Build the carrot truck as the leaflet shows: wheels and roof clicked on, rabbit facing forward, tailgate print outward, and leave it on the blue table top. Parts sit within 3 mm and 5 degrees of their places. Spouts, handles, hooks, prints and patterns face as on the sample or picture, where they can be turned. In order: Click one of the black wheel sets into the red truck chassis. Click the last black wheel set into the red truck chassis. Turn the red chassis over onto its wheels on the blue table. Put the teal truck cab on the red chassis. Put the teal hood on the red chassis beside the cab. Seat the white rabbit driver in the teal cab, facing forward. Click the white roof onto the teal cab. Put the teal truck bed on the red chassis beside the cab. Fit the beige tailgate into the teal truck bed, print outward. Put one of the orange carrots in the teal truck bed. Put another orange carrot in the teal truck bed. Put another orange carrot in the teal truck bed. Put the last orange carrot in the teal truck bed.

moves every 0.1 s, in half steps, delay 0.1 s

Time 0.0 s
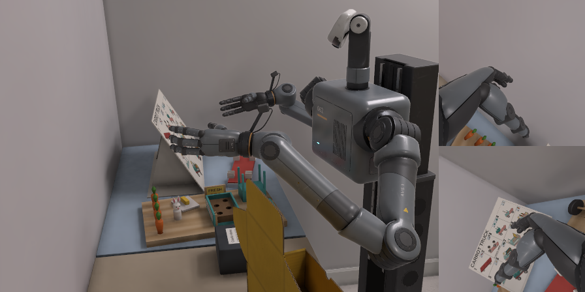C521 R506627695432495427429531563096t517487622i529606624m506607625r482607621e623662670 L479599545438500578578508562096t517513622i529394624m506393625r482393621e589653484

hold
R500496500 L500496500
R500484500e500484500 L500484500e500484500
R500470500e500468500 L500468500e500468500
R500456500e500458500 L500456500e499458499
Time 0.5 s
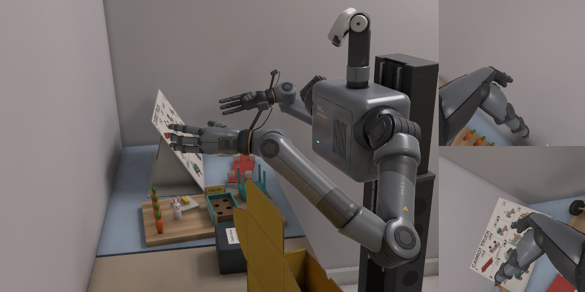C521 R506624695432495427429531563096t517487622i529606624m506607625r482607621e623658671 L479596545438500578578508562096t517513622i529394624m506393625r482393621e589650484

R501448501e500454506 L500448500e494454497
R500450500e502454504 L500450500e496454499
R500456500e501456501 L500456500e500456500
R500460500e499460499 L500460500e503458500
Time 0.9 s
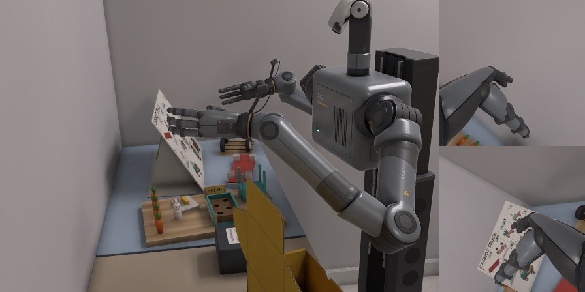C521 R506613695432495427429531563096t517487622i529606624m506607625r482607621e623649672 L479585545438500578578508562096t517513622i529394624m506393625r482393621e588640484

R500458500e499460499 L501458499e500458500
R500458500e500458500 L501458499e500460500
R500460500e501458499 L500460500e501460501
R500460500e500458497 L500460500e501458501
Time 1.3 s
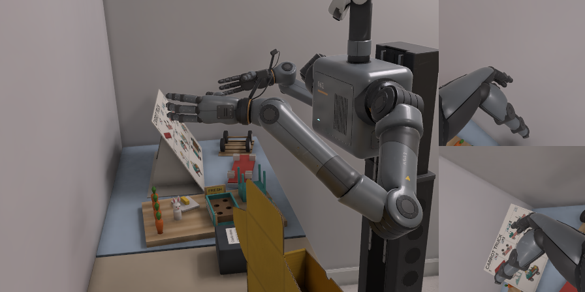C521 R506604695432495427429531563096t517487622i529606624m506607625r482607621e623640671 L479576545438500578578508562096t517513622i529394624m506393625r482393621e588631484

R500464500e500460494 L500464500e504460501
R500474500e500468492 L500474500e507468501
hold
hold
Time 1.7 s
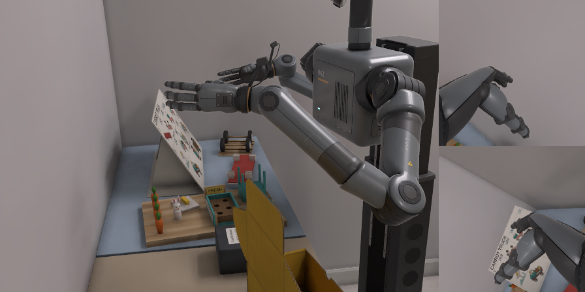C521 R506599695432495427429531563096t517487622i529606624m506607625r482607621e622633670 L479571545438500578578508562096t517513622i529394624m506393625r482393621e590624485

hold
hold
hold
B499500500
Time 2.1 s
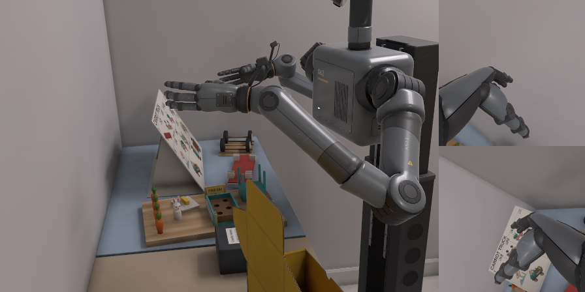C521 R506599695432495427429531563096t517487622i529606624m506607625r482607621e622633670 L479571545438500578578508562096t517513622i529394624m506393625r482393621e589625484

B492500500
B479500500
B465500501
B454500501
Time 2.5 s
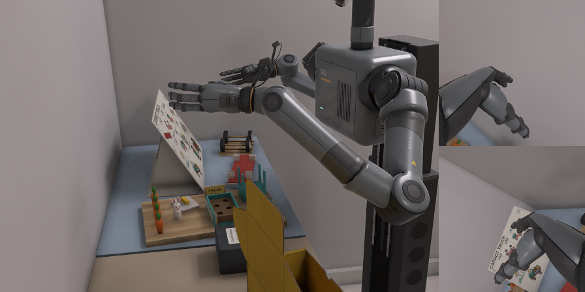C521 R512599697432496427429532563096t517487622i529606624m506607625r482607621e630633673 L485572547438500578578507562096t517513622i529394623m506393625r482393621e597625487

B445500501
B439500501
B437500502
B439500502
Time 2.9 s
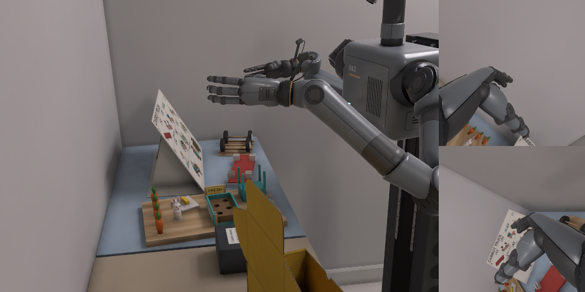C521 R537599705432495426429531563096t517487622i529606624m506607625r482607621e654633681 L511571555437500578578508562096t517513622i529394623m506393625r482393621e621625495

L500500500 B443500502
B451500501
B461500501
B474500500
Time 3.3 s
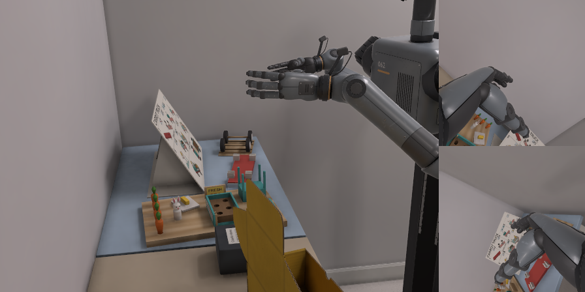C521 R558598712433495426429531563096t517487622i529606624m506607625r482607621e674633688 L532570562437500578577508563096t517513622i529394623m506393625r482393621e642625502

B488500500
B500500493
B508500480
L493502499 B513499462
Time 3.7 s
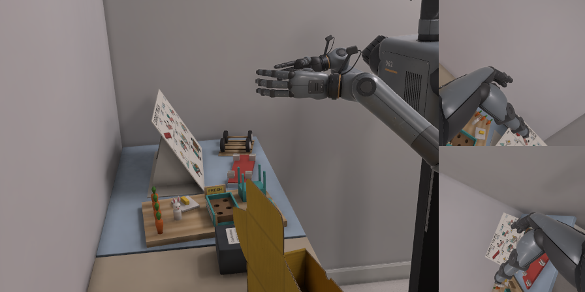C521 R561599714431495427430531564096t517487622i529606624m506607625r482607621e677633688 L532571564438500579579508561096t517513622i529394623m506393625r482393621e642625502

R500500503 L496500504 B517499447
B521499437
R502502504 B524498432
B524498429
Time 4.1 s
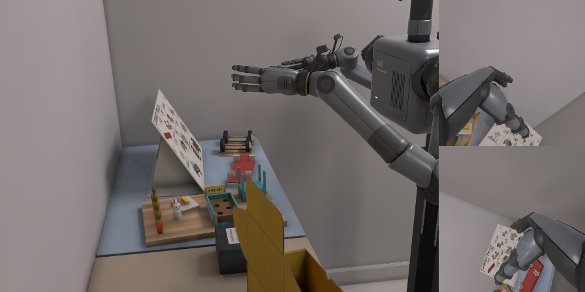C521 R571599729420495441442531575096t517487622i529606624m506607625r482607621e681633682 L516571586453500588588508547096t517513622i529394623m506393625r482393621e613625506

L497502500 B523498431
B521499439
B518499449
B514499462
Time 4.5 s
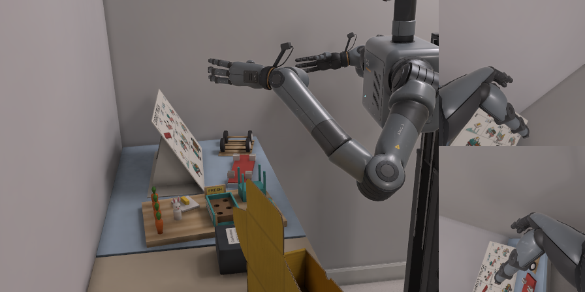C521 R584599741410495457457531585096t517487622i529606624m506607625r482607621e683633675 L503571612471500596595508529096t517513622i529394623m506393625r482393621e584625515

R501498499 L503498497 B508499477
R500498497
R501498496 L504498493
R503498497
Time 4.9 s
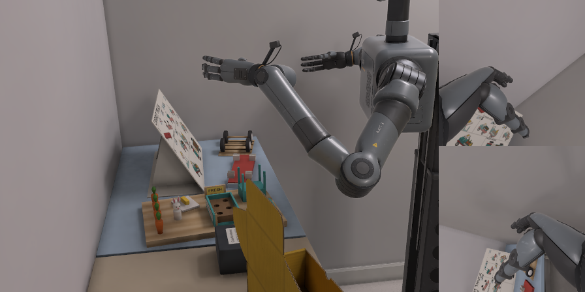C521 R587599744408495460461531587096t517487622i529606623m506607625r482607621e684633674 L501571618475500597596508525096t517513622i529394623m506393625r482393621e578625517

hold
hold
hold
hold
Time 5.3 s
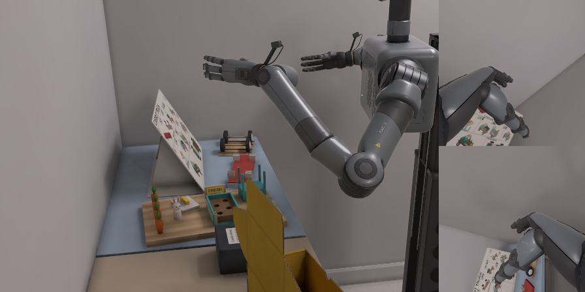C521 R586599744408495460461531586096t517487622i529606623m506607625r482607621e683633674 L501571617474500597596508526096t517513622i529394623m506393625r482393621e578625517

hold
B500500500
hold
Rr501485501
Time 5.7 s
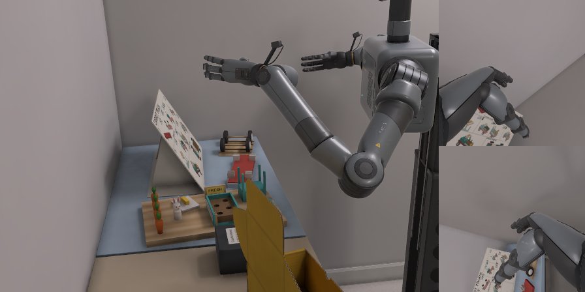C521 R587599743408495460461531587096t517487622i529606624m506607625r482607621e683633674 L502571617474500597596508525096t517513622i529394623m506393625r482393621e578625517

Rr504457493
Rr505438466
Rr503451449
Rr501477457
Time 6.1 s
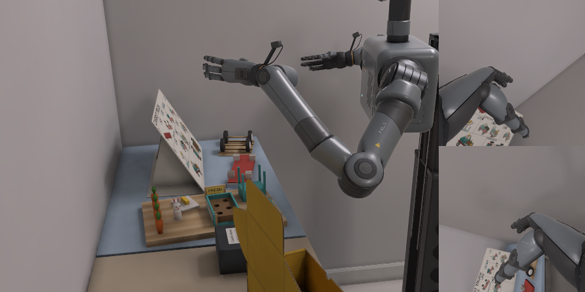C521 R587599744408495460461531587096t517487622i529606623m506607625r487544591e683633674 L502571617474500597596508525096t517513622i529394623m506393625r482393621e578625517

hold
Rr500499493
Rt500501501i500499501m500498500r500500496
R487504502500500497500t500507502i499493501m500493500r500501497
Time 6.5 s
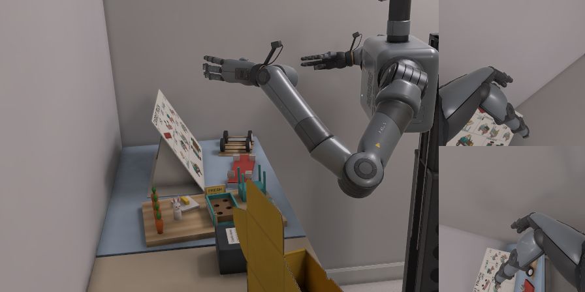C521 R587599744408495460461531587096t517487622i529606624m506607625r487539568e683633674 L501571617474500597596508525096t517513622i529394623m506393625r482393621e578625517

R470510503500498492500t500511502i499489501m500488500
R446520505498498485500t500510501i499486500m500488500
R425530508497498476500t500511500i499488500m500488500
R410536504496496472500t500510500i499488500m500488500
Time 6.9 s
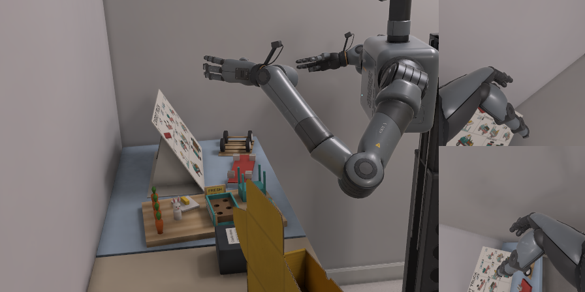C521 R576603744409505459463536586075t517500624i528590624m506593625r487540567e685630685 L502571617474500597596508525096t517513622i529394623m506393625r482393621e578625517

R405540500496496469500t500511500i499487500m500488500
R404542496499496469500t500512500i499488500m500488500
R405546492500496467500t500511500i499488500m500488500
R406548484500496467500t500510500i500495500m500489500
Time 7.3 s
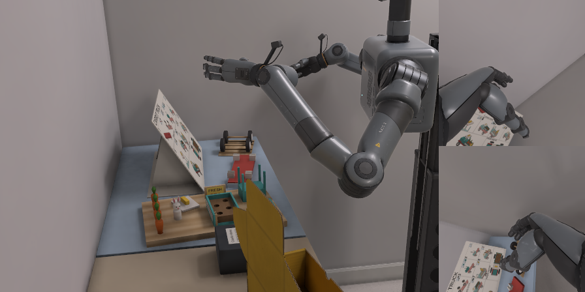C521 R556613743414524455469545584047t517513624i526575625m506577625r487540567e681621709 L502571617474500597596508526096t517513622i529394623m506393625r482393621e578625517

R407550480501496466500t500510500i500495500m500495500
R410552477503496464500t500499500i500499500m500499500
R414554473504496463500t500508498i499492499m500495498r500500499e408458589
R418558466505498464500t500503500i500499500m500498500r500500501
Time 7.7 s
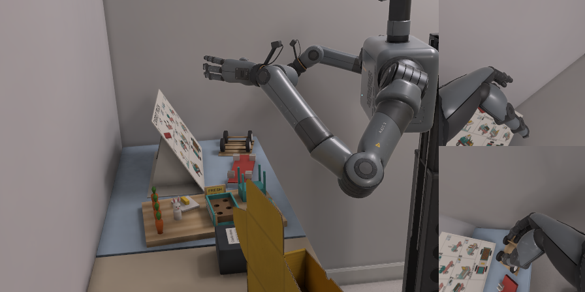C521 R537626738425546453478551583035t517520624i526570625m506571624r487540566e665612730 L502571617474500597596508526096t517513622i529394623m506393625r482393621e578625517

R422558461507498463500t500508498i500497499m500497499r500500499
R429560459510498463500t500498501i500502501m500501501r500500501
R434560459511500464500t500499500e382456544
R440562459511502464500e379478525
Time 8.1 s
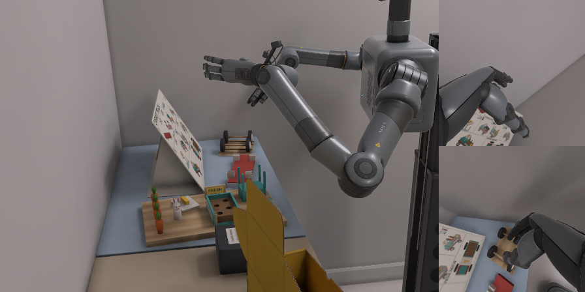C521 R522640730440567456491549586030t517523623i526569625m506570624r487540567e641602742 L501571617474500597596508526096t517513622i529394623m506393625r482393621e578625517

R444564460514502464500e379504508
R450562460514502464500e382524493
R456562460514504467500
R463552463511504473500
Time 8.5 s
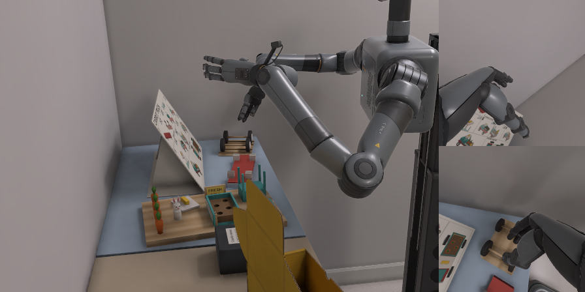C521 R512654722459584465506541591030t517523623i526570625m506570625r487540567e616606741 L501571617474500597596508526096t517513622i529394623m506393625r482393621e578625517

R472544472510502477500
R482532481508500483500
R488522489504500490500
R494512495
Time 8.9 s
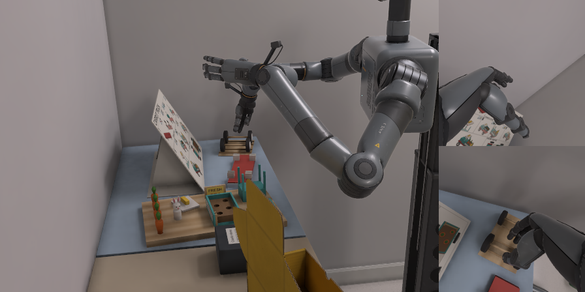C521 R508662718470591470511534593030t517523623i526570625m506570625r487540567e604609737 L501571617474500597596508526096t517513622i529394623m506393625r482393621e578625517

hold
R501500499500500500500
hold
R499500499
R497510500500502500500
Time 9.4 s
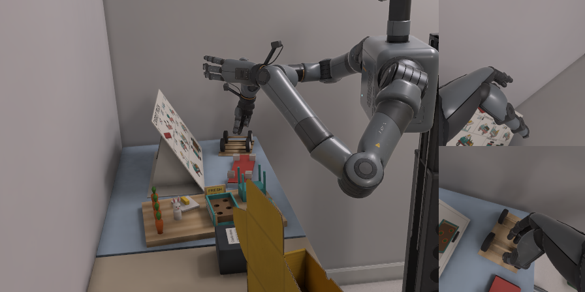C521 R508662718470591470512534593030t517523623i526570625m506570625r487540567e604610737 L501571617474500597596508525096t517513622i529394623m506393625r482393621e578625517

R499524501
R497534500
R497538500501500499500
R496538499
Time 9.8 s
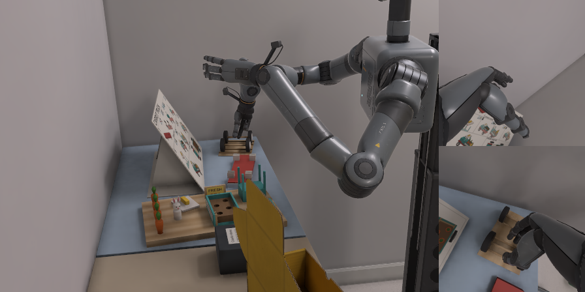C521 R507669718471591471513534593030t517523623i526570625m506570625r487540567e603612735 L501571617474500597596508525096t517513622i529394623m506393625r482393621e578625517

R496534496
R496528496
R497524497
R498514496
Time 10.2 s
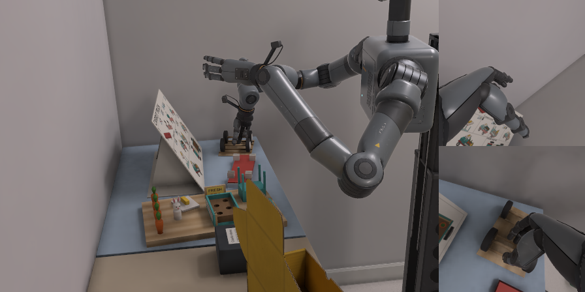C521 R506675717471591471513534593030t517523623i526570625m506570625r487540567e602614734 L501571617474500597596508526096t517513622i529394623m506393625r482393621e578625517

hold
R500500500
hold
Rt500501500i500496499m500498500
Rt500504500i499493499m500495500
Rm500495500
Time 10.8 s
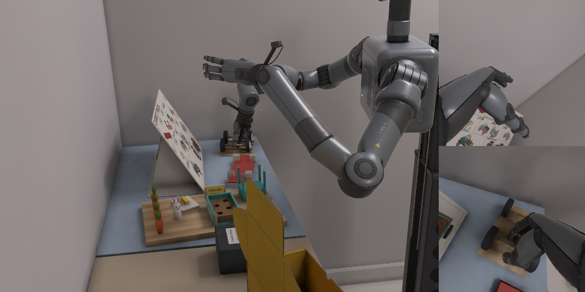C521 R506676717471591471513534593027t517524623i525566625m506568625r487540567e602615733 L501571617474500597596508525096t517513622i529394623m506393625r482393621e578625517

Rt500504500i500496500m500495500
Rt500503500i500496500m500495500
Rt500503500i500496500m500495500
Rt500503500i500496500m500495500
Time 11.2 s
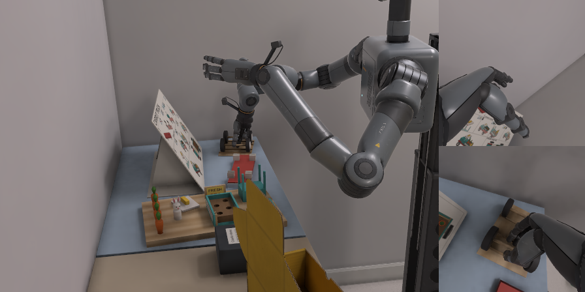C521 R506676717471591471513534593016t517528623i525560624m506562625r487540567e602615733 L501571617474500597596508525096t517513622i529394623m506393625r482393621e578625517

Rt500503500i500496500m500495500
Rt500504500i500496500m500495500
Rt500504500i500495500m500495500
Rt500504500i500495500m500494500
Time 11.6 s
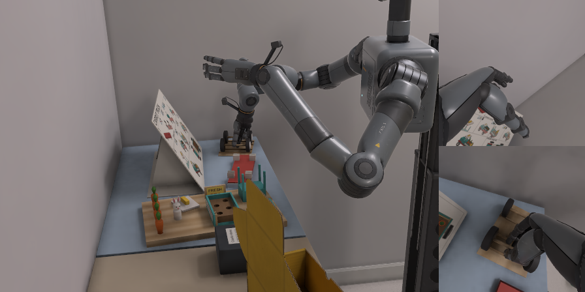C521 R506676717471591471513534593007t517533623i524556625m506556625r487540567e602615733 L501571617474500597596508525096t517513622i529394623m506393625r482393621e578625517

Rt500504500i500495500
Rt500501500i500499500m500499499
Rt500506498i500498499m500498498r500500498
Rt500507498r500500497
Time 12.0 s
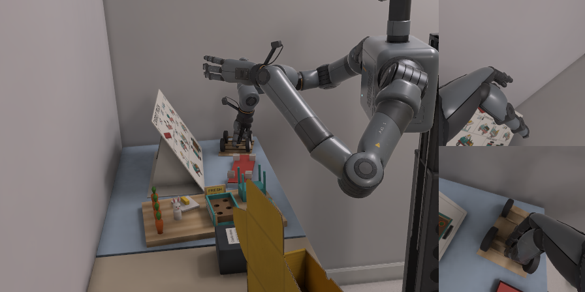C521 R506676717471591471513534593005t517533624i524554625m506554625r487540567e602615734 L502571617474500597596508525096t517513622i529394623m506393625r482393621e578625517

Rt500508498i500496498m500495498
Rr500500497
Rr500500497
Rt501507498r500500497
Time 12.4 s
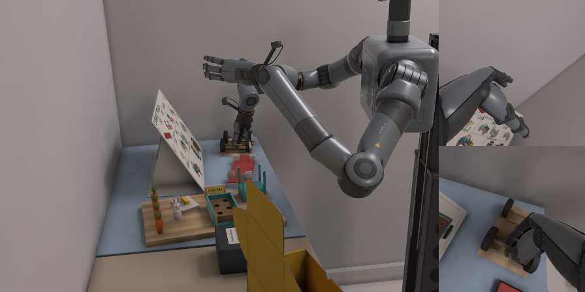C521 R506676717471591471513534593003t517534623i524554624m506554625r487541563e602615733 L501571617474500597596508525096t517513622i529394623m506393625r482393621e578625517

R500498500
R500486500r500500497
R500470500500502500500e501498501
R503466500500508500500
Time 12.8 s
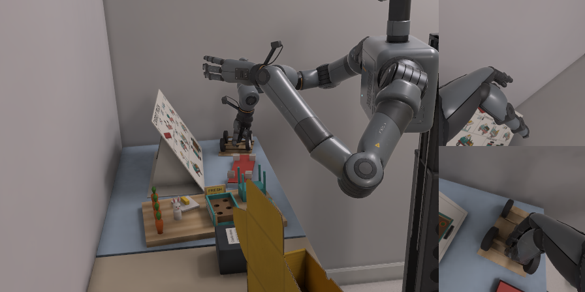C521 R506673717471591471513534593003t517534623i524554624m506553625r487541559e602614734 L501571617474500597596508525096t517513622i529394623m506393625r482393621e578625517

R507472495499516499500r500501499
R510476495500526497500
R508480494500534497500
R510484492498536496500
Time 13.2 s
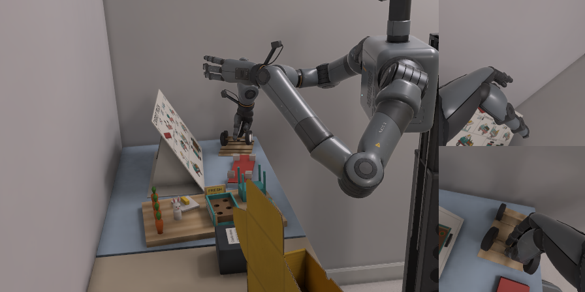C521 R508668717467592477530534589003t517534623i524554624m506553625r487541558e600614733 L501571617474500597596508526096t517513622i529394623m506393625r482393621e578625517

R509484490498538496500e476490494
R509482487500538494500e469474499
R511482488500536494500e472468501
R509484487498536496500e473470500
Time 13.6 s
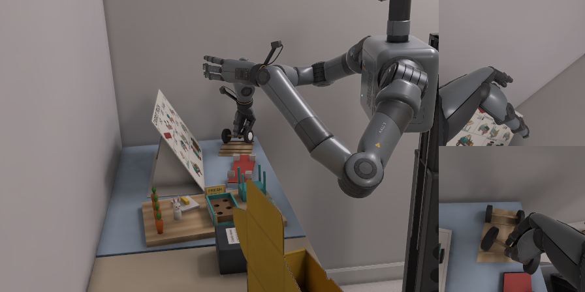C521 R510664715465593486554533577003t517534623i524554624m506553625r487541558e594610732 L501571617474500597596508526096t517513622i529394623m506393625r482393621e578625517

R508486485498538496500e473468500
R509486484498538496500e473472497
R508484483498538496500e474474496
R506486481497536494500e473472494
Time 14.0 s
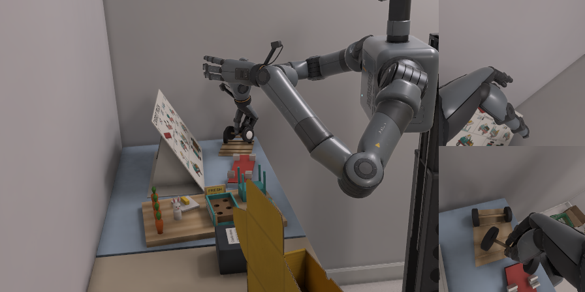C521 R511661712464593495575532559003t517534623i524554624m506553625r487541558e589604732 L501571617474500597596508526096t517513622i529394623m506393625r482393621e578625517

R506486481497536494500e474474493
R506488481498538496500e477476493
R506488478497538497500e477476493
R505490477497536497500e480478492
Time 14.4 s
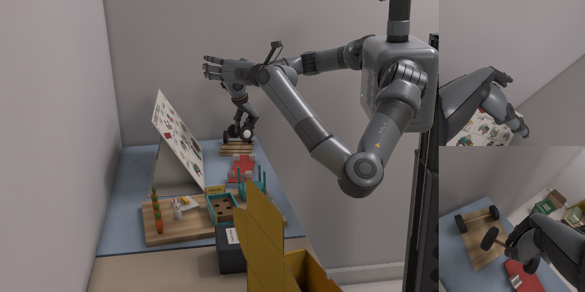C521 R513659708467594503589530535003t517534623i524554624m506553625r487541558e584598730 L501571617474500597596508526096t517513622i529394623m506393625r482393621e578625517

R503490479497536497500e478476491
R503490476497538494500e475474488
R503490476497538494500e478480488
R503492473496536496500e483488489
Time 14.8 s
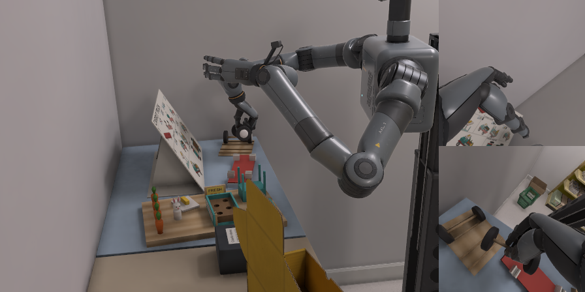C521 R514657703472595511596527509003t517534623i524554624m506553625r487541558e579594728 L501571617474500597596508526096t517513622i529394623m506393625r482393621e578625517

R502494472497536497500e485494489
R502494472497538497500e490500491
R502494472496538496500
R500494470496536496500
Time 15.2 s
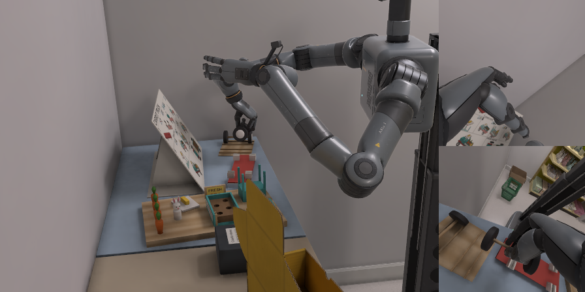C521 R514656697478596516595525481003t517534623i524554624m506553625r487541558e576593726 L501571617474500597596508526096t517513622i529394623m506393625r482393621e578625517

R500496467496536496500
R500496467496538496500
R500498467496538496500
R498498466496536496500
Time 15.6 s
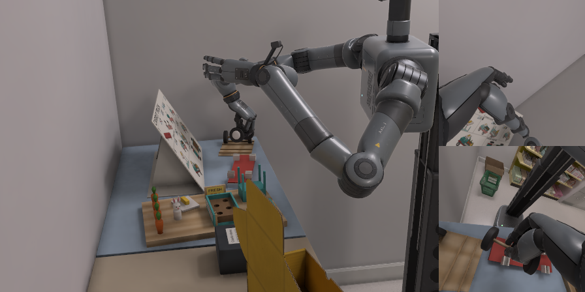C521 R514655690486597518587521455003t517534623i524554624m506553625r487541558e575596724 L501571617474500597596508526096t517513622i529394623m506393625r482393621e578625517

R497498465496536496500
R495500463496536496500
R495500463496538496500
R497502459494538495500
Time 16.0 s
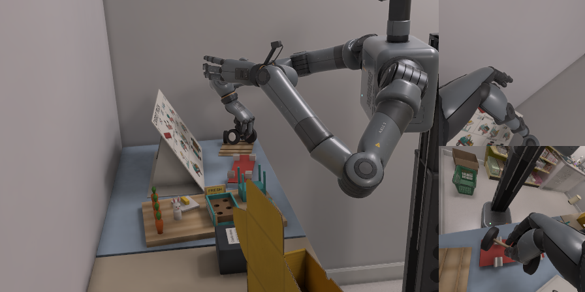C521 R514655683494598518572517432003t517534623i524554624m506553625r487541558e574599722 L501571617474500597596508526096t517513622i529394623m506393625r482393621e578625517

R495502458494536495500
R494502456496536496500
R494504454496536496500
R493508451494536495500
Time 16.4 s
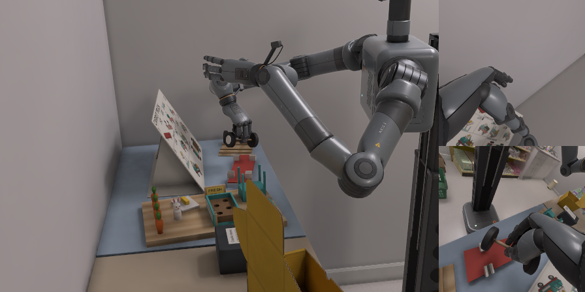C521 R513656673502599515551512415003t517534623i524554624m506553625r487541558e573602720 L501571617474500597596508526096t517513622i529394623m506393625r482393621e578625517

R492508452494536492500
R491508448494536492500
R489510447493536493500
R489512444494536492500
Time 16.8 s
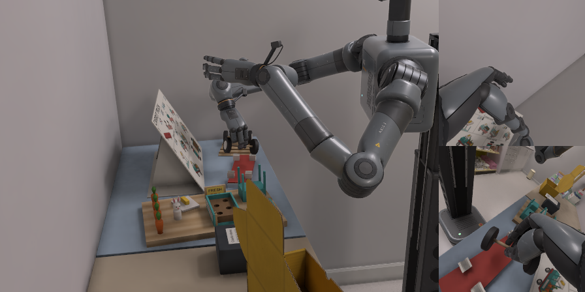C521 R511658661512599509527506404003t517534623i524554624m506553625r487541558e572606717 L501571617474500597596508526096t517513622i529394623m506393625r482393621e578625517

R488512445494536492500
R488514445495536490500
R486514450494534489500
R491512459495528490500
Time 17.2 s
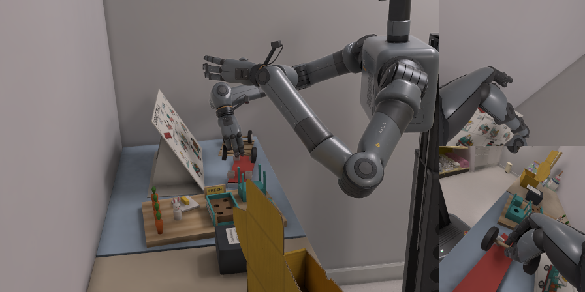C521 R509661650521598501501501400003t517534623i524554624m506553625r487541558e571610713 L501571617474500597596508526096t517513622i529394623m506393625r482393621e578625517

R493510472497524492500
R496508483498518493500
R498506490498512496500
R498504496
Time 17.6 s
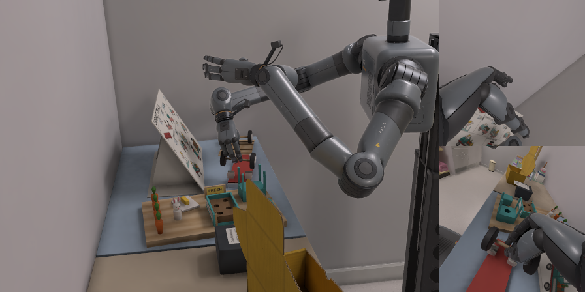C521 R508663645526596497487500401003t517534623i524554624m506553625r487541558e571612711 L501571617474500597596508526096t517513622i529394623m506393625r482393621e578625517

hold
hold
hold
R503502500500498497500
R504504498498494493500
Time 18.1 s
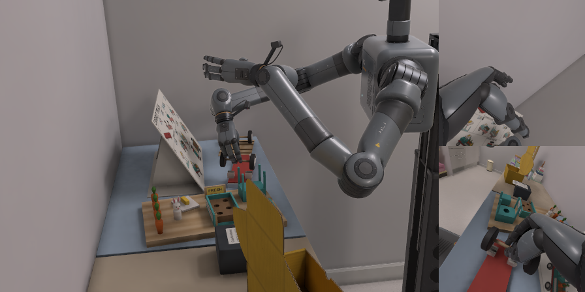C521 R508663645527596496487500401003t517534623i524554624m506553625r487541558e571612711 L501571617474500597596508525096t517513622i529394623m506393625r482393621e578625517

R504508498500492492500
R504508498500492492500
R503510497
R500514500
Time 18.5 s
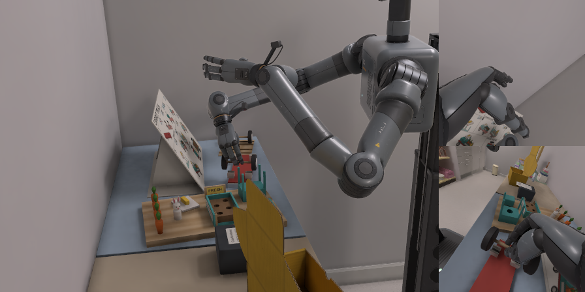C521 R509665644532595497492500400003t517534623i524554624m506553625r487541558e569612707 L501571617474500597596508526096t517513622i529394623m506393625r482393621e578625517

R501522501
R500526500
R500530500
R500532500
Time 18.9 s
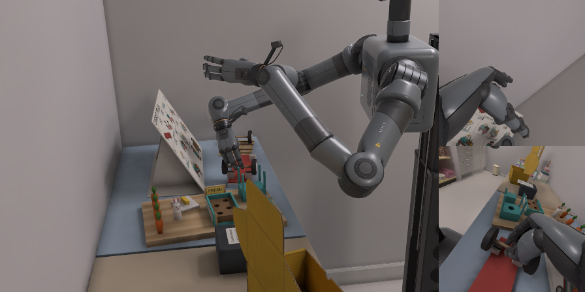C521 R509671644532595497492500400003t517534623i524554624m506553625r487541558e569614706 L501571617474500597596508526096t517513622i529394623m506393625r482393621e578625517

R500530500
R500524500
R501514501
hold
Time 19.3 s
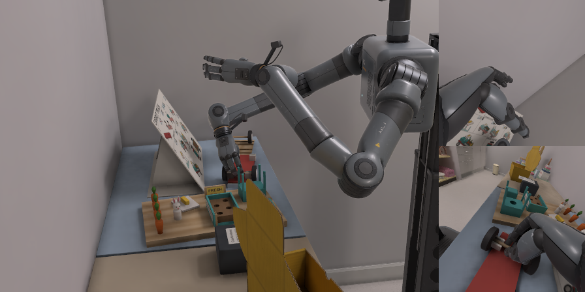C521 R509676645532595497492500400003t517534623i524554624m506553625r487541558e569616704 L501571617474500597596508526096t517513622i529394623m506393625r482393621e578625517

R500500500
hold
Rt501506498i500498499m500498499
Rt500502500i500499500m500499500
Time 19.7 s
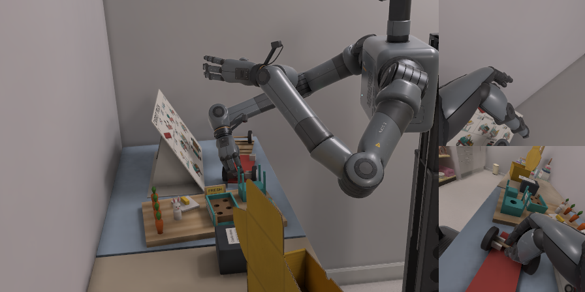C521 R509676645532595497492500400003t517534623i524554624m506553625r487541558e569616704 L501571617474500597596508525096t517513622i529394623m506393625r482393621e578625517

Rt500499500i500501500m500501500
Rt500499500i500501500m500501500
Rt500498500i500502500m500502500
Rt500498500i500503500m500503500
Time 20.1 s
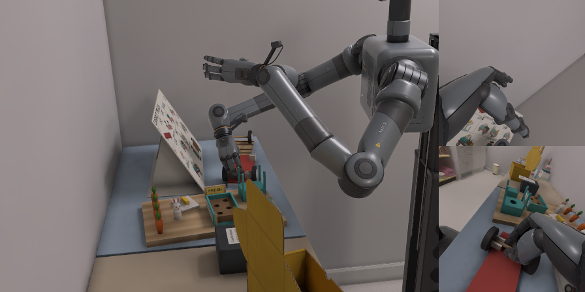C521 R509676644532595497492500400006t517532624i524555625m506555625r487541558e569616704 L501571617474500597596508525096t517513622i529394623m506393625r482393621e578625517

Rt500494500i501507500m500507500r500500501
Rt500496500i501507500m500508500r500499504
Rt500499500r500499506
Rt500502500r500499506
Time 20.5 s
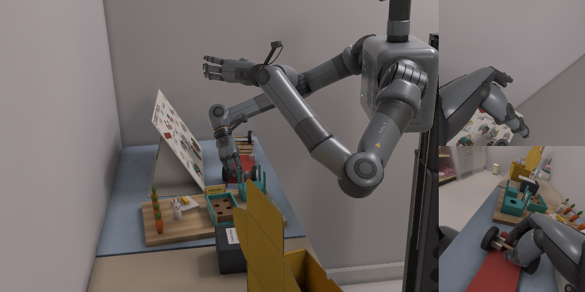C521 R509676644532595497492500400018t517528624i525562624m506563625r487540562e569616704 L501571617474500597596508525096t517513622i529394623m506393625r482393621e578625517

Ri500501500r500500503
Rr500500503
Rr500500503
Rr500500503
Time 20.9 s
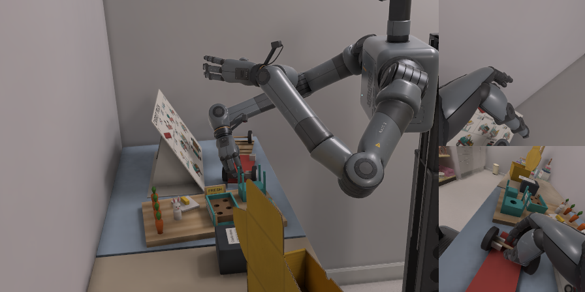C521 R509676644532595497492500400017t517530624i525563624m506563625r487540566e569616704 L502571617474500597596508525096t517513622i529394623m506393625r482393621e578625517

R500500500r500500503
R501492501500500503500
R503484500500502506500r500500501
R503484500502502513500r500500499
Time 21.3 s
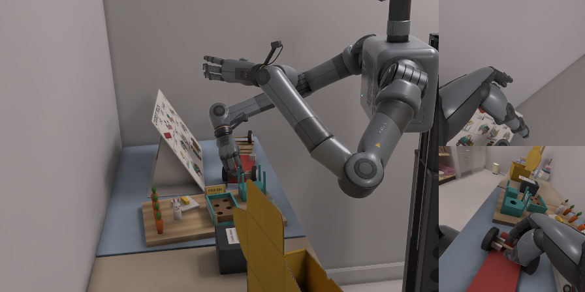C521 R509674645530595497491500400017t517530624i525563624m506563625r487540569e570615706 L501571617474500597596508525096t517513622i529394623m506393625r482393621e578625517

R504488501502504521500r500500498
R506490503503504527500
R506492503503504527500
R504494501504504522500e525504529
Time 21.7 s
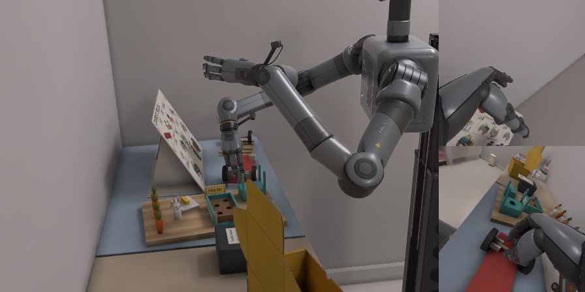C521 R509672645512599499489500401017t517530624i525563624m506563625r487540567e576615714 L502571617474500597596508525096t517513622i529394623m506393625r482393621e578624517

R503494500502504518500
R503494500501502514500
R503496500502500510500
hold
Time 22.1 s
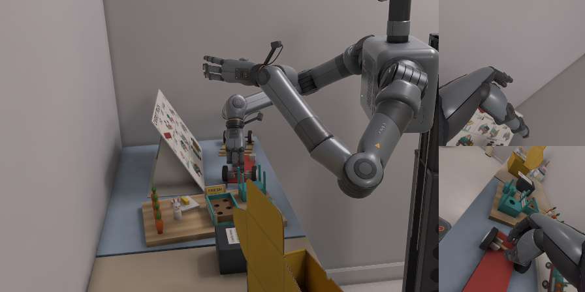C521 R510671645501600500487500401017t517530624i525563624m506563625r487540567e579615718 L501571617474500597596508525096t517513622i529394623m506393625r482393621e578625517

hold
hold
Rt500505500i500496500m500494499
hold
Rt500505500i500495500m500494500
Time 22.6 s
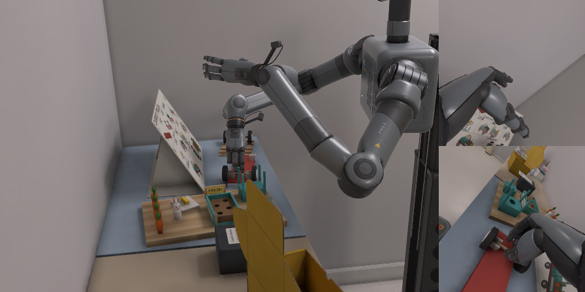C521 R510671645501600500487501401010t517533624i525561625m506559624r487540567e579615718 L501571617474500597596508526096t517513622i529394623m506393625r482393621e578625517

Rt500505500i500495500m500495500
Rt500505500i500495500m500495500
Rt500505500i500495500m500495500
Rt500505500i500495500
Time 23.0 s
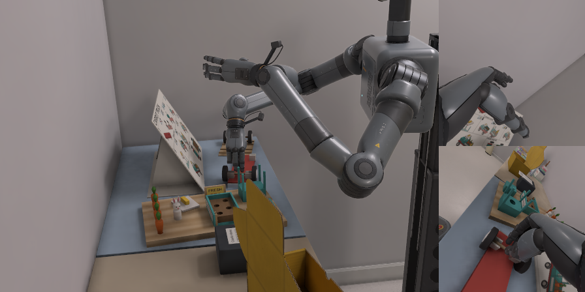C521 R510671645501600500487501401000t517539624i524555625m506553625r487540567e579615718 L501571617474500597596508525096t517513622i529394623m506393625r482393621e578625517

Rt500508497i500496498m500497498r500500499
Rt502518492i499490496m500491495r500500497
Rt502521491i499489496m500490495
R500504500t501512496i499493498m500494498r500500497
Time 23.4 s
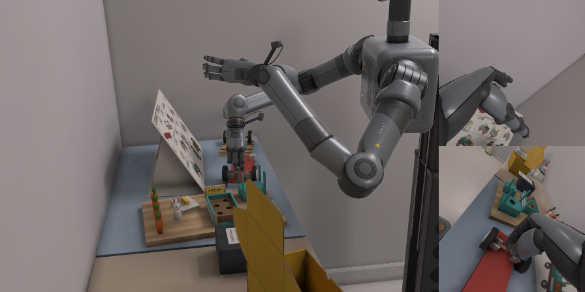C521 R510671645501600500487501401000t517544622i524553624m506549623r487540565e579615718 L501571617474500597596508525096t517513622i529394623m506393625r482393621e578625517

R499510499t501503499i500497499m500499500r500500497
R499516499t500501499i500499499m500501500r500500497
R500520500t500501499r500500497
R500520500r500501498
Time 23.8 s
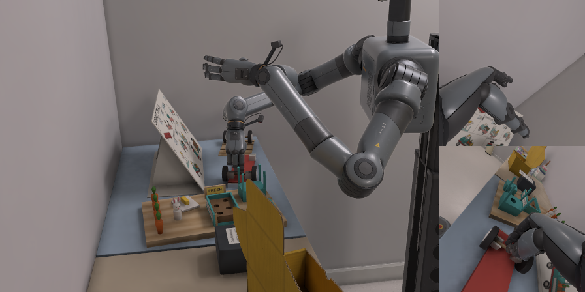C521 R509674644501600500487500401000t517542623i524553624m506550623r487540561e579616717 L502571617474500597596508526096t517513622i529394623m506393625r482393621e578625517

R500522503t501505498i500497499m500499500r500501500
R502524504
Rr500500502
Rt501507499i500497499m500499501
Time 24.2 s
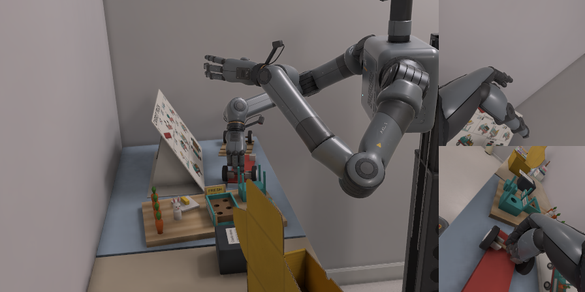C521 R509674644500600500487500401000t517541623i524552624m506549622r487541562e579617717 L502571617474500597596508526096t517513622i529394623m506393625r482393621e578625517

Rr500500502
hold
R500518506
R502508504
R502500504
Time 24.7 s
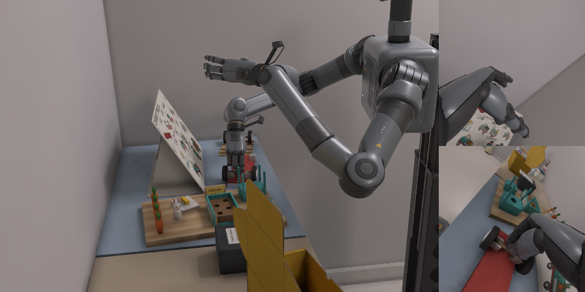C521 R509674644500600500487500401000t517542623i524553624m506549623r487541563e579616717 L502571617474500597596508526096t517513622i529394623m506393625r482393621e578625517

R500492503
R500490503
R501492501i500496499
Rt501507498i500495499m500497499
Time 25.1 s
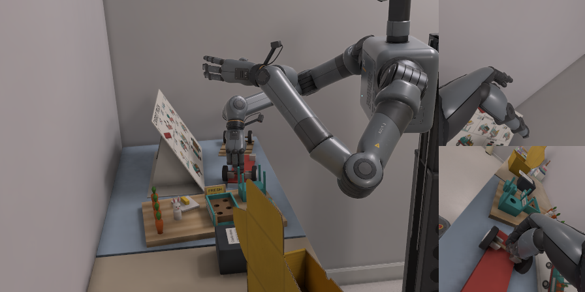C521 R509672645501600501487501401000t517543623i524553625m506550624r487541563e579616718 L501571617474500597596508525096t517513622i529394623m506393625r482393621e578625517

Rt501508497
Rr500500499
hold
Rt501509497i500494498m500497498
Rr500500499
Rt500503499i500497499m500500499r500500497
Rt500502499i500498499m500501500r500500498
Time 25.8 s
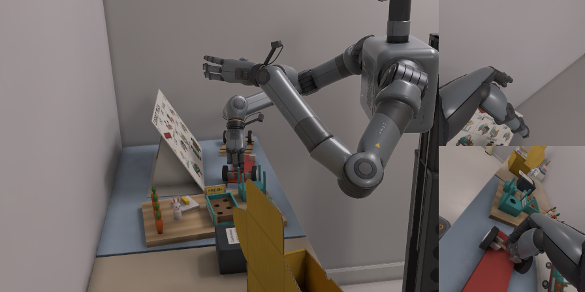C521 R509672645501600500487501401000t517543623i524553625m506550624r487541561e579616718 L502571617474500597596508525096t517513622i529394623m506393625r482393621e578625517

Rt500500499i500500499m500502500r500500499
Rt500494500i501506500m500507501r500499503
Rt500488500i501511500m500513501r500499505
Rt500486500i501512500m500514501r500500506
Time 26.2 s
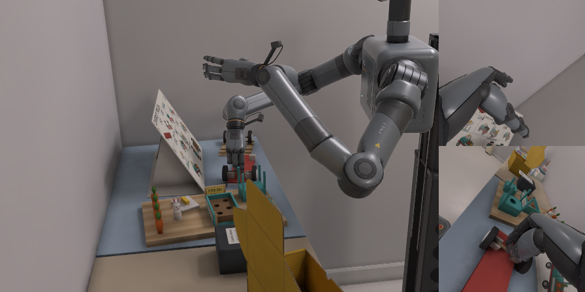C521 R509672645501600500487501401004t517537623i524558625m506557624r487540563e579616718 L501571617474500597596508525096t517513622i529394623m506393625r482393621e578625517

Rt500490500r500500504
hold
hold
hold
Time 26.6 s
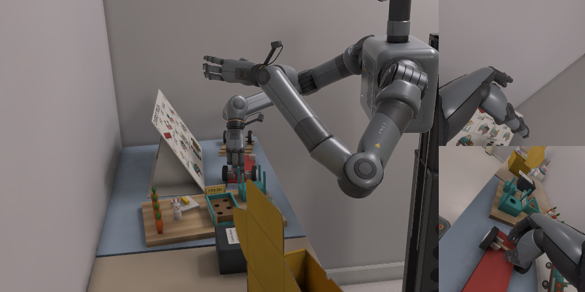C521 R509672645501600500487501401022t517527623i525566625m506566625r487540567e579616718 L501571617474500597596508525096t517513622i529394623m506393625r482393621e578625517

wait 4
R500504500
R500512500
R500518500500502500500
R500520500
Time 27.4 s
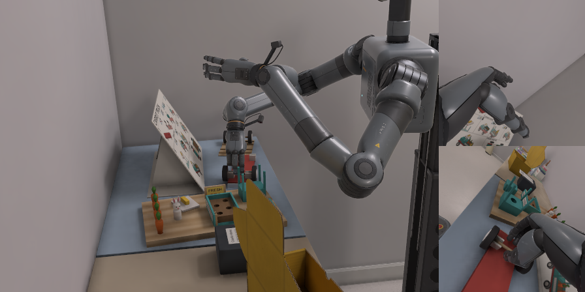C521 R509674645501600500486501401022t517527623i525566625m506566625r487540567e579616717 L501571617474500597596508526096t517513622i529394623m506393625r482393621e578625517

R501514501
R501506501
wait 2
Rt500504501i500495500m500495500
hold
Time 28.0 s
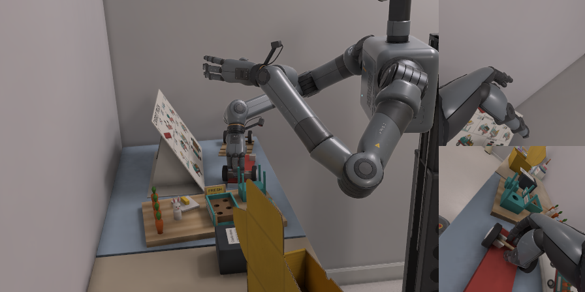C521 R509676645501600500486501401022t517527623i525566625m506566625r487540567e580617717 L501571617474500597596508525096t517513622i529394623m506393625r482393621e578625517

Rt500505500i500495500m500495500
Rt500506500i500495500m500494500
Rt500506500i500495500m500495500
Rt500505500i500495500m500494500
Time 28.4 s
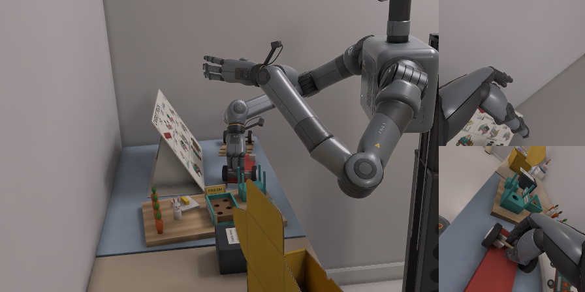C521 R509676645501600500486501401009t517533624i525559625m506559625r487540567e580617717 L501571617474500597596508525096t517513622i529394623m506393625r482393621e578625517

Ri499495500m500494500
Rt500500499i499494500m500499500
Rt501505498i500498499m500498498
Rt501510497i500498498m500497497r500500498
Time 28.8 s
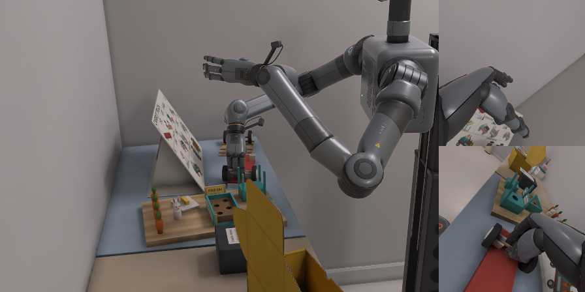C521 R509676645501600500486501401005t516534624i524555626m506556626r487540567e580617717 L501571617474500597596508526096t517513622i529394623m506393625r482393621e578625517

Rt502514496i500497498m500495497r500500497
Ri500496498
Rt501511497i500495498r500500497
Rr500500497
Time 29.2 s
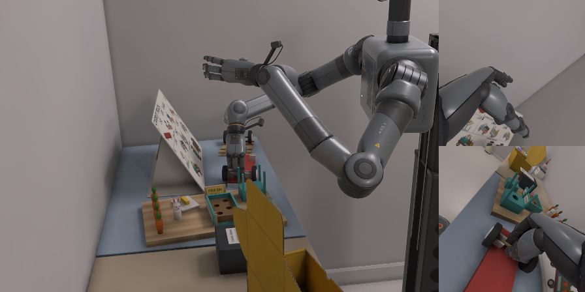C521 R509676645501600500486501401003t517537623i524556625m506556625r487540564e580617717 L501571617474500597596508525096t517513622i529394623m506393625r482393621e578625517

hold
Rr500500497
hold
hold
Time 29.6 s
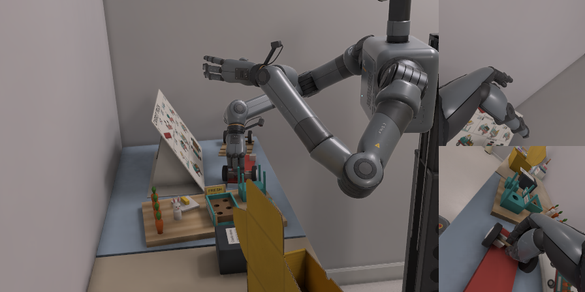C521 R509676645501600500486501401003t516537624i524556624m506556625r487540560e580617717 L501571617474500597596508525096t517513622i529394623m506393625r482393621e578625517

R500494500r500501498
R500490500
R500488500
R501490499r500501498
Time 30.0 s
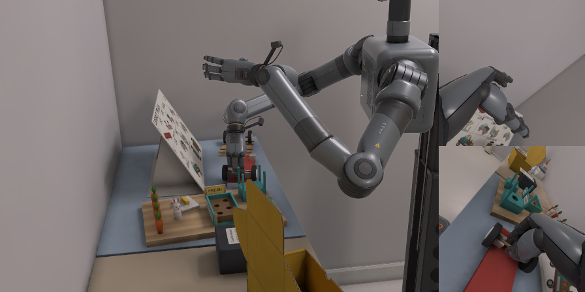C521 R509675645501600500486501401003t516537624i524556624m506556625r487541558e580617718 L501571617474500597596508525096t517513622i529394623m506393625r482393621e578625517

hold
R500496500
hold
hold
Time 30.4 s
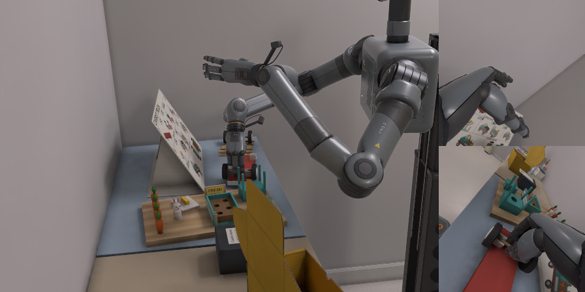C521 R509674645501600500486501401003t516537624i524556624m506556625r487542556e580616718 L501571617474500597596508526096t517513622i529394623m506393625r482393621e578625517

hold
R501508499t501505499i500497499m500497499
R501514499t500499500i500499500m500499500
Ri500501500m500501500
R500502500t500499500i500502500m500502500
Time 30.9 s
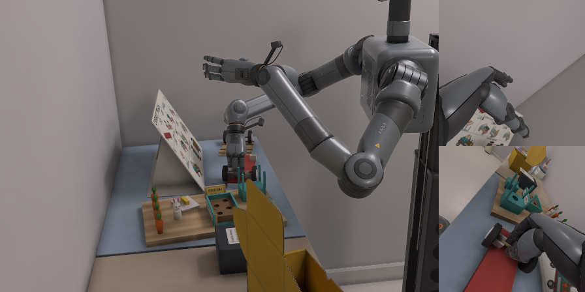C521 R509676645501600500486501401006t516534624i524557625m506557625r487542556e580617717 L501571617474500597596508526096t517513622i529394623m506393625r482393621e578625517

Rt500499500i500503500m500503500
Rt500498500i500503500m500503500
R501500501t500492500i501507500m500508500r500499504
R501498501t500494500r500499505
R501488501r500499505
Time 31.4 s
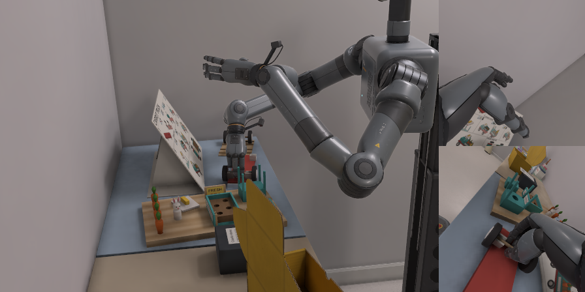C521 R510676645501600500486501401016t516530624i525562625m506563625r487541558e580617717 L501571617474500597596508525096t517513622i529394623m506393625r482393621e578625517

R500478500i500502500r500499506
R500468500i500501500r500499505
R500464500r500500504
R500456500r500500502
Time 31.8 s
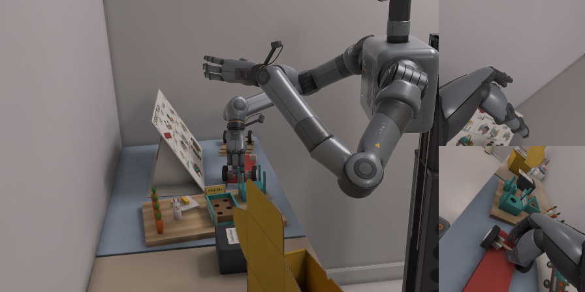C521 R510671645501600501486501401022t516528624i525566625m506566625r487540565e579615719 L501571617474500597596508525096t517513622i529394623m506393625r482393621e578625517

R500452500
R500460500
R501472499
R500486500
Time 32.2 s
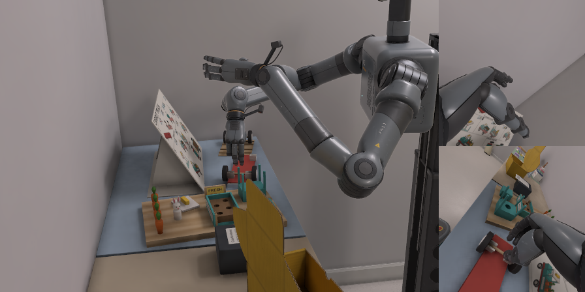C521 R510663645501600501486501401022t516528624i525566625m506566625r487540566e579611720 L502571617474500597596508525096t517513622i529394623m506393625r482393621e578625517

hold
hold
hold
R503500506501494499500t501496500i500504500m500504500
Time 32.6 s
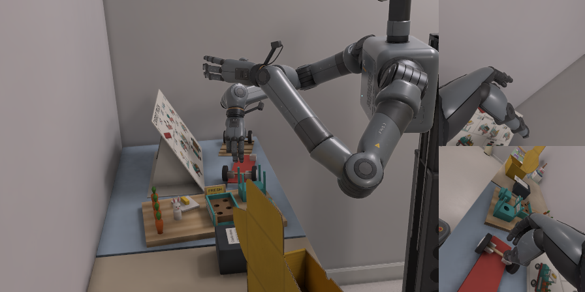C521 R509661645501600500486501401022t516528624i525566625m506566625r487540566e578611720 L501571617474500597596508525096t517513622i529394623m506393625r482393621e578625517

R503500514501488496500
R503500524503478494500
R503500532504470493500
R505500539504466490500
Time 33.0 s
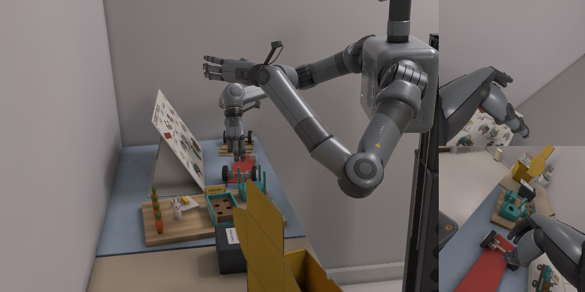C521 R510661650504600503501503400029t517524624i526569625m506570625r487540566e577610719 L501571617474500597596508526096t517513622i529394623m506393625r482393621e578625517

R506500544505464488500
R507498549504462490500
R507500552504462490500
R505498551502462489500
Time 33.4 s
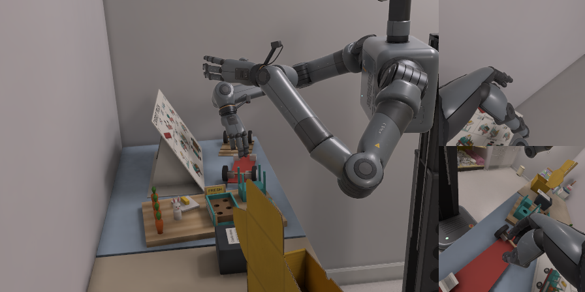C521 R512661660511599507529504404030t517524624i526570625m506570625r487540566e573607716 L501571617474500597596508526096t517513622i529394623m506393625r482393621e578625517

R504496549504462490500
R504496549504464490500
R504496549504464490500
R504496549504462490500
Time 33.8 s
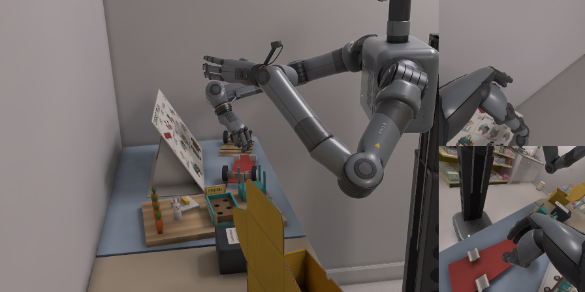C521 R513661671516598512554502416030t517524624i526570625m506570625r487540566e568604712 L501571617474500597596508526096t517513622i529394623m506393625r482393621e578625517

R504496549504462490500
R502496548502462491500
R502496545502462491500
R502496545502462491500e479472481
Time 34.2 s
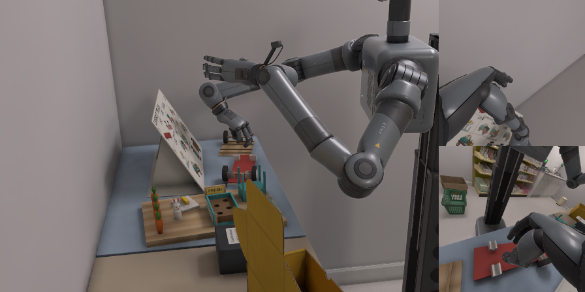C521 R513660682518597519576499434030t517524624i526570625m506570625r487540566e564600708 L501571617474500597596508526096t517513622i529394623m506393625r482393621e578625517

R502496545504462493500e481466485
R501496544503462494500e484466488
R500498541501462493500e484466485
R500496541502462491500e487466485
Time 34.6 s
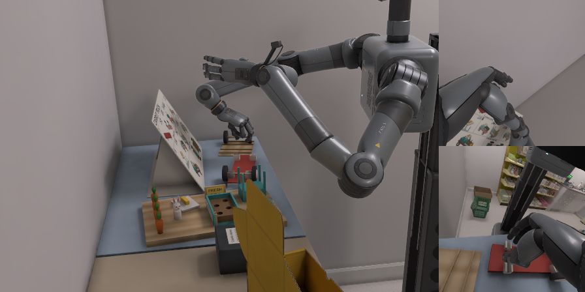C521 R513659692517595525591495458030t517524624i526570625m506570625r487540566e560593705 L501571617474500597596508526096t517513622i529394623m506393625r482393621e578625517

R502496540504462493500e488468489
R502498540503462494500e491472495
R500498538501462493500e494480495
R502496537501462493500e494474497
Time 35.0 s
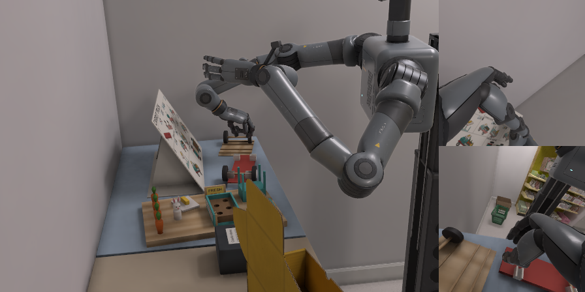C521 R513658701514594530598490485030t517524624i526570625m506570625r487540566e559587703 L501571617474500597596508526096t517513622i529394623m506393625r482393621e578625517

R500498535503462494500
R500498535503462494500
R500498535504462493500
R500498535504462493500
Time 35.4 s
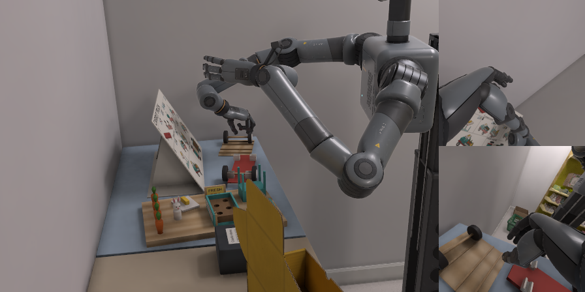C521 R513658709510593535598485513030t517524624i526570625m506570625r487540566e559582704 L501571617474500597596508525096t517513622i529394623m506393625r482393621e578625517

R500500533503462494500
R500500533503462494500
R500500533503462494500
R499500531503462494500
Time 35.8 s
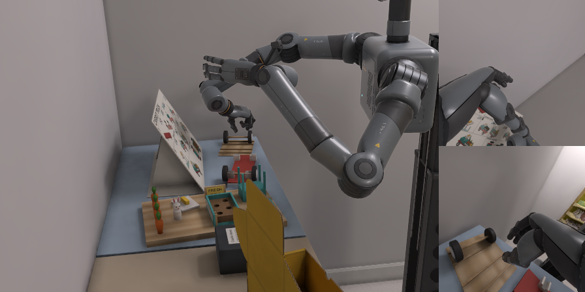C521 R513658716504592539589480540030t517524624i526570625m506570625r487540566e560578707 L501571617474500597596508525096t517513622i529394623m506393625r482393621e578625517

R499502531503462494500
R500502530503462494500
R500502530504462493500
R498502528503462494500
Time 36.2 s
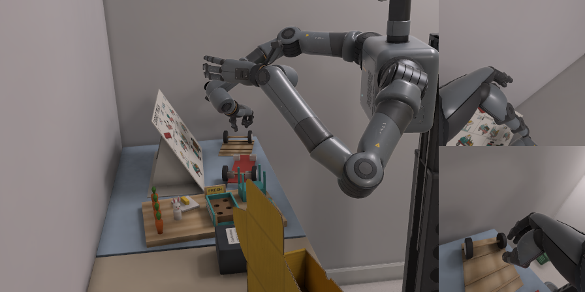C521 R512658723497591540573475563030t517524624i526570625m506570625r487540566e562573711 L501571617474500597596508525096t517513622i529394623m506393625r482393621e578625517

R498504528503462494500
R500504527503462494500
R500504527503462494500
R498504526503462494500
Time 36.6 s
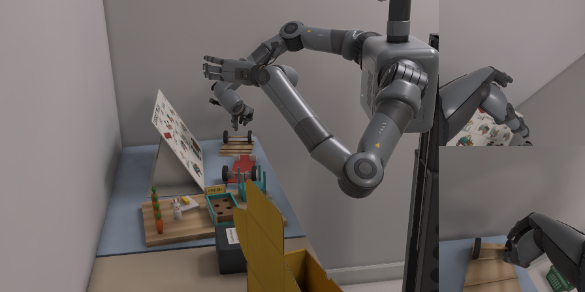C521 R512660729489591540551471581030t517524624i526570625m506570625r487540566e566569715 L501571617474500597596508525096t517513622i529394623m506393625r482393621e578625517

R498504526505462494500
R500506524504464496500
R500508521503464494500
R498506517503468494500
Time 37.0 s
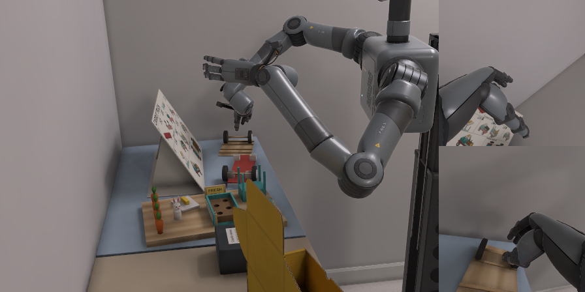C521 R511661734482591538526467591030t517524624i526570625m506570625r487540566e570565719 L501571617474500597596508525096t517513622i529394623m506393625r482393621e578625517

R498506514503474497500
R498508511501484499500
R498510509501492499500
R499506507
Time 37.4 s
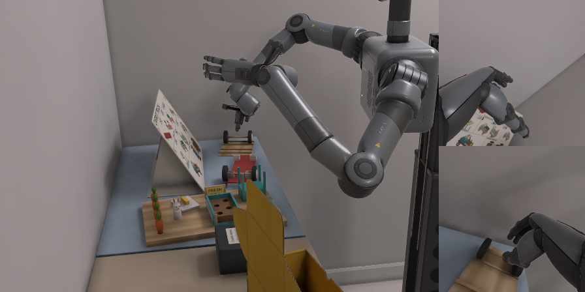C521 R510663736479591536513466593030t517524624i526570625m506570625r487540566e571564721 L502571617474500597596508525096t517513622i529394623m506393625r482393621e578625517

R500502503500498500500
hold
hold
R500512503
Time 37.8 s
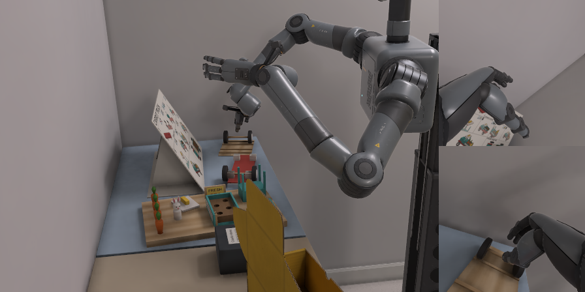C521 R510663737479591536512466593030t517524624i526570625m506570625r487540566e572564721 L502571617474500597596508525096t517513622i529394623m506393625r482393621e578625517

R500526508
R499534510
R499534510500502500500
R498534509
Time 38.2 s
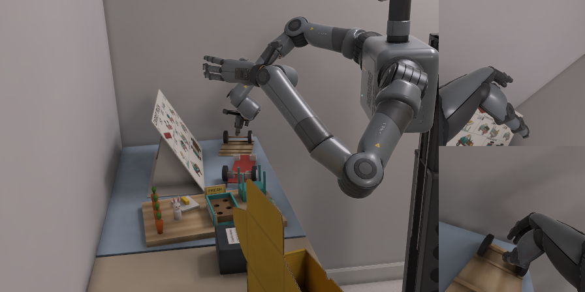C521 R510669738479591536512466593030t517524624i526570625m506570625r487540566e570569720 L501571617474500597596508526096t517513622i529394623m506393625r482393621e578625517

R497530506
R499526504
R499520504
hold
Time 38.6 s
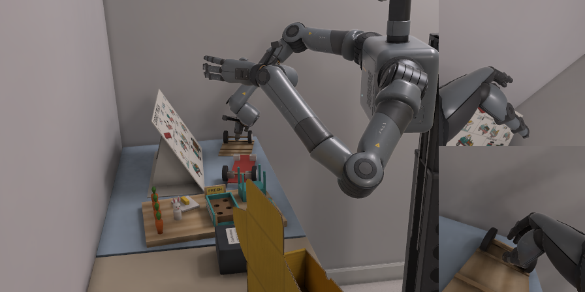C521 R510675740479591536513466593030t517524624i526570625m506570625r487540566e568573719 L501571617474500597596508526096t517513622i529394623m506393625r482393621e578625517

hold
R499500499
hold
hold
Rt500505500i500497500m500496500
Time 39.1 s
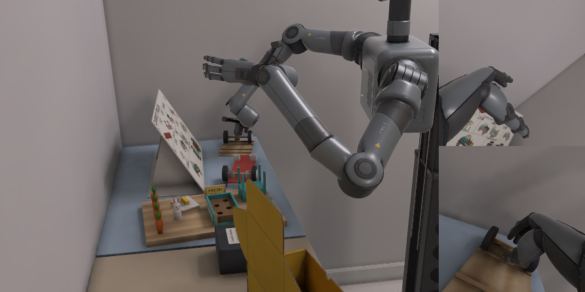C521 R510676740479591536513466593030t517524624i526570625m506570625r487540566e568573719 L501571617474500597596508525096t517513622i529394623m506393625r482393621e578625517

Rt500507500i500495500m500494500
Rt500507500m500494500
Rt500506500i500495500m500494500
Rt500505500i500495500m500494500
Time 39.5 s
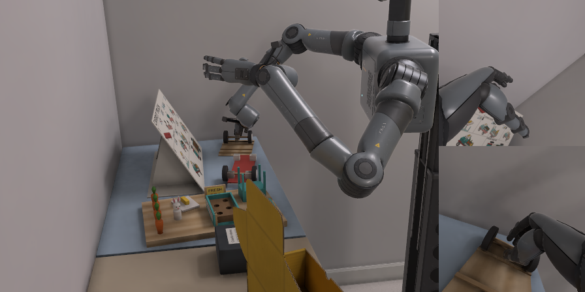C521 R510676740479591536513466593016t517531624i525564625m506563625r487540566e568573719 L501571617474500597596508525096t517513622i529394623m506393625r482393621e578625517

Rt500505500i500495500m500494500
Rt500506500i499495500m500494500
Rt500506500i499495500m500494500
Rt500502499i499494500m500496499
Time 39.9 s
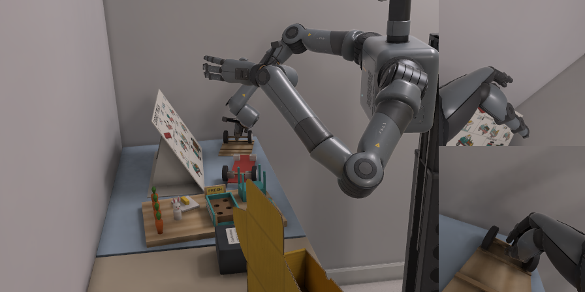C521 R510676740479591536513466593005t517536624i525558625m506557626r487540566e568573719 L501571617474500597596508525096t517513622i529394623m506393625r482393621e578625517

Rt500500499i499494500m500499499
Rt500505498i500499499m500496498
Rt501510498i500499499m500495498r500500499
Rt501512497i500498498r500500497
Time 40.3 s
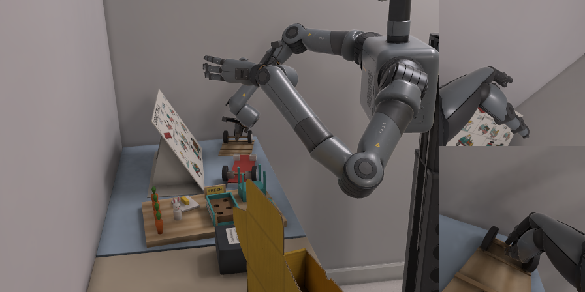C521 R510676740479591536513466593004t517536624i524556625m506556625r487540566e568573719 L501571617474500597596508525096t517513622i529394623m506393625r482393621e578625517

Rm500495498
Rt501509498i500496499m500494498r500500497
Rr500500497
hold
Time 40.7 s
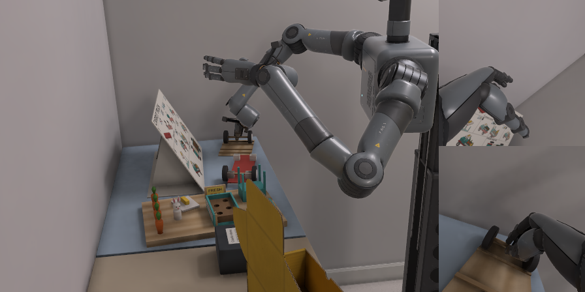C521 R510676740479591536513466593003t517537624i524557625m506557626r487540562e568573719 L502571617474500597596508525096t517513622i529394623m506393625r482393621e578625517

R500498500m500494497r500500497
R500486500
R501472499
R505466483496496502500r500501498
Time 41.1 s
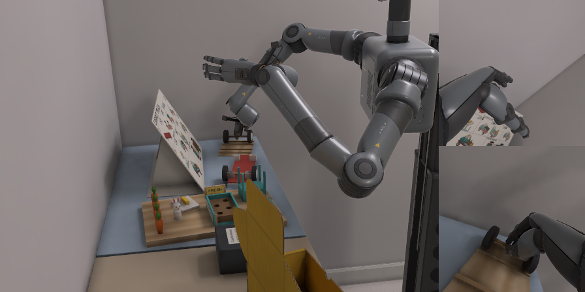C521 R509673739479591536512466593002t517538624i524556625m506556626r487540560e569571719 L501571617474500597596508525096t517513622i529394623m506393625r482393621e578625517

R511470461490492502500
R514476437486490501500
R513484417482490502500
R511486407480492501500
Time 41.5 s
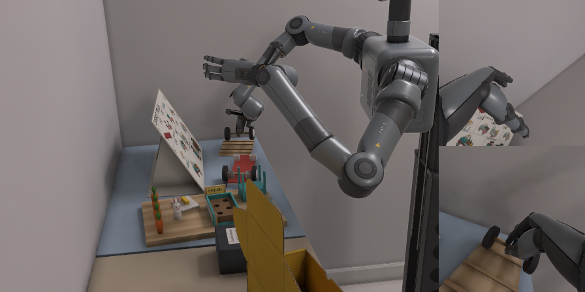C521 R512668727476594525507475597002t517538624i524556625m506556625r487541558e572565722 L502571617474500597596508525096t517513622i529394623m506393625r482393621e578625517

R508484405480496501500
R506482405480502501500
R506482405482506502500
R506484408483508501500
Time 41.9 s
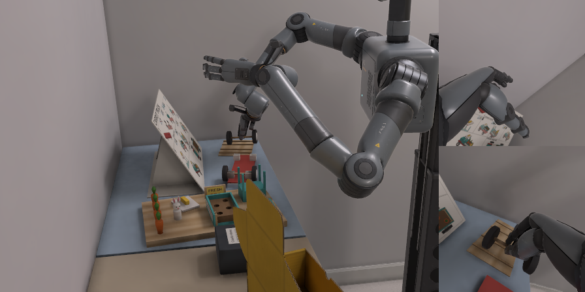C521 R514664706475596512507489599002t517538624i524556625m506556625r487541558e571563720 L501571617474500597596508525096t517513622i529394623m506393625r482393621e578625517

R506488413486510501500
R506494425489508501500
R506498440490508502500
R505502459493506502500
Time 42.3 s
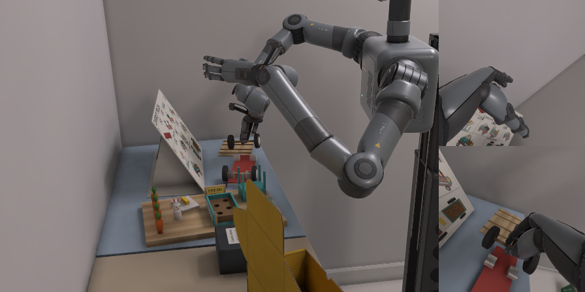C521 R515663689474596506514498599002t517538624i524556625m506556625r487541558e567564715 L501571617474500597596508526096t517513622i529394623m506393625r482393621e578625517

R504504471
R504504487499500499500
hold
hold
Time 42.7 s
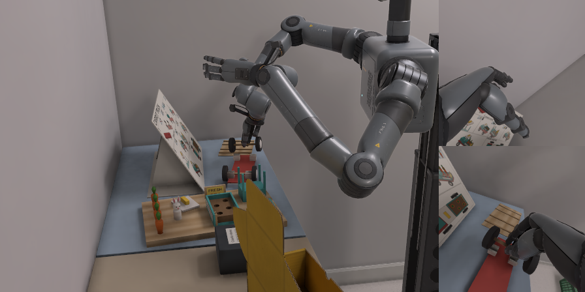C521 R516663686475597504515499599002t517538624i524556625m506556625r487541558e565565713 L501571617474500597596508525096t517513622i529394623m506393625r482393621e578625517

hold
R499500501499496504500t500509497i500496498m500496498r500501500
R497500500499492507500
R499502501502488510500
R500504500503488511500
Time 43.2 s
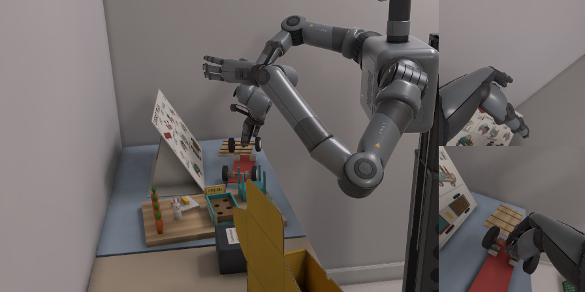C521 R515664686471596503511500599000t517539624i524555624m506556626r487542558e566564714 L501571617474500597596508525096t517513622i529394623m506393625r482393621e578625517

R500506500502490507500t500504499i500499500m500497499
R499506501500494506500m500498499
R499510501500496503500t501504499m500498499
R500516500m500498499
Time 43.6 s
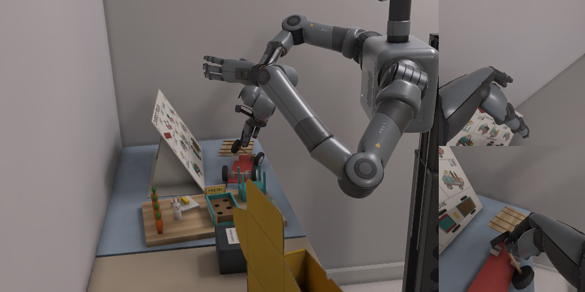C521 R515665686466594502504500600000t517543623i524555624m506552624r487542558e566564715 L502571617474500597596508525096t517513622i529394623m506393625r482393621e578625517

R500522500
R500528500i500498499
R500530500t500501499i500499500m500499500e488514486
R501542499r500500501
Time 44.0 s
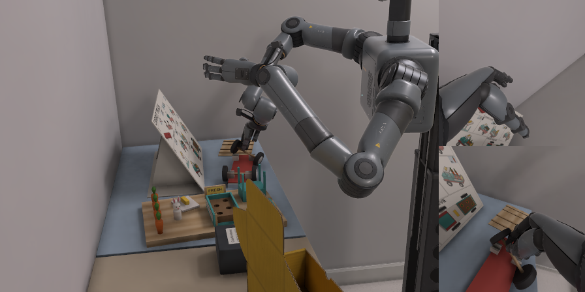C521 R515668686465593502504499600000t517543623i524553623m506552624r487542558e565566713 L502571617474500597596508525096t517513622i529394623m506393625r482393621e578625517

R501552499r500499502
R500560497r500499502
R490506502499500499500r500499502 B500500500
R490506502
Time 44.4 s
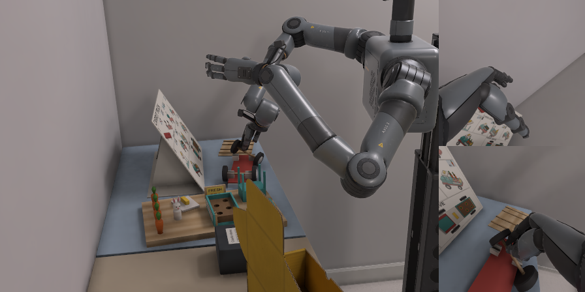C521 R515668687462592504505498600000t516541623i524551622m506552624r487541560e565566713 L504570617475500597596508525096t517513622i529394623m506393625r482393621e578625517

Rr500500501
hold
hold
R501506501
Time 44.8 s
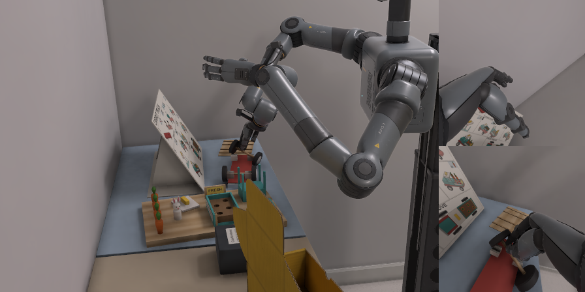C521 R514668687462592503505498600000t516541623i524553624m506552624r487541561e565566713 L502571617475500597596508525096t517513622i529394623m506393625r482393621e578625517

R499502501
R500498500501502499500t500499500i500502500m500502500r500500501
R504494498504506498500t500492501i501507501m500509501r500499503
R505494494507512498500t500486501i501511500m500512500r500499505
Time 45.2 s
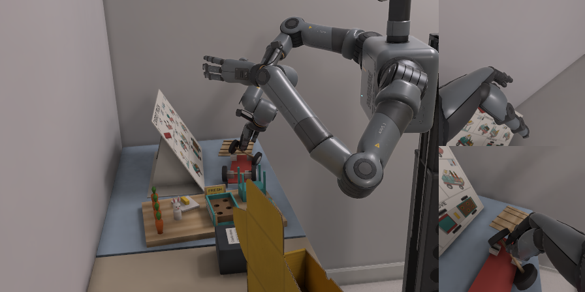C521 R514668687463593504506498600000t517541623i524555624m506553624r487541562e564566712 L501571617474500597596508525096t517513622i529394623m506393625r482393621e578625517

R507496490510518498500t500487501i501511501m500513501
R505502488514526497500i501507500m500508500r500500503
R502504486517530496500
R502504486518532495500
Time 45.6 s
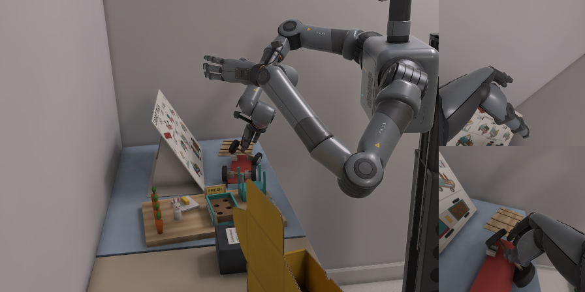C521 R515667686466592518521489597022t517528624i525567625m506566625r487540566e559570705 L502571617475500597596508525096t517513622i529394623m506393625r482393621e578625517

R505504486518532495500
R505504486517532496500
R504504487517530496500e479530449
R502504489514526497500e481518447
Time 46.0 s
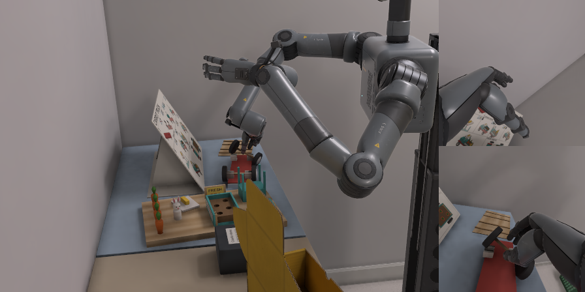C521 R516668683475590537543476587024t517527624i525567625m506567624r487540567e555577695 L501571617475500597596508525096t517513622i529394623m506393625r482393621e578625517

R501504490513522498500e488516457
R501502493510518498500e493514469
R501502496507512498500
hold
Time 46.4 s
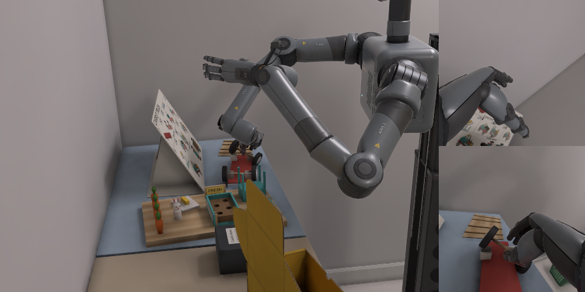C521 R516668682484586548555468577024t517527624i525567625m506567624r487540567e553580687 L501571617475500597596508525096t517513622i529394623m506393625r482393621e578625517

hold
R501500501500500500500
hold
hold
R499502501501500501500
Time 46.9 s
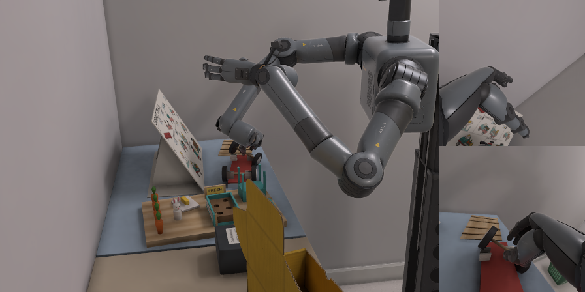C521 R517669682484586549556467576024t517527624i525567625m506567624r487540567e553581687 L501571617475500597596508525096t517513622i529394623m506393625r482393621e578625517

R497506506502502504500
R496510507502502504500
R496514510
R498514509
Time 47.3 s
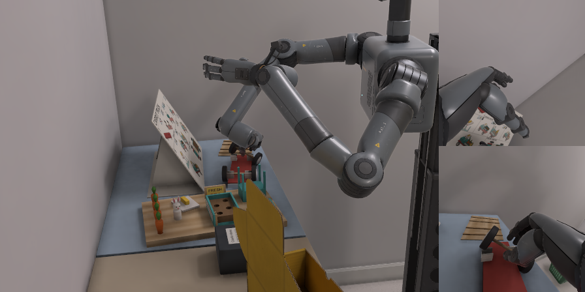C521 R516671683483585550557467575024t517527624i525567625m506567624r487540567e553582686 L501571617475500597596508525096t517513622i529394623m506393625r482393621e578625517

R498512509
hold
hold
R500500500
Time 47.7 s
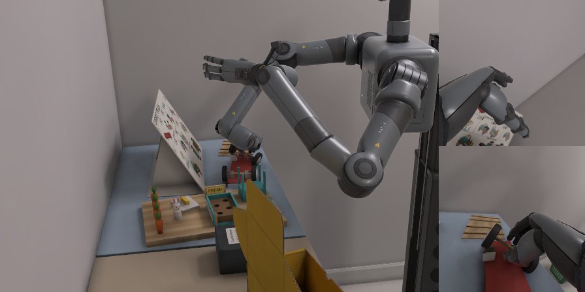C521 R515672684483585550557467575024t517527624i525567625m506567624r487540567e553583686 L501571617475500597596508525096t517513622i529394623m506393625r482393621e578625517

hold
Rt500503500i500498500m500499500
Rt500507500i500495500m500495500
hold
Rt500506500i500495500m500495500
Rt500505500i499495500m500495500
Rt500505500i500495500m500494500
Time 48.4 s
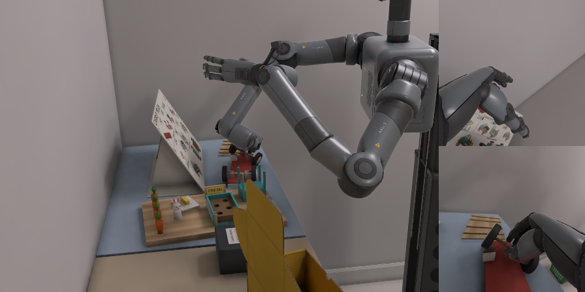C521 R516672684483585550557467575012t517534624i525562625m506563625r487540567e553583686 L502571617475500597596508525096t517513622i529394623m506393625r482393621e578625517

Rt500506500i499494500m500494500
Rt500501500i500498500m500494500
Ri500499499m500494499
Rt501505499i500496499m500498499
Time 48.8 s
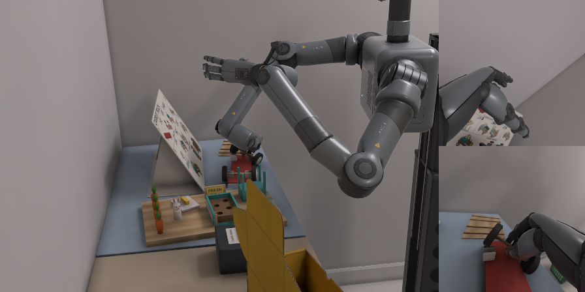C521 R516672684483585550557467575005t516536625i525559625m506557626r487540567e553583686 L502571617475500597596508525096t517513622i529394623m506393625r482393621e578625517

Rt501511497i500494498m500498498r500500498
Rr500500497
hold
Rr500500497
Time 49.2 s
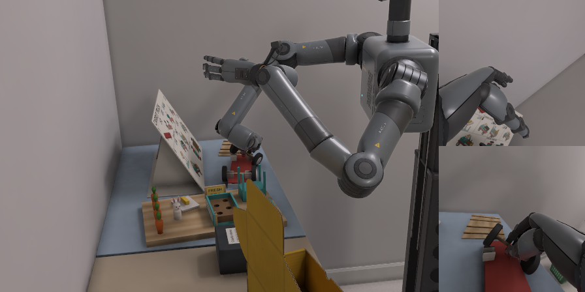C521 R515672684483585550557467575003t516538624i524558625m506557625r487540565e553583686 L501571617475500597596508525096t517513622i529394623m506393625r482393621e578625517

Rr500500497
hold
Rr500500497
hold
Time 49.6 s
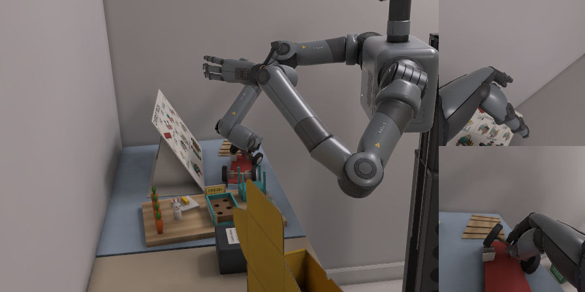C521 R515672684483585550557467575003t516538624i524558625m506557625r487540561e553583686 L501571617475500597596508525096t517513622i529394623m506393625r482393621e578625517

R500492500
R500480500500498500500r500501498
R499472501498494496500
R497472503498490490500
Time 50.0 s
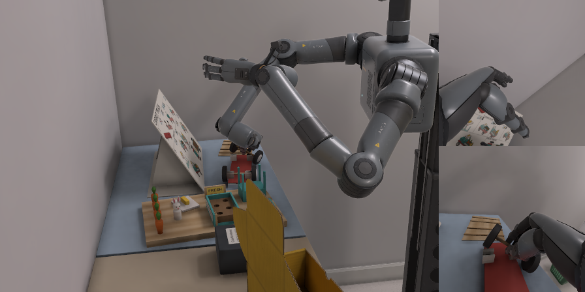C521 R515669684483585549556467576003t516538624i524558625m506557625r487541558e553580688 L501571617475500597596508525096t517513622i529394623m506393625r482393621e578625517

R496480504497484486500
R493488505495480482500
R493494507493476478500
R490494508492474476500
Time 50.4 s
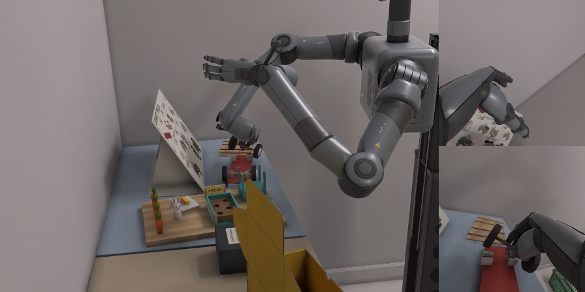C521 R514666685488589544540464584003t516538624i524558625m506557625r487541558e553576690 L501571617475500597596508525096t517513622i529394623m506393625r482393621e578625517

R490494508492474476500
R493494507493476478500
R495494506493478480500
R493496505495482485500
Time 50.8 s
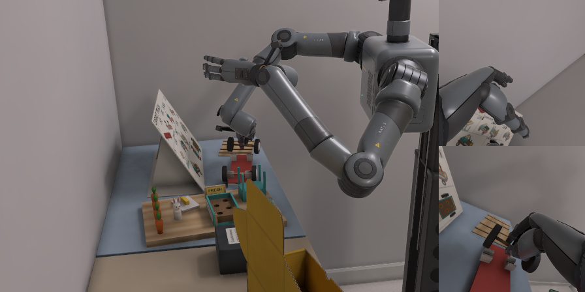C521 R513665686496593538518464592003t516538624i524558625m506557625r487541558e554572692 L501571617475500597596508525096t517513622i529394623m506393625r482393621e578625517

R494498503497488489500
R497498503497492492500
R499498501498494496500
hold
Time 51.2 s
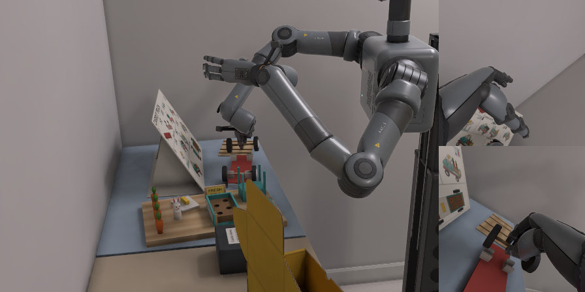C521 R512665687499594535508465593003t516538624i524558625m506557625r487541558e555571693 L501571617475500597596508525096t517513622i529394623m506393625r482393621e578625517

hold
R500500497500498503500
R498502493499496507500
R497504492500494508500e498492490
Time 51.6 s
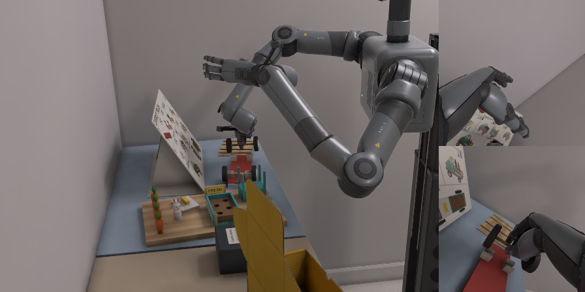C521 R512665686496594535508465593003t516538624i524558625m506557625r487541558e555570693 L501571617475500597596508525096t517513622i529394623m506393625r482393621e578625517

R495506493500492508500
R497508494500494506500
R500508497502498504500
R500506500500500503500
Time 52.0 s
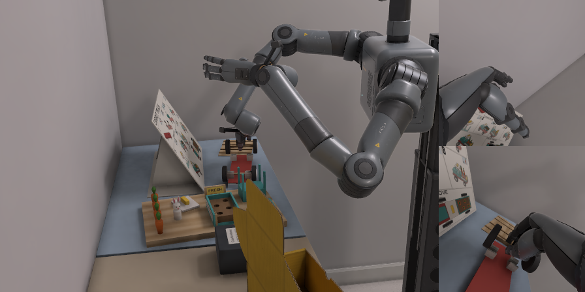C521 R511667685491593536506465593003t516538624i524558625m506557625r487541558e554570691 L501571617475500597596508525096t517513622i529394623m506393625r482393621e578625517

hold
hold
hold
R500506500500500497500
R500514503
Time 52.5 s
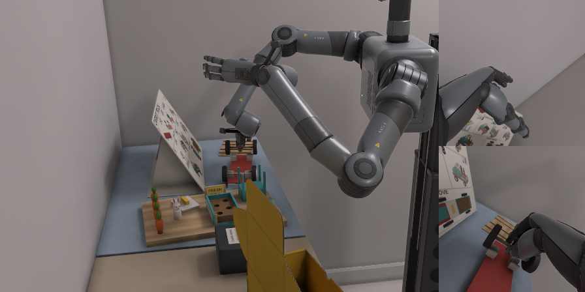C521 R511667685490593535506465594003t516538624i524558625m506557625r487541558e554571692 L501571617475500597596508525096t517513622i529394623m506393625r482393621e578625517

R501518501
R500516500
R500508500
hold
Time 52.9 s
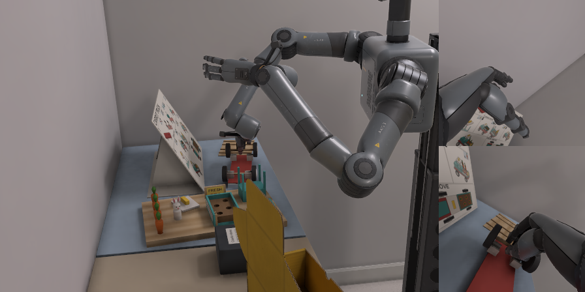C521 R511671685491593535505465594003t516538624i524558625m506557625r487541558e554573691 L501571617475500597596508525096t517513622i529394623m506393625r482393621e578625517

hold
R501508501
R501518501t503509497i500495499m500496498r500501500
R501522501
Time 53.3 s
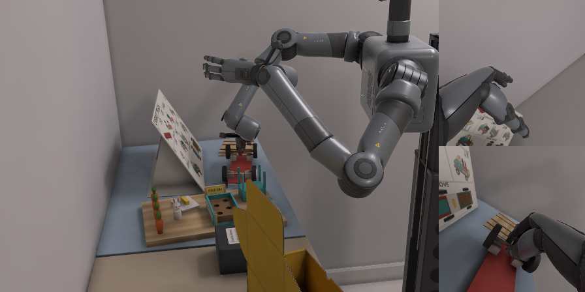C521 R511673686491593535505465594003t516538624i524558625m506557625r487541558e554574691 L502571617475500597596508525096t517513622i529394623m506393625r482393621e578625517

R500520500
R500518500
R501516499
R500510500
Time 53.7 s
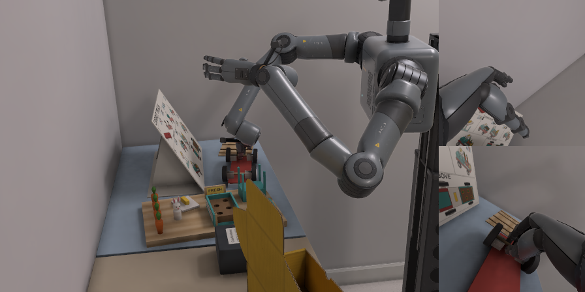C521 R511676686491593535505465594003t517538624i524558625m506557625r487542558e553577690 L502571617475500597596508525096t517513622i529394623m506393625r482393621e578625517

hold
hold
Rt500508498
Rt500506499i500496499m500497499
Rt500502500i500499500m500499500
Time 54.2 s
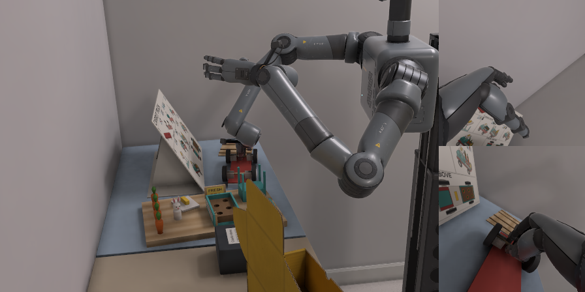C521 R511677685491593535505465594003t517539624i524558626m506558625r487542558e553577689 L502571617475500597596508525096t517513622i529394623m506393625r482393621e578625517

R501504501t500499500i500501500m500501500
Rt500498500
Rt500497499i500501499m500501499
Rt500496500i500502500m500502500
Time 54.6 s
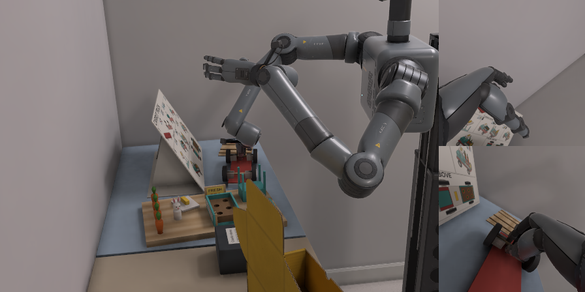C521 R511677685491593535505465594005t517539624i525560626m506559625r487542558e553577690 L502571617475500597596508525096t517513622i529394623m506393625r482393621e578625517

Rt500491500i501506499m500506499r500500501
Rt500489501m500506500r500499505
Rt499488501i500502499m500502500r500498506
Rt499489501r500499506
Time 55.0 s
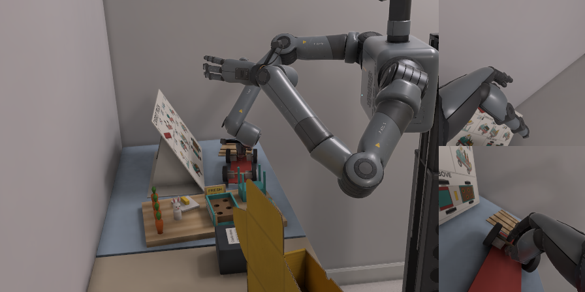C521 R511677686491593535505465594013t518535622i525565625m506565624r487541561e553578690 L502571617475500597596508525096t517513622i529394623m506393625r482393621e578625517

Rt498489501r500499504
Rt498489502i500499500
Rt498489502
Rr500500501
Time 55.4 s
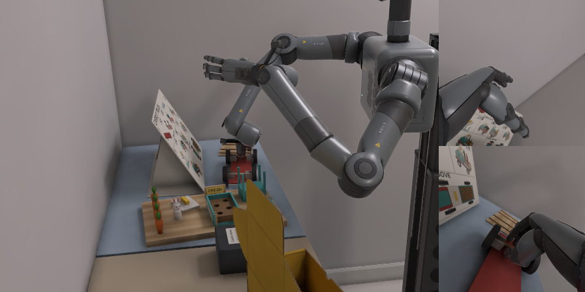C521 R511676686491593535506465594016t518532622i525564625m506564625r487540566e553577690 L502571617475500597596508525096t517513622i529394623m506393625r482393621e578625517

R501504499t498489502
R501494499497500497500t497489503
R501486499494500497500
R501484501487500496500
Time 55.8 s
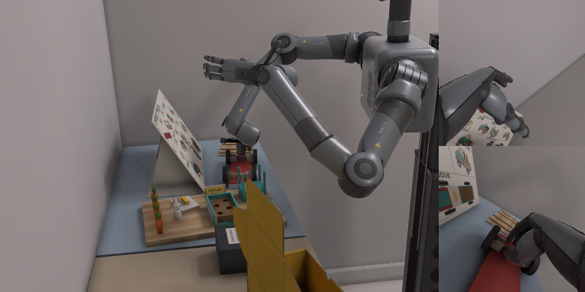C521 R511675686492594534505466594022t516525624i525564625m506564625r487540567e554576691 L502571617475500597596508525096t517513622i529394623m506393625r482393621e578625517

R500486506478502494500t499500500
R500488508471502493500t501507499
R501490511467504492500t502508499
R500490508471502493500t502507499
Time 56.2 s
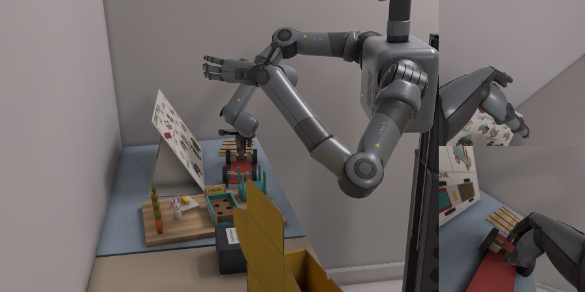C521 R511673686496598518505482598023t515525625i525564625m506564625r487540567e557571701 L502571617475500597596508525096t517513622i529394623m506393625r482393621e578625517

R500492508476502494500
R502494504483502495500
R500496503490502496500
hold
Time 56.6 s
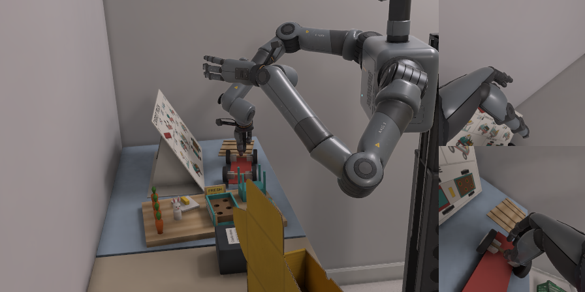C521 R512672687501600502507498600018t517530624i525564625m506564625r487540567e561570707 L501571617475500597596508525096t517513622i529394623m506393625r482393621e578625517

R499500501497500500500
R500500500
R501500501500500500500
hold
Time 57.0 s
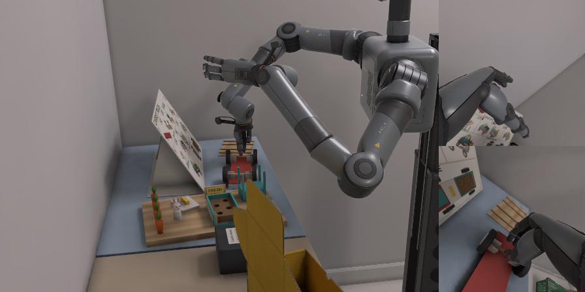C521 R512671687501600500507500600018t517530624i525564625m506564625r487540567e561569708 L501571617475500597596508525096t517513622i529394623m506393625r482393621e578625517

hold
Rt500505500i500495500m500495500
hold
Rt500505500i500495500m500495500
Rt500505500i500495500m500495500
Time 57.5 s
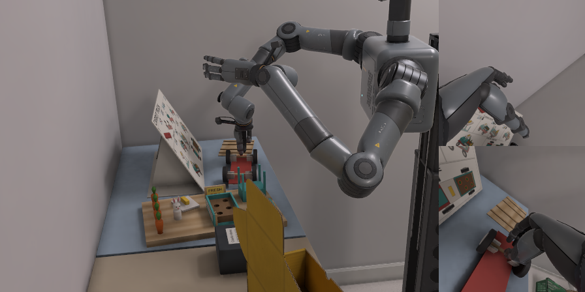C521 R512671687501600501507499600009t517534624i525560625m506559625r487540567e561569708 L501571617475500597596508525096t517513622i529394623m506393625r482393621e578625517

Rt500505500i500495500m500495500
Rt500505500i499494500m500494500
Rt500504500m500497500
Rt501509497i500495498m500496498r500500499
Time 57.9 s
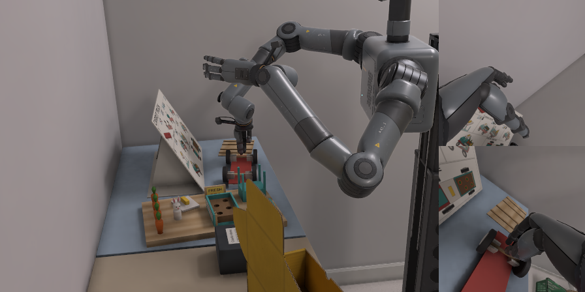C521 R512671687501600501507499600000t517539624i524554625m506553625r487540567e561569708 L501571617475500597596508525096t517513622i529394623m506393625r482393621e578625517

Rt502520492i499490496m500491495r500500497
Rt504529486i499485493m500486492
R501502499t503522490i499488495m500490495r500500497
R503508494t502512495i499492497m500495498r500500497
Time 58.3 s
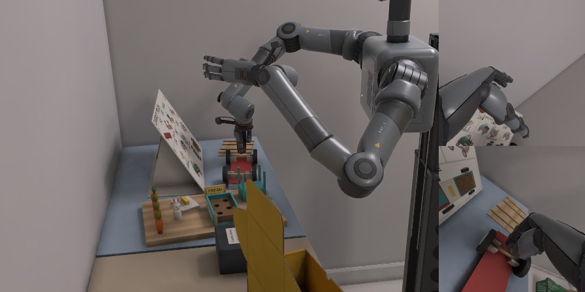C521 R512671687501600501507499600000t517545622i524553625m506549623r487540564e561570707 L501571617475500597596508525096t517513622i529394623m506393625r482393621e578625517

R504514493t501504498i500496499m500499500r500500497
R503516494t500500499i500499500m500501501r500500497
R501516496t500500499r500500497
R501520499501500499500m500501500r500501498
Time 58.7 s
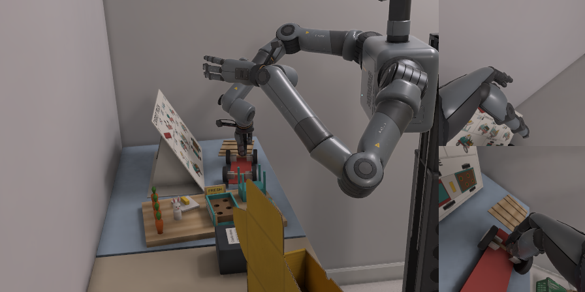C521 R512674686501600501507499600000t516543622i524553625m506550624r487540560e560571706 L502571617475500597596508525096t517513622i529394623m506393625r482393621e578624517

R501526501t501504499i500497499m500499499r500501501
R503530503r500501503
R503532503i500496498r500500503
Rt501506499m500497499
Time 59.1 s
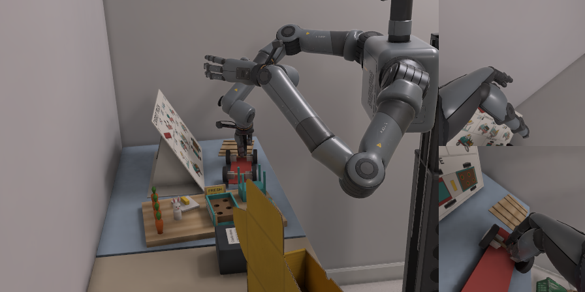C521 R512674685501600501507499600000t516542622i524553625m506552624r487541561e559572706 L502571617475500597596508525096t517513622i529394623m506393625r482393621e578625517

Rt501507498i500495498m500496499
Rt501508498i499494498m500495498
hold
R503524506t502510497i499493498m500494498
R503514506
R502504504t502512496i499492497m500493497r500500499
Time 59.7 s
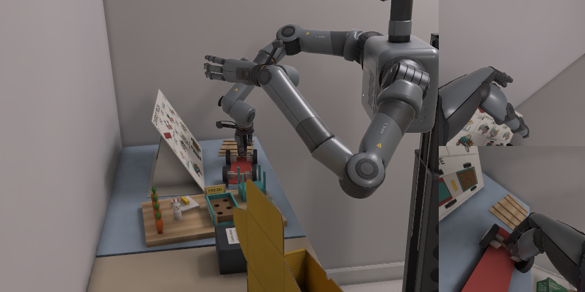C521 R512674685501600501507499600000t516543623i524553625m506552624r487541562e560572706 L502571617475500597596508525096t517513622i529394623m506393625r482393621e578625517

R502498504
R503494503
Rt502511496
Rt501507498i500495498m500497499
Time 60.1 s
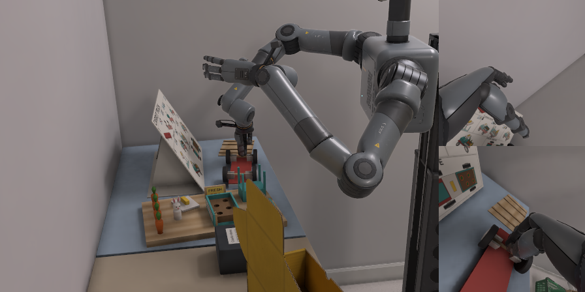C521 R513673686502600501507499600000t516544623i524553625m506550624r487541561e560571706 L501571617475500597596508525096t517513622i529394623m506393625r482393621e578625517

Rt501508498i500494498
Rt502509497m500496498
Rt502507497i500495498m500498498r500500501
Rt501498499i500502499m500505500r500500502
Rt500487501i501512501m500512501r500499505
Rt500484501i501512500m500512500
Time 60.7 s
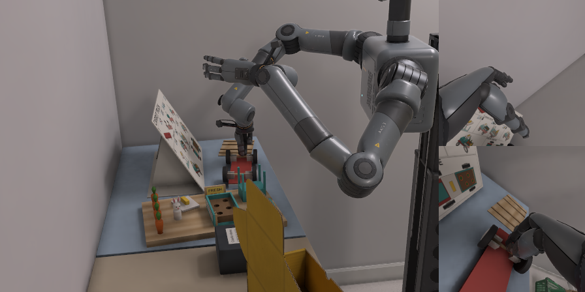C521 R513673686502600501507499600000t517543622i524555625m506553624r487541563e560571706 L501571617475500597596508525096t517513622i529394623m506393625r482393621e578625517

Ri501510500m500511501
hold
hold
Rm500501500
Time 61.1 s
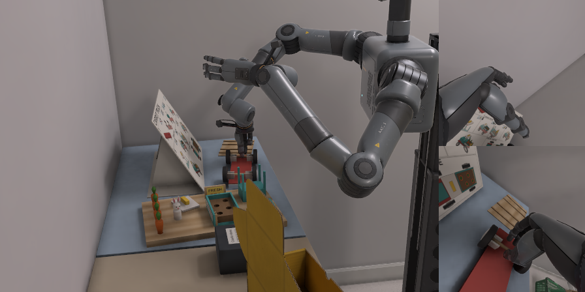C521 R513673686502600501507499600022t517528624i525566625m506566625r487540566e560571706 L501571617475500597596508525096t517513622i529394623m506393625r482393621e578625517

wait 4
R500502500
R499508499499502501500
R499514499
R499518499
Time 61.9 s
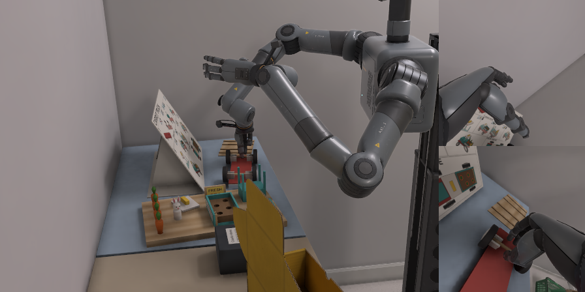C521 R512674685501600501508499600022t517527624i525566625m506566625r487540566e560572706 L502571617475500597596508525096t517513622i529394623m506393625r482393621e578625517

R500514500
hold
hold
R500500500
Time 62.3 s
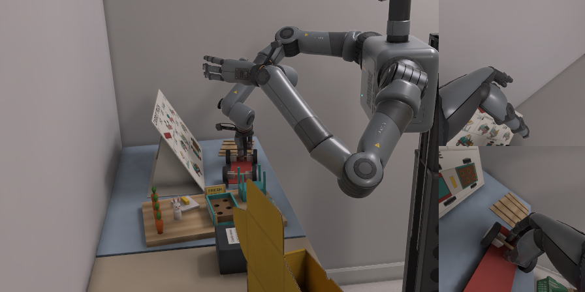C521 R512677685501600501508499600022t517527624i525566625m506566625r487540566e559573706 L502571617475500597596508525096t517513622i529394623m506393625r482393621e578625517

hold
Rt500505500i500495500m500495500
hold
Rt500505500i499495500m500495500
Rt500505500i499494500m500495500
Rt500504500i499494500m500495500
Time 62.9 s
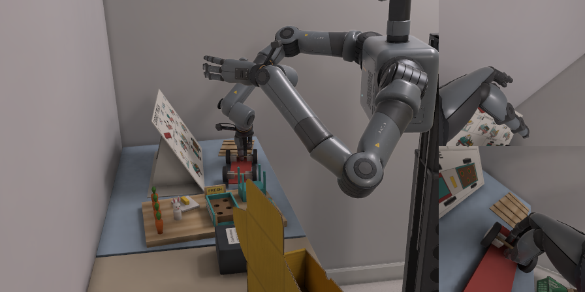C521 R512677685501600501508499600012t517532624i525561625m506561625r487540566e559573706 L501571617475500597596508525096t517513622i529394623m506393625r482393621e578625517

Rt500504500i499494500m500495500
Rt500499500i499494500m500494500
Rt500499500i500495500m500494500
Rt501504499i500497499m500499499
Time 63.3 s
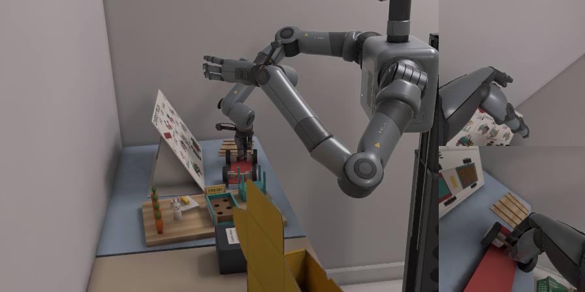C521 R512677685501600501508499600005t517534624i524555626m506555625r487540566e559573706 L501571617475500597596508525096t517513622i529394623m506393625r482393621e578625517

Rt501510497i500497498m500499498r500501498
Rt502515496i500497498m500498498r500500497
Rt501513496i500496498m500496498
Rt501511497i500494498r500500497
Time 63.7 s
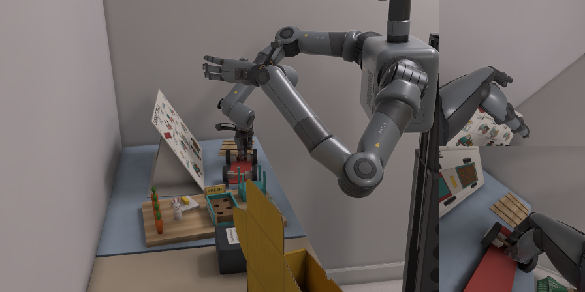C521 R512677685501600500508499600002t517537623i524555625m506555625r487540564e559573706 L501571617475500597596508525096t517513622i529394623m506393625r482393621e578625517

Rm500495497r500500497
hold
Rr500500497
hold
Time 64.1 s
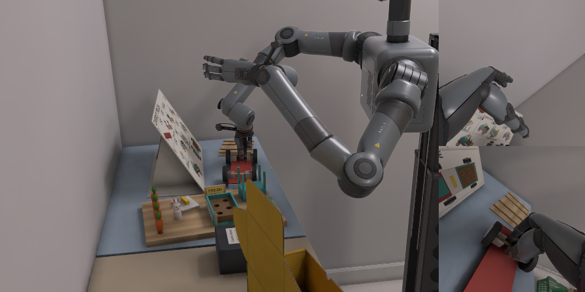C521 R512677685501600501508499600002t517537623i524555625m506555624r487540561e559573706 L501571617475500597596508525096t517513622i529394623m506393625r482393621e578625517

hold
Rr500501498
hold
hold
R501494501r500501499
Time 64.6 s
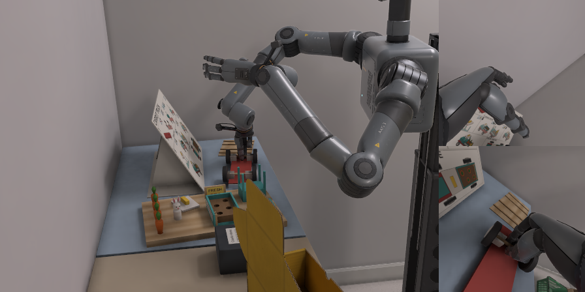C521 R512677685501600500508499600002t517537623i524554625m506555624r487541558e559573706 L501571617475500597596508525096t517513622i529394623m506393625r482393621e578625517

R501490501
R500488500
R500490500
R500492500
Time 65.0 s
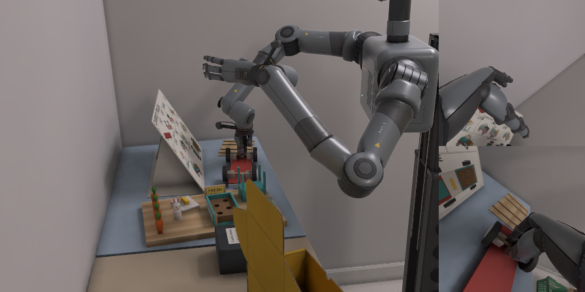C521 R512675686501600500508499600002t517537623i524554625m506555624r487542557e560572706 L501571617475500597596508525096t517513622i529394623m506393625r482393621e578625517

hold
hold
R501498499
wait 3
R501500499
hold
hold
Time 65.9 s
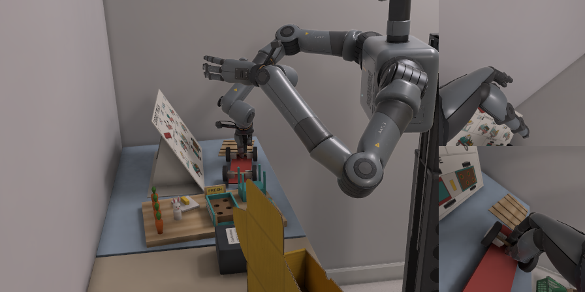C521 R512675685501600501508499600002t517537623i524554625m506555624r487542557e560572706 L501571617475500597596508525096t517513622i529394623m506393625r482393621e578625517

hold
R501506499t501505499i500497499m500498499
R501512499t500499500i500499500m500499500
R501510499i500501500m500501500
Rt500499500i500502500m500502500
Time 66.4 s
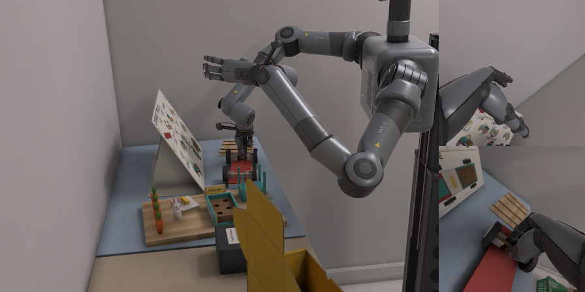C521 R512677685501600501508499600004t516535624i524555625m506556625r487542557e559573706 L501571617475500597596508525096t517513622i529394623m506393625r482393621e578625517

Rt500499500i500502500m500503500
R501498499t500498500i500503500m500503500
Rt500491500i501510500m500508500r500499504
R500498497t500493500r500499505
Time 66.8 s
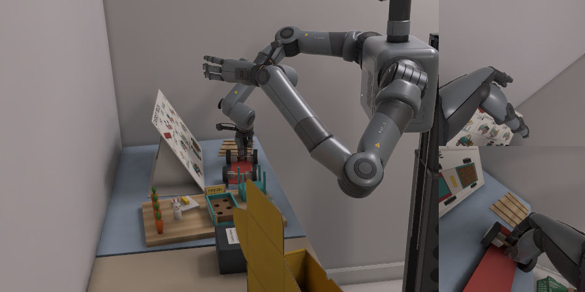C521 R512677685501600501508499600012t516532624i525560625m506560624r487542558e559573705 L502571617475500597596508525096t517513622i529394623m506393625r482393621e578625517

R500488497t500496500i501506500r500499505
R499478499r500499505
R500470500m500501500r500499505
R501464499
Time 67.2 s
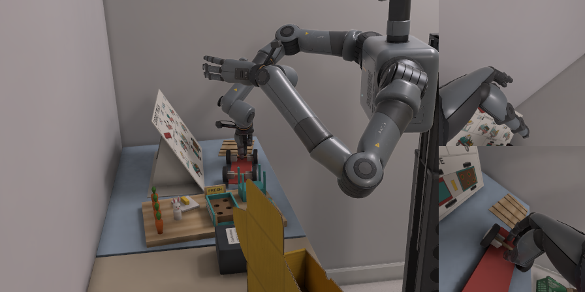C521 R512673684501600501508499600022t516528624i525566625m506565624r487540565e560571706 L501571617475500597596508525096t517513622i529394623m506393625r482393621e578625517

R500456500
R500452500
R500460500
R500472500
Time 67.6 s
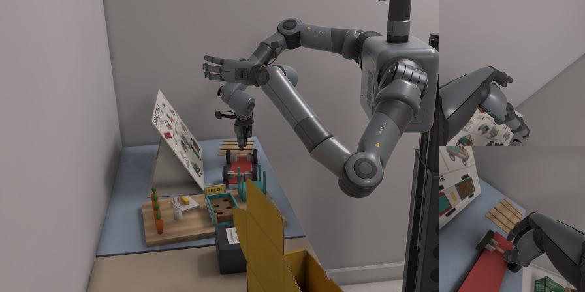C521 R512663684501600500508499600022t516528624i525566625m506566624r487540566e562565708 L502571617475500597596508525096t517513622i529394623m506393625r482393621e578625517

R500486500
hold
hold
hold
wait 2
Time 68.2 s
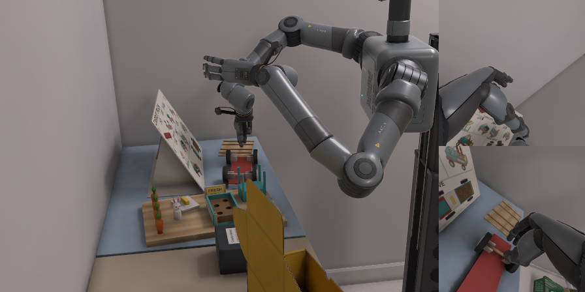C521 R512662684501600501508499600022t516528624i525566625m506566624r487540566e562564709 L502571617475500597596508525096t517513622i529394623m506393625r482393621e578625517

hold
R500500503
hold
R500500500
hold
Rt500498500i500504500m500501500
Rt500484502i502520500m500511501r500500506
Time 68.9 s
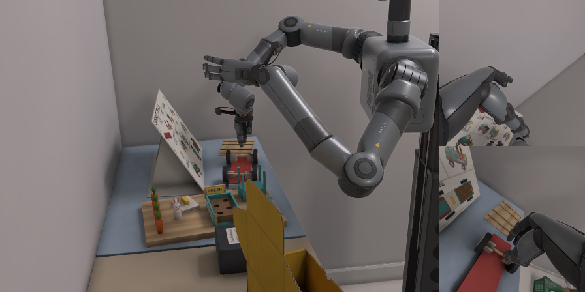C521 R512662685501600501508499600022t516528624i525566625m506566624r487540566e562564709 L501571617475500597596508525096t517513622i529394623m506393625r482393621e578625517

Rt500460498i504539495m500533499r500509528
Rt500447489i505552485m500548492r497548547
Rt501452482i505543482m500550484r494575536
Rt501471483m500532486r493575511
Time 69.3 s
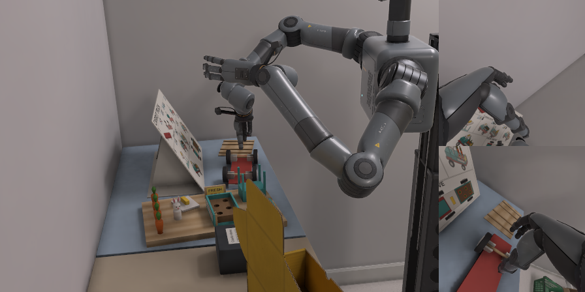C521 R512662685501600501508499600096t516483620i530612617m506605622r486563608e562564709 L501571617475500597596508525096t517513622i529394623m506393625r482393621e578625517

Ri501511492
Rm500507495r498518493
Ri500502499r499511494
R500500500500496500500t500505504i499495505m500494505r500497504
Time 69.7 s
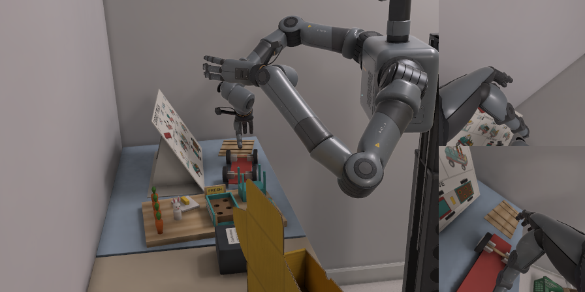C521 R512662685501600501508499600096t517464607i532629606m506629609r480625608e562564709 L501571617475500597596508525096t517513622i529394623m506393625r482393621e578625517

R500500500500490500500t500509508i499489509m500488509r501490509
R501502499500482500500t500512509i499488510m500488510r501488509
R503504497499474501500t500512508i499488509m500488509r501487508
R503504494499466501500t500510505i499488507m500488507r501489506
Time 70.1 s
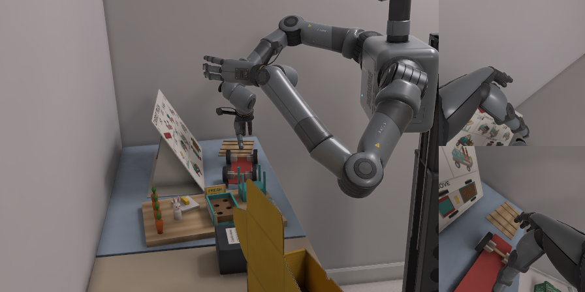C521 R512662684501600500498500600096t517473615i531619616m506619618r481617615e563563710 L501571617475500597596508525096t517513622i529394623m506393625r482393621e578625517

R501504493500464503500i499490506m500494503r501495503
R501502493500462503500t500504501i499495503m500494502r500496502
R501504490499462501500t500505502i500496502r500498501
R502504489499462501500t500499499i500497501m500496502e509482505
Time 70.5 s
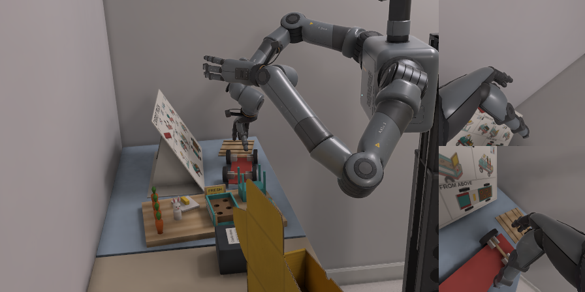C521 R512663683500600500471500596096t517483619i529609622m506609623r482609620e566561712 L501571617475500597596508525096t517513622i529394623m506393625r482393621e578625517

R501502487500462503500t500510503i499490504m500495502e509484505
R499500486500462503500t500503502i500499501m500500501e510488509
R499502486499464501500t500508503i500497501m500499500e510492509
R499502486499464501500t500498500i500504498m500502499
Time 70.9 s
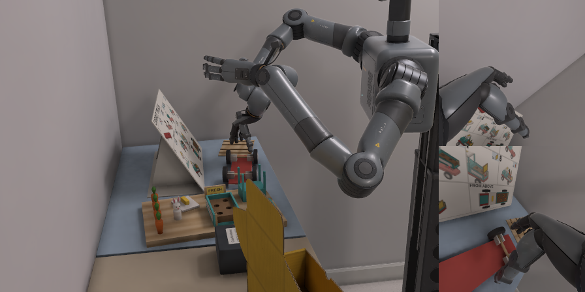C521 R512664680499600499445500583096t517488622i529603624m506606625r482607621e568558714 L501571617475500597596508525096t517513622i529394623m506393625r482393621e578625517

R501504484501462501500i500503499
R499502483501462501500m500502500
R501502482500462500500
R499502480500462500500
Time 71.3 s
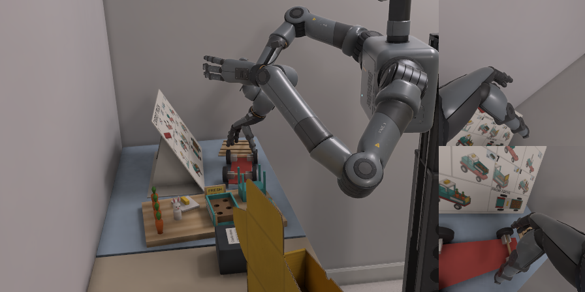C521 R512664676498600499424500565096t517486622i529607623m506607624r482607621e569556715 L501571617475500597596508525096t517513622i529394623m506393625r482393621e578625517

R499504480501462501500
R498506482503462500500
R498506482501464499500
R498508479501464499500
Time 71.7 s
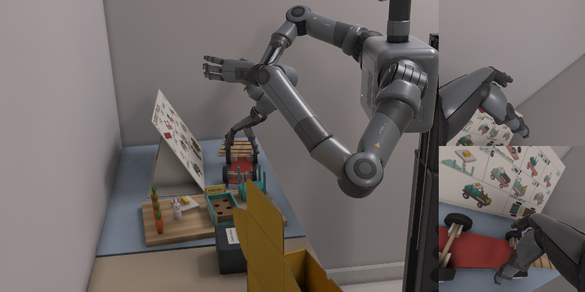C521 R512666672499600500409499541096t517486622i529607623m506608625r482607621e570556716 L502571617475500597596508525096t517513622i529394623m506393625r482393621e578625517

R498508479501464499500
R498510482501466499500
R497510486500472500500
R498514490499480499500e496500496
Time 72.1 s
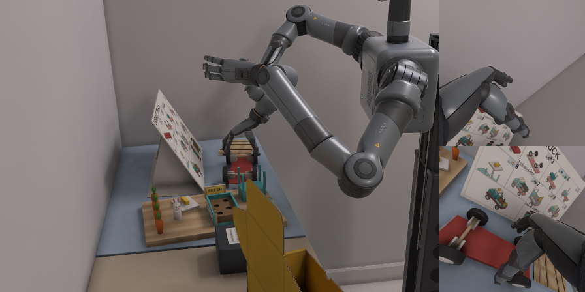C521 R511667668500600501401500516096t517486622i529607623m506608625r482607621e570556716 L501571617475500597596508525096t517513622i529394623m506393625r482393621e578625517

R500514494499488499500
R500510494500492500500
hold
hold
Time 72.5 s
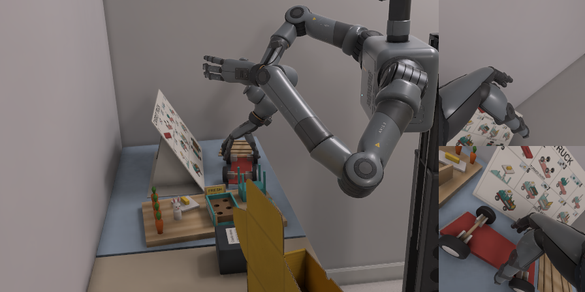C521 R511670667501600500400501507096t517486622i529607623m506608625r482607621e569557715 L501571617475500597596508525096t517513622i529394623m506393625r482393621e578624517

hold
R499512501500502500500
R497526500
R497534500500502500500
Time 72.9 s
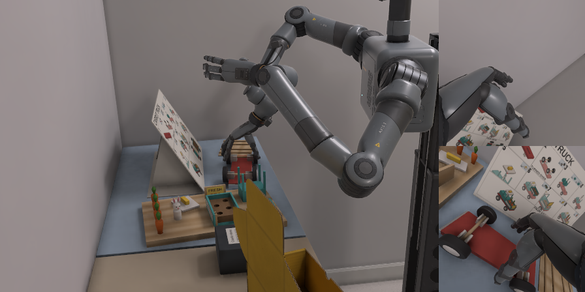C521 R511672667501600500400501508096t517486622i529607623m506608625r482607621e568559715 L502571617475500597596508525096t517513622i529394623m506393625r482393621e578624517

R497534500
R499532499
R500530500499500501500
R501526501
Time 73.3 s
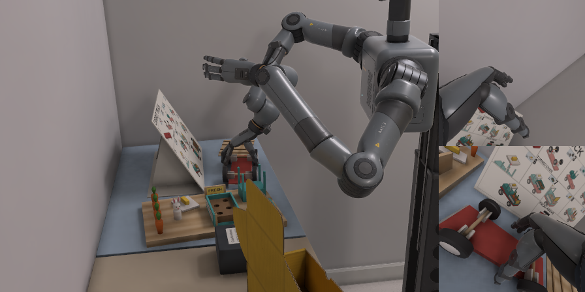C521 R511679667501600500400501508096t517486622i529607623m506608625r482607621e566564714 L501571617475500597596508525096t517513622i529394623m506393625r482393621e578624517

R500520500
R500512500
hold
hold
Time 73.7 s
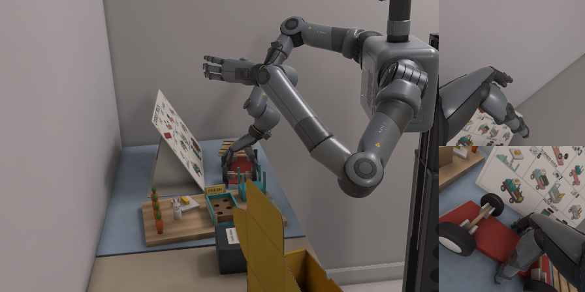C521 R511682667500600500400500508096t517486622i529607623m506608624r482607621e565566714 L502571617475500597596508525096t517513622i529394623m506393625r482393621e578624517

hold
Rt500503501i500497501m500497500r500496500
Rt500505501i499495501m500495500r501494500
Rr501494500
Ri500497501r501494500
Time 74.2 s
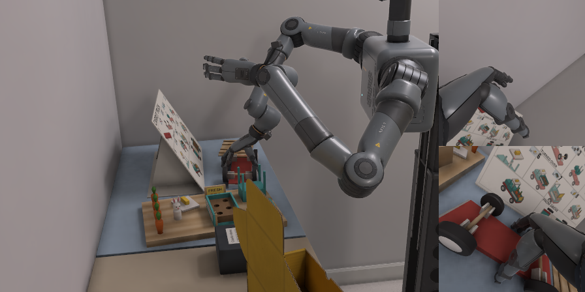C521 R510682667499600500400499508096t517490623i529602624m506606624r482602621e565566714 L502571617475500597596508525096t517513622i529394623m506393625r482393621e578624517

Rt499505501i499494500m500493501r501494500
Rt499509501r501494500
Rm500493501r501494500
Ri500496500m500494501r501494500
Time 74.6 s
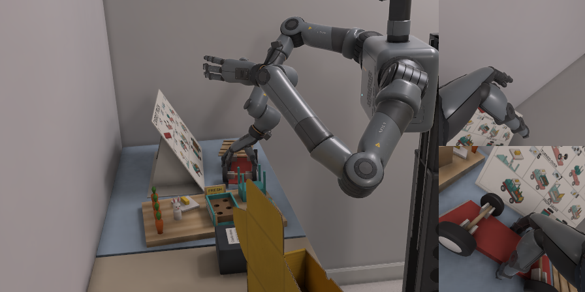C521 R510682667499600500400499508086t517497624i528596625m506603624r483595621e565566714 L502571617475500597596508525096t517513622i529394623m506393625r482393621e578624517

Rt500505500i499494500m500494500r501494500
Rt500505500r501494500
Rt500506500i500495500m500494500r500499500
Rt500501500i499495500m500494500
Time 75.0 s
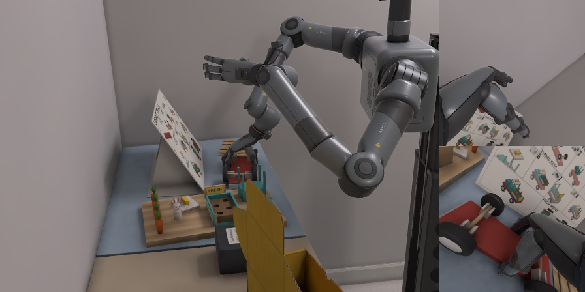C521 R511682667500600500400500508079t516499623i528590625m506599624r484589621e565566714 L502571617475500597596508525096t517513622i529394623m506393625r482393621e578624517

Ri500499500m500494501
Rm500494501
Rm500494501
R503504500
hold
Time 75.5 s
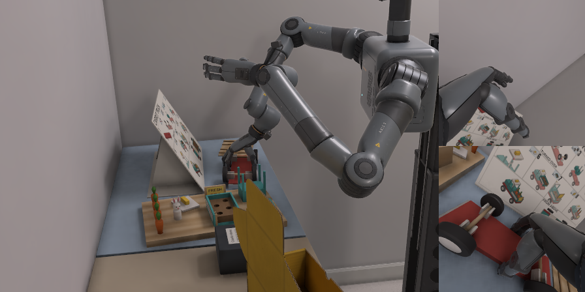C521 R510682667499600500400499508077t516499623i527590625m506594624r484590621e565566714 L502571617475500597596508525096t517513622i529394623m506393625r482393621e578624517

Rm500495500
Rm500495500
Rm500495500
Rm500495500
Rm500495500
Rm500495500
Rt501503500i500499500m500500501
Rt501515501i499492500m500497500r500498500
Rt501528500i499485500m500493500r500496500
Rt502537497i498480499m500489499r500494500
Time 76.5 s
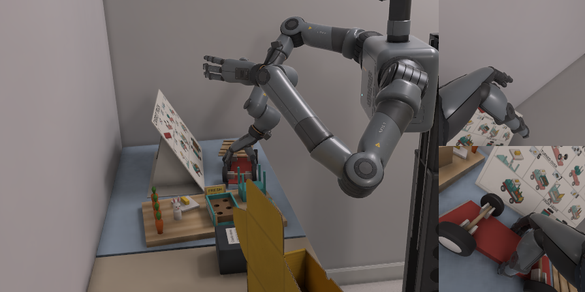C521 R510682667500600500400500508073t517500623i527589624m506590624r484590621e565566714 L502571617475500597596508525096t517513622i529394623m506393625r482393621e578624517

hold
Rt502536496i498480498m500489499
Rr500494500
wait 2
Lr500502500
Lr502520501
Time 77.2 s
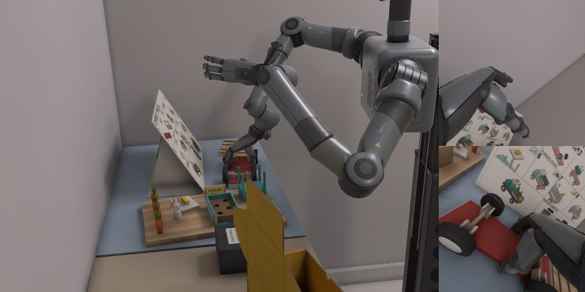C521 R510682666500600500400500508070t516502623i527588624m506589624r484589621e565566714 L502571617475500597596508525096t517513622i529394623m506393625r482393621e578624517

Lr504551488
Lr505562459
Lr503544450
hold
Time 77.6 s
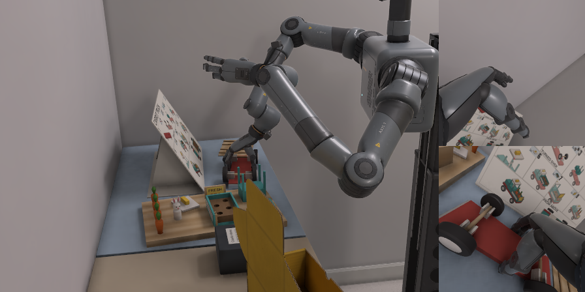C521 R510682666500600500400500508070t516502623i527588624m506589624r484589621e565566714 L502571617475500597596508525096t517513622i529394623m506393625r487458586e578624517

Lr500502485
Lr500501494
R501502501 Lr500499495
R501488501 L499504499506502500500
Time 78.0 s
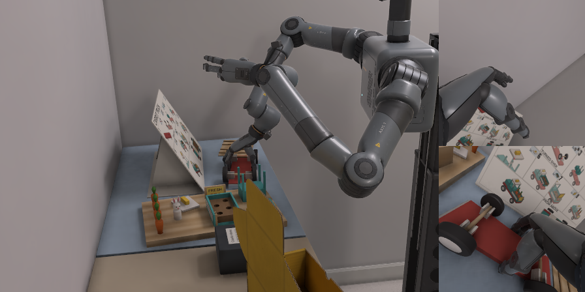C521 R510682666500600500400500508070t516502623i527588624m506589624r484589621e565566714 L502571617475500597596508525096t517513622i529394623m506393625r487461569e578624517

R501472501 L497508497513504501500
R500450497497500500500 L497514492520506502500
R500434492492500500500 L498518485524508503500
R500422479480500504500 L497528476530510503500
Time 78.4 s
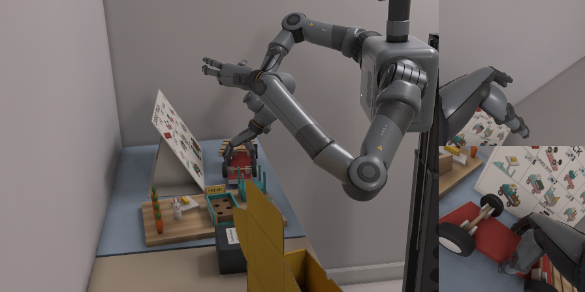C521 R511673666500600497400501508070t516502623i527588624m506589624r484589621e569560716 L501573616479487597597506522096t517513622i529394623m506393625r487460567e583628517

R499416469471500506500e540460528 L496534469533512503500
R495414461466500507500e539466525 L494542459534512504500
R492414452464500507500e535474521 L492546449534510504500
R491418448464498507500 L493554434531510507500
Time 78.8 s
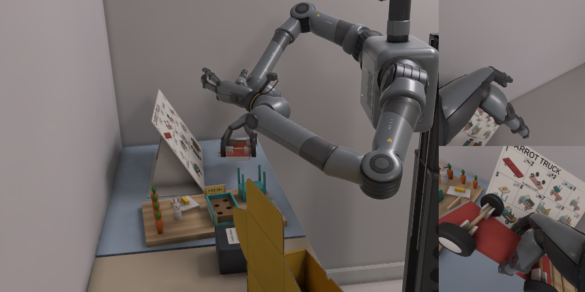C521 R509656657495596474400498509070t516502623i527588624m506589624r484589621e577553722 L500581607487464592599504515096t517513622i529394623m506393625r487460567e588615504

R489418447464498507500 L497558427526512507500
R488420445465498506500 L501558425515514508500
R486420444465498506500 L502550429502512507500
R487420443464496507500 L505532445492510506500
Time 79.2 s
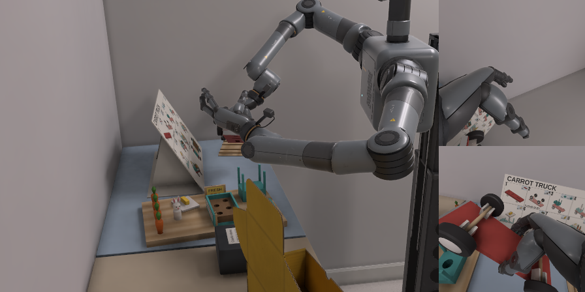C521 R506638644492586450400495508070t516502623i527588624m506589624r484589621e581550724 L499593591497453588599507507096t517513622i529394623m506393625r487460567e590602498

R486422441464494507500 L505514464486508503500
R486424441465494506500t504536496i499480499 L504500487486504503500
R483424441465494506500 L503494503490502502500
R483424441465492503500
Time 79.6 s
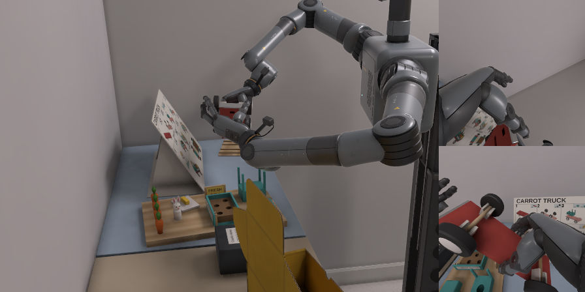C521 R503621630491570429400493506070t516502623i527588625m506589624r484589621e581551725 L500595587501461592599510503096t517513622i529394623m506393625r487460567e591594496

R483424441465492503500 L500498503497500500500
R485424443466492504500
R489430447468492503500
R491442457470492503500
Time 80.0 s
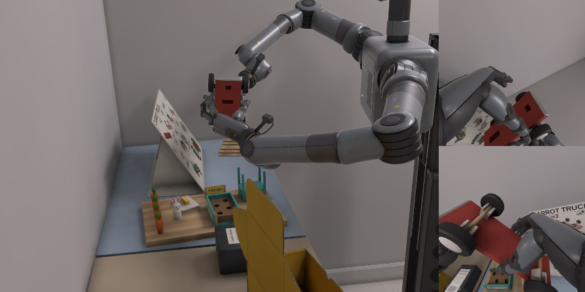C521 R500605617495550414400492501070t516502623i527588625m506589624r484589621e577551721 L500595587501462593599510503096t517513622i529394623m506393625r487460567e591594496

R493454469476494503500
R495468479485496502500
R498478487492498500500
R501488493496500499500
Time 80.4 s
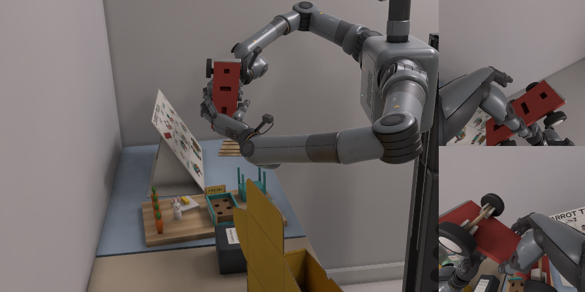C521 R499598612497539408400491499070t516502623i527588625m506589624r484589621e575553720 L500594588501462593599510503096t517513622i529394623m506393625r487460567e591594496

hold
hold
hold
hold
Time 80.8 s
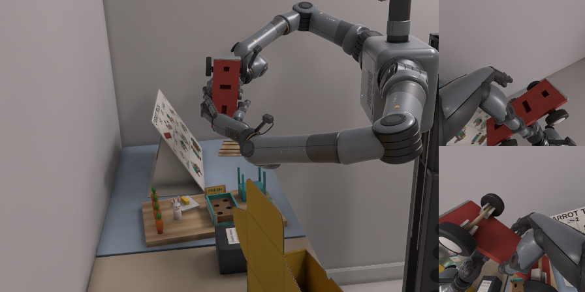C521 R499597611497538408400491499070t516502623i527588625m506589624r484589621e575553720 L500594588501462593599510503096t517513622i529394623m506393625r487460567e591594496

L501492514501502501500
L500484530
L498478541503502500500
L498478544
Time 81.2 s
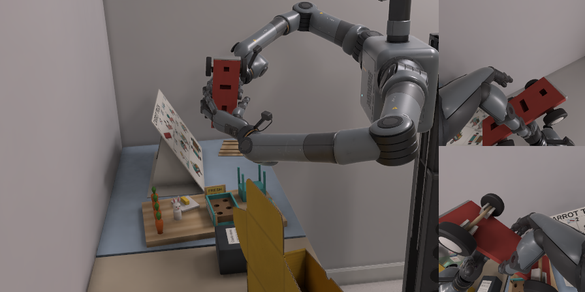C521 R499597611497538408400491499070t516502623i527588625m506589624r484589621e575553720 L500592593503461592599510501096t517513622i529394623m506393625r487460567e588596497

L500480541500502500500
L502484537500502500500
L501486531
L501488528
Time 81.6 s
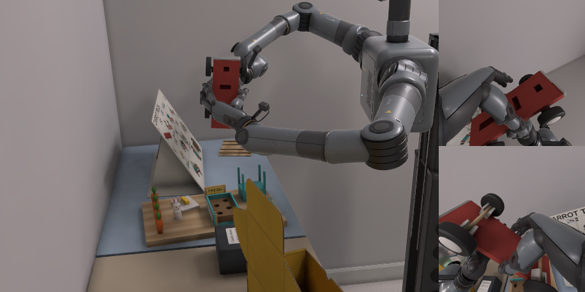C521 R499597611497538408400491500070t516502623i527588625m506589624r484589621e575553720 L500588601504460592599510500096t517513622i529394623m506393625r487460567e585599499

L501486525
L503488524
hold
L502498504
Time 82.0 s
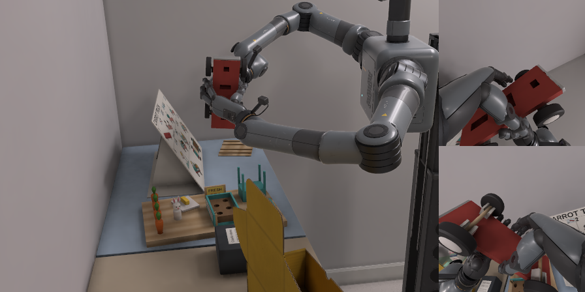C521 R499597612497538408400491500070t516502623i527588625m506589624r484589621e575553720 L500586605504460592599510500096t517513622i529394623m506393625r487460567e583601501

hold
hold
Lt500495501i500504501m500505500
L501500501
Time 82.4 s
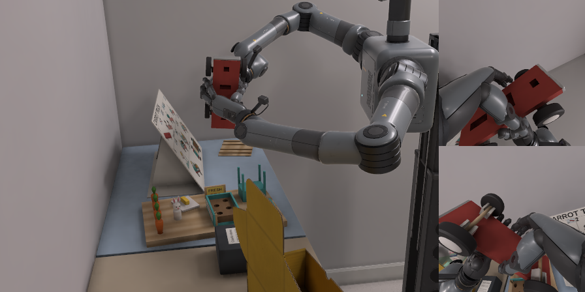C521 R499597611497538408400491499070t516502623i527588625m506589624r484589621e575553720 L500586605504460592599510500096t517512622i529395624m506394625r487460567e583601501

Lt500494502i500504501m500505500
Lt500494501i499506500m500505500
Lm500505500
Li500505500m500505500
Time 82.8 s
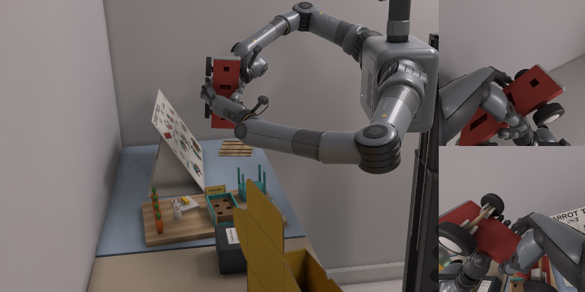C521 R499597611497538408400491499070t516502623i527588625m506589624r484589621e575553720 L500586606504460592599510500086t517504624i528403625m506401625r487460567e583601501

Lt500497500i500505500m500505500
Lt500496500i499505500m500505500
Lt500495500i500505500m500505500
Lt500496500i500505500m500505500
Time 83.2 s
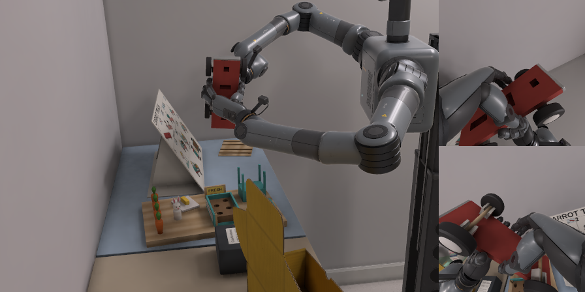C521 R499597611497538408400491499070t516502623i527588625m506589624r484589621e575553720 L500586606504460592599510500076t517500624i528409625m506407625r487460567e583601501

Lt500499500i500505500m500505500
Lt500501500i500501500m500505500
Lt500493501i500503501m500503500
Rt505536497i499480499r500494500 Lt501478500i499509500m500508499r500500497
Lt501466498i499516500m500513498
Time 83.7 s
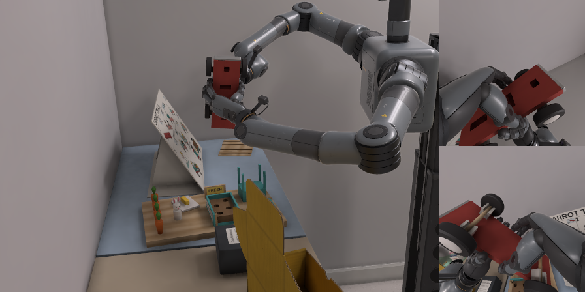C521 R499597611497538408400491499070t516502623i527588625m506589624r484589621e575553720 L500586606504460592599510500072t517499624i527410625m506410625r487460566e583601501

Lt502464497i499517500m500516498r500500497
Lt502465496i499518499r500500497
Lr500500497
Lm500517497r500500497
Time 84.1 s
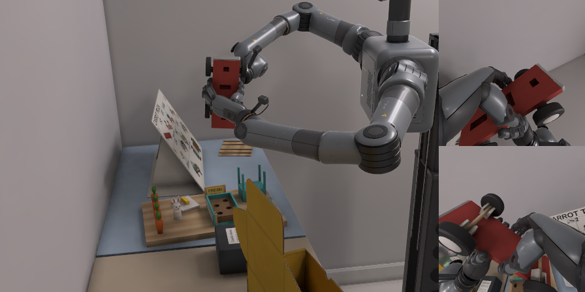C521 R499597611497538408400491500070t517502624i527588625m506589624r484589621e575553720 L500586606504460592600510500070t517497624i527411625m506411624r487460562e583601501

Lr500500497
hold
Rt502518500i499490500m500495500r500497500 Lm500516498r500499497
Rt500501500i500500501m500499500r500500501
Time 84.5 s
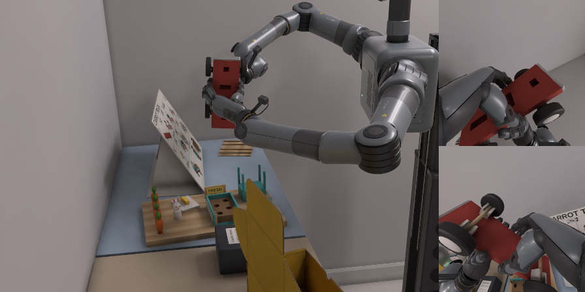C521 R499597611497538408400491499071t517501624i527588625m506589624r484589621e575553720 L500586606504460592600510500070t517497624i527411625m506411624r487459559e583601501

Rt500499500i500501500m500501500r500501500
Rt500499500i500501500m500502500r500502500 Lr500499499
Rt500499500i500502500m500502500r500502499
Rt501498500i500502500m500503500r500503500
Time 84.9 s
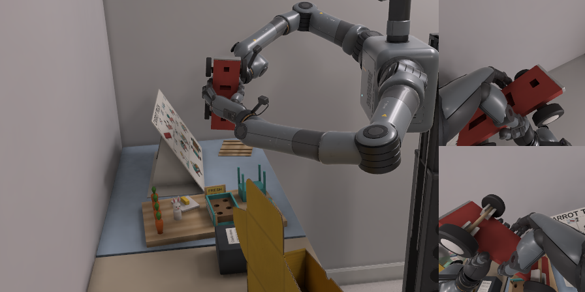C521 R499597611497538408400491499076t516499623i528591625m506591624r483591621e575553720 L500586606504461592600510500070t516497624i527411625m506411624r487458557e583601501

Rt501493500i501510500m500509500r499509500
Rt501489498i501512499m500513500r499510500
Rt500489497i501511498m500514499r499514499
Rt500493498i501508498
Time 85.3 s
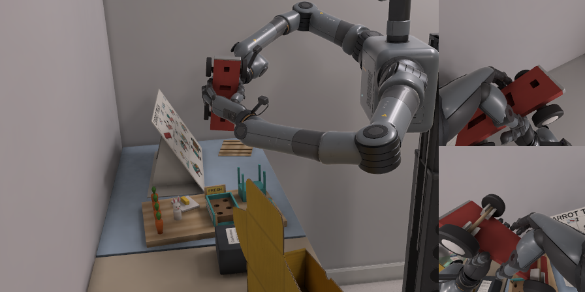C521 R499597611497538408400491499096t517489622i529603624m506604624r482602621e575553720 L500586605504461592599510500070t515497624i527411625m506411624r487458557e583601501

R500500500
Rt500499500m500502500r500502500
Lt505465497r500499500
hold
hold
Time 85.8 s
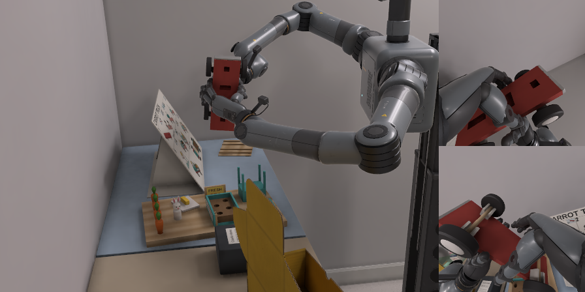C521 R499597611497538408400491500096t517485621i529608623m506609624r482609620e575553720 L500586605504461592599510500070t516498624i527411625m506411624r486457557e583601501

hold
R502498507
R502492518
R503484532
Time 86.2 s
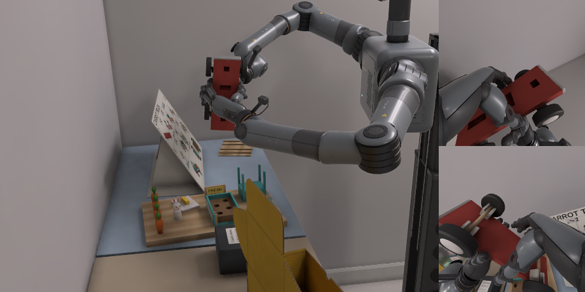C521 R499597612497538408400491500096t517485621i529608623m506609624r482609620e576550720 L500586605504461592599510500070t516498624i527411625m506411624r486457557e583601501

R505478548
R504474558
R504474561
R504476558
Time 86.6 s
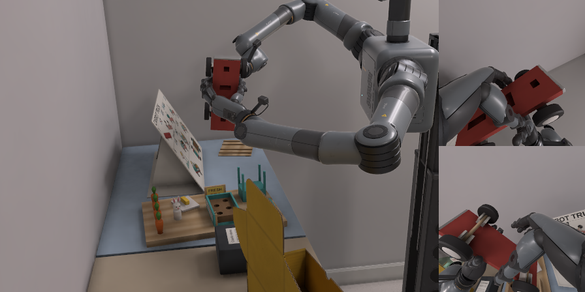C521 R499592623497538408400491500096t517485621i529608623m506609624r482609620e584539720 L500586605504461592599510500070t516498624i527411625m506411624r486457557e583601501

R502478551 Lt505465496
R502482540
R501488528
R501494517
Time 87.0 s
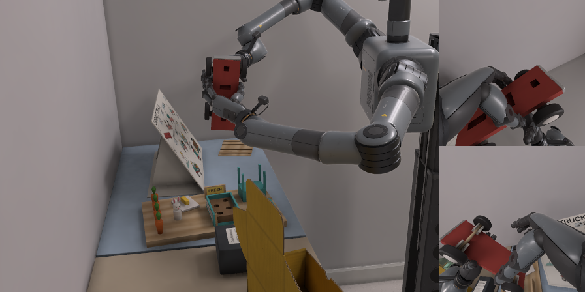C521 R499588633497538408400491500096t517485621i529608623m506609624r482609620e590534720 L500586606504461592599510500070t517497624i527411625m506411624r486457557e583601501

hold
hold
hold
hold
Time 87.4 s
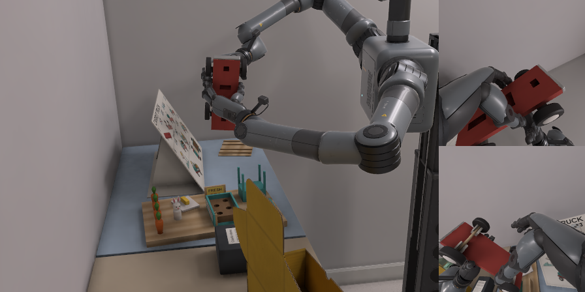C521 R499588634497538408400491500096t517485621i529608623m506609624r482609620e591534720 L500586605504461592599510500070t517497624i527411625m506411624r486457557e583601501

hold
R501498499
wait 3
R510512504499498501500
R523530507496494504500
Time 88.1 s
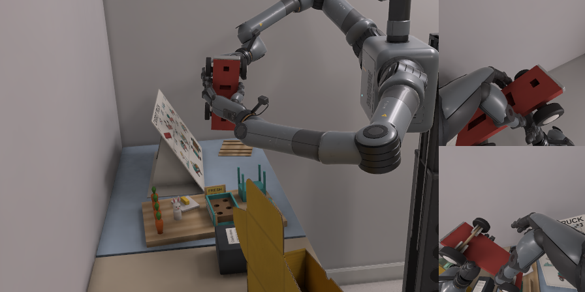C521 R500588634497538408400491499096t517485621i529608623m506609624r482609620e591535721 L500586605504461592599510500070t517497624i527411625m506411624r486457557e583601501

R537552512493492505500
R549568515490490505500
R556576516490490505500
R560580514489490503500
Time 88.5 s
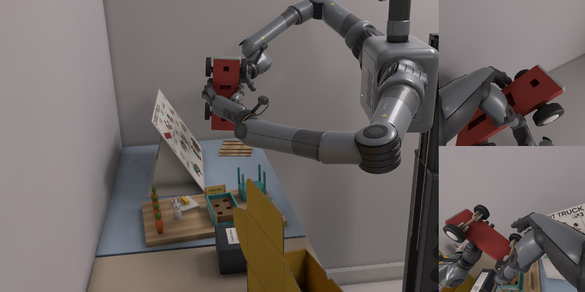C521 R510601637502532405401487493096t517485621i529608623m506609624r482609620e591547730 L500586606504461592599510500070t517497624i527411625m506411624r486457557e583601501

R566582511489490503500
R567582510490492505500
R568580511492492503500
R568580511492492500500
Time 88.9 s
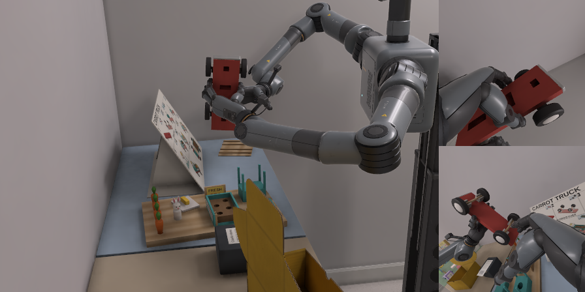C521 R524618639507525404402484488096t517485621i529608623m506609624r482609620e593559735 L500586605504461592599510500070t517497624i527411625m506411624r486457557e583601501

R571578511493494499500
R573576509493496499500
R574576511493498499500e499544507 L503504506494500500500
R574574511494498497500e496540504 L505512515489500501500
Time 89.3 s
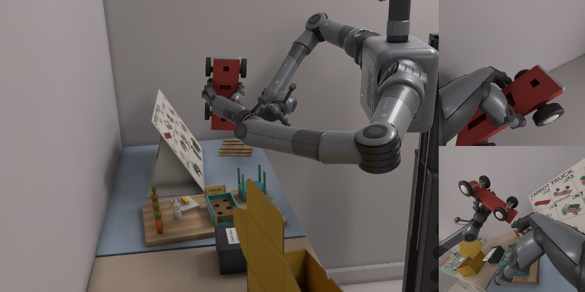C521 R539635642510520403402484487096t517485621i529608623m506609624r482609620e593568738 L500587606504462592599510500070t517497624i527411625m506411624r486457557e582601501

R576572512494500495500 L508524529479500500500
R577572513494502495500 L510534542469500499500
R580572513494504495500 L512546552463500499500
R583566513495506493500 L512550555463500499500
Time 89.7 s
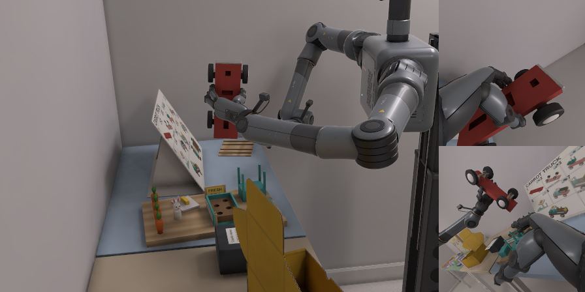C521 R556650644509515402402486489096t517485621i529608623m506609624r482609620e595579739 L502595614504482598600509498070t517497624i527411625m506411624r486457557e580597501

R581562515497506492500 L511554556463500499500
R579558515497508492500 L510554555462500500500
R569548514497508492500e510538501 L510554555460500499500
R559536513495506493500 L510554555460500499500
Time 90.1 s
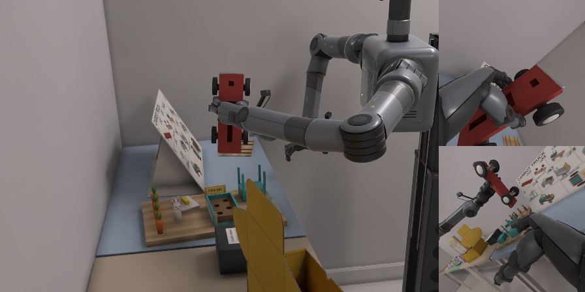C521 R572662647504512401400492495096t517485621i529608623m506609624r482609620e598588740 L504608627504510599600507496070t517497624i527411625m506411624r486457557e573595505

R542526511497504494500 L507554555460500502500
R527516509498504496500e520516505 L505554554460500502500
R513508504 L507554552462500500500
L507552549462500500500e450478549
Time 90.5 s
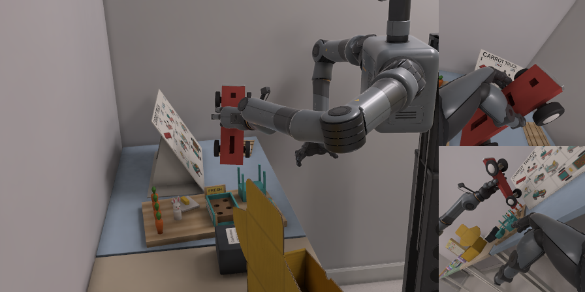C521 R579666649501510401400495498096t517485621i529608623m506609624r482609620e601592741 L505621638504538593600506494070t517497624i527411625m506411624r486457557e563592513

L505552548460500502500e451480550
R500498500 L505550548460500502500
L505552548460500499500
L505548548462500500500
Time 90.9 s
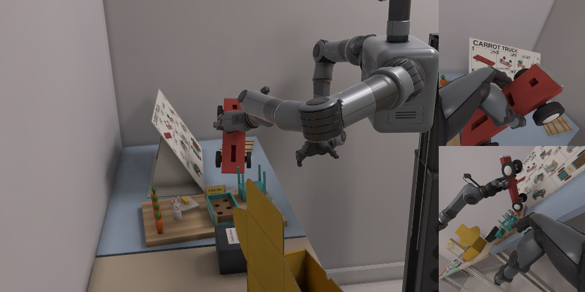C521 R579665649501510401400495498096t517485621i529608623m506609624r482609620e601592741 L506634648504562578600504492070t518497624i527411625m506411624r486457557e553589525

L505546545460498502500
L505546545460498502500
L505546542460500502500
L503544541462500503500t502466497
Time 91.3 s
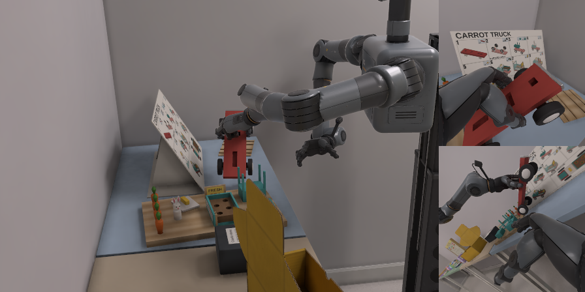C521 R579665649502510401400495498096t517485621i529608623m506609624r482609620e601591741 L507646657503582557600503491070t518497624i527411625m506411625r486457557e545588542

L503542541462498503500
L505542539460498502500
L506540538460498502500
L505536537463498502500
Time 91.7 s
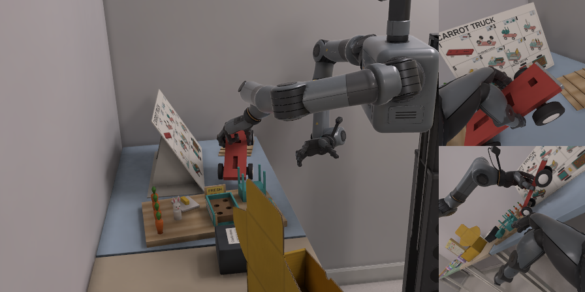C521 R579665649502510401400495498096t517485621i529608623m506609624r482609620e601591741 L507656665501595531600502492070t517497624i527411625m506411625r486457557e541588562

L504532534466500502500
L504528528468500503500
L504524520475498501500
L503522514483498501500
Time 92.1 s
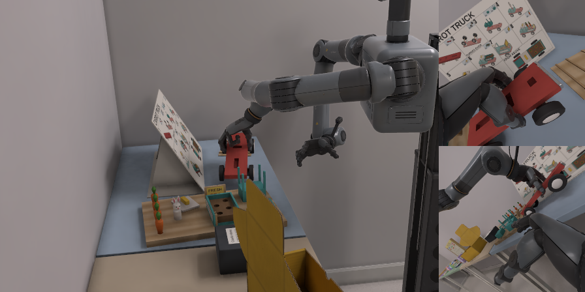C521 R579665649502510401400495498096t517485621i529608623m506609624r482609620e601591741 L508663671500600509600500492070t517497624i527411625m506411625r486457557e543588579

L503522506492500500500
L501520501
L501512499
hold
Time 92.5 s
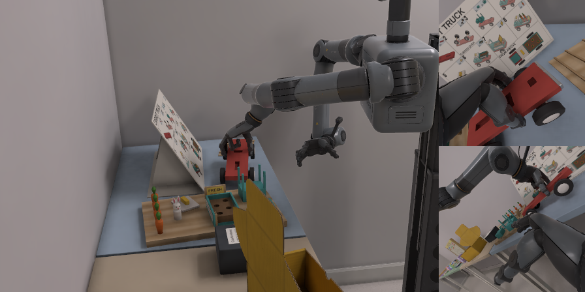C521 R579665649502510401400495498096t517485621i529608623m506609624r482609620e601591741 L508667671500600505600500492070t517497624i527411625m506411625r486457557e544590582

hold
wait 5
L500500500496500502500
L500504500490500502500
L501506501485500502500
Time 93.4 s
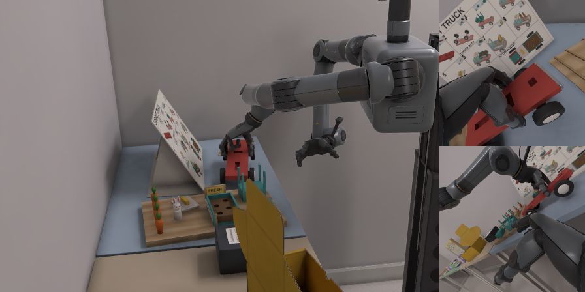C521 R579665649502510401400495498096t517485621i529608623m506609624r482609620e601591741 L508668671500600503600501492070t517497624i527411625m506411625r486457557e544590584

L501508501485500502500
L501508501487500502500
L501508501490500502500
L500508500493500502500
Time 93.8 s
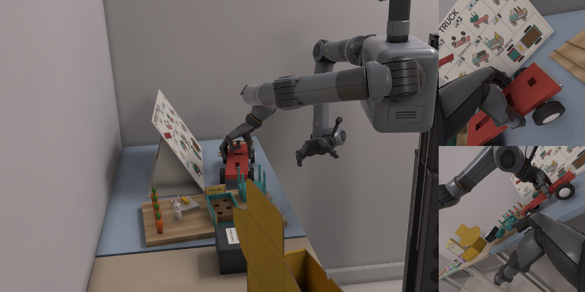C521 R579665649502510401400495498096t517485621i529608623m506609624r482609620e601591741 L508670671498600493600501492070t517497624i527411625m506411625r486457557e546591589

L500508500
L501506499
hold
L501500499
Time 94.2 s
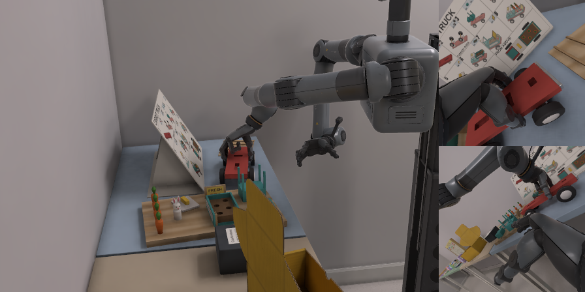C521 R579665649502510401400495498096t517485621i529608623m506609624r482609620e601591741 L508672671498600491600501492070t517497624i527411625m506411625r486457557e546591590

hold
hold
Lt504466496
L500502500
hold
L501502501
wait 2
L500500500t502483500i499509500m500508499
Lt500500501i500500501m500501500
L501500499t500501500i500499500m500499500
Lt500501500i500499500m500498500
Lt500501500i500498500m500498500
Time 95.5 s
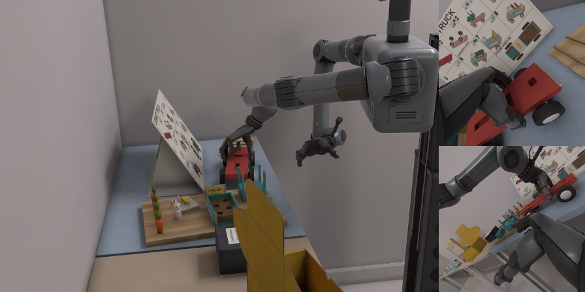C521 R579665649502510401400495498096t517485621i529608623m506609624r482609620e601591741 L508672671498600491600501492075t517500624i528409625m506409625r486457557e546591590

Lt500502500i500498500m500498500
Lt500507500i501492500m500492500r500502504
L500496500t500511499i501491500m500487500r500502506
L500488500t500510498i501492500m500488500r500502507
L500476500i501495499r500501505
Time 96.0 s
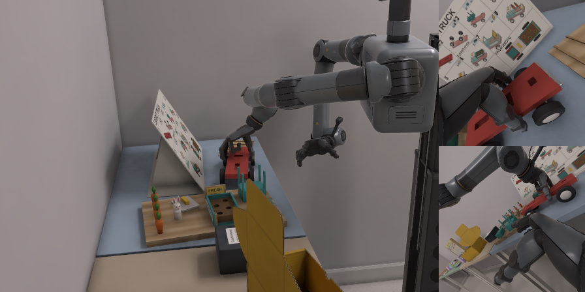C521 R579665649502510401400495498096t517485621i529608623m506609624r482609620e601591741 L508671671498600491600501492094t517509623i529399625m506398625r487459561e546591590

L500468500i500496499r500501504
L501464499
L501458499
L500452500
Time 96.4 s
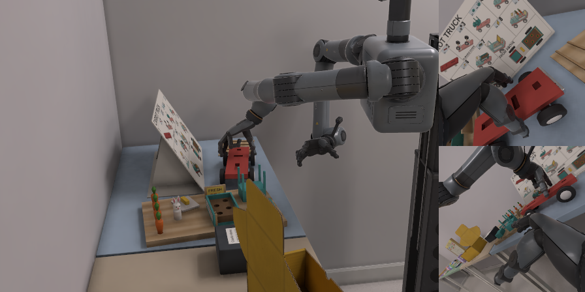C521 R579665649502510401400495498096t517485621i529608623m506609624r482609620e601591741 L508664671498600491600502492096t517513622i529395624m506394625r487460566e545586589

L500460500
L499472499
L500486500
hold
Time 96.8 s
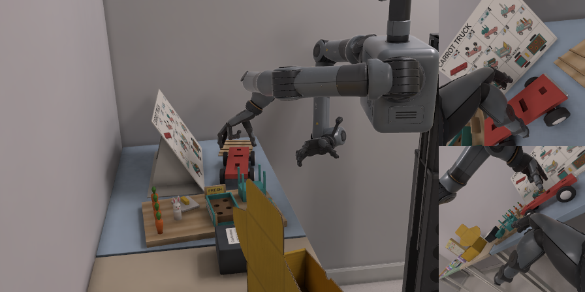C521 R579665649502510401400495498096t517485621i529608623m506609624r482609620e601591741 L508657671498600491600502492096t517513622i529394624m506394625r487460566e544583587

hold
hold
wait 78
R500496500 L500496500
R500486500e500486500 L500484500e499490499
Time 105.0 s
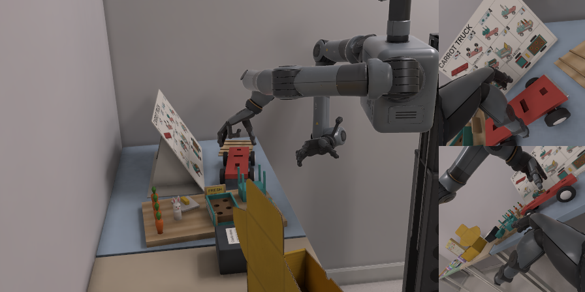C521 R579665649502510401400495498096t517485621i529608623m506609624r482609620e601591741 L508656671498600491600501492096t517513622i529394624m506394625r487460566e544583588

R501472499e500472500 L501470499e500476497
R501458499e500458500 L501458499e500460500
R501450499e501450501 L501450499e500452500
R500448500e503448503 L500448500e500450500
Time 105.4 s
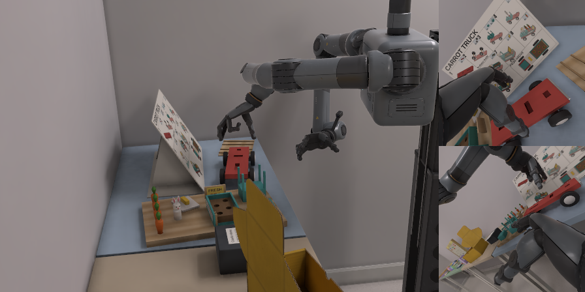C521 R579657649501510401400495498096t517485621i529608623m506609624r482609620e602583741 L508648671498600491600501492096t517513622i529394624m506394625r487460566e544575587

R500452500e501452501 L500452500e500454500
R500454500e500454500 L500456500e500456500
R500454500e500454500 L500454500e500454500
R500454500e500454500 L500454500e500454500
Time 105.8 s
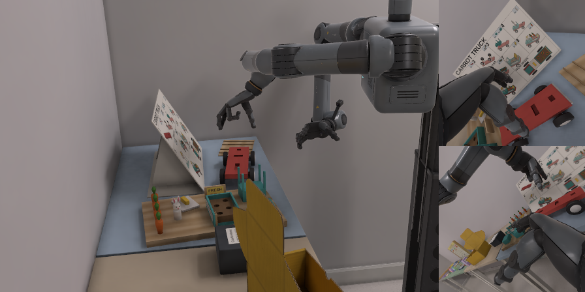C521 R579646649502510401400495498096t517485621i529608623m506609624r482609620e602573741 L508637671498600491600501492096t517513622i529394624m506394625r487460566e544565587

R501456499e500456500 L500454500e500456500
R501456499e500456500 L501456499e500456500
R500456500e499456499 L500456500e500454500
R500460500e496458499 L499460499e500456500
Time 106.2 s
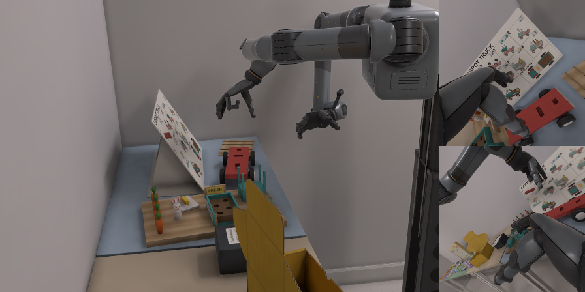C521 R579637649502510401400495498096t517485621i529608623m506609624r482609620e602563741 L508628671498600491600501492096t517513622i529394624m506394625r487460566e544555587

R500470500e494468497 L500470500e501464501
R500484500e497482497 L500484500e500478503
R500494500 L500494500
hold
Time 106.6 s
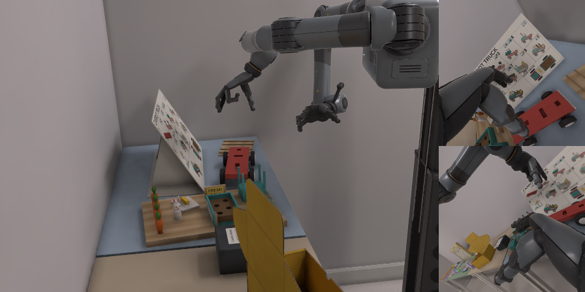C521 R579633649502510401400495498096t517485621i529608623m506609624r482609620e601559741 L508624671498600491600501492096t517513622i529394624m506394625r487460566e544550588

hold
hold
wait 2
B500500498
B500500491
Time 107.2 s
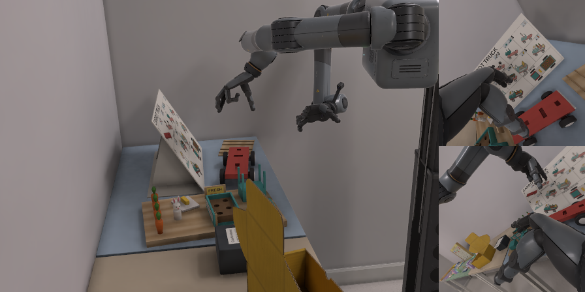C521 R579632649501510401400495498096t517485621i529608623m506609624r482609620e601559741 L508623671498600491600501492096t517513622i529394624m506394625r487460566e544550588

B500500480
B500500466
L504500504 B500500454
B500500444
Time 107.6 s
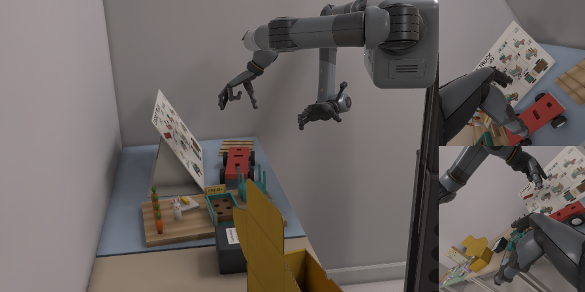C521 R582632654493510401400495507096t517485621i529608623m506609624r482609620e612559744 L513624682497600491599501484096t517513622i529394624m506394625r487460566e542550596

B499500437
R501500501 L501498501 B499500431
B500500425
B500500421
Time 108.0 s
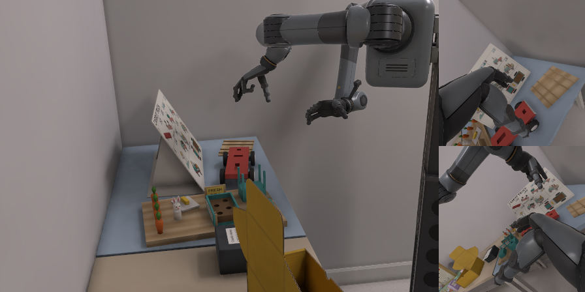C521 R591633666473510404404495526096t517485621i529608623m506609624r482609620e639559747 L530623707495600492593501464096t517513622i529394624m506394625r487460566e541550616

B500500420
L501500501 B499500421
B500500424
R501498499 B500500428
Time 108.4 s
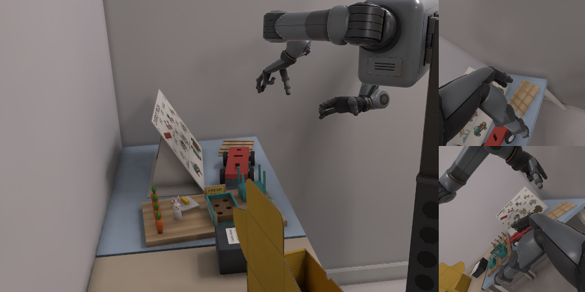C521 R604633676452510413412495548096t517485621i529608623m506609624r482609620e669559744 L554624730493600493583501444096t517513622i529394624m506394625r487460566e544550640

B500500434
B499500442
L497500497 B499500452
B500500463
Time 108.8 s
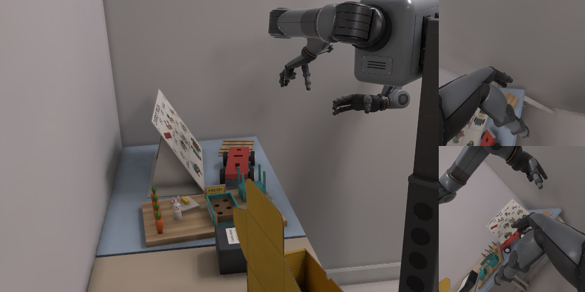C521 R616632682437510423422495563096t517485621i529608623m506609624r482609620e692558737 L576624744492600494571501430096t517513622i529394624m506394625r487460566e550550657

B500500475
R496500499 L496500499 B500500487
L494500497
hold
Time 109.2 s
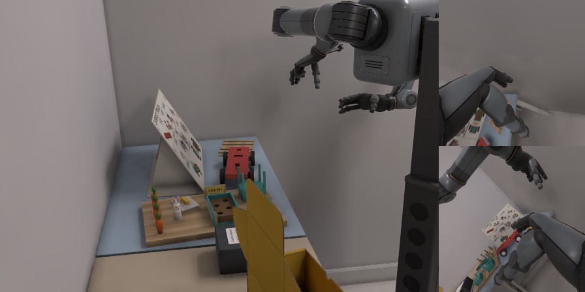C521 R619632683433510426426495567096t517485621i529608623m506609624r482609620e698558734 L582624747492600495568502426096t517513622i529394624m506394625r487460566e551550661

hold
hold
hold
hold
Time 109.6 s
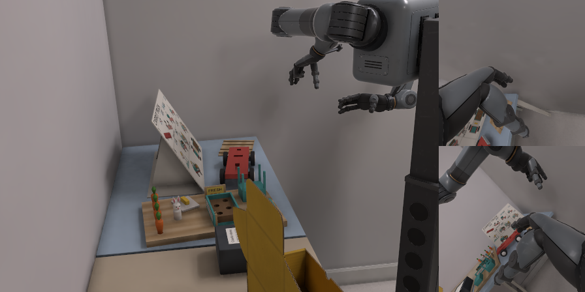C521 R618632683433510426425495567096t517485621i529608623m506609624r482609620e697559734 L582624746492600495568501426096t517513622i529394624m506394625r487460566e551550661

hold
hold
hold
hold
hold
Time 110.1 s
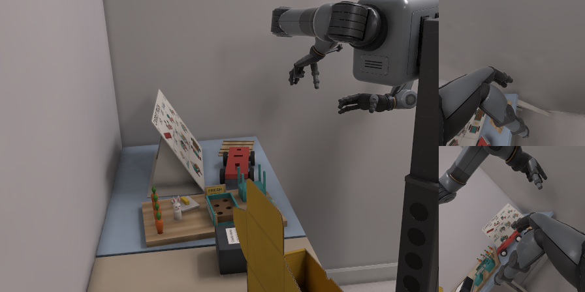C521 R618632683433510426425495566096t517485621i529608623m506609624r482609620e697558734 L582624746492600495568501426096t517513622i529394624m506394625r487460566e551550661

hold
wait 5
L494504495501494499500t500493502i500502501m500501500
L488510486503488497500i500505501m500505500
L480516471504480493500
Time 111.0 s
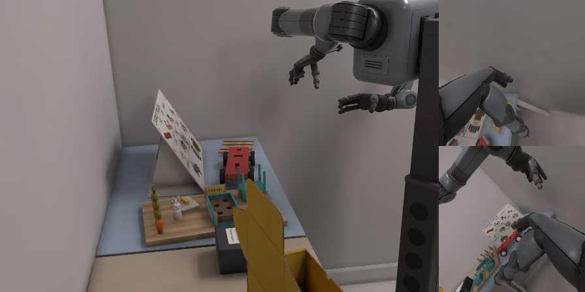C521 R618632683433510426425495567096t517485621i529608623m506609624r482609620e697558734 L581624746493600495570501428096t517510623i529396624m506394625r487460566e550551660

L471520457505472491500i500505501m500505500
L466522442507466490500t500497500i500501500m500501500
L464522429505464488500t500490501i500504501m500503500r500500499
L462522420502464489500t500498500i501500500m500501500r500500501
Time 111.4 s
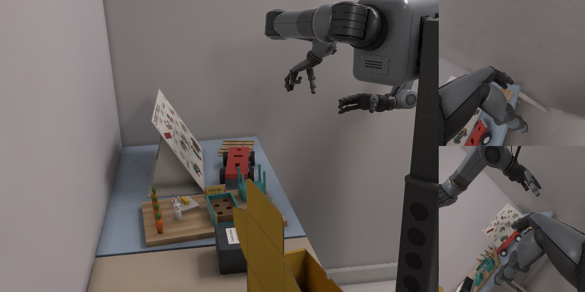C521 R618632683433510426425495567096t517485621i529608623m506609624r482609620e697558734 L575629736501600499584499445088t517504624i528401625m506399625r487460566e541552654

L462520414501464490500t500502500i500501500m500502500
L462518408498464490500r500500501
L463516404498464490500e449516443
L464514403498464490500t500501500e452514440
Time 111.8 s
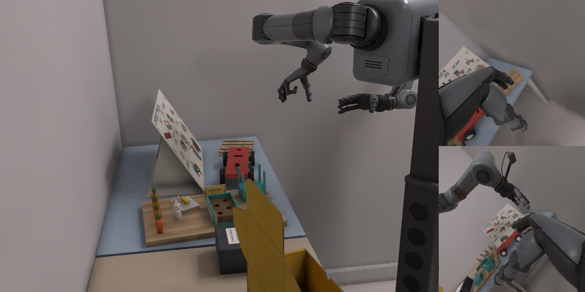C521 R618632683433510426425495567096t517485621i529608623m506609624r482609620e697558734 L567633717508600501595492469087t517504624i528402625m506401625r487460567e530555643

L463512401497464492500e456510438
L463510401495462493500
L466510401495462493500
L466510404494464495500
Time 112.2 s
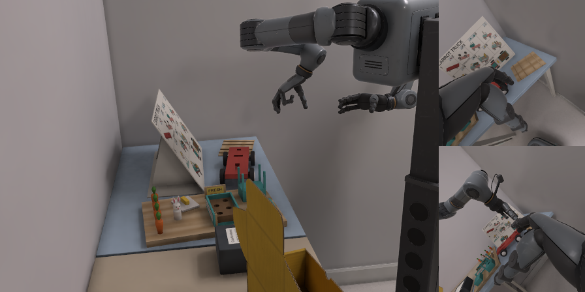C521 R618632683433510426425495566096t517485621i529608623m506609624r482609620e697558734 L560635696514599503599486496087t517505624i528402625m506401625r487460567e521556629

L467508405491464495500
L467508408493462496500
L466508410493462496500
L468506411493462499500
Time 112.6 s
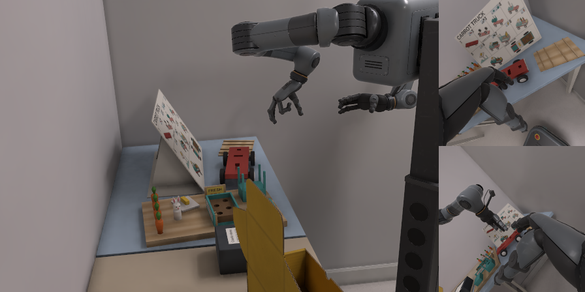C521 R618632683433510426425495567096t517485621i529608623m506609624r482609620e697558734 L553637676517599504596483524087t517505624i528402625m506401625r487460567e516556615

L468506414493462499500
L468506417493464499500
L468508419492464500500
L469508421492462500500
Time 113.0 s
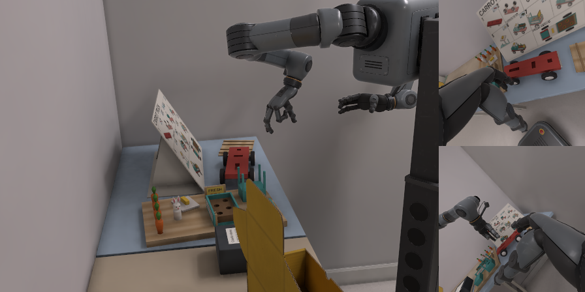C521 R618632683433510426425495566096t517485621i529608623m506609624r482609620e697558734 L546638658517599504585484550087t517505624i528402625m506401625r487460567e513555600

L470508424493462502500
L470508426493464502500
L468508428493464502500
L469508431494462503500
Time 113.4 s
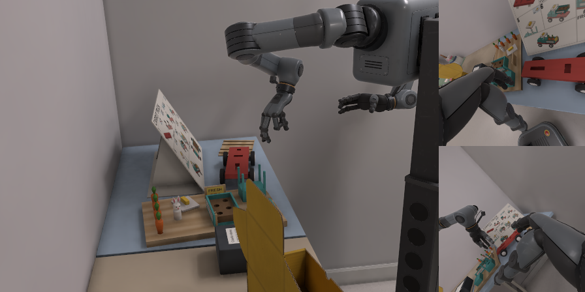C521 R618632683433510426425495566096t517485621i529608623m506609624r482609620e697558734 L539640641515599503568487572087t517505624i528402625m506401625r487460567e514552587

L469510433494462503500
L470510438494464503500
L469512439493464505500
L469512442493464505500
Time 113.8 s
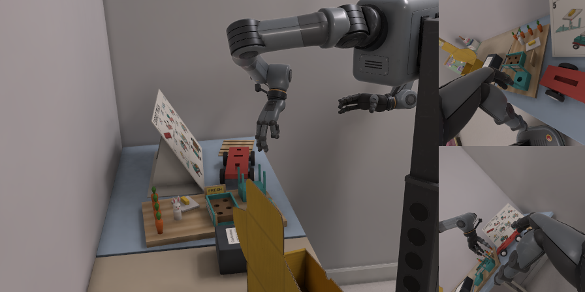C521 R618632683433510426425495566096t517485621i529608623m506609624r482609620e697558734 L533642627512599503546492589087t517505624i528402625m506401625r487460567e516549577

L469514445496464504500
L471514449496462504500
L469518450495462506500
L468520455496464507500
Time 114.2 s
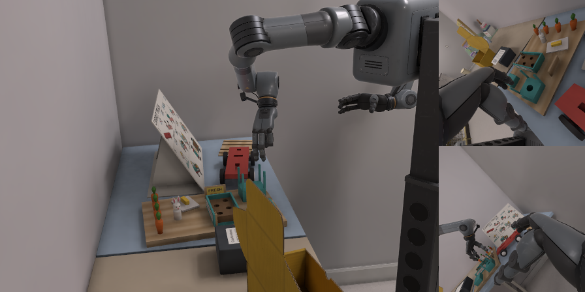C521 R618632683433510426425495567096t517485621i529608623m506609624r482609620e697558734 L526645616508600502519496598087t517505624i528402625m506401625r487460567e518547570

L470522459496464507500
L471524463497464506500
L473526470497466506500
L478528477497472506500
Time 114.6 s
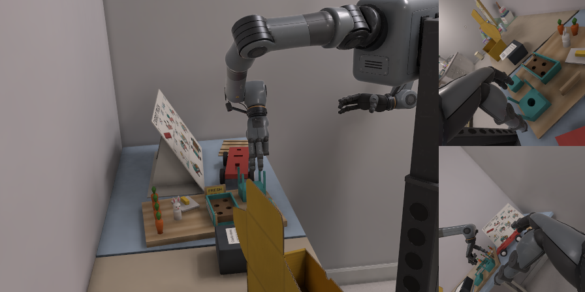C521 R618632683433510426425495567096t517485621i529608623m506609624r482609620e697558734 L519651607503600501492499600087t517505624i528402625m506401625r487460567e519548567

L481530485499478504500
L487530491
L493526493
L497516497500500500500
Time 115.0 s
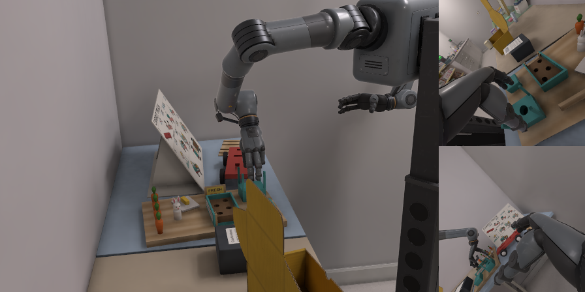C521 R618632683433510426425495567096t517485621i529608623m506609624r482609620e697558734 L516657604500600500479500598087t517505624i528402625m506401625r487460567e519551568

hold
hold
hold
L497512503
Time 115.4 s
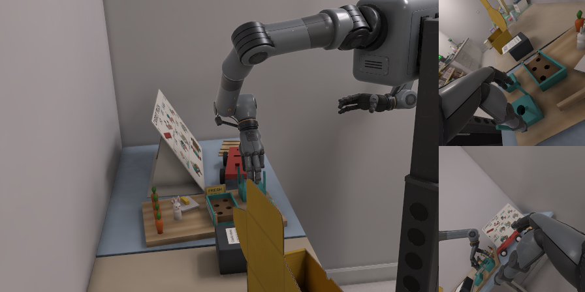C521 R618632683433510426425495567096t517485621i529608623m506609624r482609620e697558734 L516658604500600500479500598087t517505624i528402625m506401625r487460567e519551568

L495524506
L496534507500502500500
L496536507
L497534506
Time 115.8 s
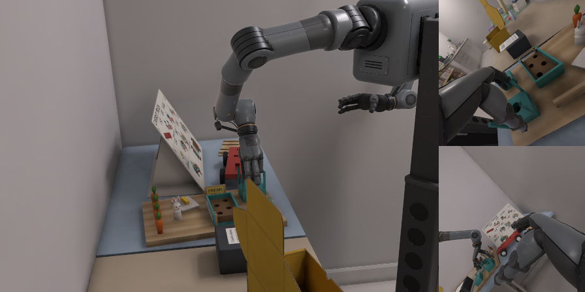C521 R618632683433510426425495567096t517485621i529608623m506609624r482609620e697558734 L515665605500600500480500598087t517505624i528402625m506401625r487460567e518556571

L499530501500500503500
L500528500
L500522500e498508511
L500512500
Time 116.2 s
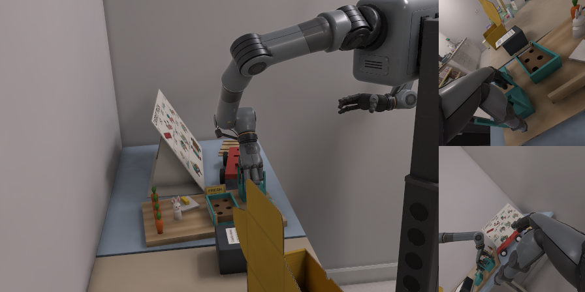C521 R618632683433510426425495567096t517485621i529608623m506609624r482609620e697558734 L514671606499600500480500598087t517505624i528402625m506401625r487460567e517560574

hold
hold
hold
Lt500496500i500504500m500505500
hold
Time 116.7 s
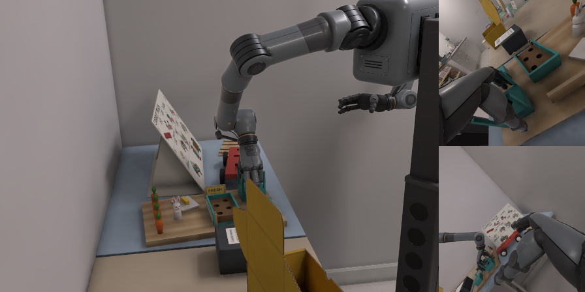C521 R618632683433510426425495567096t517485621i529608623m506609624r482609620e697558734 L514671606499600500480500598085t517504624i528403625m506402625r487460567e517560574

Lm500505500
Lt500497500i500503500m500505500
Lt500497500i500503500m500505500
Lt500497500i500503500m500505500
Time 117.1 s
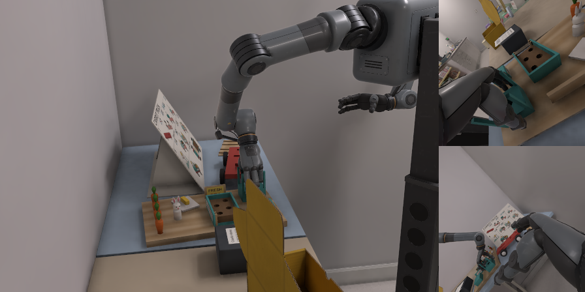C521 R618632683433510426425495567096t517485621i529608623m506609624r482609620e697558734 L514671606499600500480500598075t517499624i528408625m506409625r487460567e517560574

Lt500497500i500503500m500505500
Lt500497500i500503500m500505500
Li500503500m500505500
Lt500497500i500503500m500505500
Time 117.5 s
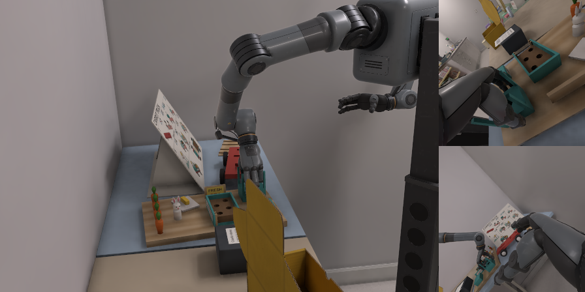C521 R618632683433510426425495567096t517485621i529608623m506609624r482609620e697558734 L514671606499600500480500598066t517496624i527411625m506415625r487460567e517560574

Li500503500m500505500
Lt500497500i500503500m500505500
Lt500502500i500503500m500500499
Li500503500m500499500
Li500504500
Lt500502499
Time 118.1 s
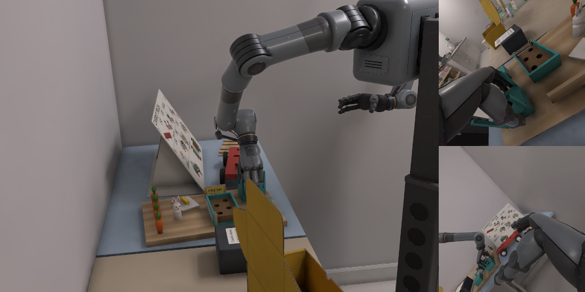C521 R618632683433510426425495567096t517485621i529608623m506609624r482609620e697558734 L514671605499600500480500598064t517496624i527416625m506417625r487460567e517560574

Li500504500
Lt500495500i500502499m500503499r500500499
Lt501481500i499508499m500509498r500500497
Lt501469498i499513498m500515497
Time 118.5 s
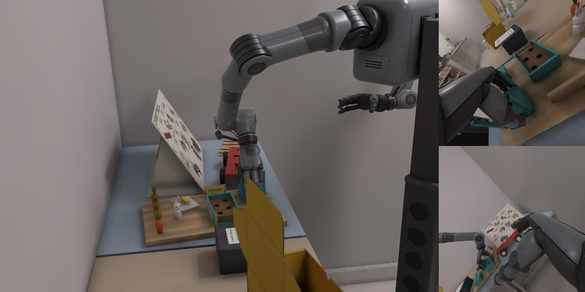C521 R618632682433510426425495567096t517485621i529608623m506609624r482609620e697558734 L514671605499600500480500598060t517495624i527419624m506419624r487460566e517560574

Lt502468496i499515498m500515496r500500497
Lt502467495i499518497m500518496r500500497
L500500500r500500497
Lr500500497
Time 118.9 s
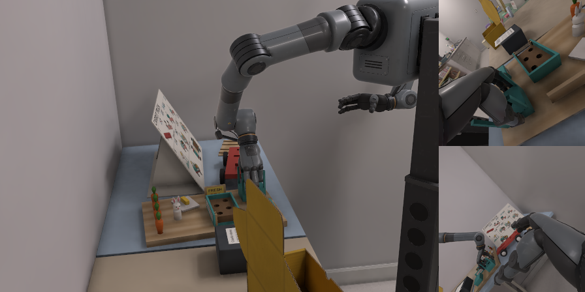C521 R618632683433510426425495567096t517485621i529608623m506609624r482609620e697558734 L514671606499600500480500598057t516493624i527420624m506420624r487460562e517560574

Lr500500497
hold
Lt503467495r500499498
L500492500
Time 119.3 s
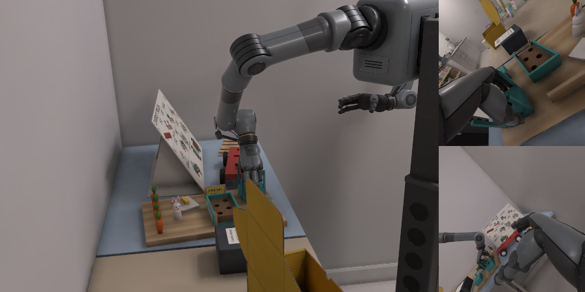C521 R618632683433510426425495567096t517485621i529608623m506609624r482609620e697558734 L514671606499600500480500598057t516493624i527420624m506420624r487460559e517560574

L500476500
L500460506503500497500r500499498
L501448517505502494500
L498446538511506491500
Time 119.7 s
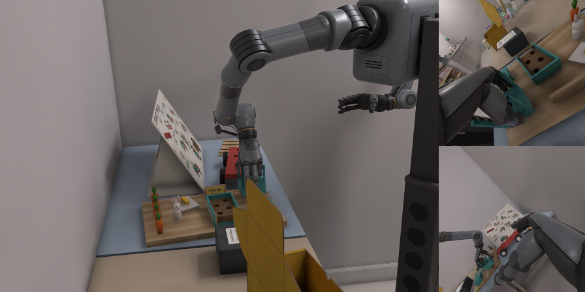C521 R618632683433510426425495567096t517485621i529608623m506609624r482609620e697558734 L514664607501600502481498598057t516493624i527420624m506420624r487458557e518555571

L493452567515508487500
L486462587518510484500
L480474596519510485500
L476484600515510489500
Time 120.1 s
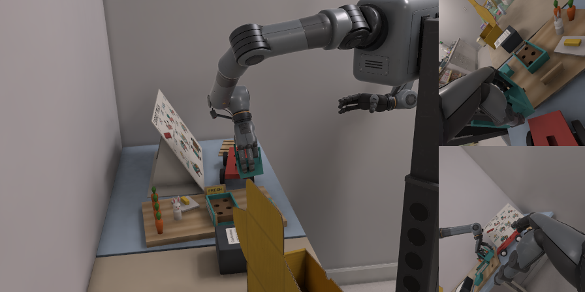C521 R618632683433510426425495567096t517485621i529608623m506609624r482609620e697558734 L512655624512598514487487598057t517493624i527420624m506420624r487458556e516554575

L476490600510512495500
L478494602504512501500
L479496603497512506500
L482498603492512512500
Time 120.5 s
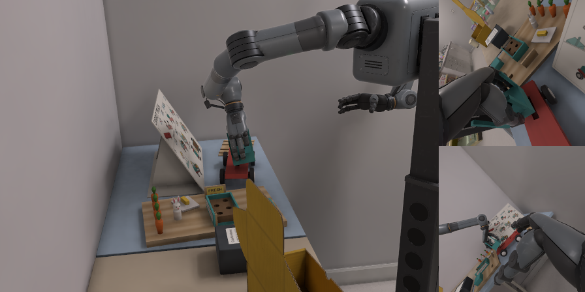C521 R618632682433510426425495567096t517485621i529608623m506609624r482609620e697558734 L507653646514598516495484599057t517493624i527420624m506420624r487458556e514560590

L485500603487512518500
L493500591484512518500
L501498574484510518500
L504500552487508515500
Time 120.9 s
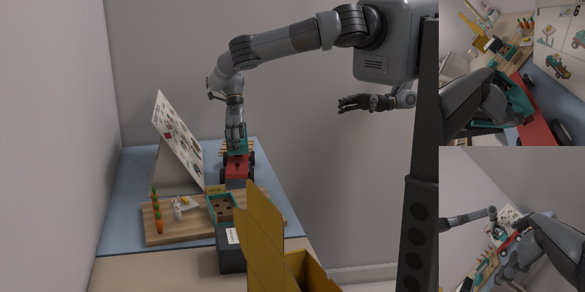C521 R618632683433510426426495567096t517485621i529608623m506609624r482609620e697558734 L505654665504600504505496600057t517493624i527420624m506420624r487458556e517565613

L504502534492504509500
L502504515496502504500
L500502506500502503500
hold
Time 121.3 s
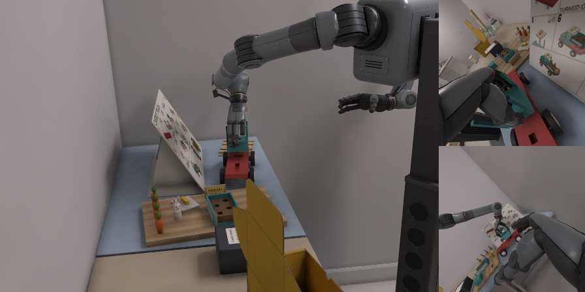C521 R618632683433510426426495567096t517485621i529608623m506609624r482609620e697558734 L505654670499600500508500600057t517493624i527420624m506420624r487458556e520566620

hold
hold
L501504499503500500500
L501510496504500501500
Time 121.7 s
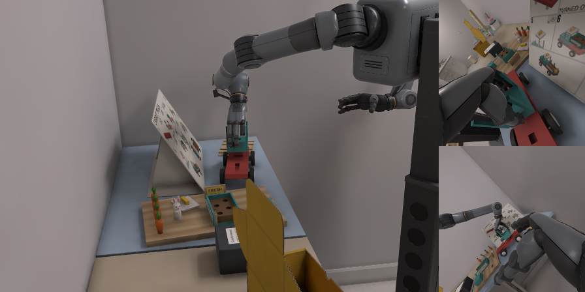C521 R618632683433510426425495567096t517485621i529608623m506609624r482609620e697558734 L505654670499600501508499600057t517493624i527420624m506420624r487458556e520566620

L501514496503500500500
L500514497
L500516500
L500516500
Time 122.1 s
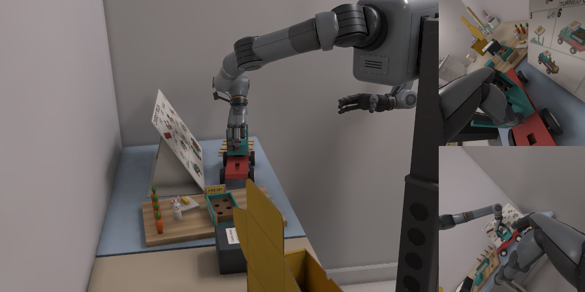C521 R618632682433510426425495566096t517485621i529608623m506609624r482609620e697558734 L505658669499600502508498600057t517493624i527420624m506420624r487458556e520567619

L500516500
L500518500
L501518499
L501516499
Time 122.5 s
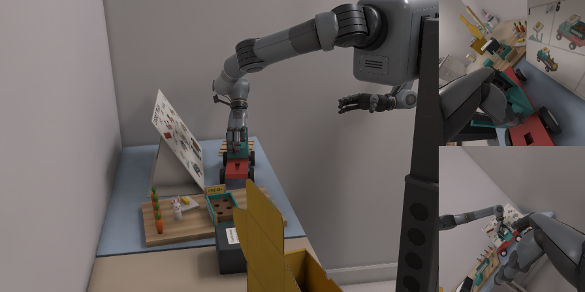C521 R619632683433510426425495567096t517485621i529608623m506609624r482609620e697558734 L505661670499600502508498600057t517493624i527420624m506420624r487458556e521569621

L500514497
hold
hold
L500504500500500500500t502483499i499509499m500508498
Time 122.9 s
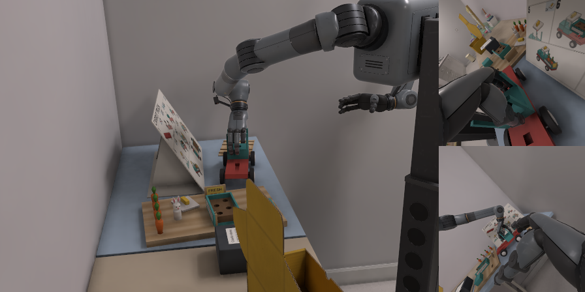C521 R619632683433510426426495567096t517485621i529608623m506609624r482609620e697559734 L505661670499600502508498600057t517494624i527420624m506420624r487458556e521569621

L500502500t500499500i500500501m500500501
L500502500t500501500i500499500m500499500
Lt500501500i500498500m500498500
L501500501t500501500i500498499m500498499
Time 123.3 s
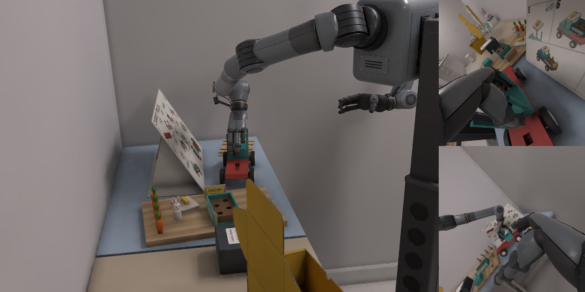C521 R618632683433510426425495567096t517485621i529608623m506609624r482609620e697559734 L505661669499600502508498600062t517496624i527418625m506418624r487458556e521569620

L500498503t500502500i500497500m500497500
L500498506t500508500i501489500m500489500r500501504
L500498506t500506500r500501505
L500488503t500503500r500501505
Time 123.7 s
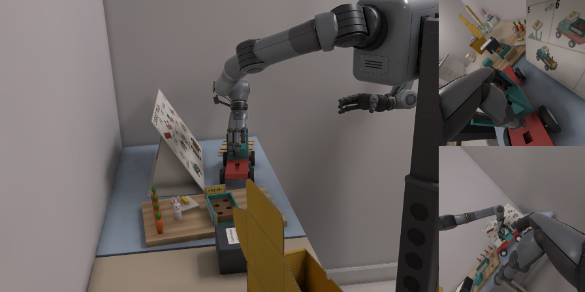C521 R618632683433510426425495567096t517485621i529608623m506609624r482609620e697558734 L505661670499600502508498600077t517502624i528409625m506409624r487459560e521569621

L500478500t500498500r500501506
L500468500
L501464499r500500504
L500458500t500499500
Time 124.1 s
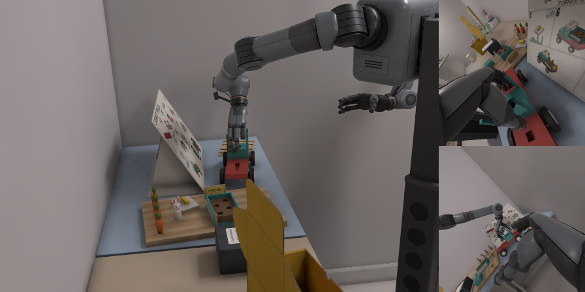C521 R618632683433510426425495567096t517485621i529608623m506609624r482609620e697558734 L505655670499600502508498600077t517501624i528407624m506407624r487460565e519566619

L500454500
L500460500
L500472500
L500486500
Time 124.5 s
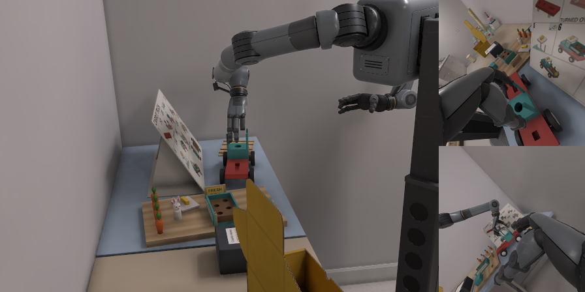C521 R618632683433510426425495567096t517485621i529608623m506609624r482609620e697558734 L505647670499600503508497600077t517500624i528407624m506407624r487460566e518562617

hold
L500500500
hold
L500498500500498500500t500501500i500498500m500498500
L503490497500496500500
L505484494501490499500
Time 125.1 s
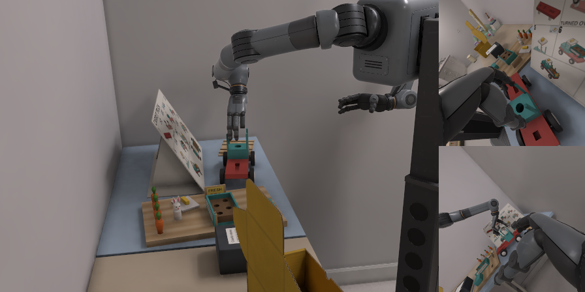C521 R618632683433510426425495567096t517485621i529608623m506609624r482609620e697558734 L505646670499600502507498600078t517500624i528406624m506406624r487460566e517561617

L508486488504480498500
L512492481507470495500
L514500472507466495500
L516504468505464494500
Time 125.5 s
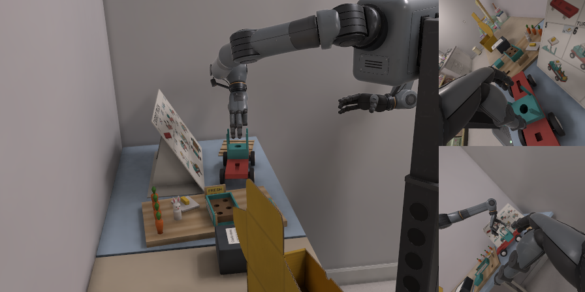C521 R618632683433510426425495567096t517485621i529608623m506609624r482609620e697558734 L508643668500600506490494599080t517501624i528405624m506405624r487460566e516561611

L517508467507462493500
L517510464507462493500
L517510461505462491500
L516510458504464490500
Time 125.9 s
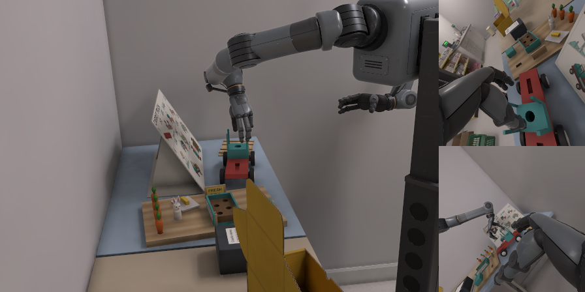C521 R618632683433510426425495566096t517485621i529608623m506609624r482609620e697558734 L511645660503599511462491592080t517501624i528405624m506405624r487460566e515563601

L515512457502464491500
L515512457502462491500
L515512454502462491500
L515512454502462491500
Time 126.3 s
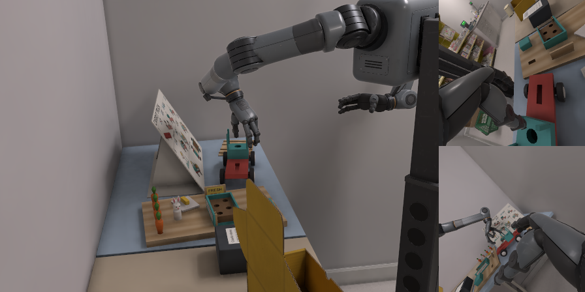C521 R618632683433510426425495566096t517485621i529608623m506609624r482609620e697558734 L515648651506599514438492578080t517501624i528405624m506405624r487460566e515563589

L513512453501462493500e505490447
L513512453500464492500
L513512453500464492500
L513512453500462492500
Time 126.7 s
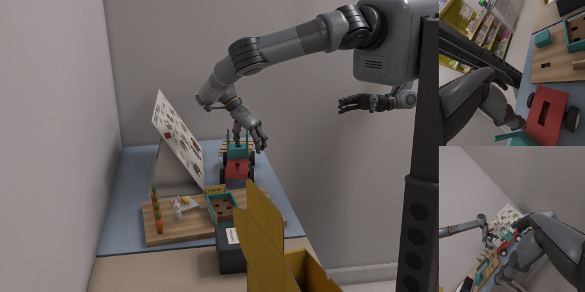C521 R618632683433510426425495566096t517485621i529608623m506609624r482609620e697558734 L518650642507598516418496558080t517501624i528405624m506405624r487460566e517561577

L511510453500462492500
L512510454500462492500
L511510453497462492500
L511510453497464492500
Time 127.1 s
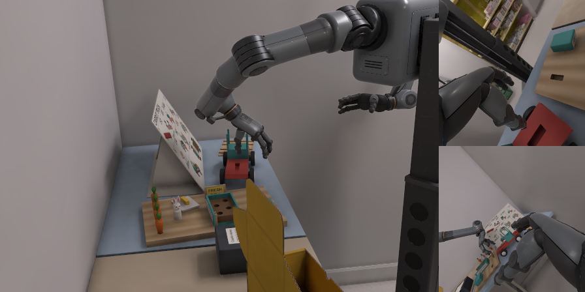C521 R618632683433510426425495566096t517485621i529608623m506609624r482609620e697558734 L520652632508598518405502532080t517501624i528405624m506405624r487460566e520558567

L508508456498464493500
L509508457497462494500
L509508457495462493500
L509508457495464493500
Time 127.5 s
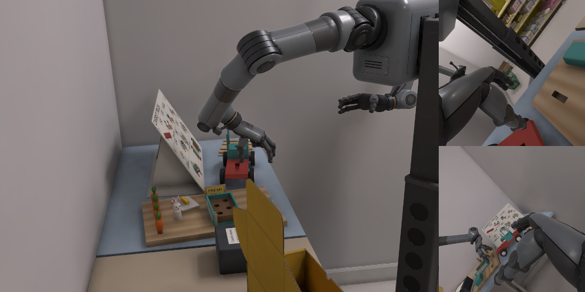C521 R618632683433510426425495566096t517485621i529608623m506609624r482609620e697558734 L522654622508598517400508504080t517501624i528405624m506405624r487460566e524554558

L508506456497464494500
L507506457497462494500
L507506457494462495500
L507506460494462495500
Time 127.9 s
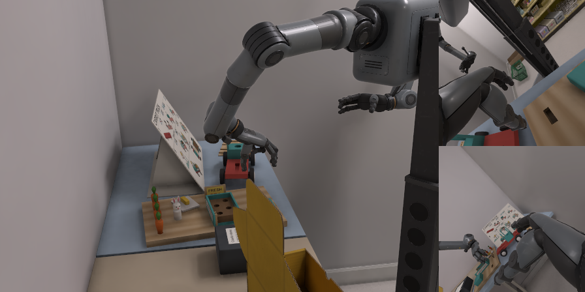C521 R618632683433510426425495566096t517485621i529608623m506609624r482609620e697558734 L524656613508598516404512476080t517501624i528405624m506405624r487460566e527548552

L505506459496462496500
L505506462496462496500
L505506462494462497500
L505506462494464497500
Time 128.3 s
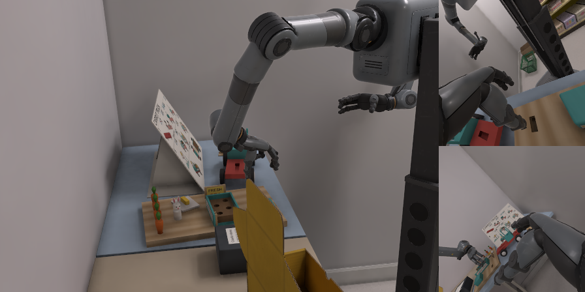C521 R618632683433510426425495566096t517485621i529608623m506609624r482609620e697558734 L525657604507599514415514450080t517501624i528405624m506405624r487460566e531542548

L504504463494464497500
L503504464494462497500
L504504466494462497500
L504504466496462499500
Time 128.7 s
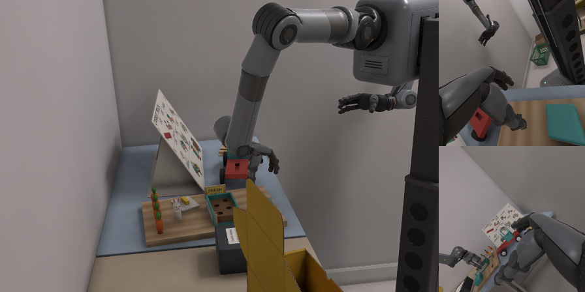C521 R618632683433510426425495567096t517485621i529608623m506609624r482609620e697558734 L526658596506599511433512427080t517501624i528405624m506405624r487460566e533536547

L503504467494462500500
L501504469494462500500
L501504469494462500500
L500504470494462500500
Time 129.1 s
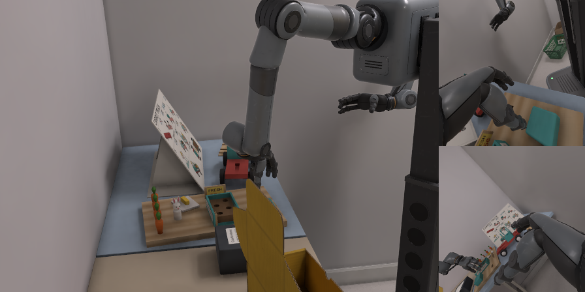C521 R618632683433510426425495567096t517485621i529608623m506609624r482609620e697558734 L526659589504600509456510411080t517501624i528405624m506405624r487460566e534531547

L500504473494462500500
L499502475494462500500
L499502475494462500500
L499502475494462500500
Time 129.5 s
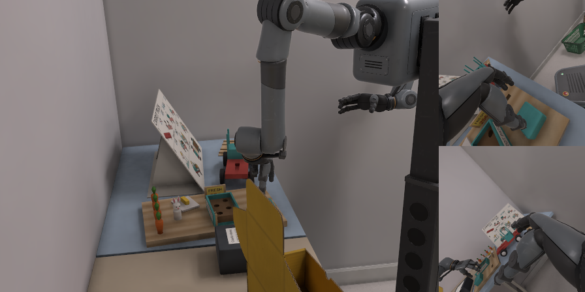C521 R618632683433510426425495567096t517485621i529608623m506609624r482609620e697558734 L526660583503600505483506402080t517501624i528405624m506405624r487460566e535528547

L499502477494462503500
L496502480494464503500
L496502483496468502500
L498502487496474502500
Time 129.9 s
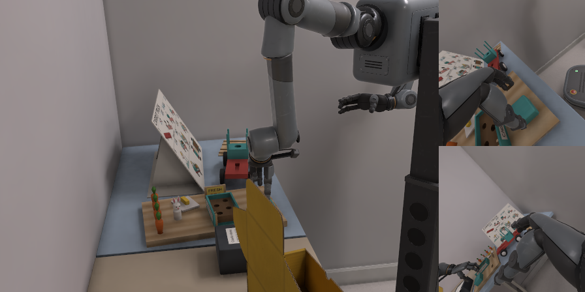C521 R618632683433510426425495567096t517485621i529608623m506609624r482609620e697558734 L526661578501600502510502401080t517501624i528405624m506405624r487460566e536525548

L498502490497482500500
L497502492497490500500
L498502496499496501500
hold
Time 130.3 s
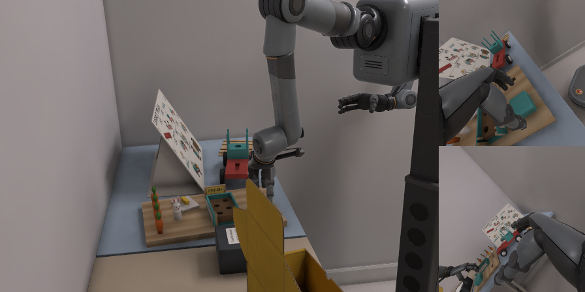C521 R618632683433510426425495567096t517485621i529608623m506609624r482609620e697558734 L525661576500600500522500402080t517501624i528405624m506405624r487460566e536525548

hold
hold
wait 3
L499498501
hold
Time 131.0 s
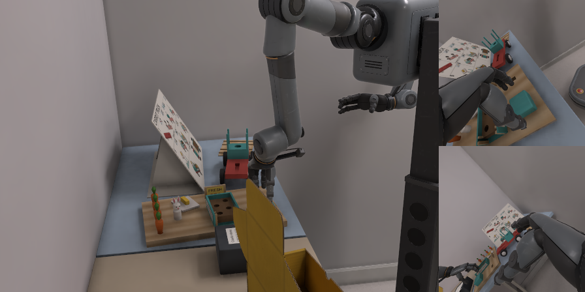C521 R618632683433510426425495567096t517485621i529608623m506609624r482609620e697558734 L525661576500600500522500402080t517501624i528405624m506405624r487460566e536525548

hold
hold
L500514503
L497526506501500499500
L496534507
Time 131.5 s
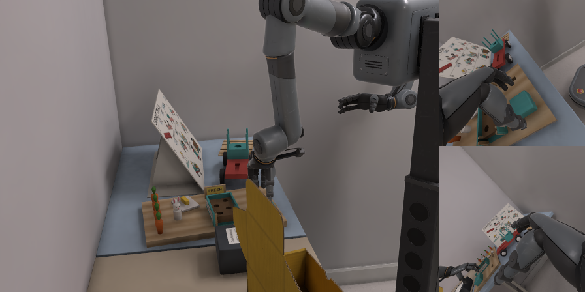C521 R618632683433510426425495567096t517485621i529608623m506609624r482609620e697558734 L525663577500600500522500402080t517501624i528405624m506405624r487460566e536528547

L496536504
L497534503
L499532501
L500526500
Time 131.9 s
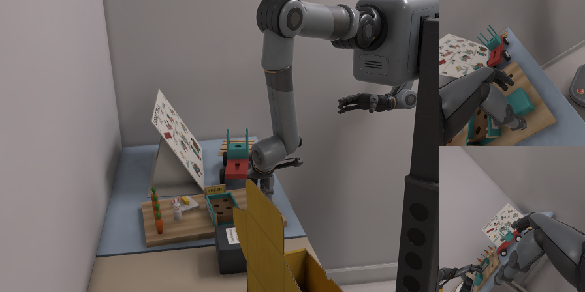C521 R618632682433510426425495567096t517485621i529608623m506609624r482609620e697558734 L524670578501600501522501402080t517501624i528405624m506405624r487460566e534535545

L501522501
L501512501
hold
hold
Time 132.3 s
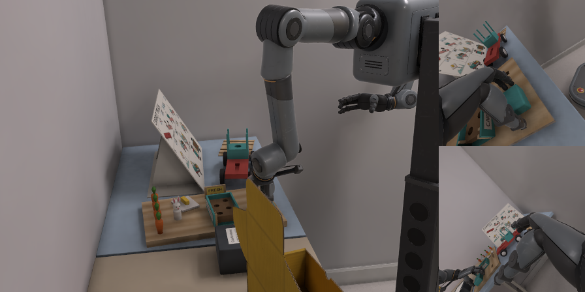C521 R618632683433510426425495567096t517485621i529608623m506609624r482609620e697558734 L525674578500600501522501402080t517501624i528405624m506405624r487460566e534538545

hold
Lt500498500i500504500m500503500
Lt500496500i499506500m500505500
Lt500496500i499506500m500505500
Lt500496500i499506500m500505500
Lt500496500i499506500m500505500
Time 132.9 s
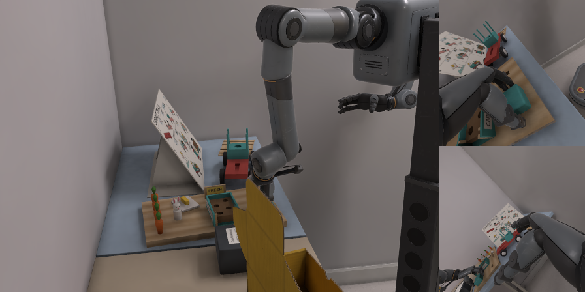C521 R618632683433510426425495567096t517485621i529608623m506609624r482609620e697558734 L525674578500600501522501402071t517497624i527411624m506410624r487460566e534538545

Lt500496500i499506500m500505500
Lt500496500i499506500m500505500
Lt500496500i499506500m500505500
Lt500496500i500505500m500505500
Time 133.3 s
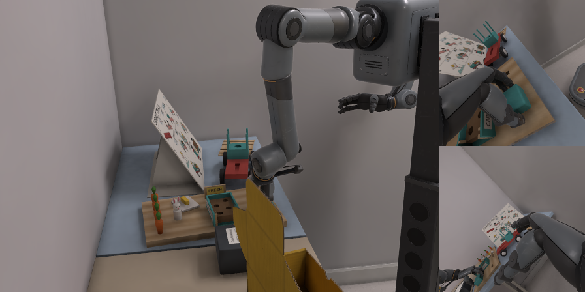C521 R618632683433510426425495567096t517485621i529608623m506609624r482609620e697558734 L525674578500600501522501402059t517493624i527419624m506416624r487460566e534538545

Lt500496500i500505500m500505500
Lt500496500i500505500m500505500
Lt500501500i500499500m500505500
Lt500501500i500499500m500505500
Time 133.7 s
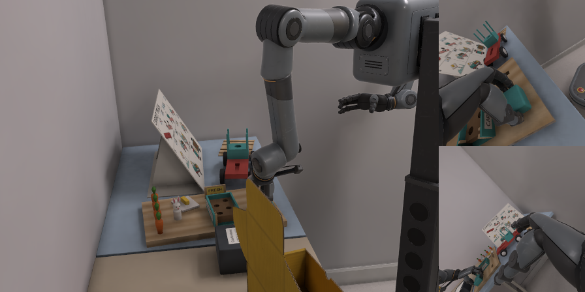C521 R618632683433510426425495567096t517485621i529608623m506609624r482609620e697558734 L525674578500600501522501402052t517490624i526423625m506422624r487460566e534538545

Lt500493500i500503500m500502500
Lt501479498i499510499m500507498r500500498
Lt502468494i499515497m500512496r500500497
Lt503466493i499516497m500515496
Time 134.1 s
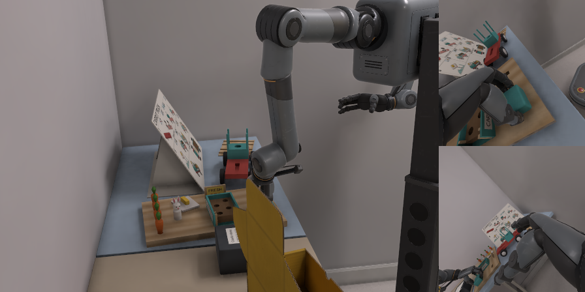C521 R618632683433510426425495567096t517485621i529608623m506609624r482609620e697558734 L525674578500600501522501402049t517488624i526423625m506423624r487460565e534538545

Lt503466492i499518496m500517495r500500497
L500500500r500500497
hold
Lr500500497
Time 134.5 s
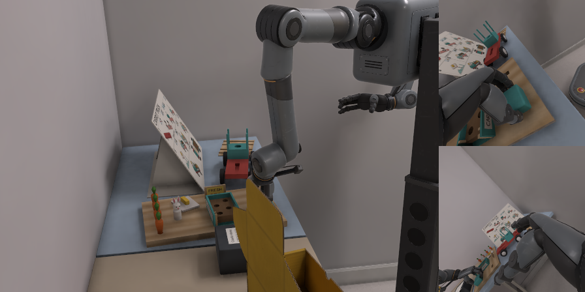C521 R618632683433510426425495567096t517485621i529608623m506609624r482609620e697558734 L525674578500600501522501402048t516487624i526424624m506423624r487460562e534538545

L500498500
L500484500
L501468501501502499500r500499498
L508462518503506497500
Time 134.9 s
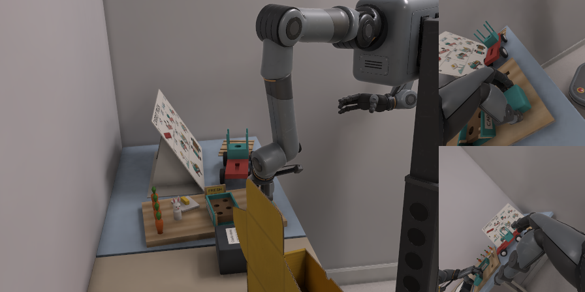C521 R618632682433510426425495567096t517485621i529608623m506609624r482609620e697558734 L524672578500600501521501402048t516487624i526424624m506423624r487460559e534535545

L517462537507510495500
L524464563514516494500r500499499
L529466581521522492500
L530468592524526492500
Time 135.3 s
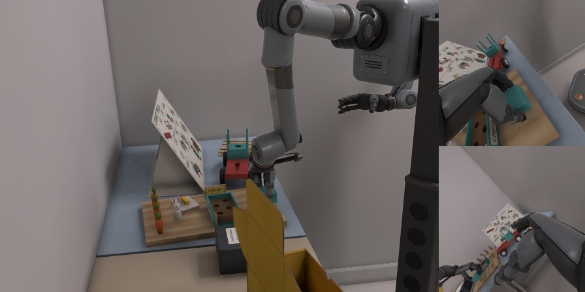C521 R618632683433510426425495567096t517485621i529608623m506609624r482609620e697559734 L529664588504600508512507401048t516487624i526424624m506423624r487458557e535531546

L527470595524526492500
L523470597524524492500
L521470598522524493500
L519470598522524496500
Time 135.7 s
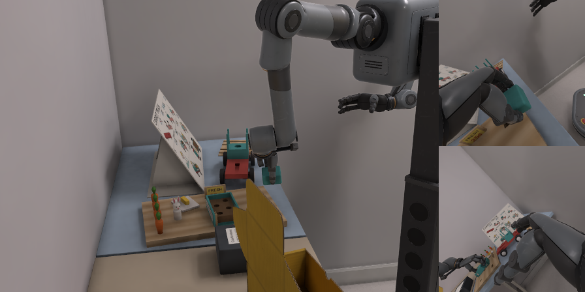C521 R618632682433510426425495567096t517485621i529608623m506609624r482609620e697558734 L534657609513596523495524403048t516487624i526424624m506423624r487458557e534535546

L516470598524526497500
L512472597524526497500
L507472599523526499500e481546515
L505472599523526502500e477548525
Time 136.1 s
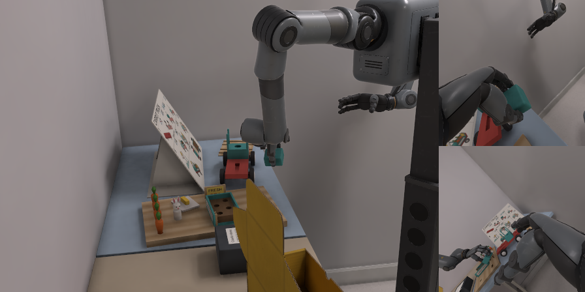C521 R618632683433510426425495567096t517485621i529608623m506609624r482609620e697558734 L537651630520591536477540411048t516487624i526424624m506423624r487458557e530544548

L502472602524528503500
L498472601523528505500
L492472601520528508500
L488474600517530511500
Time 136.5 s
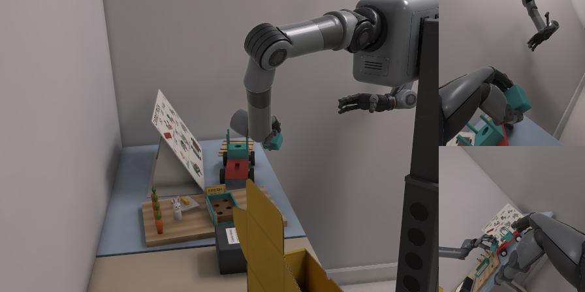C521 R618632683433510426426495567096t517485621i529608623m506609624r482609620e698558734 L537645652526585546458552426048t516487624i526424624m506423624r487458557e525555556

L483474596516530512500
L477476590513530515500
L474476585511530518500t504466492r500499499
L472478578507530520500
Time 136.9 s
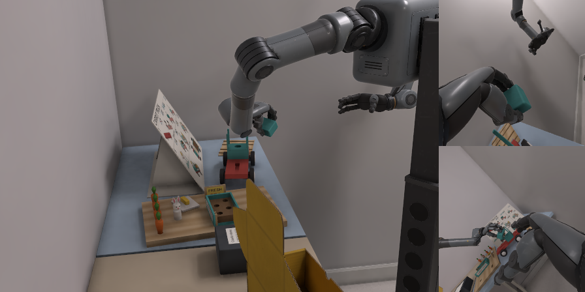C521 R618632683433510426426495567096t517485621i529608623m506609624r482609620e698559734 L533639673528583549438554443048t516487624i526424624m506423624r487458557e519563571

L469482569502530521500e480500582
L467486560498528523500e482492581
L465488550495528523500e485484581
L466494540493528523500e491488575
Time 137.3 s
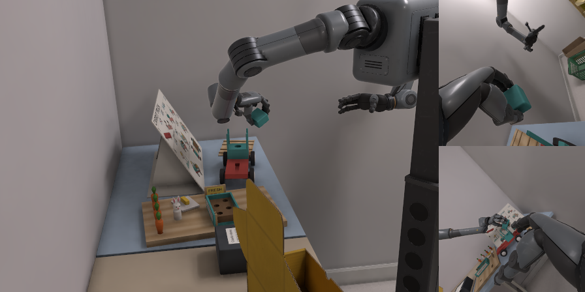C521 R618632683433510426426495567096t517485621i529608623m506609624r482609620e697559734 L527636687525587543419543460048t517487624i526424624m506423624r486457556e515562589

L468496533490528523500
L468500523485526522500
L468504517484526521500
L469510510483526522500
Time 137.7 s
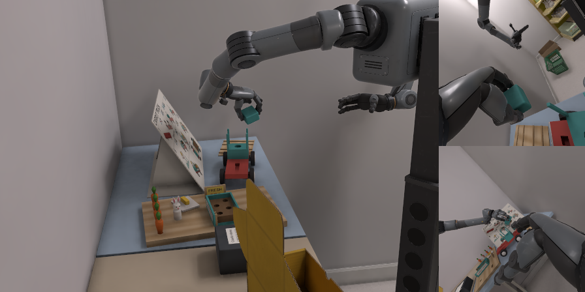C521 R618632683433510426425495567096t517485621i529608623m506609624r482609620e697559734 L519636693518593531407526475048t517487624i526424624m506423624r486457556e514560604

L471514506481526521500
L473520500480526519500
L477528495480526517500
L480538490478524515500
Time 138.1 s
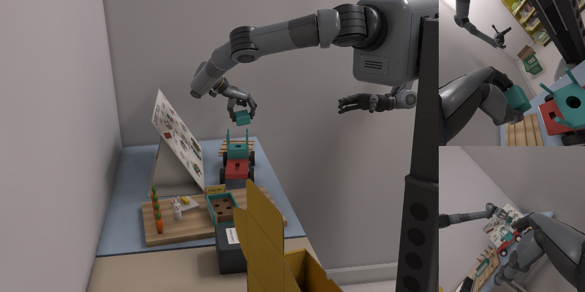C521 R618632683433510426426495567096t517485621i529608623m506609624r482609620e697559734 L513640693509598515401510492048t517487624i526424624m506423624r486457556e518560618

L482548487479522514500
L489556485485516511500
L495558487492510506500
L497548492
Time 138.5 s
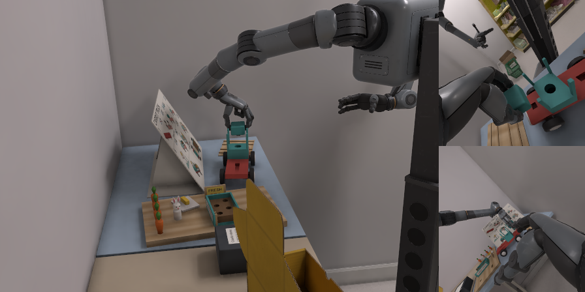C521 R618632683433510426426495567096t517485621i529608623m506609624r482609620e697559734 L509651690502600502400501505048t517487624i526424624m506423624r486457556e523567628

L498532496
L501516499
hold
L500500500499500501500
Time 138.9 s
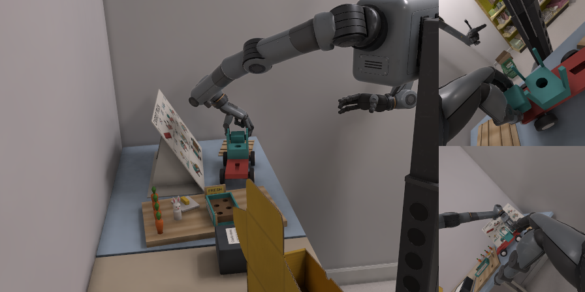C521 R618632683433510426425495567096t517485621i529608623m506609624r482609620e697558734 L509657689501600501400501506048t517487624i526424624m506423624r486457556e526571630

hold
hold
L502502491
L504506484
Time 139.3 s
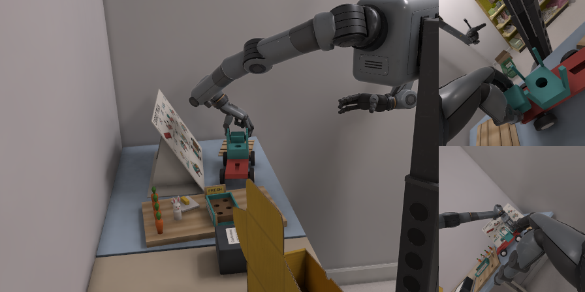C521 R618632683433510426425495567096t517485621i529608623m506609624r482609620e697559734 L509657689501600500400501506048t517487624i526424624m506423624r486457556e525571629

L502508483500502500500
L501512487
L503514494
L501516499
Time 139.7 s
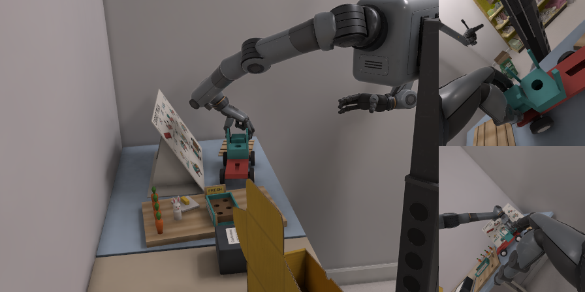C521 R618632682433510426425495567096t517485621i529608623m506609624r482609620e697559734 L510660686501600500400501507048t517487624i526424624m506423624r486457556e525571628

L501518501
L500520500
L501518499
L500516500
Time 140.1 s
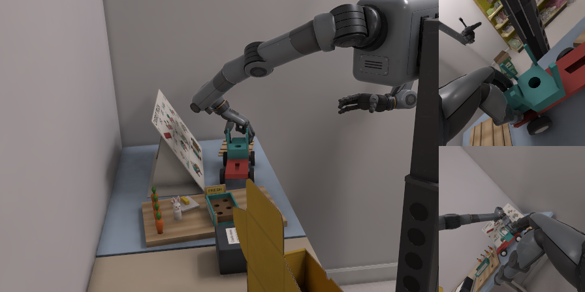C521 R618632683433510426425495567096t517485621i529608623m506609624r482609620e697558734 L510663686501600500400501507048t517487624i526424624m506423624r486457556e527575629

hold
hold
hold
hold
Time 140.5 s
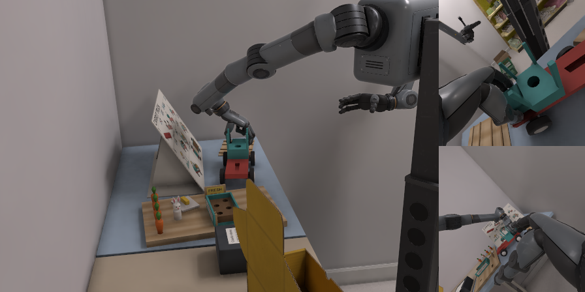C521 R619632682433510426425495567096t517485621i529608623m506609624r482609620e697559734 L510664686500600501400500507047t517487624i526424624m506423624r486457556e528576630

L500506500t502482498i499509499m500509498
L500502500t500501500i500501500m500501500
L500500500i500499500m500499500
Lt500501500i500498500m500498500
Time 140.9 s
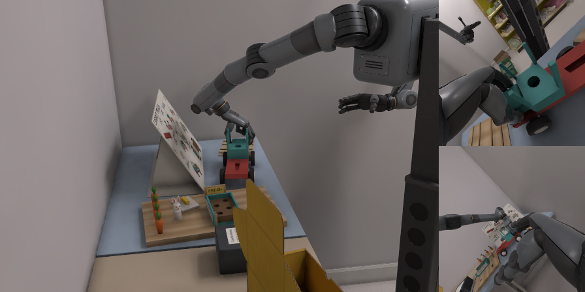C521 R619632682433510426425495567096t517485621i529608623m506609624r482609620e697559734 L510664686501600500400501507050t517489624i526423625m506423624r486457556e527575629

Lt500501500i500498500m500498500
L497500500t500502500i500497500m500497500
Lt500506500i501492500m500492500r500502504
L497498500t500506500i501491500m500491500r500503506
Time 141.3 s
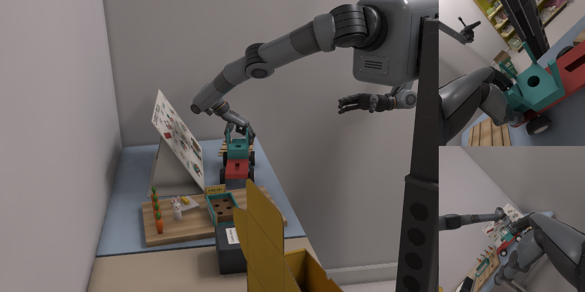C521 R618632683433510426425495567096t517485621i529608623m506609624r482609620e697558734 L510664686501600500400501507055t516491624i527420625m506419624r486457556e527575630

L497488500t500504500r500502507
L499478501r500501506
L500468500r500500504
L501464499t500499500r500500503
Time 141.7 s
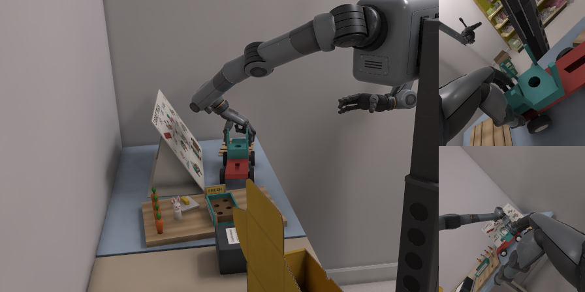C521 R618632683433510426425495567096t517485621i529608623m506609624r482609620e697558734 L509661686501600500400500507068t516496624i527412625m506411624r487460564e525571628

L500456500
L500454500
L500460500
L500472500
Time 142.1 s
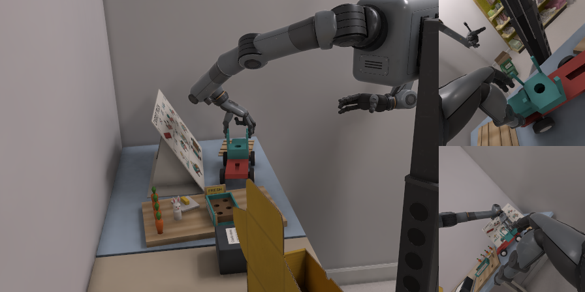C521 R618632683433510426425495567096t517485621i529608623m506609624r482609620e697559734 L509652686500600501400500507068t516495624i527412625m506411624r487460567e521564624

L500484500
hold
hold
hold
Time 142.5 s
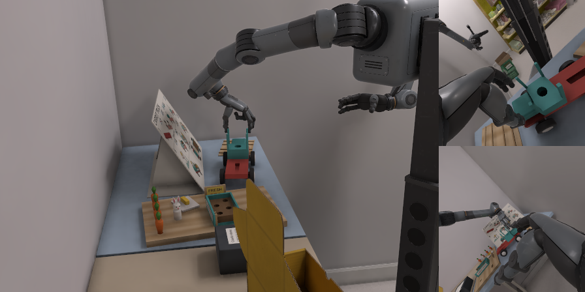C521 R618632683433510426425495567096t517485621i529608623m506609624r482609620e697559734 L509649686500600500400500507068t516495624i527412625m506411624r487460567e520563624

L500482500t500496500i499506500m500506500
L500460497500498500500t500490500i499512500m500511500
L494432492501492499500t500489500i499512500m500512500e479448473
L489418485501484496500t500490500i500505500m500505500
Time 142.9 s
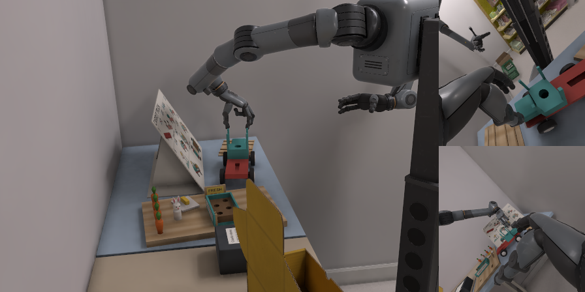C521 R618632683433510426425495567096t517485621i529608623m506609624r482609620e697558734 L509641686501600501400501505050t516487624i526422625m506421625r487460567e518557620

L480430468502474491500t500498500i500503500m500504500
L472454453504466490500t500498500i500502500
L463482439501462490500
L459500433501462490500t501488498i500506499m500506499r500500498
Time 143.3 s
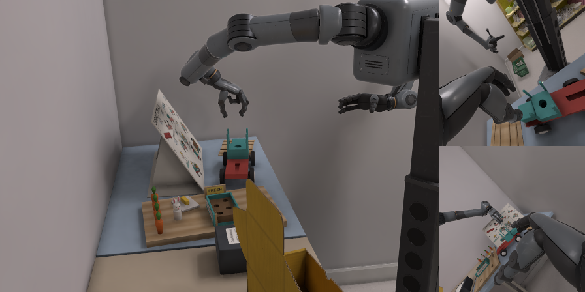C521 R618632683433510426425495566096t517485621i529608623m506609624r482609620e697558734 L503630677506600503402507482043t516483624i526425625m506425625r487460567e514549606

L458516424498462490500t500498500i500501500m500501500r500500501
L457520420498462490500i500499500r500500501
L456524414498464493500r500500501
L455526410497464494500t500502500
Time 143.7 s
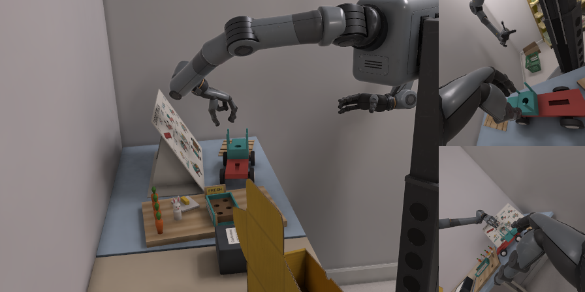C521 R618632683433510426425495566096t517485621i529608623m506609624r482609620e697558734 L494634660512599505411513455039t516481624i526426624m506426624r487460567e513550590

L456526406497462494500m500499500
L455526404496462496500
L456526403494462497500
L456526403496462499500e511494453
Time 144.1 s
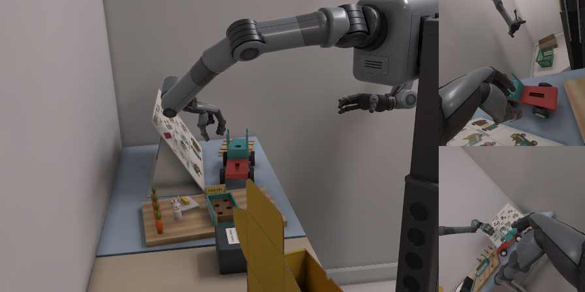C521 R618632682433510426425495567096t517485621i529608623m506609624r482609620e697558734 L485639639514599505428514432040t517481624i526425624m506425624r487460567e516551577

L457524401494464500500
L457522401493464502500
L460522401493464502500
L460522401494462503500
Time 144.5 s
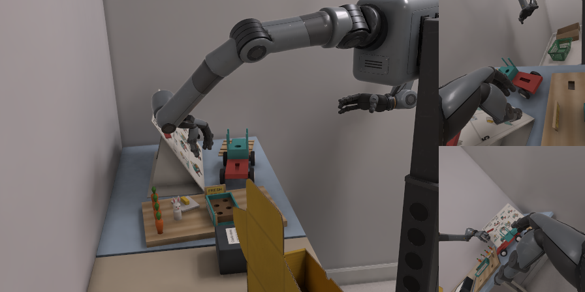C521 R618632683433510426425495567096t517485621i529608623m506609624r482609620e697558734 L476645618512599505449510414040t517481624i526425624m506425624r487460567e518550568

L461522400495462506500
L463520401495464506500
L466520404495464506500
L466520407495462506500
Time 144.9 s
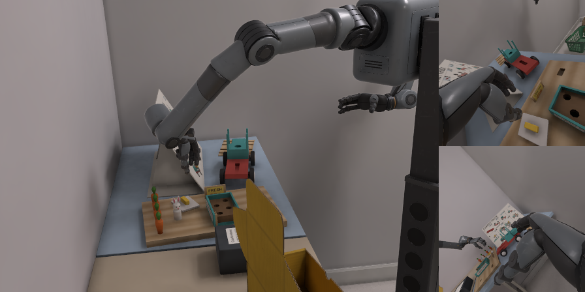C521 R618632682433510426425495567096t517485621i529608623m506609624r482609620e697558734 L467649597508600504475506403040t517481624i526425624m506425624r487460567e522550561

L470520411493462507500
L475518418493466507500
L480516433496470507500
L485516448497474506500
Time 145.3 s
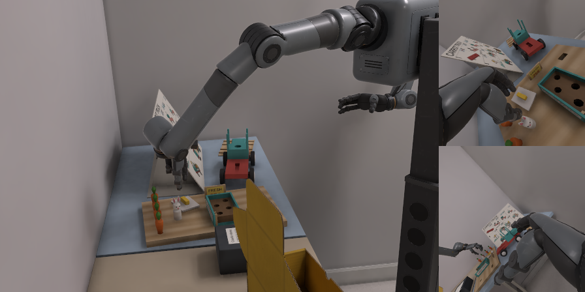C521 R618632682433510426425495566096t517485621i529608623m506609624r482609620e697558734 L462653579503600502500502400040t517481624i526425624m506425624r487460567e525551556

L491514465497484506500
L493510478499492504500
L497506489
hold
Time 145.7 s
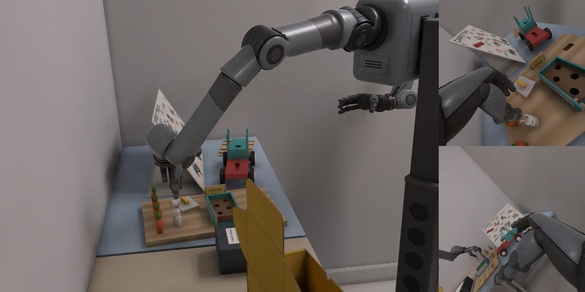C521 R618632683433510426425495567096t517485621i529608623m506609624r482609620e697558734 L460656573500600501509501400040t517481624i526425624m506425624r487460567e525552555

hold
hold
L497492486494504497500
L493486469493506496500
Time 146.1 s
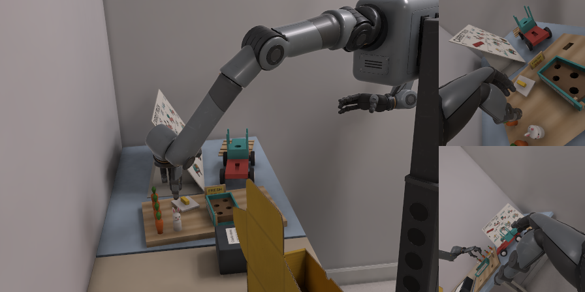C521 R618632683433510426425495567096t517485621i529608623m506609624r482609620e697558734 L460655572501600499507499400040t517481624i526425624m506425624r487460567e525552555

L493492451496508496500
L500502441499508499500
L508510450504504501500
L510512468506500503500
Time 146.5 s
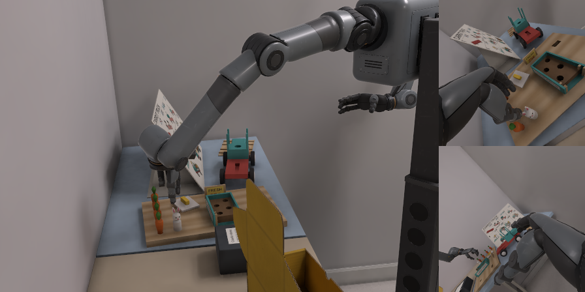C521 R618632683433510426425495567096t517485621i529608623m506609624r482609620e697558734 L460655562502600499503499400040t517481624i526425624m506425624r487460567e526558555

L508508485
L503502497501500501500
hold
hold
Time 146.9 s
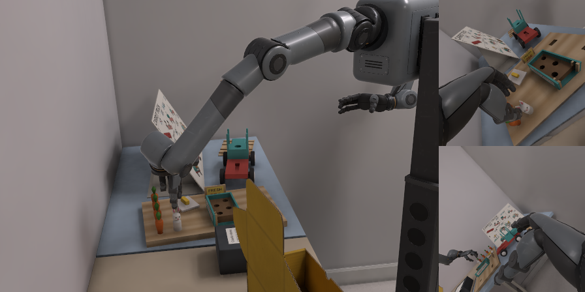C521 R618632683433510426425495567096t517485621i529608623m506609624r482609620e697558734 L461656560501600501503501400040t517481624i526425624m506425624r487460567e526559554

L499512499e495514509
L500526497500502500500
L500534497
L500534497500502500500
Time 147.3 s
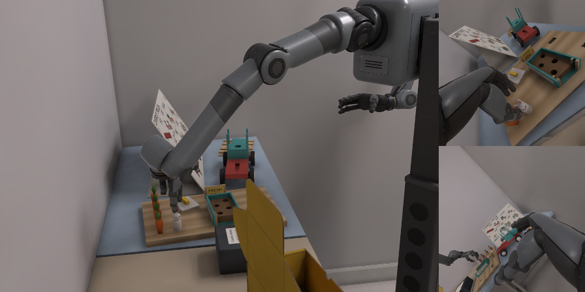C521 R618632682433510426425495567096t517485621i529608623m506609624r482609620e697558734 L460660559501600501502501400040t517481624i526425624m506425624r487460567e526565557

L500534497
L501532499
L507530498500498497500e511552521
L506520500e501532523
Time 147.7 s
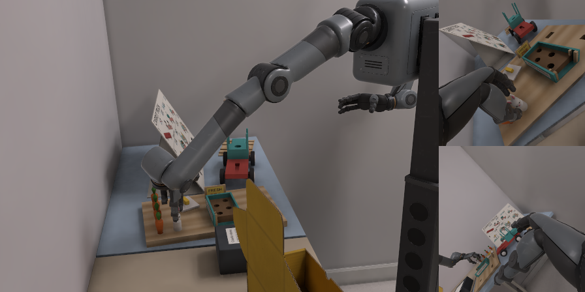C521 R618632683433510426425495567096t517485621i529608623m506609624r482609620e697558734 L461668559502600501502501400040t517481624i526425624m506425624r487460567e529578560

L494508503500502503500e497516521
L492500503e498506511
hold
hold
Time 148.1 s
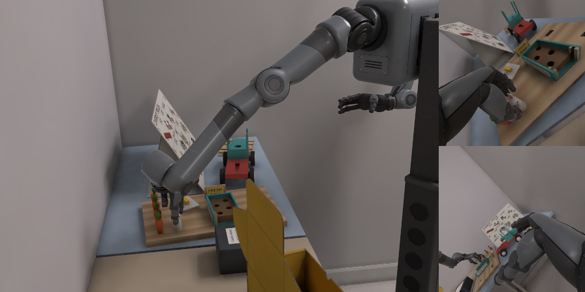C521 R618632683433510426425495567096t517485621i529608623m506609624r482609620e697558734 L460668559501600501501501400040t517481624i526425624m506425624r487460567e528580563

hold
hold
Lt500496500i500503500m500503500
Lt500495500i500504500m500505500
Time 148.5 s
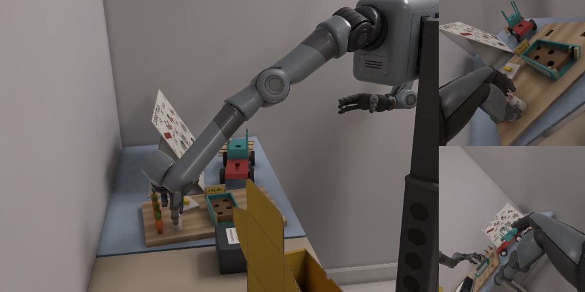C521 R618632682433510426425495567096t517485621i529608623m506609624r482609620e697558734 L460668559501600501501501400039t517481624i526426624m506426624r487460567e529580563

Lt500495500i500504500
Lt500496500i500504500m500505500
Lt500496500i500504500m500505500
Lt500496500i500504500m500505500
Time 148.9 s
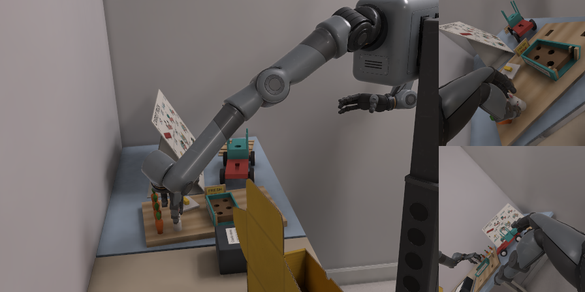C521 R618632683433510426425495567096t517485621i529608623m506609624r482609620e697558734 L460668559501600501502501400027t517475624i526431624m506432625r487460567e528580563

Lt500496500i500504500m500505500
Lt500496500i500504500m500505500
Lt500496500i500504500m500505500
Lt500495500i500504500m500505500
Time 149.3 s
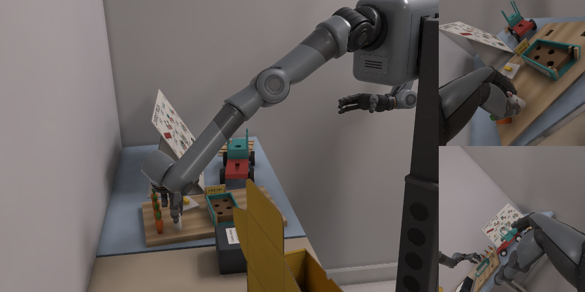C521 R618632683433510426425495567096t517485621i529608623m506609624r482609620e697558734 L460668559501600501502501400018t517471624i525436625m506438625r487460567e529580563

Lt500500499i500502500m500501500
Lt500496499m500501499r500500499
Lt501491498i500503499m500503498r500500497
Lt501491498
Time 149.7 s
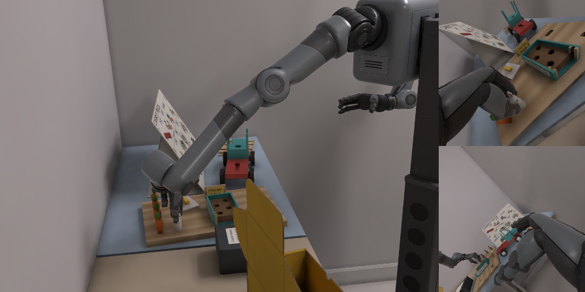C521 R618632683433510426425495567096t517485621i529608623m506609624r482609620e697558734 L460668559501600501502501400016t517470624i525436625m506439625r487460566e528580563

Lt501491498i500504499m500504499r500500497
Lr500500497
Lr500500497
Lr500500497
hold
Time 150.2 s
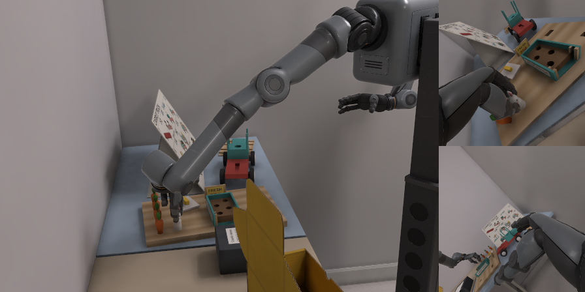C521 R618632683433510426425495567096t517485621i529608623m506609624r482609620e697558734 L460668559501600501502501400016t517469624i525436625m506439625r487460561e528580563

L498498496m500504498r500500497e494488503
L500484497e475444501
L506466503500502500500e467406494
L522458517500512500500r500499499e475394483
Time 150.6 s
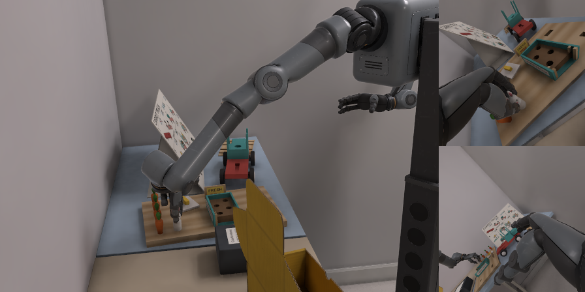C521 R618632682433510426425495567096t517485621i529608623m506609624r482609620e697558734 L460666559500600501502501400015t517469624i525436625m506439624r487460558e524569563

L540460528500524500500e488404478
L550460540500534500500e499412477
L556458548501538499500r500499499e509422473
L556460554501540499500
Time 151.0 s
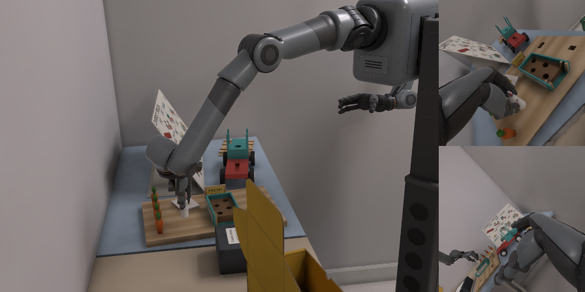C521 R618632683433510426425495566096t517485621i529608623m506609624r482609620e697558734 L469658566500600500482500402015t517469624i525436625m506439624r487459557e524550557

L552462556501538499500
L549466559500538497500
L547468559500538497500
L544470559500538497500
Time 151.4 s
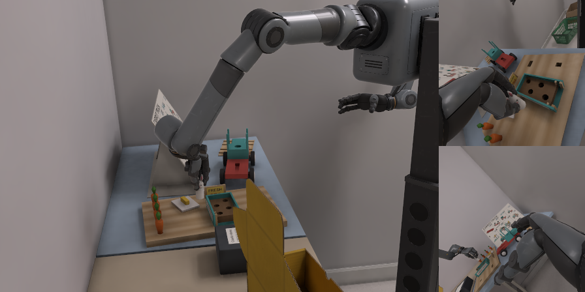C521 R618632682433510426425495567096t517485621i529608623m506609624r482609620e697558734 L480650578500600500455500411015t517469624i525436625m506439624r487458557e526539555

L541472559500538497500
L538474559500538497500
L535476559501538499500
L532480559501538499500
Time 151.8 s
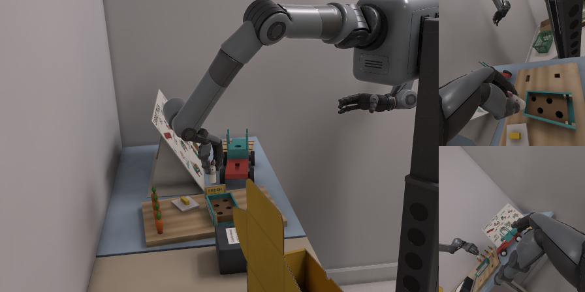C521 R618632682433510426425495567096t517485621i529608623m506609624r482609620e697558734 L488644591500600500431500427015t517469624i525436625m506439624r487458557e527535555

L528482558499538499500
L525482558499538499500
L524482557500538500500
L524484554501538499500
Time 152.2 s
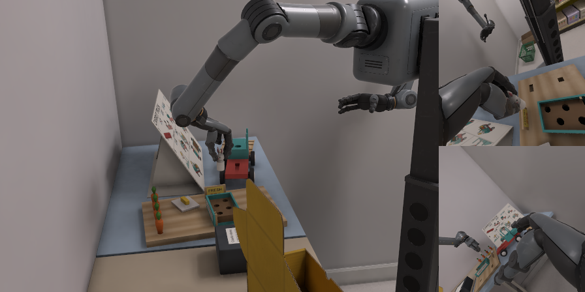C521 R618632683433510426425495567096t517485621i529608623m506609624r482609620e697558734 L494639604500600500414500450015t517469624i525436625m506439624r487458557e525536558

L521486554501538499500
L518486552500538500500
L515488552500538500500e481502539
L515488552500538500500
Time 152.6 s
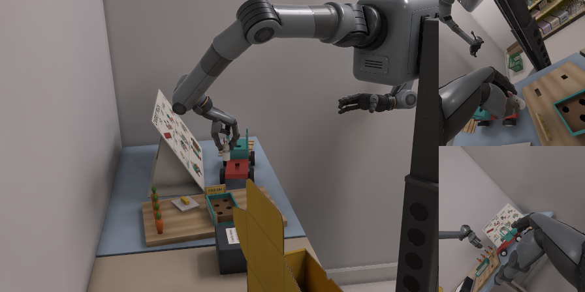C521 R618632682433510426425495567096t517485621i529608623m506609624r482609620e697558734 L498636615500600501403500476015t517469624i525436625m506439624r487458557e521537565

L514490550500538500500
L513492548499538499500
L512492546499538499500
L512492546500538500500
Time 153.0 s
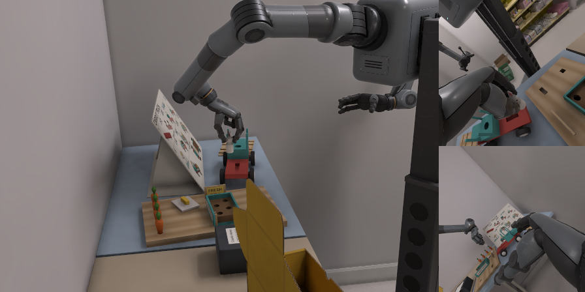C521 R618632683433510426425495567096t517485621i529608623m506609624r482609620e697558734 L501634626500600500400500505015t517469624i525436625m506439624r487458557e517538574

L511492545500538500500
L510494542500538500500
L508494542500538500500
L508494542500538500500
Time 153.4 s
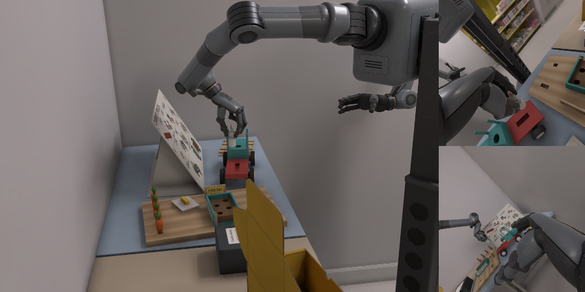C521 R618632683433510426426495567096t517485621i529608623m506609624r482609620e697558734 L503633635500600500406500533015t517469624i525436625m506439624r487458557e514540584

L507494539500538500500
L507496536500538500500
L506498535500538500500
L505498537500538500500e499496548
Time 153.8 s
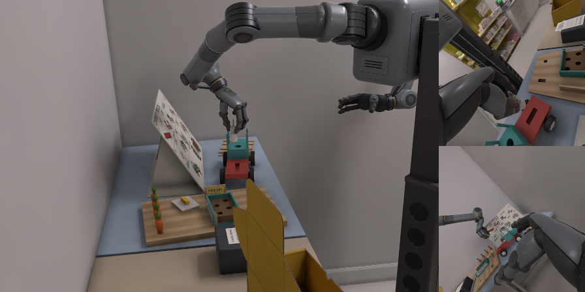C521 R618632683433510426426495567096t517485621i529608623m506609624r482609620e697558734 L505632643500600500419500558015t517469624i525436625m506439624r487458557e513541594

L506498535500538500500
L504498534501538501500
L503498532501538501500
L504498531500538500500
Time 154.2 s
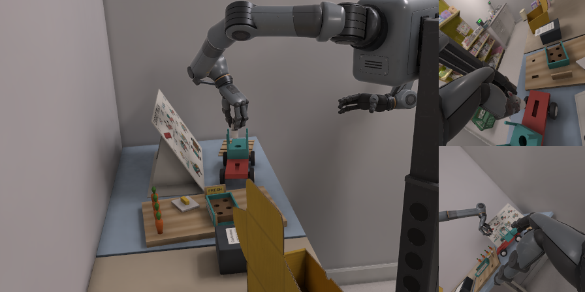C521 R618632683433510426425495567096t517485621i529608623m506609624r482609620e697558734 L506632651500600501439499579015t517469624i525436625m506439624r487458557e513540603

L504500531500538500500
L503500530499538501500
L504500528499538501500
L503500527500538500500
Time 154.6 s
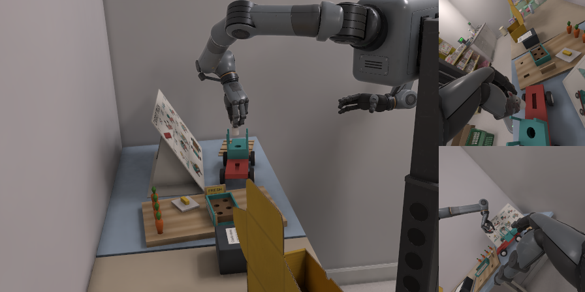C521 R618632683433510426425495567096t517485621i529608623m506609624r482609620e697558734 L506632657500600500463500593015t517469624i525436625m506439624r487458557e514540611

L501500525500538500500
L503502524501538501500
L504504522501538501500
L502502521500538500500
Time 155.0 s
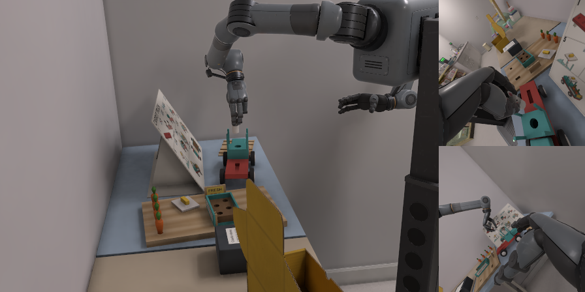C521 R618632683433510426425495567096t517485621i529608623m506609624r482609620e697558734 L507632663500600501491499600015t517469624i525436625m506439624r487458557e516540616

L502502521500538500500
L502504518500538500500
L502504515500538500500
L502504515500538500500
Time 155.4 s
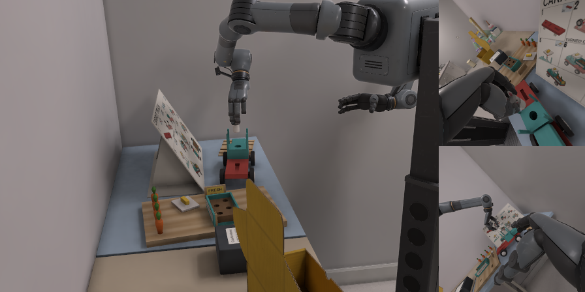C521 R618632683433510426425495567096t517485621i529608623m506609624r482609620e697558734 L507633667500600501520499598015t517469624i525436625m506439624r487458557e517538619

L503504514501538501500t500493498i500505498m500503499r500499500
L503508511501532501500e505488510
L503516508500524500500
L502536504500514500500
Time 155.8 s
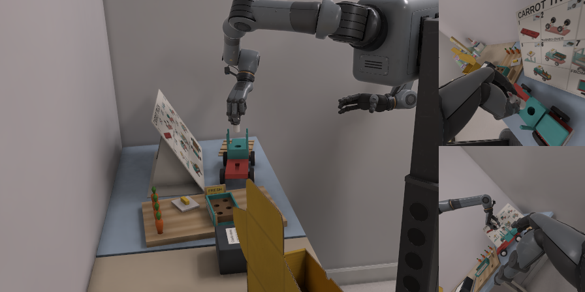C521 R618632683433510426425495567096t517485621i529608623m506609624r482609620e697558734 L508634670500600501544499590016t516470623i525437624m506439624r486457557e518537621

L500552500
L500546497
L500532497
L500516500
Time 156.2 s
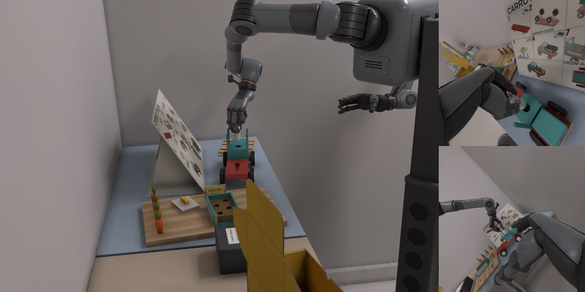C521 R618632683433510426425495567096t517485621i529608623m506609624r482609620e697558734 L508644670500600501548499588016t516470623i525437624m506439624r486457557e518542624

hold
hold
hold
L501504499
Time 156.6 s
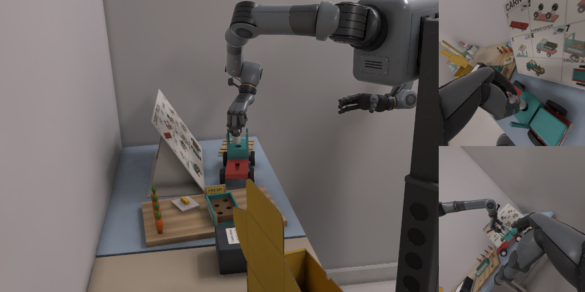C521 R618632683433510426425495567096t517485621i529608623m506609624r482609620e697558734 L508645670500600501548499588016t516470623i525437624m506439624r486457557e518543624

L501510499
L501512499t502492498i500504499
L500512500501498499500
L501512499
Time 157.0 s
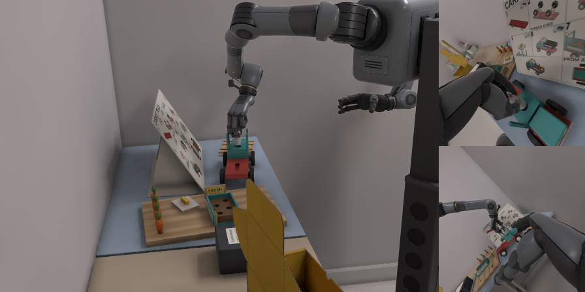C521 R618632683433510426425495567096t517485621i529608623m506609624r482609620e697558734 L508647670500600501547499588016t516470623i525437624m506439624r486457557e518544624

L501512499500500500500
L500512500
L500510500
L500506500
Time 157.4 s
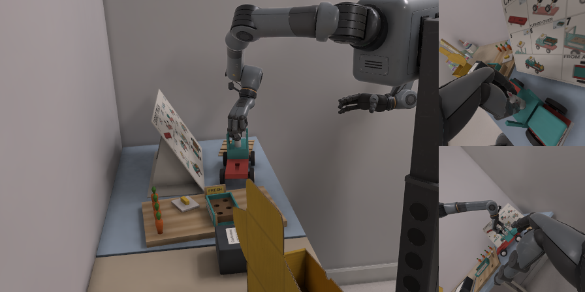C521 R618632683433510426425495567096t517485621i529608623m506609624r482609620e697558734 L509650670501600501547498588016t517470623i525437624m506439624r486457557e519546625

hold
hold
hold
L500510500
L500520500
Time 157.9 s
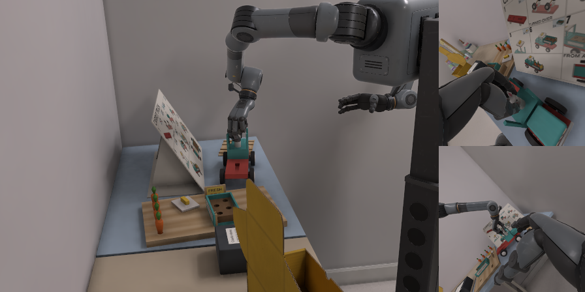C521 R618632683433510426425495567096t517485621i529608623m506609624r482609620e697558734 L509650670501600502547498588016t517470623i525437624m506439624r486457557e519547625

L501524499
L500520500
L500514500
hold
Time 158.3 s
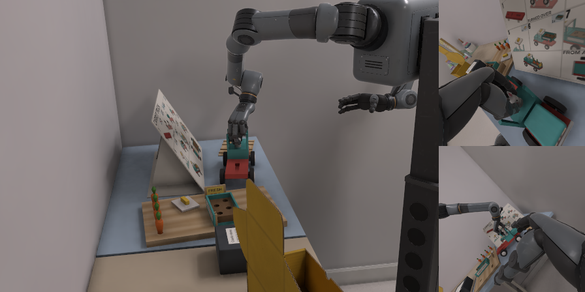C521 R619632683433510426425495567096t517485621i529608623m506609624r482609620e697559734 L509654670501600501547499588015t517470623i525437624m506439624r486457556e519549626

hold
hold
L500502500t500494499i500503500m500502500
L500500500t500498500i500501500m500501500
L500498500t500501500i500499500m500499500
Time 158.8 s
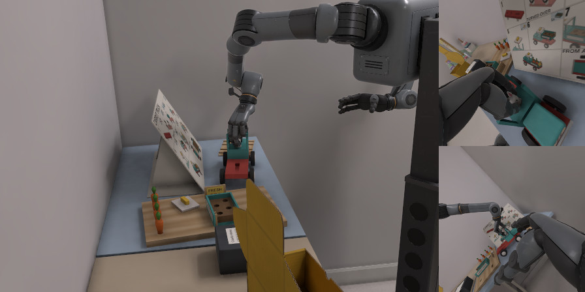C521 R618632683433510426425495567096t517485621i529608623m506609624r482609620e697559734 L509654670501600501547498588016t517470624i525437625m506439625r486457557e519549627

Lt500501500
L500500500t500502500i500498500m500498500
L500498500t500502500i500497500m500497500
L500488500t500506500i501493500m500492500r500501501
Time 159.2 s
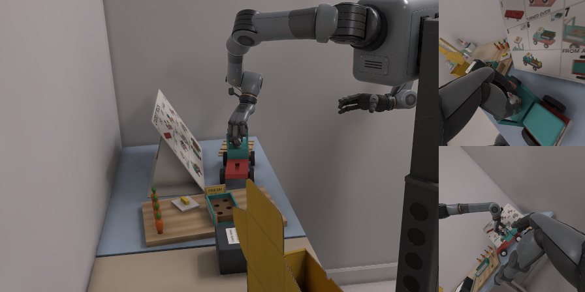C521 R618632683433510426425495567096t517485621i529608623m506609624r482609620e697558734 L509654670501600501547498588020t516473624i525436624m506437625r486457557e519549626

L500476500t500504500i501491500r500501502
L500468500i501490500r500502505
L501464499r500503509
L501458499499500499500i500501500r500502507
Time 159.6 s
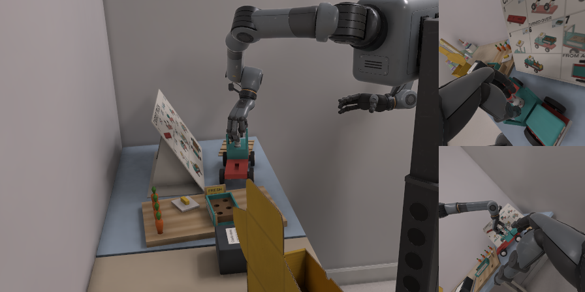C521 R618632683433510426425495567096t517485621i529608623m506609624r482609620e697558734 L509648670501600502547498588032t516476624i526426624m506430625r487459562e518545625

L500452500i500504500
L500460500
L500472500
L500486500r500500501
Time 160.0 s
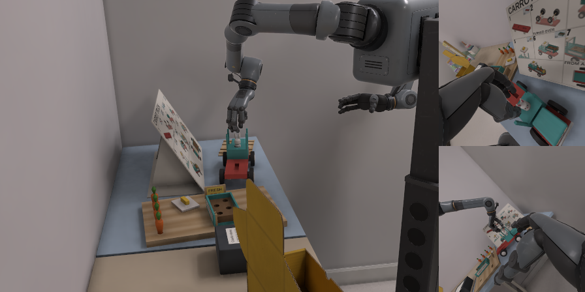C521 R618632683433510426425495566096t517485621i529608623m506609624r482609620e697558734 L509640670501600501547499588031t516477624i526430624m506430625r487460566e518540622

hold
hold
hold
L498496485498502496500t500503500i500497500m500497500
L496494466497502492500
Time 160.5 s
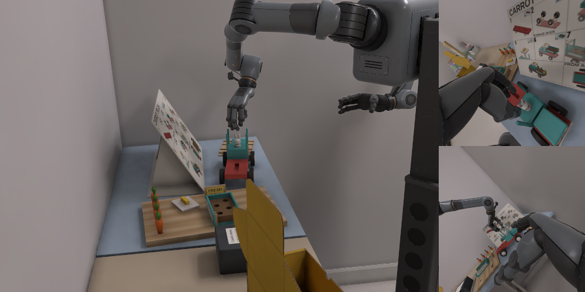C521 R618632683433510426425495567096t517485621i529608623m506609624r482609620e697558734 L509639670502600501547499588031t516477624i526430624m506430625r487460567e517539621

L480500441497504486500
L467510421496506483500
L453520412498508485500
L445526412498510487500
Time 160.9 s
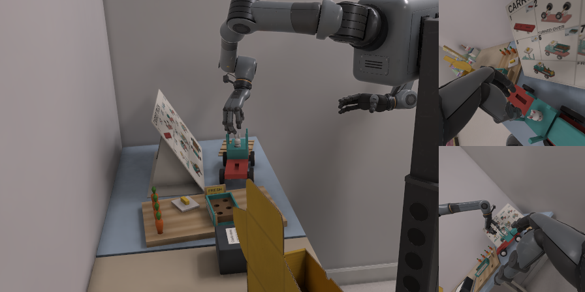C521 R618632683433510426425495567096t517485621i529608623m506609624r482609620e697558734 L504640657512599498550496586036t516480624i526427624m506427625r487460567e514538608

L441528414498512490500e494492438
L438526416501514493500
L437526418501516499500
L438526416503518503500
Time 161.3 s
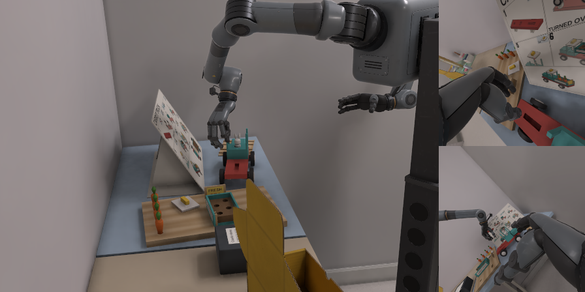C521 R618632683433510426425495567096t517485621i529608623m506609624r482609620e697558734 L491646638518598497558492581037t516480624i526427624m506427625r487460567e513537596

L438526416504520504500
L439528415505520507500
L442528415505522510500
L445528415503522511500
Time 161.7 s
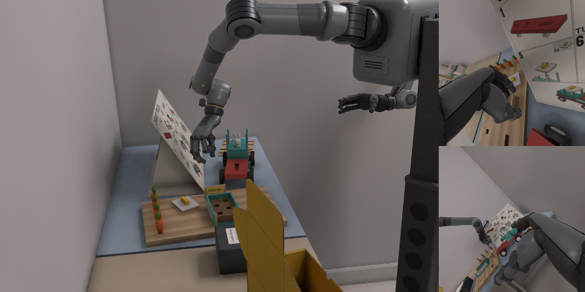C521 R618632682433510426425495567096t517485621i529608623m506609624r482609620e697558734 L478652620514599498569492571037t516480624i526427624m506427625r487460567e515537584

L449526416505524513500
L455526416505524513500
L465522425505522513500
L476520437503518511500
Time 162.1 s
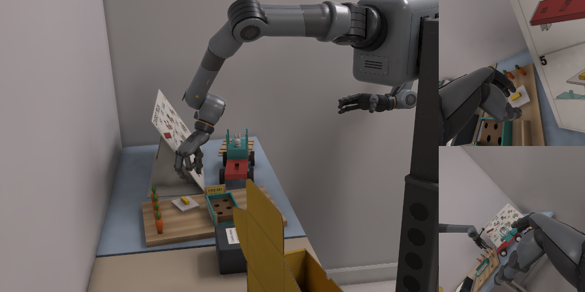C521 R618632683433510426425495567096t517485621i529608623m506609624r482609620e697558734 L467658602505600499581496558037t516480624i526427624m506427625r487460567e517538574

L487516455502512507500
L492512471502506504500
L495506487500502503500
hold
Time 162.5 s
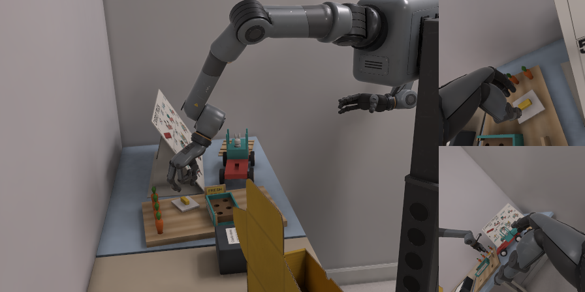C521 R618632682433510426425495567096t517485621i529608623m506609624r482609620e697559734 L464661594501600500586499551037t516480624i526427624m506427625r487460567e518538572

hold
hold
L499512504
L496526507
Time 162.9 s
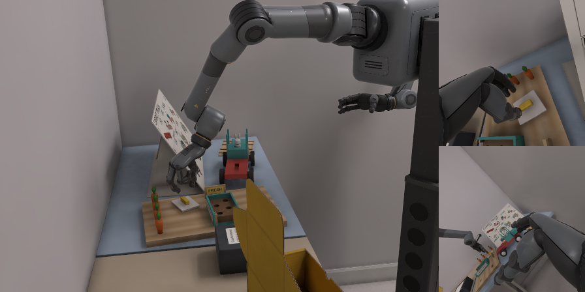C521 R618632683433510426425495567096t517485621i529608623m506609624r482609620e697559734 L464661594500600500586500551037t516480624i526427624m506427625r487460567e517539572

L496534507499502501500
L497538506
L499536504
L499532501501500501500
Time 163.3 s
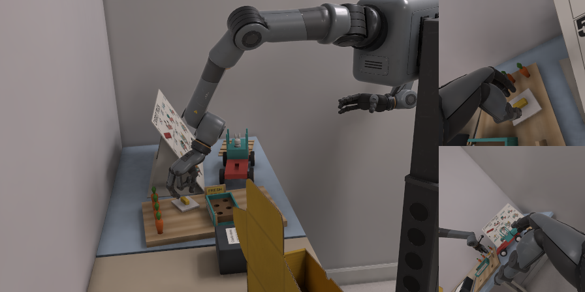C521 R618632683433510426426495567096t517485621i529608623m506609624r482609620e697558734 L463669595500600500586500551037t516480624i526427624m506427625r487460567e515545578

L500526500
L500522500
L500512500
Lt501499500
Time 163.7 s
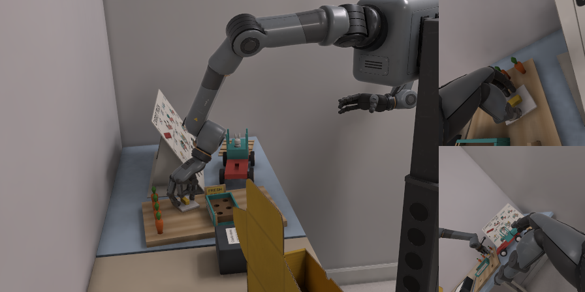C521 R619632683433510426426495567096t517485621i529608623m506609624r482609620e697558734 L463673595499600501586500551037t516480624i526427624m506427625r487460567e515548580

Lt501500500
hold
Lt501497500i500502500m500503500
Lt501495500i500504500m500505500
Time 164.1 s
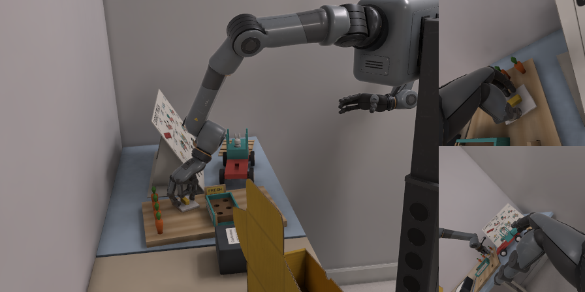C521 R619632683433510426425495567096t517485621i529608623m506609624r482609620e697559734 L463673595499600501586500551037t516480623i526427624m506427625r487460567e515548579

Lm500505500
Lt501495500i500504500m500505500
Lt501495500i500504500m500505500
Lt501495500i500504500m500505500
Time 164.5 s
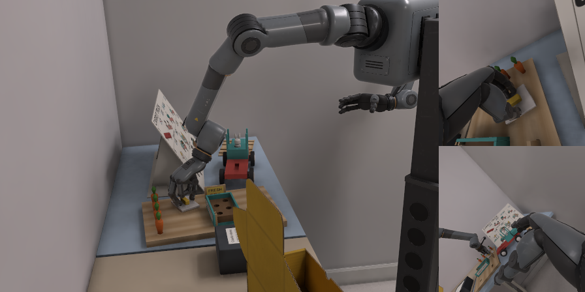C521 R619632683433510426425495567096t517485621i529608623m506609624r482609620e697559734 L464673596500600501586500551029t516478624i525431624m506433625r487460567e515548579

Lt501494500i500504500m500505500
Lt501493500i500504500m500505500
Li500504501m500505500
Lt501491499i500504500m500500499
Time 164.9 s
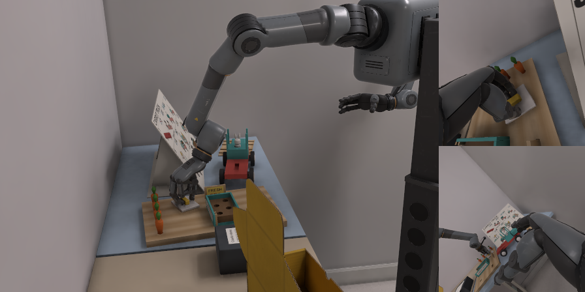C521 R619632683433510426426495567096t517485621i529608623m506609624r482609620e697559734 L464673596500600501586500551024t516477624i525436624m506438625r487460567e515548579

Lt501490499i500505500
Lt501489499i500502499
hold
Lt501489499
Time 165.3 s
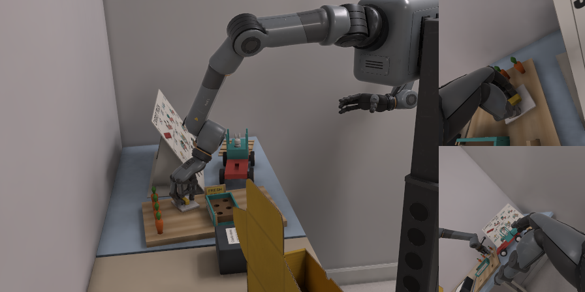C521 R619632683433510426426495567096t517485621i529608623m506609624r482609620e697559734 L464673596500600501586500551020t516474625i525438625m506437624r487460567e515548579

Lt501491499i500501500
Lt501491499
Lt501492499
Lt501495499i500503499m500502500
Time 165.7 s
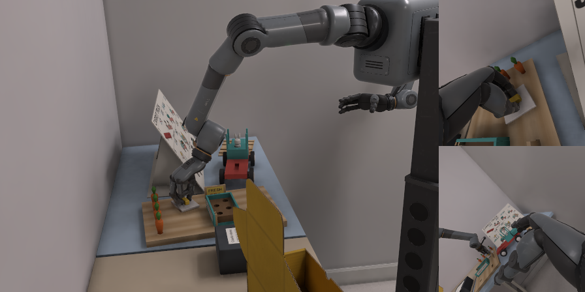C521 R619632683433510426425495567096t517485621i529608623m506609624r482609620e697559734 L463673596499600501586500551013t516466624i525437625m506437624r487460567e515548579

Lt501489497i499508498m500506498r500499498
Lt502483493i499511496m500510496r500500497
Lt502481493i499512496
Lt502480493i499512496m500510496r500500497
Lr500500497
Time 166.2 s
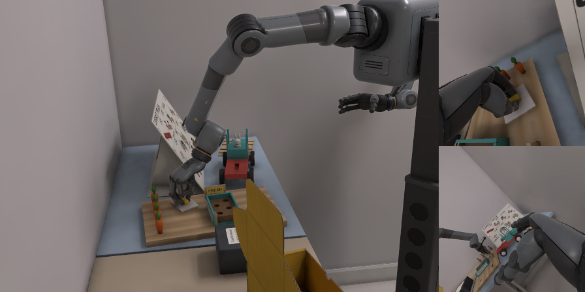C521 R619632683433510426425495567096t517485621i529608623m506609624r482609620e697559734 L463673596499600501586500551010t516465623i525439625m506438624r487460564e515548580

Lr500500497
hold
L501506499r500500497
L501492499
L503472500
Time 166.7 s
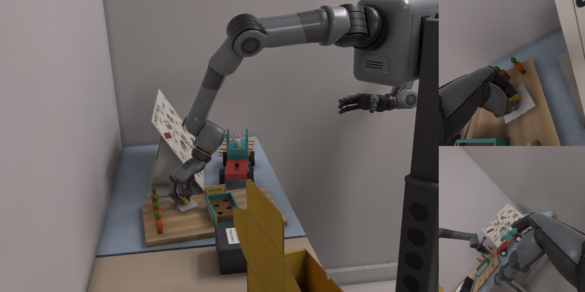C521 R619632683433510426425495567096t517485621i529608623m506609624r482609620e697559734 L463673596499600501586500551010t516465624i525439625m506438624r487460560e515547579

L506442511500492500500r500499498
L518424525500482500500
L533422547500474500500
L547432564500468500500t503480493r500499499
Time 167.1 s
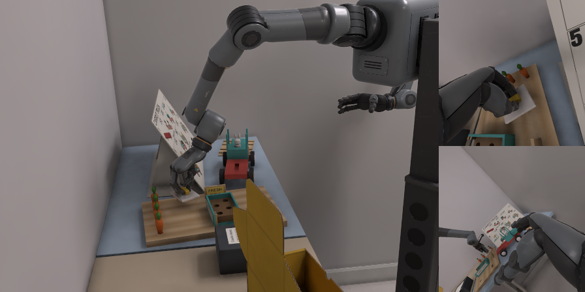C521 R618632682433510426425495566096t517485621i529608623m506609624r482609620e697558734 L466661599499600501581500558010t516465624i525439625m506438624r487459557e517539574

L553446575500466500500
L556456581500466500500
L559460581501466499500
L562462581501466499500
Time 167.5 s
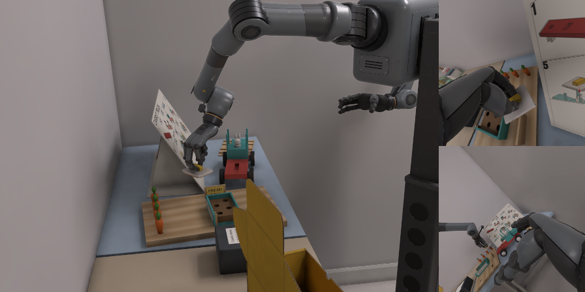C521 R618632683433510426425495567096t517485621i529608623m506609624r482609620e697558734 L477649615499600501565500576010t516465624i525439625m506438624r487458557e516536579

L562464584500468500500e489498560
L561466585500470500500
L556468587501470499500
L555470588501470499500
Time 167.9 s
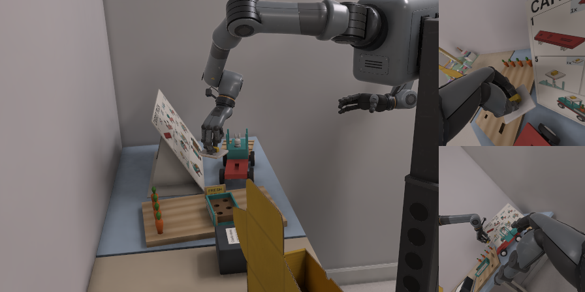C521 R618632683433510426426495567096t517485621i529608623m506609624r482609620e697558734 L490642632498600501545500589010t516465624i525439625m506438624r487458557e514536592

L554470590500472500500
L549472588500472500500
L545474590501472499500
L540478590501474499500
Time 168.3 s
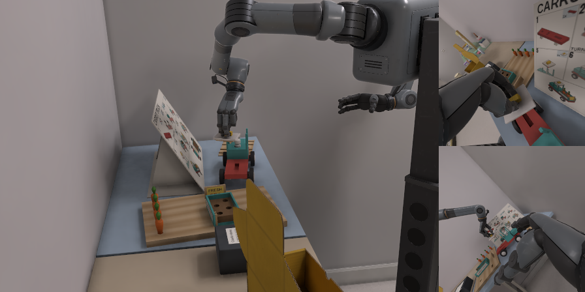C521 R618632683433510426425495567096t517485621i529608623m506609624r482609620e697558734 L501635651498600501525500597010t516465624i525439625m506438624r487458557e514539606

L529486581501478499500
L520496567500482500500
L512504546500488500500
L507510525503494500500
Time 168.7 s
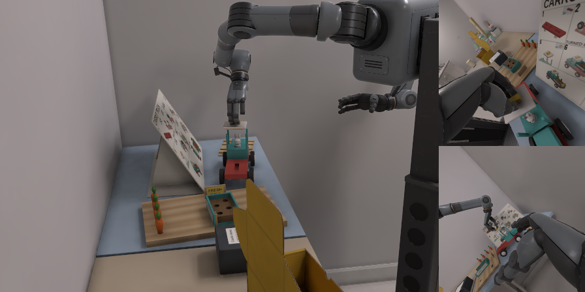C521 R618632683433510426426495567096t517485621i529608623m506609624r482609620e697558734 L507633668499600500510500600010t516465624i525439625m506438624r487458557e516544619

L502508510
hold
L500500500500500500500
hold
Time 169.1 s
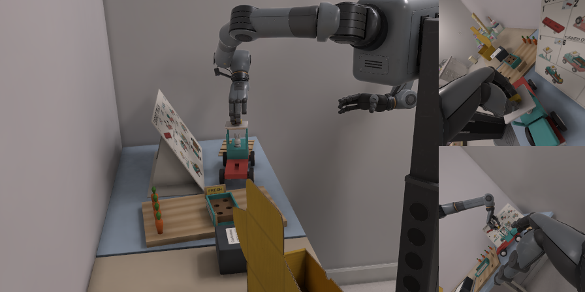C521 R618632682433510426425495567096t517485621i529608623m506609624r482609620e697558734 L507634670499600501508499600010t516465624i525439625m506438624r487458557e517545620

hold
L500504500499500501500
L500510500
L500514500
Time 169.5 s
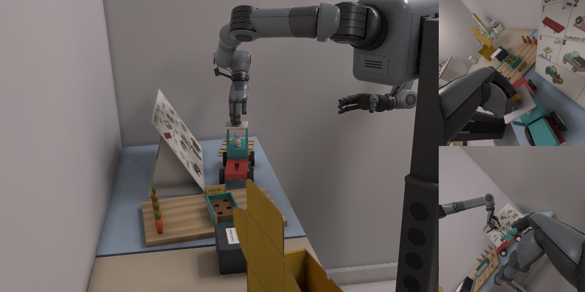C521 R618632683433510426425495567096t517485621i529608623m506609624r482609620e697558734 L507635670499600501508499600010t516465624i525439625m506438624r487458557e517545621

L500516500
L501514501
L501514501
L500512500
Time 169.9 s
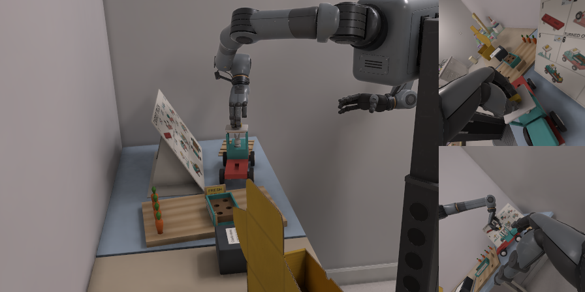C521 R618632683433510426425495567096t517485621i529608623m506609624r482609620e697558734 L507638670499600501508500600010t516465624i525439625m506438624r487458557e517547622

L501510499
L500506500
Lt504481493m500510496r500499500
hold
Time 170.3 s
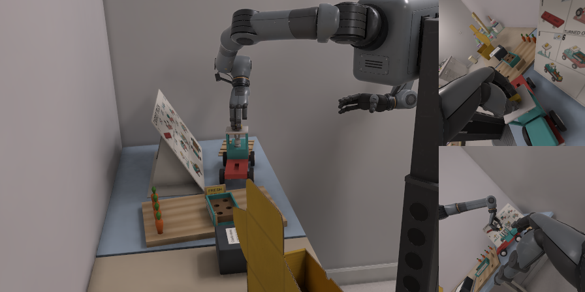C521 R619632682433510426425495567096t517485621i529608623m506609624r482609620e697558734 L508639670498600501508499600010t516465624i525439625m506438624r487458557e517548622

L500506500499500501500
hold
L499506499500500500500
hold
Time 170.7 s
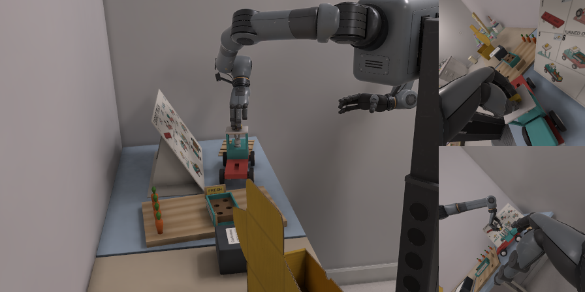C521 R619632682433510426425495567096t517485621i529608623m506609624r482609620e697558734 L508639670498600500508500600010t516465624i525439625m506439624r486457557e517548622

hold
L500512500
L500520500500502503500e503502506
L500526500e505502510
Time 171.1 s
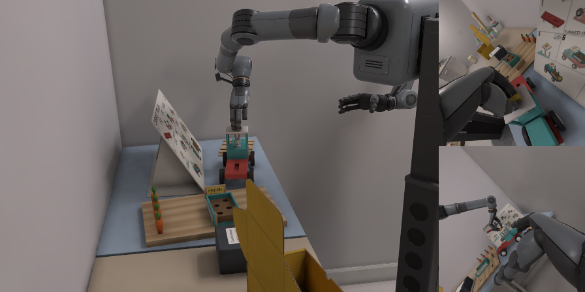C521 R619632682433510426425495567096t517485621i529608623m506609624r482609620e697558734 L508639670497600501508499600010t516465624i525439625m506439624r486457557e518547622

L500530500501502501500t503480493m500509497e503508506
Le501512501
hold
hold
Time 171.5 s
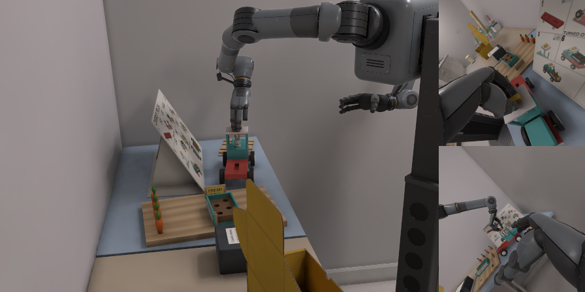C521 R619632682433510426425495566096t517485621i529608623m506609624r482609620e697559734 L508640670496600502509498600010t516465624i525439625m506439624r486457557e518547622

hold
L499522501
L497516500
L497508500
L500500500
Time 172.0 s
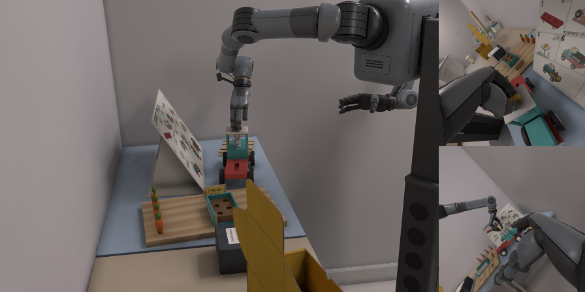C521 R619632682433510426425495567096t517485621i529608623m506609624r482609620e697559734 L508640670496600502509498600010t516465624i525439625m506439624r486457557e517547622

L500494500
L500490500
L500490500
L501492501
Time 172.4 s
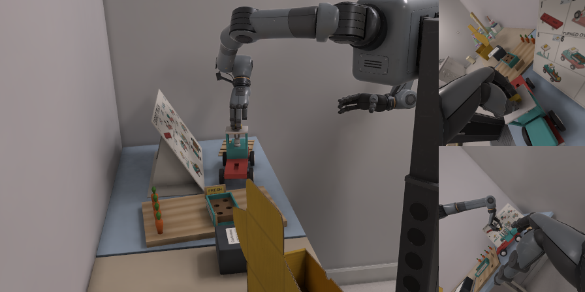C521 R618632683433510426426495567096t517485621i529608623m506609624r482609620e697558734 L507638670496600502509499600010t516465624i525439625m506439624r486457557e517546622

hold
hold
hold
L500506500
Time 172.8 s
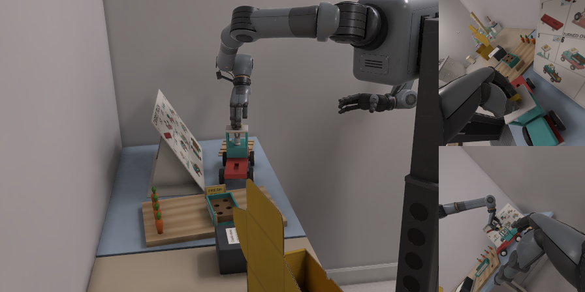C521 R618632683433510426426495567096t517485621i529608623m506609624r482609620e697558734 L508638671496600502509499600010t516465624i525439625m506439624r486457557e517546622

L501510499
L500510497
L499508499
hold
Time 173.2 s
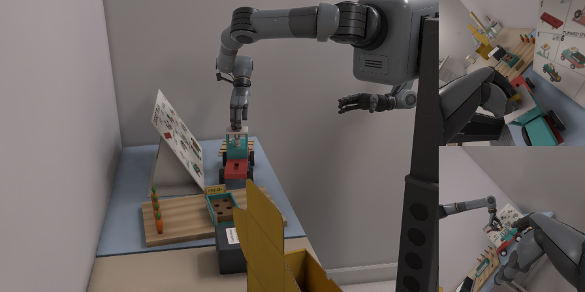C521 R618632683433510426425495567096t517485621i529608623m506609624r482609620e697558734 L507640670496600502509498600010t516465624i525439625m506439624r486457557e517546622

L501506499
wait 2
L501502499t501489497i500505499m500504499
L500500500t499500500i500501500m500501500
L500500500t500501500i500499500m500499500
L500500500t500501500i500498500m500498500
Lt500501500i500498500m500498500
Lt500502500i500497500m500497500
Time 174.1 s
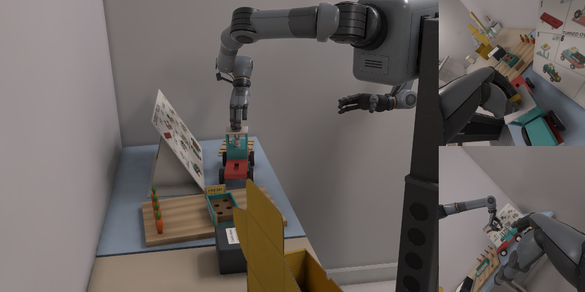C521 R618632683433510426425495566096t517485621i529608623m506609624r482609620e697558734 L507639670496600502509498600015t516468624i525437625m506437625r486457557e517546622

Lt501510500i501493500m500492500r500501504
L500498497t501508500i501495500m500493500r500501505
L500488497m500496500r500501505
L500478500r500501505
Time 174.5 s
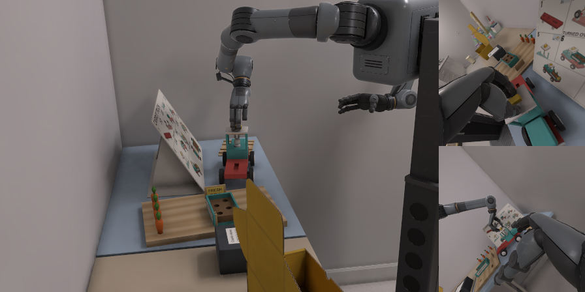C521 R618632683433510426425495567096t517485621i529608623m506609624r482609620e697558734 L507639670496600502509498600029t517476624i526431625m506430625r487458561e517546621

L500470500m500501500r500501505
L501464501r500501504
L500456500
L500452500
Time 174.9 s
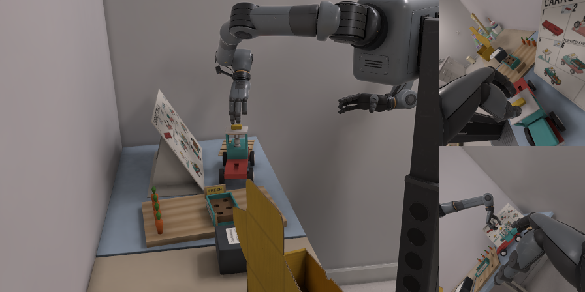C521 R618632683433510426425495567096t517485621i529608623m506609624r482609620e697558734 L507631670496600502509498600029t517476624i526431625m506431625r487460566e517542620

L500460500
L501474499
L500486500
hold
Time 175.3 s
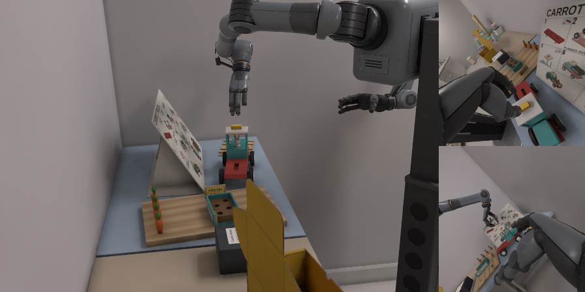C521 R618632683433510426425495567096t517485621i529608623m506609624r482609620e697558734 L508624670496600502509498600029t517476624i526431625m506431625r487460566e516538618

hold
hold
Lt500501500i500496500m500499500
Lt499515501i502480499m500489500r500500506
Lt499536497i504464495m500470498r500490529
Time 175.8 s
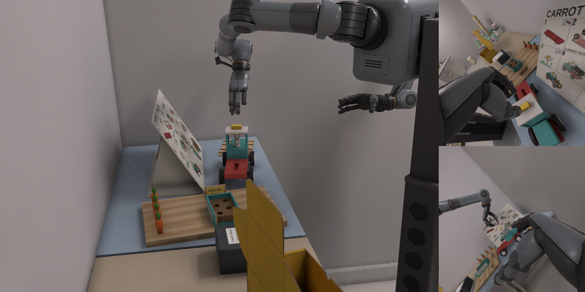C521 R618632683433510426425495567096t517485621i529608623m506609624r482609620e697558734 L507624670496600502509498600036t517479625i526425625m506428625r487460568e516538618

Lt500550488i505451485m500454491r497452547
Lt501545482i504458482m500452483r494425535
Lt501529484i503475486m500468485r494426510
Li501490493
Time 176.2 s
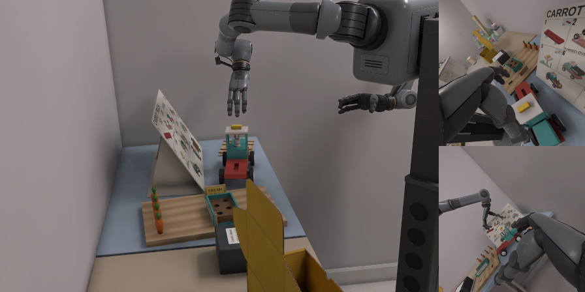C521 R618632683433510426425495567096t517485621i529608623m506609624r482609620e697558734 L507625670496600502509498600096t518519617i531373609m506375611r482392614e516538618

Lt499517490m500494496
Li500499499r499489494
hold
Lt500503497
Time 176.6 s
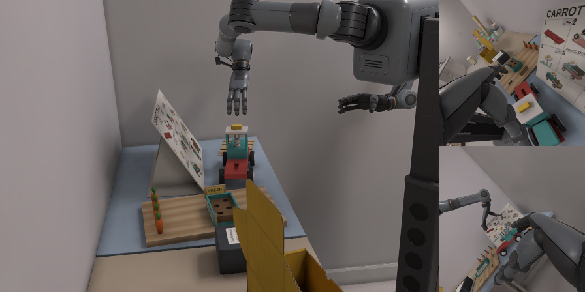C521 R618632683433510426425495567096t517485621i529608623m506609624r482609620e697558734 L507624670496600502509498600096t517536607i532371606m506369607r480371605e516538618

Lr500499499
L498502496500496500500t500495504i499505505m500505505r501506505
L494504489500492500500t500491508i499511509m500511509r501512510
L489510476501482499500t500489509i499511510m500511510r501511510
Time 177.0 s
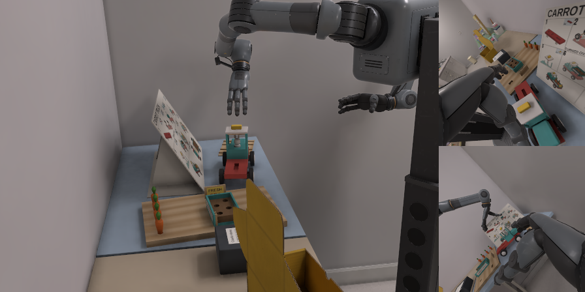C521 R618632683433510426425495567096t517485621i529608623m506609624r482609620e697558734 L507625669496600502506499600096t517533610i531375611m506374612r480375609e516539617

L483518463503474497500t500489507i499512509m500512509r501512509
L476528449503468494500t500489505i499512508m500512508r501513508
L475534439503464494500i499508505m500508505r501507504
L474536433503462494500i499507504m500506503r501506503
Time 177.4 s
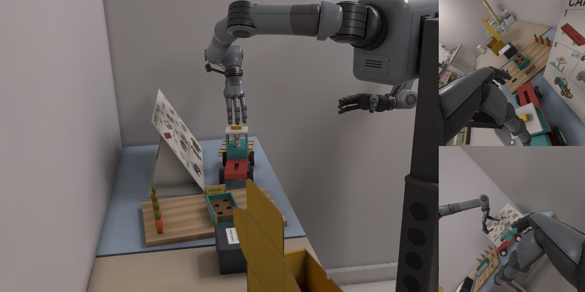C521 R618632683433510426425495567096t517485621i529608623m506609624r482609620e697558734 L503630659499600503483497599096t517520619i530389621m506388622r482389619e514542609

L476538429503462494500t500498501m500504502
L477540427501462496500t499499501m500501500
L480540424501462496500t499497500i500506502m500504501
L481538423501462496500t500499500i500501500m500501500
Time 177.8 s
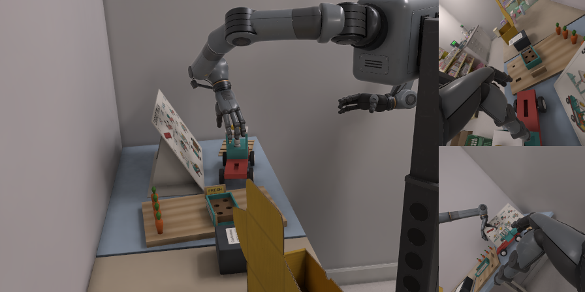C521 R618632683433510426425495567096t517485621i529608623m506609624r482609620e697558734 L498639644501600504456497590096t517516620i529394623m506391623r482392620e513545598

L482538424500462497500t500498501i500499500
L484538426498462496500t500499501m500499500
L485536424498462496500
L488534424500464497500
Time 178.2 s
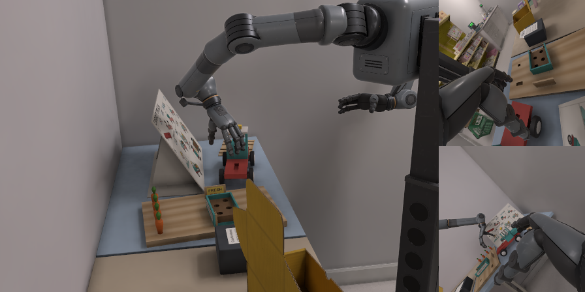C521 R618632683433510426425495567096t517485621i529608623m506609624r482609620e697558734 L494647628503600504432499573096t517514621i529393623m506392624r482392620e513549587

L490532425499462499500
L491530427499462499500
L492528425499462499500
L495526428499462499500
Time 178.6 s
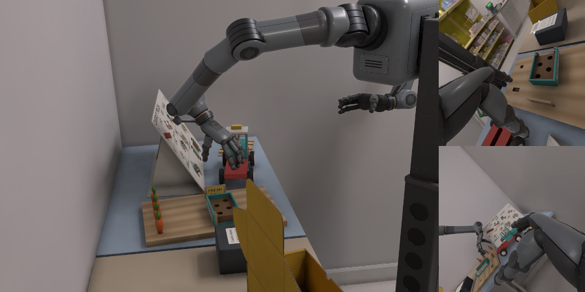C521 R618632683433510426425495567096t517485621i529608623m506609624r482609620e697558734 L492654612503600504414501552096t517514621i529393623m506392624r482392620e515551578

L497522429497462500500
L498520431497464500500e509496470
L500516432497464500500e509498470
L501512436497462500500e513498465
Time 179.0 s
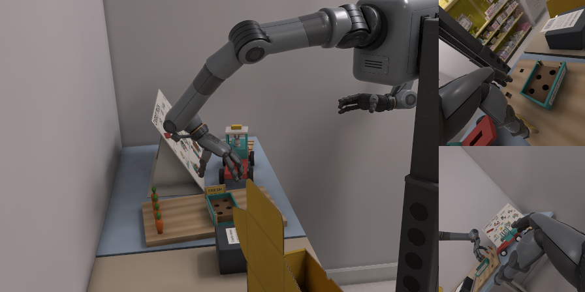C521 R618632683433510426425495567096t517485621i529608623m506609624r482609620e697559734 L492658597502600503403502526096t517514621i529393623m506392624r482392620e517551571

L504510436497462500500
L507506439499462501500
L507502442497464503500
L508500450497468503500
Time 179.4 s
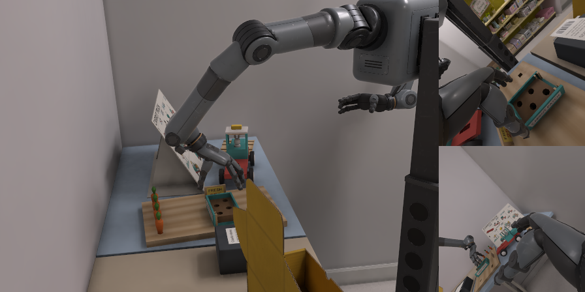C521 R618632682433510426425495566096t517485621i529608623m506609624r482609620e697558734 L493660584501600501400501497096t517514621i529393623m506392624r482392620e521549563

L508496461499472501500
L507496474500478500500
L506496481500486500500
L504498487499492501500
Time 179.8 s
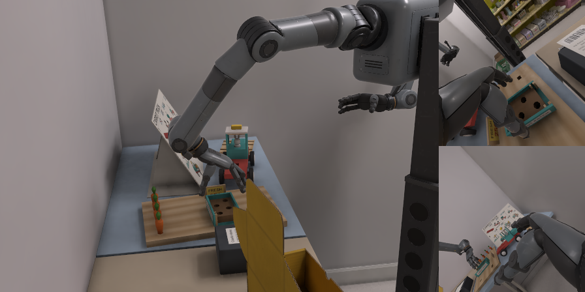C521 R618632683433510426425495566096t517485621i529608623m506609624r482609620e697558734 L494659577500600501402500481096t517514621i529393623m506392624r482392620e523547559

hold
hold
hold
L501512501
L501526501
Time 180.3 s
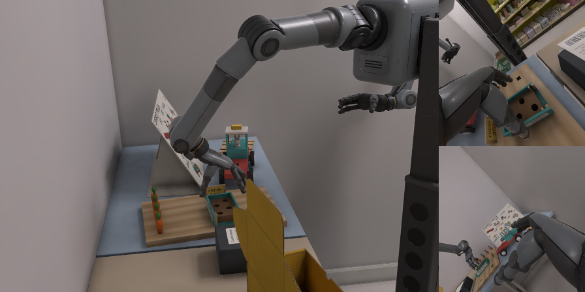C521 R618632683433510426425495567096t517485621i529608623m506609624r482609620e697558734 L494659577500600500402500479096t517514621i529393623m506392624r482392620e523547559

L501534501
L499536501
L499534501
L501532501
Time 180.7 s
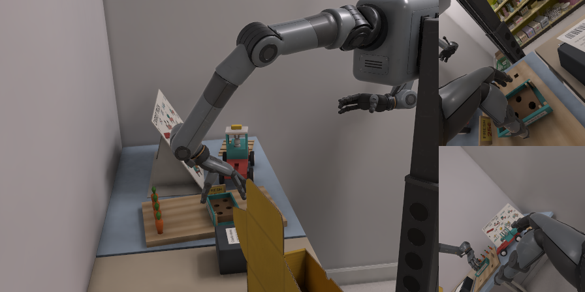C521 R618632683433510426425495567096t517485621i529608623m506609624r482609620e697558734 L494667577500600500402500479096t517514621i529393623m506392624r482392620e522553561

L501526501
L500520500
L501512499
hold
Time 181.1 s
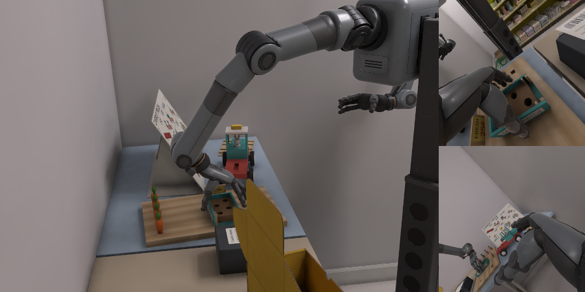C521 R618632683433510426425495567096t517485621i529608623m506609624r482609620e697558734 L494672577500600500402500479096t517514621i529393623m506392624r482392620e522557562

L500500500
hold
Lt500498501i500503501m500502501r500502501
Lt500496502i500505502m500505501r500504501
hold
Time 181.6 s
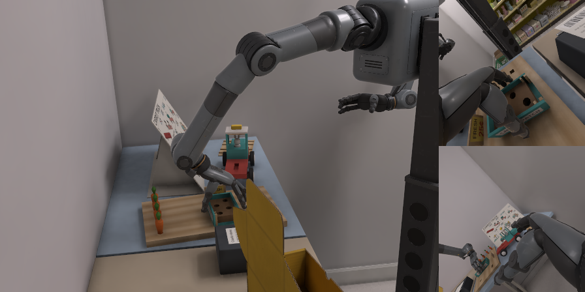C521 R618632683433510426425495567096t517485621i529608623m506609624r482609620e697558734 L494672577500600500402500479096t517513622i529395624m506394625r482394621e522557562

Lt500496501m500505500r500505500
Lt500495501i499505500m500505500r500505500
Lt500494501m500505500r500505500
Lt500499501i500504500m500505500r500505500
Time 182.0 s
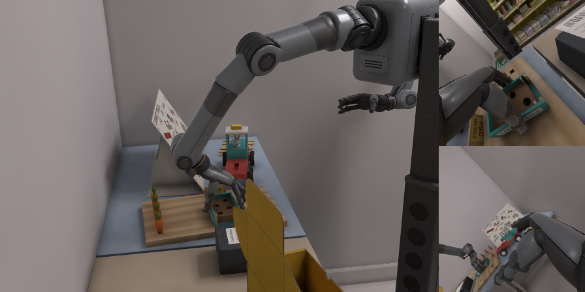C521 R618632683433510426425495567096t517485621i529608623m506609624r482609620e697558734 L494672577500600500402500479091t517508623i528402625m506400625r483400621e522557562

Lt500501500i500504500m500505500r500505500
Lt500522490i500505500m500505500r500505500
Lm500505500r500505500
Li500504500m500505500r500505500
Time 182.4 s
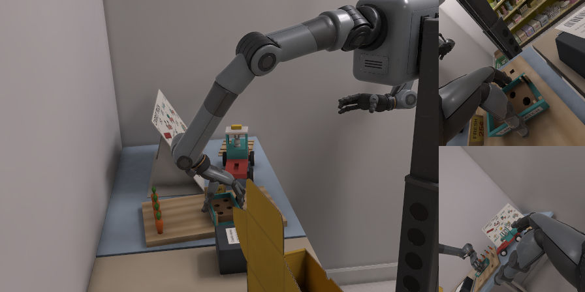C521 R618632683433510426425495567096t517485621i529608623m506609624r482609620e697558734 L495672577500600500402500479096t517524617i528406625m506406625r483406621e522557562

Li500499500m500505500r500505500
Lm500505500r500505500
Lt500499501i500502500m500501500r500505500
Lt499491505i499509500m500503499r500502500
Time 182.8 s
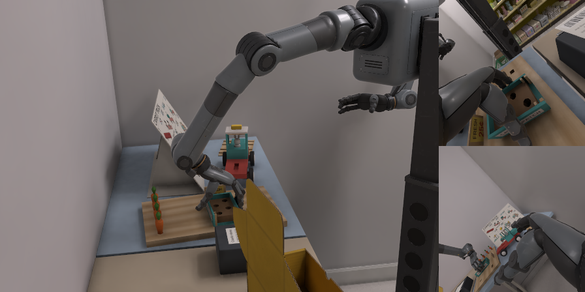C521 R618632683433510426425495567096t517485621i529608623m506609624r482609620e697558734 L495672577500600500402500480096t517529613i528407625m506410625r484410621e522557562

Lt499480509i499515500m500506499r500504500
Lt499473510i499518499m500509499r500505500
Lt500477508i499515500r500505500
Lt501479505i499516499m500508500r500505500
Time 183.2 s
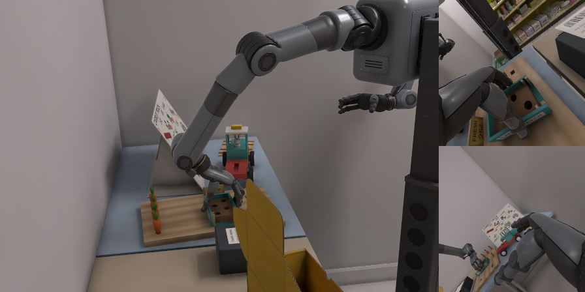C521 R618632683433510426425495567096t517485621i529608623m506609624r482609620e697558734 L494672577500600500402500479082t516513622i527416625m506415624r484414621e522557562

Lt501468504i498526496m500518498r500505500
hold
Lt501469503r500505500
Lr500505500
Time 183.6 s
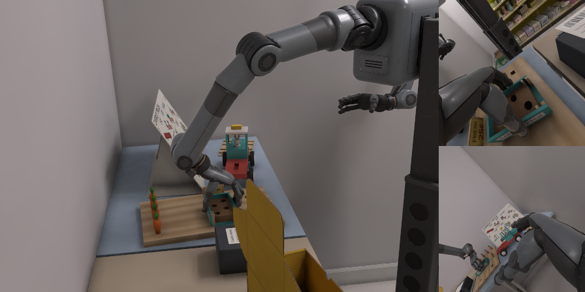C521 R618632683433510426425495567096t517485621i529608623m506609624r482609620e697558734 L495672577500600500402500479078t516512622i527418625m506417625r484416621e522557562

hold
hold
hold
hold
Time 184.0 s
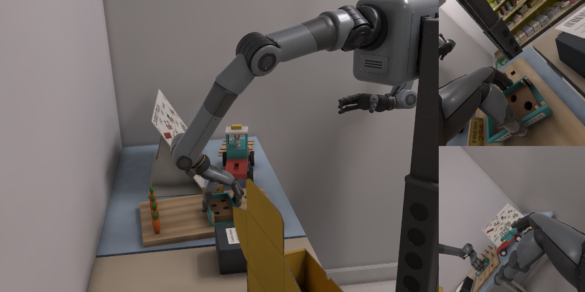C521 R618632683433510426425495567096t517485621i529608623m506609624r482609620e697558734 L495672577500600500402500479077t516512622i527418625m506418625r484417621e522557562

L500484500500500500500
L500468503
L502452510503504497500
L505444524507506493500
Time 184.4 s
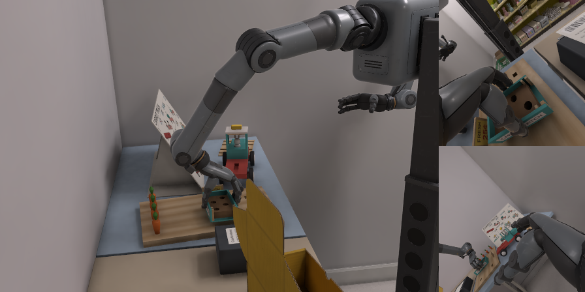C521 R618632682433510426425495567096t517485621i529608623m506609624r482609620e697558734 L495666578501600501402501481077t516511622i527418625m506418625r484417621e522553561

L509442552511510488500
L513448574513514485500
L510460593514514488500
L509474597511514488500
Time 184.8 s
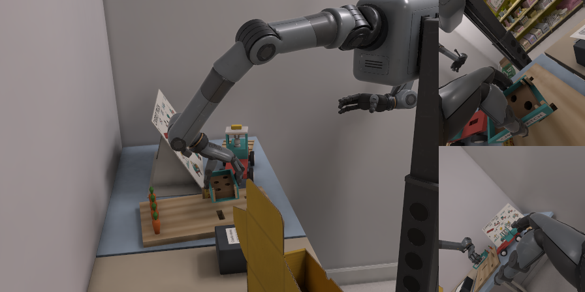C521 R618632682433510426425495567096t517485621i529608623m506609624r482609620e697558734 L497656592510599509401511490077t516511622i527418625m506418625r484417621e521549563

L509482603508514491500e481510545
L509488603506514497500
L510494604502512504500
L515500603496510507500
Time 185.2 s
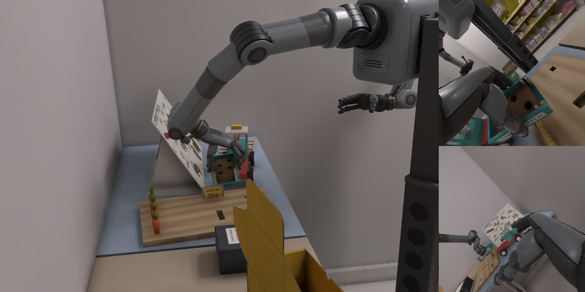C521 R618632683433510426426495567096t517485621i529608623m506609624r482609620e697558734 L499653614514598512401514501077t516511622i527418625m506418625r484417621e517552572

L519500601493508510500
L521502598492508512500
L522504583491508513500
L521504566491508513500
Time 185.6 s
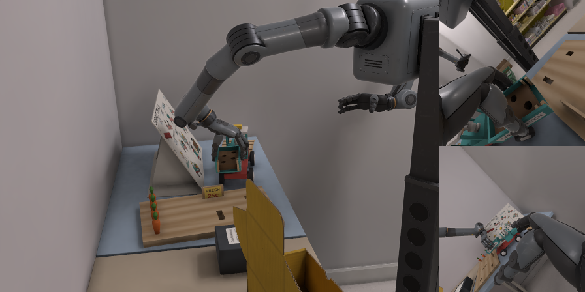C521 R618632683433510426426495567096t517485621i529608623m506609624r482609620e697558734 L503654635507600505400506506077t516511622i527418625m506418625r484417621e515554583

L520506543493504510500
L515508525496502507500
L508506510
L501500501500500500500t501471504r500504500
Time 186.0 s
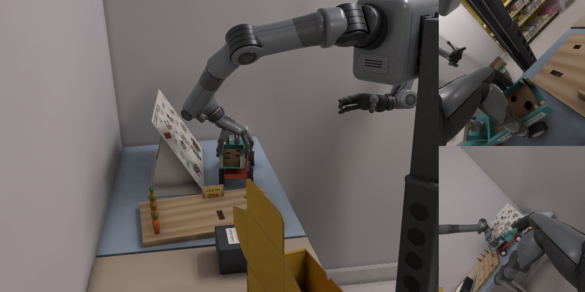C521 R618632683433510426426495567096t517485621i529608623m506609624r482609620e697558734 L506656641501600500400501509077t516511622i527418625m506418625r484417621e514555588

hold
L500498500
L501498501
L507500507503500497500
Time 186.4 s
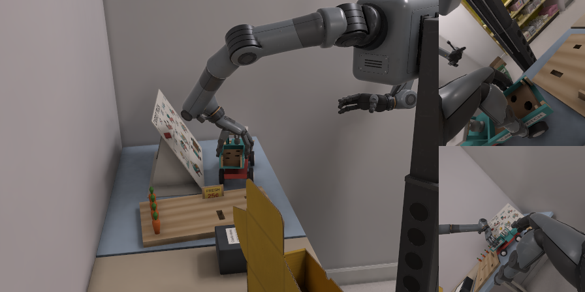C521 R618632683433510426425495567096t517485621i529608623m506609624r482609620e697558734 L506655641501600500400501509078t516512622i527419625m506418625r484417622e514555588

L510502512504500493500
L510506512504500493500
L509510508
L504514504501498499500
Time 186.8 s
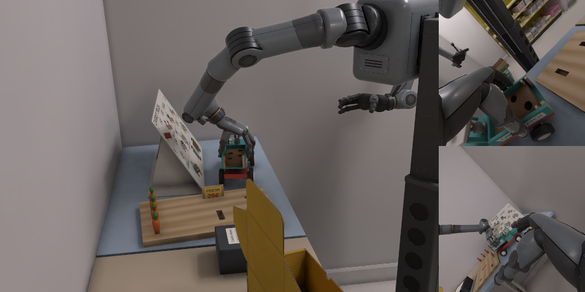C521 R618632683433510426425495567096t517485621i529608623m506609624r482609620e697558734 L508657643506600503401505509078t516512622i527419625m506418625r484417622e514558589

L501514501
L500516500
L501518499
L500518500
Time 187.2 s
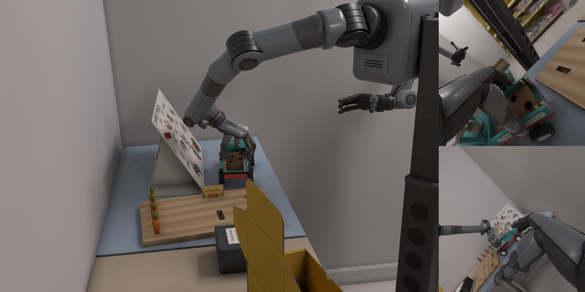C521 R618632683433510426425495567096t517485621i529608623m506609624r482609620e697558734 L508661644506600503400506508078t516512621i527419625m506418625r484417621e514560591

L500516500
L500512500
hold
hold
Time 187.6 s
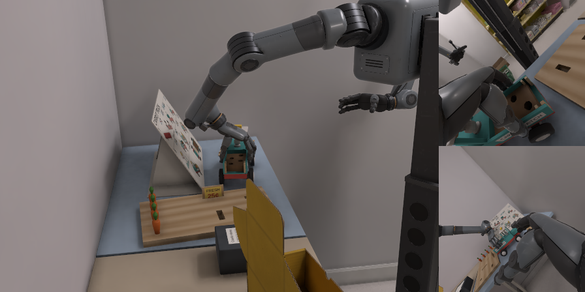C521 R619632682433510426425495567096t517485621i529608623m506609624r482609620e697558734 L508662644505600503400505508078t516512622i527419625m506418625r484417621e515561591

hold
L499506499t501486503i499511499m500507499r500502500
L500500500500500500500t500501500i500501500m500501500r500501500
Li500499500m500499500r500499500
Lt500501500i500499500m500499500r500498500
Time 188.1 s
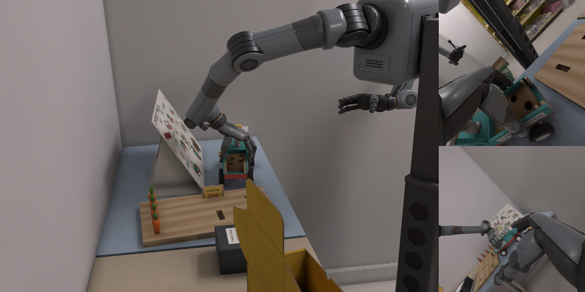C521 R618632683433510426425495567096t517485621i529608623m506609624r482609620e697558734 L508662644504600503400504508082t516515621i527417625m506417625r484417622e514560590

L497500500t500501500i500498500m500498500r500497500
L497500500t500501500i500498500m500498500r500497500
L494500500t501503498i501487499m500487499r499488500
L494498500t501505497i502481499m500480499r499486499
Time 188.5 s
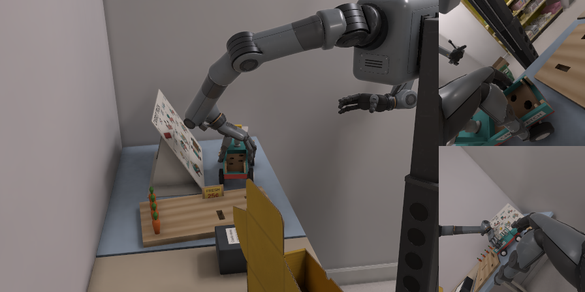C521 R618632683433510426425495567096t517485621i529608623m506609624r482609620e697558734 L508662644505600503400505508089t516517620i527412625m506412625r484411622e514561591

L497490500t501503498i501486500r499487499
L500478500t500499500i500496500m500492499r499492499
L500468500t500496502i500499500m500499500
L500464500t500495503i500499500m500501500r500498500
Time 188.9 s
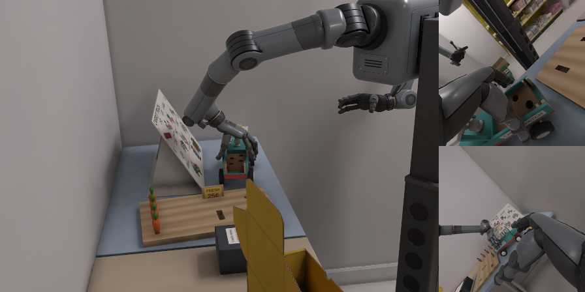C521 R618632683433510426425495567096t517485621i529608623m506609624r482609620e697558734 L507658644505600503400505508096t517519619i529398625m506396624r482398621e514558589

L501458499t500495503
L500452500t500495502
L500460500t500496501e498470490
L500472500t500496501
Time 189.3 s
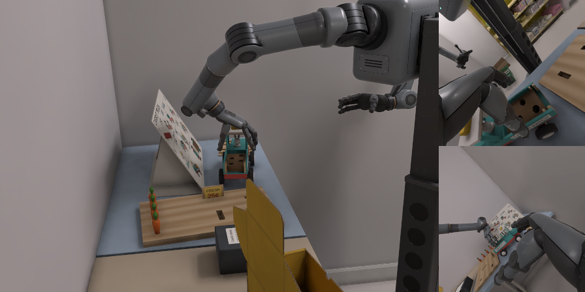C521 R618632683433510426425495567096t517485621i529608623m506609624r482609620e697559734 L507649644505600504400504508096t517512622i529397625m506396624r482397621e514552587

L500486500
hold
hold
L500500500
hold
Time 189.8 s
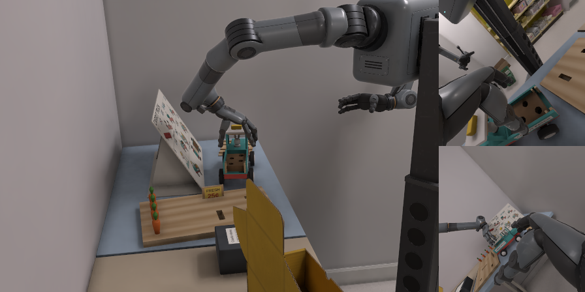C521 R618632683433510426425495567096t517485621i529608623m506609624r482609620e697558734 L507647644505600503400505508096t517510623i529397625m506396624r482397621e514551586

Lr500502500
Lt500501500i500498499m500499500r502521500
Lt500502500i500497499m500498500r504550484
Lt500503499m500497500r504558459
Lm500497500r502538451
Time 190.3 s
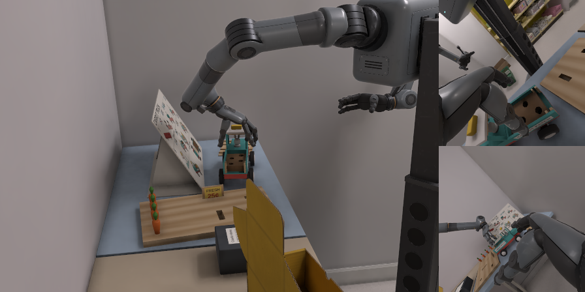C521 R618632683433510426425495567096t517485621i529608623m506609624r482609620e697559734 L507647644505600503400505508096t517512622i529396624m506395624r486446605e514551586

Li500498499r501514466
hold
Lr500501494
Lt500493502i500502500m500503500r500500495
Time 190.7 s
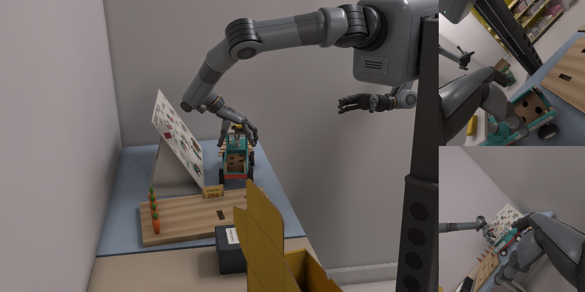C521 R618632683433510426425495567096t517485621i529608623m506609624r482609620e697559734 L507647644505600503400505508096t517513621i529397625m506393624r487460570e514551586

L497500497500506500500t500488502i499506500m500509500
L494500492500514500500t500485502i499510500m500512500
L489502485501522501500m500512500
L485506481502530504500i499508499m500512500
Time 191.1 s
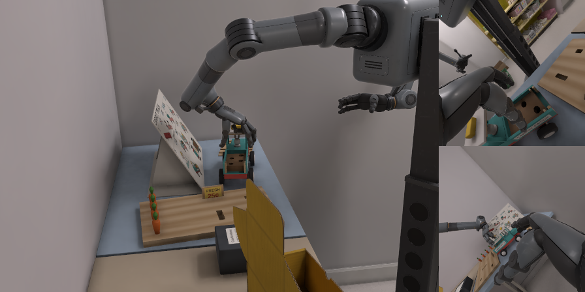C521 R618632683433510426425495567096t517485621i529608623m506609624r482609620e697559734 L506647642505600503402504517077t517499625i528408625m506405624r487460567e514551587

L481508477500536503500i499510499m500512500
L479510473500538503500t500498498i499511500m500512500
L479514470500538503500t500493499i499512500m500512500
L479514467500538503500t500490499i499512500m500512500
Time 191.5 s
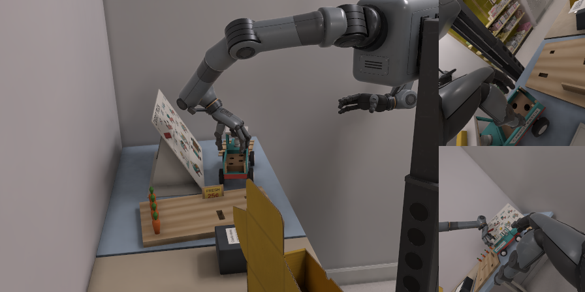C521 R618632683433510426425495567096t517485621i529608623m506609624r482609620e697559734 L502649636503600503410502543058t517494624i527420625m506420624r487460567e513551589

L477514466500538503500t500489500i499512500m500512500
L476514464502536504500t500489500i500505500m500505500
L477516463502536504500t500489500i500504500m500505500
L476516461500538503500t500494500i500501500m500501500
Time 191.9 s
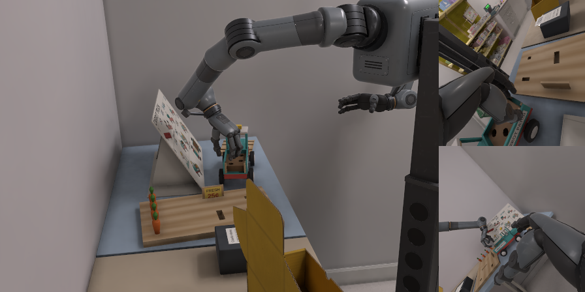C521 R618632683433510426425495567096t517485621i529608623m506609624r482609620e697559734 L497653629502600504425499566035t517481624i526430625m506430625r487460567e513551589

L474516460499538501500t500495499i500506499m500505499r500500499
L474516457499538504500t499500500i500501500m500501500r500500501
L475514456499538504500t500499500i500501500r500500501
L475514456499538501500t501488498i500505499m500505499r500500499
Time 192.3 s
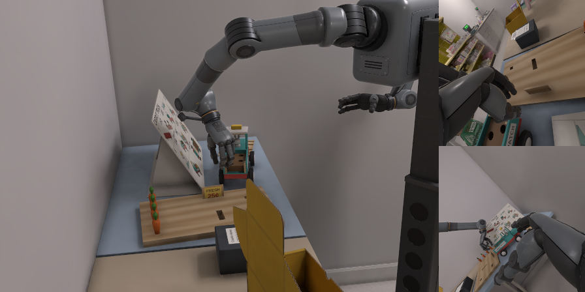C521 R618632683433510426425495567096t517485621i529608623m506609624r482609620e697559734 L491656620500600503447498585029t517477623i525433624m506432624r487460567e514550588

L475512456499536501500t500498500i500499500m500499500r500500499
L478510459497534503500t500496500i500501500m500502500
L483504465496530502500t499504501i500496501m500497501r500500501e501486493
L489500474497526500500e500484494
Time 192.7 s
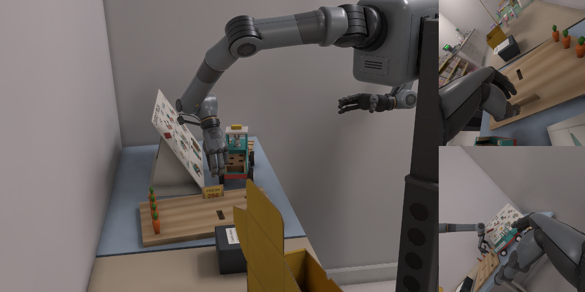C521 R618632682433510426425495566096t517485621i529608623m506609624r482609620e697558734 L486658611500600501470499595022t517472623i525434624m506434624r487460566e514548585

L494498483500518500500
L498500490500512500500
L500498494
L500500497
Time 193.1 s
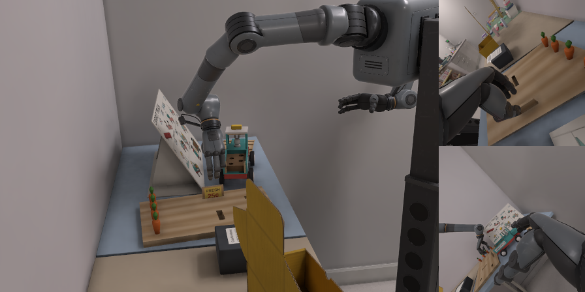C521 R618632683433510426425495567096t517485621i529608623m506609624r482609620e697559734 L486658608500600501480499598026t517474623i525432625m506432625r487460567e514547584

hold
hold
L501512501499500501500
L500526500
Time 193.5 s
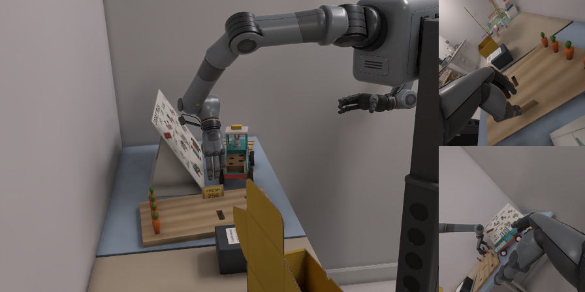C521 R618632683433510426425495567096t517485621i529608623m506609624r482609620e697558734 L485659608500600501480499598026t517474623i525432625m506432625r487460567e514547585

L500534500
L499534501
L500534500
L500530500
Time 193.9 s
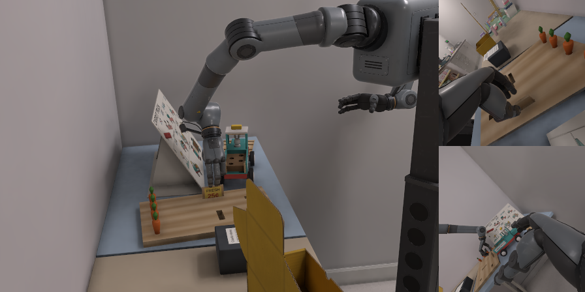C521 R618632683433510426425495567096t517485621i529608623m506609624r482609620e697558734 L485666608500600500480500598026t517475623i525432625m506432625r487460567e514553588

L500526500
L500520500
L500512500
hold
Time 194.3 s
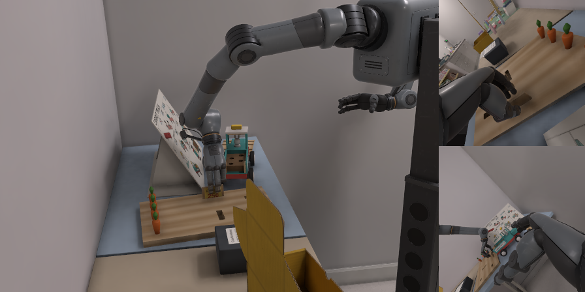C521 R618632683433510426425495567096t517485621i529608623m506609624r482609620e697558734 L485671608500600500480500598026t517475623i525432625m506432625r487460567e514556590

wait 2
Lt500495500i499506500m500505500
hold
Lt500495500i499506500m500505500
Lt500496500i499506500m500505500
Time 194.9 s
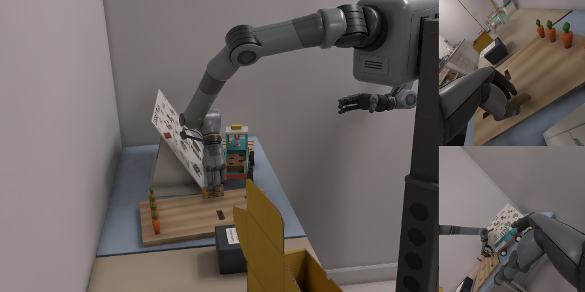C521 R618632683433510426425495567096t517485621i529608623m506609624r482609620e697559734 L485671608500600500480500598018t517471623i525437625m506436625r487460567e514556590

Lt500496500i499506500m500505500
Lt500496500i499507500m500506500
Lt500496500i499507499m500506499
Lt500496500m500506499
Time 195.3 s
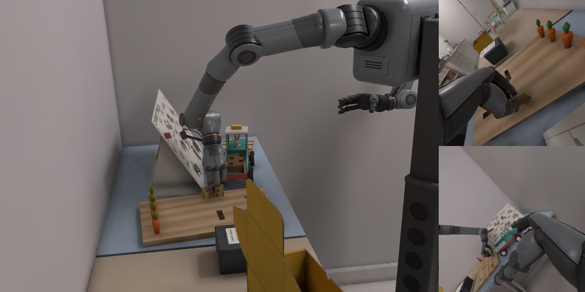C521 R618632683433510426425495567096t517485621i529608623m506609624r482609620e697559734 L485671608500600500480500598007t517466623i524444625m506442625r487460567e514556590

Lt500499500i500502499m500505500
Lt501490497i500506498m500503498r500500499
Lt502480492i499511496m500507496r500500497
Lt504472487i499515494m500511493
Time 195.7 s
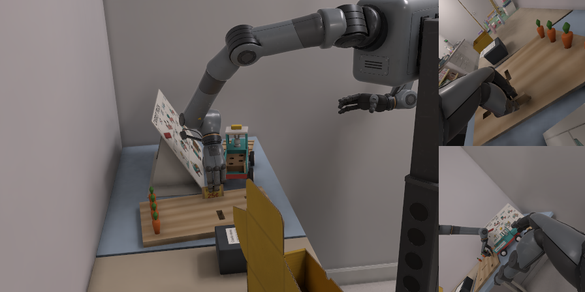C521 R618632683433510426425495567096t517485621i529608623m506609624r482609620e697559734 L485671608500600500480500598002t517465624i524447625m506446624r487460566e514556590

Lr500500497
Lt504474489i499516493m500512494r500500497
Lr500500497
Lr500500497
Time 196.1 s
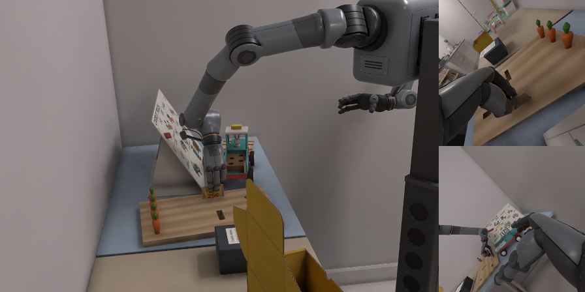C521 R618632682433510426425495567096t517485621i529608623m506609624r482609620e697559734 L485671608500600500480500598000t517463623i524447625m506446624r487460562e514556590

hold
L500492500m500512493r500500497
L500476500
L502462504503500500500
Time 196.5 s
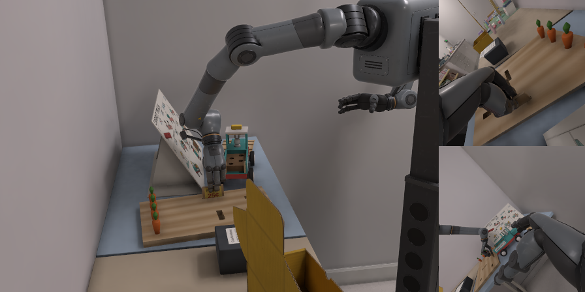C521 R618632683433510426425495567096t517485621i529608623m506609624r482609620e697559734 L485670608499600500480500598000t517463623i524447625m506447624r487460559e514554589

L503456511508502500500r500499499
L511452518517506499500
L524448524525510499500
L535446527532512497500r500499499
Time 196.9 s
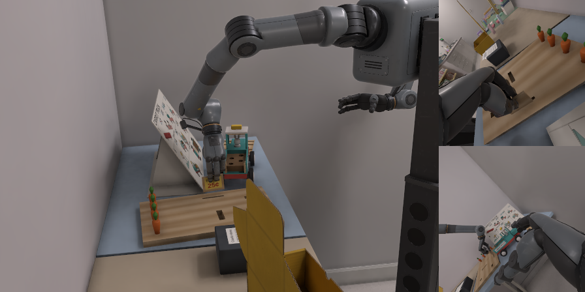C521 R618632683433510426425495567096t517485621i529608623m506609624r482609620e697559734 L487660612500600509483491598000t517463623i524447625m506447624r487459558e515545580

L539446525534514496500
L541448524535514497500
L541456521535514497500
L535466521535512497500
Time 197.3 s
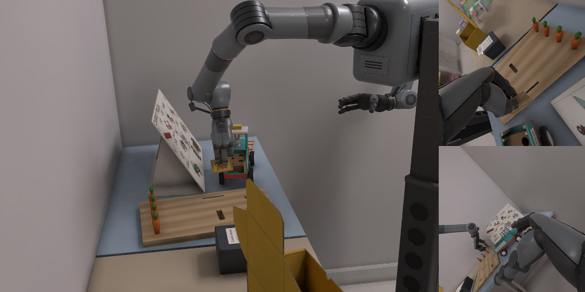C521 R618632683433510426425495566096t517485621i529608623m506609624r482609620e697559734 L495648618503594534493467594000t517463623i524447625m506447624r487458557e521536566

L531476520534512496500
L526486519531512496500
L521496516527510497500
L513506512520506499500
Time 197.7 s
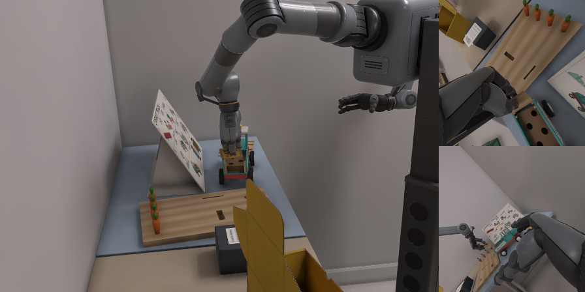C521 R618632682433510426425495566096t517485621i529608623m506609624r482609620e697559734 L502643623509583554500445584000t517463623i524447625m506447624r487458557e526532558

L507516507511504499500
L504516504
hold
hold
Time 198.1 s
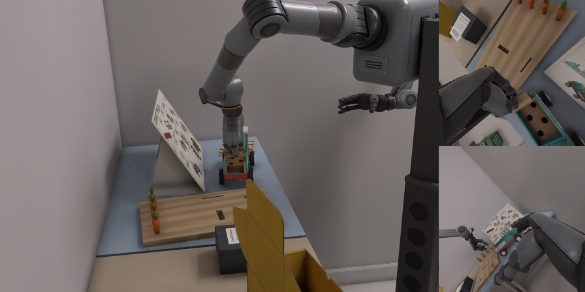C521 R618632683433510426425495567096t517485621i529608623m506609624r482609620e697558734 L503646625511579560502439580000t517463623i524447625m506447624r487458557e526533558

hold
L501502499501498501500
L501504499500496503500
L503506500500496503500
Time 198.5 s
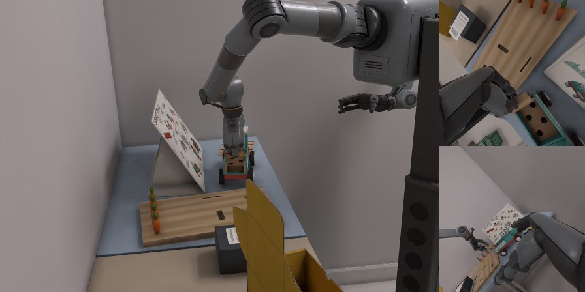C521 R618632683433510426425495567096t517485621i529608623m506609624r482609620e697559734 L503646624509579560501439579000t517463623i524447625m506447624r487458557e526533558

L501506501500496503500
L501510499
L500512497
L500510497
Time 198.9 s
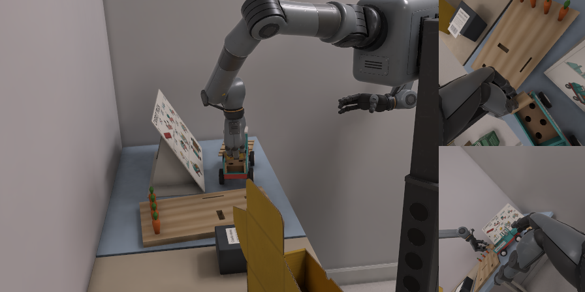C521 R618632683433510426425495567096t517485621i529608623m506609624r482609620e697559734 L504648625507579561500439579000t517463623i524447625m506447624r487458557e525534558

L498508496
L497504494
L497502497499500501500
L496500499500500503500
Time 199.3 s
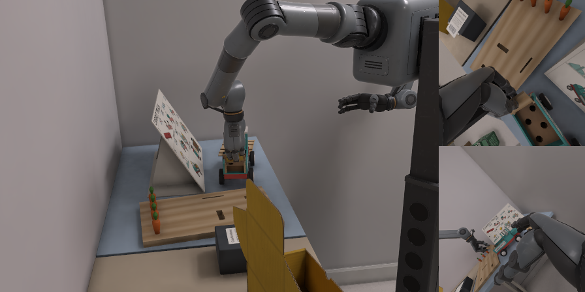C521 R618632683433510426425495567096t517485621i529608623m506609624r482609620e697559734 L503650624507579560501439580000t517463623i524447625m506447624r487458557e525534559

L496500502500500506500
L500502500499500507500
L504504501499500510500
L506504503498500511500
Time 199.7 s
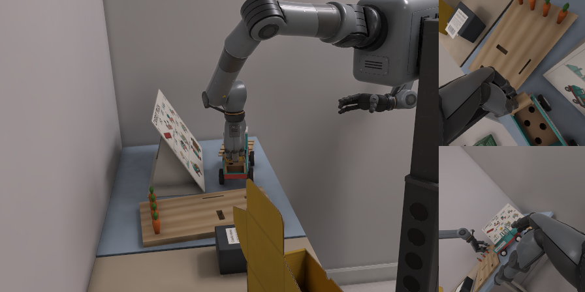C521 R618632683433510426425495567096t517485621i529608623m506609624r482609620e697559734 L503650624503580560504440580000t516463623i524447625m506447624r487458557e525534559

L504502504495500512500
L500498508485500505500
L499494513475500501500e478504539
L499492516469500501500
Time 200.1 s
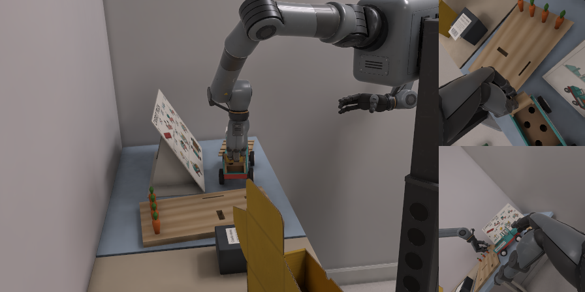C521 R618632682433510426425495566096t517485621i529608623m506609624r482609620e697559734 L504650625499586552507448585000t516463623i524447625m506447624r487458557e522535563

L501492520466500502500
L502494521463498502500
L502496521462498503500
L502498521465500503500
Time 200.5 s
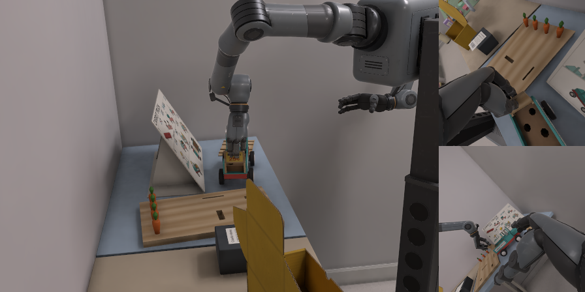C521 R618632682433510426425495567096t517485621i529608623m506609624r482609620e697559734 L504649628497596528507472596000t516463623i524447625m506447624r487458557e516538576

L502500521465500503500
L502500521468500503500
L502500518475500501500
L503502511482500502500
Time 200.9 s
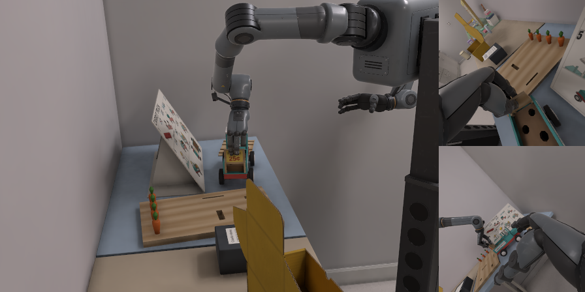C521 R618632683433510426426495567096t517485621i529608623m506609624r482609620e697559734 L504649631496600505507495600000t516463623i524447625m506447624r487458557e513542590

L502502507487500502500
hold
L500500503497500500500
hold
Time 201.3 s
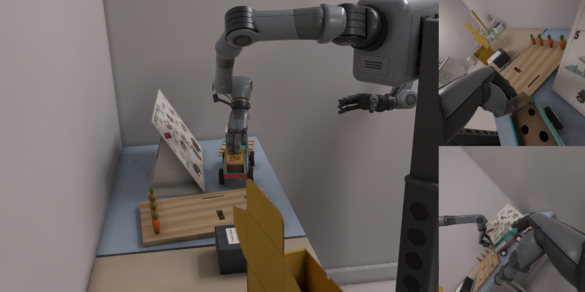C521 R618632682433510426425495567096t517485621i529608623m506609624r482609620e697559734 L504649632495600499507501600000t516463623i524447625m506447624r487458557e513544595

hold
L500510500
L500522500
L501528499
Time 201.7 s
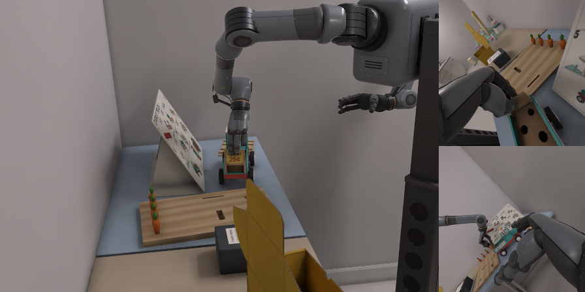C521 R618632682433510426425495567096t517485621i529608623m506609624r482609620e697559734 L505651632495600499507502600000t516463623i524447625m506447624r487458557e513545596

L500528500
L500524500
L500520500
hold
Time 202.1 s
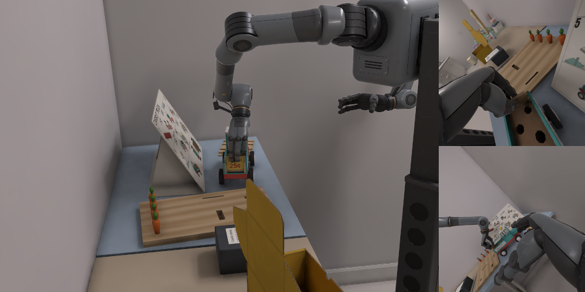C521 R618632683433510426425495567096t517485621i529608623m506609624r482609620e697558734 L504656632495600499507502600000t516463623i524447625m506447624r487458557e513548597

L500506500
L499506501501500499500
Lt505474489i499517493m500511495r500499500
hold
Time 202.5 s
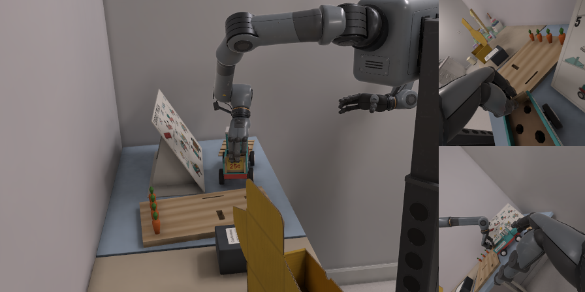C521 R619632682433510426425495567096t517485621i529608623m506609624r482609620e697559734 L505656632495600499507501600000t516463623i524447625m506447624r487458557e513548597

Lt504480493i499513495m500508496
L500504500t501493498i500504498m500503498
L500502500t500501500i500499500m500500499r500501500
Li500499500m500499500
Lt500502500i500498500m500498500
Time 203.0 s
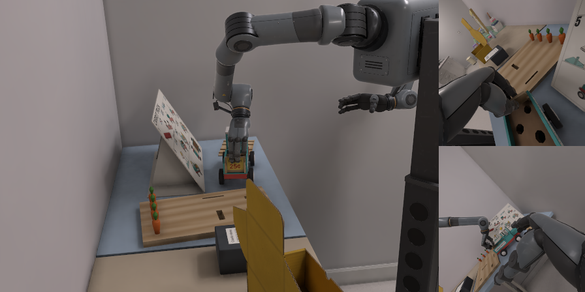C521 R618632683433510426425495567096t517485621i529608623m506609624r482609620e697559734 L505656632496600499507501600004t517465623i524445625m506445624r487458557e513548597

L500500500t500502500i500498500m500498500
L501498501t500505500i501493500m500494500r500500502
Lt500507500i501489499m500492500r500501505
L500498503t500504500i501492499r500502506
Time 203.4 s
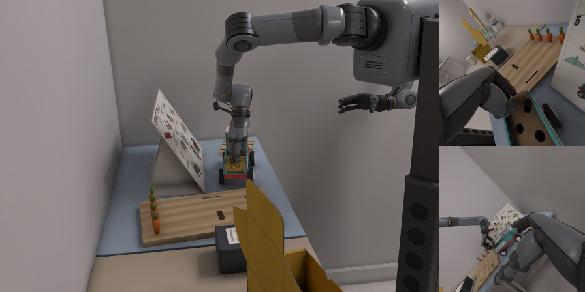C521 R618632683433510426426495567096t517485621i529608623m506609624r482609620e697558734 L505656632496600499507501600014t516469623i525439625m506439624r487458559e513548597

L499488501r500501506
L500478500r500500505
L500470500
L501464499m500499500r500500502
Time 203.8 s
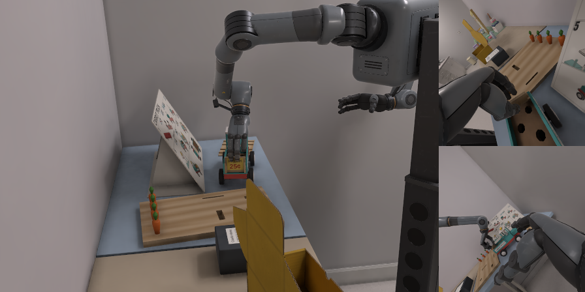C521 R618632683433510426426495567096t517485621i529608623m506609624r482609620e697558734 L505652632496600500507501600020t516471623i525435624m506436624r487459566e513546596

L501456499
L500454500
L500460500500500500500
L500472500
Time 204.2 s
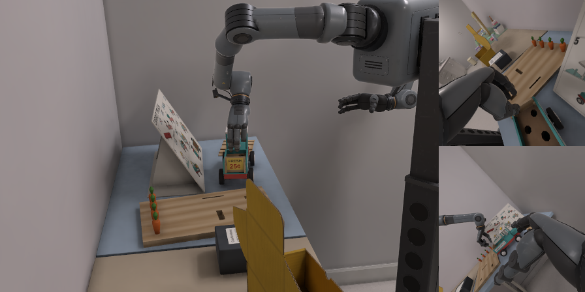C521 R618632683433510426425495567096t517485621i529608623m506609624r482609620e697559734 L505643632495600500507501600020t516471623i525435624m506435624r487460566e513541592

L500486500
hold
hold
hold
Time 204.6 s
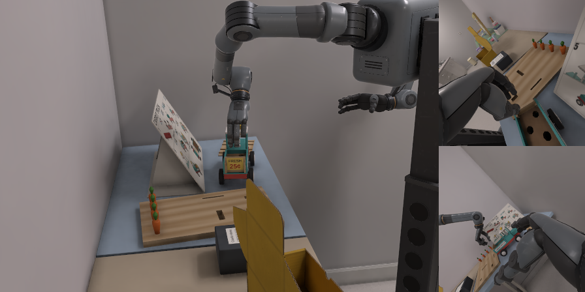C521 R618632683433510426425495567096t517485621i529608623m506609624r482609620e697559734 L505641632495600500507501600020t516471623i525435624m506435624r487460566e513540591

hold
hold
hold
hold
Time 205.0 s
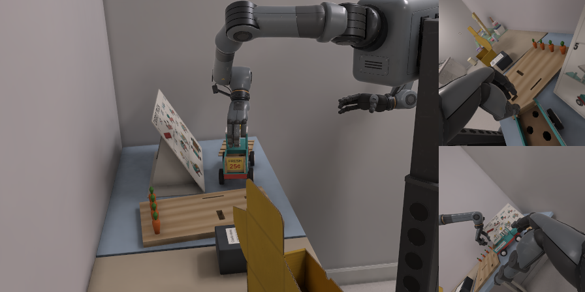C521 R618632683433510426425495567096t517485621i529608623m506609624r482609620e697559734 L505641632495600500507501600020t516471623i525435624m506435624r487460566e513540591

hold
L490500491496500502500t500506500i500495500m500495500
L476504481492500506500t500510500i501491500m500490500
L461512462486502509500
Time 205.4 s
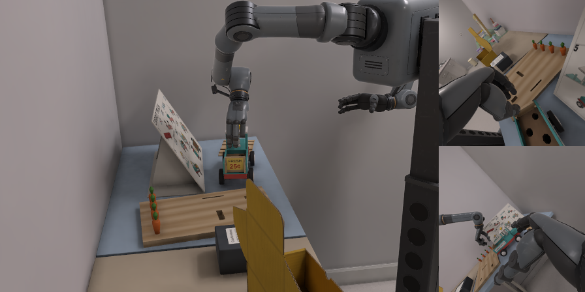C521 R618632683433510426425495567096t517485621i529608623m506609624r482609620e697559734 L502641630494600497507504600029t516476623i526430624m506431624r487460566e513540591

L448518444485504511500e500502497
L442520430486504509500e501500487
L440520423489506509500e502502477
L441520419493508507500e504498466
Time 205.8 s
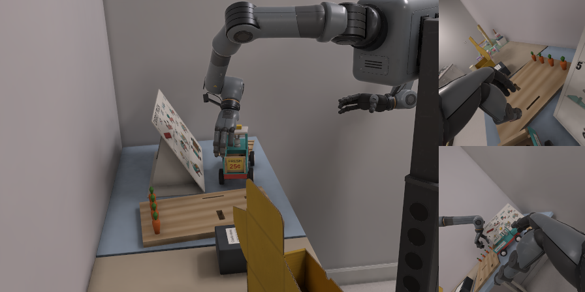C521 R618632683433510426425495567096t517485621i529608623m506609624r482609620e697558734 L490646616487598487510514598039t516481623i526426624m506425624r487460566e514541589

L442518418498510509500e505494464
L444514416500512508500e508494456
L444512416502514507500e510494450
L444512413505516507500e513490450
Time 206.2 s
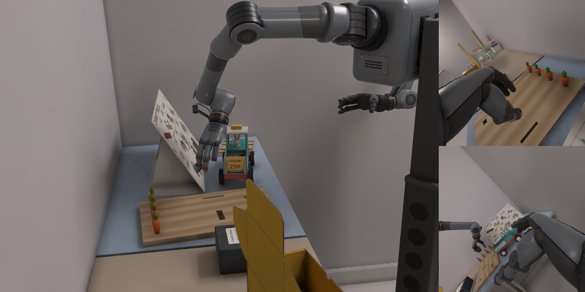C521 R618632683433510426425495567096t517485621i529608623m506609624r482609620e697558734 L477649598480597488518515597039t516481623i526426624m506425624r487460566e515540579

L444510413507516507500
L444508413507516507500
L444506413510518507500
L444506411513518506500
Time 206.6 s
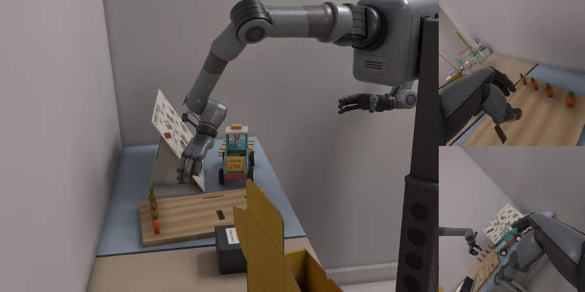C521 R618632683433510426425495567096t517485621i529608623m506609624r482609620e697558734 L465651580475597497529511595039t516481623i526426624m506425624r487460566e519537568

L445506412513518506500
L444508416515520508500
L447512422515520508500
L455518434512516505500
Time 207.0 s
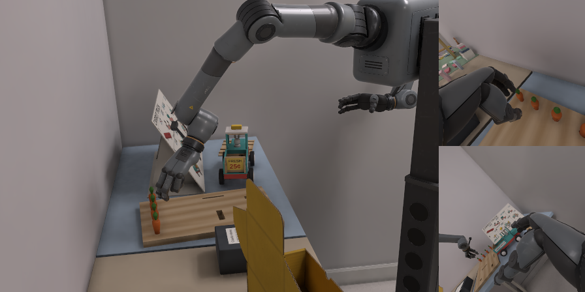C521 R618632682433510426425495566096t517485621i529608623m506609624r482609620e697558734 L453654562471595511542503591039t516481623i526426624m506425624r487460566e523537561

L464522451510512504500
L479524473
L491522489
L497514497
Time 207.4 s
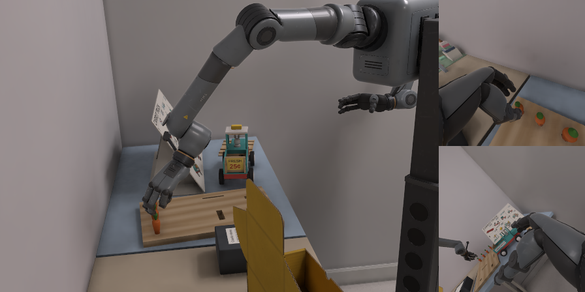C521 R618632682433510426425495567096t517485621i529608623m506609624r482609620e697558734 L448658555470594517547499588040t516481623i526426624m506425624r487460566e522541562

hold
hold
hold
L497512500501500501500
L494524503
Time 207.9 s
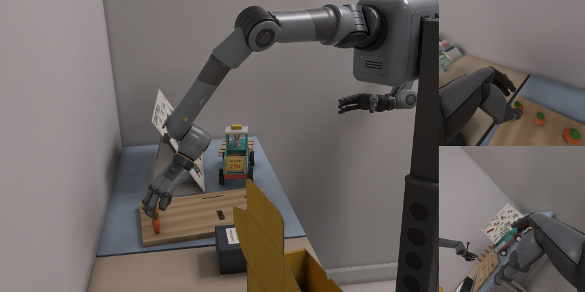C521 R618632682433510426425495567096t517485621i529608623m506609624r482609620e697559734 L448659555470594517547499588040t516481623i526426624m506425624r487460566e521542563

L494532503501500501500
L494534500
L497532500
L500530500
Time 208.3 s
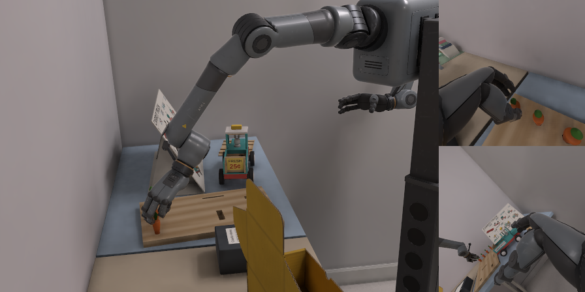C521 R618632683433510426425495567096t517485621i529608623m506609624r482609620e697559734 L446666556469593518547499588040t516481623i526426624m506425624r487460566e519548567

L501526499
L500520500
L500510500
hold
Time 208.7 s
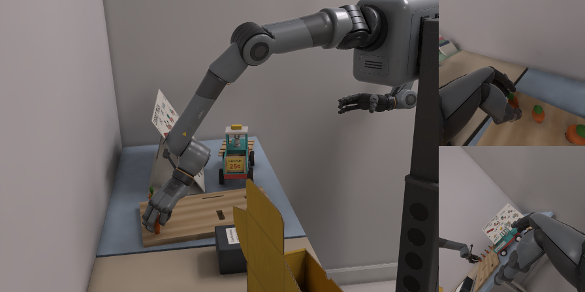C521 R618632683433510426425495567096t517485621i529608623m506609624r482609620e697558734 L446671555469593518547499588040t516481623i526426624m506425624r487460566e518552569

hold
Lt500497500i500502500m500502500
L500500500t500495500i500504500m500504500
hold
Lt500496500i500504500m500504500
Lt500497500i500504500m500504500
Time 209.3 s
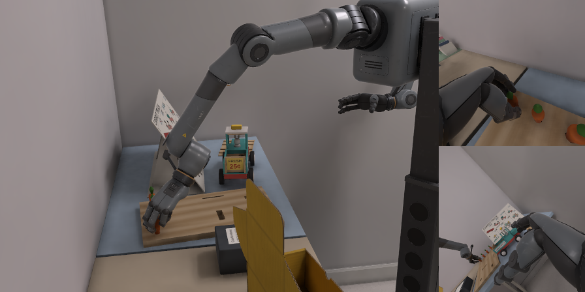C521 R618632683433510426425495567096t517485621i529608623m506609624r482609620e697559734 L446672555469593517547499589032t516477623i526429624m506429624r487460566e518552569

Lt500497500i500504500m500504500
Lt500497500i500504500m500504500
Lt500496500i500504500m500504500
Li500504500m500504500
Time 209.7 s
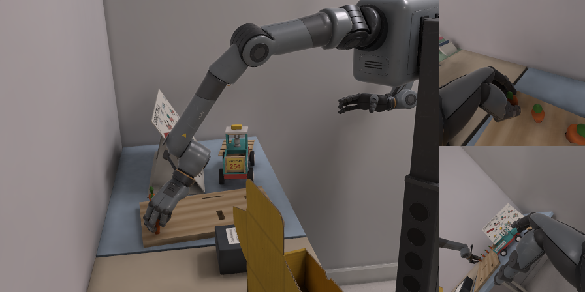C521 R618632683433510426425495567096t517485621i529608623m506609624r482609620e697559734 L446671555469593517546499589023t517473623i525434624m506434624r487460566e518552569

Lt500496500i500504500m500504500
Lt500496500i500504500m500504500
Lt500501500i500504500m500499500
Lt501497499i500501500m500501500
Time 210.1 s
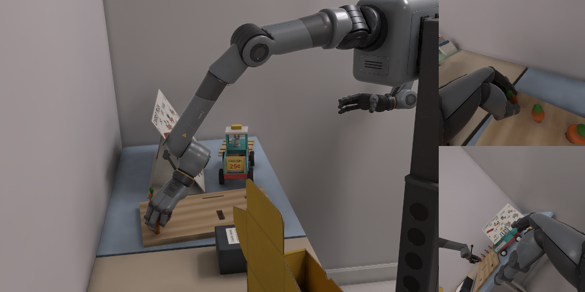C521 R618632683433510426425495567096t517485621i529608623m506609624r482609620e697559734 L446671555469593517546499589018t516471624i525438625m506437624r487460566e518552569

Lt501492498i500502499m500502499r500500498
Lt501490498m500504499r500500497
Lt501493498m500502499
Li500504499m500504499r500500497
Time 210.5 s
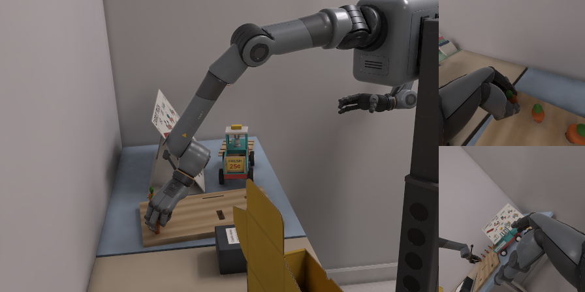C521 R618632683433510426425495567096t517485621i529608623m506609624r482609620e697559734 L446671555469593517546499589016t517469623i525437625m506437624r487460564e518552569

Lt500494499r500500497
Lt500493499
L500496500r500500497
L500484500t501492498
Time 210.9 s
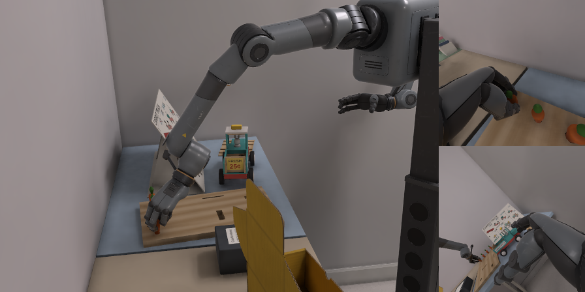C521 R618632683433510426425495567096t517485621i529608623m506609624r482609620e697559734 L446671555469593517547499589016t517470624i525438624m506437625r487460561e518552569

L501470501r500499497
L509460511t501492498m500504498
L519458523i500504499r500499498
L535466548r500499499
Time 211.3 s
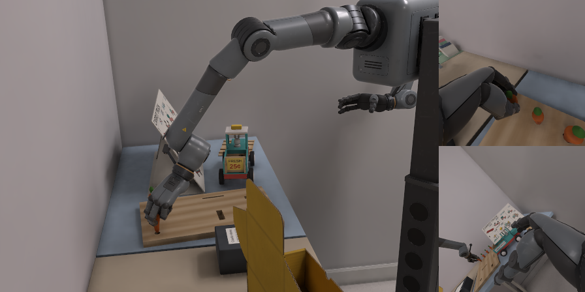C521 R618632682433510426425495566096t517485621i529608623m506609624r482609620e697559734 L448665557469593517547499589016t517470624i525438625m506437624r487459558e520545565

L549476571t501490497m500505498r500499499
L551480587499502501500i500505498r500499499
L548480593
L547480591500504500500
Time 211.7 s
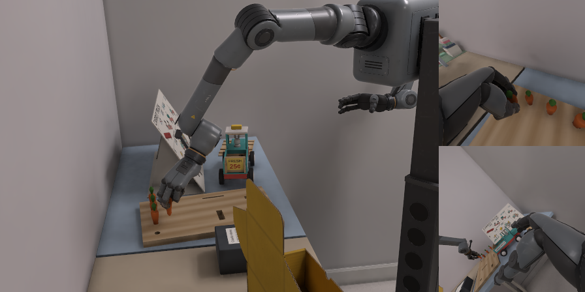C521 R618632683433510426425495566096t517485621i529608623m506609624r482609620e697559734 L457659572468593517547500588015t517469623i525438624m506437624r486457556e522539563

L545480593
L544480591500506500500
L542478593500508500500e490494523
L542478593499510499500
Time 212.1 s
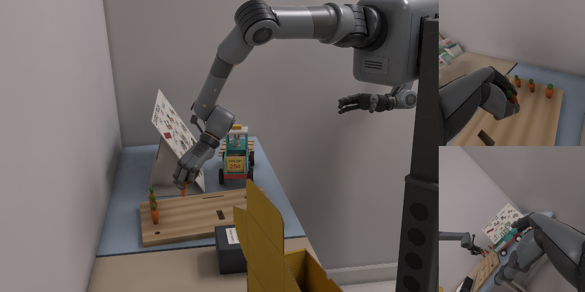C521 R618632682433510426425495567096t517485621i529608623m506609624r482609620e697558734 L467654592469593518551500586015t517469623i525438624m506437624r486457556e520537565

L542476593501510499500
L544476591501512499500
L544476591500514500500
L547478591500518500500
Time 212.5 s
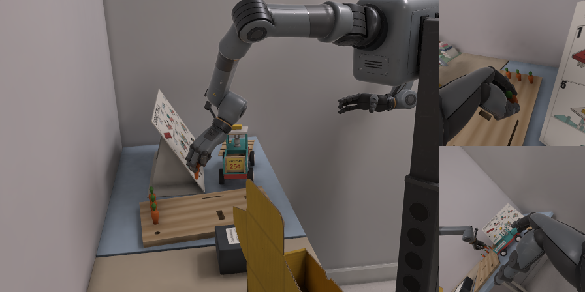C521 R618632683433510426425495567096t517485621i529608623m506609624r482609620e697559734 L476649612471593521557500582015t517469623i525438624m506437624r486457556e518537571

L547478591500520500500
L549480588500520500500e488500540
L552482588500522500500e488502546
L556486587500526500500e488502552
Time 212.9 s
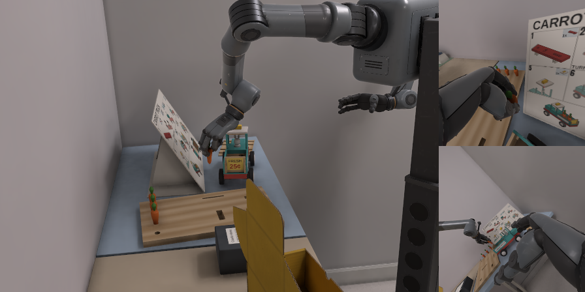C521 R618632683433510426425495567096t517485621i529608623m506609624r482609620e697559734 L487644631474593524569500573015t517469623i525438624m506437624r486457556e516537579

L562490584500530500500e489504547
L564498575500532500500
L568508565499532499500
L559514551500528500500
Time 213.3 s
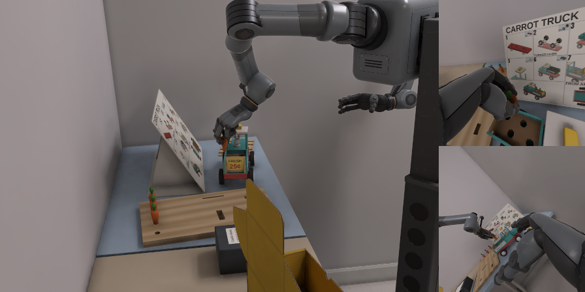C521 R618632683433510426425495567096t517485621i529608623m506609624r482609620e697558734 L500643649480594529583501556015t517469623i525438624m506437624r486457556e514539589

L550520535500524500500
L533522517500514500500
L520520508500506500500
L509512502
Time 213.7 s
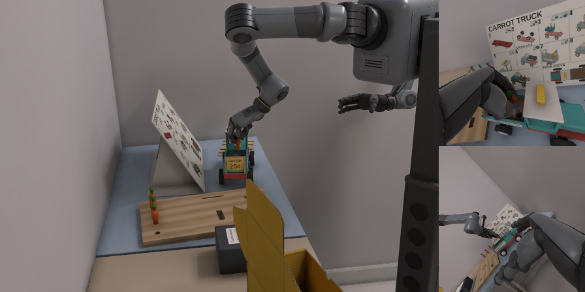C521 R618632683433510426425495567096t517485621i529608623m506609624r482609620e697558734 L510647655484594531590501543015t517469623i525438624m506437624r486457556e513543595

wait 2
L500500500
Lt500491497i500504499
L500504500
L500508500496500502500
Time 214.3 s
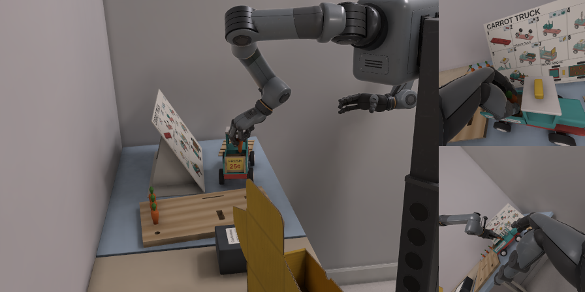C521 R618632683433510426425495567096t517485621i529608623m506609624r482609620e697558734 L510648656484594531590501543016t516469623i525438624m506437624r486457556e513544596

L500512500
L500514500
L501520499
L501526499
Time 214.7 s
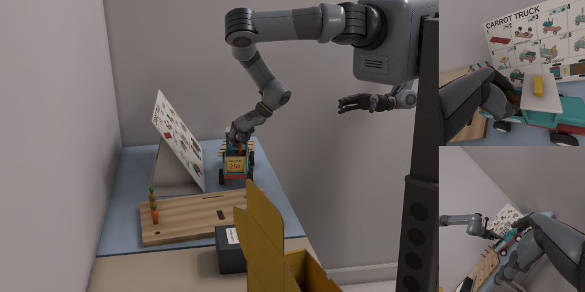C521 R618632683433510426425495567096t517485621i529608623m506609624r482609620e697558734 L510651656484594529590502543016t516469623i525438624m506437624r486457556e513546598

L500526500
L500522500
L500512500
hold
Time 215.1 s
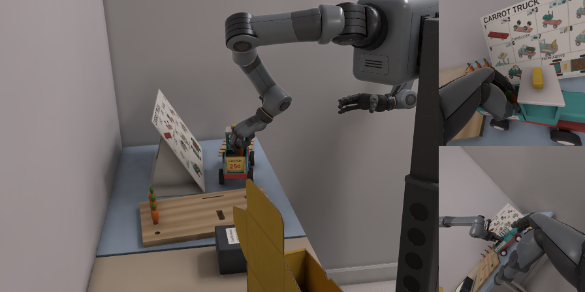C521 R618632683433510426425495567096t517485621i529608623m506609624r482609620e697558734 L511656656484594530590502543016t516470623i525438624m506437624r486457556e513549600

L499502499
hold
hold
L500500500502500504500
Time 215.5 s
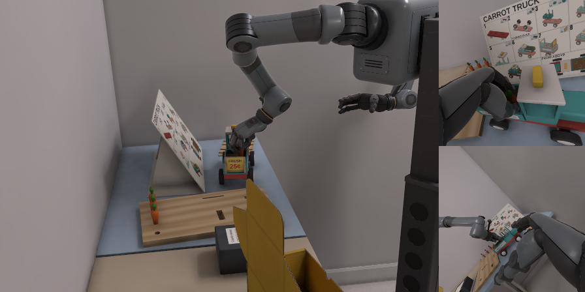C521 R619632683433510426426495567096t517485621i529608623m506609624r482609620e697558734 L511656656484594530590502543016t516470623i525438624m506437624r486457556e513549600

L503500500502500507500
L503502500502500507500
L503504500502500504500
hold
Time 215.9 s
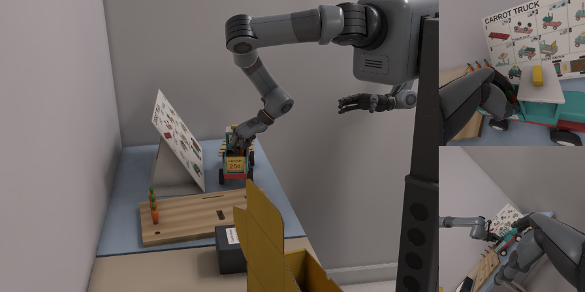C521 R618632683433510426425495567096t517485621i529608623m506609624r482609620e697558734 L511656656480593531590505543015t516469623i525438624m506437624r486457556e513550601

hold
hold
L500502500t500496499i500502499m500503499
L500500500t499500500i500501500m500501500
Lt500501500i500499500m500499500
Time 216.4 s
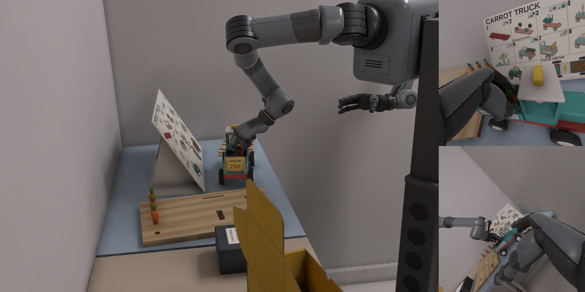C521 R618632683433510426425495567096t517485621i529608623m506609624r482609620e697558734 L511656656479593531590506543016t517469623i525438624m506437624r486457556e513550601

Lt500502500i500498500m500498500
Lt500503500i500498500m500498500
L500498500t500504500i500497500m500497500
L501488499t500509501i501493500m500492500r500501504
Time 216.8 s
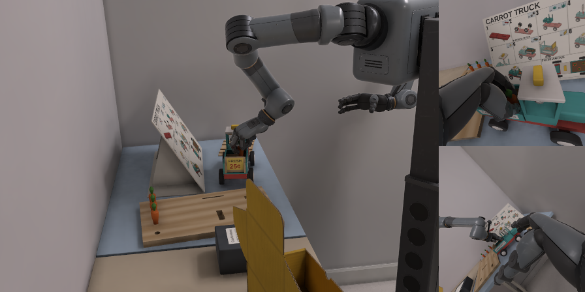C521 R618632683433510426425495566096t517485621i529608623m506609624r482609620e697558734 L511656655479593531590506543019t517470622i525435624m506434624r486457556e513550601

L503478497t499511501m500494500r500501505
L504470496t500508501r500501505
L503464494t500502500i500498500m500499500r500501505e501472490
L503456494r500501505
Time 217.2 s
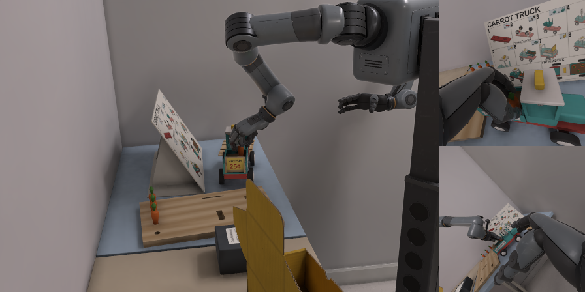C521 R618632683433510426425495567096t517485621i529608623m506609624r482609620e697558734 L512651655480593531590506543036t517480624i526429624m506428625r487459561e513546598

L504454493t500498500r500501504
L504462493
L503472494r500500501
Lr500500501
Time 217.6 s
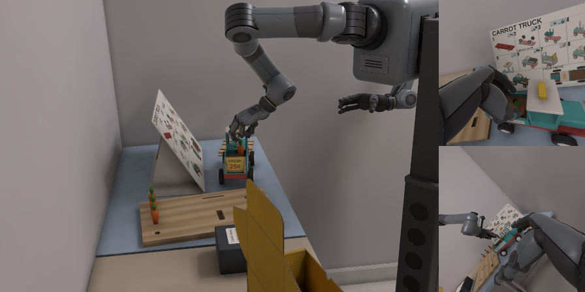C521 R618632683433510426425495567096t517485621i529608623m506609624r482609620e697558734 L512643653480593531590506543035t517479623i526428624m506428625r487460566e513540594

L500496500
hold
hold
L499506504500506500500
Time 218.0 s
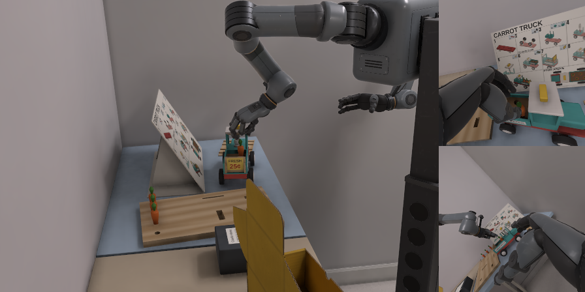C521 R618632683433510426425495567096t517485621i529608623m506609624r482609620e697558734 L512642653480593531590506543034t517479623i526428624m506428625r487460567e513540594

L497510506500512500500
L498516509500518500500
L498518509500520500500
L499520507500516500500
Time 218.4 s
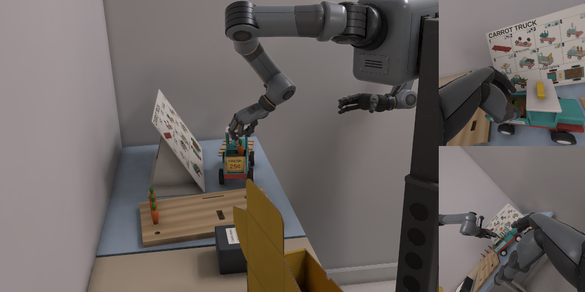C521 R618632683433510426425495567096t517485621i529608623m506609624r482609620e697558734 L512644655483593533594506534034t517479623i526428624m506428625r487460567e513541594

L499520504500512500500
L500520503
L501520501
L504514501
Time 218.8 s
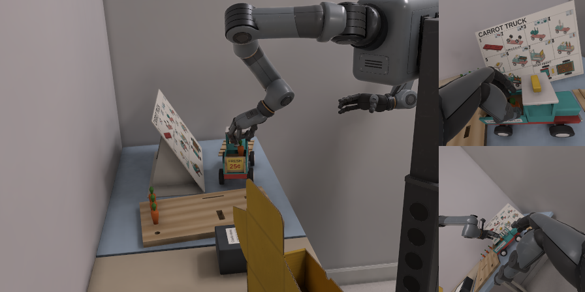C521 R618632683433510426425495567096t517485621i529608623m506609624r482609620e697558734 L512648656485593534596506527034t517479623i526428624m506428625r487460567e513543595

L506508503
L507504504
L509502502
hold
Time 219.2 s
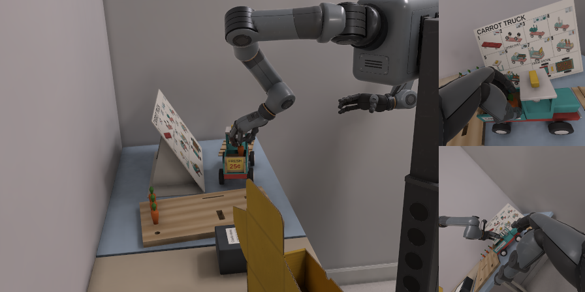C521 R618632683433510426425495567096t517485621i529608623m506609624r482609620e697558734 L513650656485593534596506527034t517479623i526428624m506428625r487460567e513544596

hold
hold
L501500501
hold
L503500503
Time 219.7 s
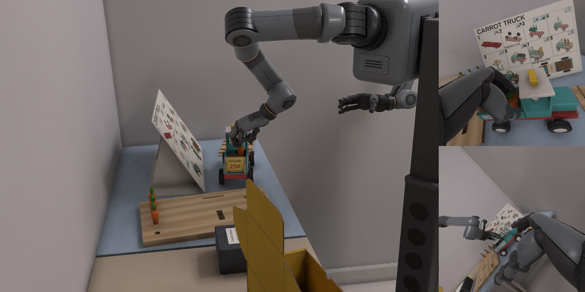C521 R618632683433510426425495567096t517485621i529608623m506609624r482609620e697558734 L514650657485593534596506527034t517479623i526428624m506428625r487460567e513544597

L503500503
hold
hold
hold
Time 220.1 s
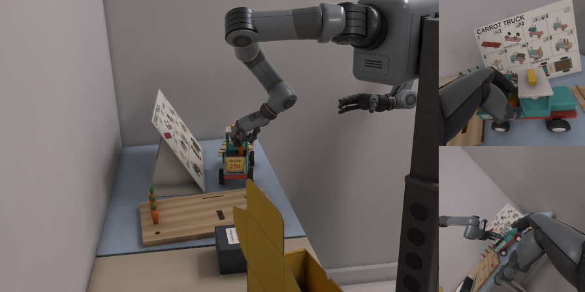C521 R618632683433510426425495567096t517485621i529608623m506609624r482609620e697558734 L514650657485593534596506527034t517479623i526428624m506428625r487460567e513545597

L494494497
L490488496
L493476499
L497466500
L500466500
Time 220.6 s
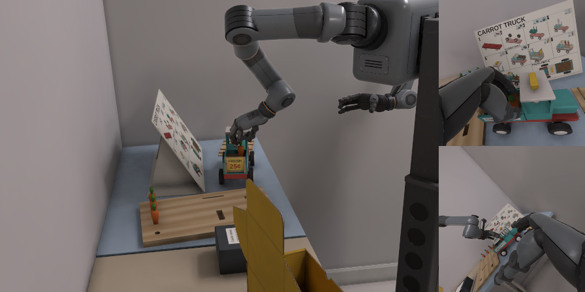C521 R618632683433510426425495567096t517485621i529608623m506609624r482609620e697558734 L513647657485593534596506527034t517479623i526428624m506428625r487460567e513541594

L500474500
L501484501
hold
hold
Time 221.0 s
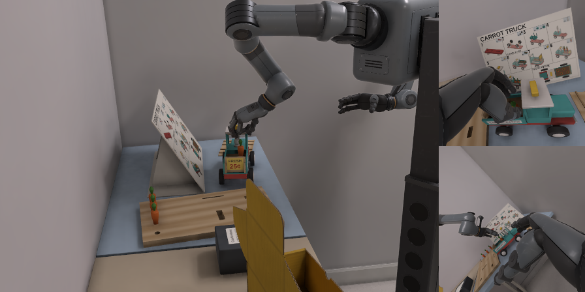C521 R618632683433510426425495567096t517485621i529608623m506609624r482609620e697558734 L513642657485593534596506527034t517479623i526428624m506428625r487460567e513539592

hold
L490498491499496499500t500503500i500497500m500497500
L478496477494490497500
L460498458488484495500
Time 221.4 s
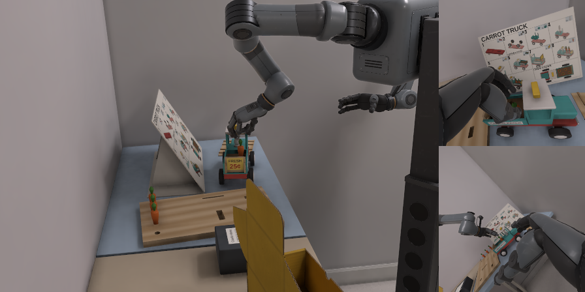C521 R618632683433510426425495567096t517485621i529608623m506609624r482609620e697558734 L511642655485594532595505530038t517480623i526426624m506426625r487460567e514538591

L442502442485480492500
L430506431485478492500
L424508426485478492500e509482460
L423510424487480494500
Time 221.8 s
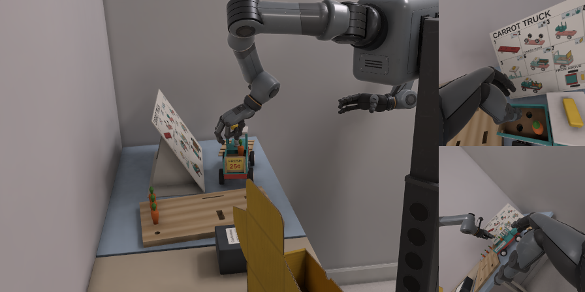C521 R618632683433510426425495567096t517485621i529608623m506609624r482609620e697558734 L497643640486597519590504544040t517481623i526425624m506425625r487460567e515535582

L424508426488482495500
L427510423490484493500
L426512424490488493500
L427512423490490493500
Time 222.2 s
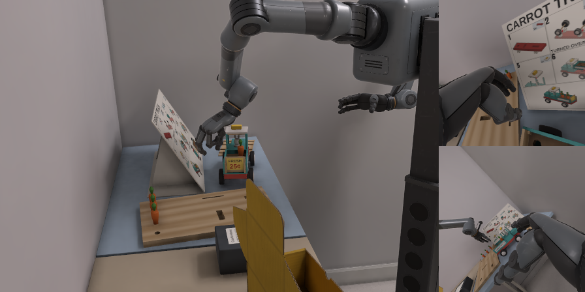C521 R618632683433510426425495567096t517485621i529608623m506609624r482609620e697558734 L481645624489599510584504554040t517481623i526425624m506425625r487460567e518534574

L428514421491490495500
L430512423494492495500
L430512423494494495500
L433512420496496496500
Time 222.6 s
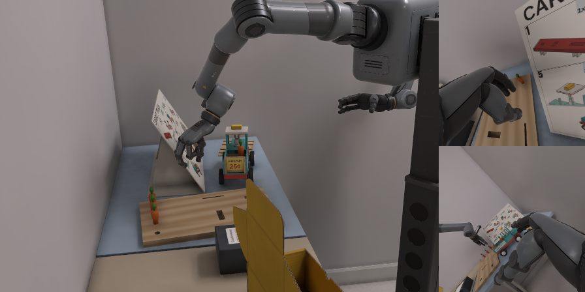C521 R618632683433510426425495567096t517485621i529608623m506609624r482609620e697558734 L466648607494600504581503558040t517481623i526425624m506425625r487460567e519535569

L434514418496498496500e501506496
L437514415496500496500
L439514415497502497500
L445516412498504496500
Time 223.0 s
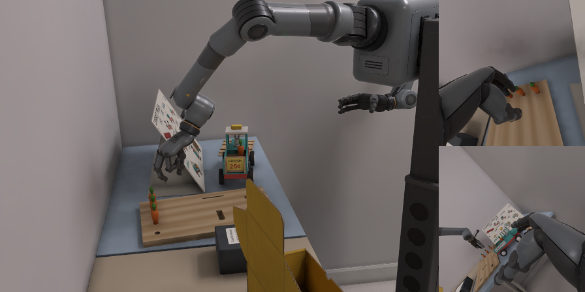C521 R618632683433510426426495567096t517485621i529608623m506609624r482609620e697558734 L452652589497600501581502559040t517481623i526425624m506425625r487460567e520537568

L452516413498506496500
L464518424498506496500
L476518437500506497500
L488520459500506500500
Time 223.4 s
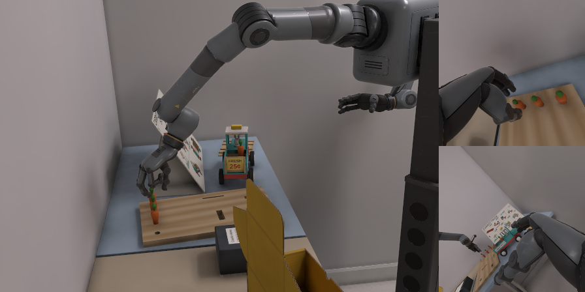C521 R618632682433510426425495567096t517485621i529608623m506609624r482609620e697558734 L444656572500600501583499555040t517481623i526425624m506425625r487460567e520541566

L496518478
L500512492
hold
hold
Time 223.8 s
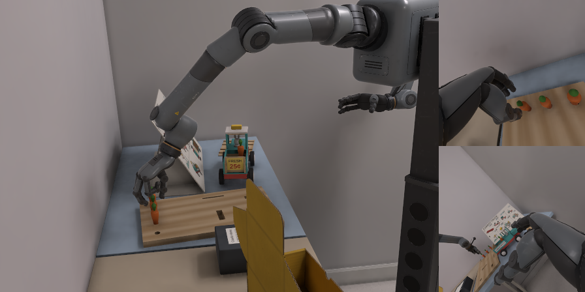C521 R618632683433510426425495567096t517485621i529608623m506609624r482609620e697558734 L443658569500600501584500554040t517481623i526425624m506425625r487460567e519543567

hold
L500512500
L500526503
L499534504501500499500
L497534503
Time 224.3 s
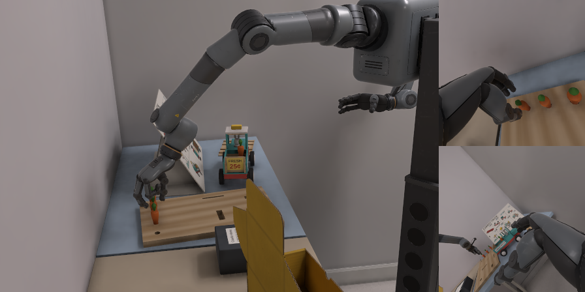C521 R618632682433510426425495567096t517485621i529608623m506609624r482609620e697559734 L443662570500600501584500554040t517481623i526425624m506425625r487460567e518546569

L500534500
L501530501
L500524500
L500520500
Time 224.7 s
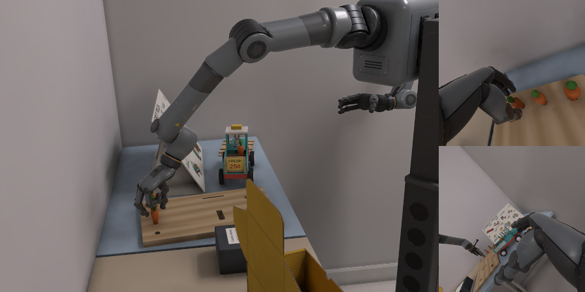C521 R618632683433510426425495567096t517485621i529608623m506609624r482609620e697558734 L443669570501600501584499554040t517481623i526425624m506425625r487460567e517552572

L500512500501502501500
hold
hold
hold
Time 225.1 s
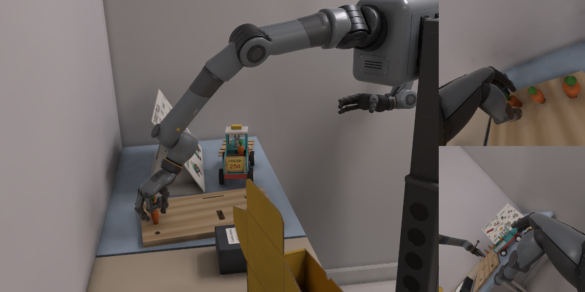C521 R618632683433510426425495567096t517485621i529608623m506609624r482609620e697558734 L443671570500600502585499553040t517481623i526425624m506425625r487460567e517553572

hold
Lt500497500i500502500m500503500
Lt500494500i500504500m500505500
Li500504500m500505500
L500500500t500496500i500504500m500505500
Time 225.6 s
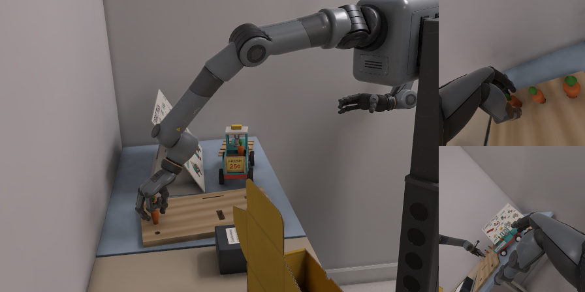C521 R618632683433510426425495567096t517485621i529608623m506609624r482609620e697559734 L443671570500600502585499553032t517477623i526429624m506429625r487460567e517553572

Lt500496500i500504500m500505500
Li500504500m500505500
Lt500496500i500504500m500505500
Lt500496500i500504500m500505500
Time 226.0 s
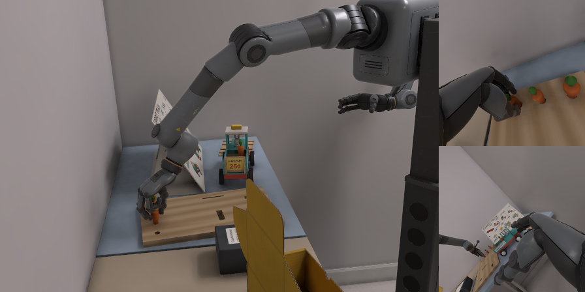C521 R618632683433510426425495567096t517485621i529608623m506609624r482609620e697559734 L443671570500600502585499553023t517473624i525433624m506435625r487460567e517553572

Lt500496500i500504500m500505500
Lt500496500i500504500m500505500
Lt500501500i500504500m500500499
Li500504500m500499499
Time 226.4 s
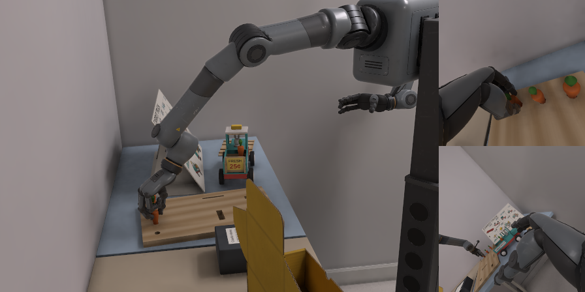C521 R618632683433510426425495567096t517485621i529608623m506609624r482609620e697559734 L443671570500600502585499553017t517471624i525437625m506438625r487460567e517553572

Lt500496499i500501500m500503499
Lt501490498i500501499m500505499r500500498
Lr500500497
Li500502499
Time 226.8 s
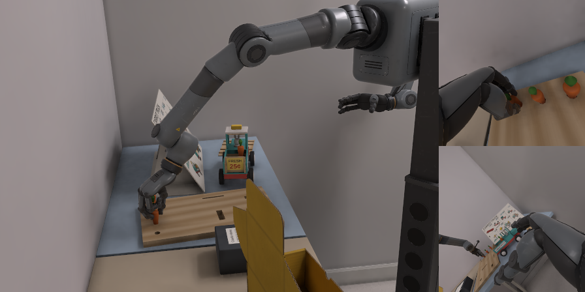C521 R618632683433510426425495567096t517485621i529608623m506609624r482609620e697559734 L443671570500600502585499553016t517470624i525438624m506439625r487460565e517553572

Li500503499m500505498r500500497
Lr500500497
Lt500492498r500500497
L500498500t500491498r500500497
L500484500r500500497
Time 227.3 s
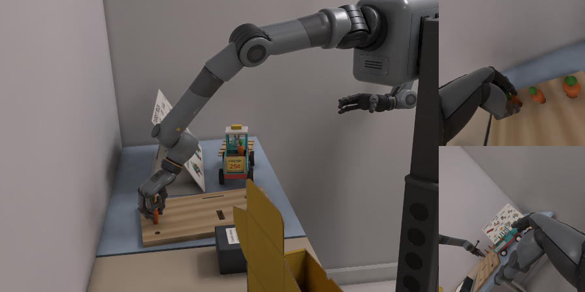C521 R618632683433510426425495567096t517485621i529608623m506609624r482609620e697559734 L443671570500600502585499553016t517470624i525438624m506439625r487460561e517553572

L501466501m500506498
L509454508i500503499r500499498
L519450520499502499500e508450483
L539454544499506499500t501491497r500499499e509446484
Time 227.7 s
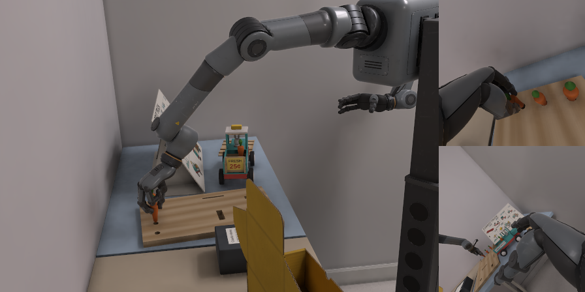C521 R618632682433510426425495566096t517485621i529608623m506609624r482609620e697559734 L444664571500600502585499553015t517470624i525438624m506439625r487459558e518545569

L553462567500510500500t501489497i500504499m500507497r500499499e511450485
L560470579500512500500r500499499
L562474586500512500500r500499499
L561476588500512500500
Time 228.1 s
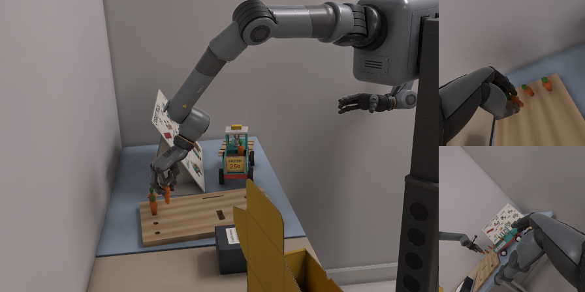C521 R618632683433510426425495567096t517485621i529608623m506609624r482609620e697559734 L456656585500600501588500547015t517470623i525438624m506439625r487458557e521536565

L558478588499512499500
L556480589499512499500
L555482591500514500500
L554480592501516499500
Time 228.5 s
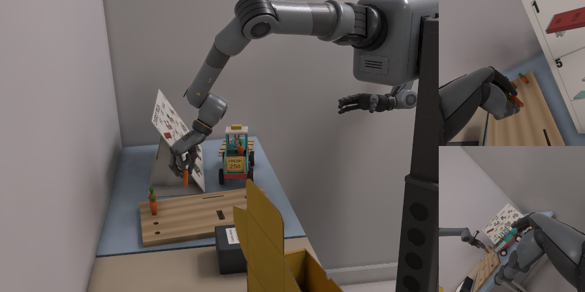C521 R618632682433510426425495567096t517485621i529608623m506609624r482609620e697558734 L468651605500600501592500538015t517470623i525438624m506439625r486457557e521534567

L555480591501516499500
L554478592500518500500e487494535
L554480592499520499500
L554480592499522499500
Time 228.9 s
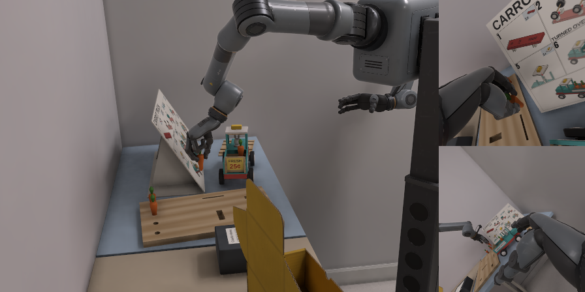C521 R618632682433510426425495567096t517485621i529608623m506609624r482609620e697558734 L479646624500600501597500526015t517470623i525438624m506439625r486457557e518533573

L556482589500526500500
L562484584500528500500
L564490575500530500500
L561504558501528499500e492502539
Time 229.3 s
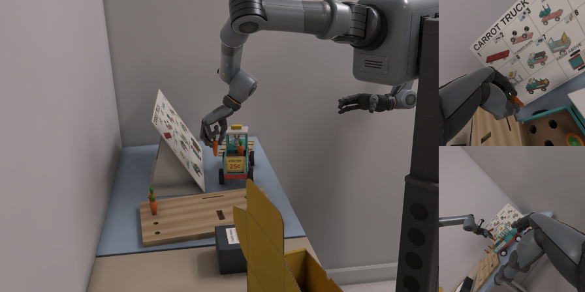C521 R618632683433510426425495567096t517485621i529608623m506609624r482609620e697558734 L492642643500600500600500507015t517470623i525438624m506439625r486457557e516533581

L551518542501524499500
L534524523500516500500
L517524508
L507514501
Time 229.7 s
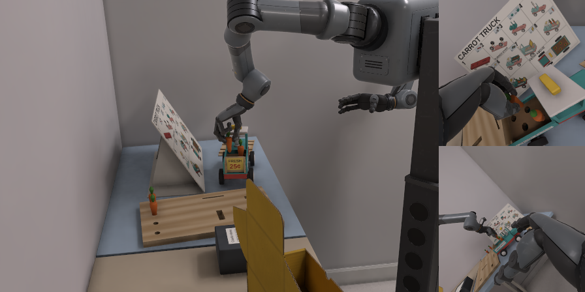C521 R618632683433510426425495567096t517485621i529608623m506609624r482609620e697558734 L502646651500600500600500492015t517470623i525438624m506439625r486457557e514535587

L501506499
hold
hold
L501504499499500499500
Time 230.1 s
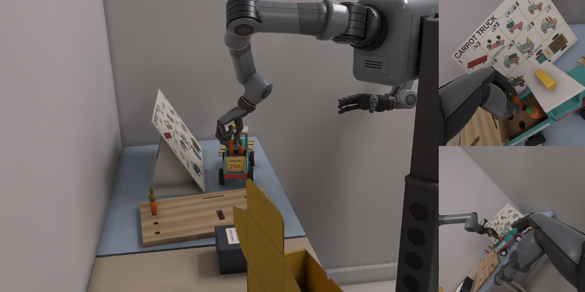C521 R618632683433510426425495567096t517485621i529608623m506609624r482609620e697558734 L502647651500600500600500492015t517470623i525438624m506439625r486457557e514535588

L501508496497500500500
L501512496
L501514499
L500520500m500508496
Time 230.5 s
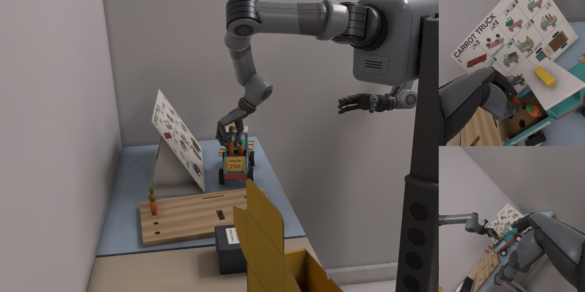C521 R618632683433510426425495567096t517485621i529608623m506609624r482609620e697558734 L502649650500600499600500492015t517470623i525438624m506439625r486457557e514537589

L500526500
L500526500
L500522500
L500514500
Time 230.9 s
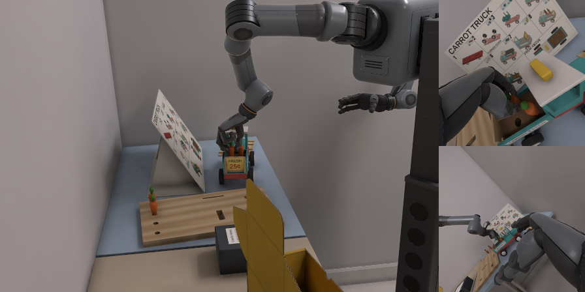C521 R618632683433510426425495567096t517485621i529608623m506609624r482609620e697558734 L502655650500600499600500492015t517470624i525438624m506439624r486457557e513540592

hold
hold
hold
hold
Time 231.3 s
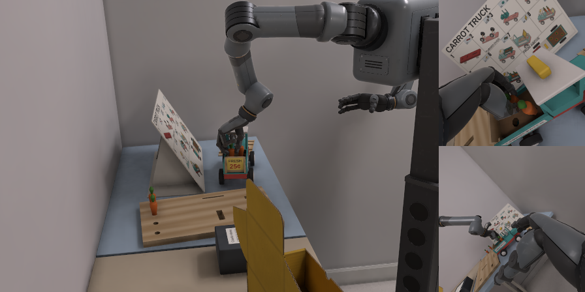C521 R618632683433510426425495567096t517485621i529608623m506609624r482609620e697558734 L502656650500600499600500492015t517470624i525438624m506440624r486457557e513540592

L500500500t500492498i500502500m500505498
L500498500t500497500i500501500m500502500
Lt500501500i500499500m500499500
Lt500501500
Lt500502500i500498500m500498500
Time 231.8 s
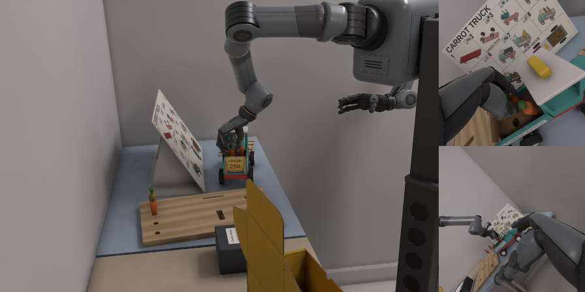C521 R618632683433510426425495567096t517485621i529608623m506609624r482609620e697558734 L502655650500600499600500492018t517472624i525437624m506438625r486457557e513540592

Lt500502500i500497500m500498500
L503500500t500505500i501494500m500493500r500501502
L503498500t500507500i501493500m500491500r500501505
L503488500t500505500r500501505
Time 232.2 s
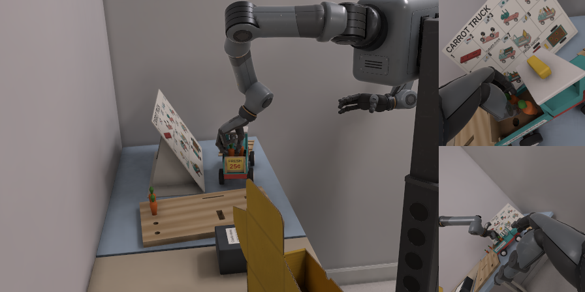C521 R618632683433510426425495567096t517485621i529608623m506609624r482609620e697558734 L503655650500600499600500492028t517476624i526431624m506432625r487458559e513540592

L500478500i500497500r500501506
L500470500r500501505
L500464500i500499500r500501504
L500456500
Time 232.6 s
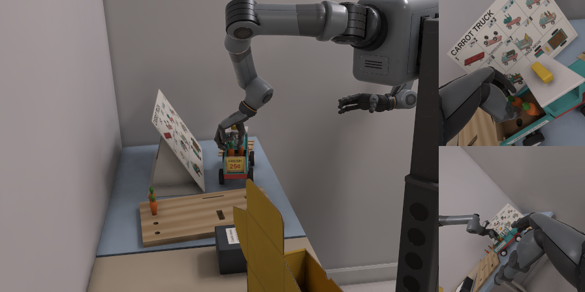C521 R618632683433510426425495567096t517485621i529608623m506609624r482609620e697558734 L503649650500600499600500492034t517479624i526428624m506428625r487460565e514537589

L500454500r500500501
L500460500r500500501
L500472500
L500486500
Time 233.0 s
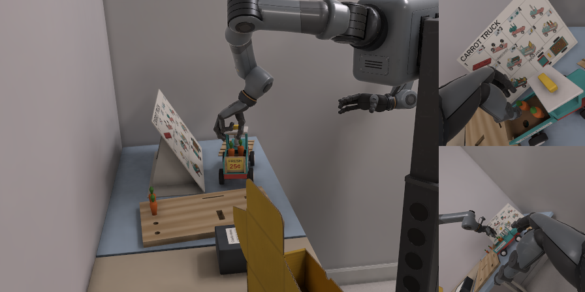C521 R618632683433510426425495566096t517485621i529608623m506609624r482609620e697558734 L503641650500600499600500492035t517479624i526428624m506428625r487460567e515533584

hold
hold
L500500500
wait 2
L494498495499496499500t500503500i500497500m500497500
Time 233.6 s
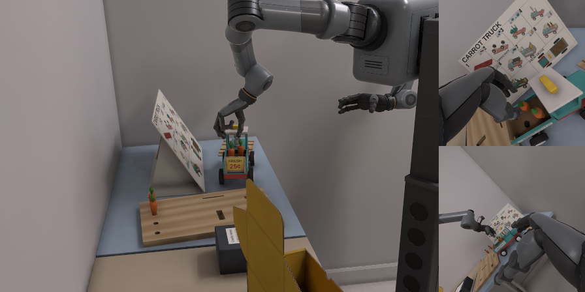C521 R618632683433510426425495567096t517485621i529608623m506609624r482609620e697558734 L503641650500600499600500492035t517479624i526428624m506428625r487460567e515532584

L485498487496492499500
L467504470490486499500e501494499
L448512450484480496500e501498496
L435516432483476495500e502502489
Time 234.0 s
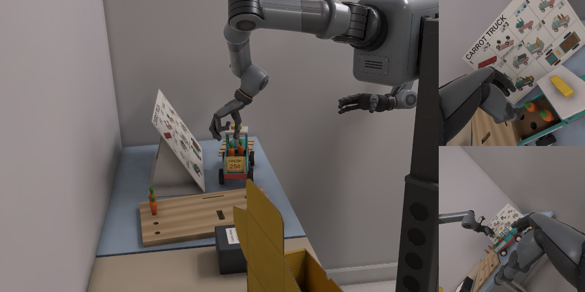C521 R618632683433510426426495567096t517485621i529608623m506609624r482609620e697558734 L496641644502600493600498502040t517481624i526425624m506425625r487460567e516532583

L428520421483476498500
L430520420487476499500
L430518417490478502500
L430516417493480502500
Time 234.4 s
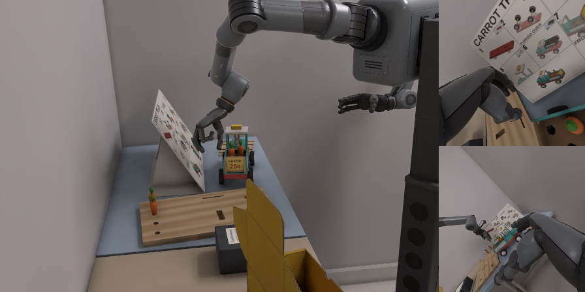C521 R618632683433510426425495567096t517485621i529608623m506609624r482609620e697558734 L481646626505598483598498519040t517481624i526425624m506425625r487460567e516533579

L430516417496480504500
L430516417499480504500
L430514417502482504500
L427512417506482505500
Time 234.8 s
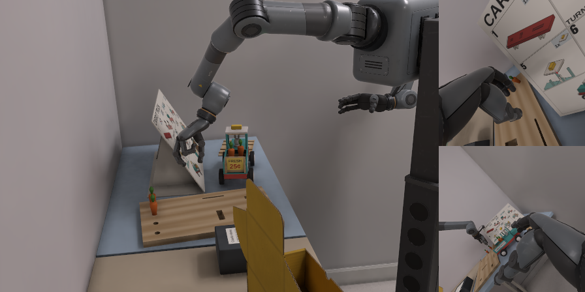C521 R618632683433510426425495567096t517485621i529608623m506609624r482609620e697558734 L466649609506598483594500534040t517482624i526425624m506425625r487460567e517535574

L427510417510482507500e504508484
L427510420513482506500e502508489
L427510423515482508500
L433514434517484508500
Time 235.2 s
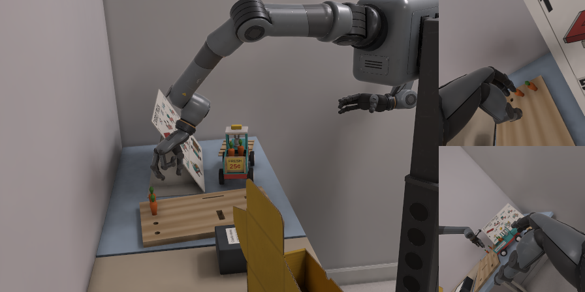C521 R618632683433510426425495567096t517485621i529608623m506609624r482609620e697558734 L450652592503600492589501546040t517482624i526425624m506425625r487460567e518538571

L442520447516484506500
L459524465512488505500
L479526484
L493520496
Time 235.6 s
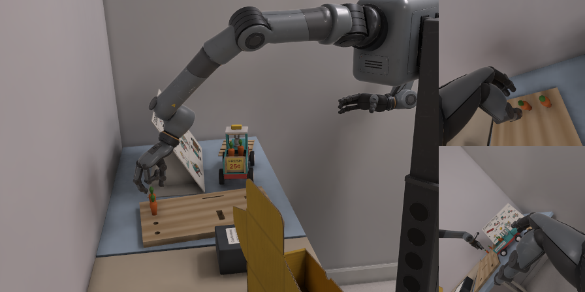C521 R618632682433510426425495567096t517485621i529608623m506609624r482609620e697558734 L441657584500600501584499554040t517482624i526425624m506425625r487460567e517544572

L499508501501500501500
L500500500
hold
hold
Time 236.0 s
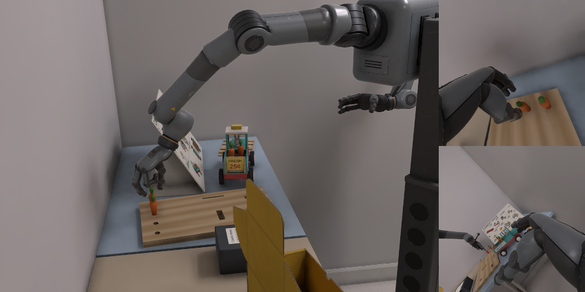C521 R618632683433510426425495567096t517485621i529608623m506609624r482609620e697558734 L440658584500600502584499554040t517482624i526425624m506425625r487460567e517545573

hold
L499512501
L500526503
L502534504
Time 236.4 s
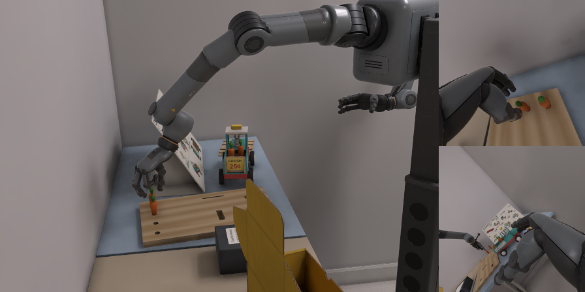C521 R618632683433510426425495567096t517485621i529608623m506609624r482609620e697558734 L440661584500600502584499554040t517482624i526425624m506425625r487460567e516547574

L500534503
L500534500
L501532499
L500526500
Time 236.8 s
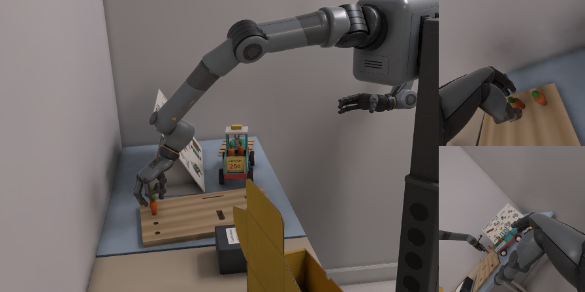C521 R618632683433510426425495567096t517485621i529608623m506609624r482609620e697558734 L440668584500600502584499554040t517482624i526425624m506425625r487460567e516553577

L500520500
L500510500
hold
hold
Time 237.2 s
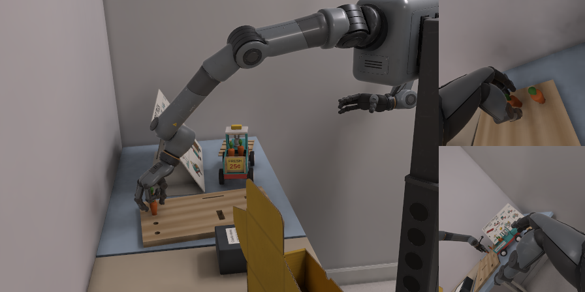C521 R618632683433510426425495567096t517485621i529608623m506609624r482609620e697558734 L440671584500600502584499554040t517482624i526425624m506425625r487460567e516555578

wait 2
Lt500493500i500504500m500505500
hold
Lt500493500i500504500m500505500
Lt500494500i500504500m500505500
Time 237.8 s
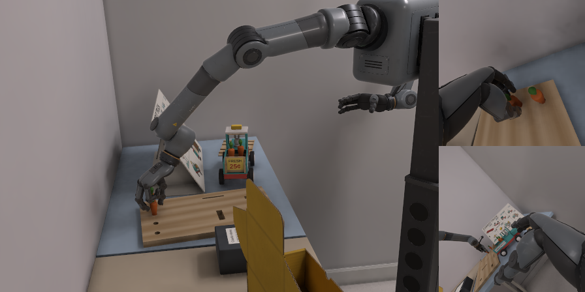C521 R618632683433510426425495567096t517485621i529608623m506609624r482609620e697558734 L440671584500600502584499554030t517475624i526429624m506430625r487460567e516555578

Lt500495500i500504500m500505500
Lt500496500i500504500m500505500
Lt500495500i500504500m500505500
Lt500495500i500504500m500505500
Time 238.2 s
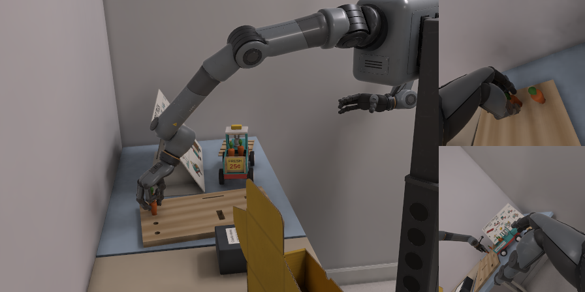C521 R618632683433510426425495567096t517485621i529608623m506609624r482609620e697558734 L440671584500600502584499554019t517470624i525433624m506435625r487460567e516555578

Lt500499499i500504500m500501499
Lt500500499i500504500m500500499
L500502500i500505500
Lt500496499i500500499m500502500
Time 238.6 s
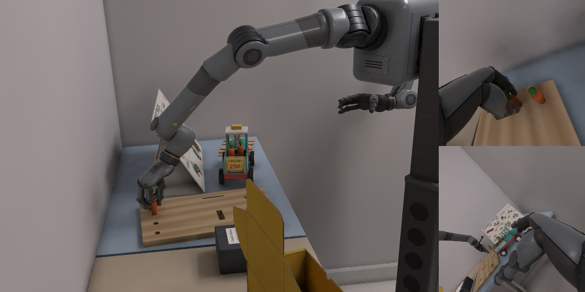C521 R618632683433510426425495567096t517485621i529608623m506609624r482609620e697558734 L440671584500600502584499554018t517470624i525437625m506436624r487460567e516555578

Lt501491498i500501499m500504499r500500498
Lt501490498r500500497
hold
Lt500493498i500503499m500505498r500500497
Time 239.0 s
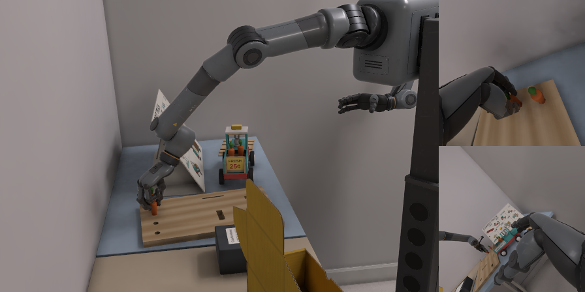C521 R618632683433510426425495567096t517485621i529608623m506609624r482609620e697558734 L440671584500600502584499554015t517468623i525437624m506436625r487460564e516555578

Lr500500497
hold
Lr500500497
L500490500t501492498
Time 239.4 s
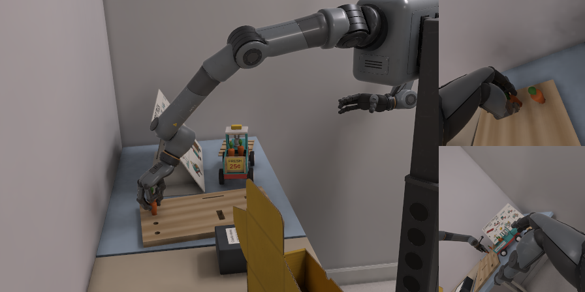C521 R618632683433510426425495567096t517485621i529608623m506609624r482609620e697558734 L440671584500600502584499554015t517468623i525437624m506436625r487460561e516555578

L501476499r500500497
L506464503r500499498
L513458512500498500500r500499498
L528462531499496499500t501491498
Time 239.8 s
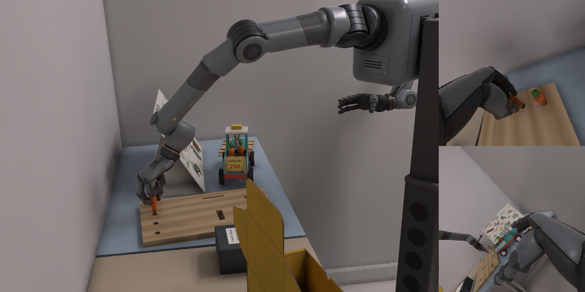C521 R618632682433510426425495566096t517485621i529608623m506609624r482609620e697558734 L442664585500600502584499554015t517468623i525437624m506436625r487459558e516549575

L548470554499492499500m500506498r500499499e500458506
L561472569500490500500t501490498i500504500
L564470575500492500500i500504499r500499499
L567468575500494500500r500499499
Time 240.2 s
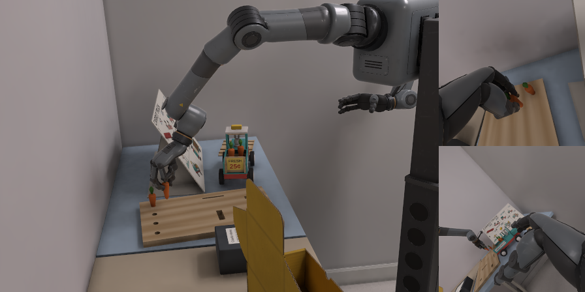C521 R618632683433510426425495567096t517485621i529608623m506609624r482609620e697559734 L453658598499600501581500559015t517468624i525437624m506436625r487458557e516541576

L568466573499494499500
L567462569
L567460569501498499500
L568462568501500499500
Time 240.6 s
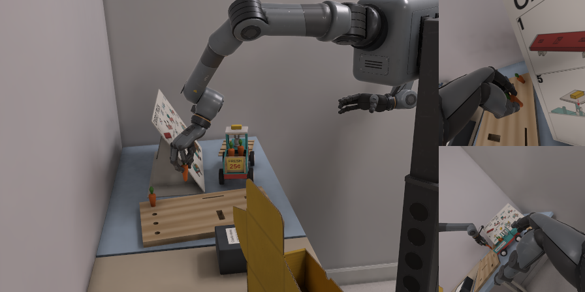C521 R618632682433510426425495567096t517485621i529608623m506609624r482609620e697558734 L468649614499600501579500561015t517468624i525437624m506436625r486457556e517536576

L570462566
L572462566499504499500e498482520
L574466565500508500500e498482520
L578472563500512500500e497488524
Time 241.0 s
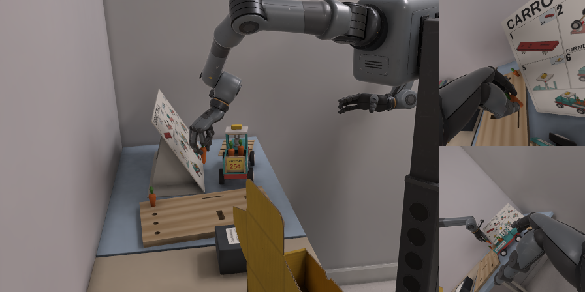C521 R618632683433510426425495567096t517485621i529608623m506609624r482609620e697559734 L483641628499600501581500558015t517468624i525437624m506436625r486457556e516532579

L581478560500514497500e496492529
L582490556500516497500
L582506550500516500500
L573522539500516500500
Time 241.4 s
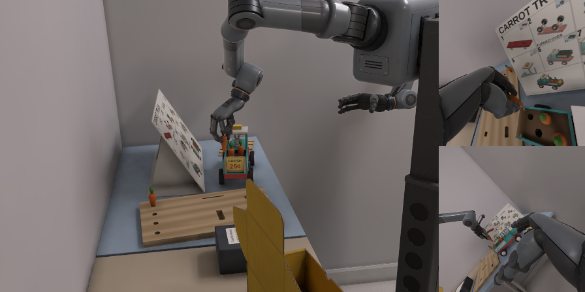C521 R618632683433510426425495567096t517485621i529608623m506609624r482609620e697558734 L501639639500600501587500549015t517468624i525437624m506436625r486457556e515532587

L556534527501512499500
L535538515501508499500
L520534505
L507522501500502500500
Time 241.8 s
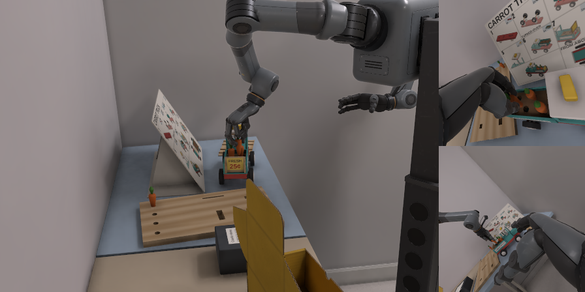C521 R618632683433510426425495567096t517485621i529608623m506609624r482609620e697558734 L510646644501600501590499543015t517468624i525437624m506436625r486457556e514536594

L501510499
hold
hold
hold
L501504501499500499500
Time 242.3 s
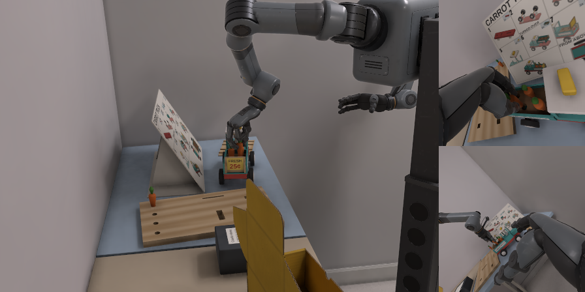C521 R618632683433510426425495567096t517485621i529608623m506609624r482609620e697558734 L510648643500600501590499543015t517468624i525437624m506436625r486457556e514537595

L501508501496500499500
L500512500t500490497
L500516500
L500522500
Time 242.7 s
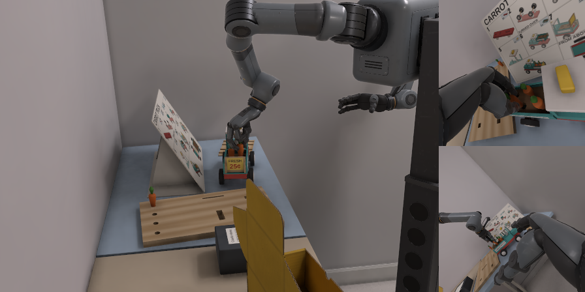C521 R618632683433510426425495567096t517485621i529608623m506609624r482609620e697558734 L510650644501600499590499543015t517468624i525437624m506436625r486457556e513539597

L501526499
L501524499
L499522499
L500514500
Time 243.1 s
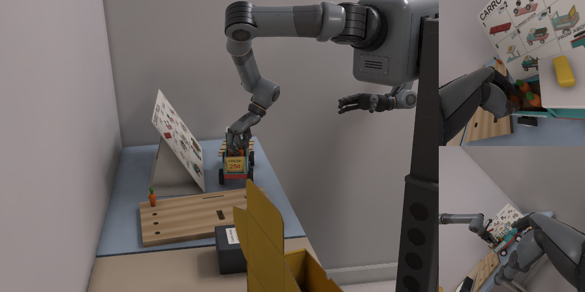C521 R618632683433510426425495567096t517485621i529608623m506609624r482609620e697558734 L510655643501600499590499543015t517468624i525437624m506436625r486457556e513542599

hold
hold
hold
L499498501494500500500
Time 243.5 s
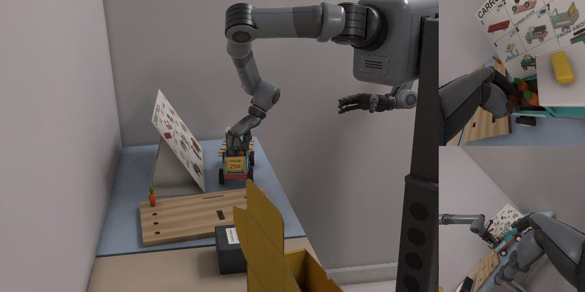C521 R618632683433510426426495567096t517485621i529608623m506609624r482609620e697559734 L510656644501600499590499543014t517467624i525438624m506436625r486457556e513542600

L500496506489500501500
L500498506489500501500
L500502503492500500500
L499502501i500502500m500508497
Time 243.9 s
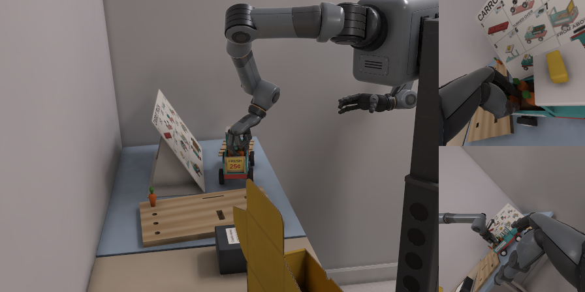C521 R618632683433510426425495567096t517485621i529608623m506609624r482609620e697559734 L510655644501600493590502543014t517467624i525438624m506436625r486457556e513543603

hold
hold
hold
hold
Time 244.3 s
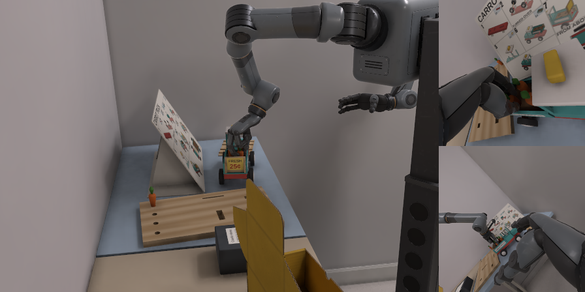C521 R618632682433510426425495567096t517485621i529608623m506609624r482609620e697558734 L510656644500600492590503543014t517467624i525438624m506436625r486457556e513543603

hold
L500500500t500495499i500501500m500504499
Lt500501500i500499500m500501500
Lm500499500
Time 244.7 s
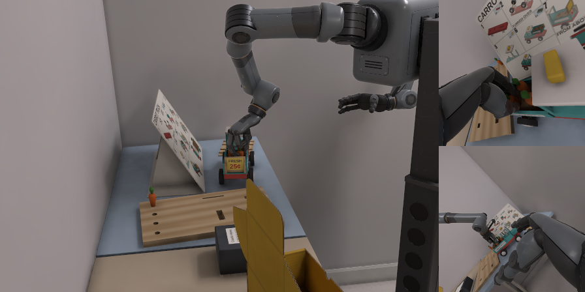C521 R618632683433510426425495567096t517485621i529608623m506609624r482609620e697558734 L510655644501600492590503543016t517468624i525437625m506435625r486457556e513543603

L500500500t500501500i500498500m500498500
Lt500502500i500497500m500497500
Lt500503500i500497500m500497500
Lt500509499i501492500m500493499r500501504
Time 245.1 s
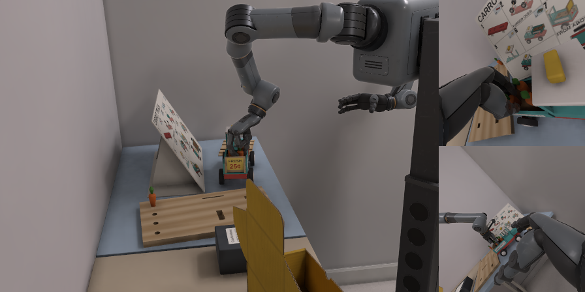C521 R618632683433510426425495567096t517485621i529608623m506609624r482609620e697559734 L510656644501600492590503543021t517471624i525434624m506432625r486457556e513543603

L499498499i501494500m500495499r500503506
L499488499t500506500r500502507
L500476500i500498500r500501506
L501468501r500500504
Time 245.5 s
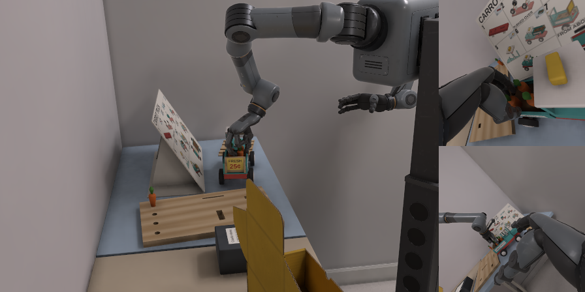C521 R618632683433510426425495567096t517485621i529608623m506609624r482609620e697558734 L510653644501600492590503543034t517478623i526428624m506428624r487460564e513542602

L500464500r500500503
L500458500
L500454500e504468487
L500460500e504472490
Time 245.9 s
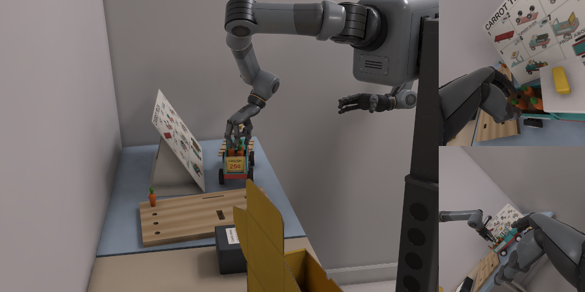C521 R618632683433510426425495567096t517485621i529608623m506609624r482609620e697559734 L510644644500600492590503543035t517479624i526428624m506428624r487460566e514536599

L500472500
L500486500
hold
hold
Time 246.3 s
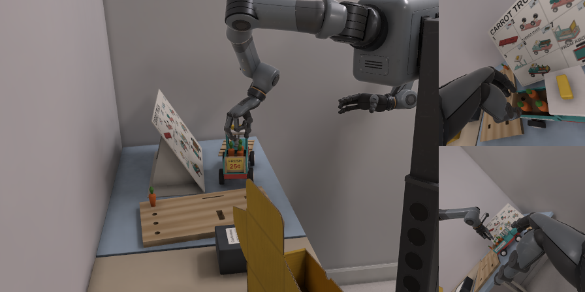C521 R618632683433510426425495567096t517485621i529608623m506609624r482609620e697558734 L510640644500600492590503543035t517479624i526428624m506428624r487460566e514533597

L500500500
L499498499499500499500t500503500i500498500m500498500
L490494493498500496500
L475492483497500492500t500502500i500498500
L454500464497500486500
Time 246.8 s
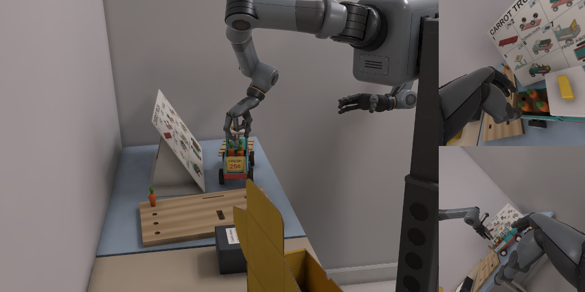C521 R618632683433510426425495567096t517485621i529608623m506609624r482609620e697558734 L508640643503600491590502543039t517481624i526426625m506426624r487460566e514532594

L437512445496502483500
L425520434498502482500
L422522431498504485500
L420520430499506489500
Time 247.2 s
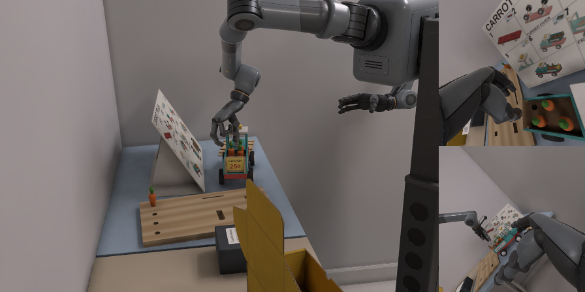C521 R618632682433510426425495567096t517485621i529608623m506609624r482609620e697558734 L495642632515598489590491542039t516481624i526425625m506426624r487460566e516532582

L419518434504508493500
L421518436506510497500
L419516437506512500500
L416514437506514503500e507502477
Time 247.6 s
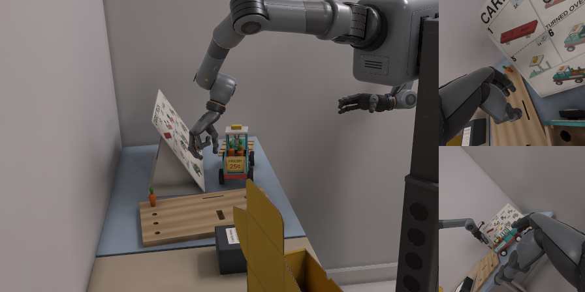C521 R618632683433510426425495567096t517485621i529608623m506609624r482609620e697558734 L478647618519598489592486535039t516481624i526425625m506426624r487460566e518533573

L414514440507516507500
L413514447510520509500
L414516449510520512500
L414516454511520515500
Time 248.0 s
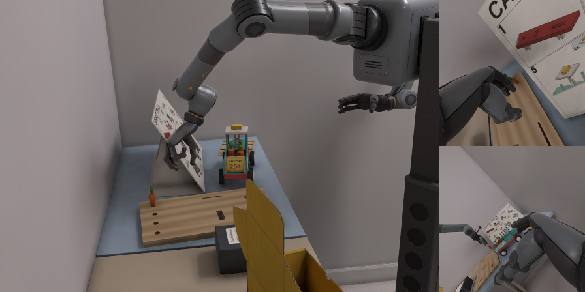C521 R618632683433510426425495567096t517485621i529608623m506609624r482609620e697558734 L459650606513599493597488522040t516481624i526425625m506426624r487460566e519535570

L416518461511522515500
L427522474511520515500
L440524483508516512500
L462524495506510508500
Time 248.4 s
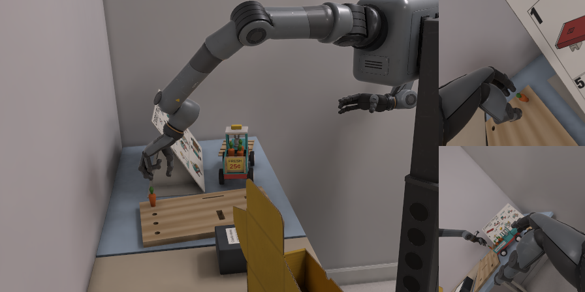C521 R618632682433510426425495567096t517485621i529608623m506609624r482609620e697558734 L442654598502600499600498507040t516481624i526425625m506426624r487460566e518542571

L480522498
L493514502
hold
hold
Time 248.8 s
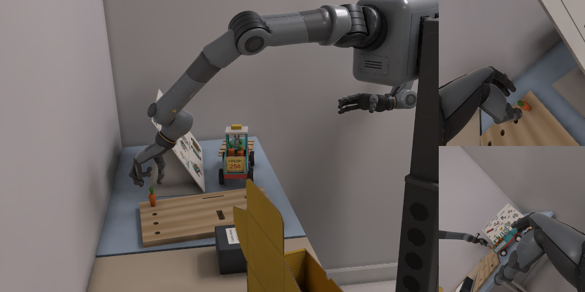C521 R618632683433510426425495567096t517485621i529608623m506609624r482609620e697558734 L438658598500600501600500504040t516481624i526425625m506426624r487460566e517545573

hold
L501512501
L502526504
L502534504501502499500
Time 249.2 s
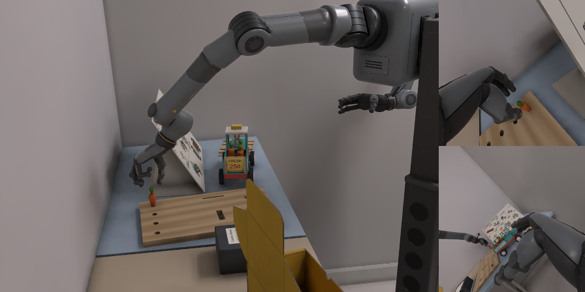C521 R618632683433510426425495567096t517485621i529608623m506609624r482609620e697558734 L438659598500600501600500504040t516481624i526425625m506426624r487460566e516547574

L500534503
L500532503500500500500
L500530500
L501528499
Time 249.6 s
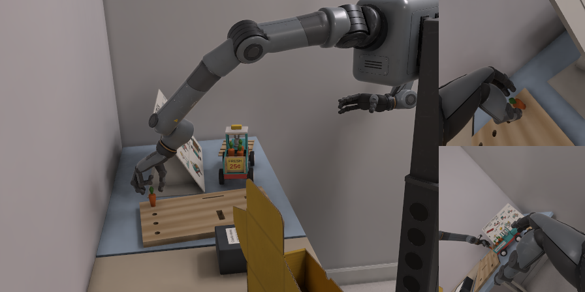C521 R618632682433510426425495567096t517485621i529608623m506609624r482609620e697558734 L438666599501600501600499504040t516481624i526425625m506426624r487460566e516553576

L500520500
L500510500
hold
L500500500
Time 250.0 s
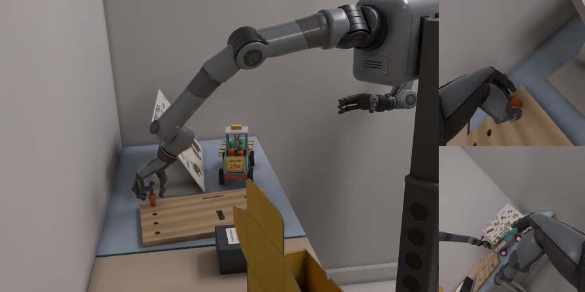C521 R618632683433510426425495567096t517485621i529608623m506609624r482609620e697558734 L438670598500600501600499504040t516481624i526425625m506426624r487460566e516556577

hold
L500500500t500496500i500502500m500502500
Lt500494500i500505500m500505500
hold
Lt500495500i500505500m500505500
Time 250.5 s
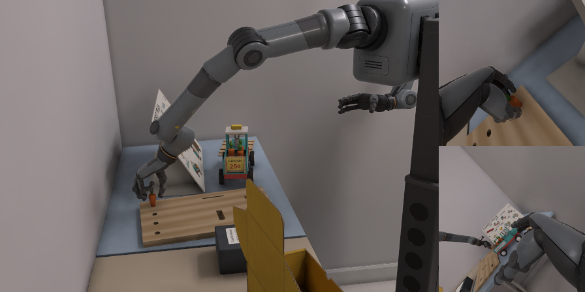C521 R618632683433510426425495567096t517485621i529608623m506609624r482609620e697558734 L438670599500600501600500504031t517476624i526429625m506429624r487460566e516556577

Lt500496500i500505500m500505500
Lt500496500
Lt500496500i500505500m500505500
Lt500496500i500505500m500505500
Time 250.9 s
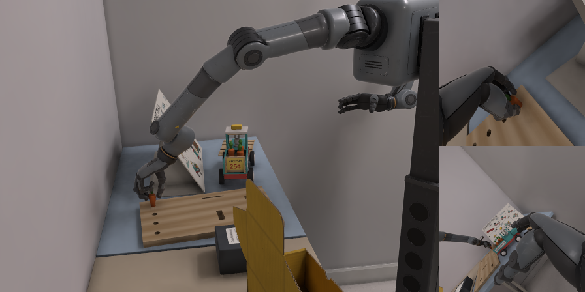C521 R618632683433510426425495567096t517485621i529608623m506609624r482609620e697558734 L438670599500600501600500504021t517472624i525434625m506435624r487460566e516556577

Lt500495500i500505500m500505500
Lt500500499i500505500m500499500
Li500505500m500499500
Lt500495499i500501500m500502499
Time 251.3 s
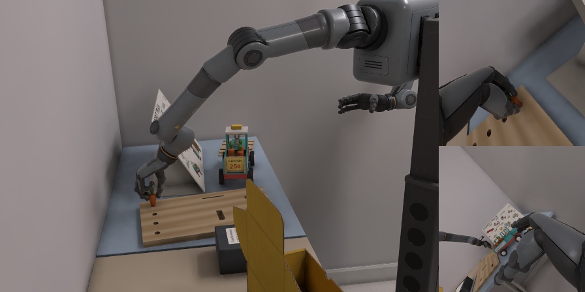C521 R618632683433510426425495567096t517485621i529608623m506609624r482609620e697558734 L438670598500600501600500504018t517471623i525439625m506436625r487460566e516556577

Lt501490498i500501499m500505499r500500498
Lt501491499r500500497
Li500502499
Li500503499m500506498r500500497
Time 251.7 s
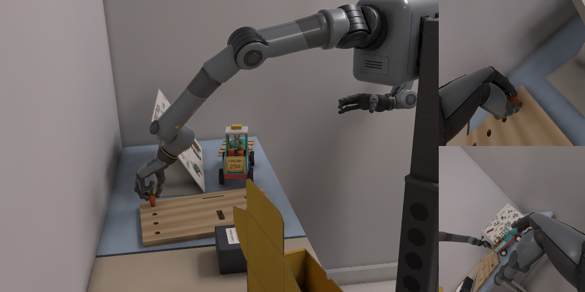C521 R618632683433510426425495567096t517485621i529608623m506609624r482609620e697558734 L438670598500600501600500504015t517468624i525439624m506436625r487460564e516556577

Lt500493498r500500497
hold
Lt500492498r500500497
L500498500
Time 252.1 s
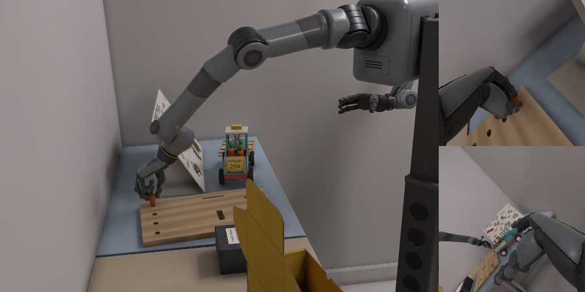C521 R618632683433510426425495567096t517485621i529608623m506609624r482609620e697558734 L438670599500600501600500504014t517468624i525440624m506436625r487460561e516556577

L500484500r500499497
L501468499m500506497
L506454500i500503499m500507497r500499498e499454489
L516446501500498500500t500491497r500499499e504442487
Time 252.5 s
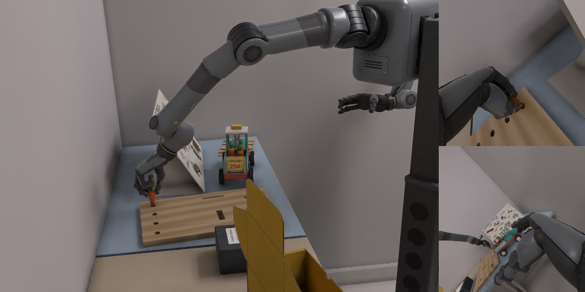C521 R618632683433510426425495567096t517485621i529608623m506609624r482609620e697559734 L438664598500600501600500504014t517468624i525440624m506437625r487459558e516550576

L540442512499494499500r500499499e510434474
L565442524499490499500t501490497r500499499e519438455
L577448538500490500500i500503499e522450455
L580454546500490500500
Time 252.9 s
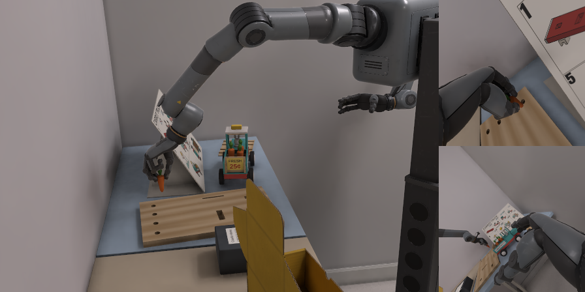C521 R618632683433510426425495566096t517485621i529608623m506609624r482609620e697558734 L450652603500600501600500509014t517468623i525440624m506437625r486457556e519537568

L583462554500490500500
L582468559500492500500
L579470564
L578472566
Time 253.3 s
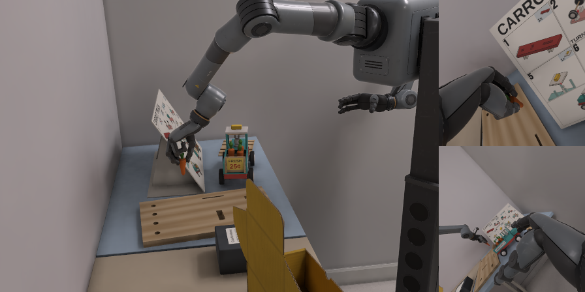C521 R618632683433510426425495566096t517485621i529608623m506609624r482609620e697559734 L467645615499600501599500515014t517468623i525440624m506437625r486457556e522532564

L578472566
L578474566500504497500
L577476567500510500500e492492520
L578482566500514500500
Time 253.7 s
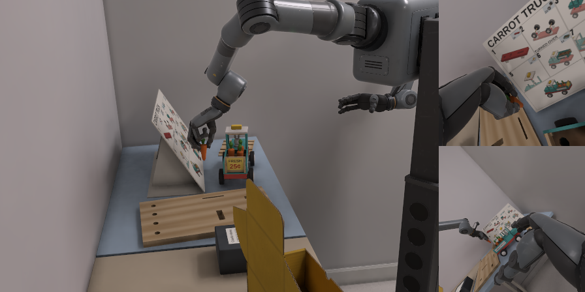C521 R618632682433510426425495567096t517485621i529608623m506609624r482609620e697559734 L484639629500600501599500511014t517468623i525440624m506437625r486457556e521531566

L579494556500520500500
L577508543500524500500
L559528521500522500500
L537542504501518499500
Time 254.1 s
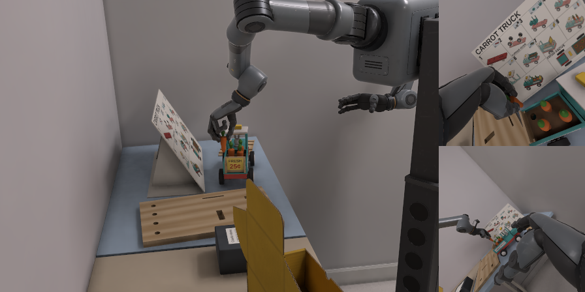C521 R618632683433510426425495567096t517485621i529608623m506609624r482609620e697558734 L499640638499600501600501496014t517468623i525440624m506437625r486457556e519532571

L517542496501510499500
L507532495
L501516499
hold
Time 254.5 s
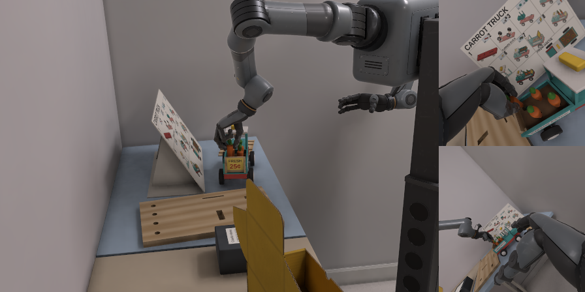C521 R618632683433510426425495567096t517485621i529608623m506609624r482609620e697558734 L502647638500600502600500491014t517468623i525440624m506437625r486457556e518535573

L500500500
hold
hold
hold
hold
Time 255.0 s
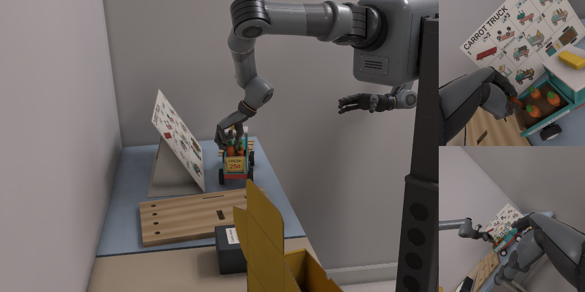C521 R618632683433510426425495567096t517485621i529608623m506609624r482609620e697558734 L502647638500600502600500492014t517468623i525440624m506437625r486457556e518535573

L499498499t500490498m500508497
hold
hold
hold
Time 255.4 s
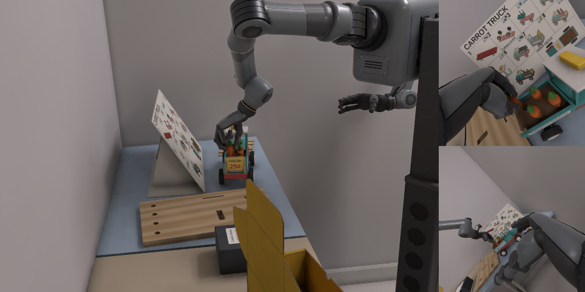C521 R618632683433510426425495567096t517485621i529608623m506609624r482609620e697559734 L501647638500600502600500492014t517468624i525440624m506437625r486457556e518535573

L500502503497504500500
L502504504493508499500
L502504504493510499500
L502504504494508497500
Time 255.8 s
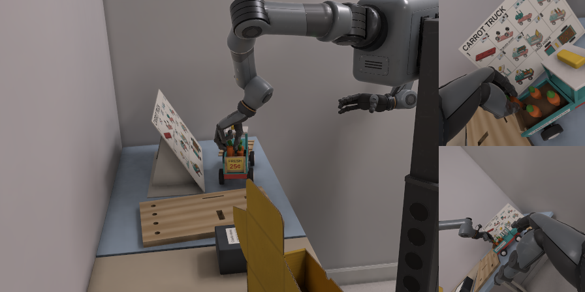C521 R618632683433510426425495567096t517485621i529608623m506609624r482609620e697559734 L501648638500600499599500488014t517468624i525440624m506437625r486457556e517535574

L501508501496506499500
L501514501
L500520500
L500524500
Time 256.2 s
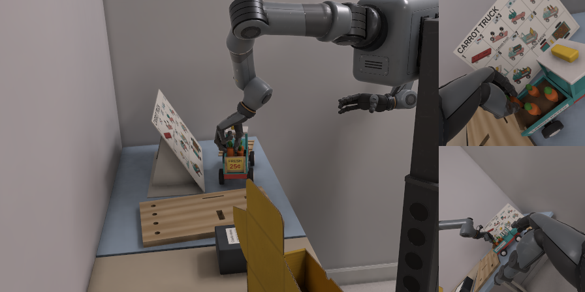C521 R618632683433510426425495567096t517485621i529608623m506609624r482609620e697559734 L502650638501600496599499484014t517468624i525440624m506437625r486457556e516537576

L500526500e493510523
L500522500e494508519
L500512500
hold
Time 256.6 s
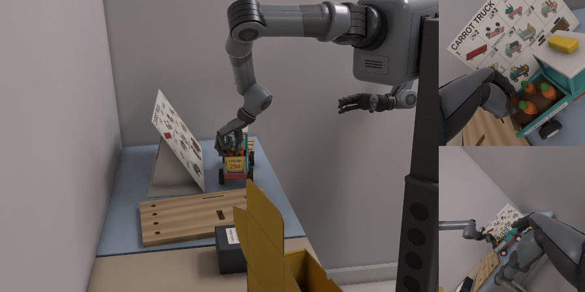C521 R618633683433510426426495567096t517485621i529608623m506609624r482609620e697559734 L502655639501600496599499484014t517468624i525440624m506437625r486457556e515539580

hold
hold
L500502500t500493498i500501500m500506498
Lt500497499m500502499
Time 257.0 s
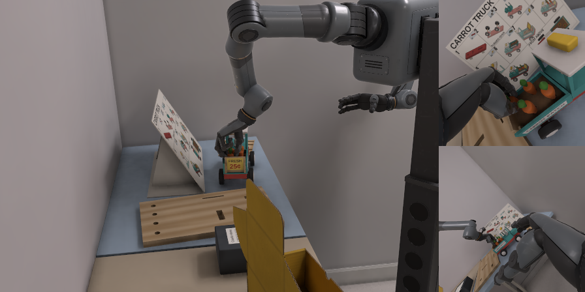C521 R618632683433510426425495567096t517485621i529608623m506609624r482609620e697558734 L502655638501600496599499484014t517468624i525440624m506437625r486457556e515539580

L500504500t500501500i500499500m500499500
Lt500501500i500499500m500499500
Lt500502500i500498500m500498500
L500500500t500502500i500497500m500498500
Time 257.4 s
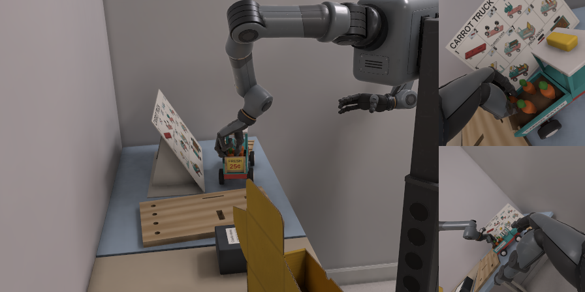C521 R618632683433510426425495567096t517485621i529608623m506609624r482609620e697558734 L502655638501600496599499484017t517470624i525439624m506435625r486457556e515539580

Lt500506500i501494500m500494500r500501502
L503498500t500508500i501491501m500492500r500501505
L503488500m500495500r500502506
L503476500i500495500r500502506
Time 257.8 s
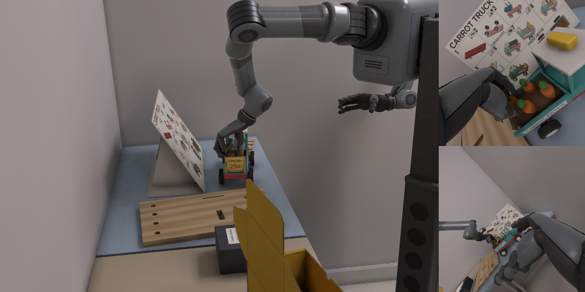C521 R618632683433510426425495567096t517485621i529608623m506609624r482609620e697558734 L502655638501600496599499484031t516477624i525431625m506428625r487458560e515538579

L500468500r500501505
L500464500r500500504
L500458500
L500454500
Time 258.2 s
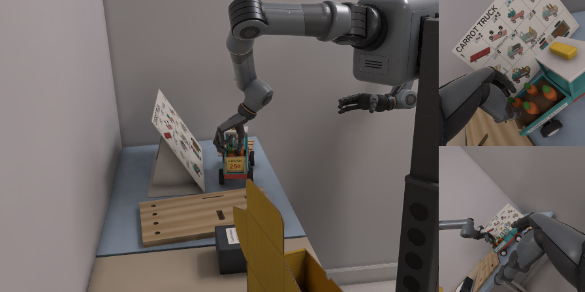C521 R618632683433510426425495567096t517485621i529608623m506609624r482609620e697558734 L502648638501600496599499484035t516479624i526428624m506428625r487460566e517534575

L500460500
L500472500
L500486500
hold
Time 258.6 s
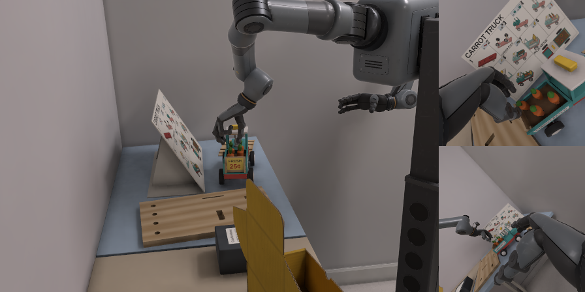C521 R618632682433510426425495566096t517485621i529608623m506609624r482609620e697558734 L502641638500600496599499484035t516479624i526428624m506428625r487460566e519532571

L500500500
hold
L500498500t500502499i500497500m500498499
L503484506497498500500t500507500i501492501m500492500
L508468512493498502500t500513500i501487500m500487500
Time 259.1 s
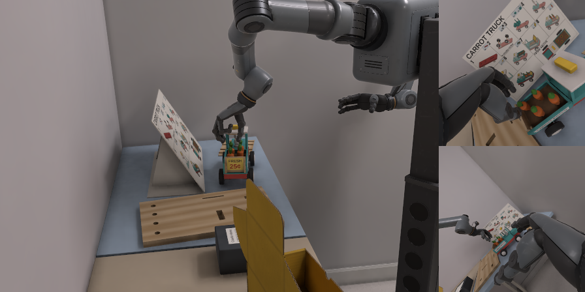C521 R618632682433510426425495567096t517485621i529608623m506609624r482609620e697558734 L502639639501600496599499485040t516481623i526425625m506425624r487460566e519531571

L515454528486494503500t500517500i502484500m500484500
L526442543482490505500t500518500i502483500m500483500
L538434548482492505500t501515500i502483500m500482500
L543432548487494502500t501516498i501485499m500483500e493478553
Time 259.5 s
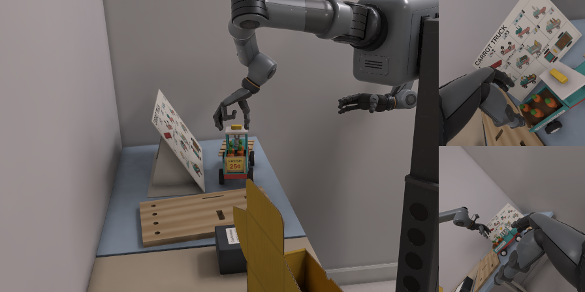C521 R618632683433510426426495567096t517485621i529608623m506609624r482609620e697558734 L507627646498599485599501490082t516502624i528403625m506404625r487460566e517529579

L543430536499500499500i501491498
L539426522510506498500
L530430506517508496500t500503499i500498499
L520442499518508495500
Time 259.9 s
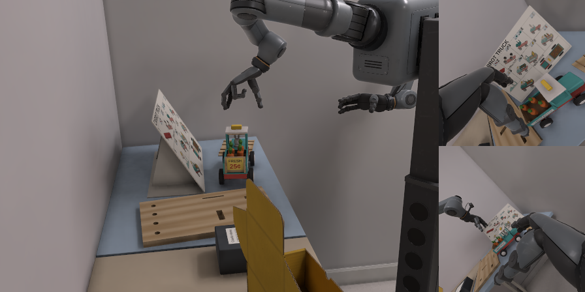C521 R618632683433510426425495567096t517485621i529608623m506609624r482609620e697558734 L516612652498599489599500487096t517512622i529398625m506393625r487460566e519524577

L510458498513506495500
L504472501508504497500
L503486503
L500496503
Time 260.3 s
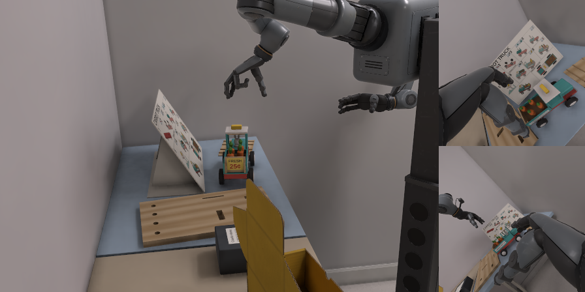C521 R618632682433510426425495566096t517485621i529608623m506609624r482609620e697558734 L517605652500600496599499484096t517513622i529398625m506393625r487460566e523523569

hold
hold
hold
hold
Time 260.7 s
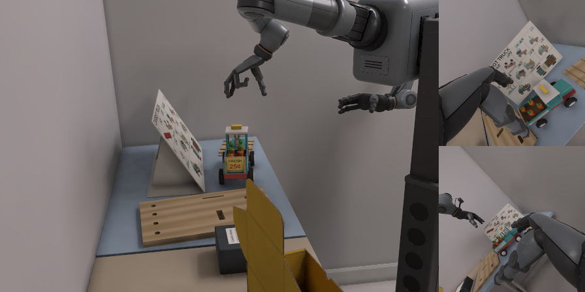C521 R618632682433510426425495566096t517485621i529608623m506609624r482609620e697558734 L517605652500600496599499484096t517513622i529398625m506393625r487460566e523523569

hold
hold
hold
hold
hold
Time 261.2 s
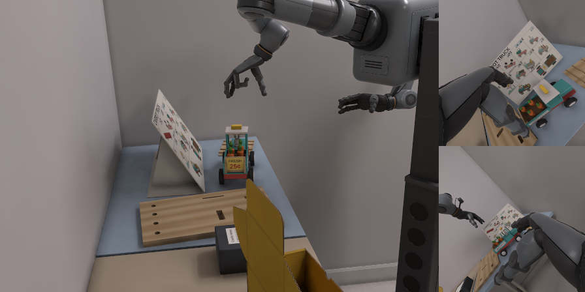C521 R618632683433510426425495567096t517485621i529608623m506609624r482609620e697558734 L517605652500600496599499484096t517513622i529398625m506393625r487460566e522523569

hold
hold
hold
hold
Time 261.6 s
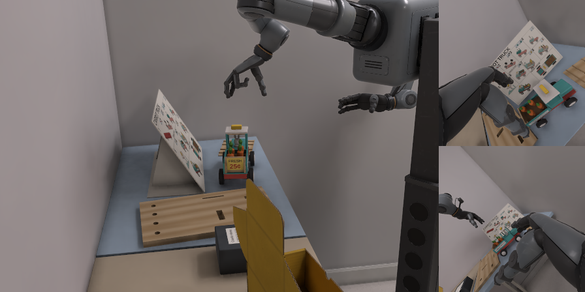C521 R618632683433510426425495567096t517485621i529608623m506609624r482609620e697558734 L517605652500600496599499484096t517513622i529398625m506393625r487460566e522523569

hold
hold
hold
hold
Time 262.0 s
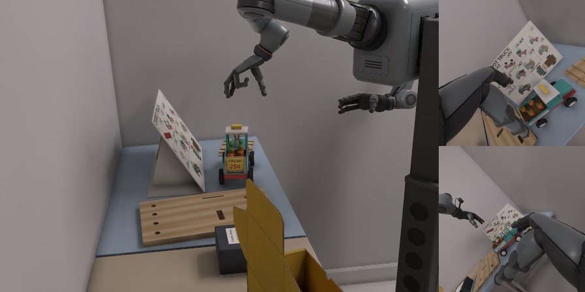C521 R618632683433510426425495567096t517485621i529608623m506609624r482609620e697558734 L517605652500600496599499484096t517513622i529398625m506393625r487460566e522523569

done
